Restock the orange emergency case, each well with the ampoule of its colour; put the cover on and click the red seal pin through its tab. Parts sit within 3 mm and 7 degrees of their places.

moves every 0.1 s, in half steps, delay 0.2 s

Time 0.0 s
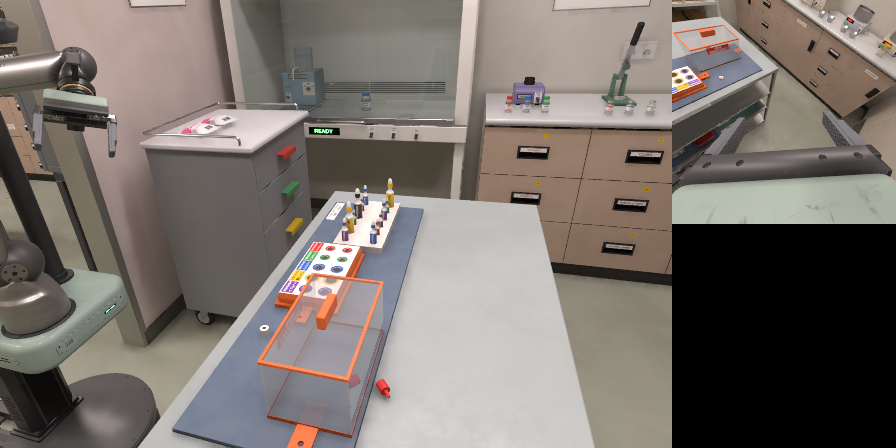C527 R374556446523558422418469453110e281536450

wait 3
Re500492498
R500502500e498486498
R500502500e498484498
Re498482498
Re498478498
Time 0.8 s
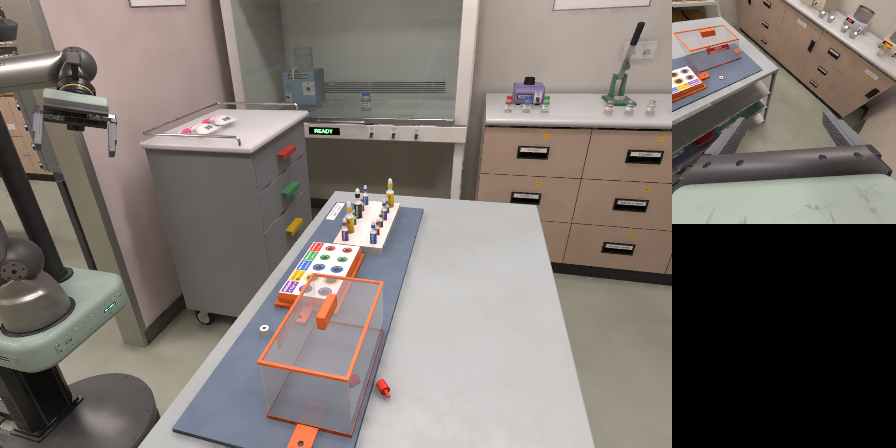C527 R374556446524557422418469453110e281533449

Re498474498
Re498472498
R500502500e498470498
Re498466500
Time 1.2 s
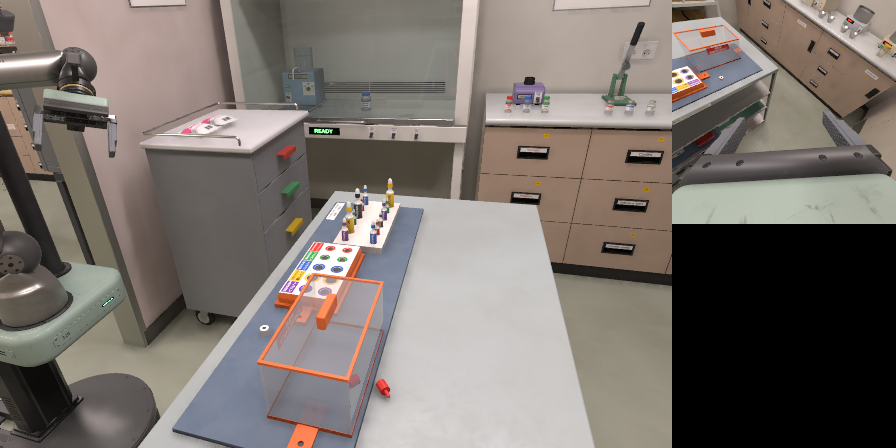C527 R374556446524557422418469453110e281528449

Re500464500
Re500462500
Re502460500
Re502458502
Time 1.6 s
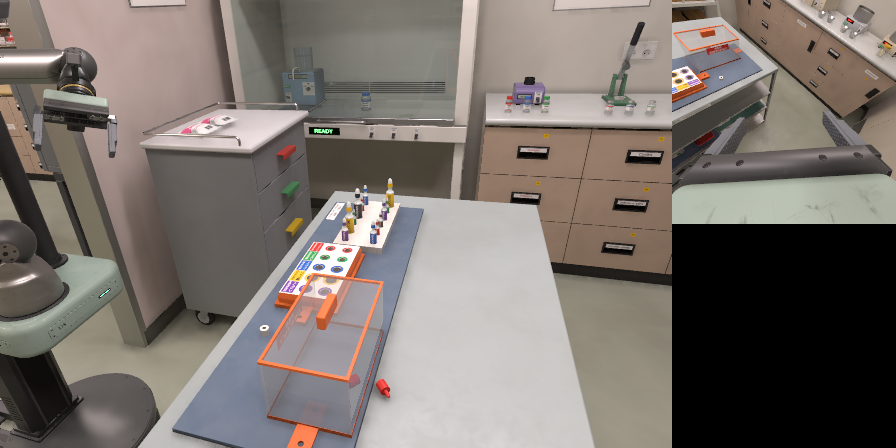C527 R374556446524557422418469453110e281520449

Re502458502
Re504458501
Re505458503
Re505458505
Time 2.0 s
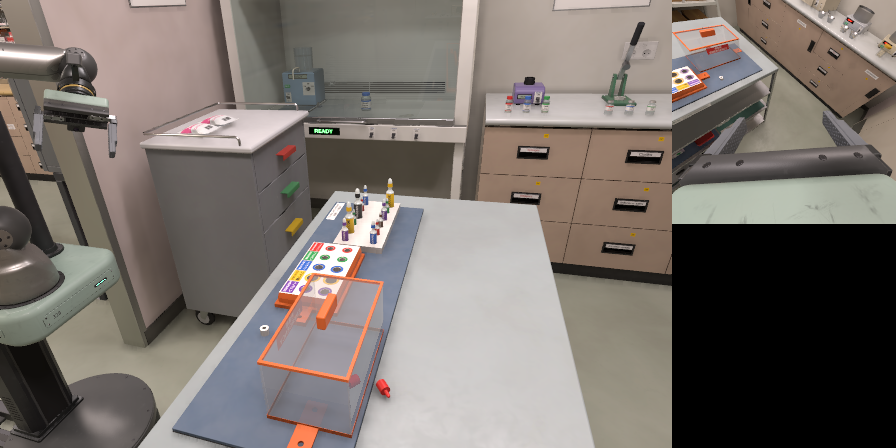C527 R374556446523557422418469453110e281510449

Re507458505
Re509458504
Re509458504
Re509458506
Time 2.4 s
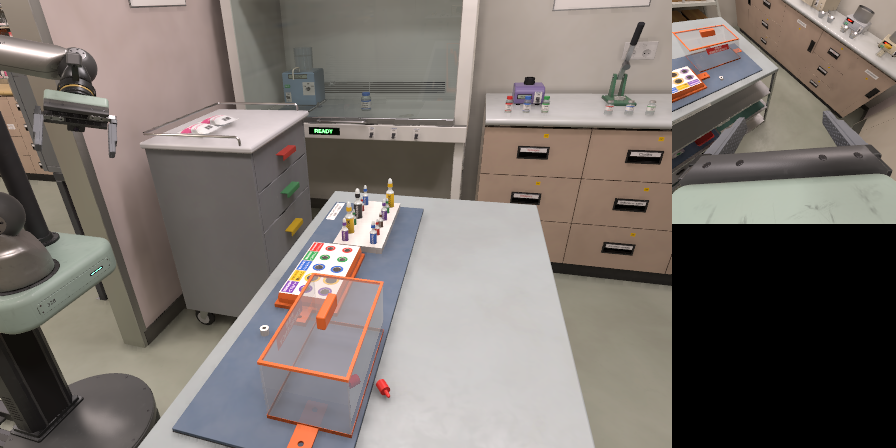C527 R374556446523557422418469453110e283501451

Re510458508
Re512458508
Re514458508
Re514458508
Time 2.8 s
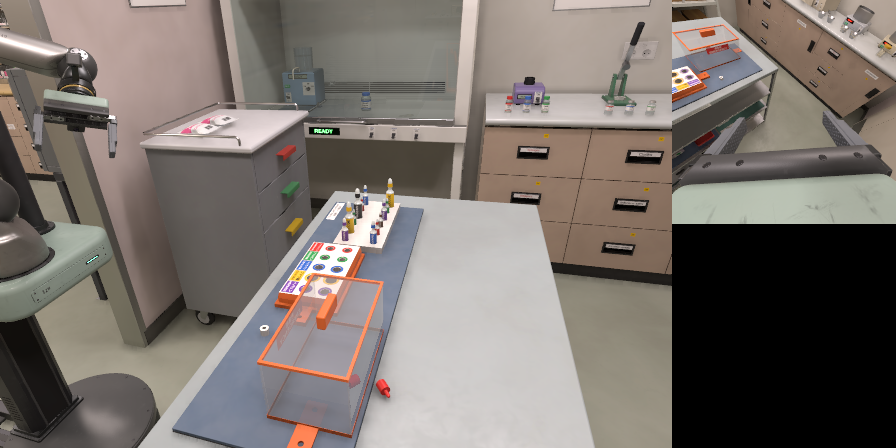C527 R374556446524557422418469453110e285491452

Re514458510
R500498500e516458511
Re514464510
Re511472506
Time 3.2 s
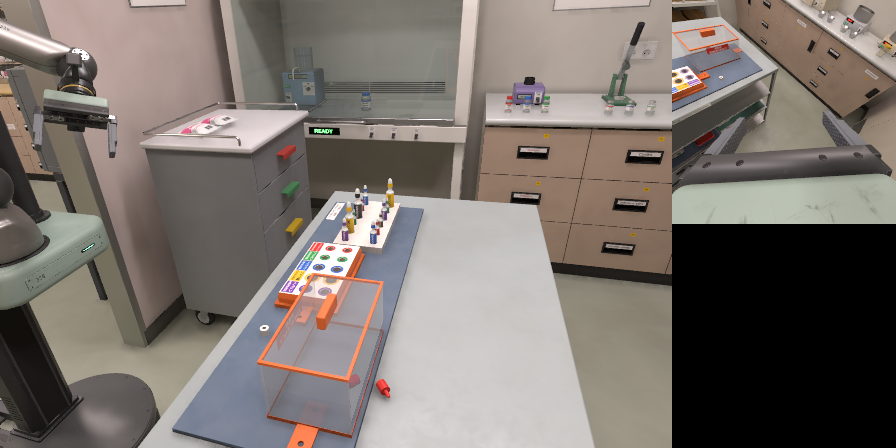C527 R374556446523557422418469453110e289482454

Re509478504
hold
Re505488503
hold
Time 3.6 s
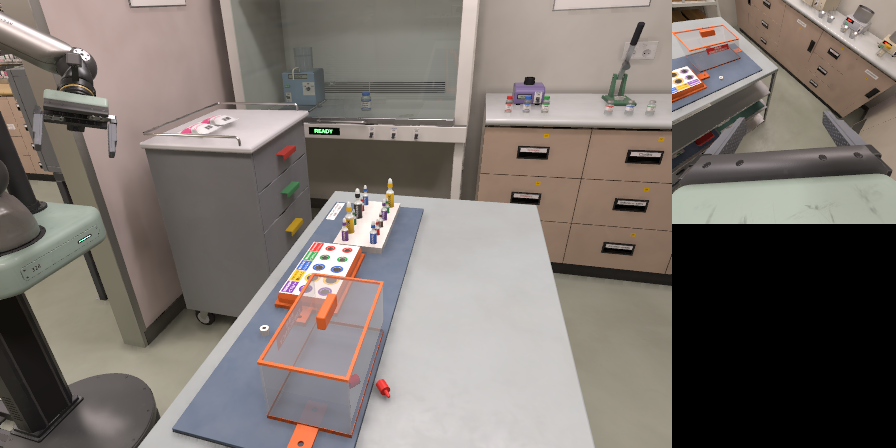C527 R374556446524557422418469453110e291477456

hold
hold
hold
hold
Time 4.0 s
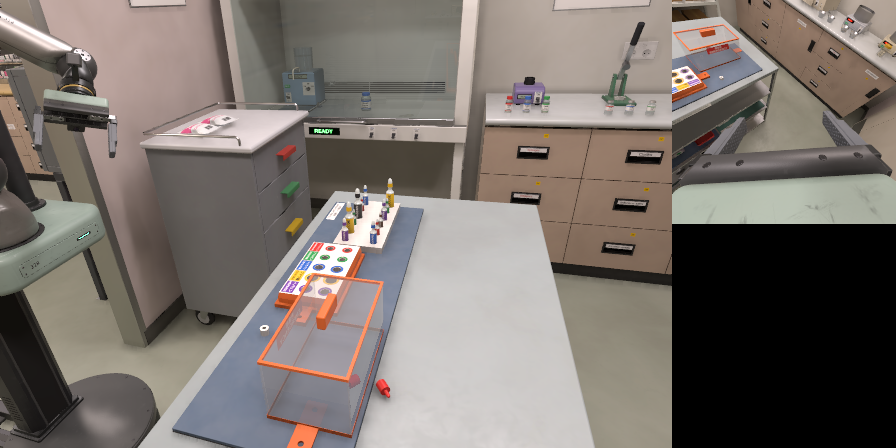C527 R374556446524558422418469452110e291476456

B503500500
B515500500
B530500500
B543500500
B549500499
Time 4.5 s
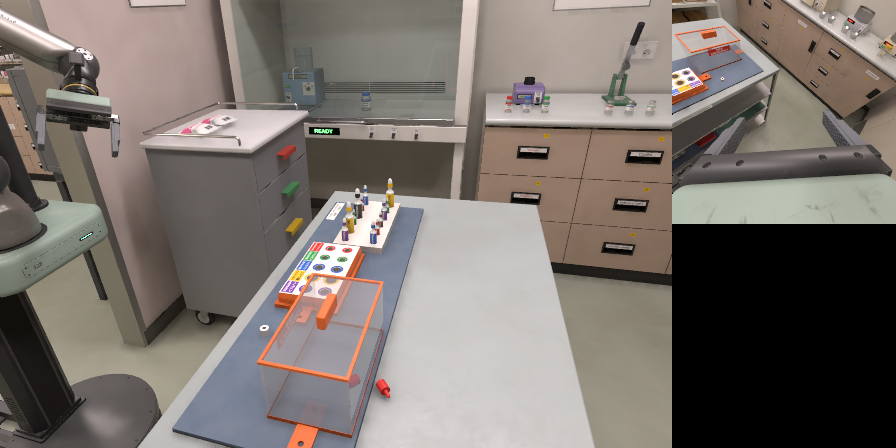C527 R383556443524557422418469452110e297476454

B547500499
B539500500
B524500500
hold
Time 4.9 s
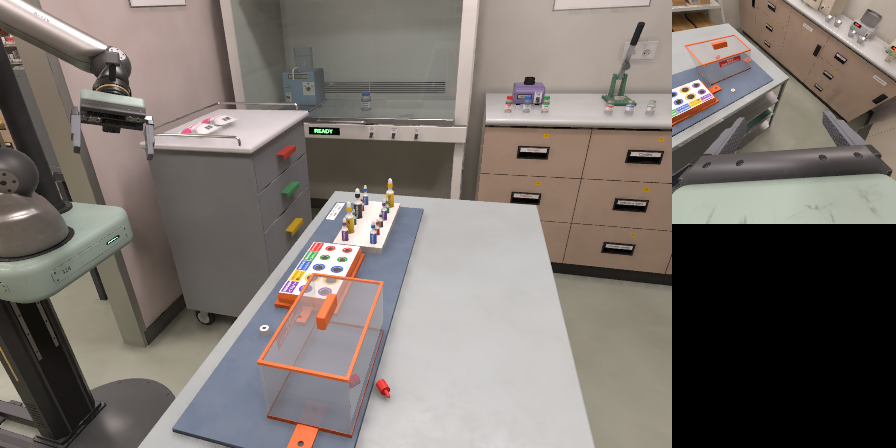C527 R400556438523558422418469453110e317476448

hold
hold
hold
hold
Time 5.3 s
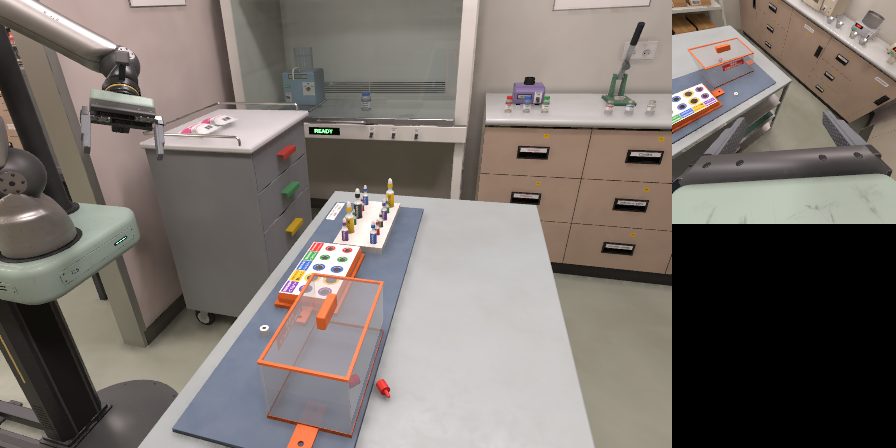C527 R401556437523558422418469453110e319476447

R516508507502498500460
R536518516504494501460
R558532526506488501460
R573540531510484500460
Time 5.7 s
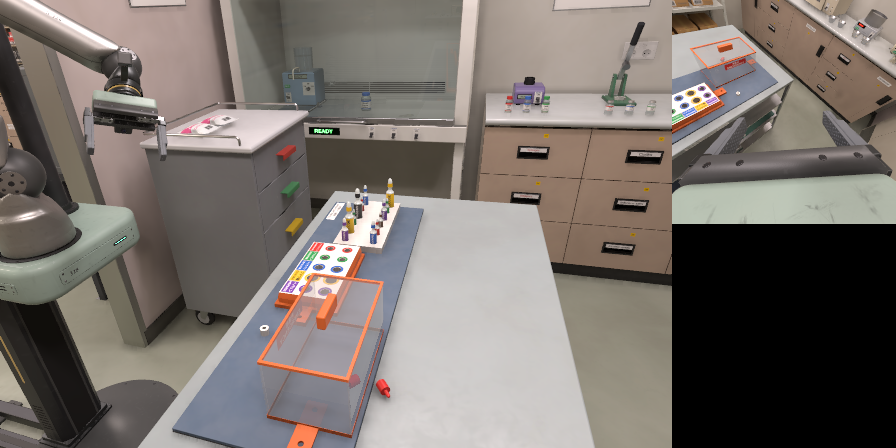C527 R405558439525559423419469450080e322475450

R584546535512482500460
R586548536512478500488
R584548537512476500500
R584548535512474498500
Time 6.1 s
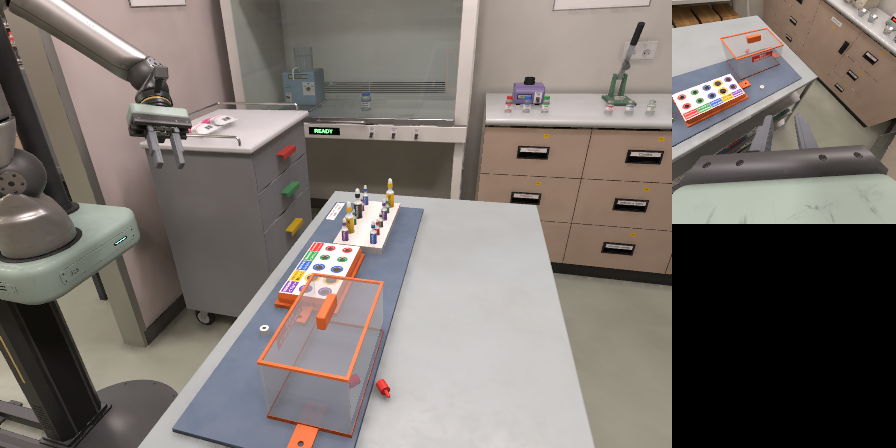C527 R423568446534565432426474438029e336475458

R586548536514472497500
R584548537513472495500
R584548537511470494500
R586548536511470494500
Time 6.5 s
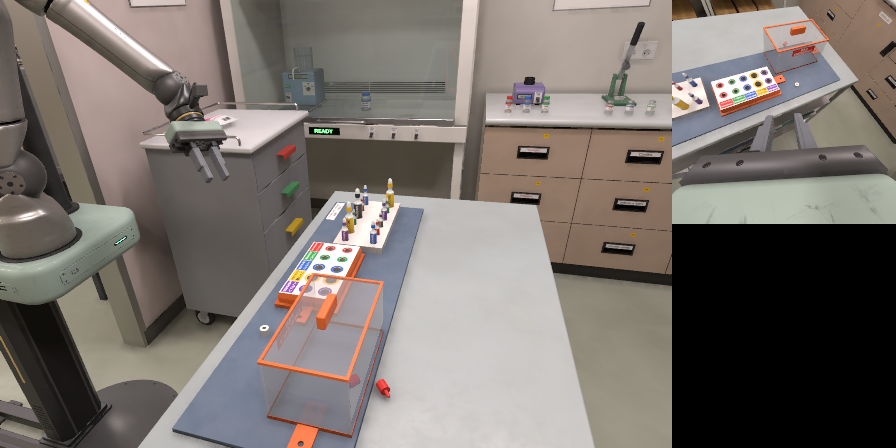C527 R442579454548570446440481422029e350477465

R586548534511470492500
R586548536508470490500
R584548537508470488500
R584550535506472489500
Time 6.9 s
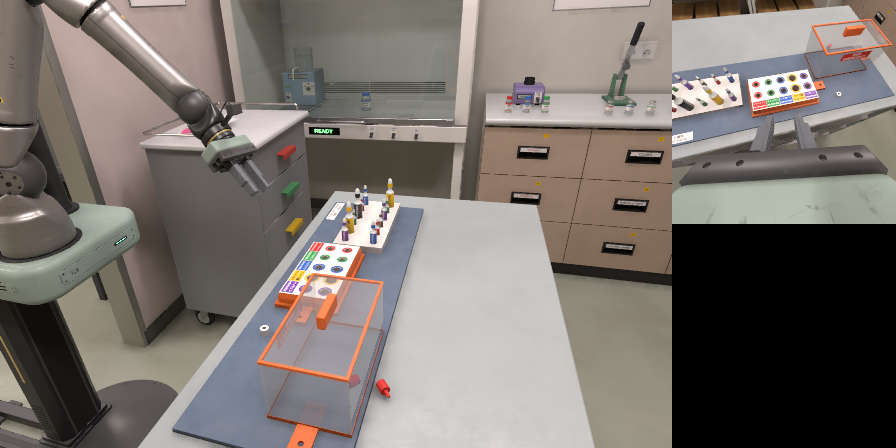C527 R461590462562570464458490410029e365482471

R582552533506472489500
R582552535506474489500
R582552533504476487500
R581554531504478487500
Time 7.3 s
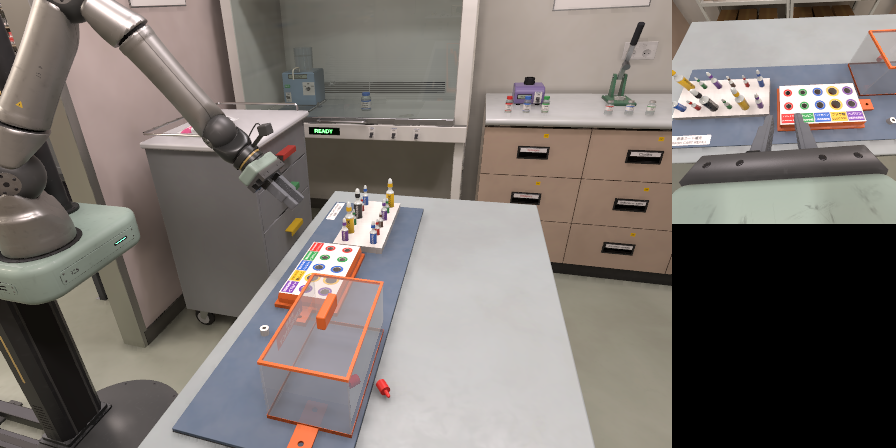C527 R480602469573566480477496403029e382492473

R574556526504480487500
R565554522502484487500
R550548515502488491500
R534540506
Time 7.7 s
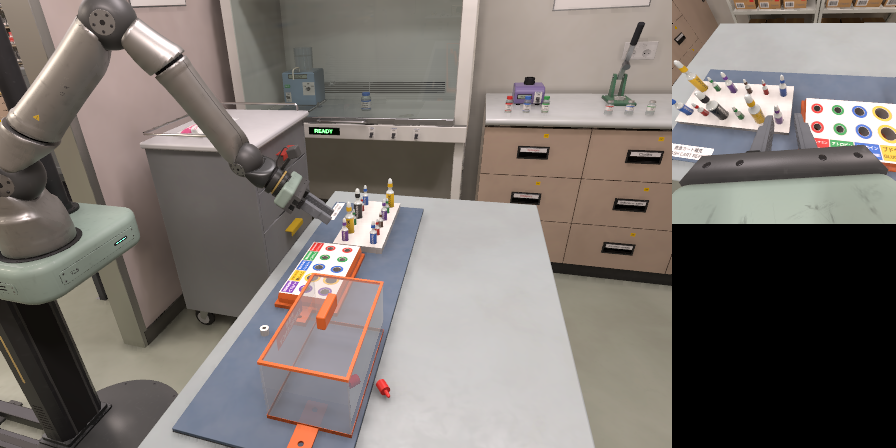C527 R496614475580559492491499400029e399505467

R522530500
R515524501500498498500
R508514500
hold
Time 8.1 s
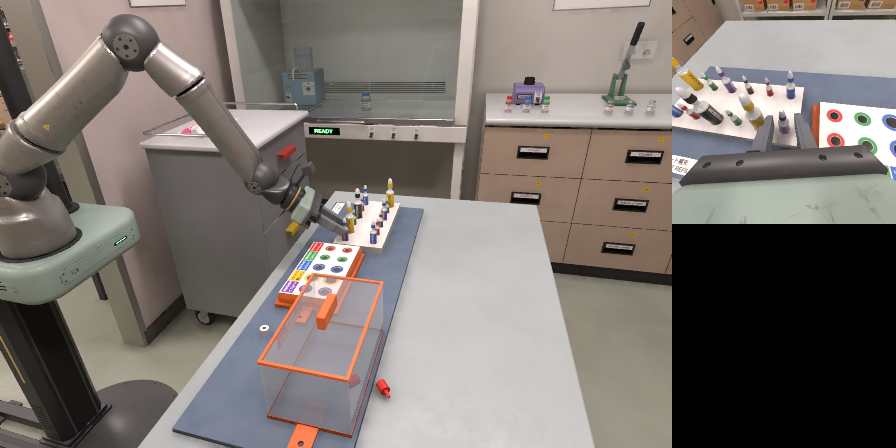C527 R501622476581558495494500400029e406512465

hold
hold
R500498500
R500496500500500500483
hold
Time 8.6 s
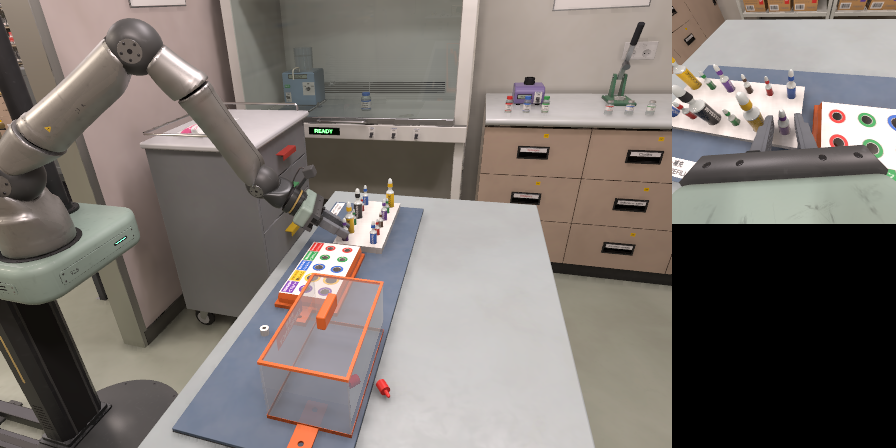C527 R502622476582557495494500400029e406513465

hold
hold
R500498500
R500482500
R500462500
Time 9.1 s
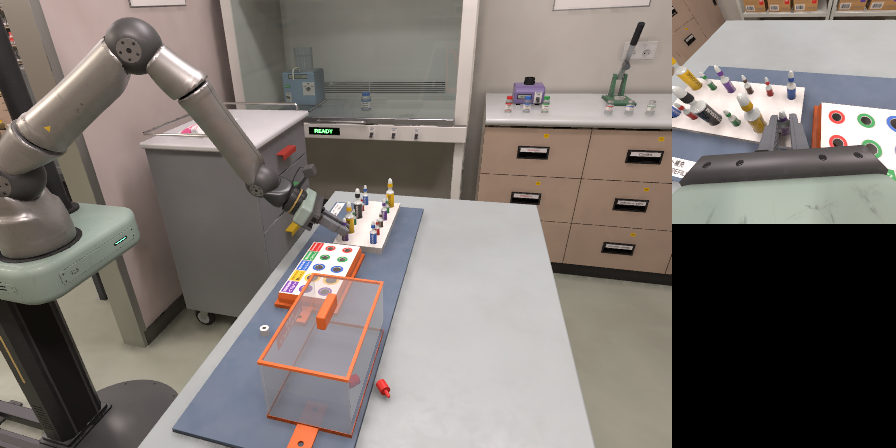C527 R502621476582558495494500400015e406512465

R499440496500502500500
R498428488500504500500
R495430473500506500500
R493442454500508500500e461462499
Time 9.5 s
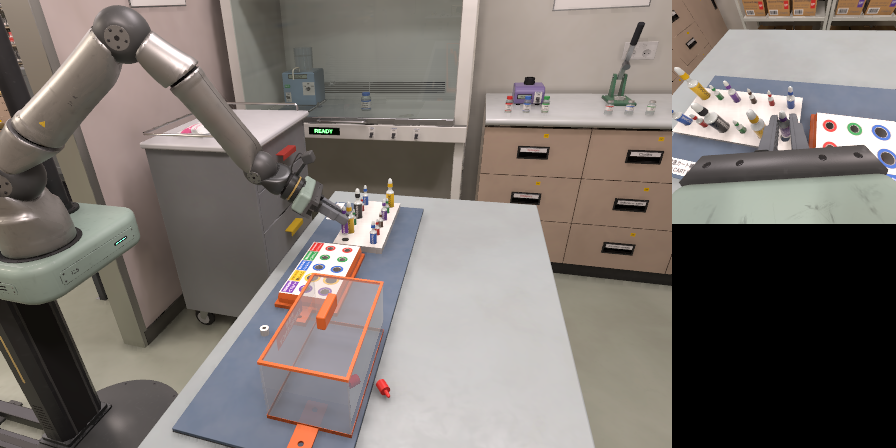C527 R502608474582557493492500400015e399505466

R489458435500510500500
R486476419500510500500
R484494405500512500500
R483506403500512500500
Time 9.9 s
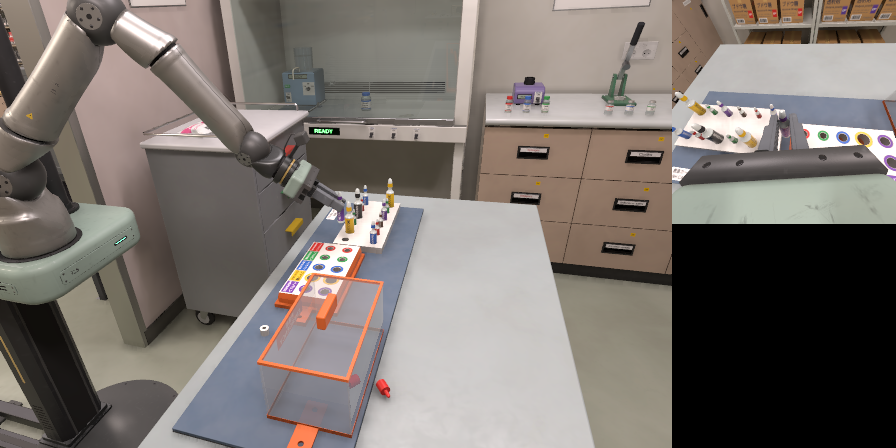C527 R499600461581557488486500401015e392498462

R484516405500512500500
R483520401500514500500e505506440
R481526404500512500500e505510430
R484526405500510500500e504514428
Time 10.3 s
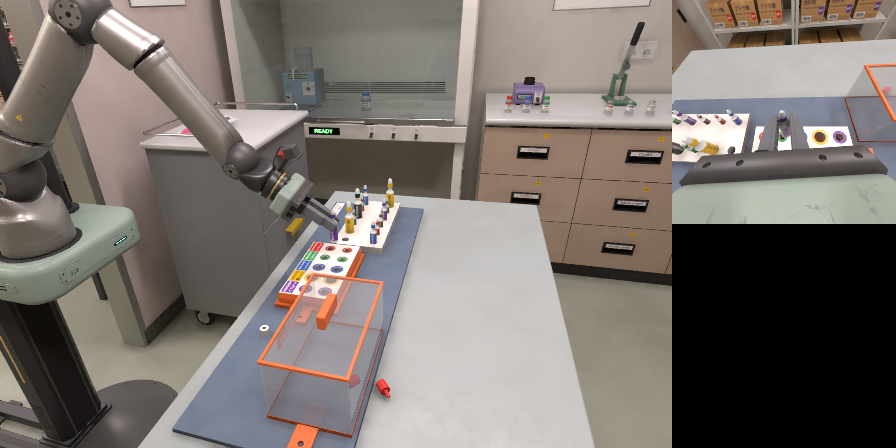C527 R495603436579557479475500403015e392498450

R486528415500508500500e502518428
R488528429500508500500e502520428
R491528455e505522442
R496524478500502500500e508518466
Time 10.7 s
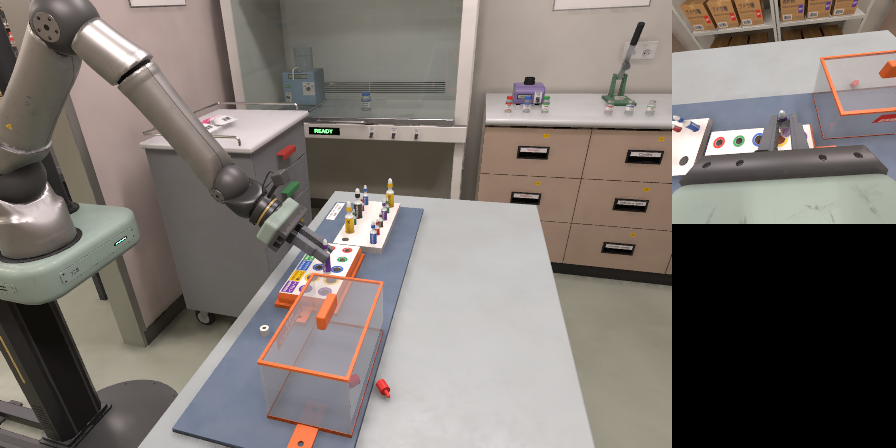C527 R492609420578557475469500405015e393502434

R499516494
hold
hold
R500498500
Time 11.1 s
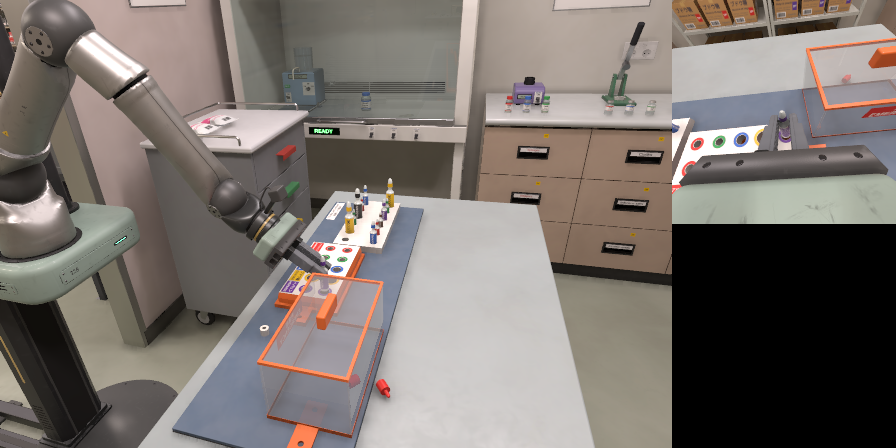C527 R491612417578557474468500405015e394504429

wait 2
R500506500502500500500
R500510500
R500514500502500500500
R500516500
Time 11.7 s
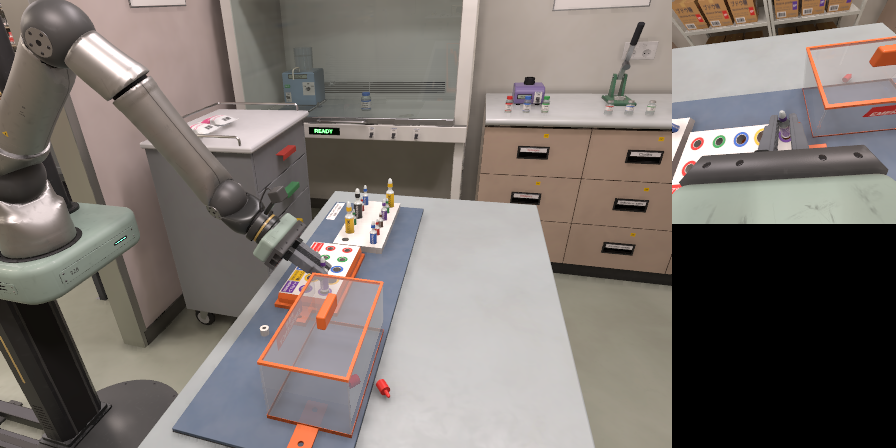C527 R491613417578558475468501405015e395505429

R500522500
R498524500
R500518500
R500512500
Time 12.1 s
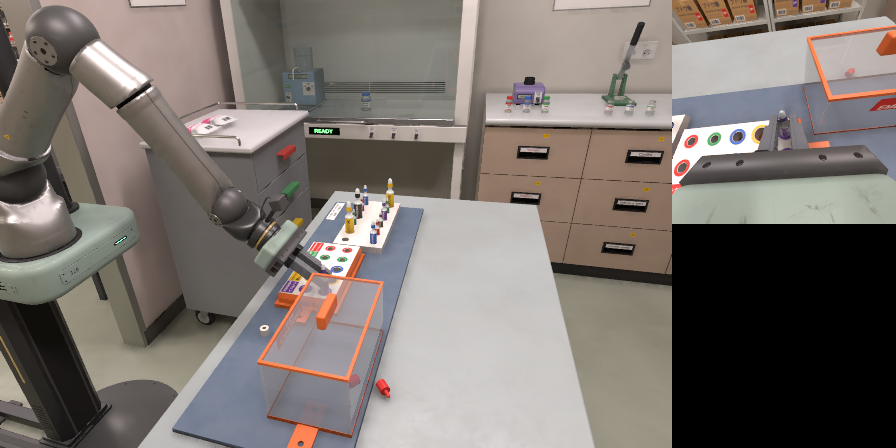C527 R491618417578558475468502405015e397508427

hold
hold
R500500500500500500510
hold
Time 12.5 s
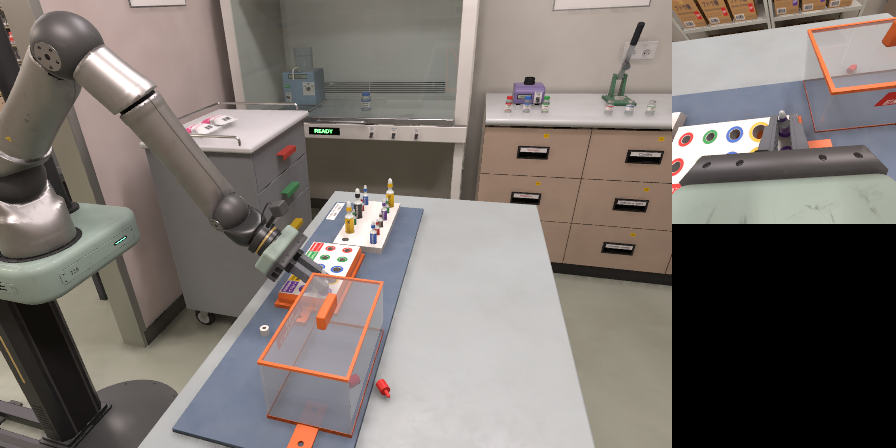C527 R491619417578558475468502405017e397509426

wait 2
R498498500
R485488505
R471478518500498500500
R469474543500494500500
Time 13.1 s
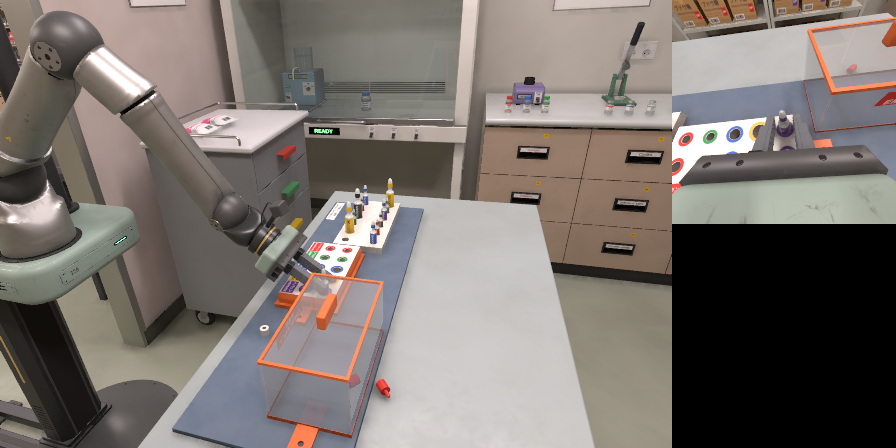C527 R490618418578558475468502405025e396508427

R475472570500490502510
R487476592500486502500
R497482602498484502500
R506490607498482502500
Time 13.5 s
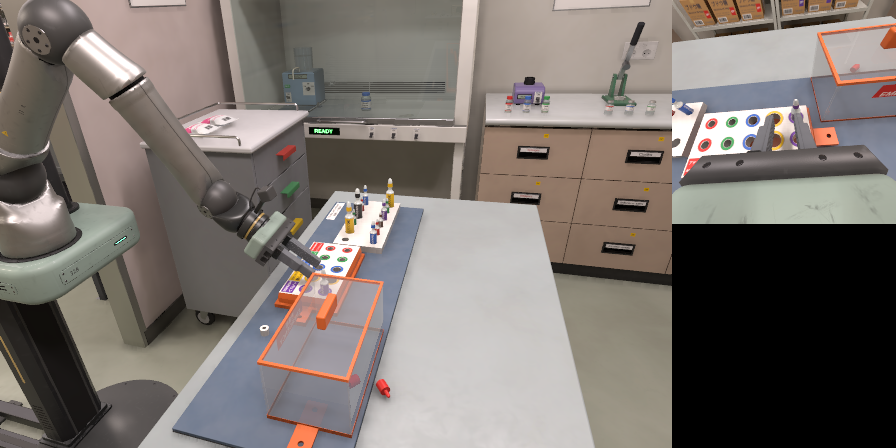C527 R484612432579558481475501403035e392501433

R511492610500482500500
R515494607500482500500
R519496608500480500500
R525500607500480500500
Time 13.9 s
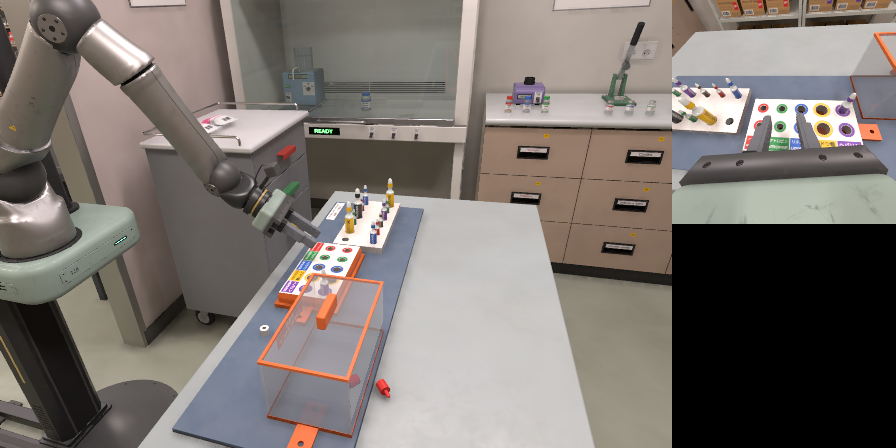C527 R487610456580559491489500401035e394500442

R532506602500482500500
R540514590500484498500
R545520573500486498500
R546526548500490498500
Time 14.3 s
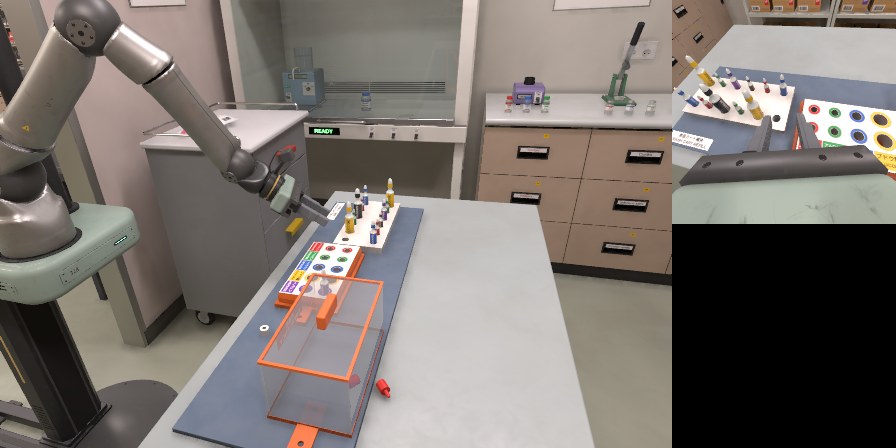C527 R493611477581558501502500400035e400505450

R542526527500494498500
R534524510
R525518503
R513510502
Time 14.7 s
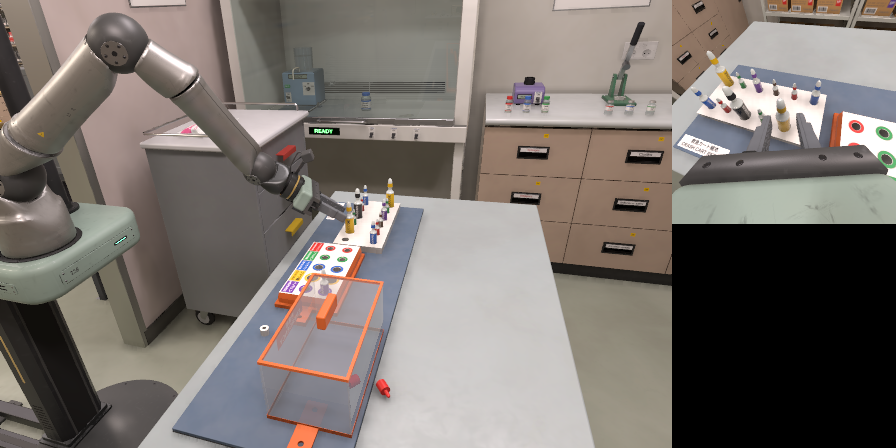C527 R503617486582558506508500400035e407513453

R504502499
hold
hold
R500500500500498500483
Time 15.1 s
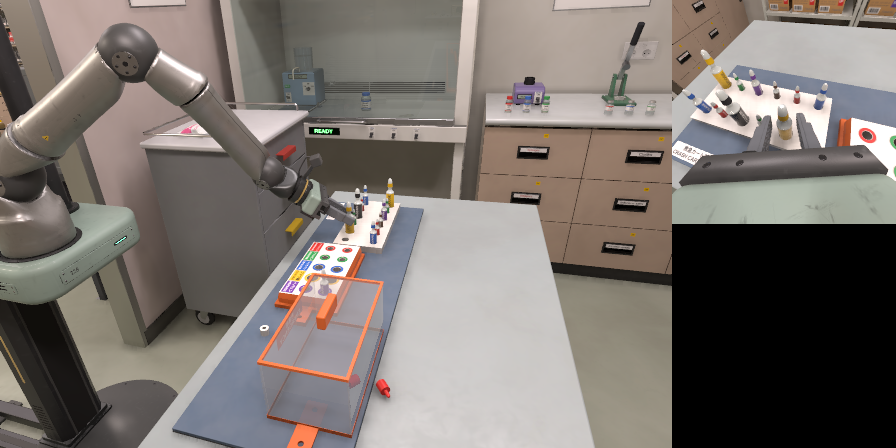C527 R505619486582557506508500400035e408515453

hold
hold
hold
R500498500
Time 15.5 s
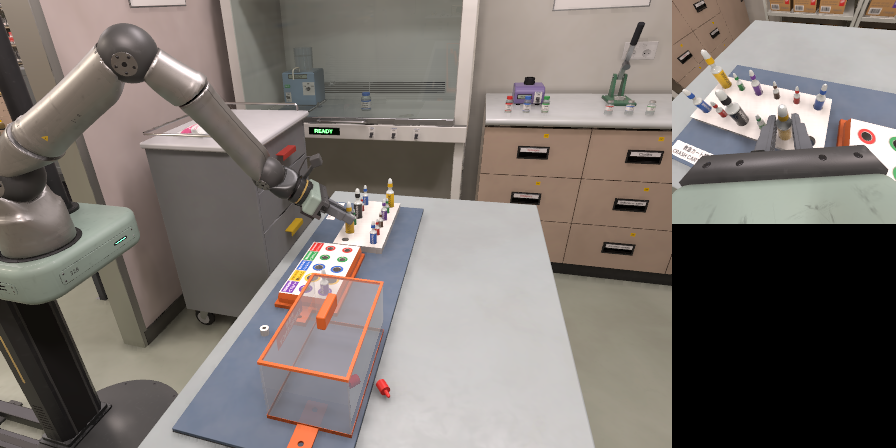C527 R505619486582557507509500400021e408515453

R500482500
R500462500500502500500
R499440496500504500500
R497426486500506500500
R494428471500508500500
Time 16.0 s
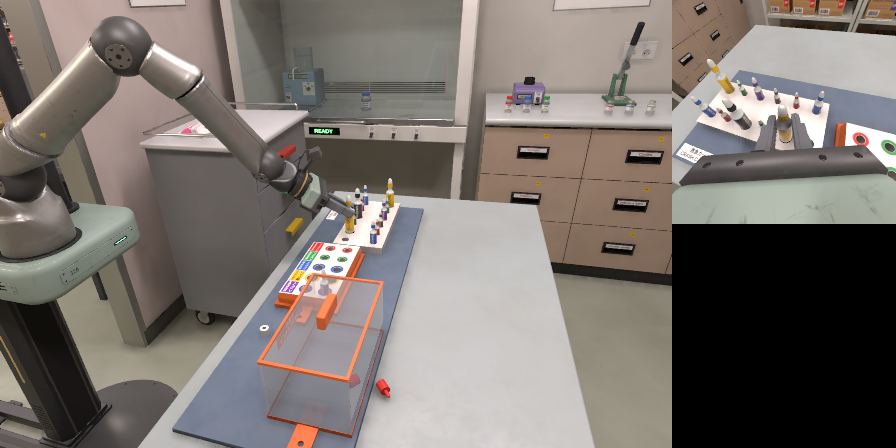C527 R505609485582557505507500400021e404509454

R491442455500510500500
R490460437500512500500
R486476419500514500500e472476483
R485492409500514500500e481484473
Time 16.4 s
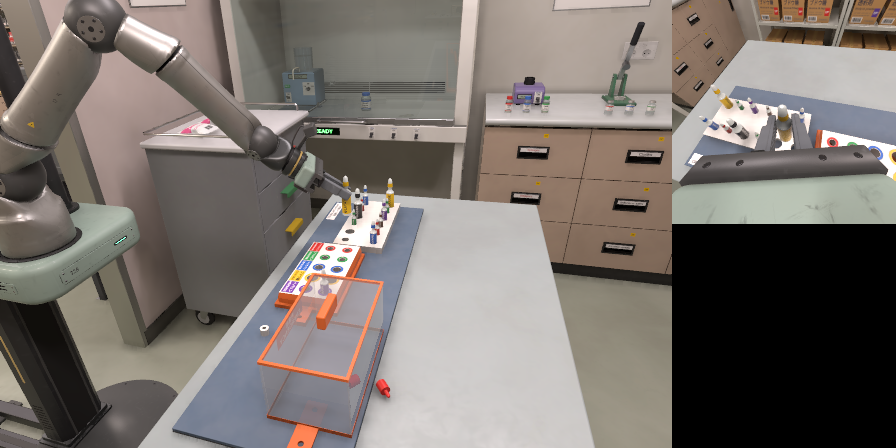C527 R503598476582557500500500400021e395500454

R481506404500516500500e487492466
R483516399500518500500
R483522401500516500500
R483526403500516500500
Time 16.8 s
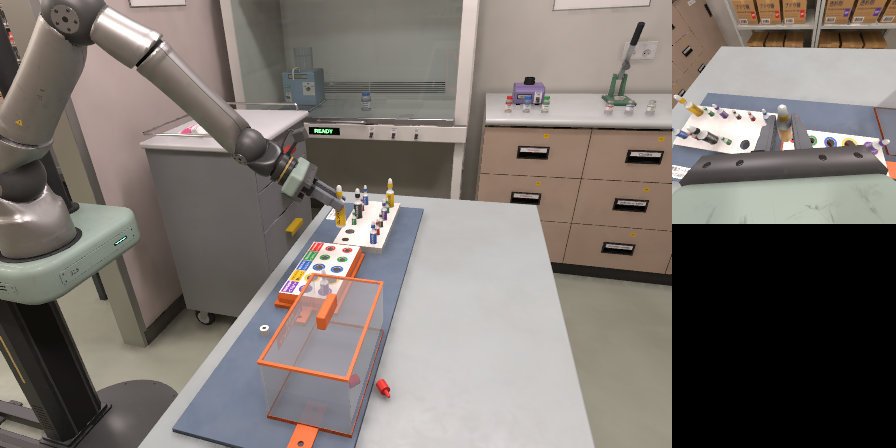C527 R499598454581557490488500401021e392498447

R484526405500514500500
R484528416500512500500
R486530427500510500500
R493530452500506500500
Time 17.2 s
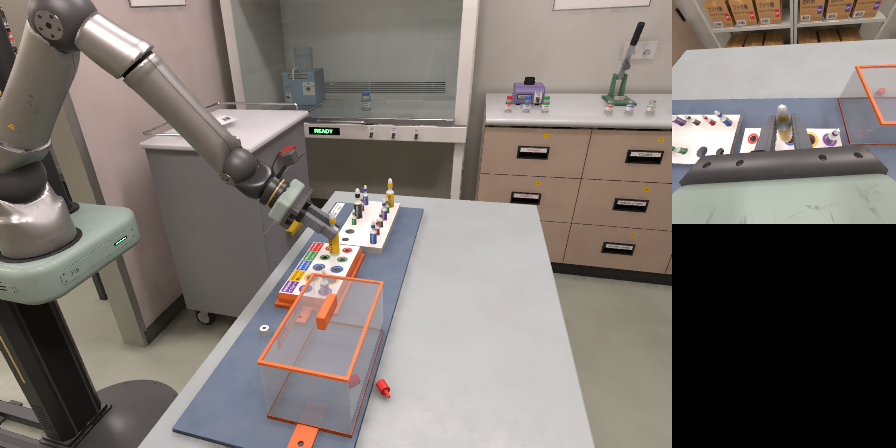C527 R495605432580557481476500403021e392500437

R497524476
R498514492500502500500
hold
hold
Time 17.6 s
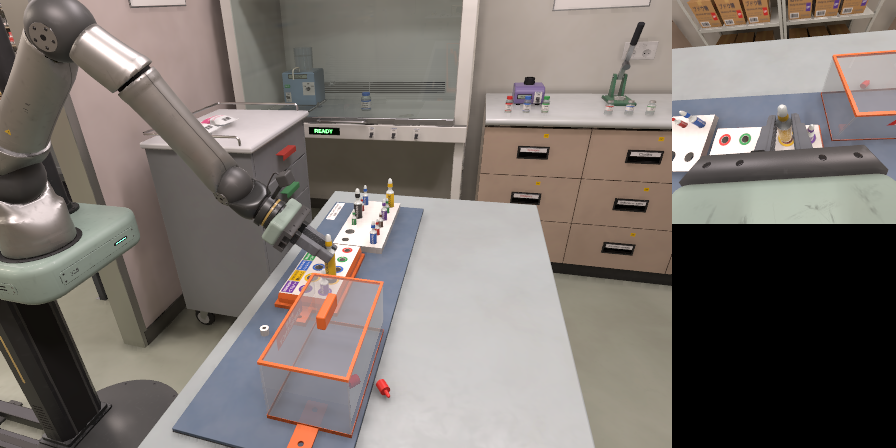C527 R494609427579557479474500403021e394503432

hold
R500504500498500500500
R500508500496500501500
R500512500
R500516498
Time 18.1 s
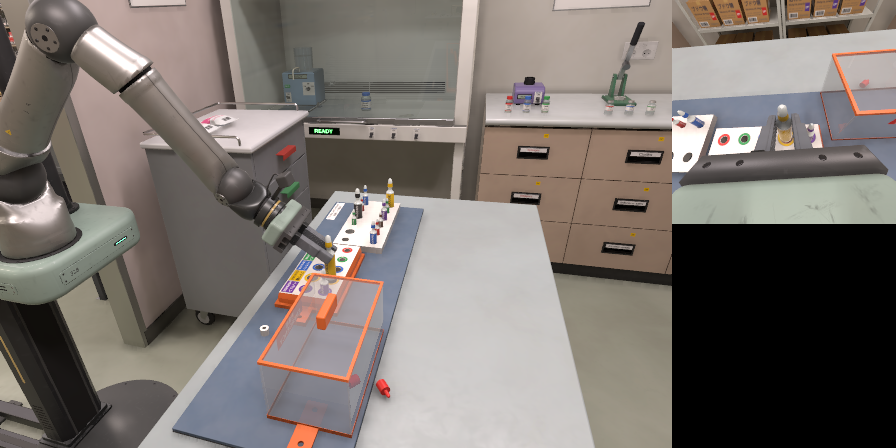C527 R494610427579557478474499403021e395503433

R500522498
R500524500
R500518500
R500512500
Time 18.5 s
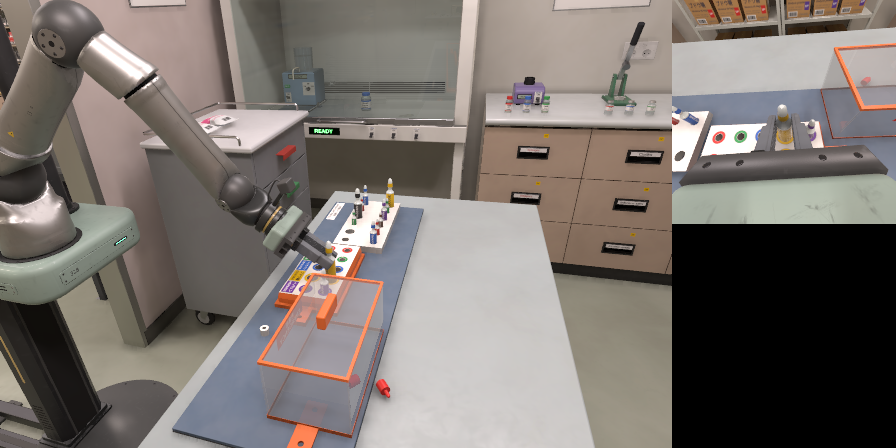C527 R494614427579557478474498403021e397506432

hold
hold
R500500500500500500510
hold
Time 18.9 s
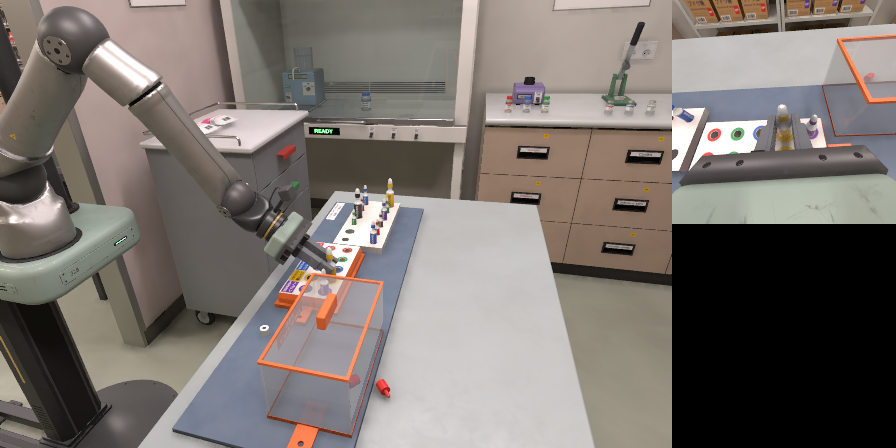C527 R494616427579557478474498403021e398507431

hold
hold
R496498501
R485490505
R474480511500498500500
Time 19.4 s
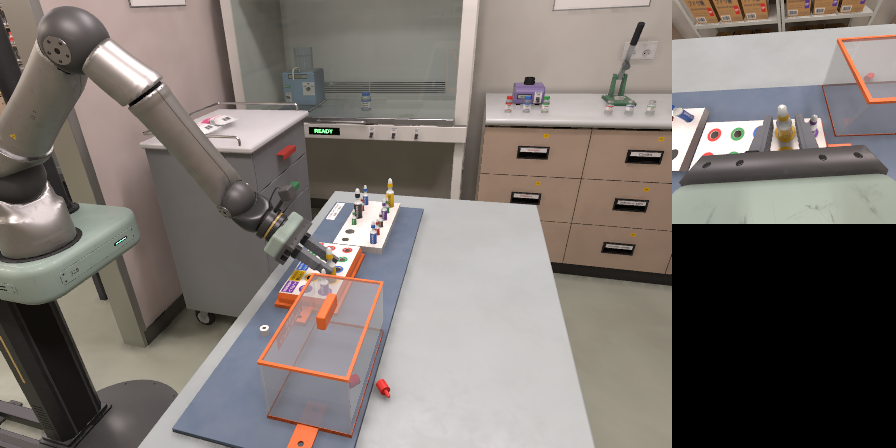C527 R494616427579557478474498403031e398507431

R466474527500496500500
R464474548500494500500
R475480570500492502500
R490490583500490502494
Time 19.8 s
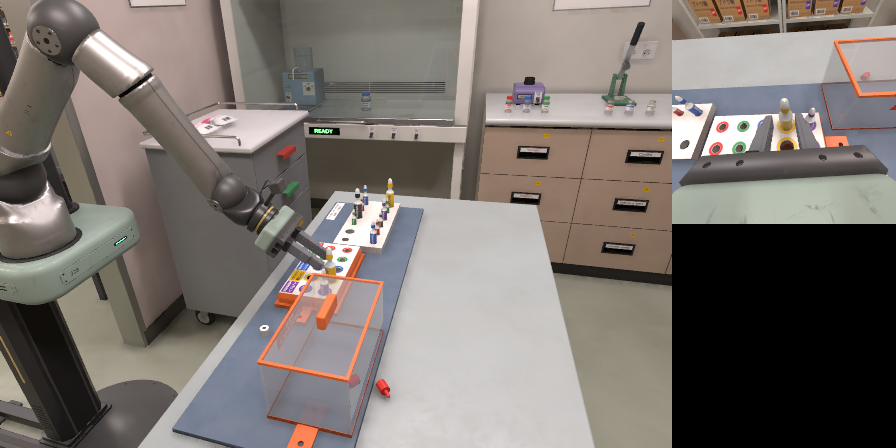C527 R488612431579557479476499403031e392501434

R504500593500488502500
R513506597500488500500
R519510598502488500500
R523514597502486500500
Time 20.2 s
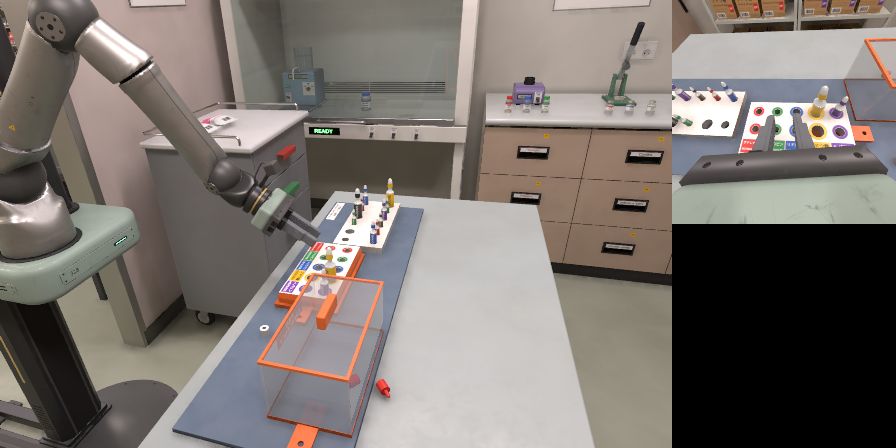C527 R486610450580558486484499401025e394500443

R526516595500486500500
R528516594500488500500
R530518594502488500500
R533520589502488500500e531532543
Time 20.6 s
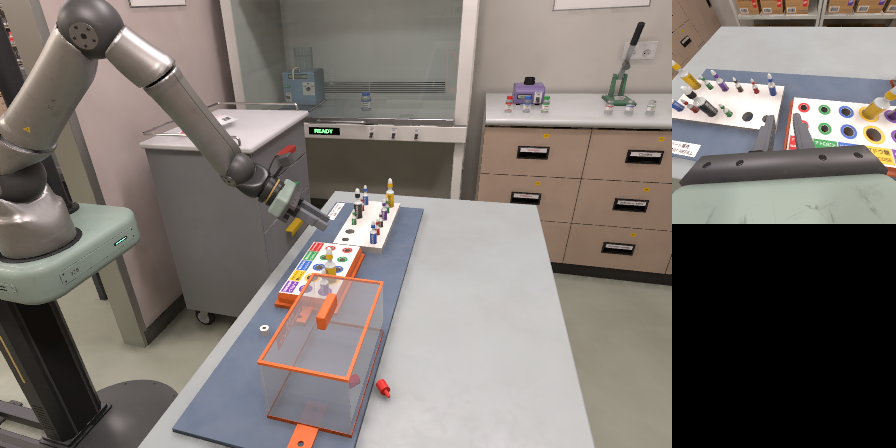C527 R493613475581558495495499400025e400505451

R538524580500488500500e531536543
R540526568500490498500
R537526544
R533524522502496500500
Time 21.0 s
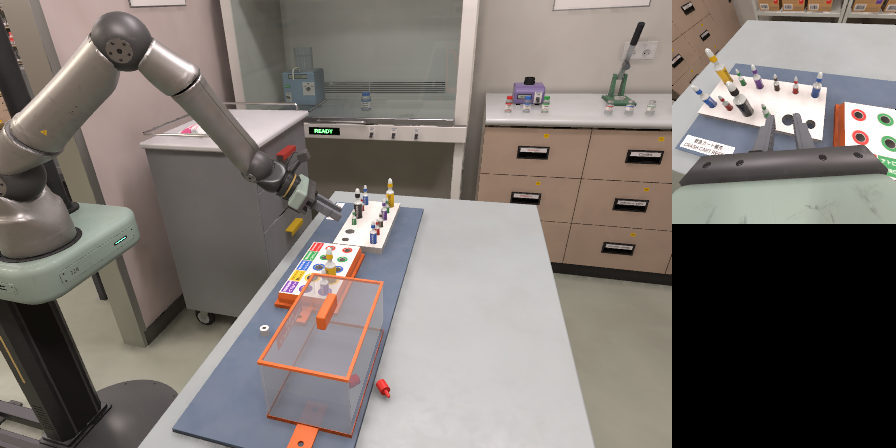C527 R500618491581558502503499400025e407514460

R528520509
R523514502
R511508502
hold
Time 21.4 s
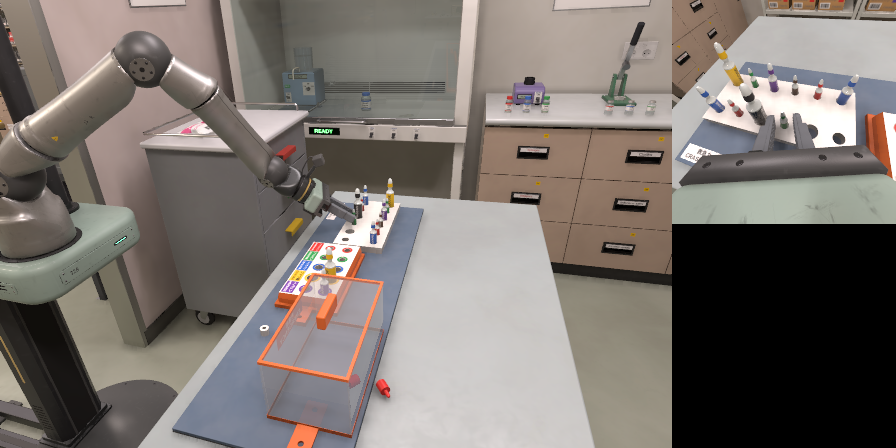C527 R508623496582558504505500400025e411520462

hold
R500500500
R500500500500500500484
hold
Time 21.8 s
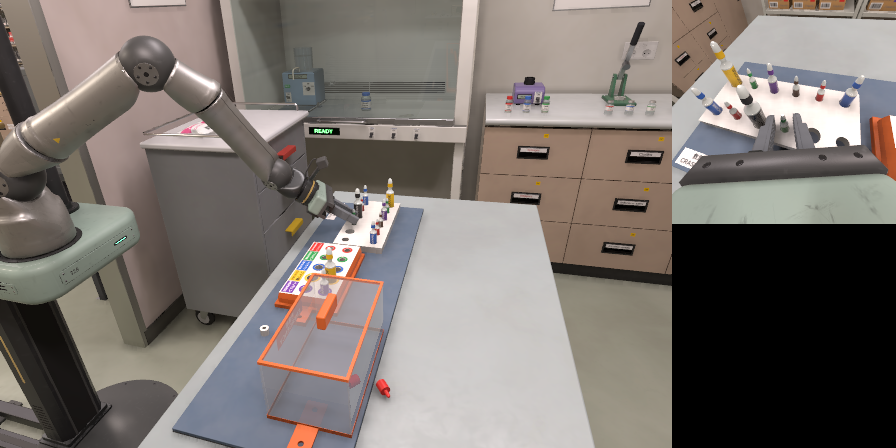C527 R508624496582557504505500400025e412520461

R500500500
hold
R500496500
R500480500
R500462500
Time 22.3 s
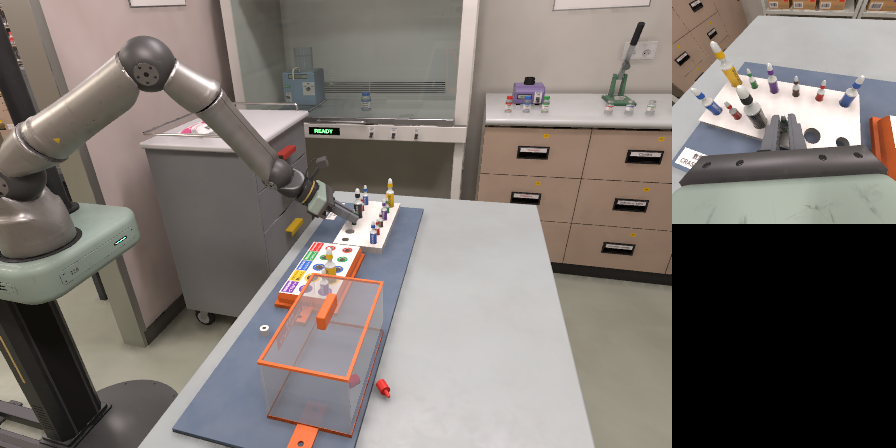C527 R508624496582558504505500400011e411520462

R499444494500502500500
R497434486500504500500
R497438472500506500500
R493450454498506500500
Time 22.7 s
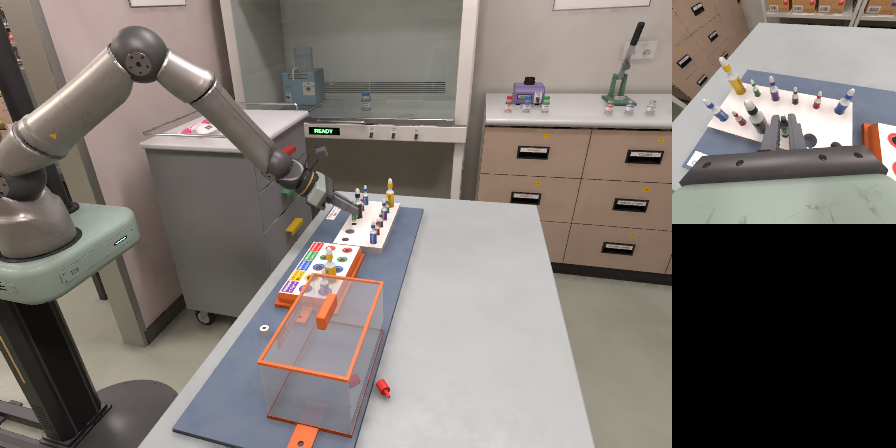C527 R508614495582557504504500400011e406512462

R489468431498508500500
R488482417500510500500
R486498405502510500500
R485512401500510500500
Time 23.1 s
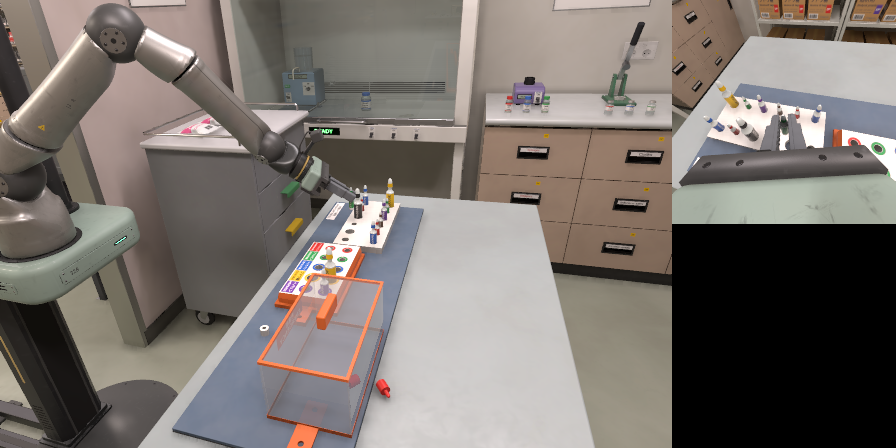C527 R506604483582557498498500400011e400505457

R485518399500510500500
R485522403500510500500
R485526409500510500500
R488530425500508500500
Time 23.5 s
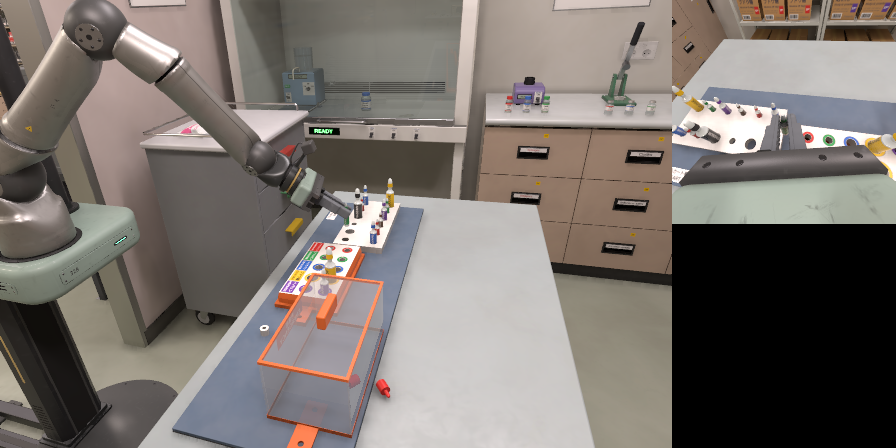C527 R502607458581557492490500401011e399504444

R493530452
R497526476
R498514492
R500504498500502500500
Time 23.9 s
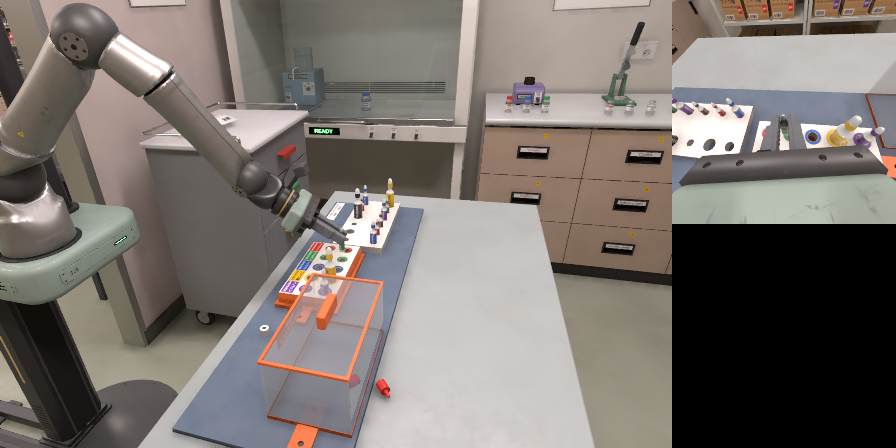C527 R500614446581557489486500401011e400508437

hold
R500500500
hold
R500504500498500500500
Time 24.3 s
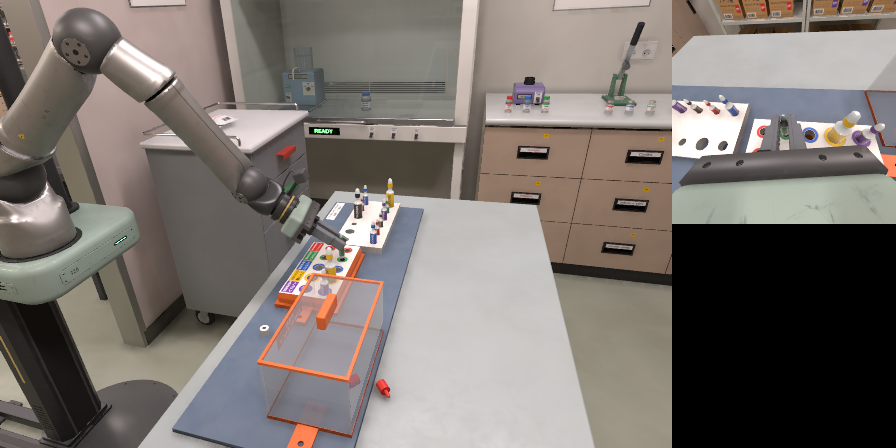C527 R500614446581557488485500401011e400508437

R500508500496500501500
R500514500
R500516500
R500520500
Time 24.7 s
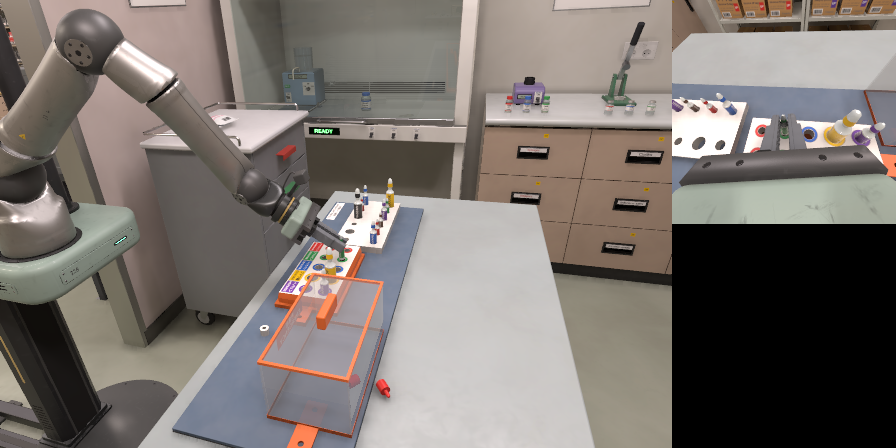C527 R500616446581558487485498401011e401509437

R500524500
R500520500
R500510500
R500504500
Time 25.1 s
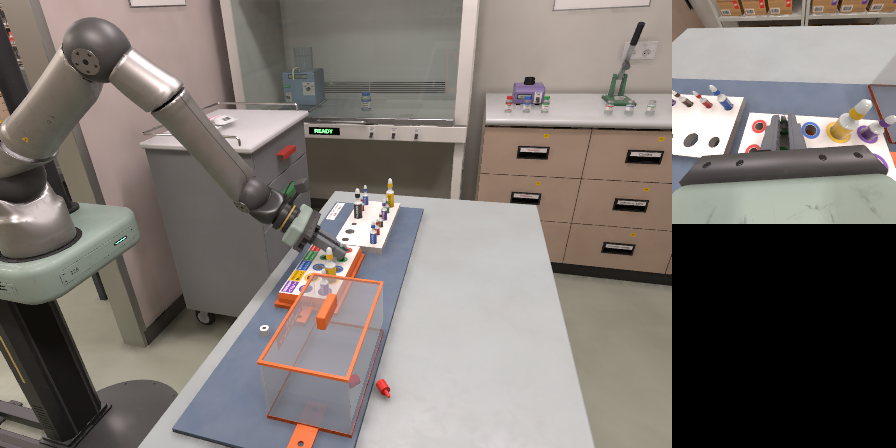C527 R500621446581557487485499401011e404512436

hold
hold
R500500500500500502510
hold
hold
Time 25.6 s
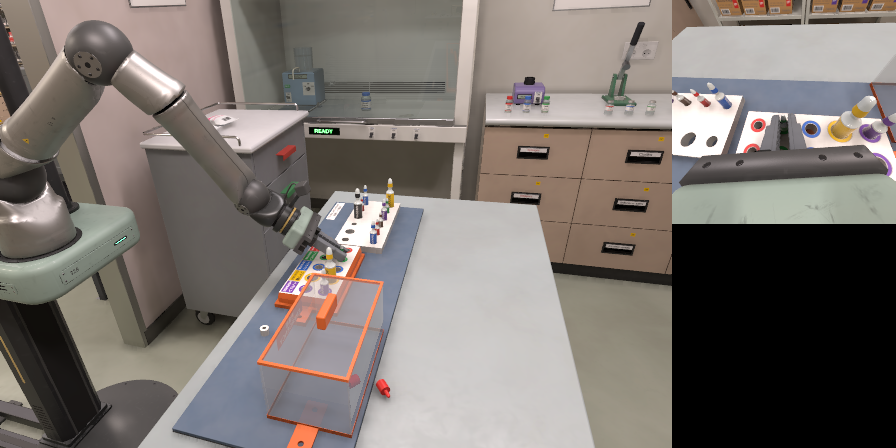C527 R500621446581558487485499401011e404513436

hold
hold
hold
R496498501
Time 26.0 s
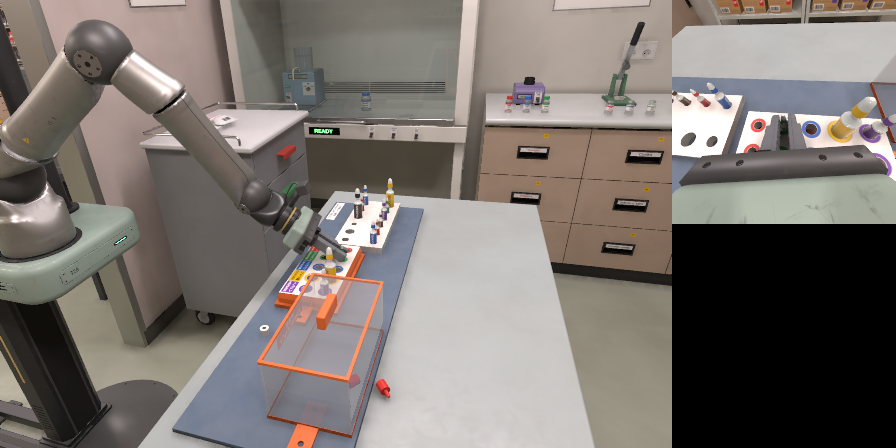C527 R500621446580558487485499401021e404513436

R485490505
R472478512
R466470533500500498500
R467470559500502498504
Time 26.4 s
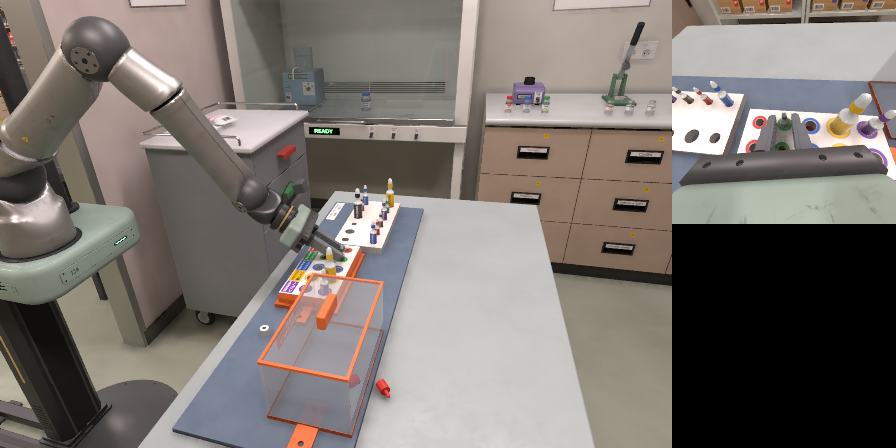C527 R497619447580558487486499401021e402509437

R481480583
R498490596500502498500
R509498602500502498500
R514500603500502498500
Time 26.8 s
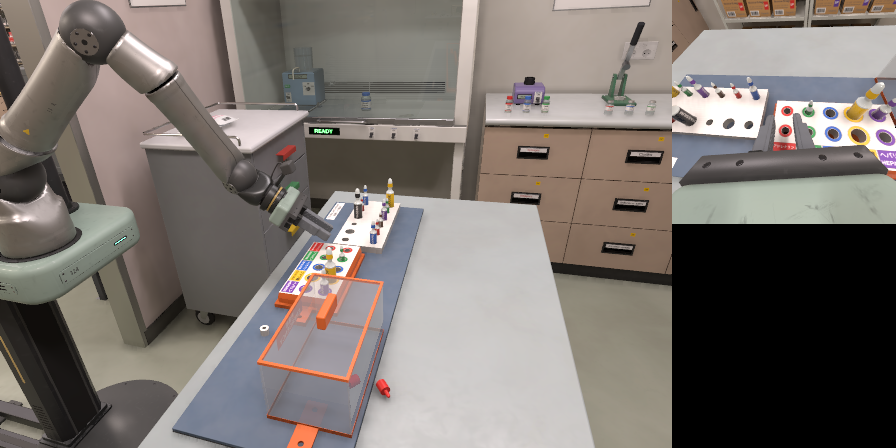C527 R492614464581557487484499401025e400505448

R513500601500502498500
R513500601502504498500
R513500601
R516500603500502498500
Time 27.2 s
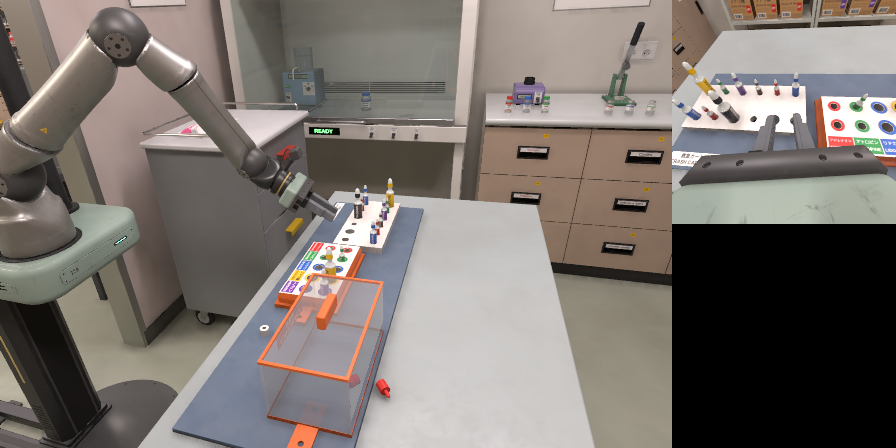C527 R496614490582556485482499402025e404509463

R519504600500502498500
R526510593500502498500
R541518574
R551528551502500498500
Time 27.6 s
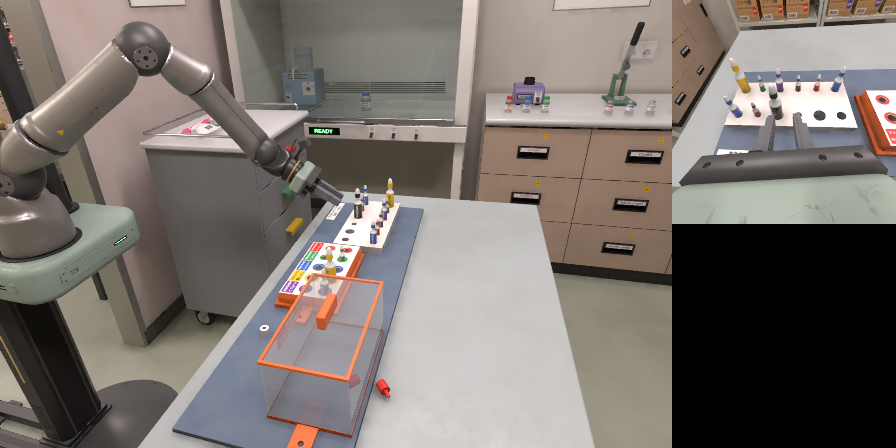C527 R500615509582555483480499402025e407517476

R550530525502500498500
R544526506
R534522498
R525516493
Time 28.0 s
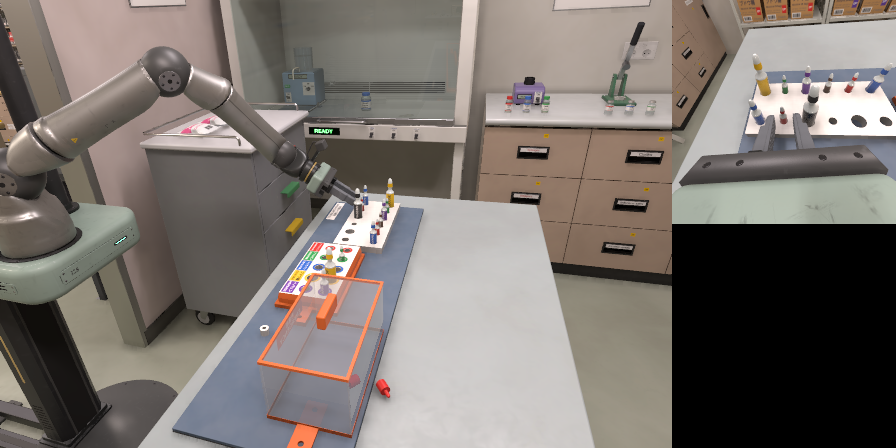C527 R511621516582554483480500402025e412529482

R513508495
hold
hold
hold
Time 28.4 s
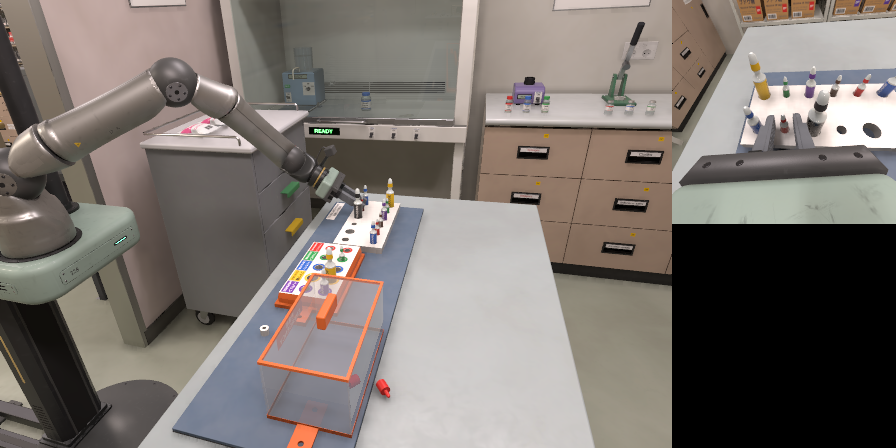C527 R514624516583554483480500402025e414532482

hold
R500500500500500500484
hold
hold
hold
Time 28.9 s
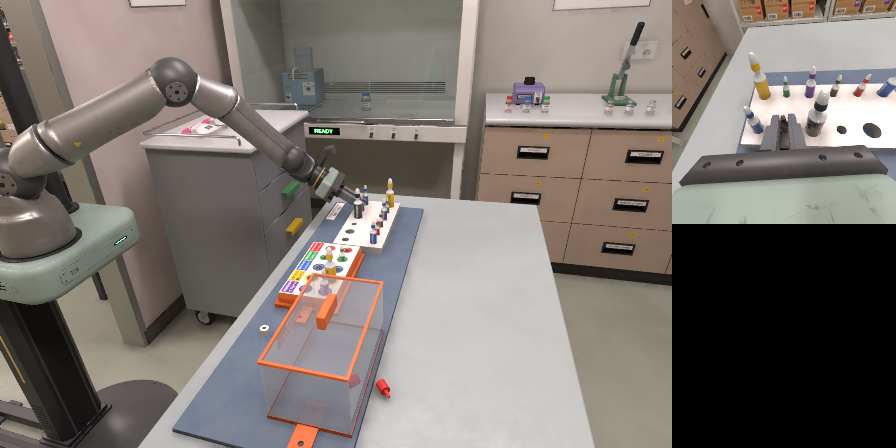C527 R514624516583554483480500402011e414532482

R500496500
R500480500
R500460500e493478487
R500434498
R501414494500498500500
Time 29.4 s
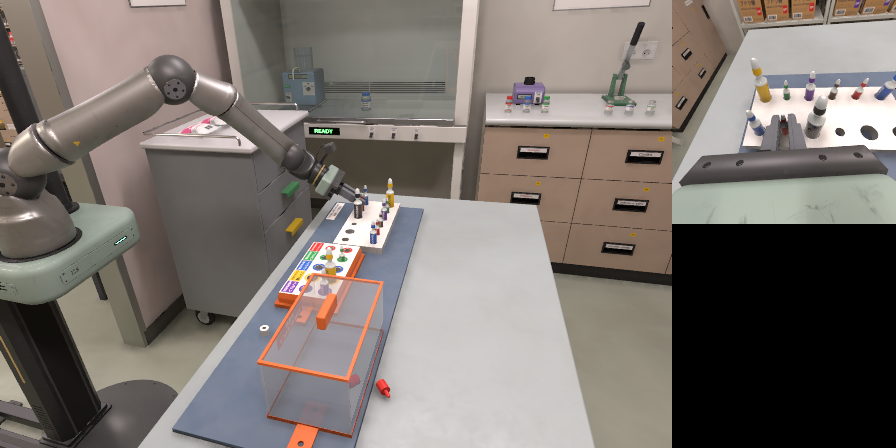C527 R514619516583554483480500402011e413529481

R497404486
R495408474500498500500
R492428459500496500500
R489454443500496500500
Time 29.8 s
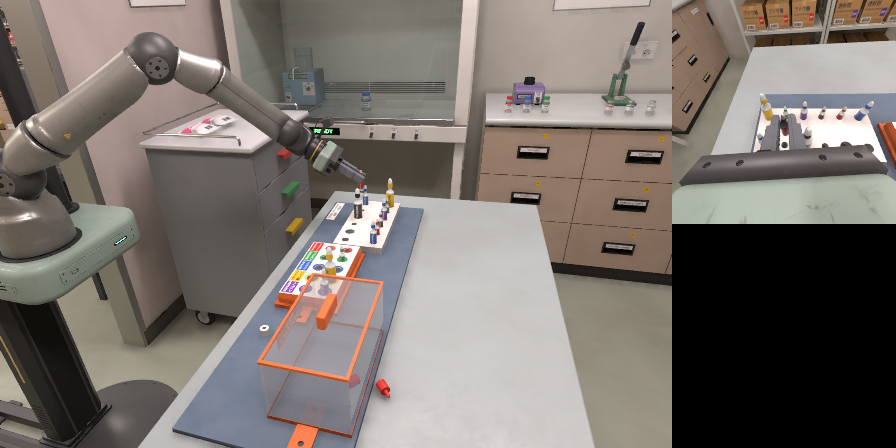C527 R513597511583554485482500402011e406516476

R488484427500496500500
R485508413500496500500e486474448
R484522405500496500500e491482443
R483526403500496500500e493486442
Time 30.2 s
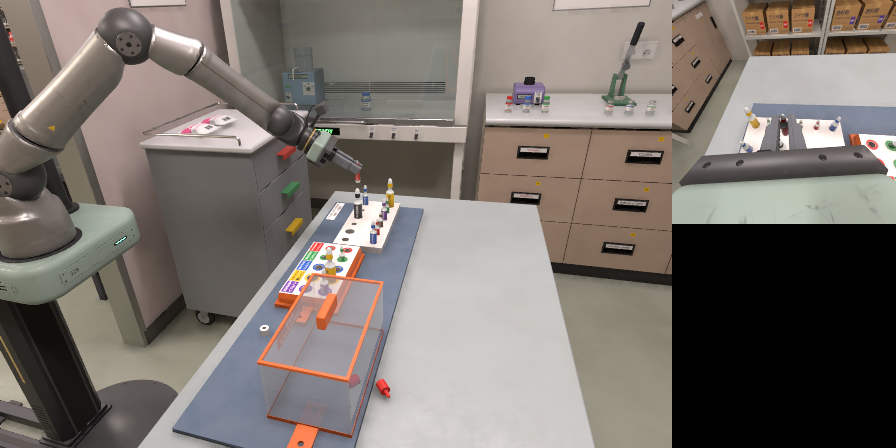C527 R511594497583554487485500401011e401507466

R481528404500496500500
R481530402500496500500
R483530403500496500500
R484534407500496500500
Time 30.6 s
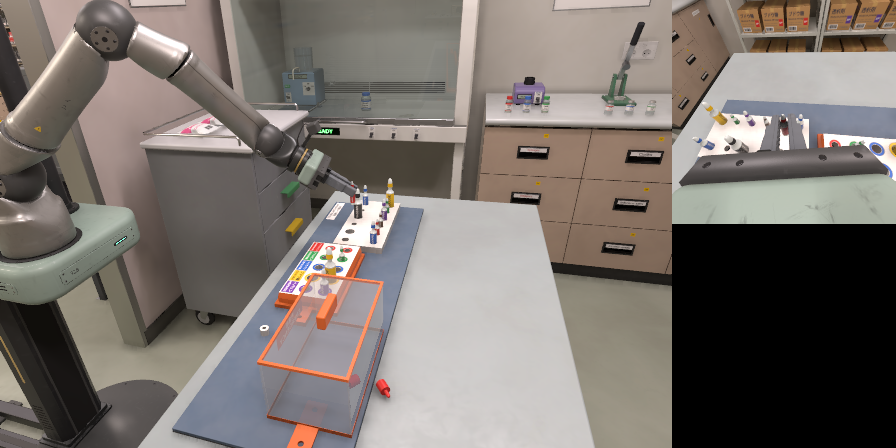C527 R506600475584553490488500401011e400505452

R485544421500496502500
R489550441
R496546466500498500500
R498534488
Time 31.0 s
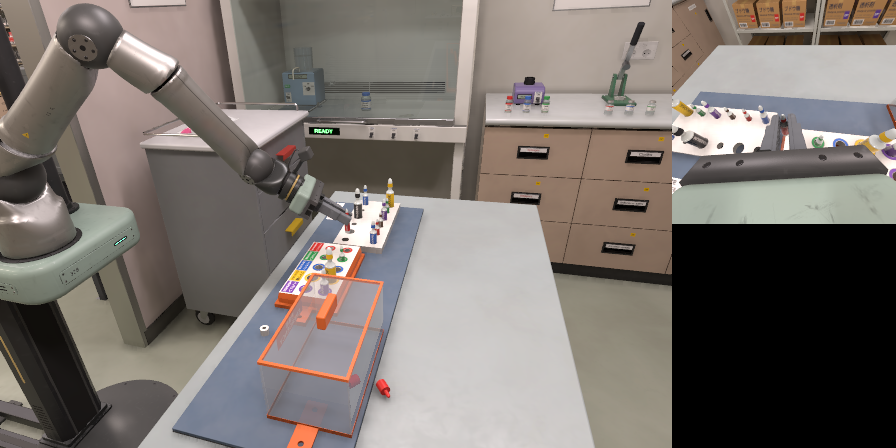C527 R503609457584554492491500400011e401508439

R500518498
hold
hold
hold
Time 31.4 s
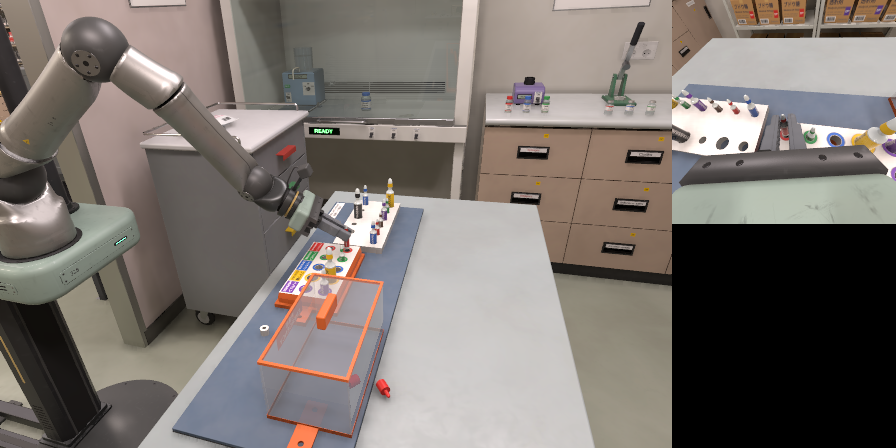C527 R503614456584554493491500400011e403511436

R500504500
R500508500
R500512500
R500516500
R500522500
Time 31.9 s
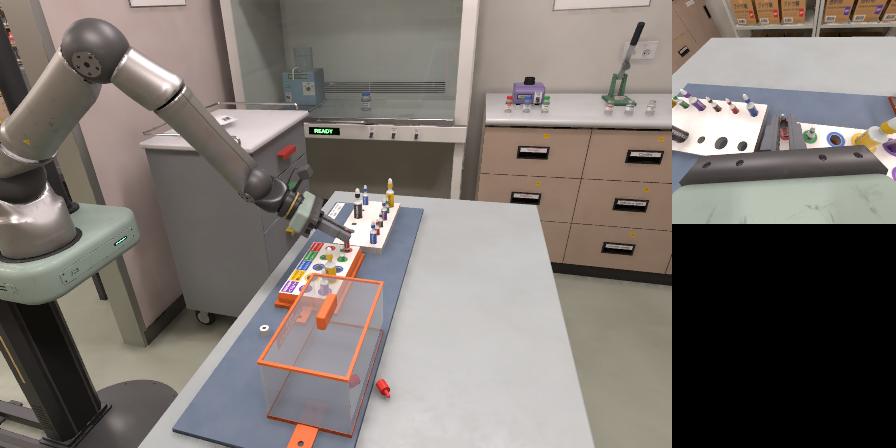C527 R503615456584554493491500400011e404513436

R500524500
R500518500
R500510500
R500504500
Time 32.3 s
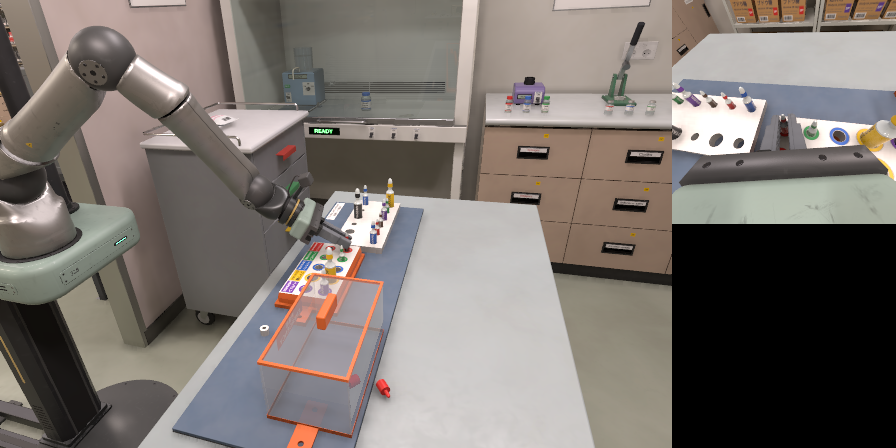C527 R503620456584554493491500400011e406516435

hold
hold
hold
R500500500500500502510
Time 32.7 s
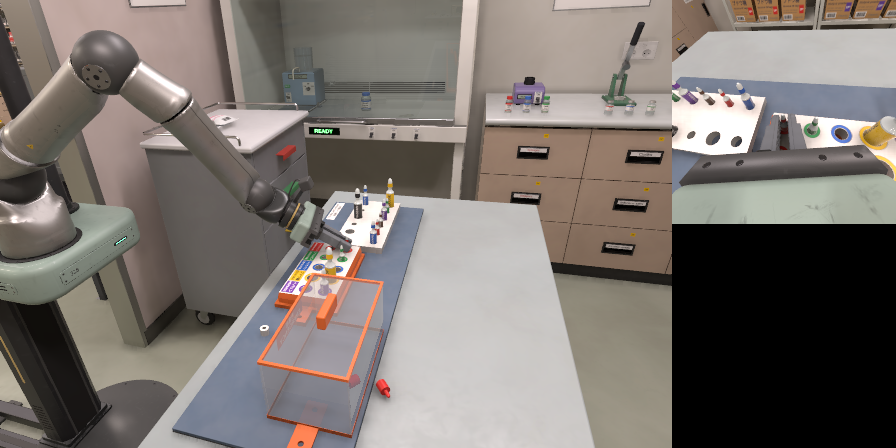C527 R503621456584554493491500400011e406516435

hold
hold
hold
R492494502
R476484503
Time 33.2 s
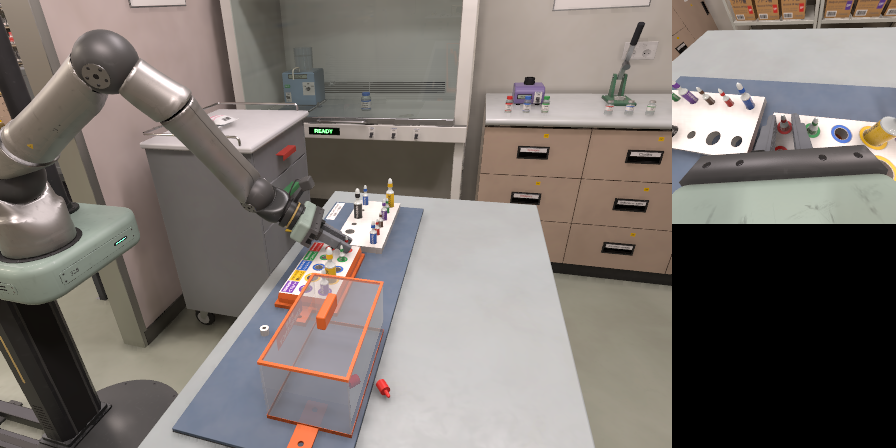C527 R503621456583555493491500400021e406516435

R462474515500496500500
R455466539500492500500
R460466565500492500508
R476474586500490502500
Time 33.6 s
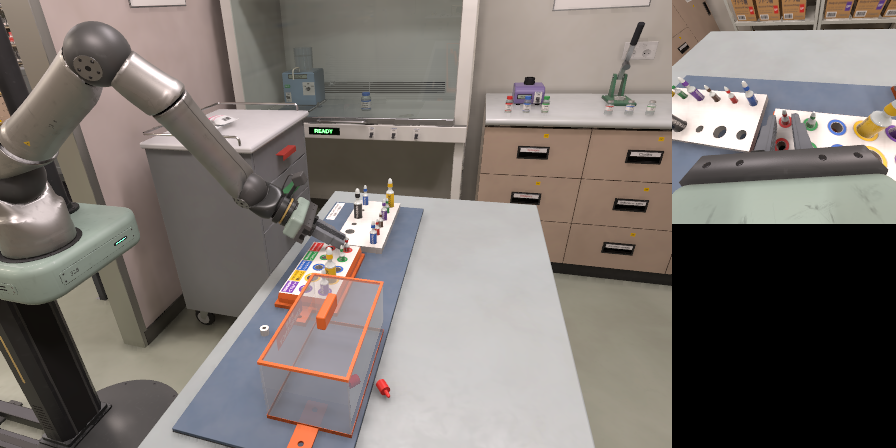C527 R497617458584555495493500400021e401510436

R492484597498488502500
R503488601498486500500
R511492602500484500500
R515496601502484500500
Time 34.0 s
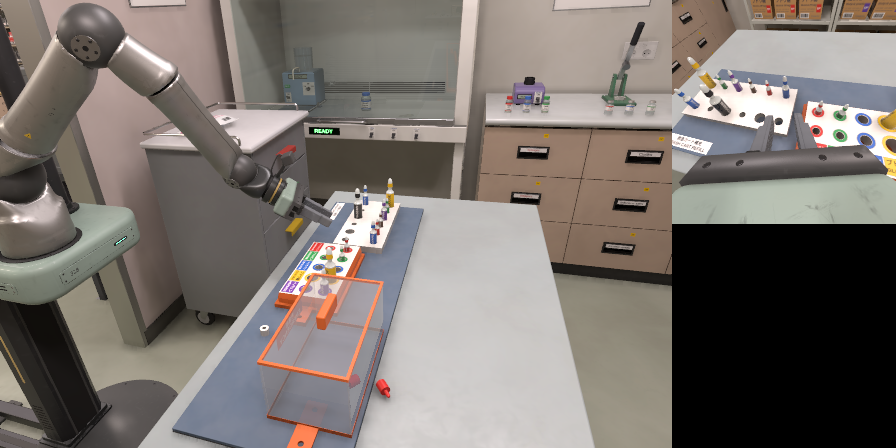C527 R493611481583555502503500400029e401506446

R519500600500486500500
R525504599500486500500
R533508596500486500500
R540516590502486498500
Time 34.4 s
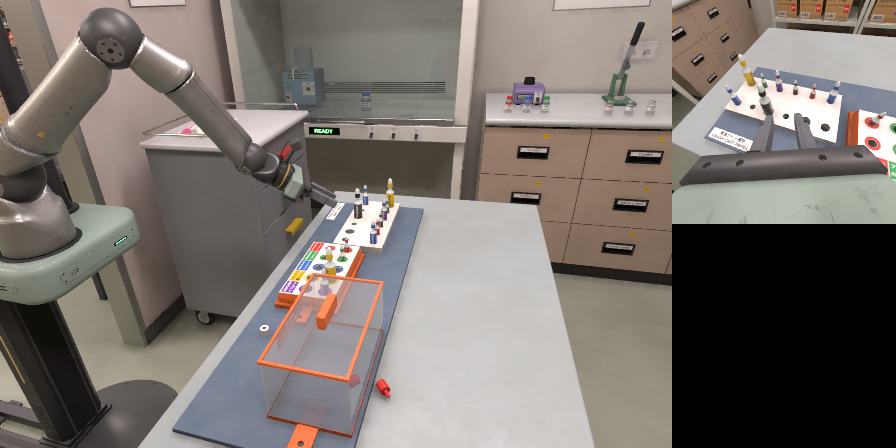C527 R497611504582555512515500401029e405510456

R546522583502486498500
R556528567500488498500
R554530549500492498500
R546530530500494500500
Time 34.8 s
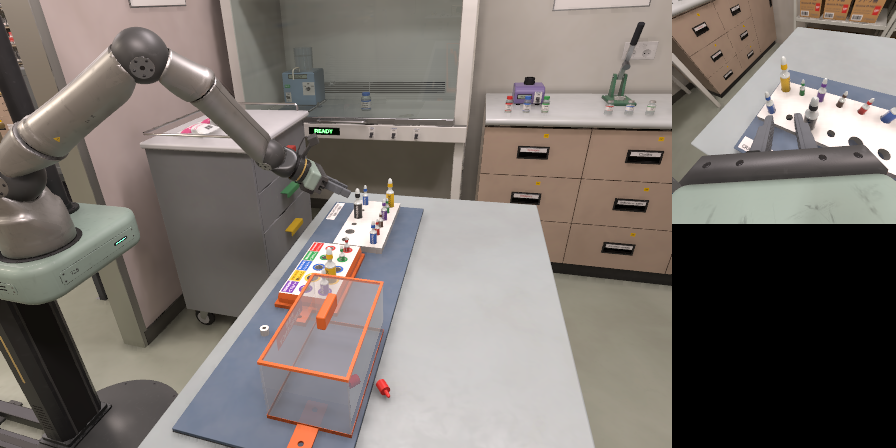C527 R506615520582554520523500403029e412521466

R535522514
R528518507
R517512505502500498500
R508504500
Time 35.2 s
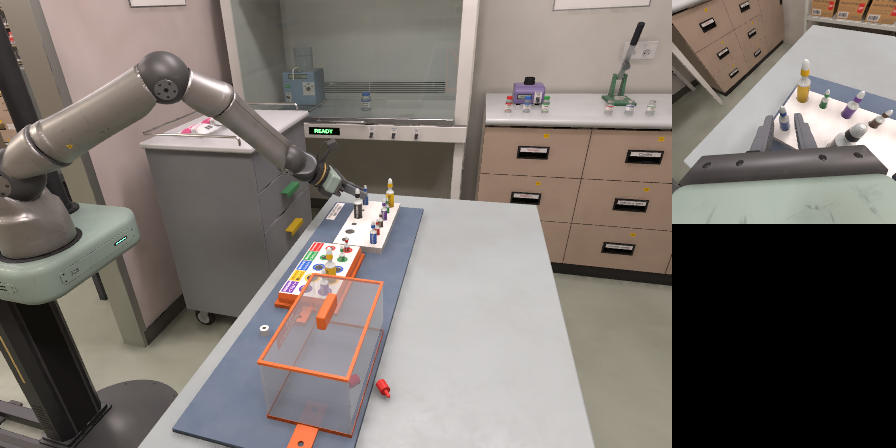C527 R516621526581554523527500404029e416530470

R502500498500500500500
hold
hold
R502500500500500500483
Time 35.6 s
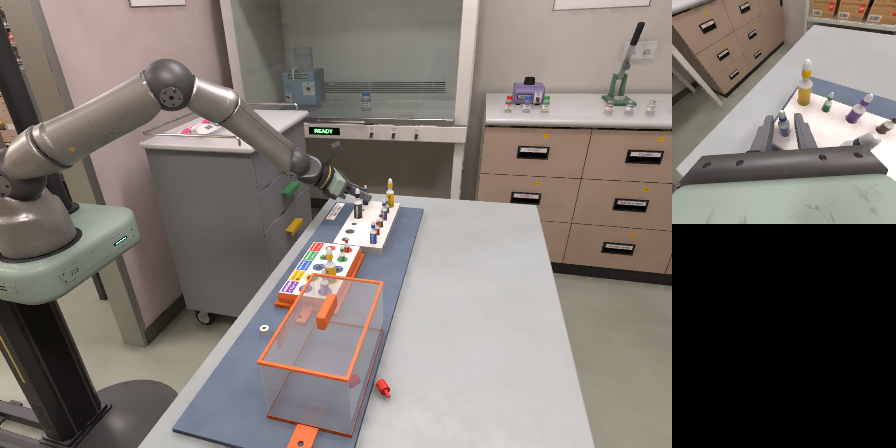C527 R517622527581554523527500404029e416531470

hold
hold
hold
R498490500
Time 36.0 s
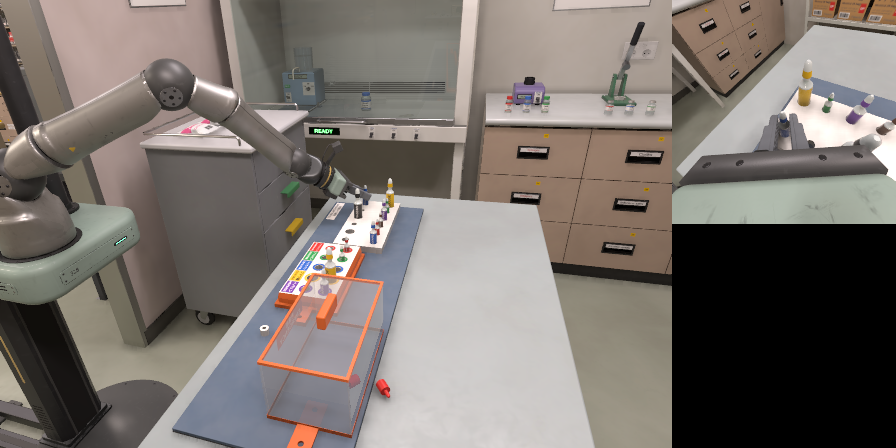C527 R518622527581554523527500404015e416531470

R498472500
R499448496500502500500
R498424490500506500500
R496412478500508500500
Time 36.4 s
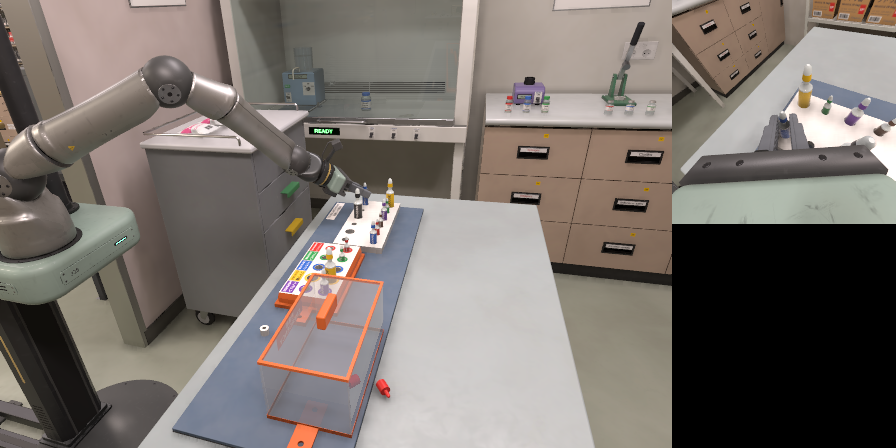C527 R517617526581554523527500404015e414527470

R490414461500510500500
R488426437500514500500
R483442422500514500500
R481458410500516500500
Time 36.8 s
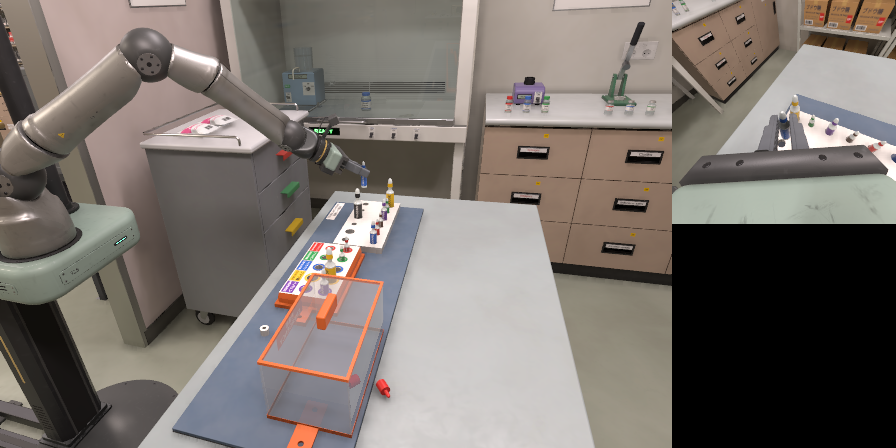C527 R516599520583553517520500402015e404512470

R479470402500516500500
R478482398498516500500
R478492396498518500500
R478500398500518502500
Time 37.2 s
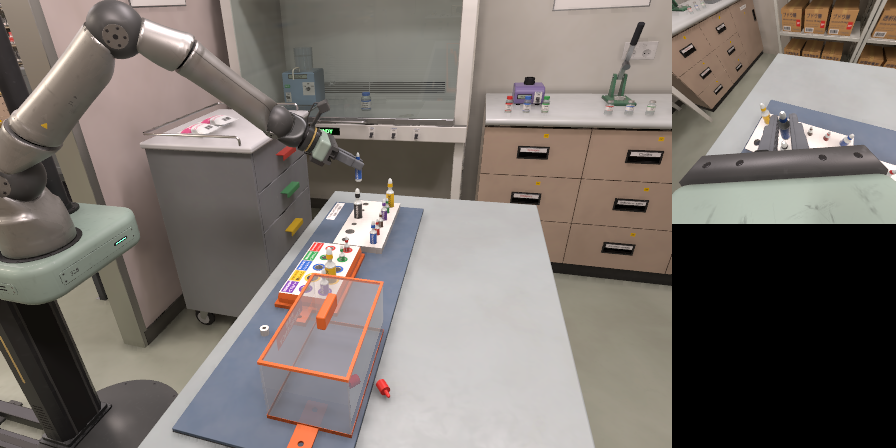C527 R511590499584553507508500400015e397502462

R478504396500518500500
R478508396500518500500
R478512398500518500500
R478516398500518500500
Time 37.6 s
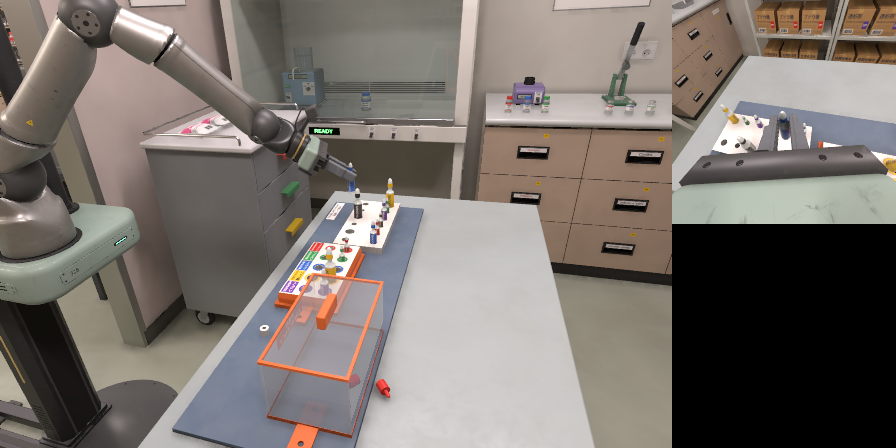C527 R506590476584554495495500400015e393498453

R476524399500516500500
R479534400500516500500
R480544406500514500500
R483554422498512500500
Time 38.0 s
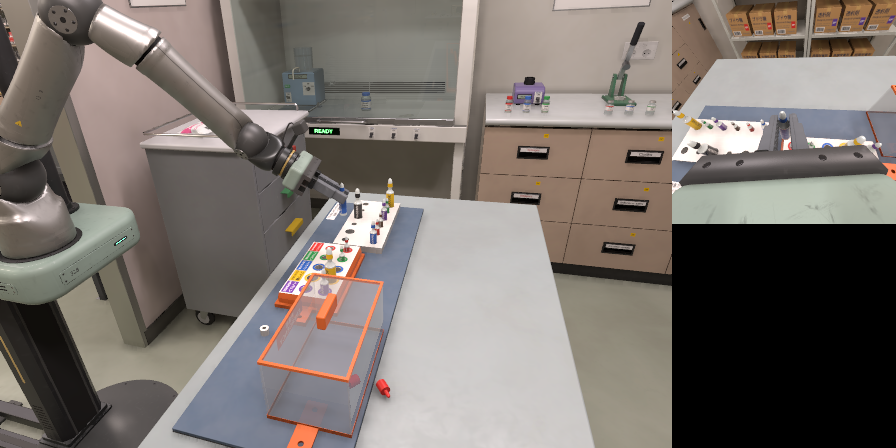C527 R500595450583554483480500402015e392498444

R487562443500510500500
R492562467500508500500
R497548484500506500500
R499528496
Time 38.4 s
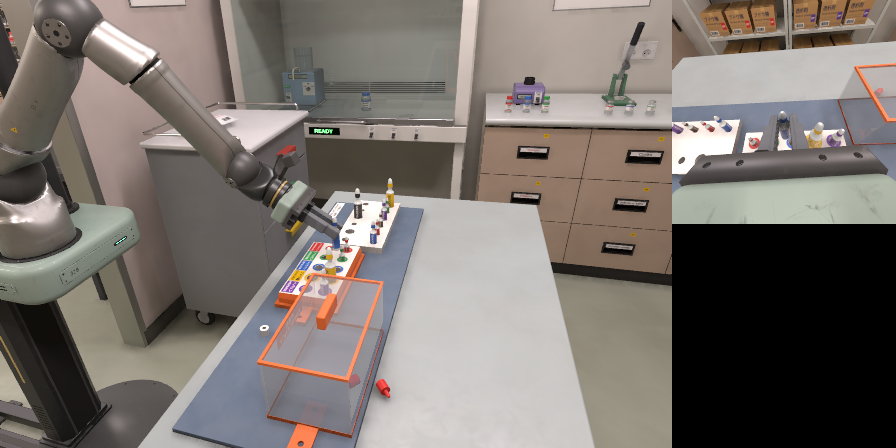C527 R497607437581554477473500404015e397505436

hold
hold
R500500502
hold
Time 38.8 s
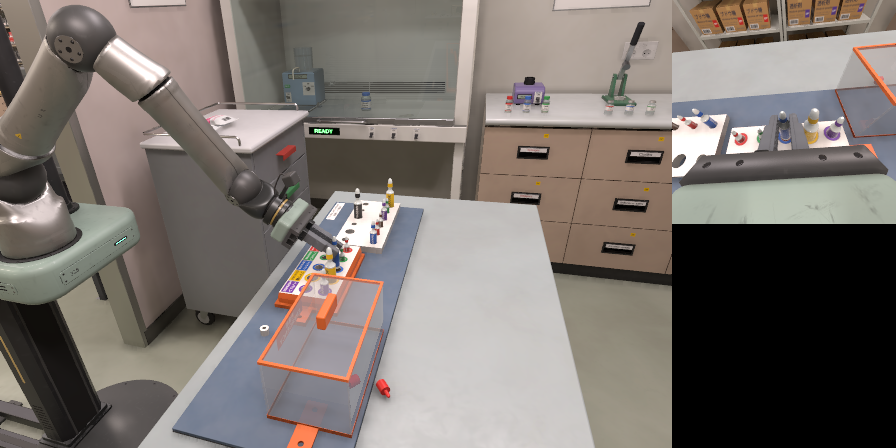C527 R497612436581554476471500404015e399507436

R500502500
R502506500
R504512499500500502500
R502516500
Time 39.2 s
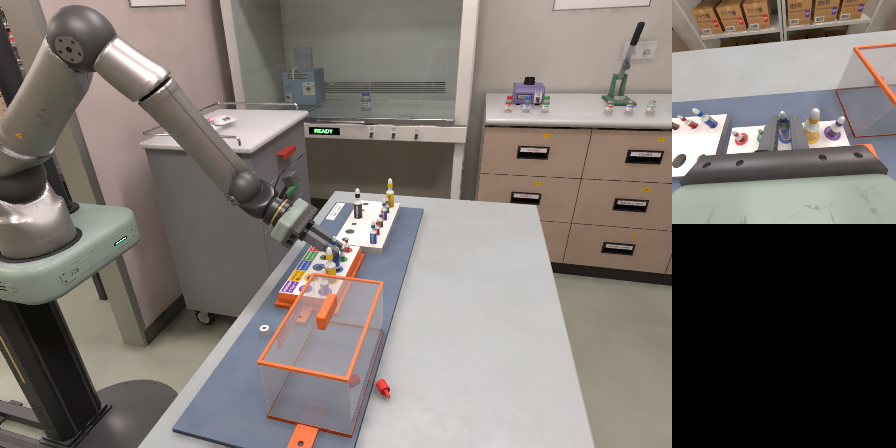C527 R497613436581554476471500404015e399508436

R500520500
R500524500
R500520500
R500514500
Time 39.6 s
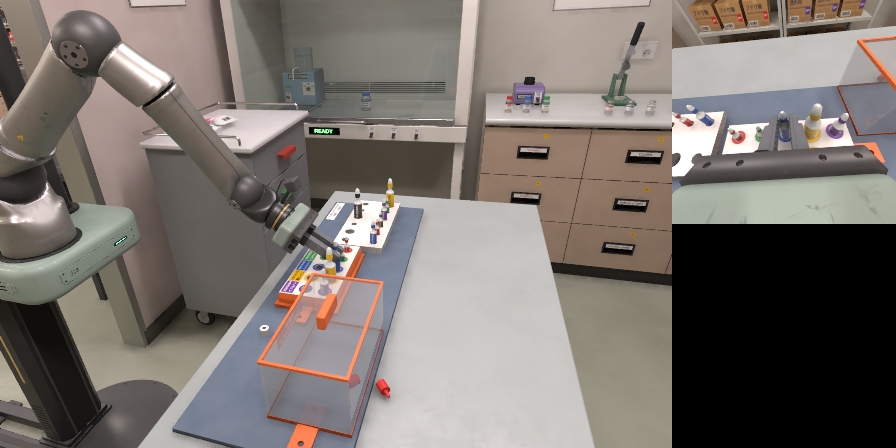C527 R497617436580554476471500404015e402510435

R500508500
hold
hold
R500502500500500500510
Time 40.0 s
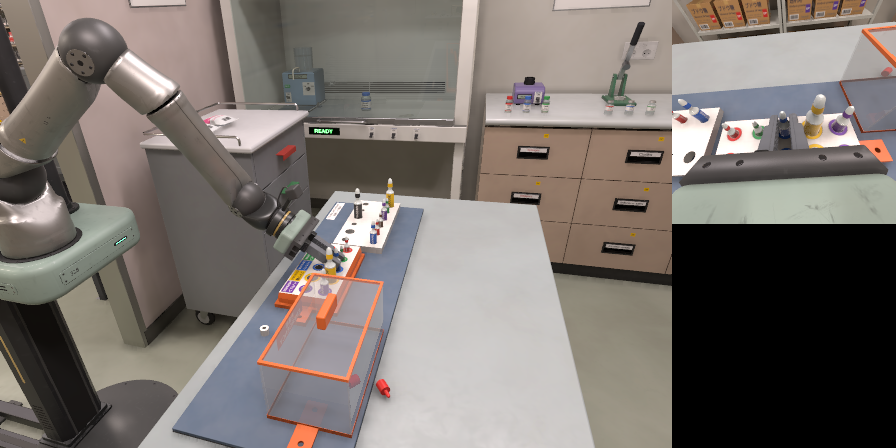C527 R498619436581554476471500404015e403512434

hold
hold
hold
R491492504
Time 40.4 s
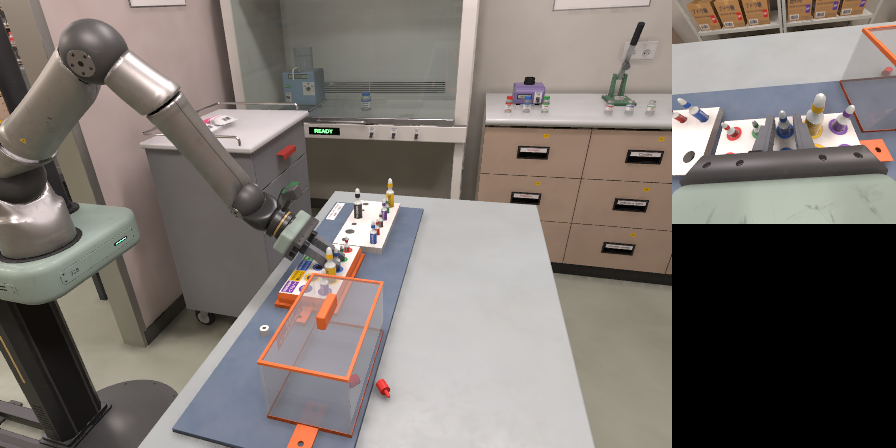C527 R498619436581554476471500404025e403512434

R475482509500498500500
R465472519500496500500
R459466532500494502500
R471466548500492502504
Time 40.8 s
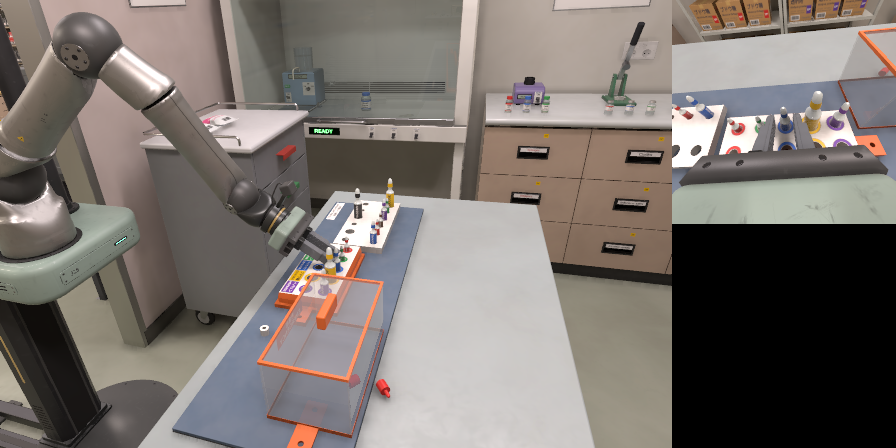C527 R493616439581554477473500404025e399508435

R492474565500490502500
R517484576501486504500
R536492583501484504500
R550502578500484502500
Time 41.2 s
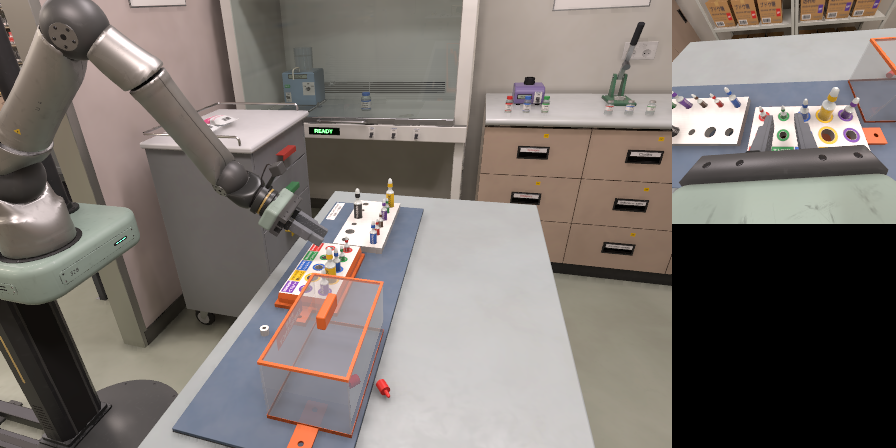C527 R492610454581556485482500402029e396502441

R560516570500484502500
R567526554500486502500
R573534539500486500500
R568536524500488500500
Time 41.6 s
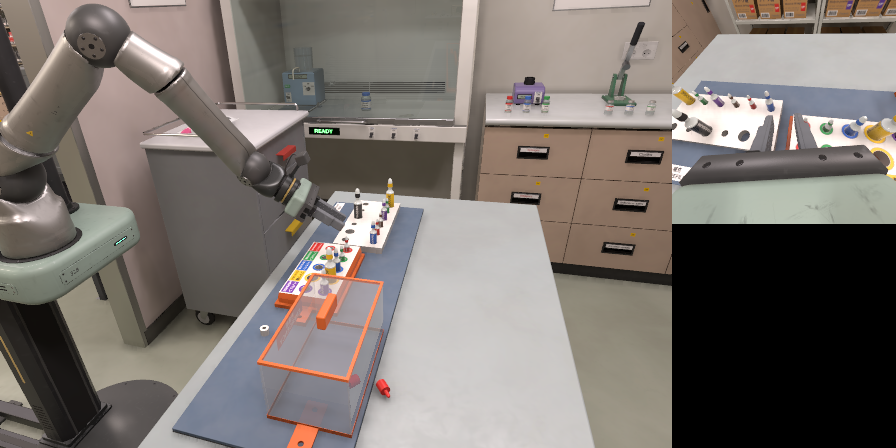C527 R506614469582557495494500400029e403509447

R552534508500492500500
R539526503
R531520500
R520514500
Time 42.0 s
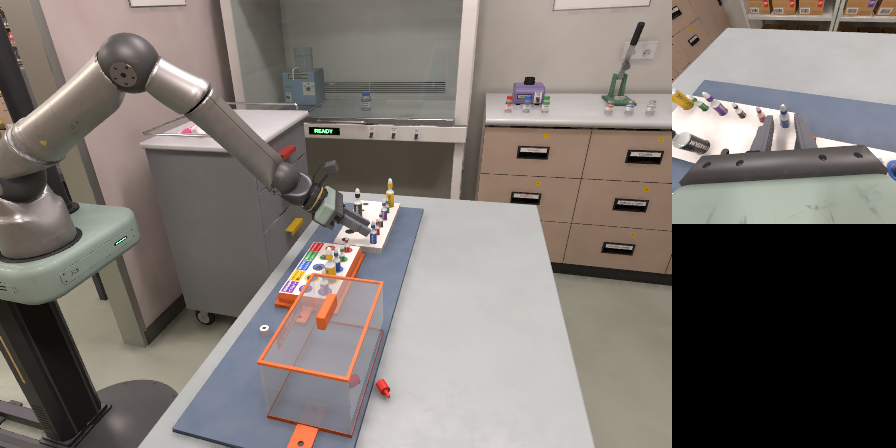C527 R516620471582557499499500400029e411520447

hold
hold
hold
hold
R500500500500500500483
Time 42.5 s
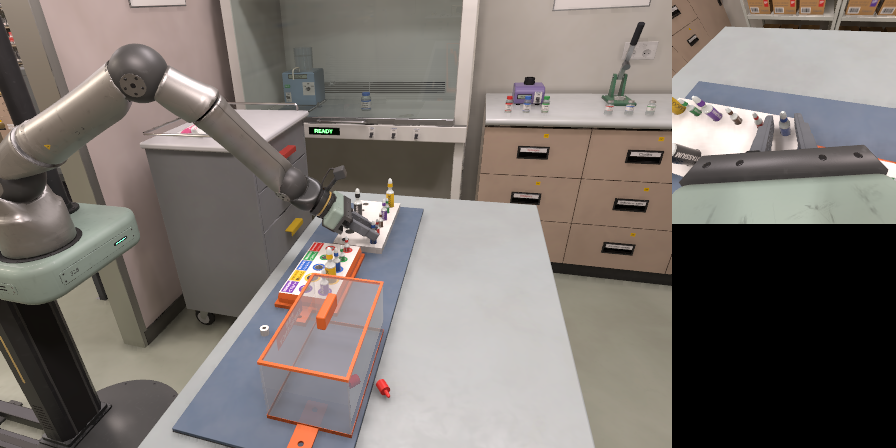C527 R519622471582557499499500400029e413523448

hold
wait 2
R500498500
R500482500
R500462498
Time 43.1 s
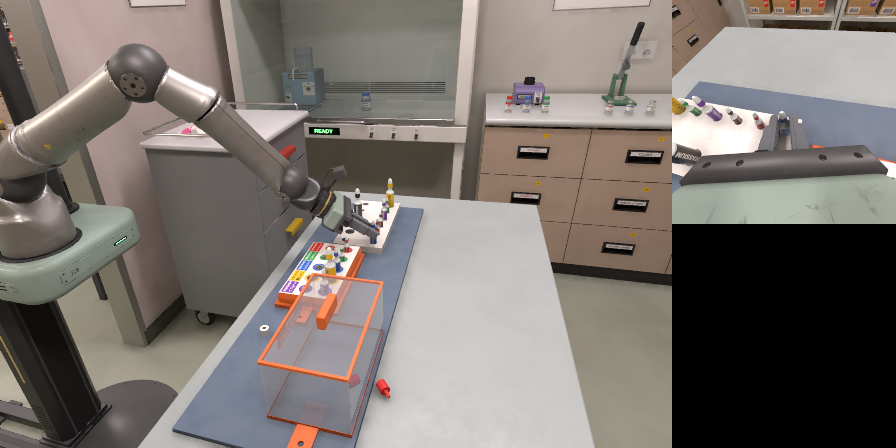C527 R519622471582557499499500400015e413523448

R495440495
R490426490500504500500
R479428477500506500500
R465442468500506502500
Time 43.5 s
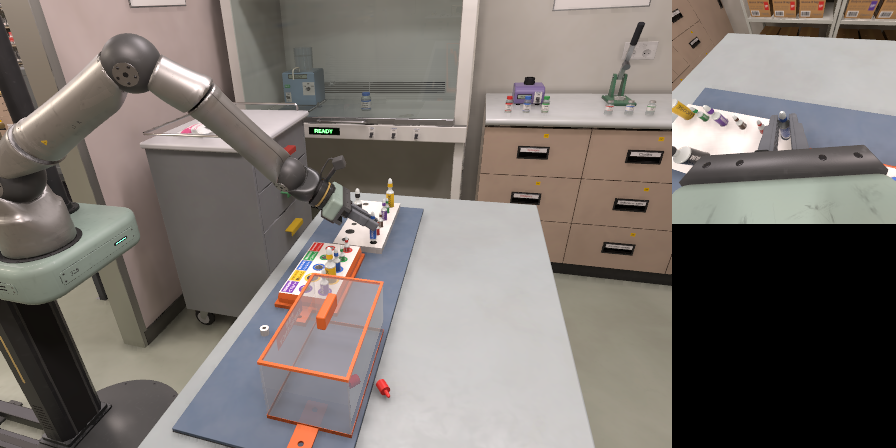C527 R518609469582557498498500400015e407514450

R454458450500508500500
R442474440500510500500
R434490431500510500500
R432502432500510500500
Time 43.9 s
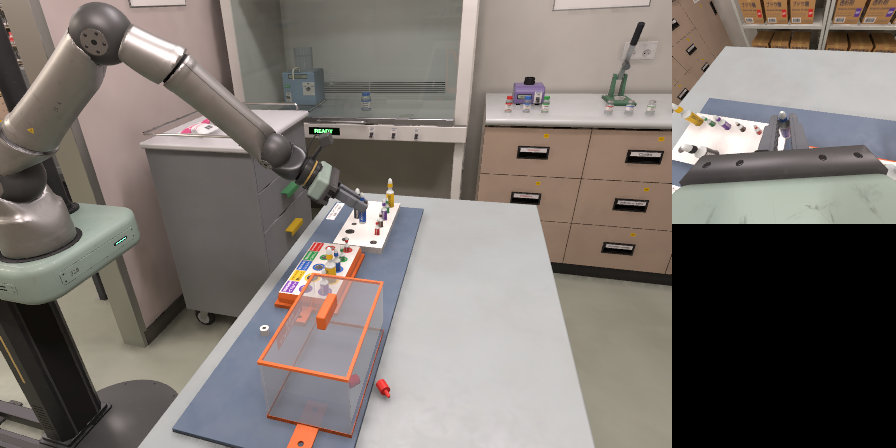C527 R509600461582557494493500400015e397503446

R434516431500510500500
R439526436500510500500
R451538448500508500500
R467548466500504500500
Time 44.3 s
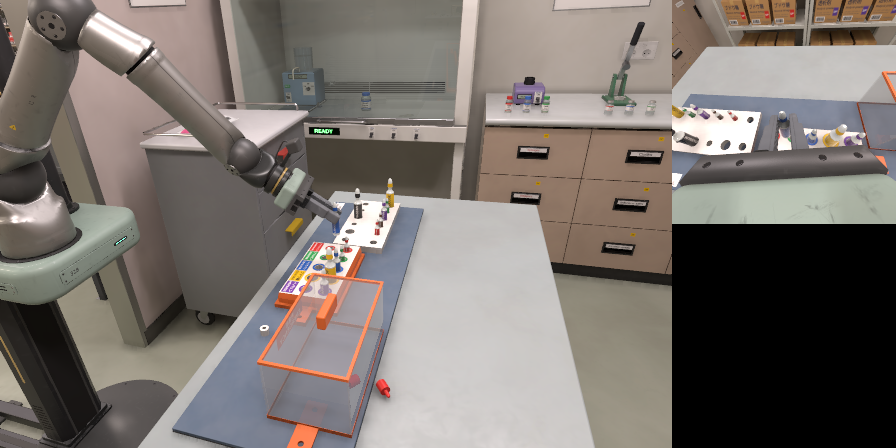C527 R494601446581557488485500401015e390498437

R482546483500502502500
R492534491500502500500
R498518498500502500500
hold
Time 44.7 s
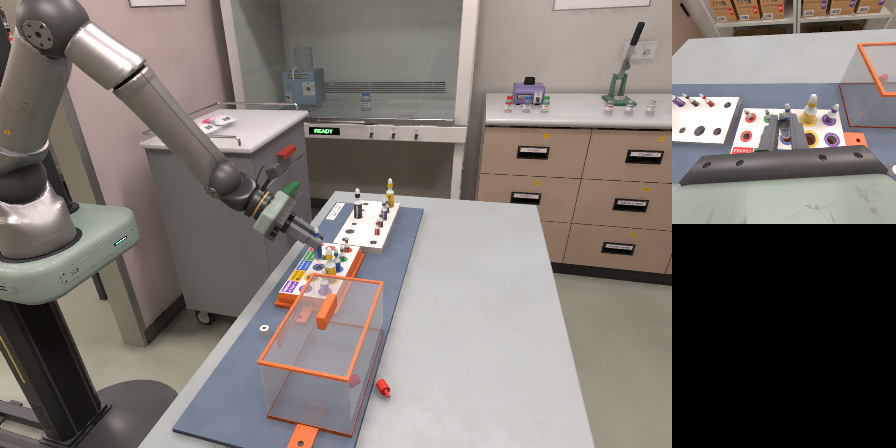C527 R487611439581557485482500402015e393502431

hold
hold
R502504500
R502508500502500498500
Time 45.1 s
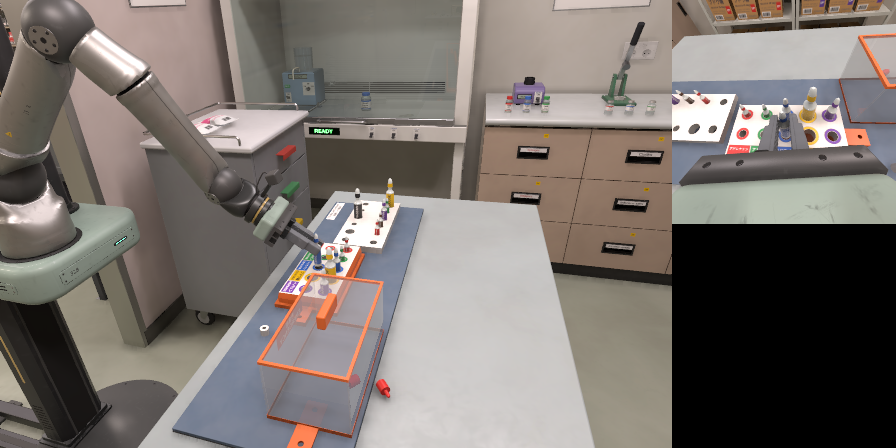C527 R487612439580557485481500402015e393503431

R500514500
R500518500
R500522500
R500524500
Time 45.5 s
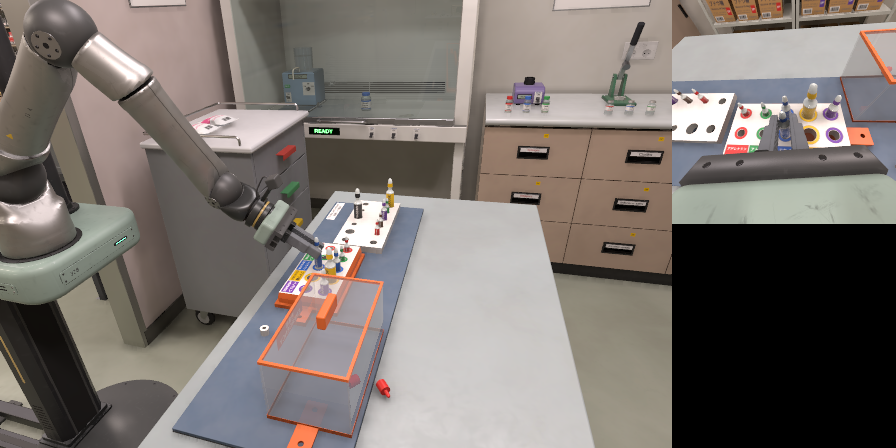C527 R488616439581557485481501402015e395505430

R500518500
R500510500
hold
hold
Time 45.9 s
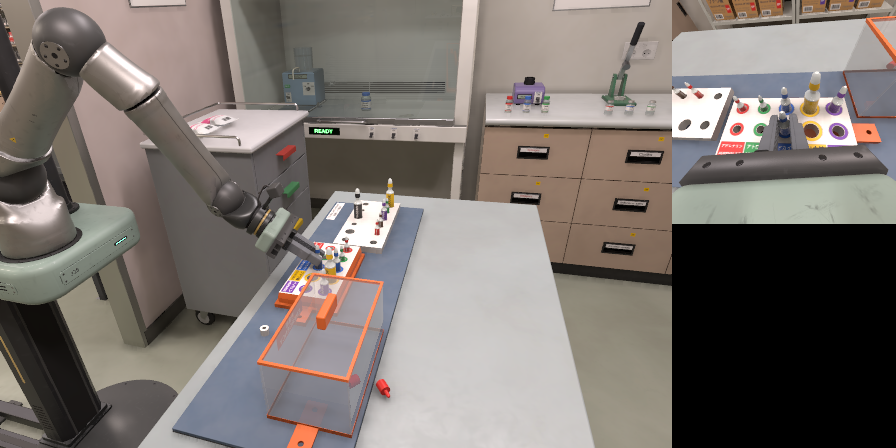C527 R488619439581557485481501402015e397508429

hold
R500500500500500500510
hold
hold
hold
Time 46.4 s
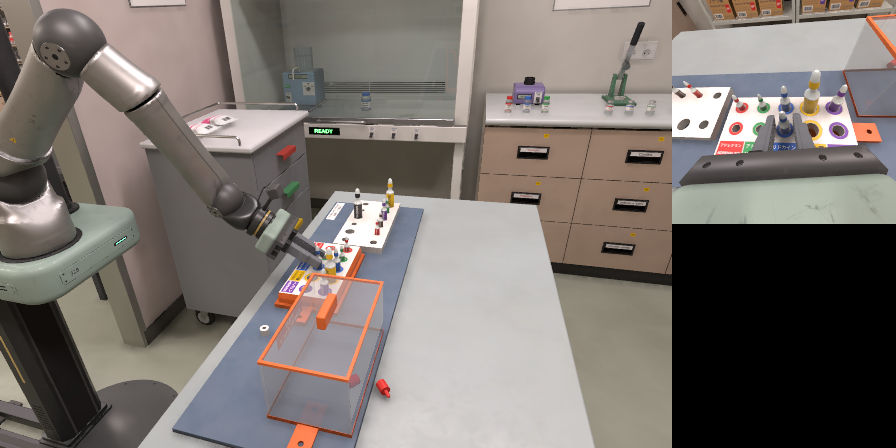C527 R488619439581557485481501402025e398508429

R492494502
R478484504
R472476514500498500500
R472472524500496500500
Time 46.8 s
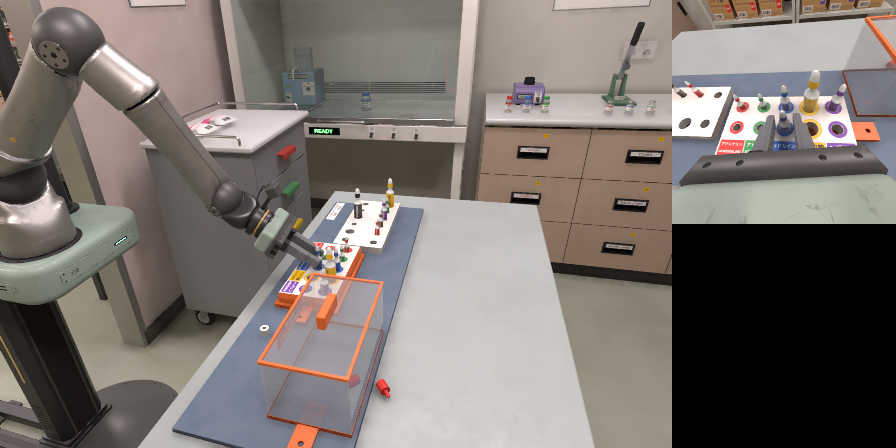C527 R485618440581557485481501402025e396506429

R487478539500494502500
R513486555498494502500
R539496566498492500500
R556506571500490500500
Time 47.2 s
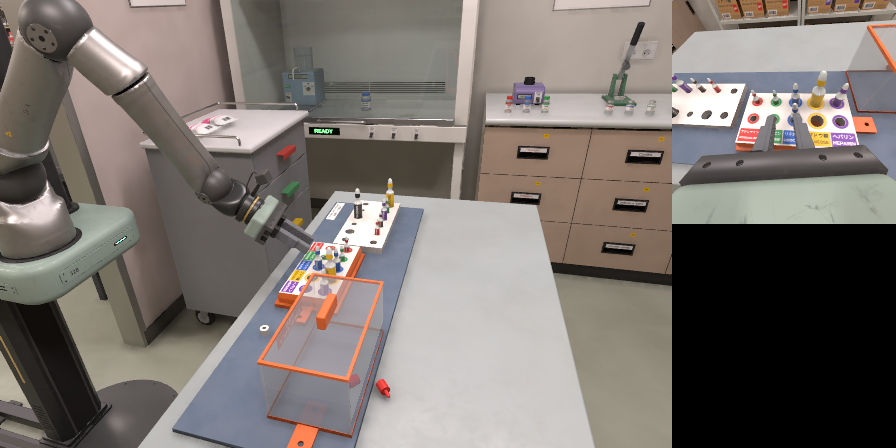C527 R483613448581557488485501401025e393502434

R566512569500488500500
R568516568500486502500
R570518566500488500500
R571518564500488500500
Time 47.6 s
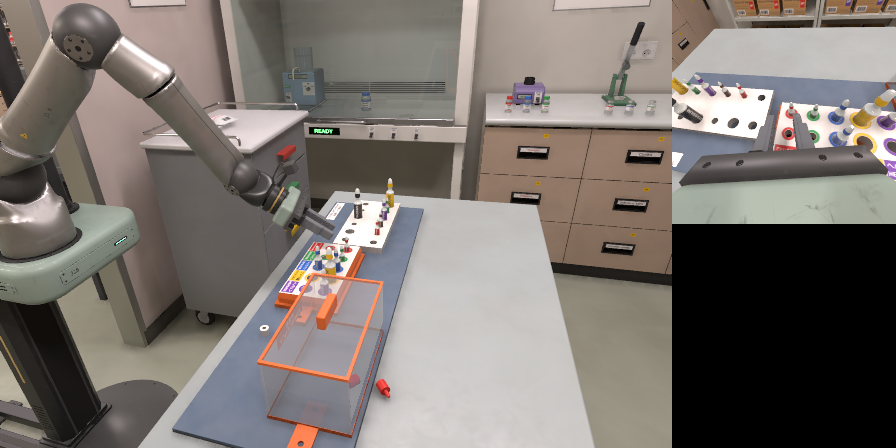C527 R497615464581558495494500400025e402509441

R569518560500488500500
R563518553500492498500
R555520542500494498500
R544518526500494500500
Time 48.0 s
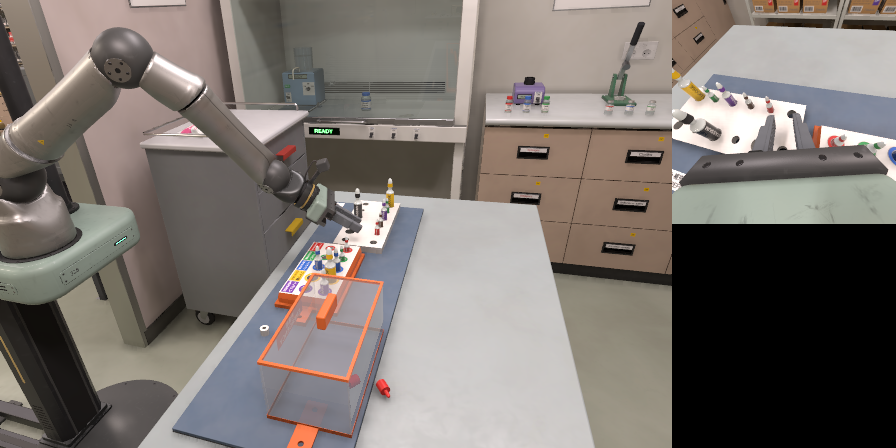C527 R513619477582558502502500400025e410519448

R533516512
R525516505
R518512501
hold
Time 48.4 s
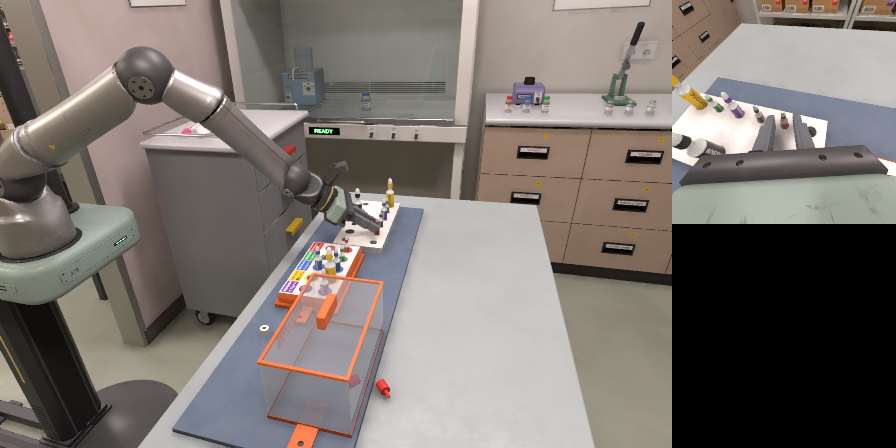C527 R521623481582558504504500400025e415526452

hold
hold
hold
R500500502500500500484
hold
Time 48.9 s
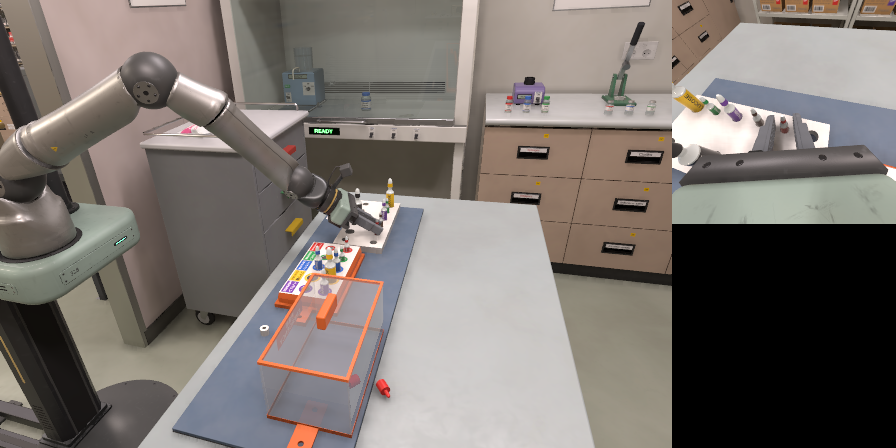C527 R522624481582558504504500400024e415527452

R500500500
hold
R500490500
R500472500
R498452498
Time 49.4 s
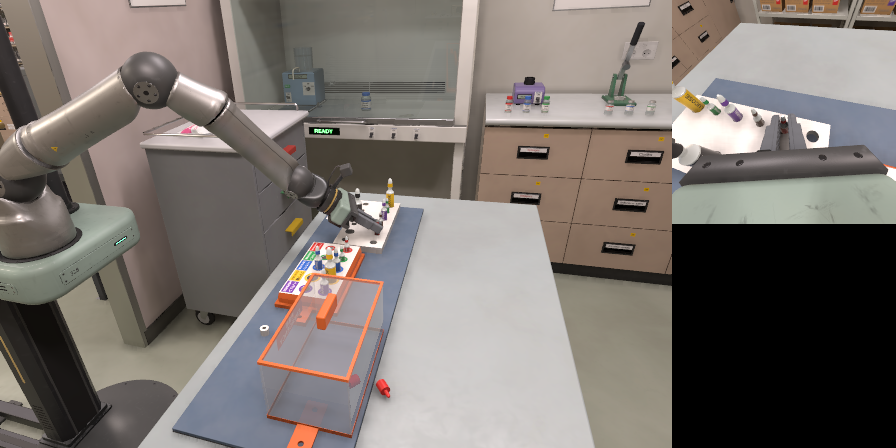C527 R522623481582558504504500400011e415526452

R493436493500502500500
R481436485500504500500
R466448474500506500500
R454464462500506500500
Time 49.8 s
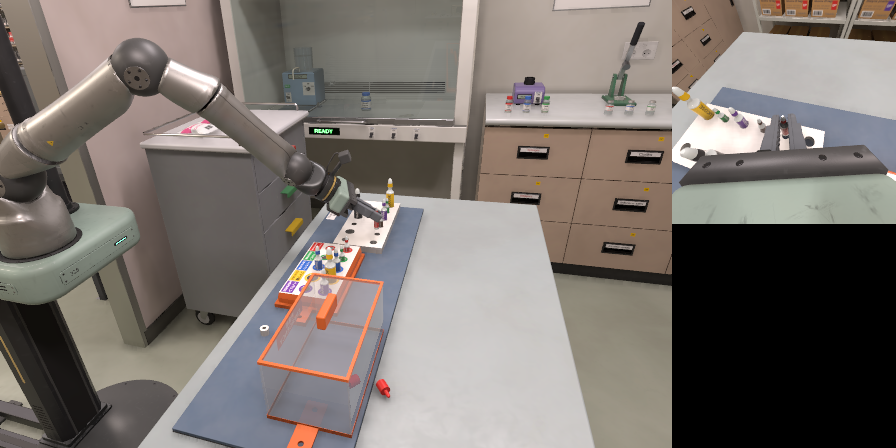C527 R520610479582557503503500400011e409516454

R442478452500506500500
R430494444500506500500
R426506441500508500500
R430518444500508500500
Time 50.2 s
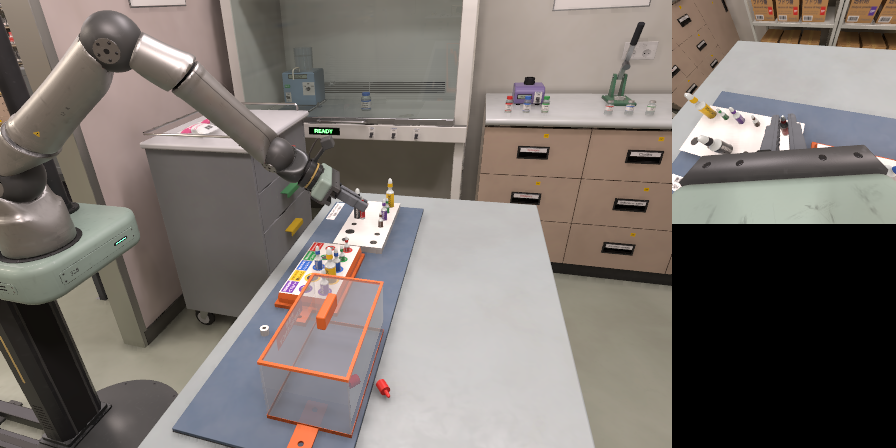C527 R509605471582557499499500400011e401506446

R443532456500506500500
R463538468
R483536485500502502500
R495526495
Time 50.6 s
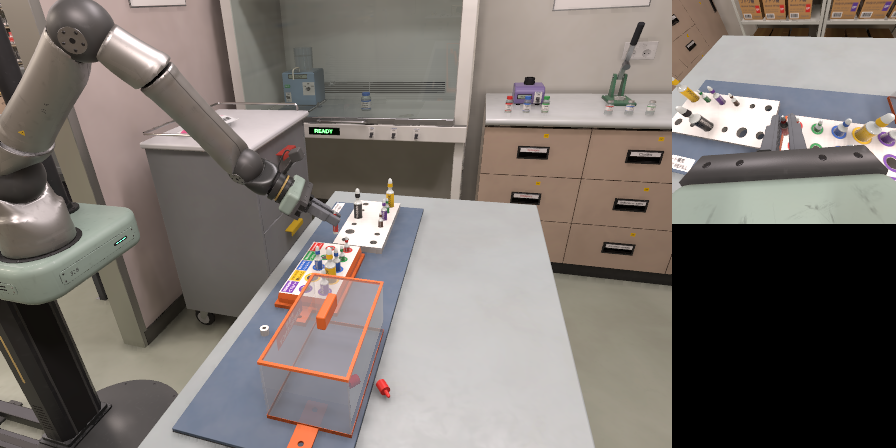C527 R495610460582557495494500400011e398505438

hold
R500502500
hold
hold
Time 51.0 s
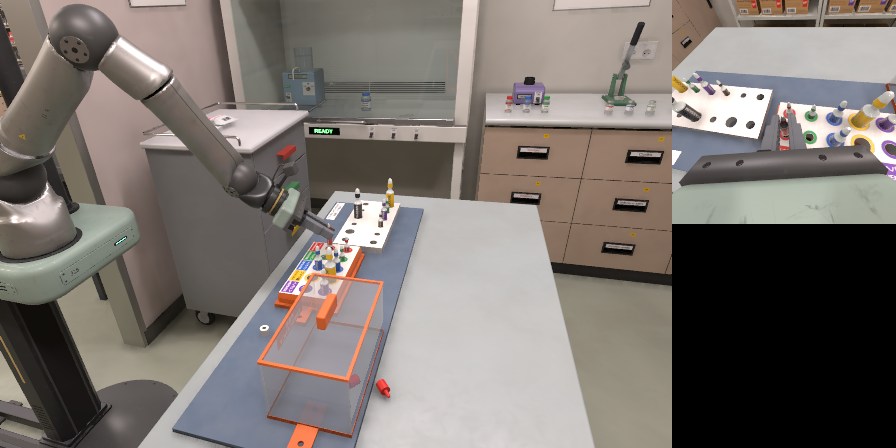C527 R494614459582558495493500400011e399507437

R500504500
R500508500
R500514500
R500518500
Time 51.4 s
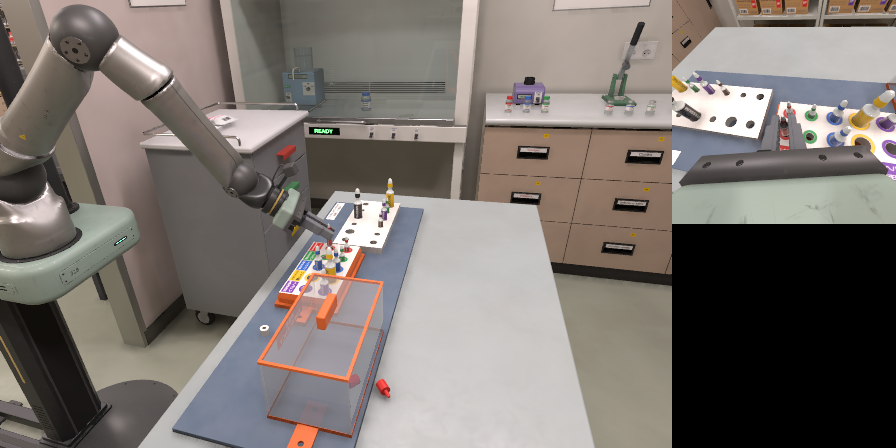C527 R494615459582558495493500400011e400507437

R500522500
R500522500
R500518500
R500512500
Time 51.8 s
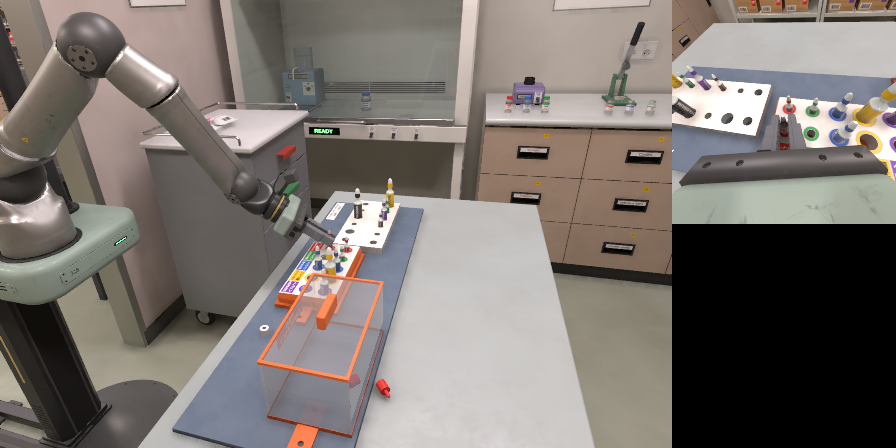C527 R494620459582558495493500400011e402511436

hold
hold
hold
R500500500500500500510
hold
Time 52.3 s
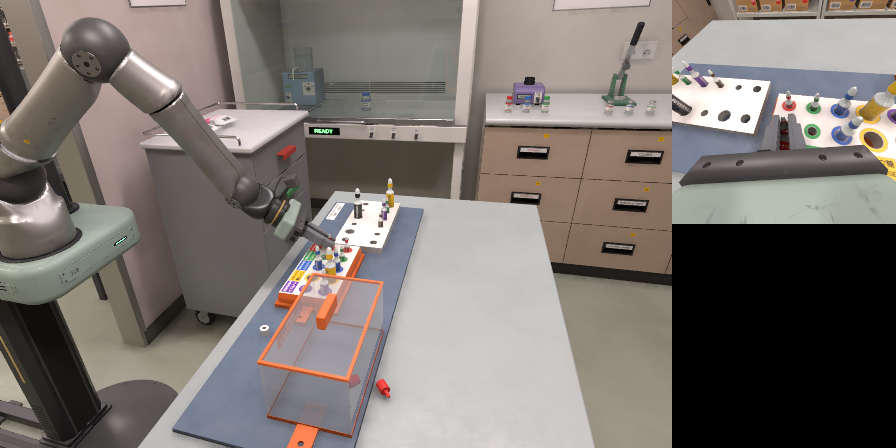C527 R494621459582558495493500400011e403512436

hold
hold
R492494500
R478484502498498502500
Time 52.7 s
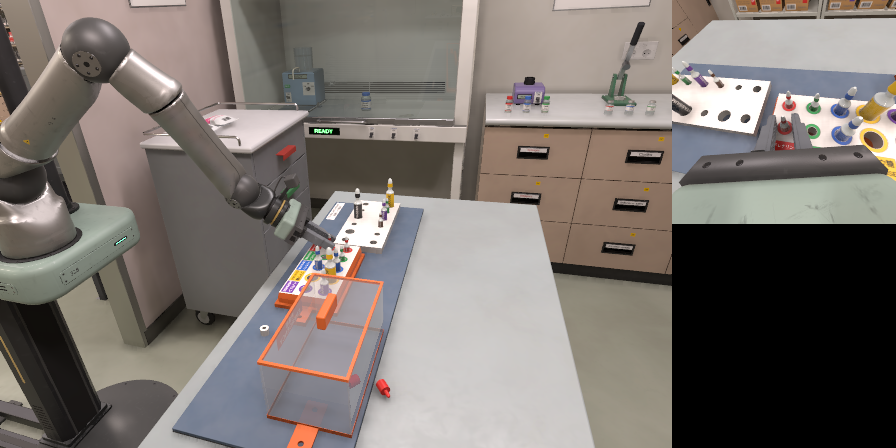C527 R494621459582558495493500400021e403512436

R469472510498492502500
R472466524499486506500
R493468538498482509500e475470509
R520474553496476511500e493490503
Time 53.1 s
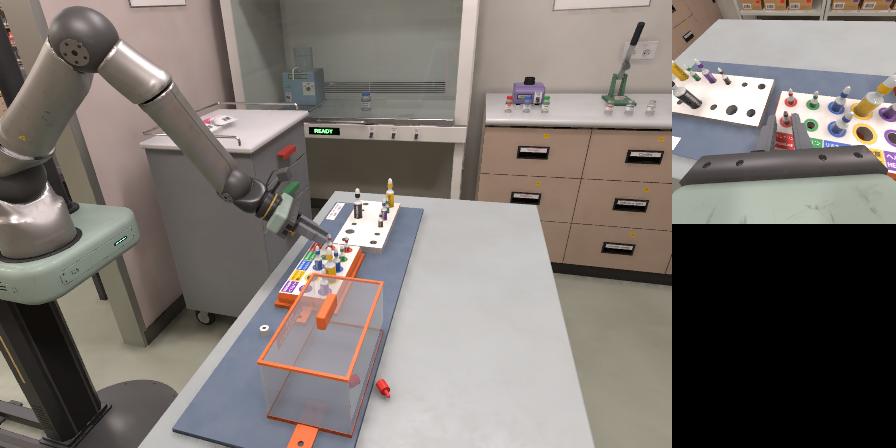C527 R488615462580560500501499400021e398505436

R542482557496472511508e505508495
R551490555496468511500e517520495
R553494553498466511500e524526499
R555496551500466508500e527528505
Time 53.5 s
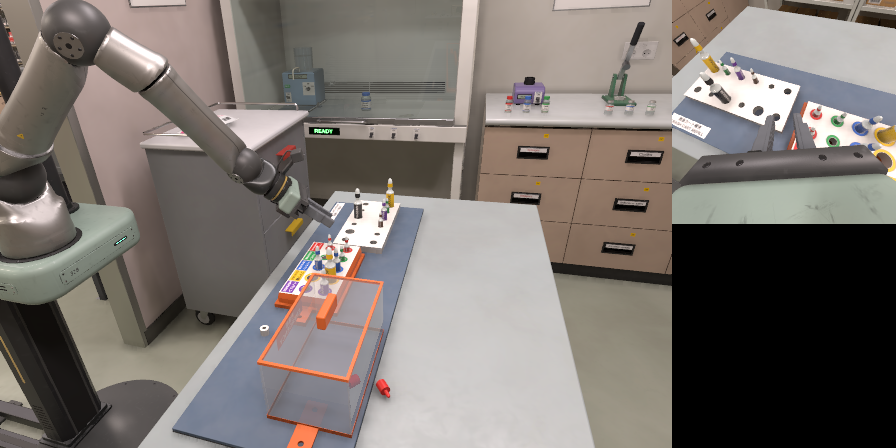C527 R496611473574566513520497402029e398506437

R554500549499466506500e531532512
R554502549501464504500
R557504550502464502500
R558506550502464500500
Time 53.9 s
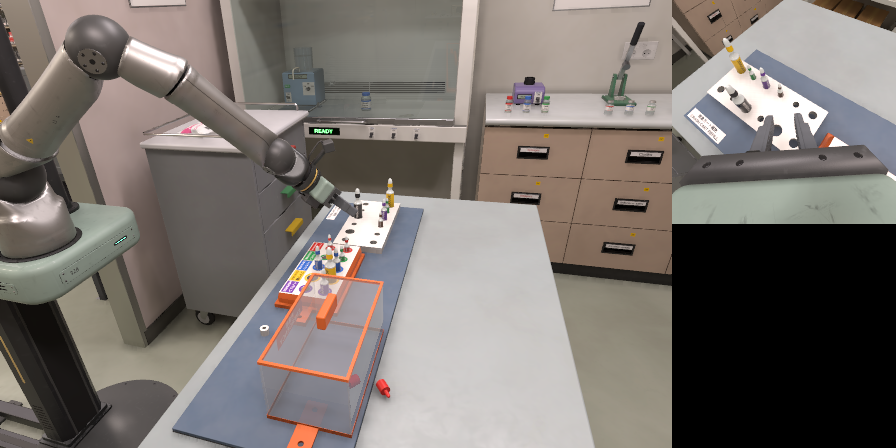C527 R510611486563570534549499413029e405513440

R559512552502466500500e543562534
R557520552504468497500e544572540
R550528549506474497500
R537532534504482497500
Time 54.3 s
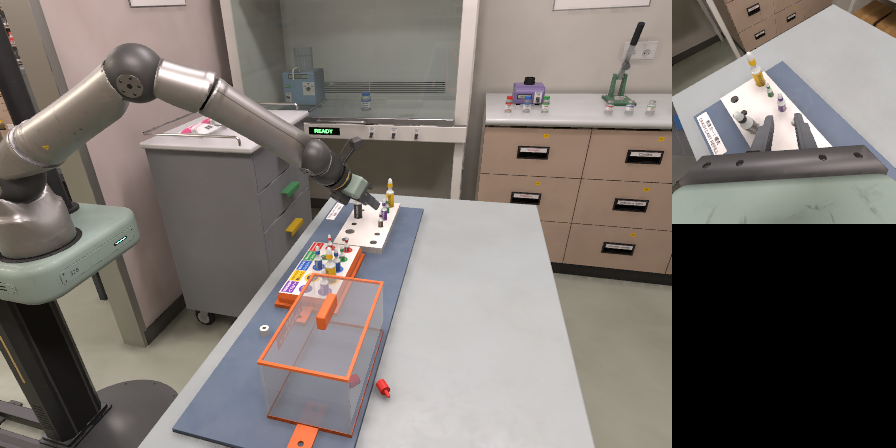C527 R523615498552569550569500428029e415527448

R522530520502490498500
R512528512
R505520507
R503508504
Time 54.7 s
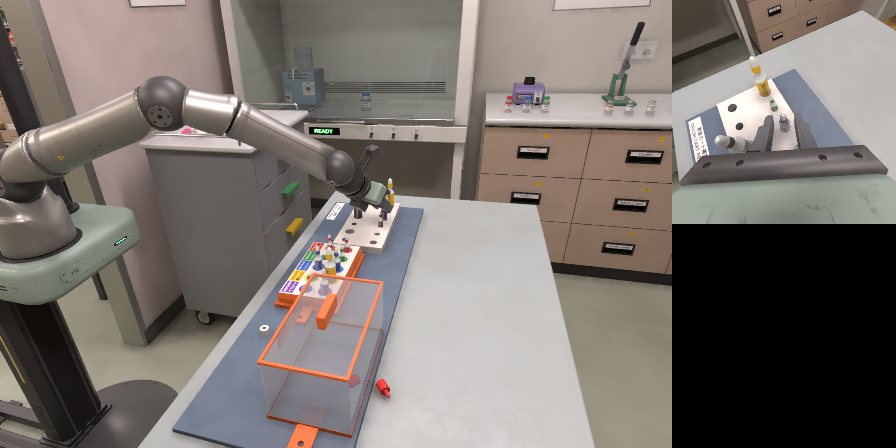C527 R527622502549568555574500433029e420539452

R500502500
hold
hold
R500500500500500500483
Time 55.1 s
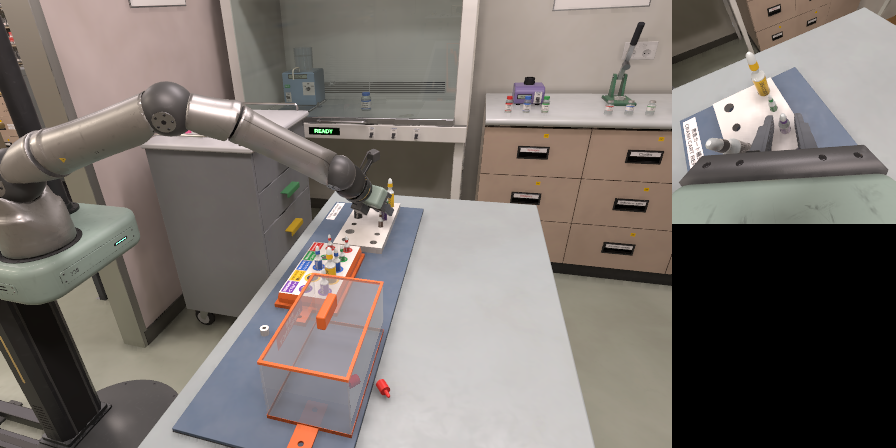C527 R527622502550568554574500433029e421540452

R500500500
hold
hold
R500490500
R500472500
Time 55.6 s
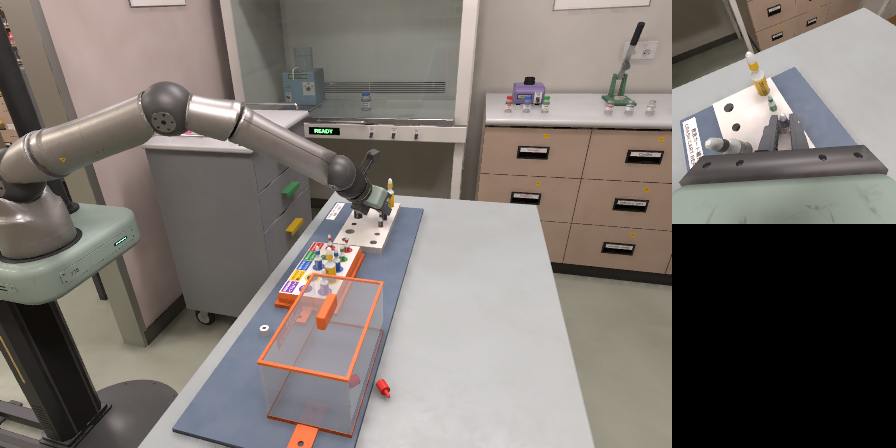C527 R527622502550568554574500433015e421540452

R497450496500502500500
R494432491500510500500
R487424476500516500500
R477430456500520500500
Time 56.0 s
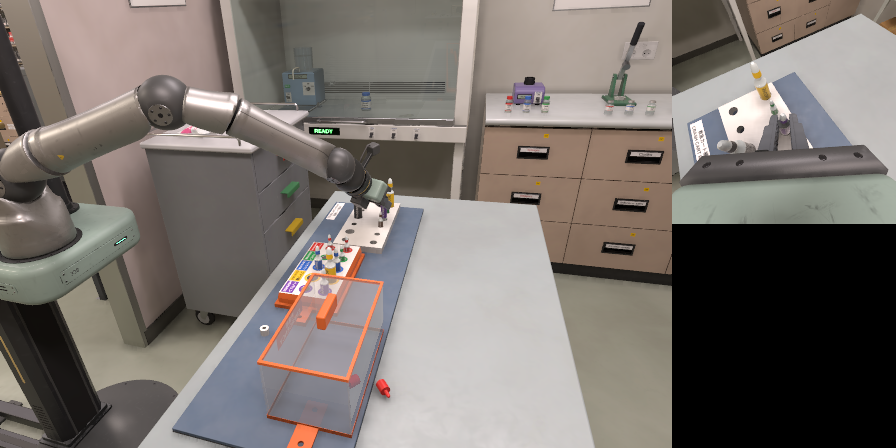C527 R527614501551568554573500431015e417532453

R467444435500526500500
R459458424500530500500
R454470417500532500500
R452480411500532500500
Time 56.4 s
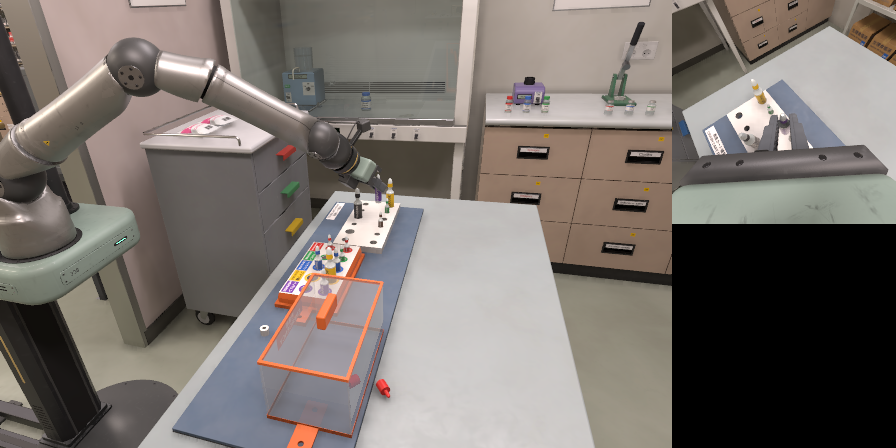C527 R521600490560567544559500419015e407514448

R452486411500534502500
R453494413500534502500
R453498415498534500500
R452502411498536500500
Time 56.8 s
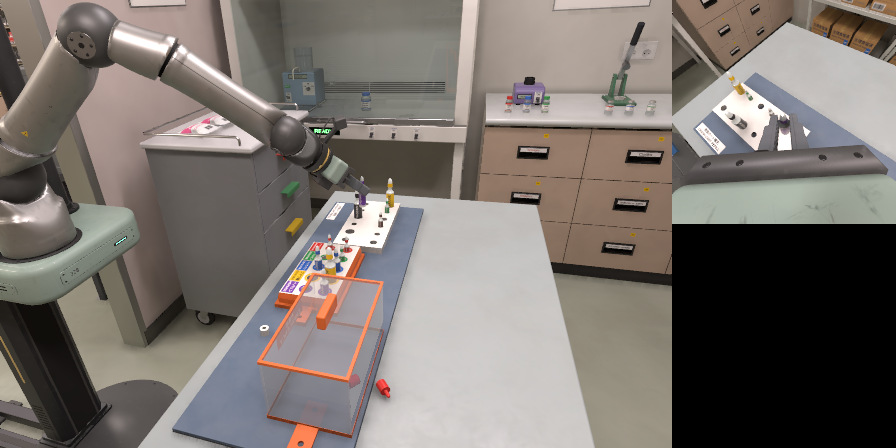C527 R510595471569567527536500407015e396503439

R453504415500536500500e463480458
R453506413500534500500
R453510413500534500500
R450516412500534502500
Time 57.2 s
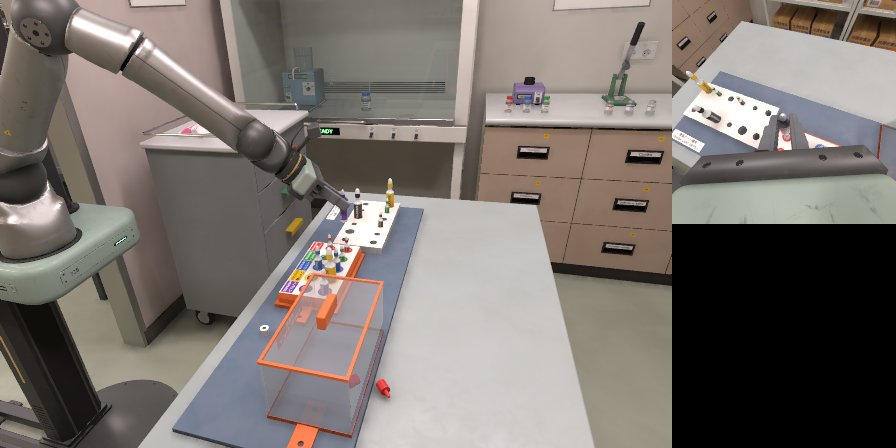C527 R498596449574567505506500400015e387498429

R450522412500532502500
R453528413500530500500
R459540424500526500500
R469552443500522500500
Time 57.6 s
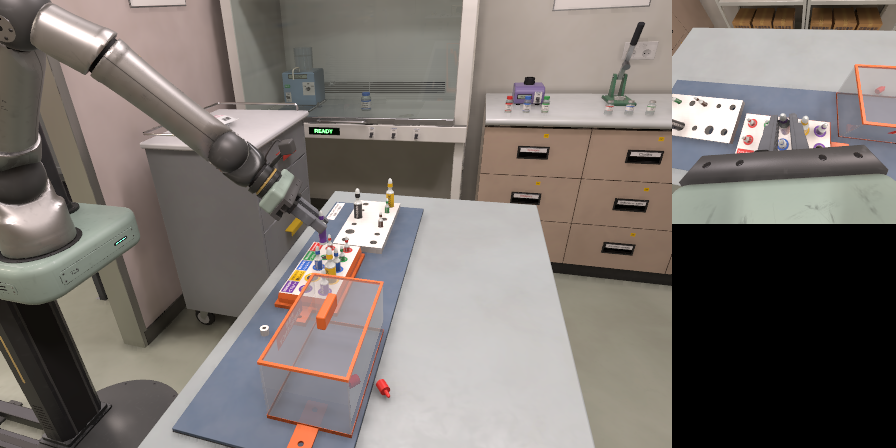C527 R487601429572568486481500402015e382497422

R479552463500516500500
R490542481500510500500
R497526496
hold
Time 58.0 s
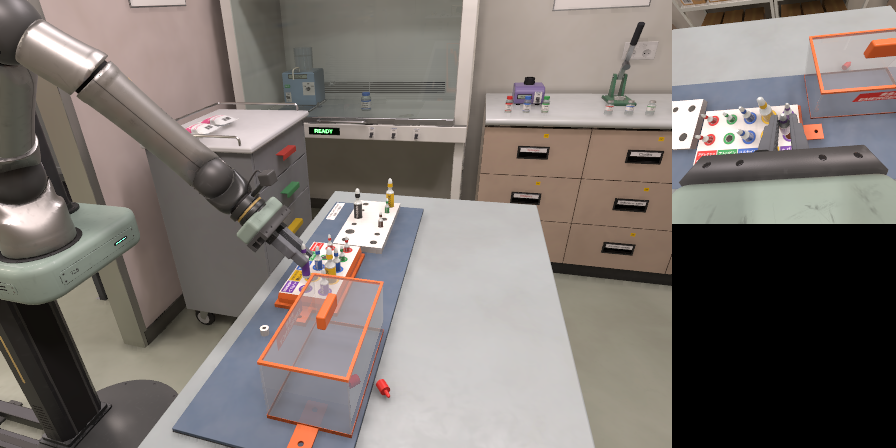C527 R482610420570568478470501405015e384503414

R500502500
R500500500
hold
R500502500498500500500
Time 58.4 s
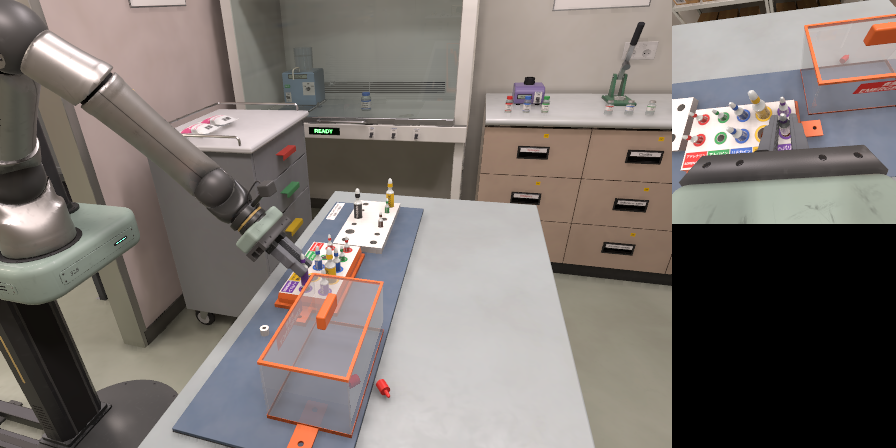C527 R482613420570568477469500405015e385504414

R500506500
R500512500498500502500
R500516500
R500520500
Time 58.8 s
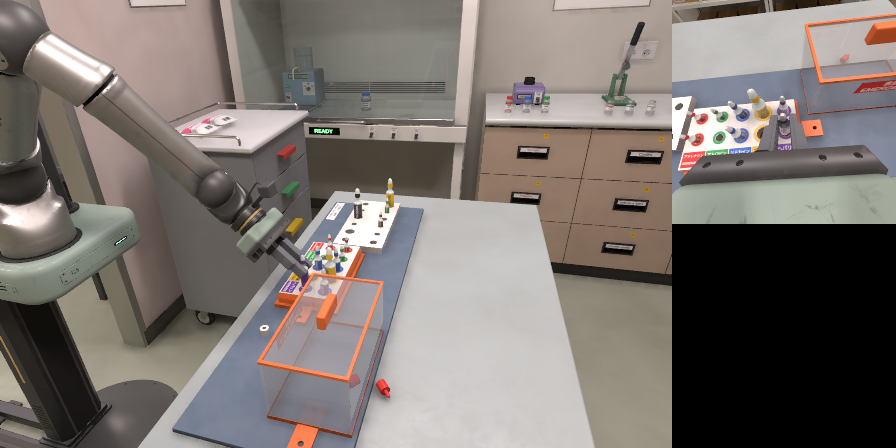C527 R482614420569568476469499405015e386505414

R500524498
R500522498
R500514500
R500506500
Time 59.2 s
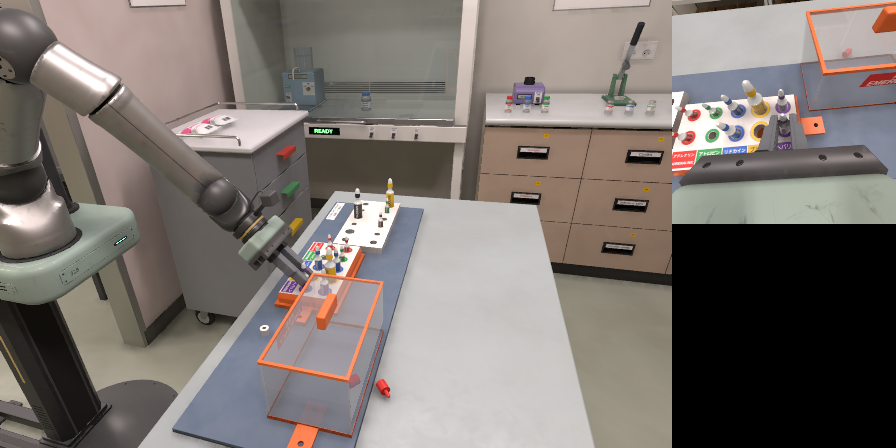C527 R482619420569568476469499405015e388508412

hold
hold
R500500500500500500510
hold
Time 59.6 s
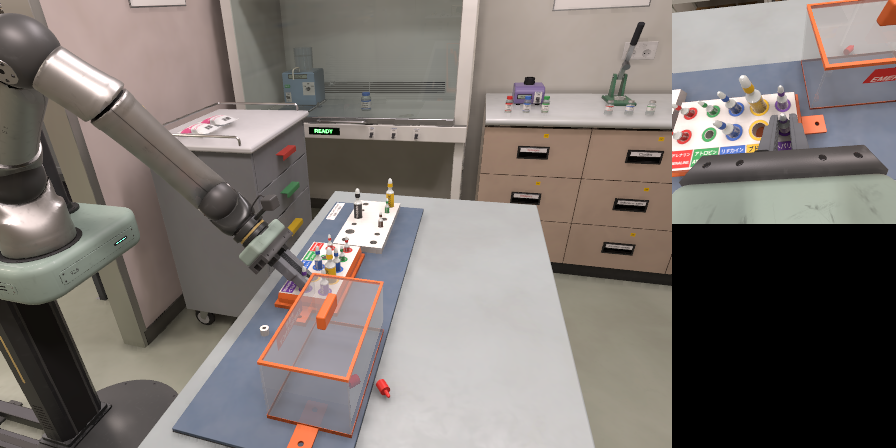C527 R482620420569568476469499405015e389509412

hold
hold
R496498501
R485486505
R474472513
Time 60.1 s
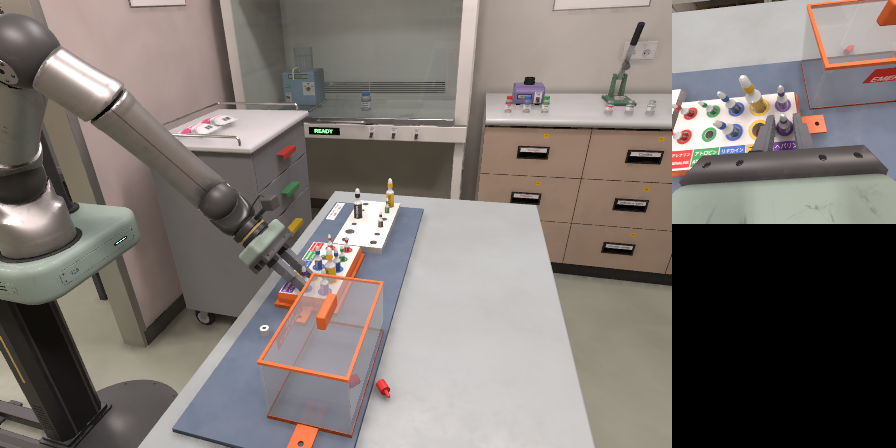C527 R481619420569568476469499405025e388509412

R465456529500498502500
R466448547501496504500
R483450570501496506500
R504458585501496506500e494466564
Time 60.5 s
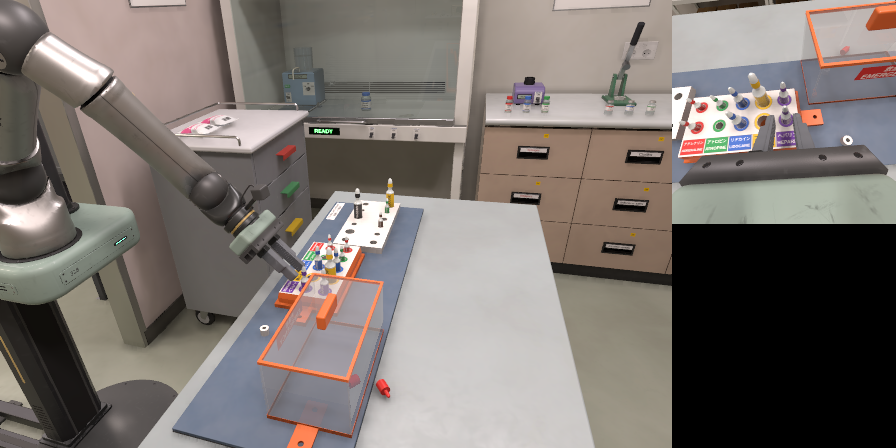C527 R474610427569569478470499405025e382499418

R526470593501496506500e511484559
R538478592502494508500e525498554
R546486593502494508500e533508547
R552492592502494508500e542520539
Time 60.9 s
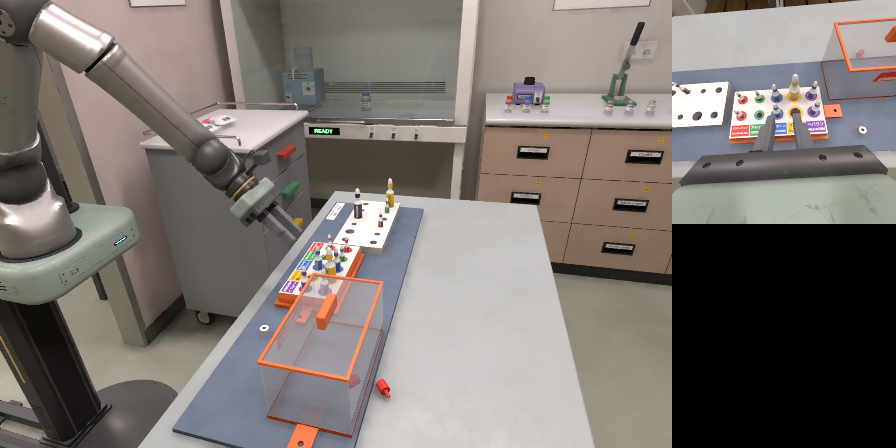C527 R478604444567572480473498404025e384495431

R556496589502494508500e547530532
R558498589502492508500
R561502586501492506500
R563504586503492506500
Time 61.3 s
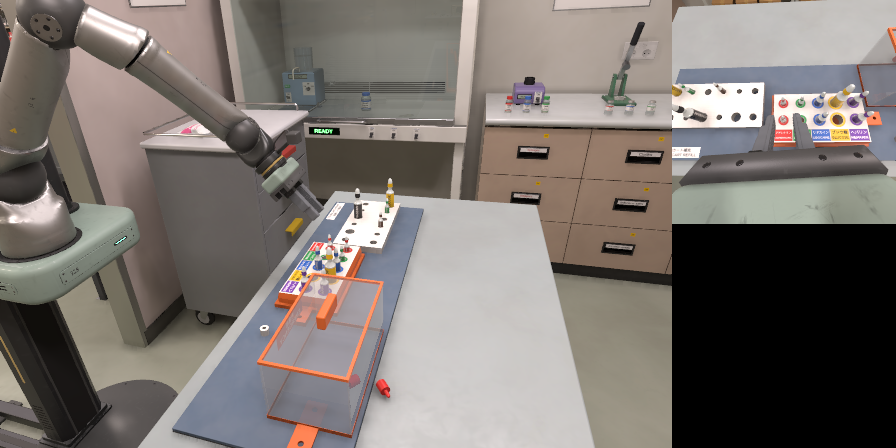C527 R490602464563576484478498402025e394501439

R561506584503494507500
R561508584501494506500e557564530
R563514584501492506500
R564518579503492506500
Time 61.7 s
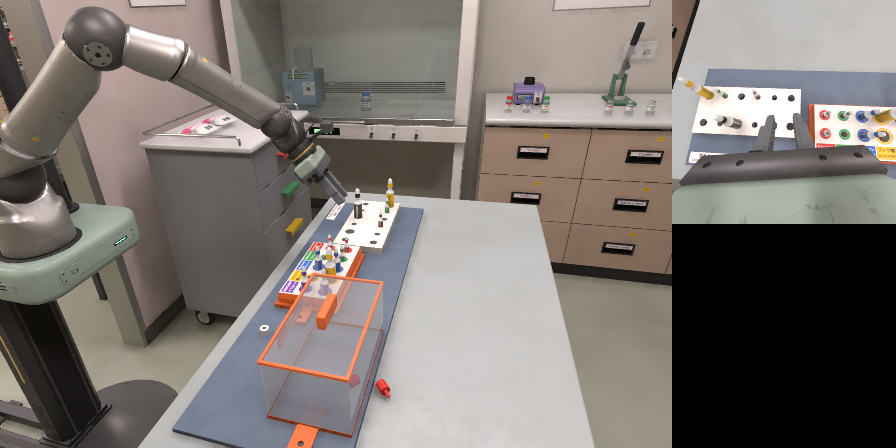C527 R504603483559580489483498401025e406513446

R566524579503494504500
R565532575503494504500
R559544564501494504500
R552552549500496502500
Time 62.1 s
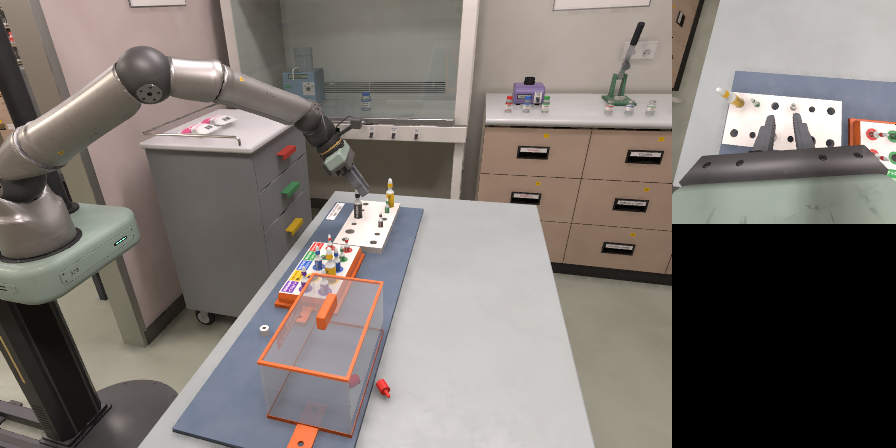C527 R518608501556583493489499401025e418532457

R539552531502498502500
R527546511502498500500
R516538501
R510530500
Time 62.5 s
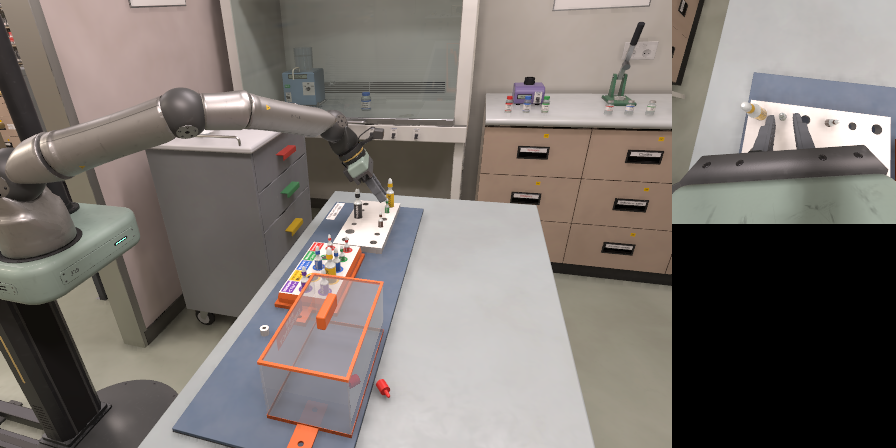C527 R529620511553585496492500400025e423549467

R506514499
R502504500
hold
hold
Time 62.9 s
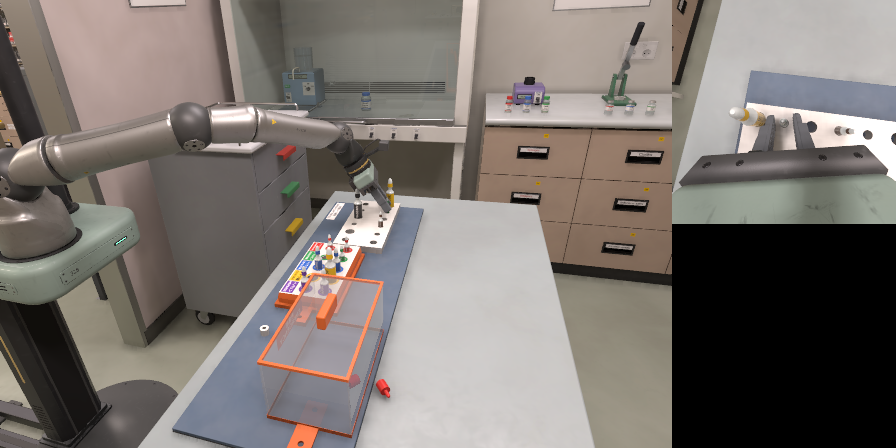C527 R530624511554584496492500400025e423553469

R500500500500500500484
hold
hold
hold
R500496500
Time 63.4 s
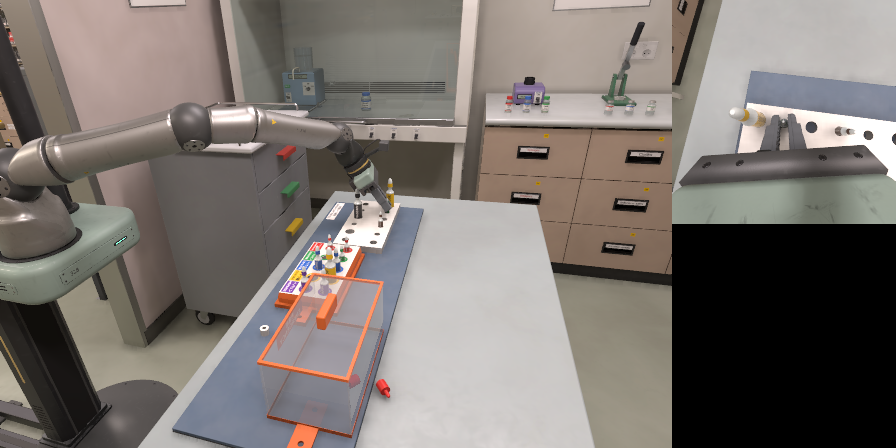C527 R530624511554584496492500400011e423553469

R500480500
R498462498
R494446491
R488436478e492450467
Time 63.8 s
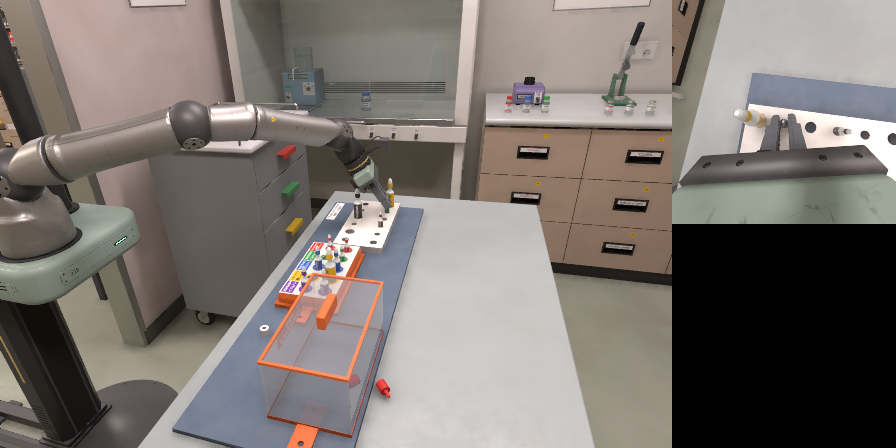C527 R530619511554584496492500400011e423550468

R473438456e487434441
R460448439
R451460424500502500500
R447472416
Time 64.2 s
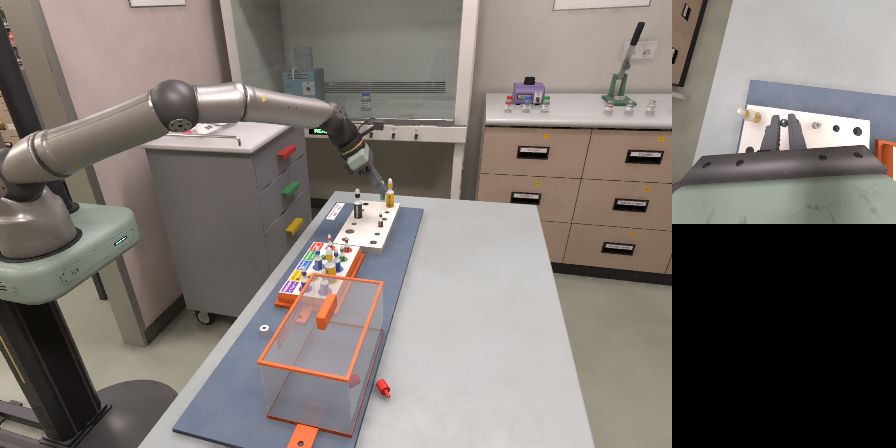C527 R523606500554584496492500400011e419535456

R447482414500502502500
R445486413e458442431
R443492413500502502500e455448435
R445496413e453452444
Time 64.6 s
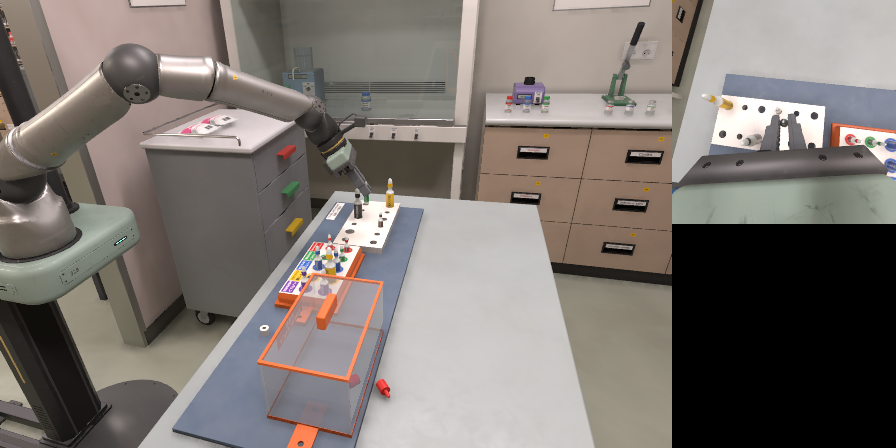C527 R510602480554584495490500400011e410519440

R445500415498502500500e451456448
R445506415498504500500
R448516418
R453526424
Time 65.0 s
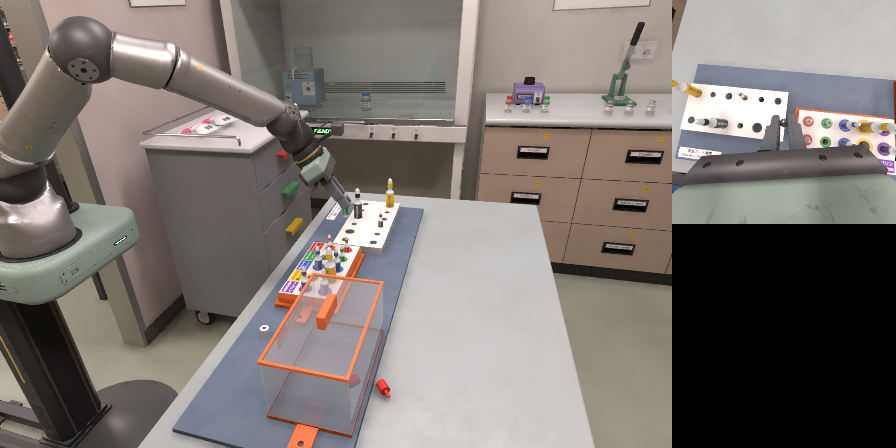C527 R499602464554584493488500401011e398509429

R462540440500502502500
R474550460
R486548478
R494536491
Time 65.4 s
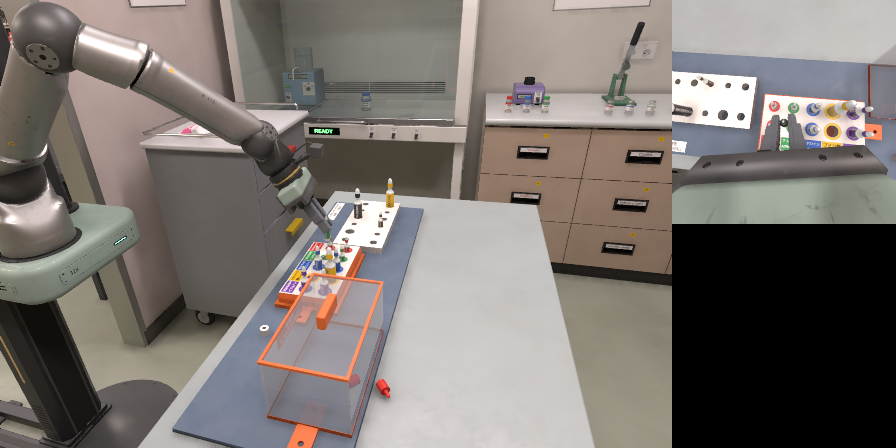C527 R490612449553584493487500401011e394506424

R500518500
hold
hold
R500502500
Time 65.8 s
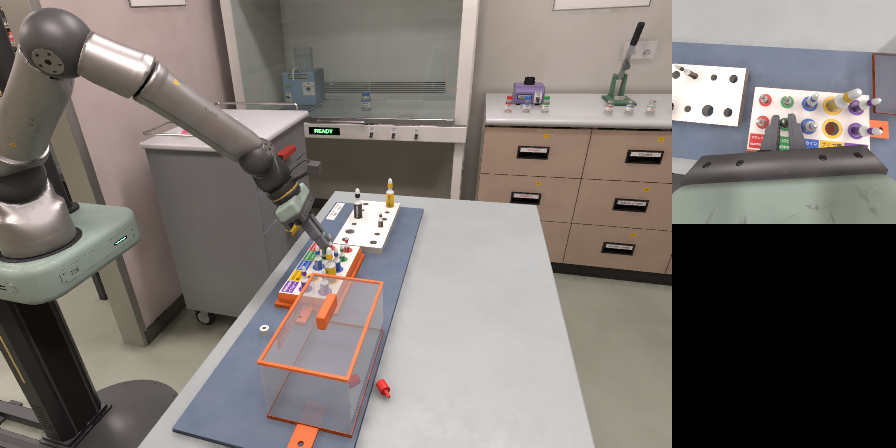C527 R490615449553584493487500401011e395508424

R500508500
R498514500
R498516500
R500520500e510512498
R500524500e512516498
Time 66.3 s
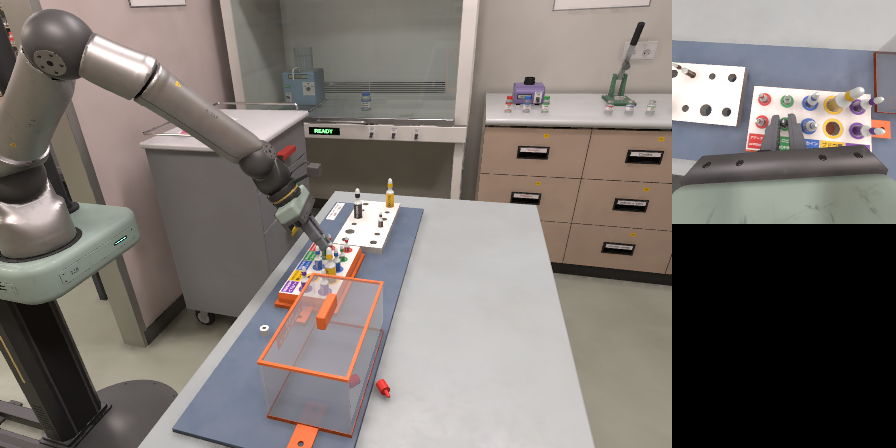C527 R490617449553584493487500401011e396509424

R500520500e508512498
R500510500e504506501
R500504500e502502502
Re502500500
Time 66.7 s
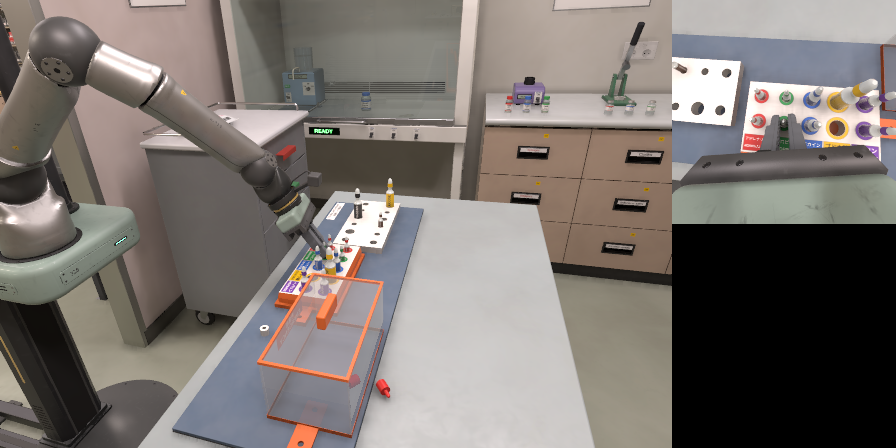C527 R490622449553584493487500401011e398511424

hold
hold
R500500500500500498510
hold
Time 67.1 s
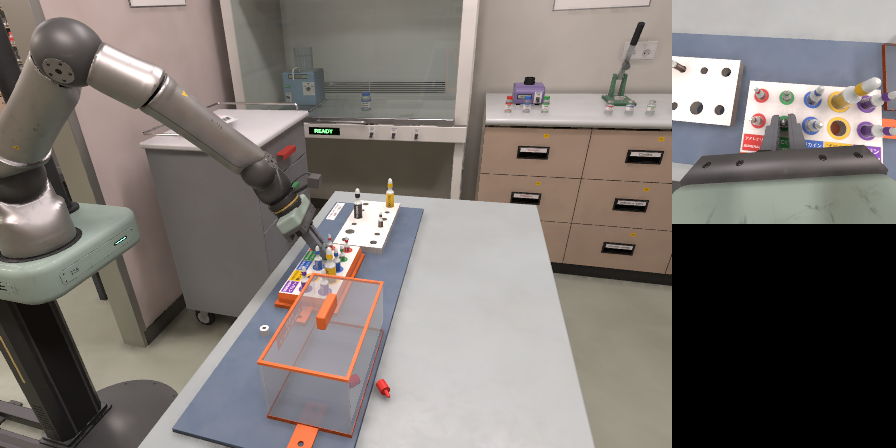C527 R490622449553584493487500401011e398511424

hold
hold
R498498500
R488482502
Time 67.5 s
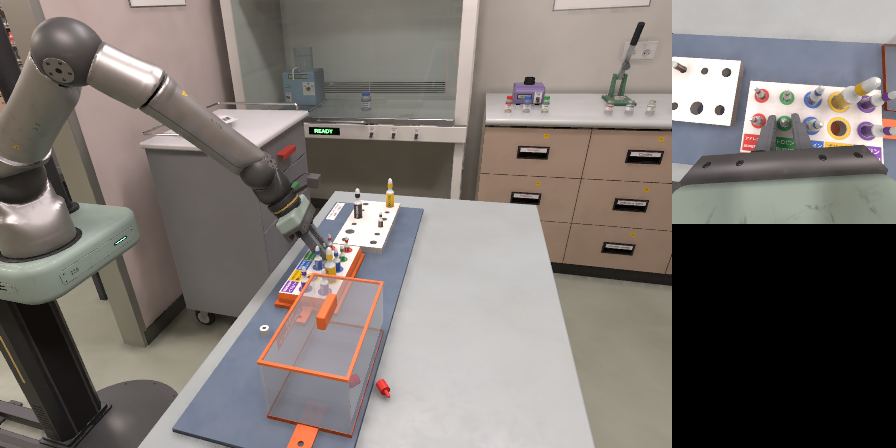C527 R490622449554584493487500401021e398511424

R481464506500498500500
R480444522500494498500
R486436543501490496514
R504440564503490493500e481476516
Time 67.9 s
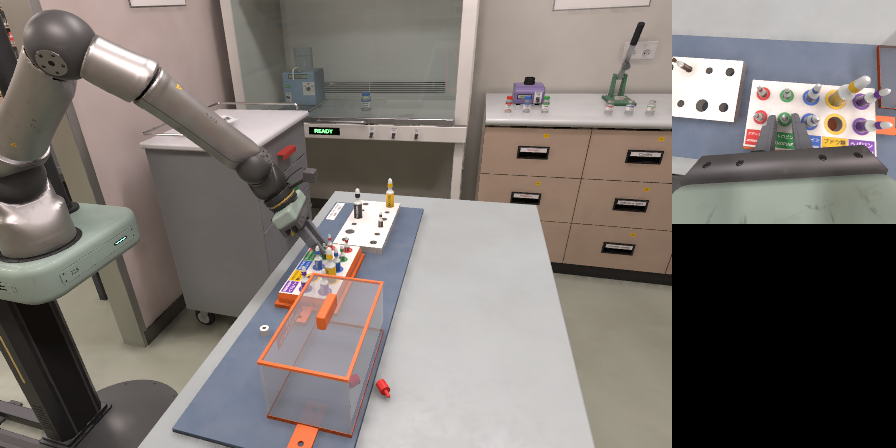C527 R486614452555584494489500401021e393505426

R523454579502488491500e501494518
R539468588502486491500
R550476592502484491500
R556484591502484489500
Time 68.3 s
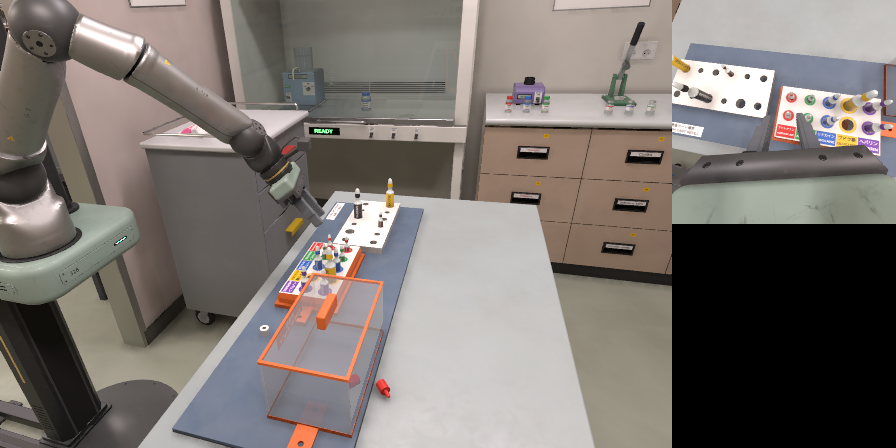C527 R491603468560580501499502400035e393503430

R558488591504484487500
R560494588503484485500e543538532
R562498588501484485500e545546534
R564502588501484485500e546550538
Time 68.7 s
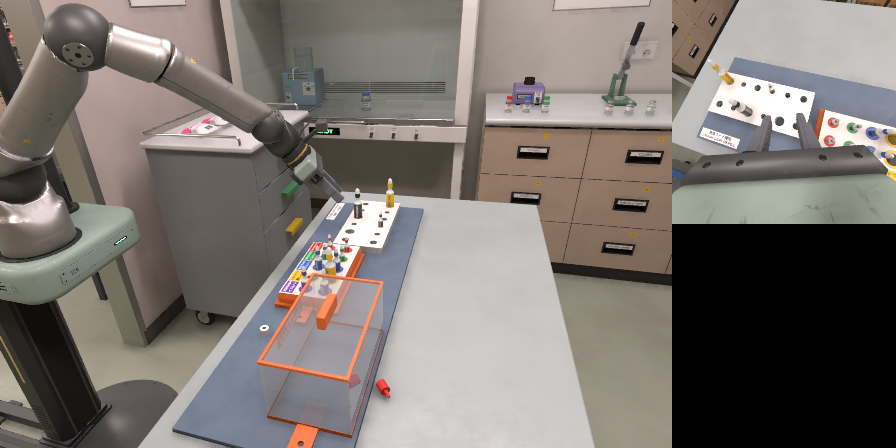C527 R502601486565575509510503401035e402510438

R564508588501486485500e545554544
R565516583501486485500e546562548
R566526579502486487500e544570549
R564538567502490487500e542576549
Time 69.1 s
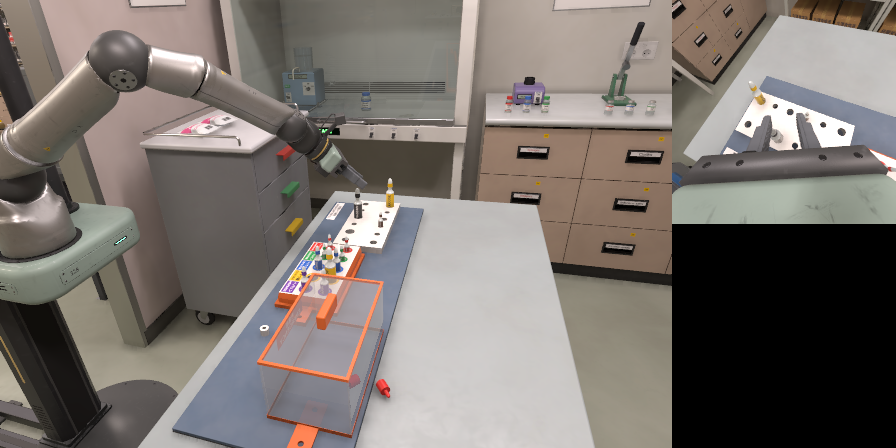C527 R518603508572567518523502403035e412522447

R558548556500492490500
R546550536500494492500
R532544518501496494500
R522536508
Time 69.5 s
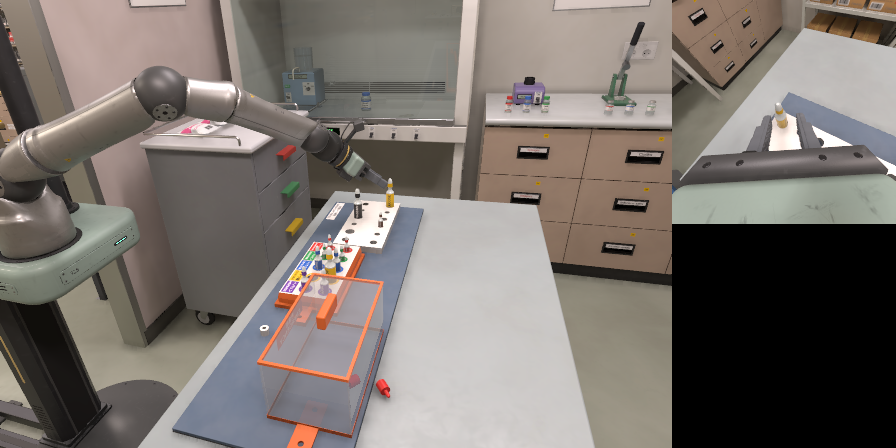C527 R531613520575562523529500404035e420538457

R515530503
R506516501
hold
hold
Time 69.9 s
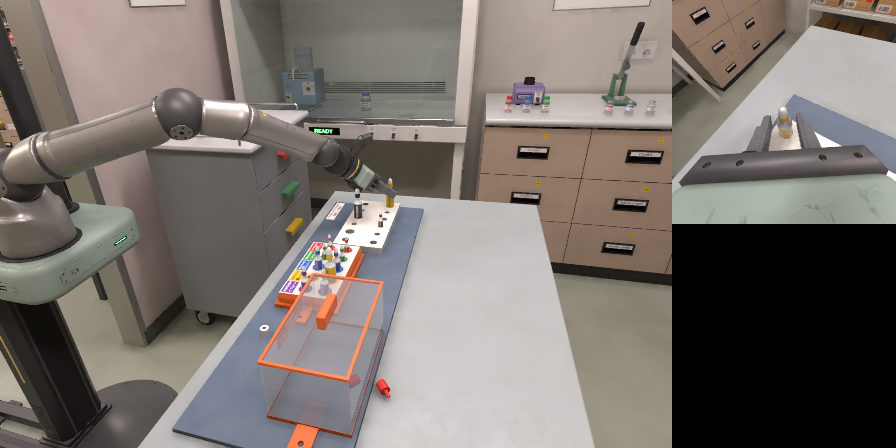C527 R534619521575561524530500405035e422545460

hold
R502500500500500500483
hold
hold
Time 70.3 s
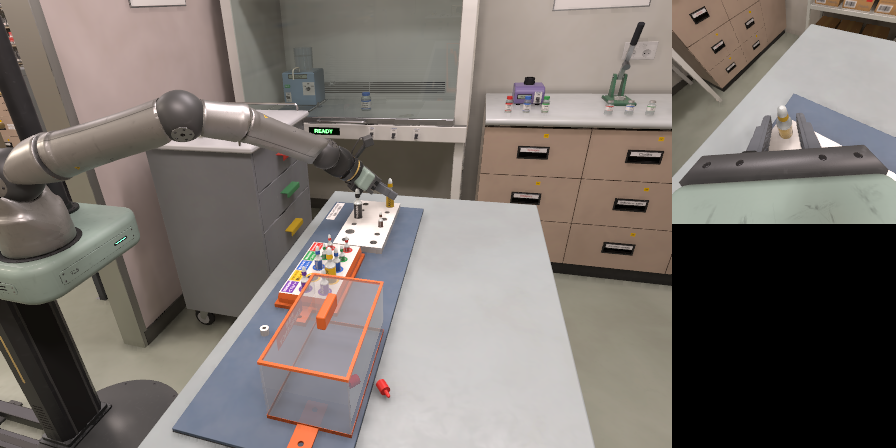C527 R534619521575561524530500405021e422545460

hold
R500496500
R500480500
R498458498
R494432491500502500500e489460484
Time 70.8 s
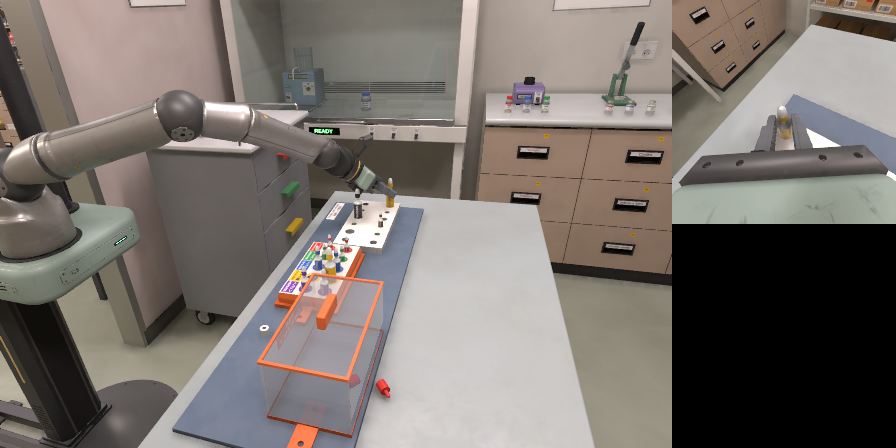C527 R534616521575561524530500405021e422544460

R488414480500506500500e481444475
R477416456500510500500e473428464
R465432435500512500500e465422456
R458450418500512500500
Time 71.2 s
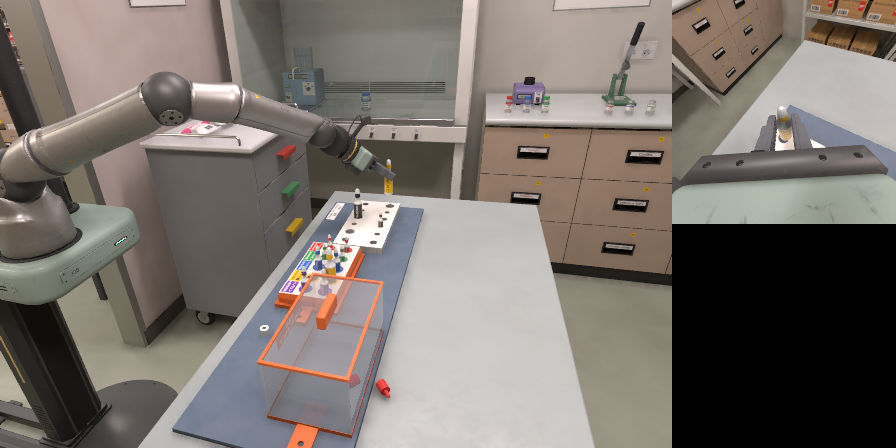C527 R531600516577561521526500403021e418531455

R454466411498512500500
R452478407498514500500
R449486406500514500500e456448449
R449488406500516502500e456456449
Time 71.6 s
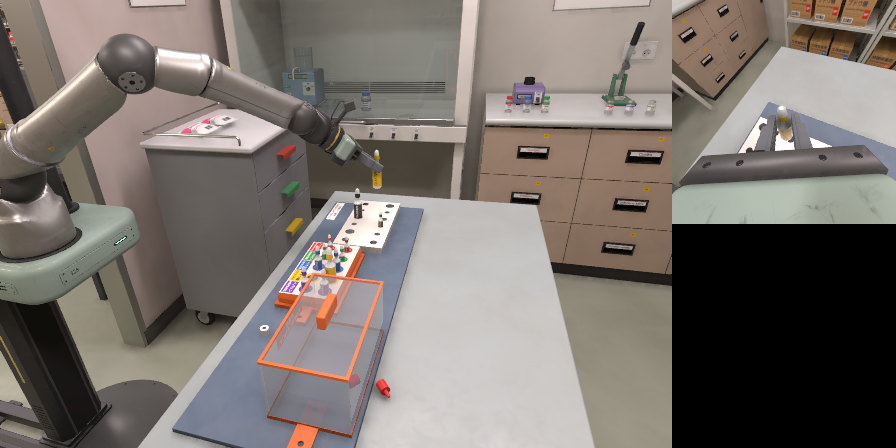C527 R521591497578561513516500401021e407515445

R451488406500516502500
R452488407500516500500
R451488406500516500500
R449488406500516500500
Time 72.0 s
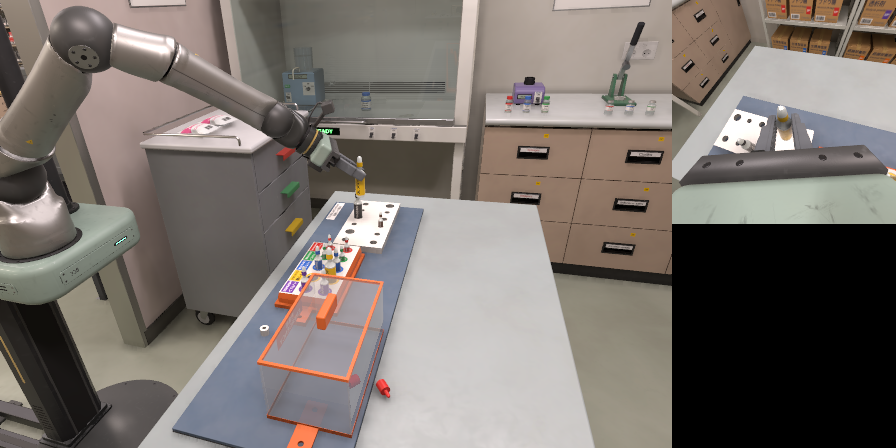C527 R509588476579561503504500400021e397505434

R449488406500516500500e448466465
R451490406500516502500e449470467
R451492406500514502500
R450504410500514500500
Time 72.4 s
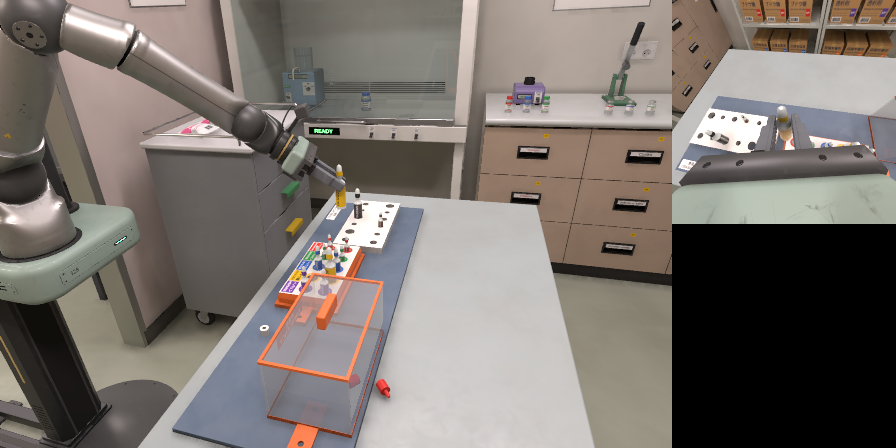C527 R498585455579561494492500400021e385497427

R452520411500514500500
R461546422498514500500
R468568439498512500500
R480582461500510500500
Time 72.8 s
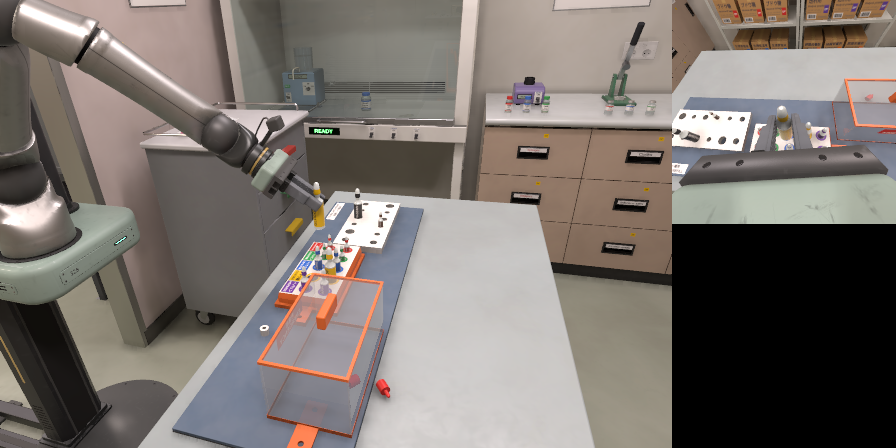C527 R487590436578561485481500402021e378496419

R490580478500508500500
R496564491500506500500e532548465
R498540498e522534477
R498520500
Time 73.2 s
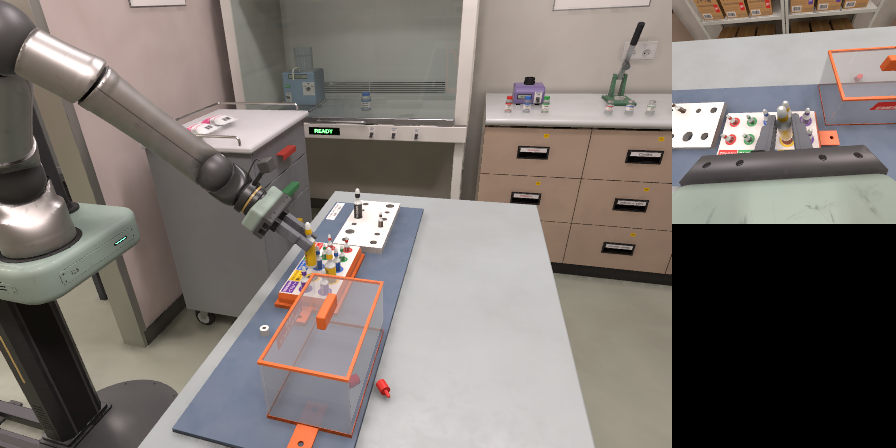C527 R484607430577561480475500403021e384507409

hold
hold
hold
R502504500
R502508500502500502500
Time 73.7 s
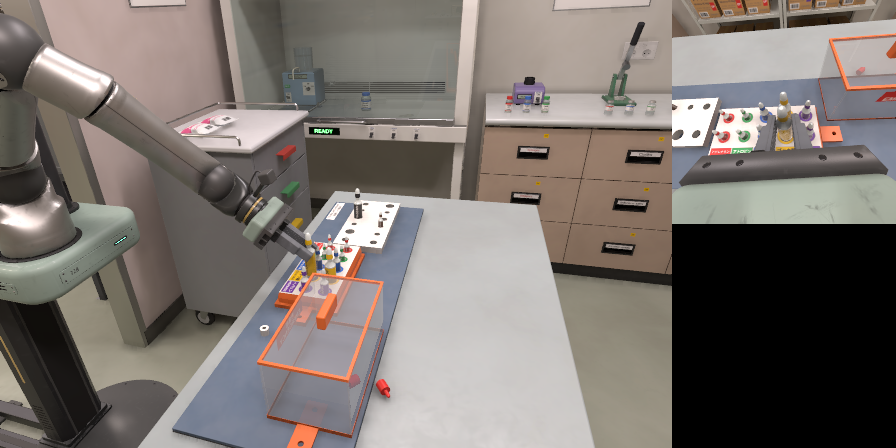C527 R484609430577561480475500403021e386509408

R502512500
R500516500
R500522500
R500524500
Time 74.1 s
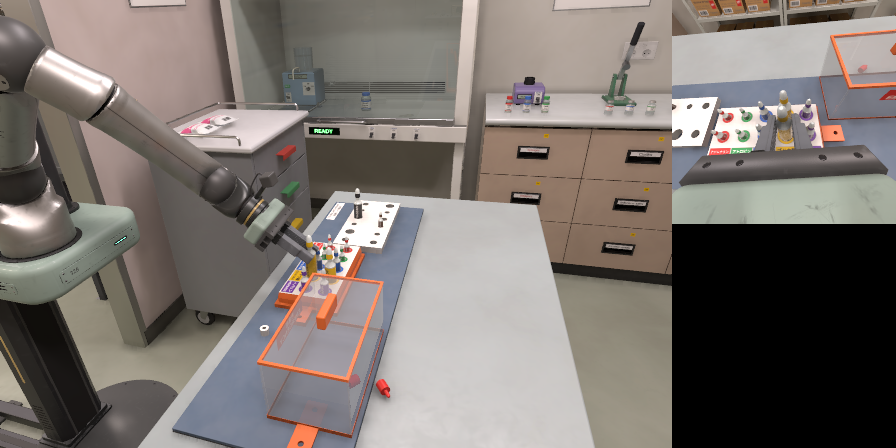C527 R485611430577561481475501403021e387511407

R500518500
R500510500
R500504500
hold
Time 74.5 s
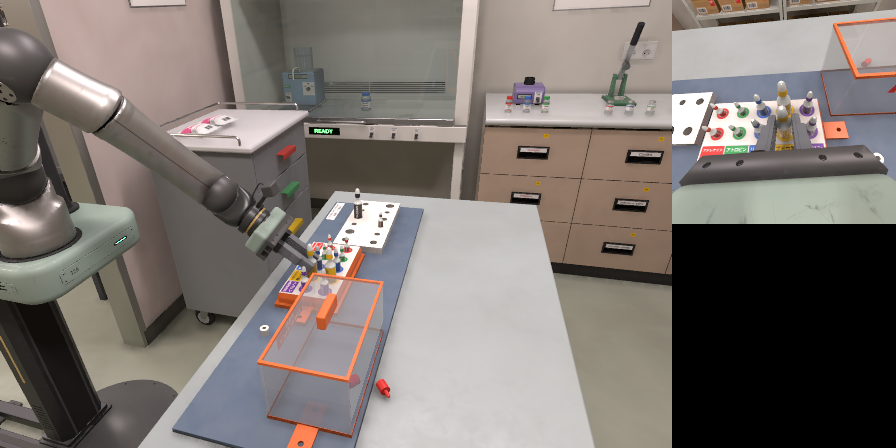C527 R485616430577561481475501403021e389514405

hold
R500500500500500500510
hold
hold
hold
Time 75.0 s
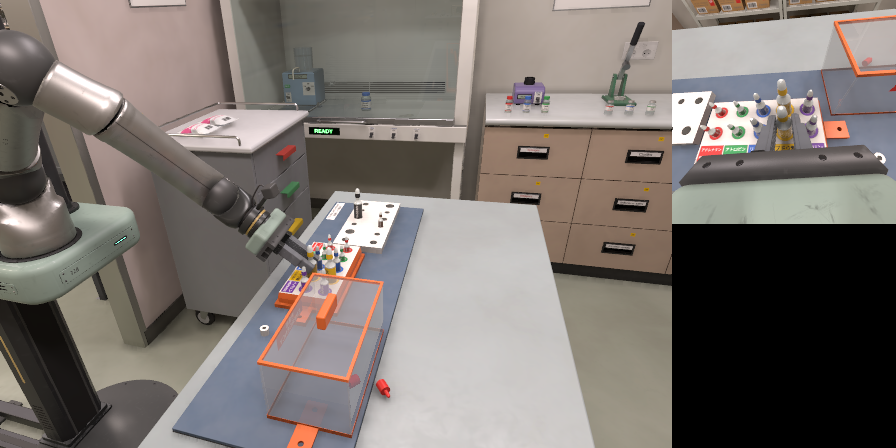C527 R485616430577561481475501403031e389514405

R492494502
R476482505
R467468498
R465456486500502500500
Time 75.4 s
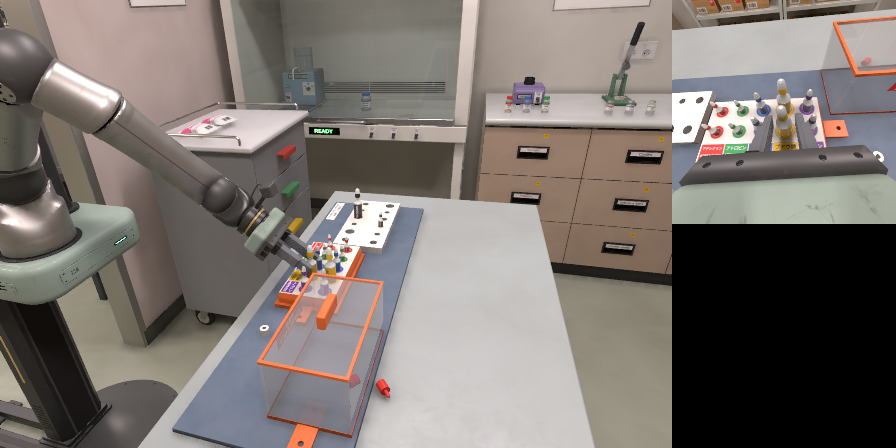C527 R482614430577561481475501403031e387512406

R473452464
R485452444
R500456425500502500540
R514458412498502498540
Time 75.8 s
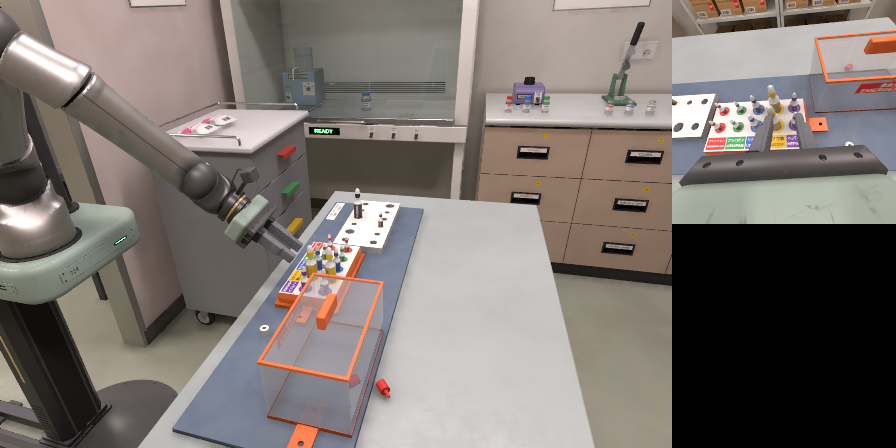C527 R476604423576561480474501403031e376502407

R524462404498502498540
R528466401500502500518
R530470403500502500500
R532474402
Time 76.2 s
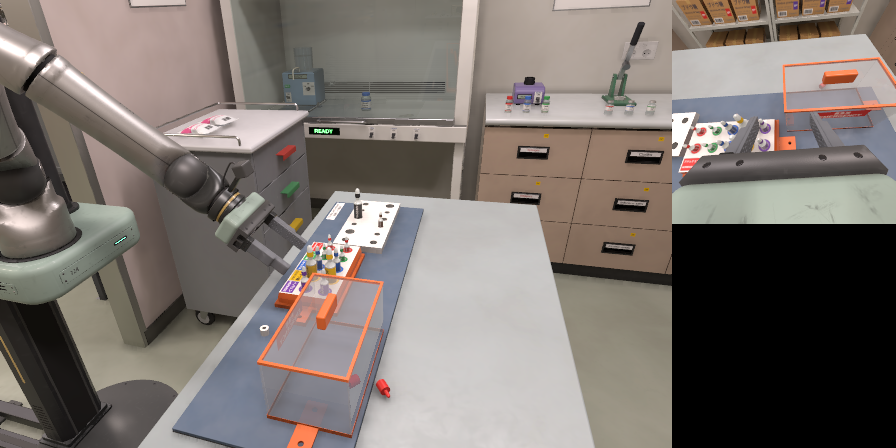C527 R481596402576561478473500404082e369499406

R533482406500502498500
R534492414
R530504435500502500500
R523514463
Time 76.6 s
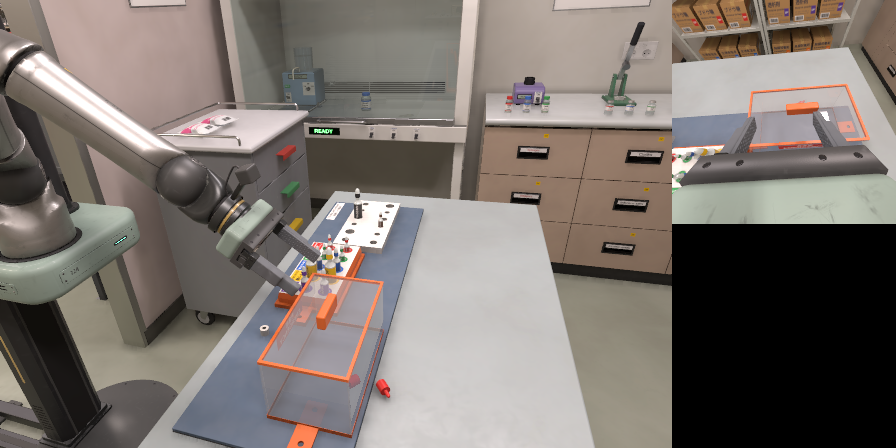C527 R489592379576560477471500404082e371502403

R513514483
R505506493
hold
hold
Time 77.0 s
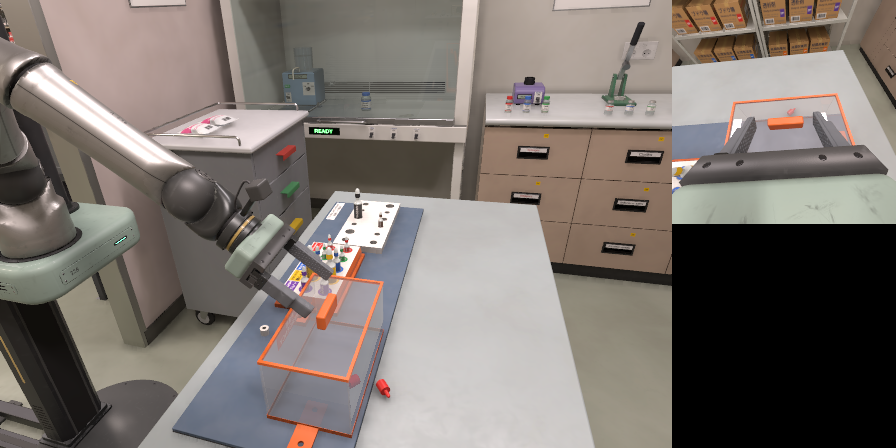C527 R491594376576560477471500404082e374505401

hold
R506514497
R513528495
R515532495
R513526495
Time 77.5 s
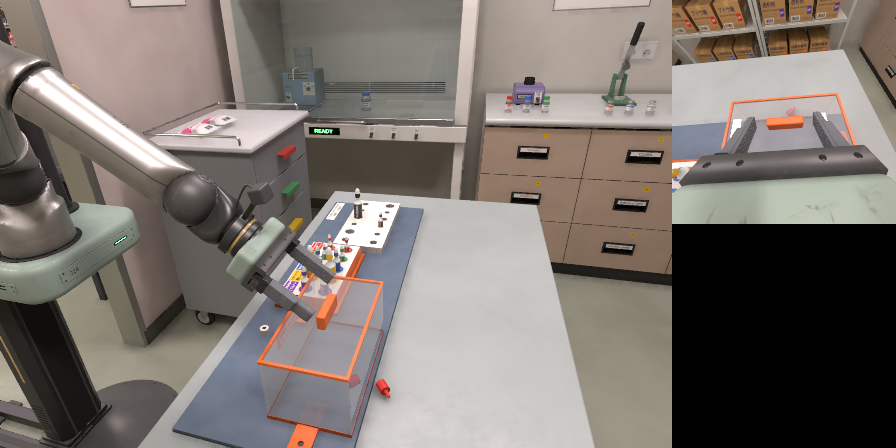C527 R493597375576560477471500404082e375508399

R509518496
R506510499
R502506502
hold
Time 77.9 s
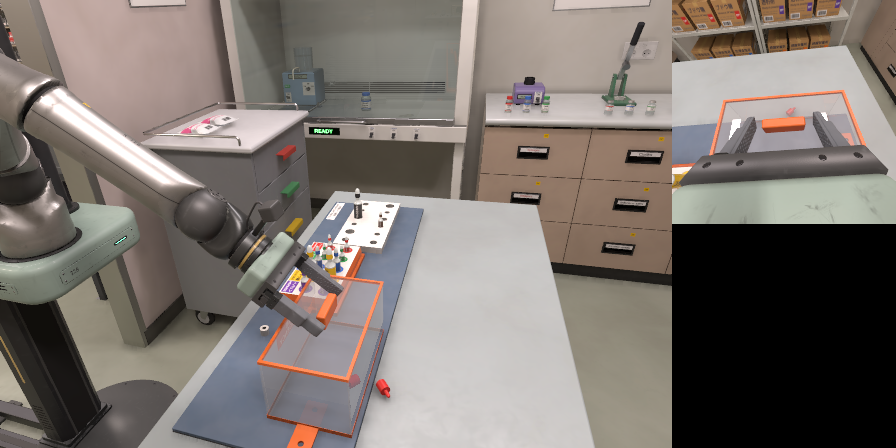C527 R495601374576560477471500404082e378512397

hold
R500500498500500500470
hold
hold
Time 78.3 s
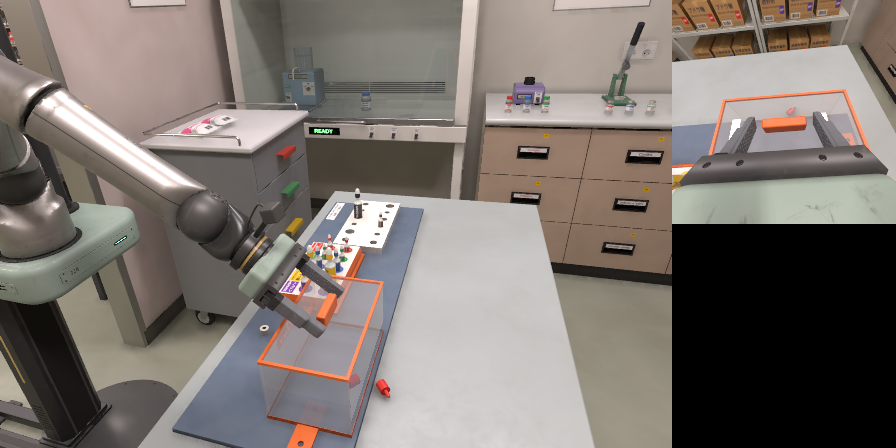C527 R495602374576560477471500404073e378512397

R500500500
R500496500500500500490
R500480500500500500490
R500456502
R500428510
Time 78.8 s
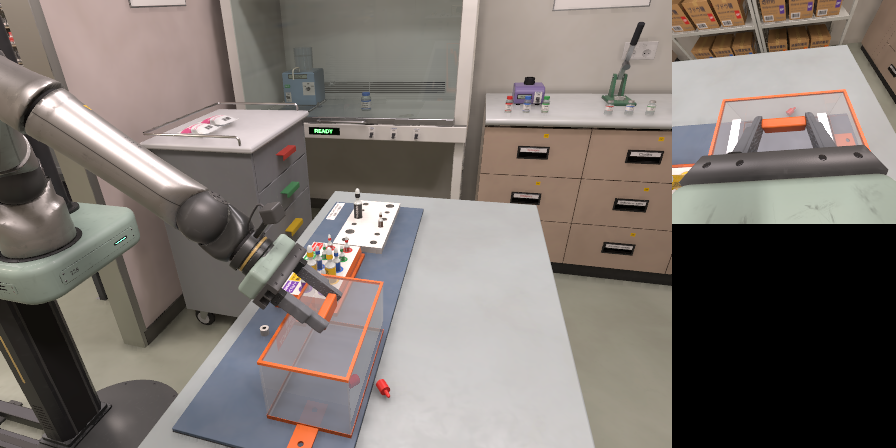C527 R495600374576561477471500404060e378511398

R497410517
R496408531
R496418544
R495432558
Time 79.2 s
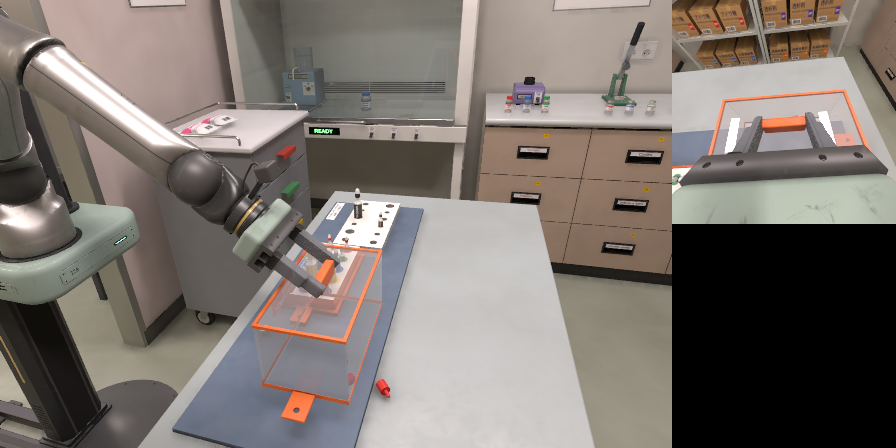C527 R494583378576561477471500404060e376498413

R494444573
R492460587
R493474599
R491488603500500498500
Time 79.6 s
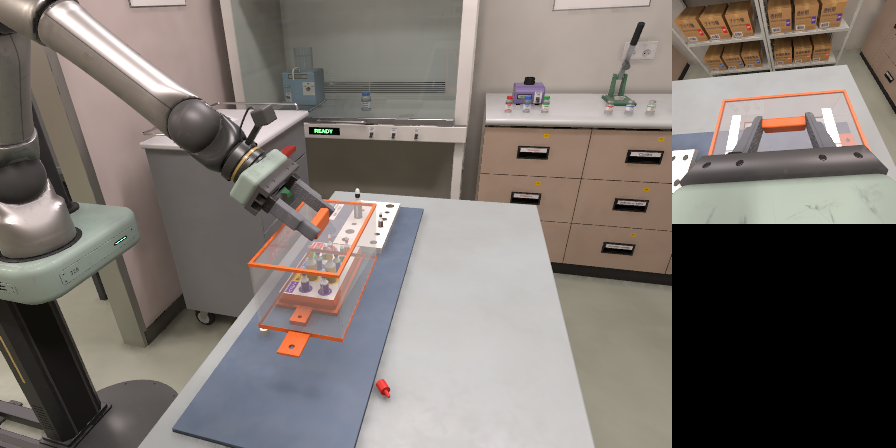C527 R493571394576561477471500404060e374489432

R490498606
R490504606
R492504605
R492504597
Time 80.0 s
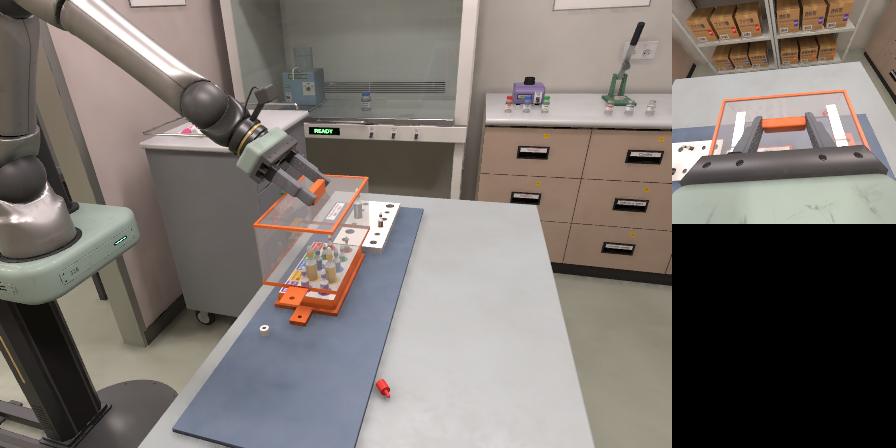C527 R491570418577560477471500404060e372485446

R492506585
R494508562
R497508537
R497506517
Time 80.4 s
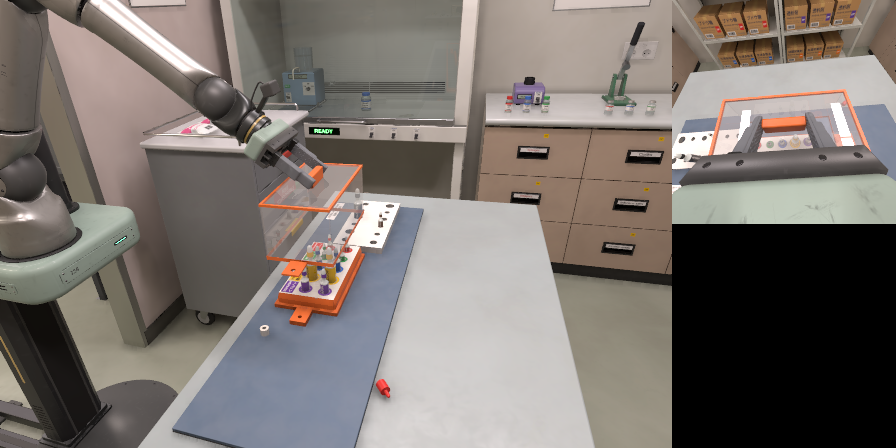C527 R490572437577560477471500404060e371484455

R499502506
hold
hold
R500510500498500498500
R502526500497502496500
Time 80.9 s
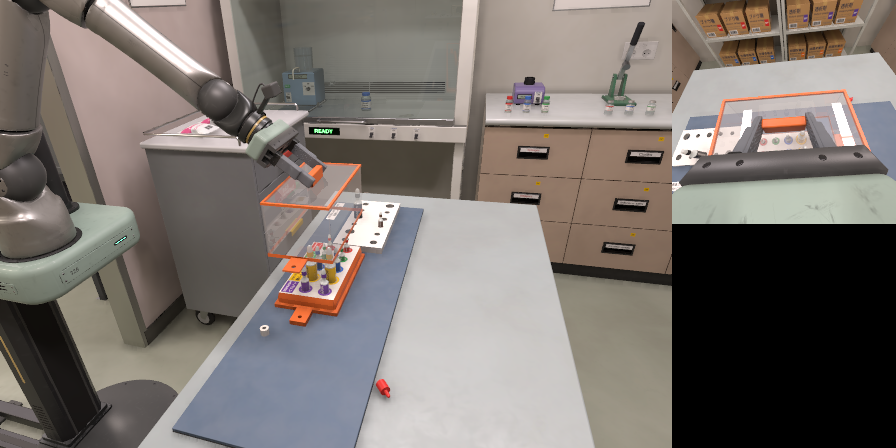C527 R490572439577560477471500404060e371484455

R502550500
R500568500500500500500
R498574500
R498570500
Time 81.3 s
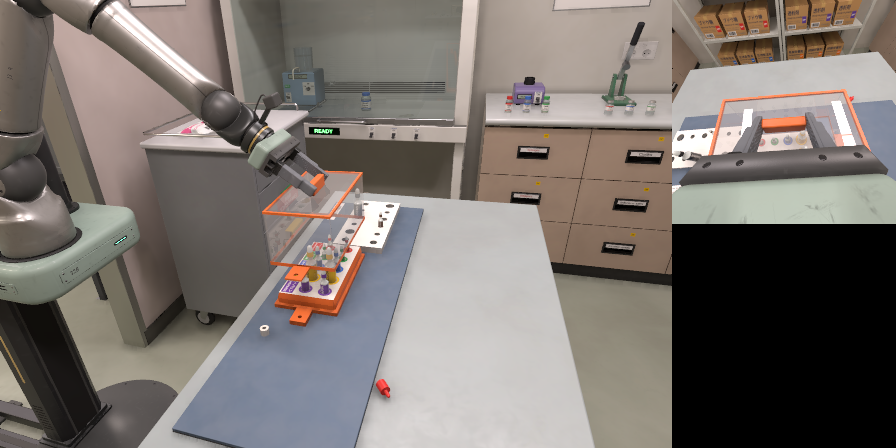C527 R490583439577559475470499405060e378487451

R498556500
R498540500
R498526500
R500518498
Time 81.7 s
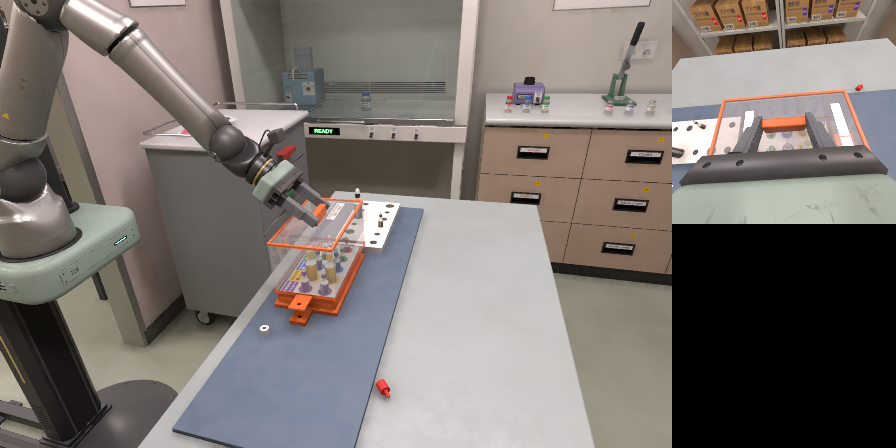C527 R490596439577559476470500404060e386493447

R500512500
R500506500
hold
hold
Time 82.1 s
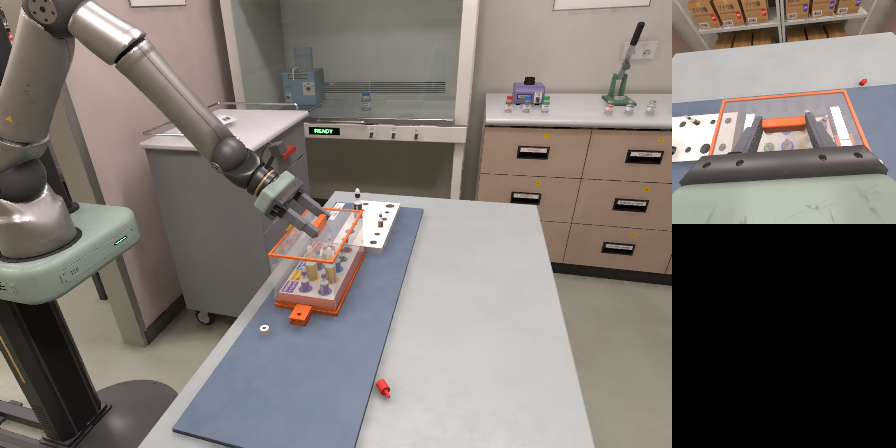C527 R490599438577559476470500404060e388494445

R500502500498500500516
hold
hold
hold
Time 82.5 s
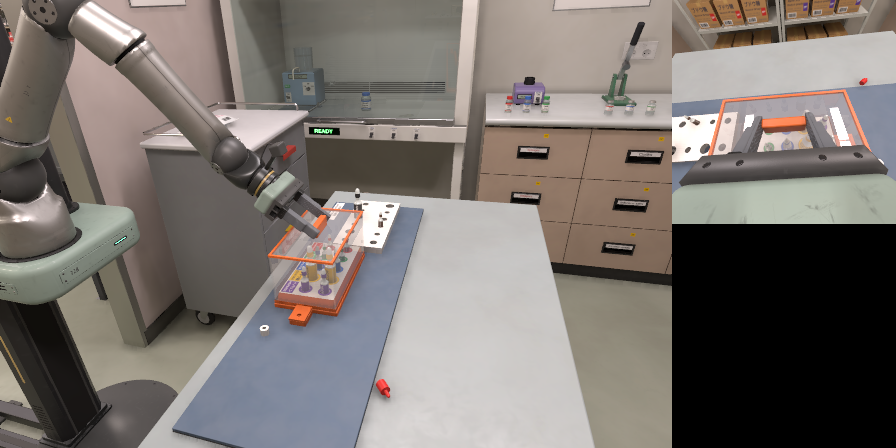C527 R490599439577559476470500404076e388494446

R500498500
R500480500
R502460498502502500500
R505448483503508504500
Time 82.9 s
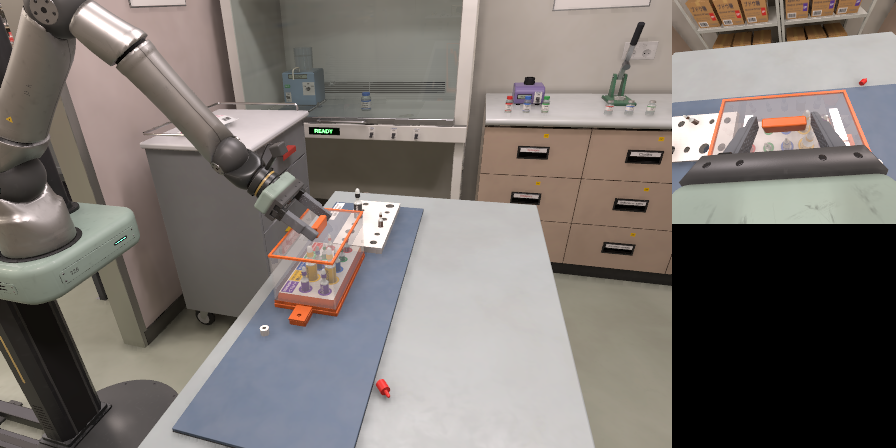C527 R490596438577559476470499405076e387493446

R511446463503514506460
R521470439507518507460
R527502417508522509460
R531526408508526509500
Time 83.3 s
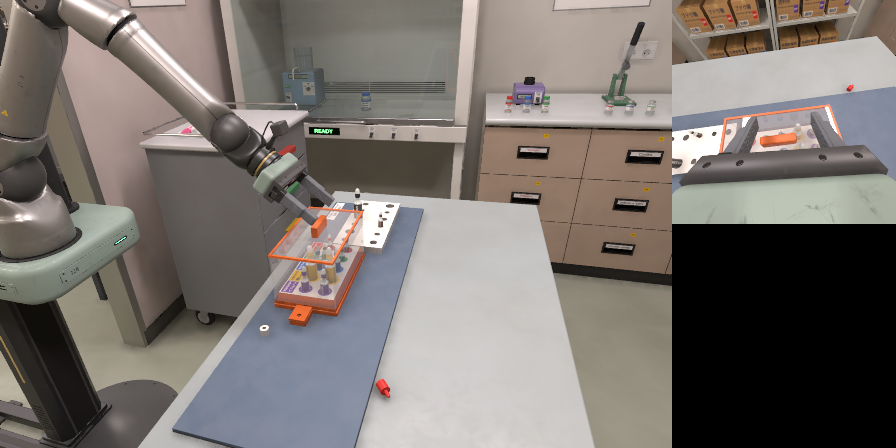C527 R493588428571564470459502409076e383490451

R531536408507530507500
R531540405505532507460
R528542403504534509487
R529542407503536507500
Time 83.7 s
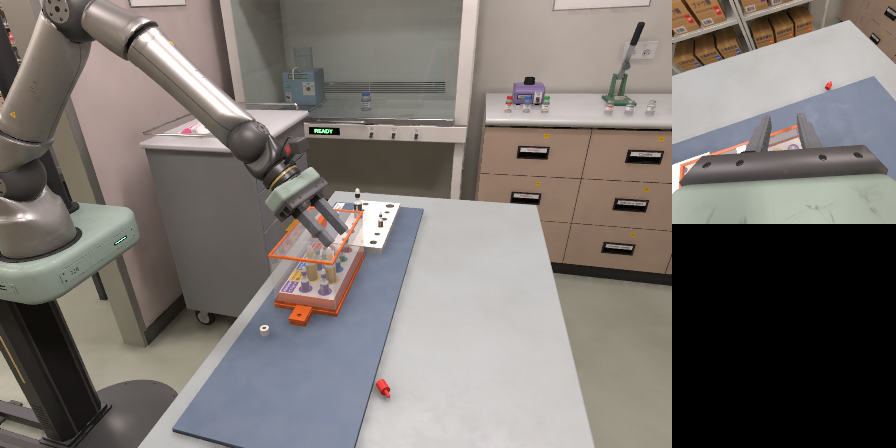C527 R499595409560569460442503419027e394499449

R529542407503536506500
R529542409501534504500
R529544407500534502500
R528550413498532500500
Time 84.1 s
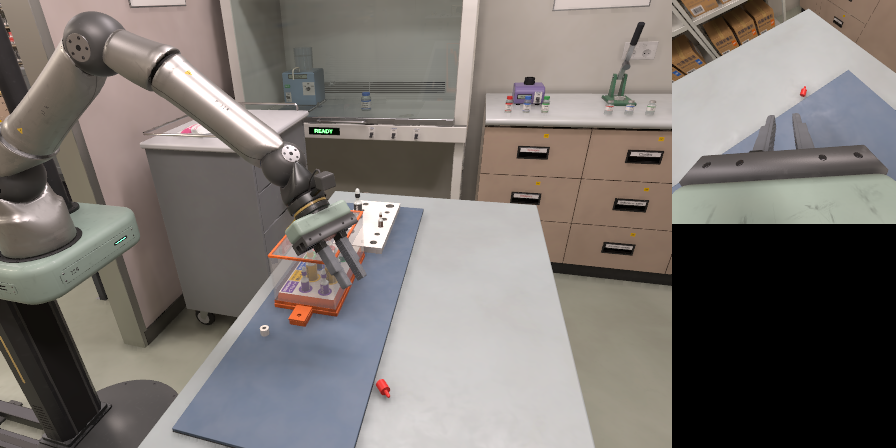C527 R506606386542573446420501440024e405514437

R527554415496530499500
R525558430496524499500
R520560443496518499500
R511548463496512499500
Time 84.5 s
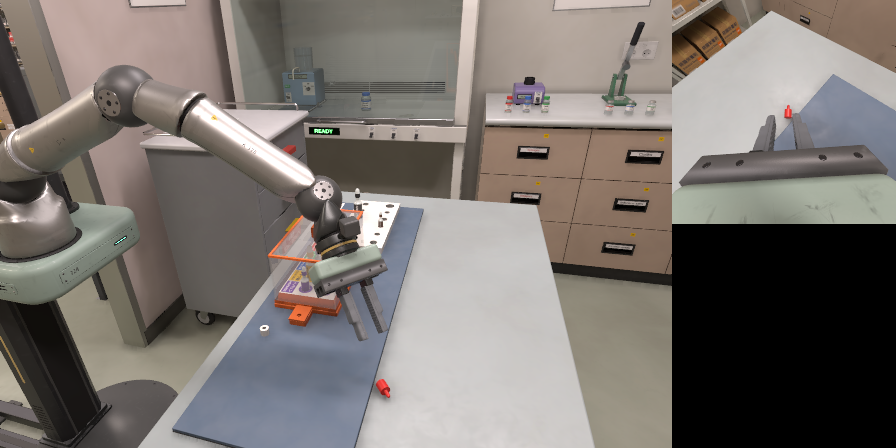C527 R511617370530572437410500457024e415535430

R509532482498508498500
R505514493
hold
hold
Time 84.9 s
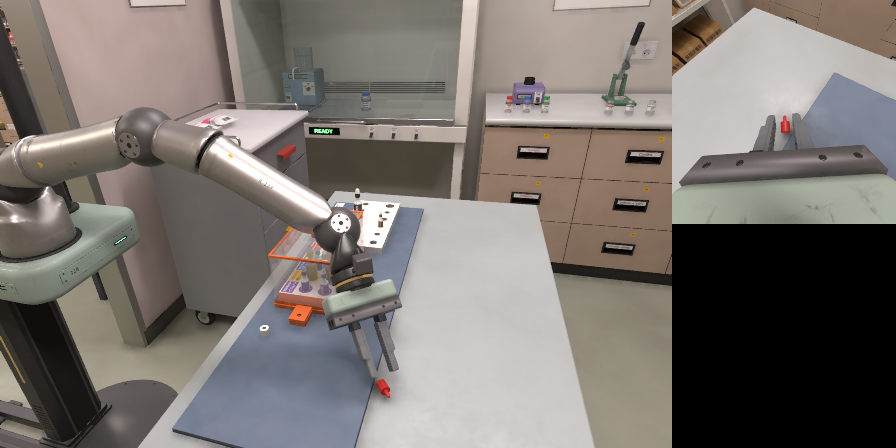C527 R513625365526571434407500463024e419547428

hold
R502512498
R505524493
R504528489
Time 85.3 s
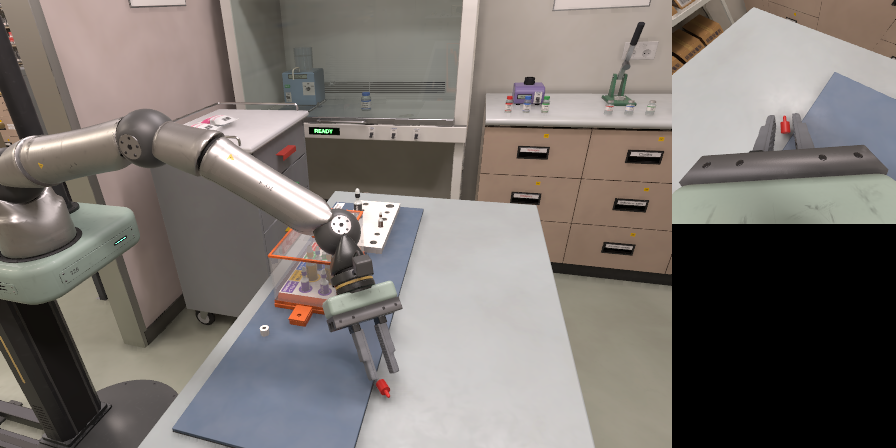C527 R513626364526571434407500463024e419548428

R502524491
R503518493
R503512495
hold
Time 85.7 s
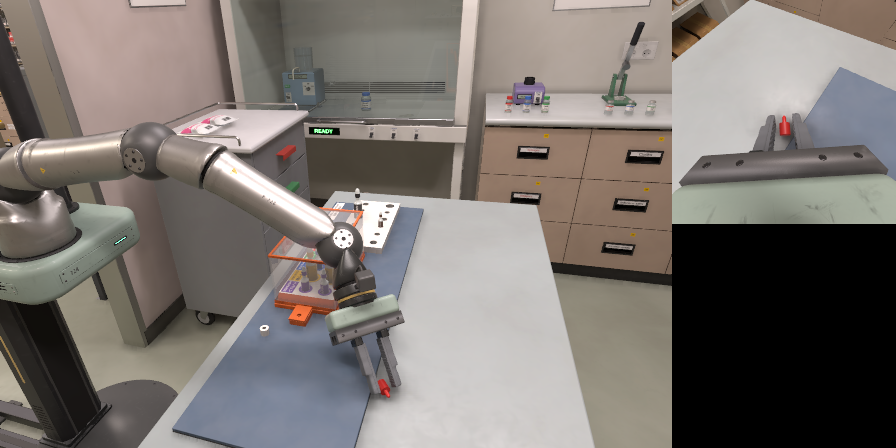C527 R514631362526571434407500463024e420553427

R500502498
R500500498500500500488
R500500500
hold
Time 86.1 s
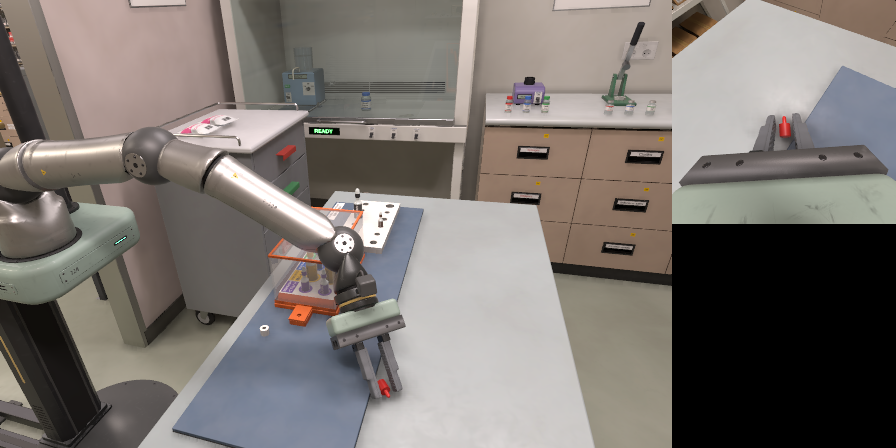C527 R514632362526571434407500463015e420554426

hold
R500498500
R500488498500502500500
R495478497500504500500
R477476488500510500500
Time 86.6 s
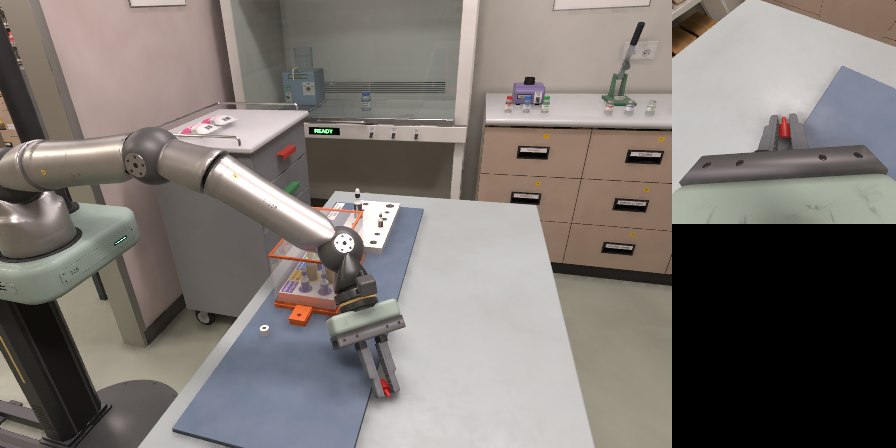C527 R514631362526571434407500463015e420554426

R459478475500516502500
R447484465502524502500
R442492464500528500500
R447502469498522500500
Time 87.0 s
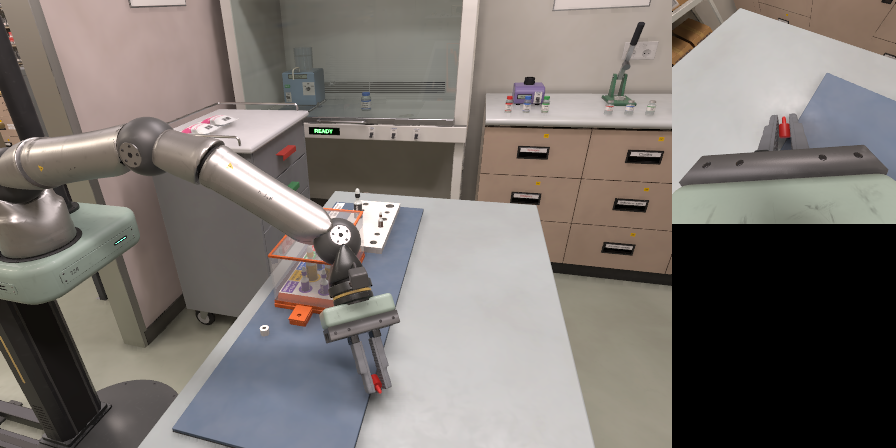C527 R508626358519571432404500472015e418548425

R459510477500516500500
R477518486500510500500
R493522495
R500514500
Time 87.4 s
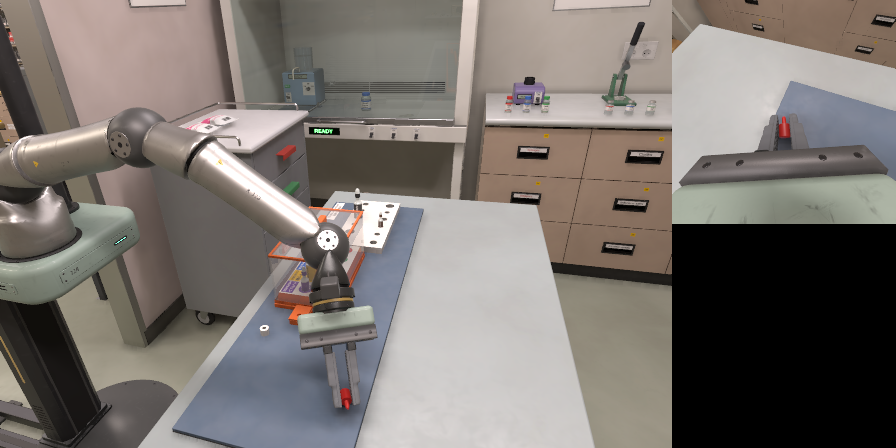C527 R497628352509571430401500488015e417546424

hold
hold
hold
R500500500500500500513
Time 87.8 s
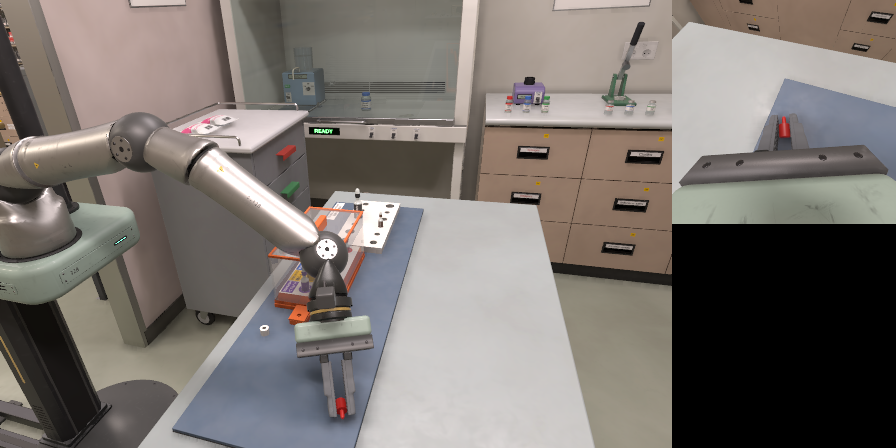C527 R497630352508571430401500488015e417547424

hold
hold
hold
R500492500500502498500
R500474500502504498500
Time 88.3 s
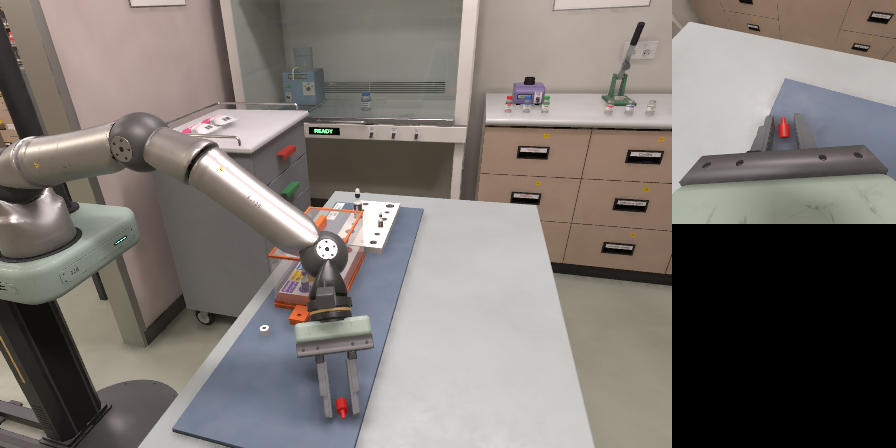C527 R497630352508571430401500488028e417547424

R500464500504514487500
R500464500505530473500
R500470500507540464500
R500472500509542460500
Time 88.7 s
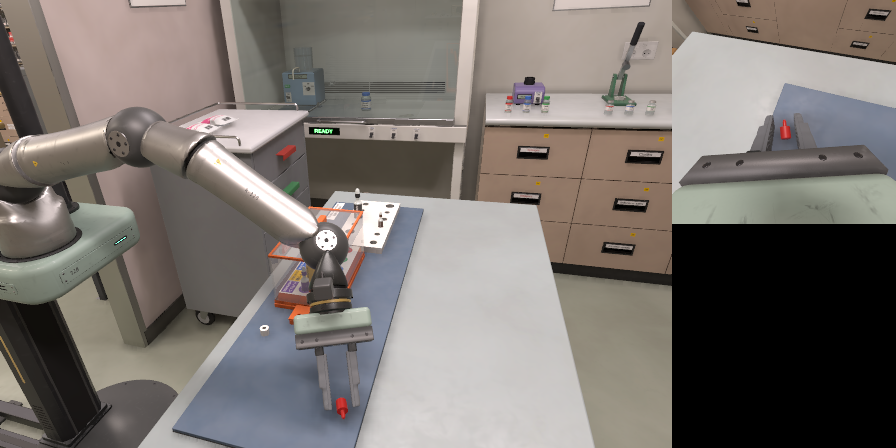C527 R497623352508571430401511501028e416544425

R500474500508542458504
R500476502509544460500
R500476502509544462500
R500478502507544460500
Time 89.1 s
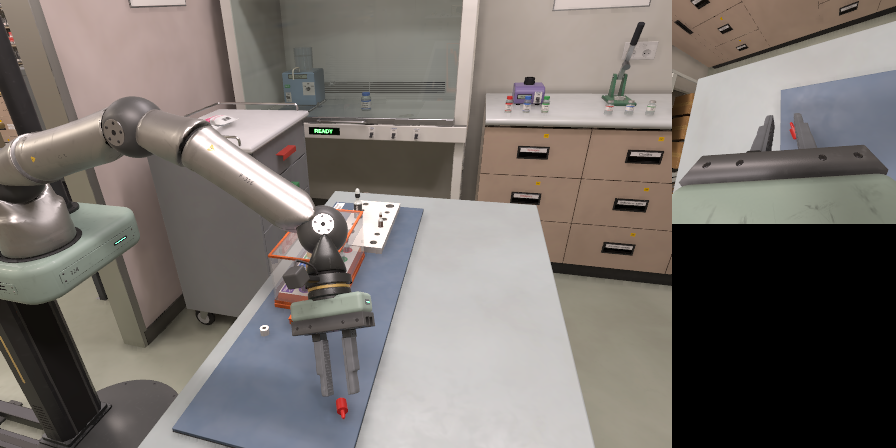C527 R497617352508573432415540534032e416540425

R498480502507544460500
R498480500509544462500
R500478500509544462500
R500480502509546462500
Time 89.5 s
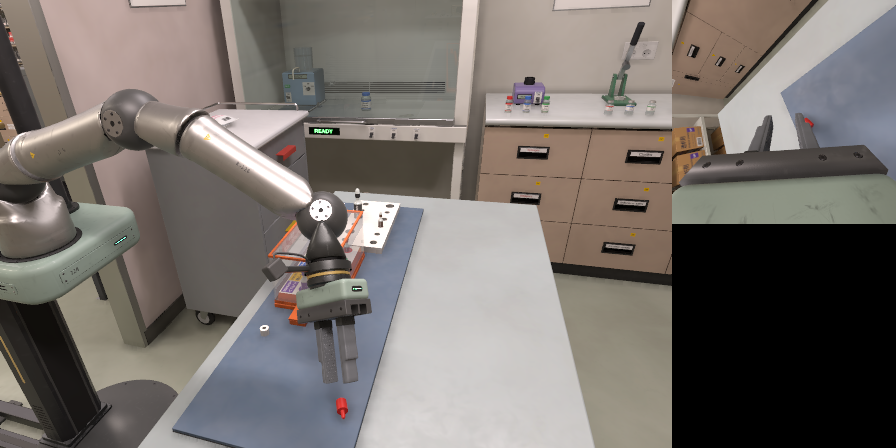C527 R497613352508574434443558558032e415537427

R499482504507544464500
R499482504508542466500
R499486506506536470500
R499494506505528475500
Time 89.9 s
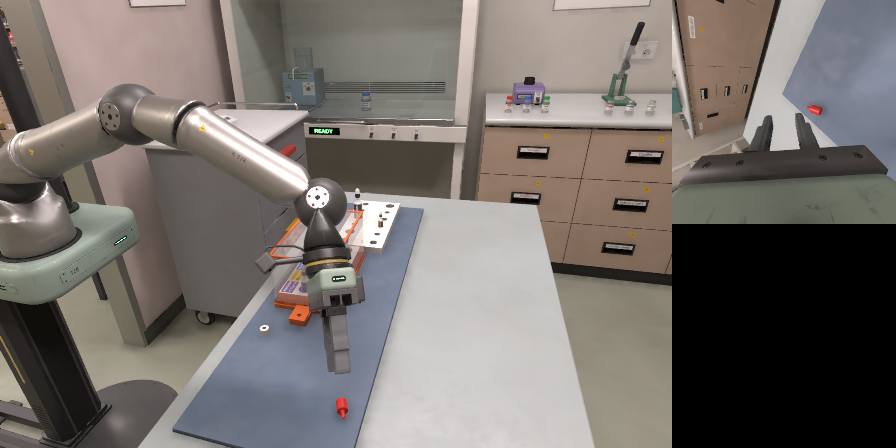C527 R497609353507576436484564575032e415536428

R500504508506530477500
R499510506507536472500
R499516506506542466500
R500518508507546464500
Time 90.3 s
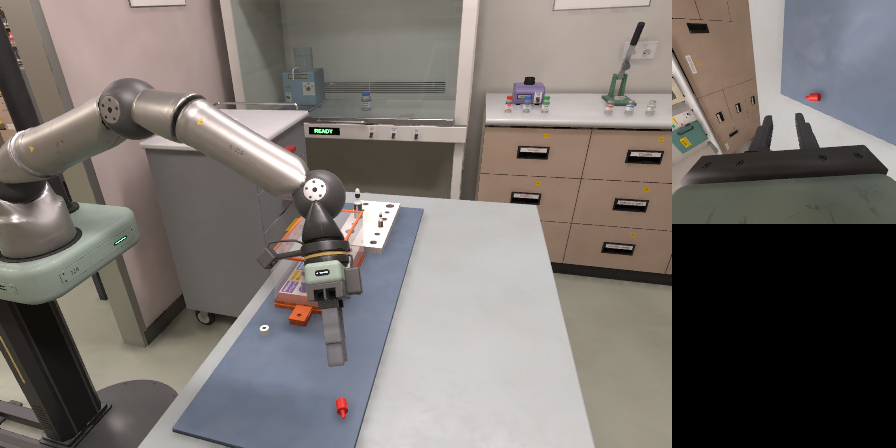C527 R497608355507578438522560577032e415535430

R500520508507546464500e504508501
R499522504507546464500
R499522506507548464500
R500524508508548466500
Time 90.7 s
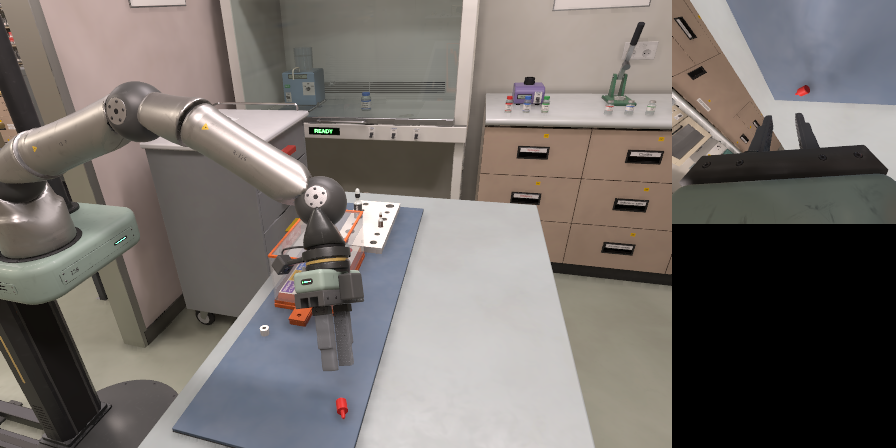C527 R496613356507579439563544564032e416537431

R499524506508546466500
R499522504508544466500
R499524506508542470500
R499524504507540472500
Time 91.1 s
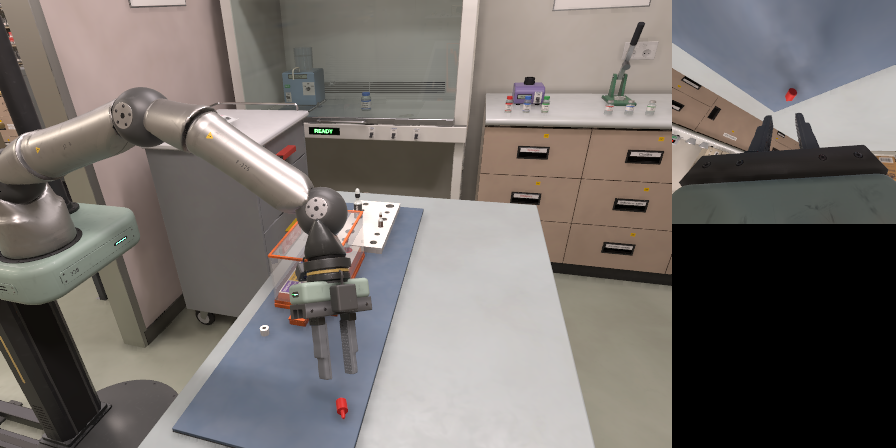C527 R496617357507580441588523541032e418539433

R501520504504532477500
R500514502503522483500
R500512502502514491500
hold
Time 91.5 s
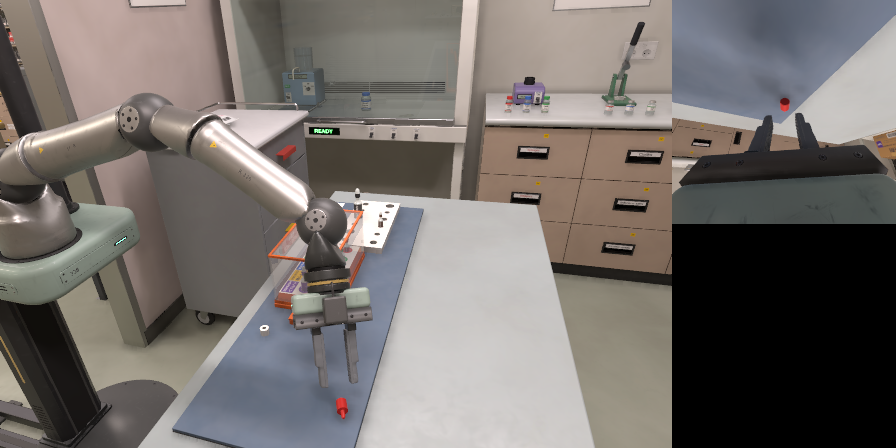C527 R496622358507581442599503516032e419542434

R500500500
hold
hold
hold
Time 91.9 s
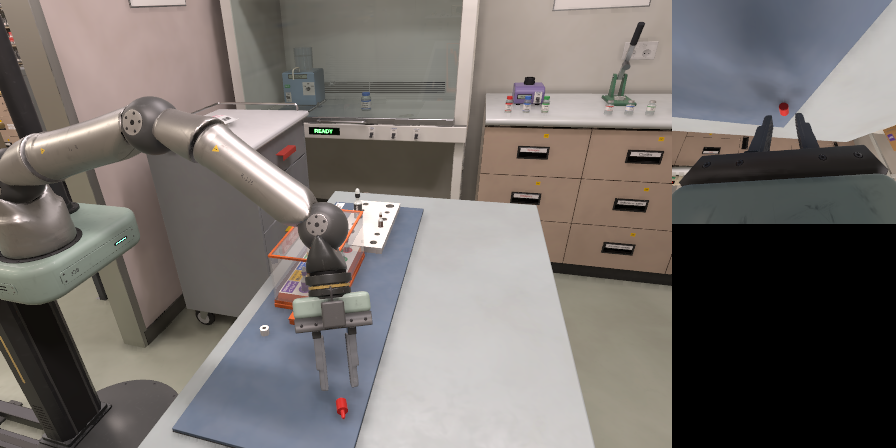C527 R496623358506582443599500512032e419543434

R501512496
R502522491
R502528489
R500526492
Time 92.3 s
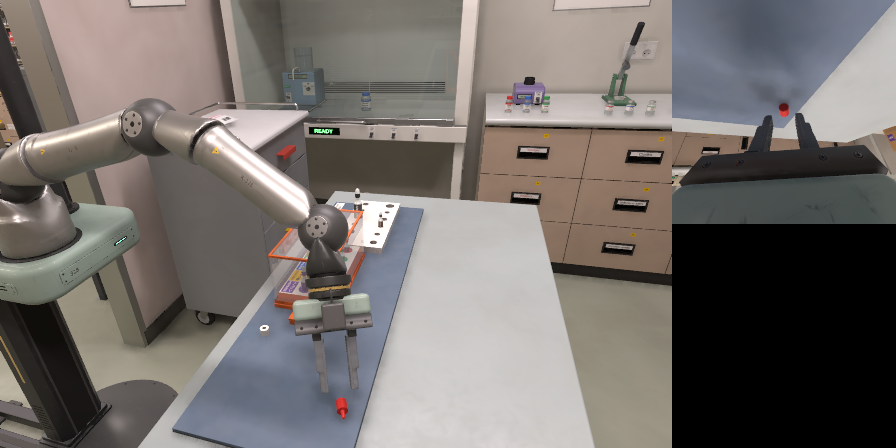C527 R497625357506582443599501512032e419545433

R501518494
R499510496
R500506498
R500502500500500498477
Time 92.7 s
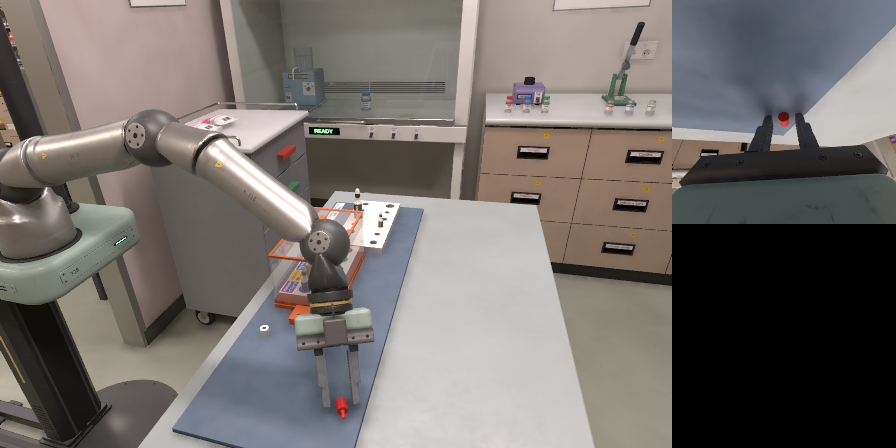C527 R497630356506582443599501512032e420548432

R500500500
R500500500500500500500
hold
R500498500500500500493
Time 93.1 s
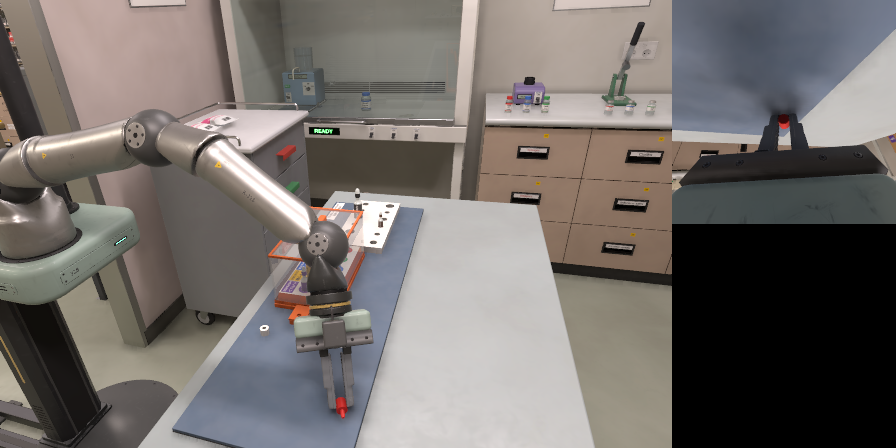C527 R497630356507582443599500512014e420548432

R500486500502500500493
R499476504504502497500
R494476520512506490500
R487480539521512482500
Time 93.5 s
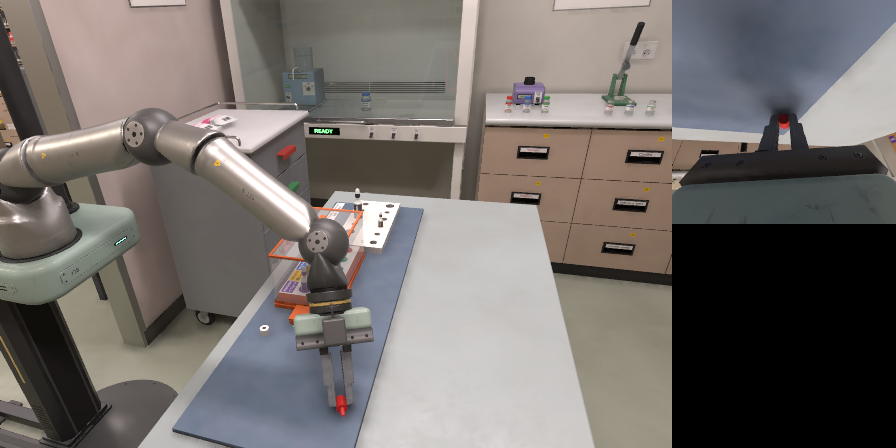C527 R496627356507582444599499511014e419546432

R479484551532516474500
R478486557539518468500
R480486553541522470500
R482490552543522471500
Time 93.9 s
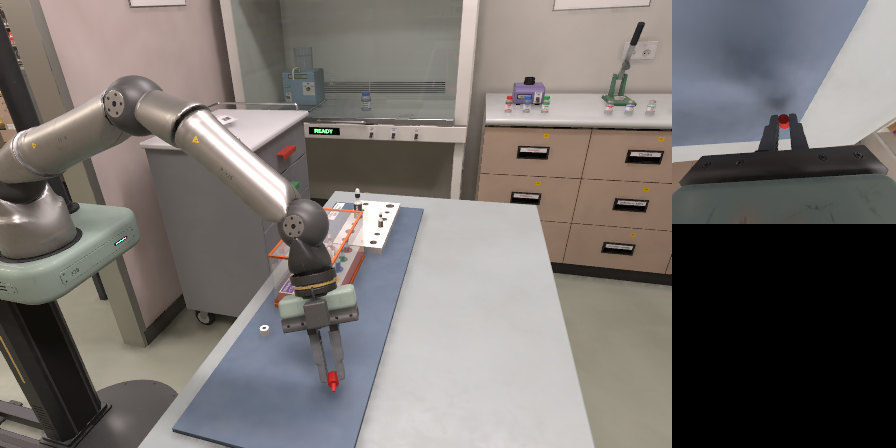C527 R492623368521591464597476494014e413529431

R483492548545522471500
R482490546548522473500
R482492546548520476500
R482494544549520478500
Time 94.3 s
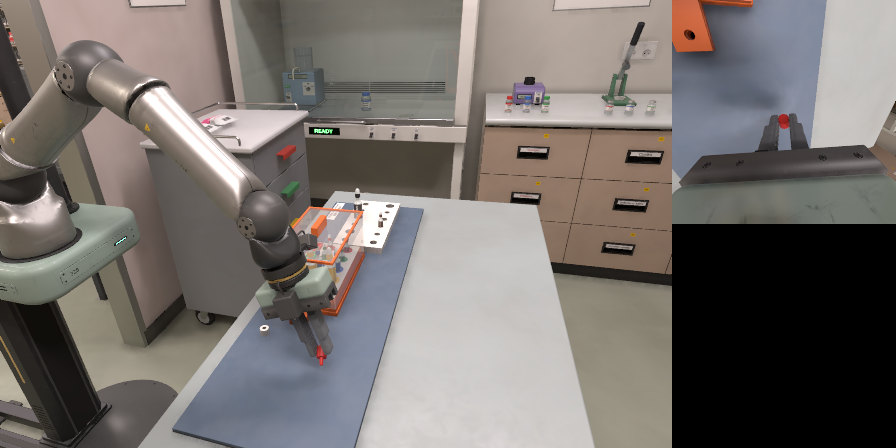C527 R489621378535593488588463470014e402517421

R482492544549520480500
R482492546549520480500
R482494546552520482500
R481496548554518485500
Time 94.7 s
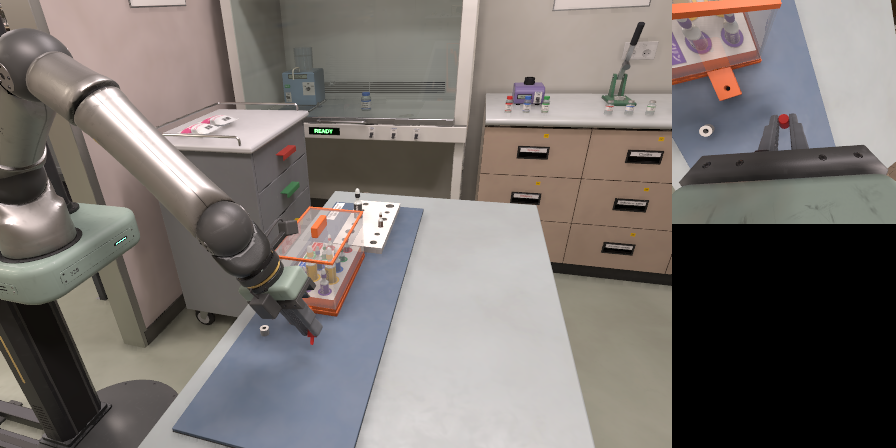C527 R484619390551584517573467440014e389514407

R479496551555516487500e442530420
R480496553553514488500
R481500548547512491500
R484506544537508493500
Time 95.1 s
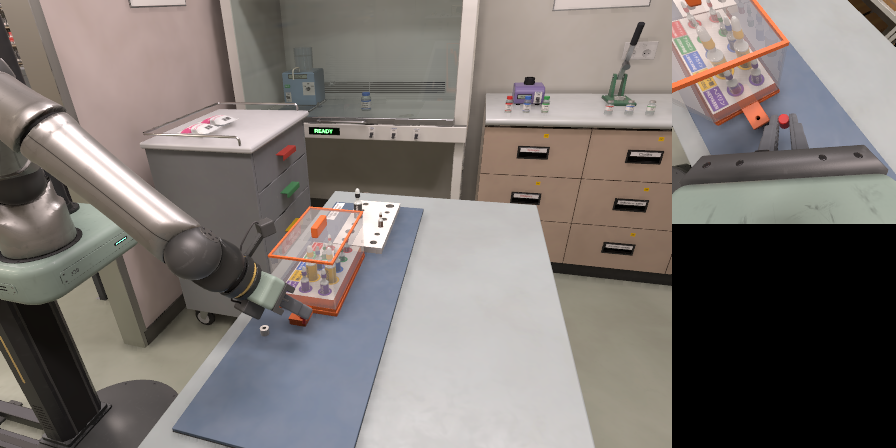C527 R480618400561569538564486424014e377519390

R489512529526506495500
R494516513514504497500
R497512507506500499500
hold
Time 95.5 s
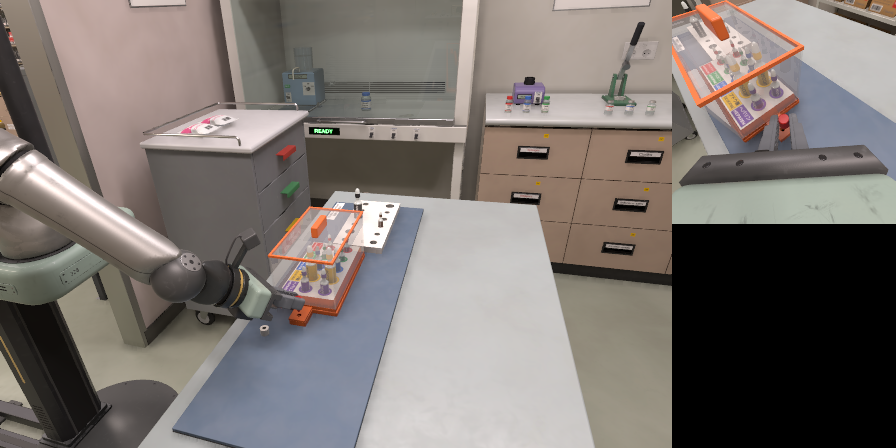C527 R478620406566558548559499419014e371527382

hold
hold
R502504500502500500500
R502508502
R502510502
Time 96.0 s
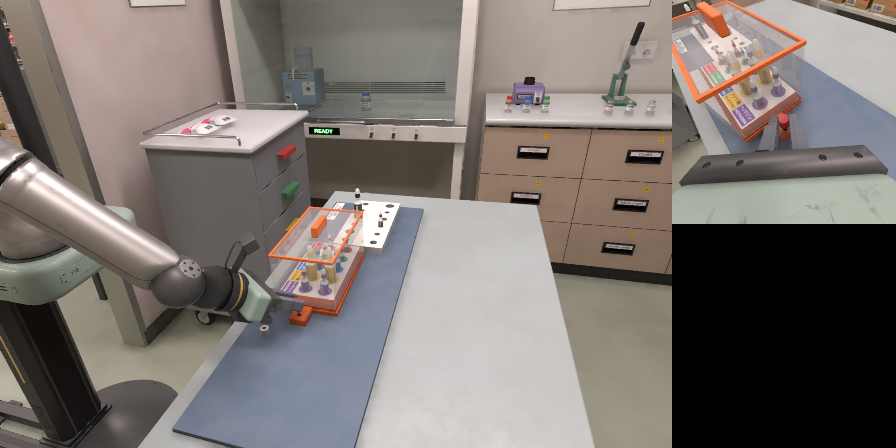C527 R478621407566557549559500420014e371528381

R500512500
R500516500
R500518500
R500522500
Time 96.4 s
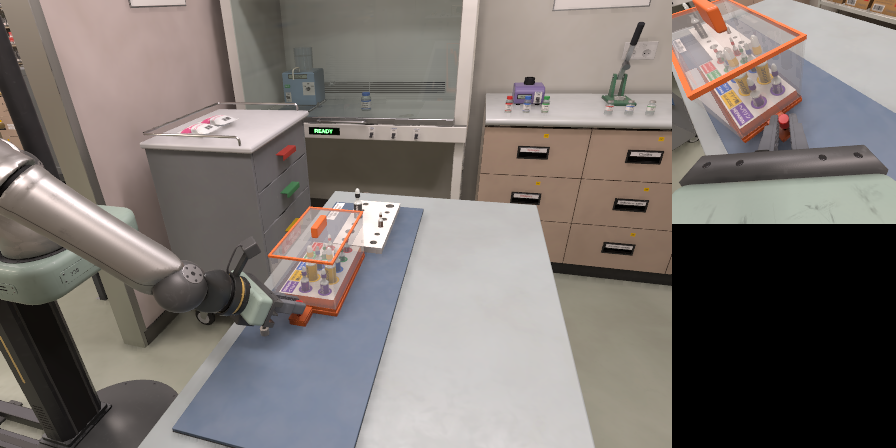C527 R478623407566557549560500420014e372530380

R500524500
R500524500
R500514500
R500508500
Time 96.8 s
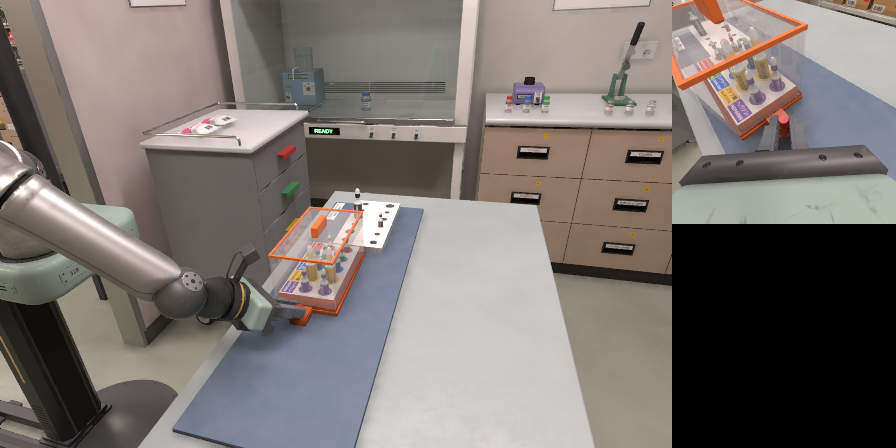C527 R478626407567555550560500420014e372533378

R500502500
hold
R500500500
hold
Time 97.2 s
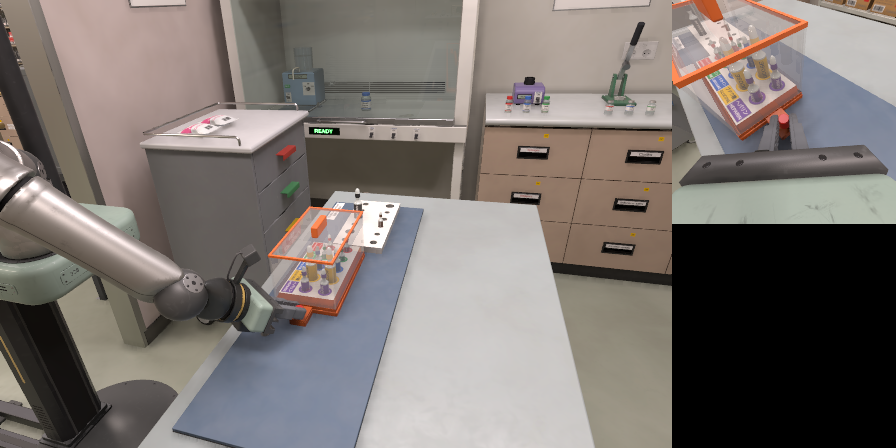C527 R478626407566556549560500420014e372532379

hold
R500500500500500500509
hold
R500498500500500500509
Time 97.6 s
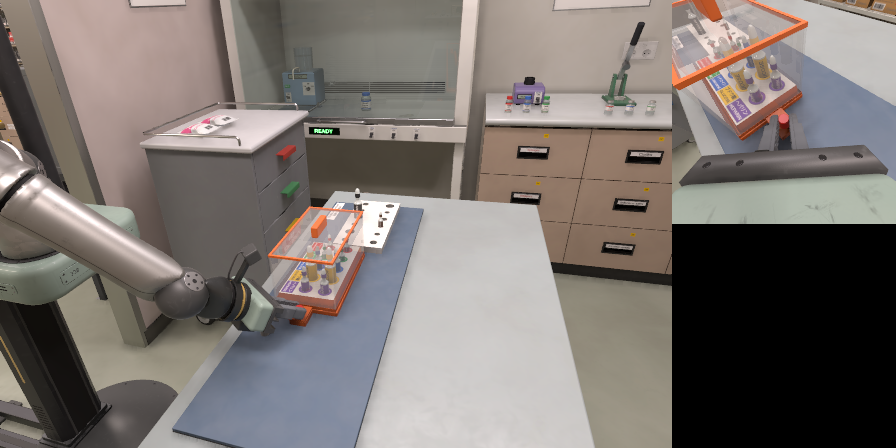C527 R478626407566556549559501420015e372532379

R500494500500500500509
R500492500500500500509
R500488500500500500509
R500490500502500500509
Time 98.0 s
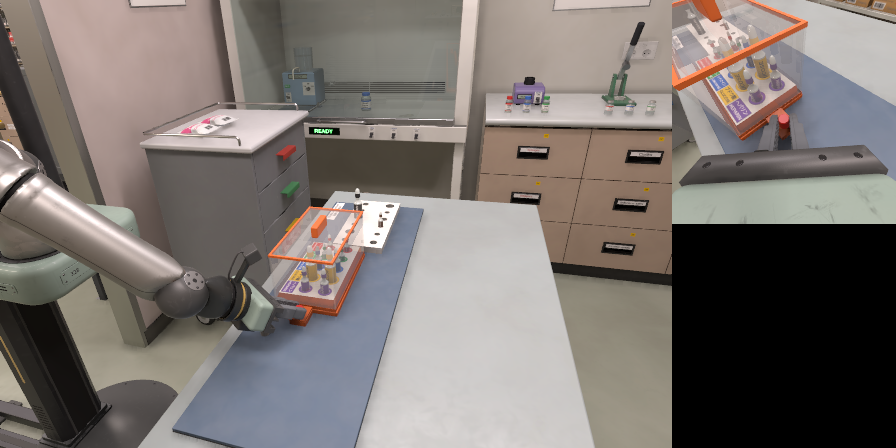C527 R478625407566557549559501420015e372531380

R500494498502500498509
R500498498500500498509
R500498500500500500500
hold
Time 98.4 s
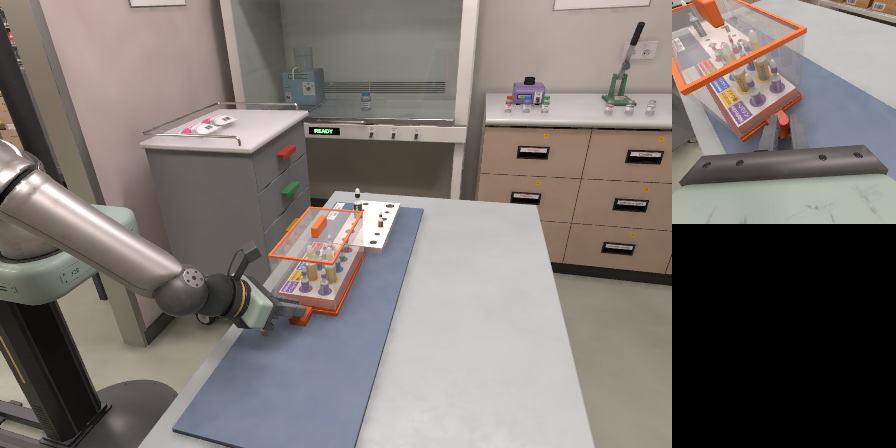C527 R478624407566557549559501420015e372531380

hold
R500500500500500500513
hold
R496500499
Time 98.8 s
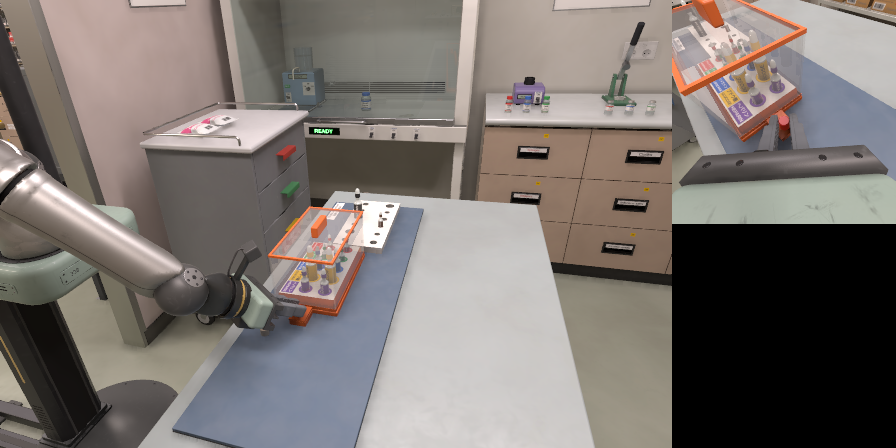C527 R478624407566557549559501420028e372530380

R488490490
R479478484
R474456481
R473434479500500500540
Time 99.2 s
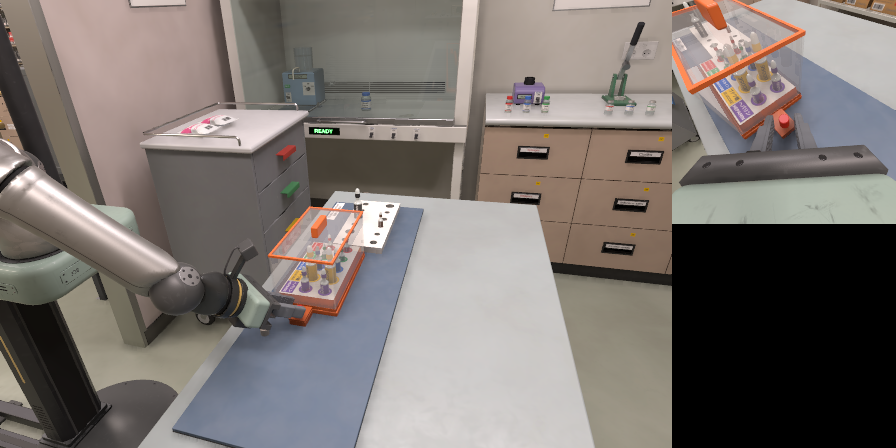C527 R476622405566557549559501420028e370528380

R474418483500500500540
R479412486500500500540
R481418487500500500540e466446527
R481430485502500500527e470456522
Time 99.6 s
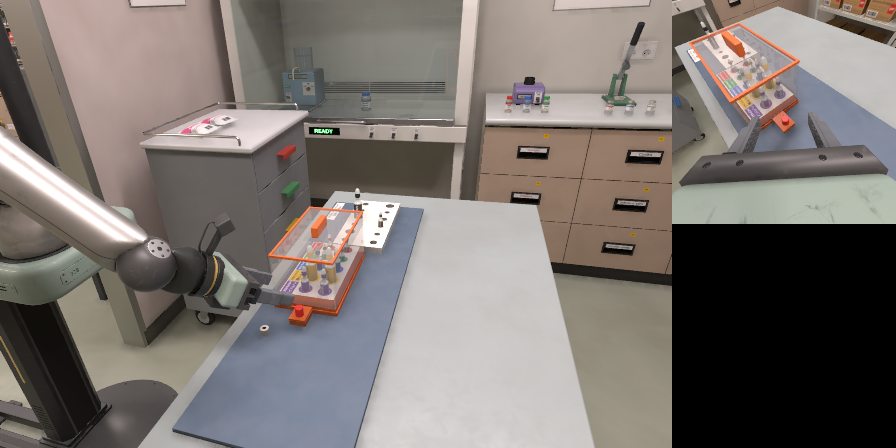C527 R470604401566557549559501419083e363514386

R485448487e479468520
R491466494
R495484495
hold
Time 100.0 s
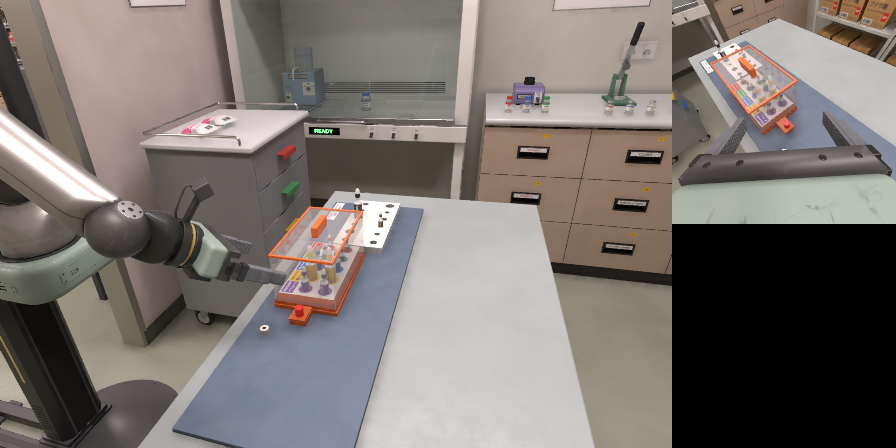C527 R467592398566556549559501419110e358506391

hold
hold
hold
hold
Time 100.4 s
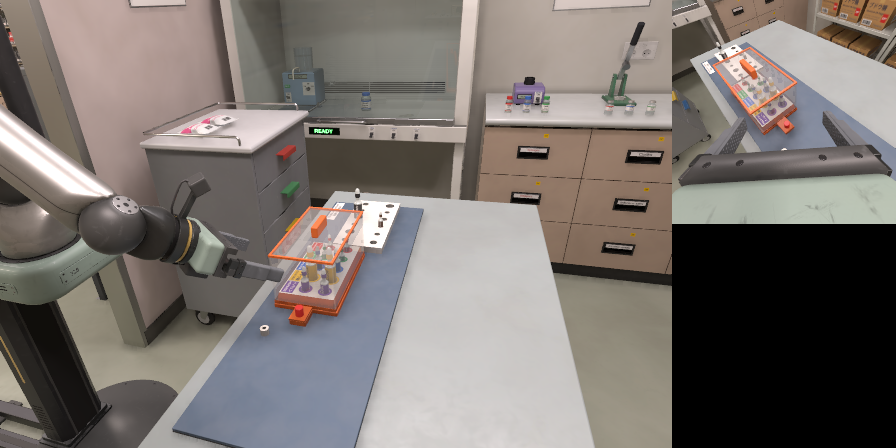C527 R466592398566556549559501419110e357506391

hold
hold
hold
hold
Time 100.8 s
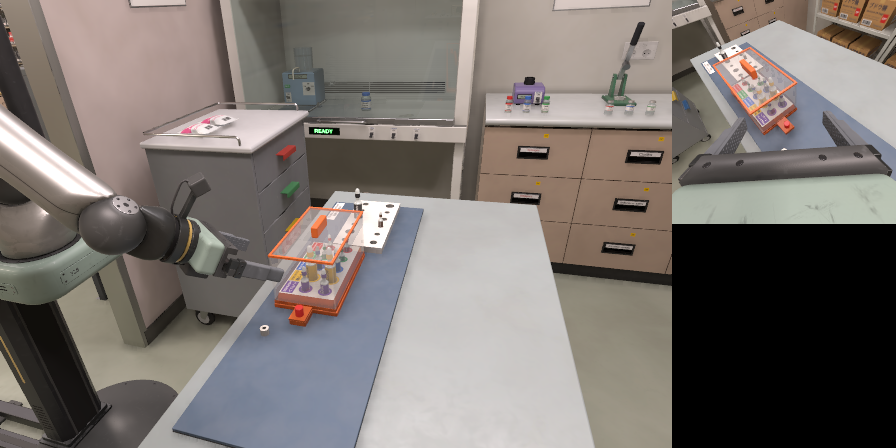C527 R466592398566556549559501419110e357506391

hold
hold
hold
hold
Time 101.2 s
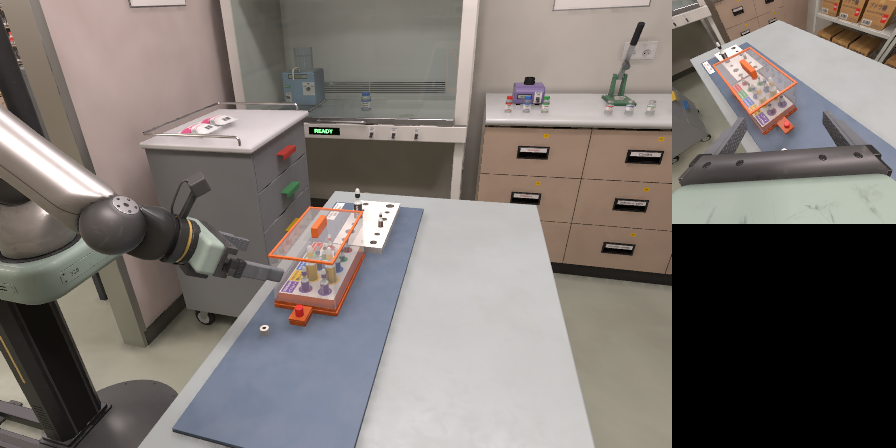C527 R466592398566556549559501419110e357506391

done
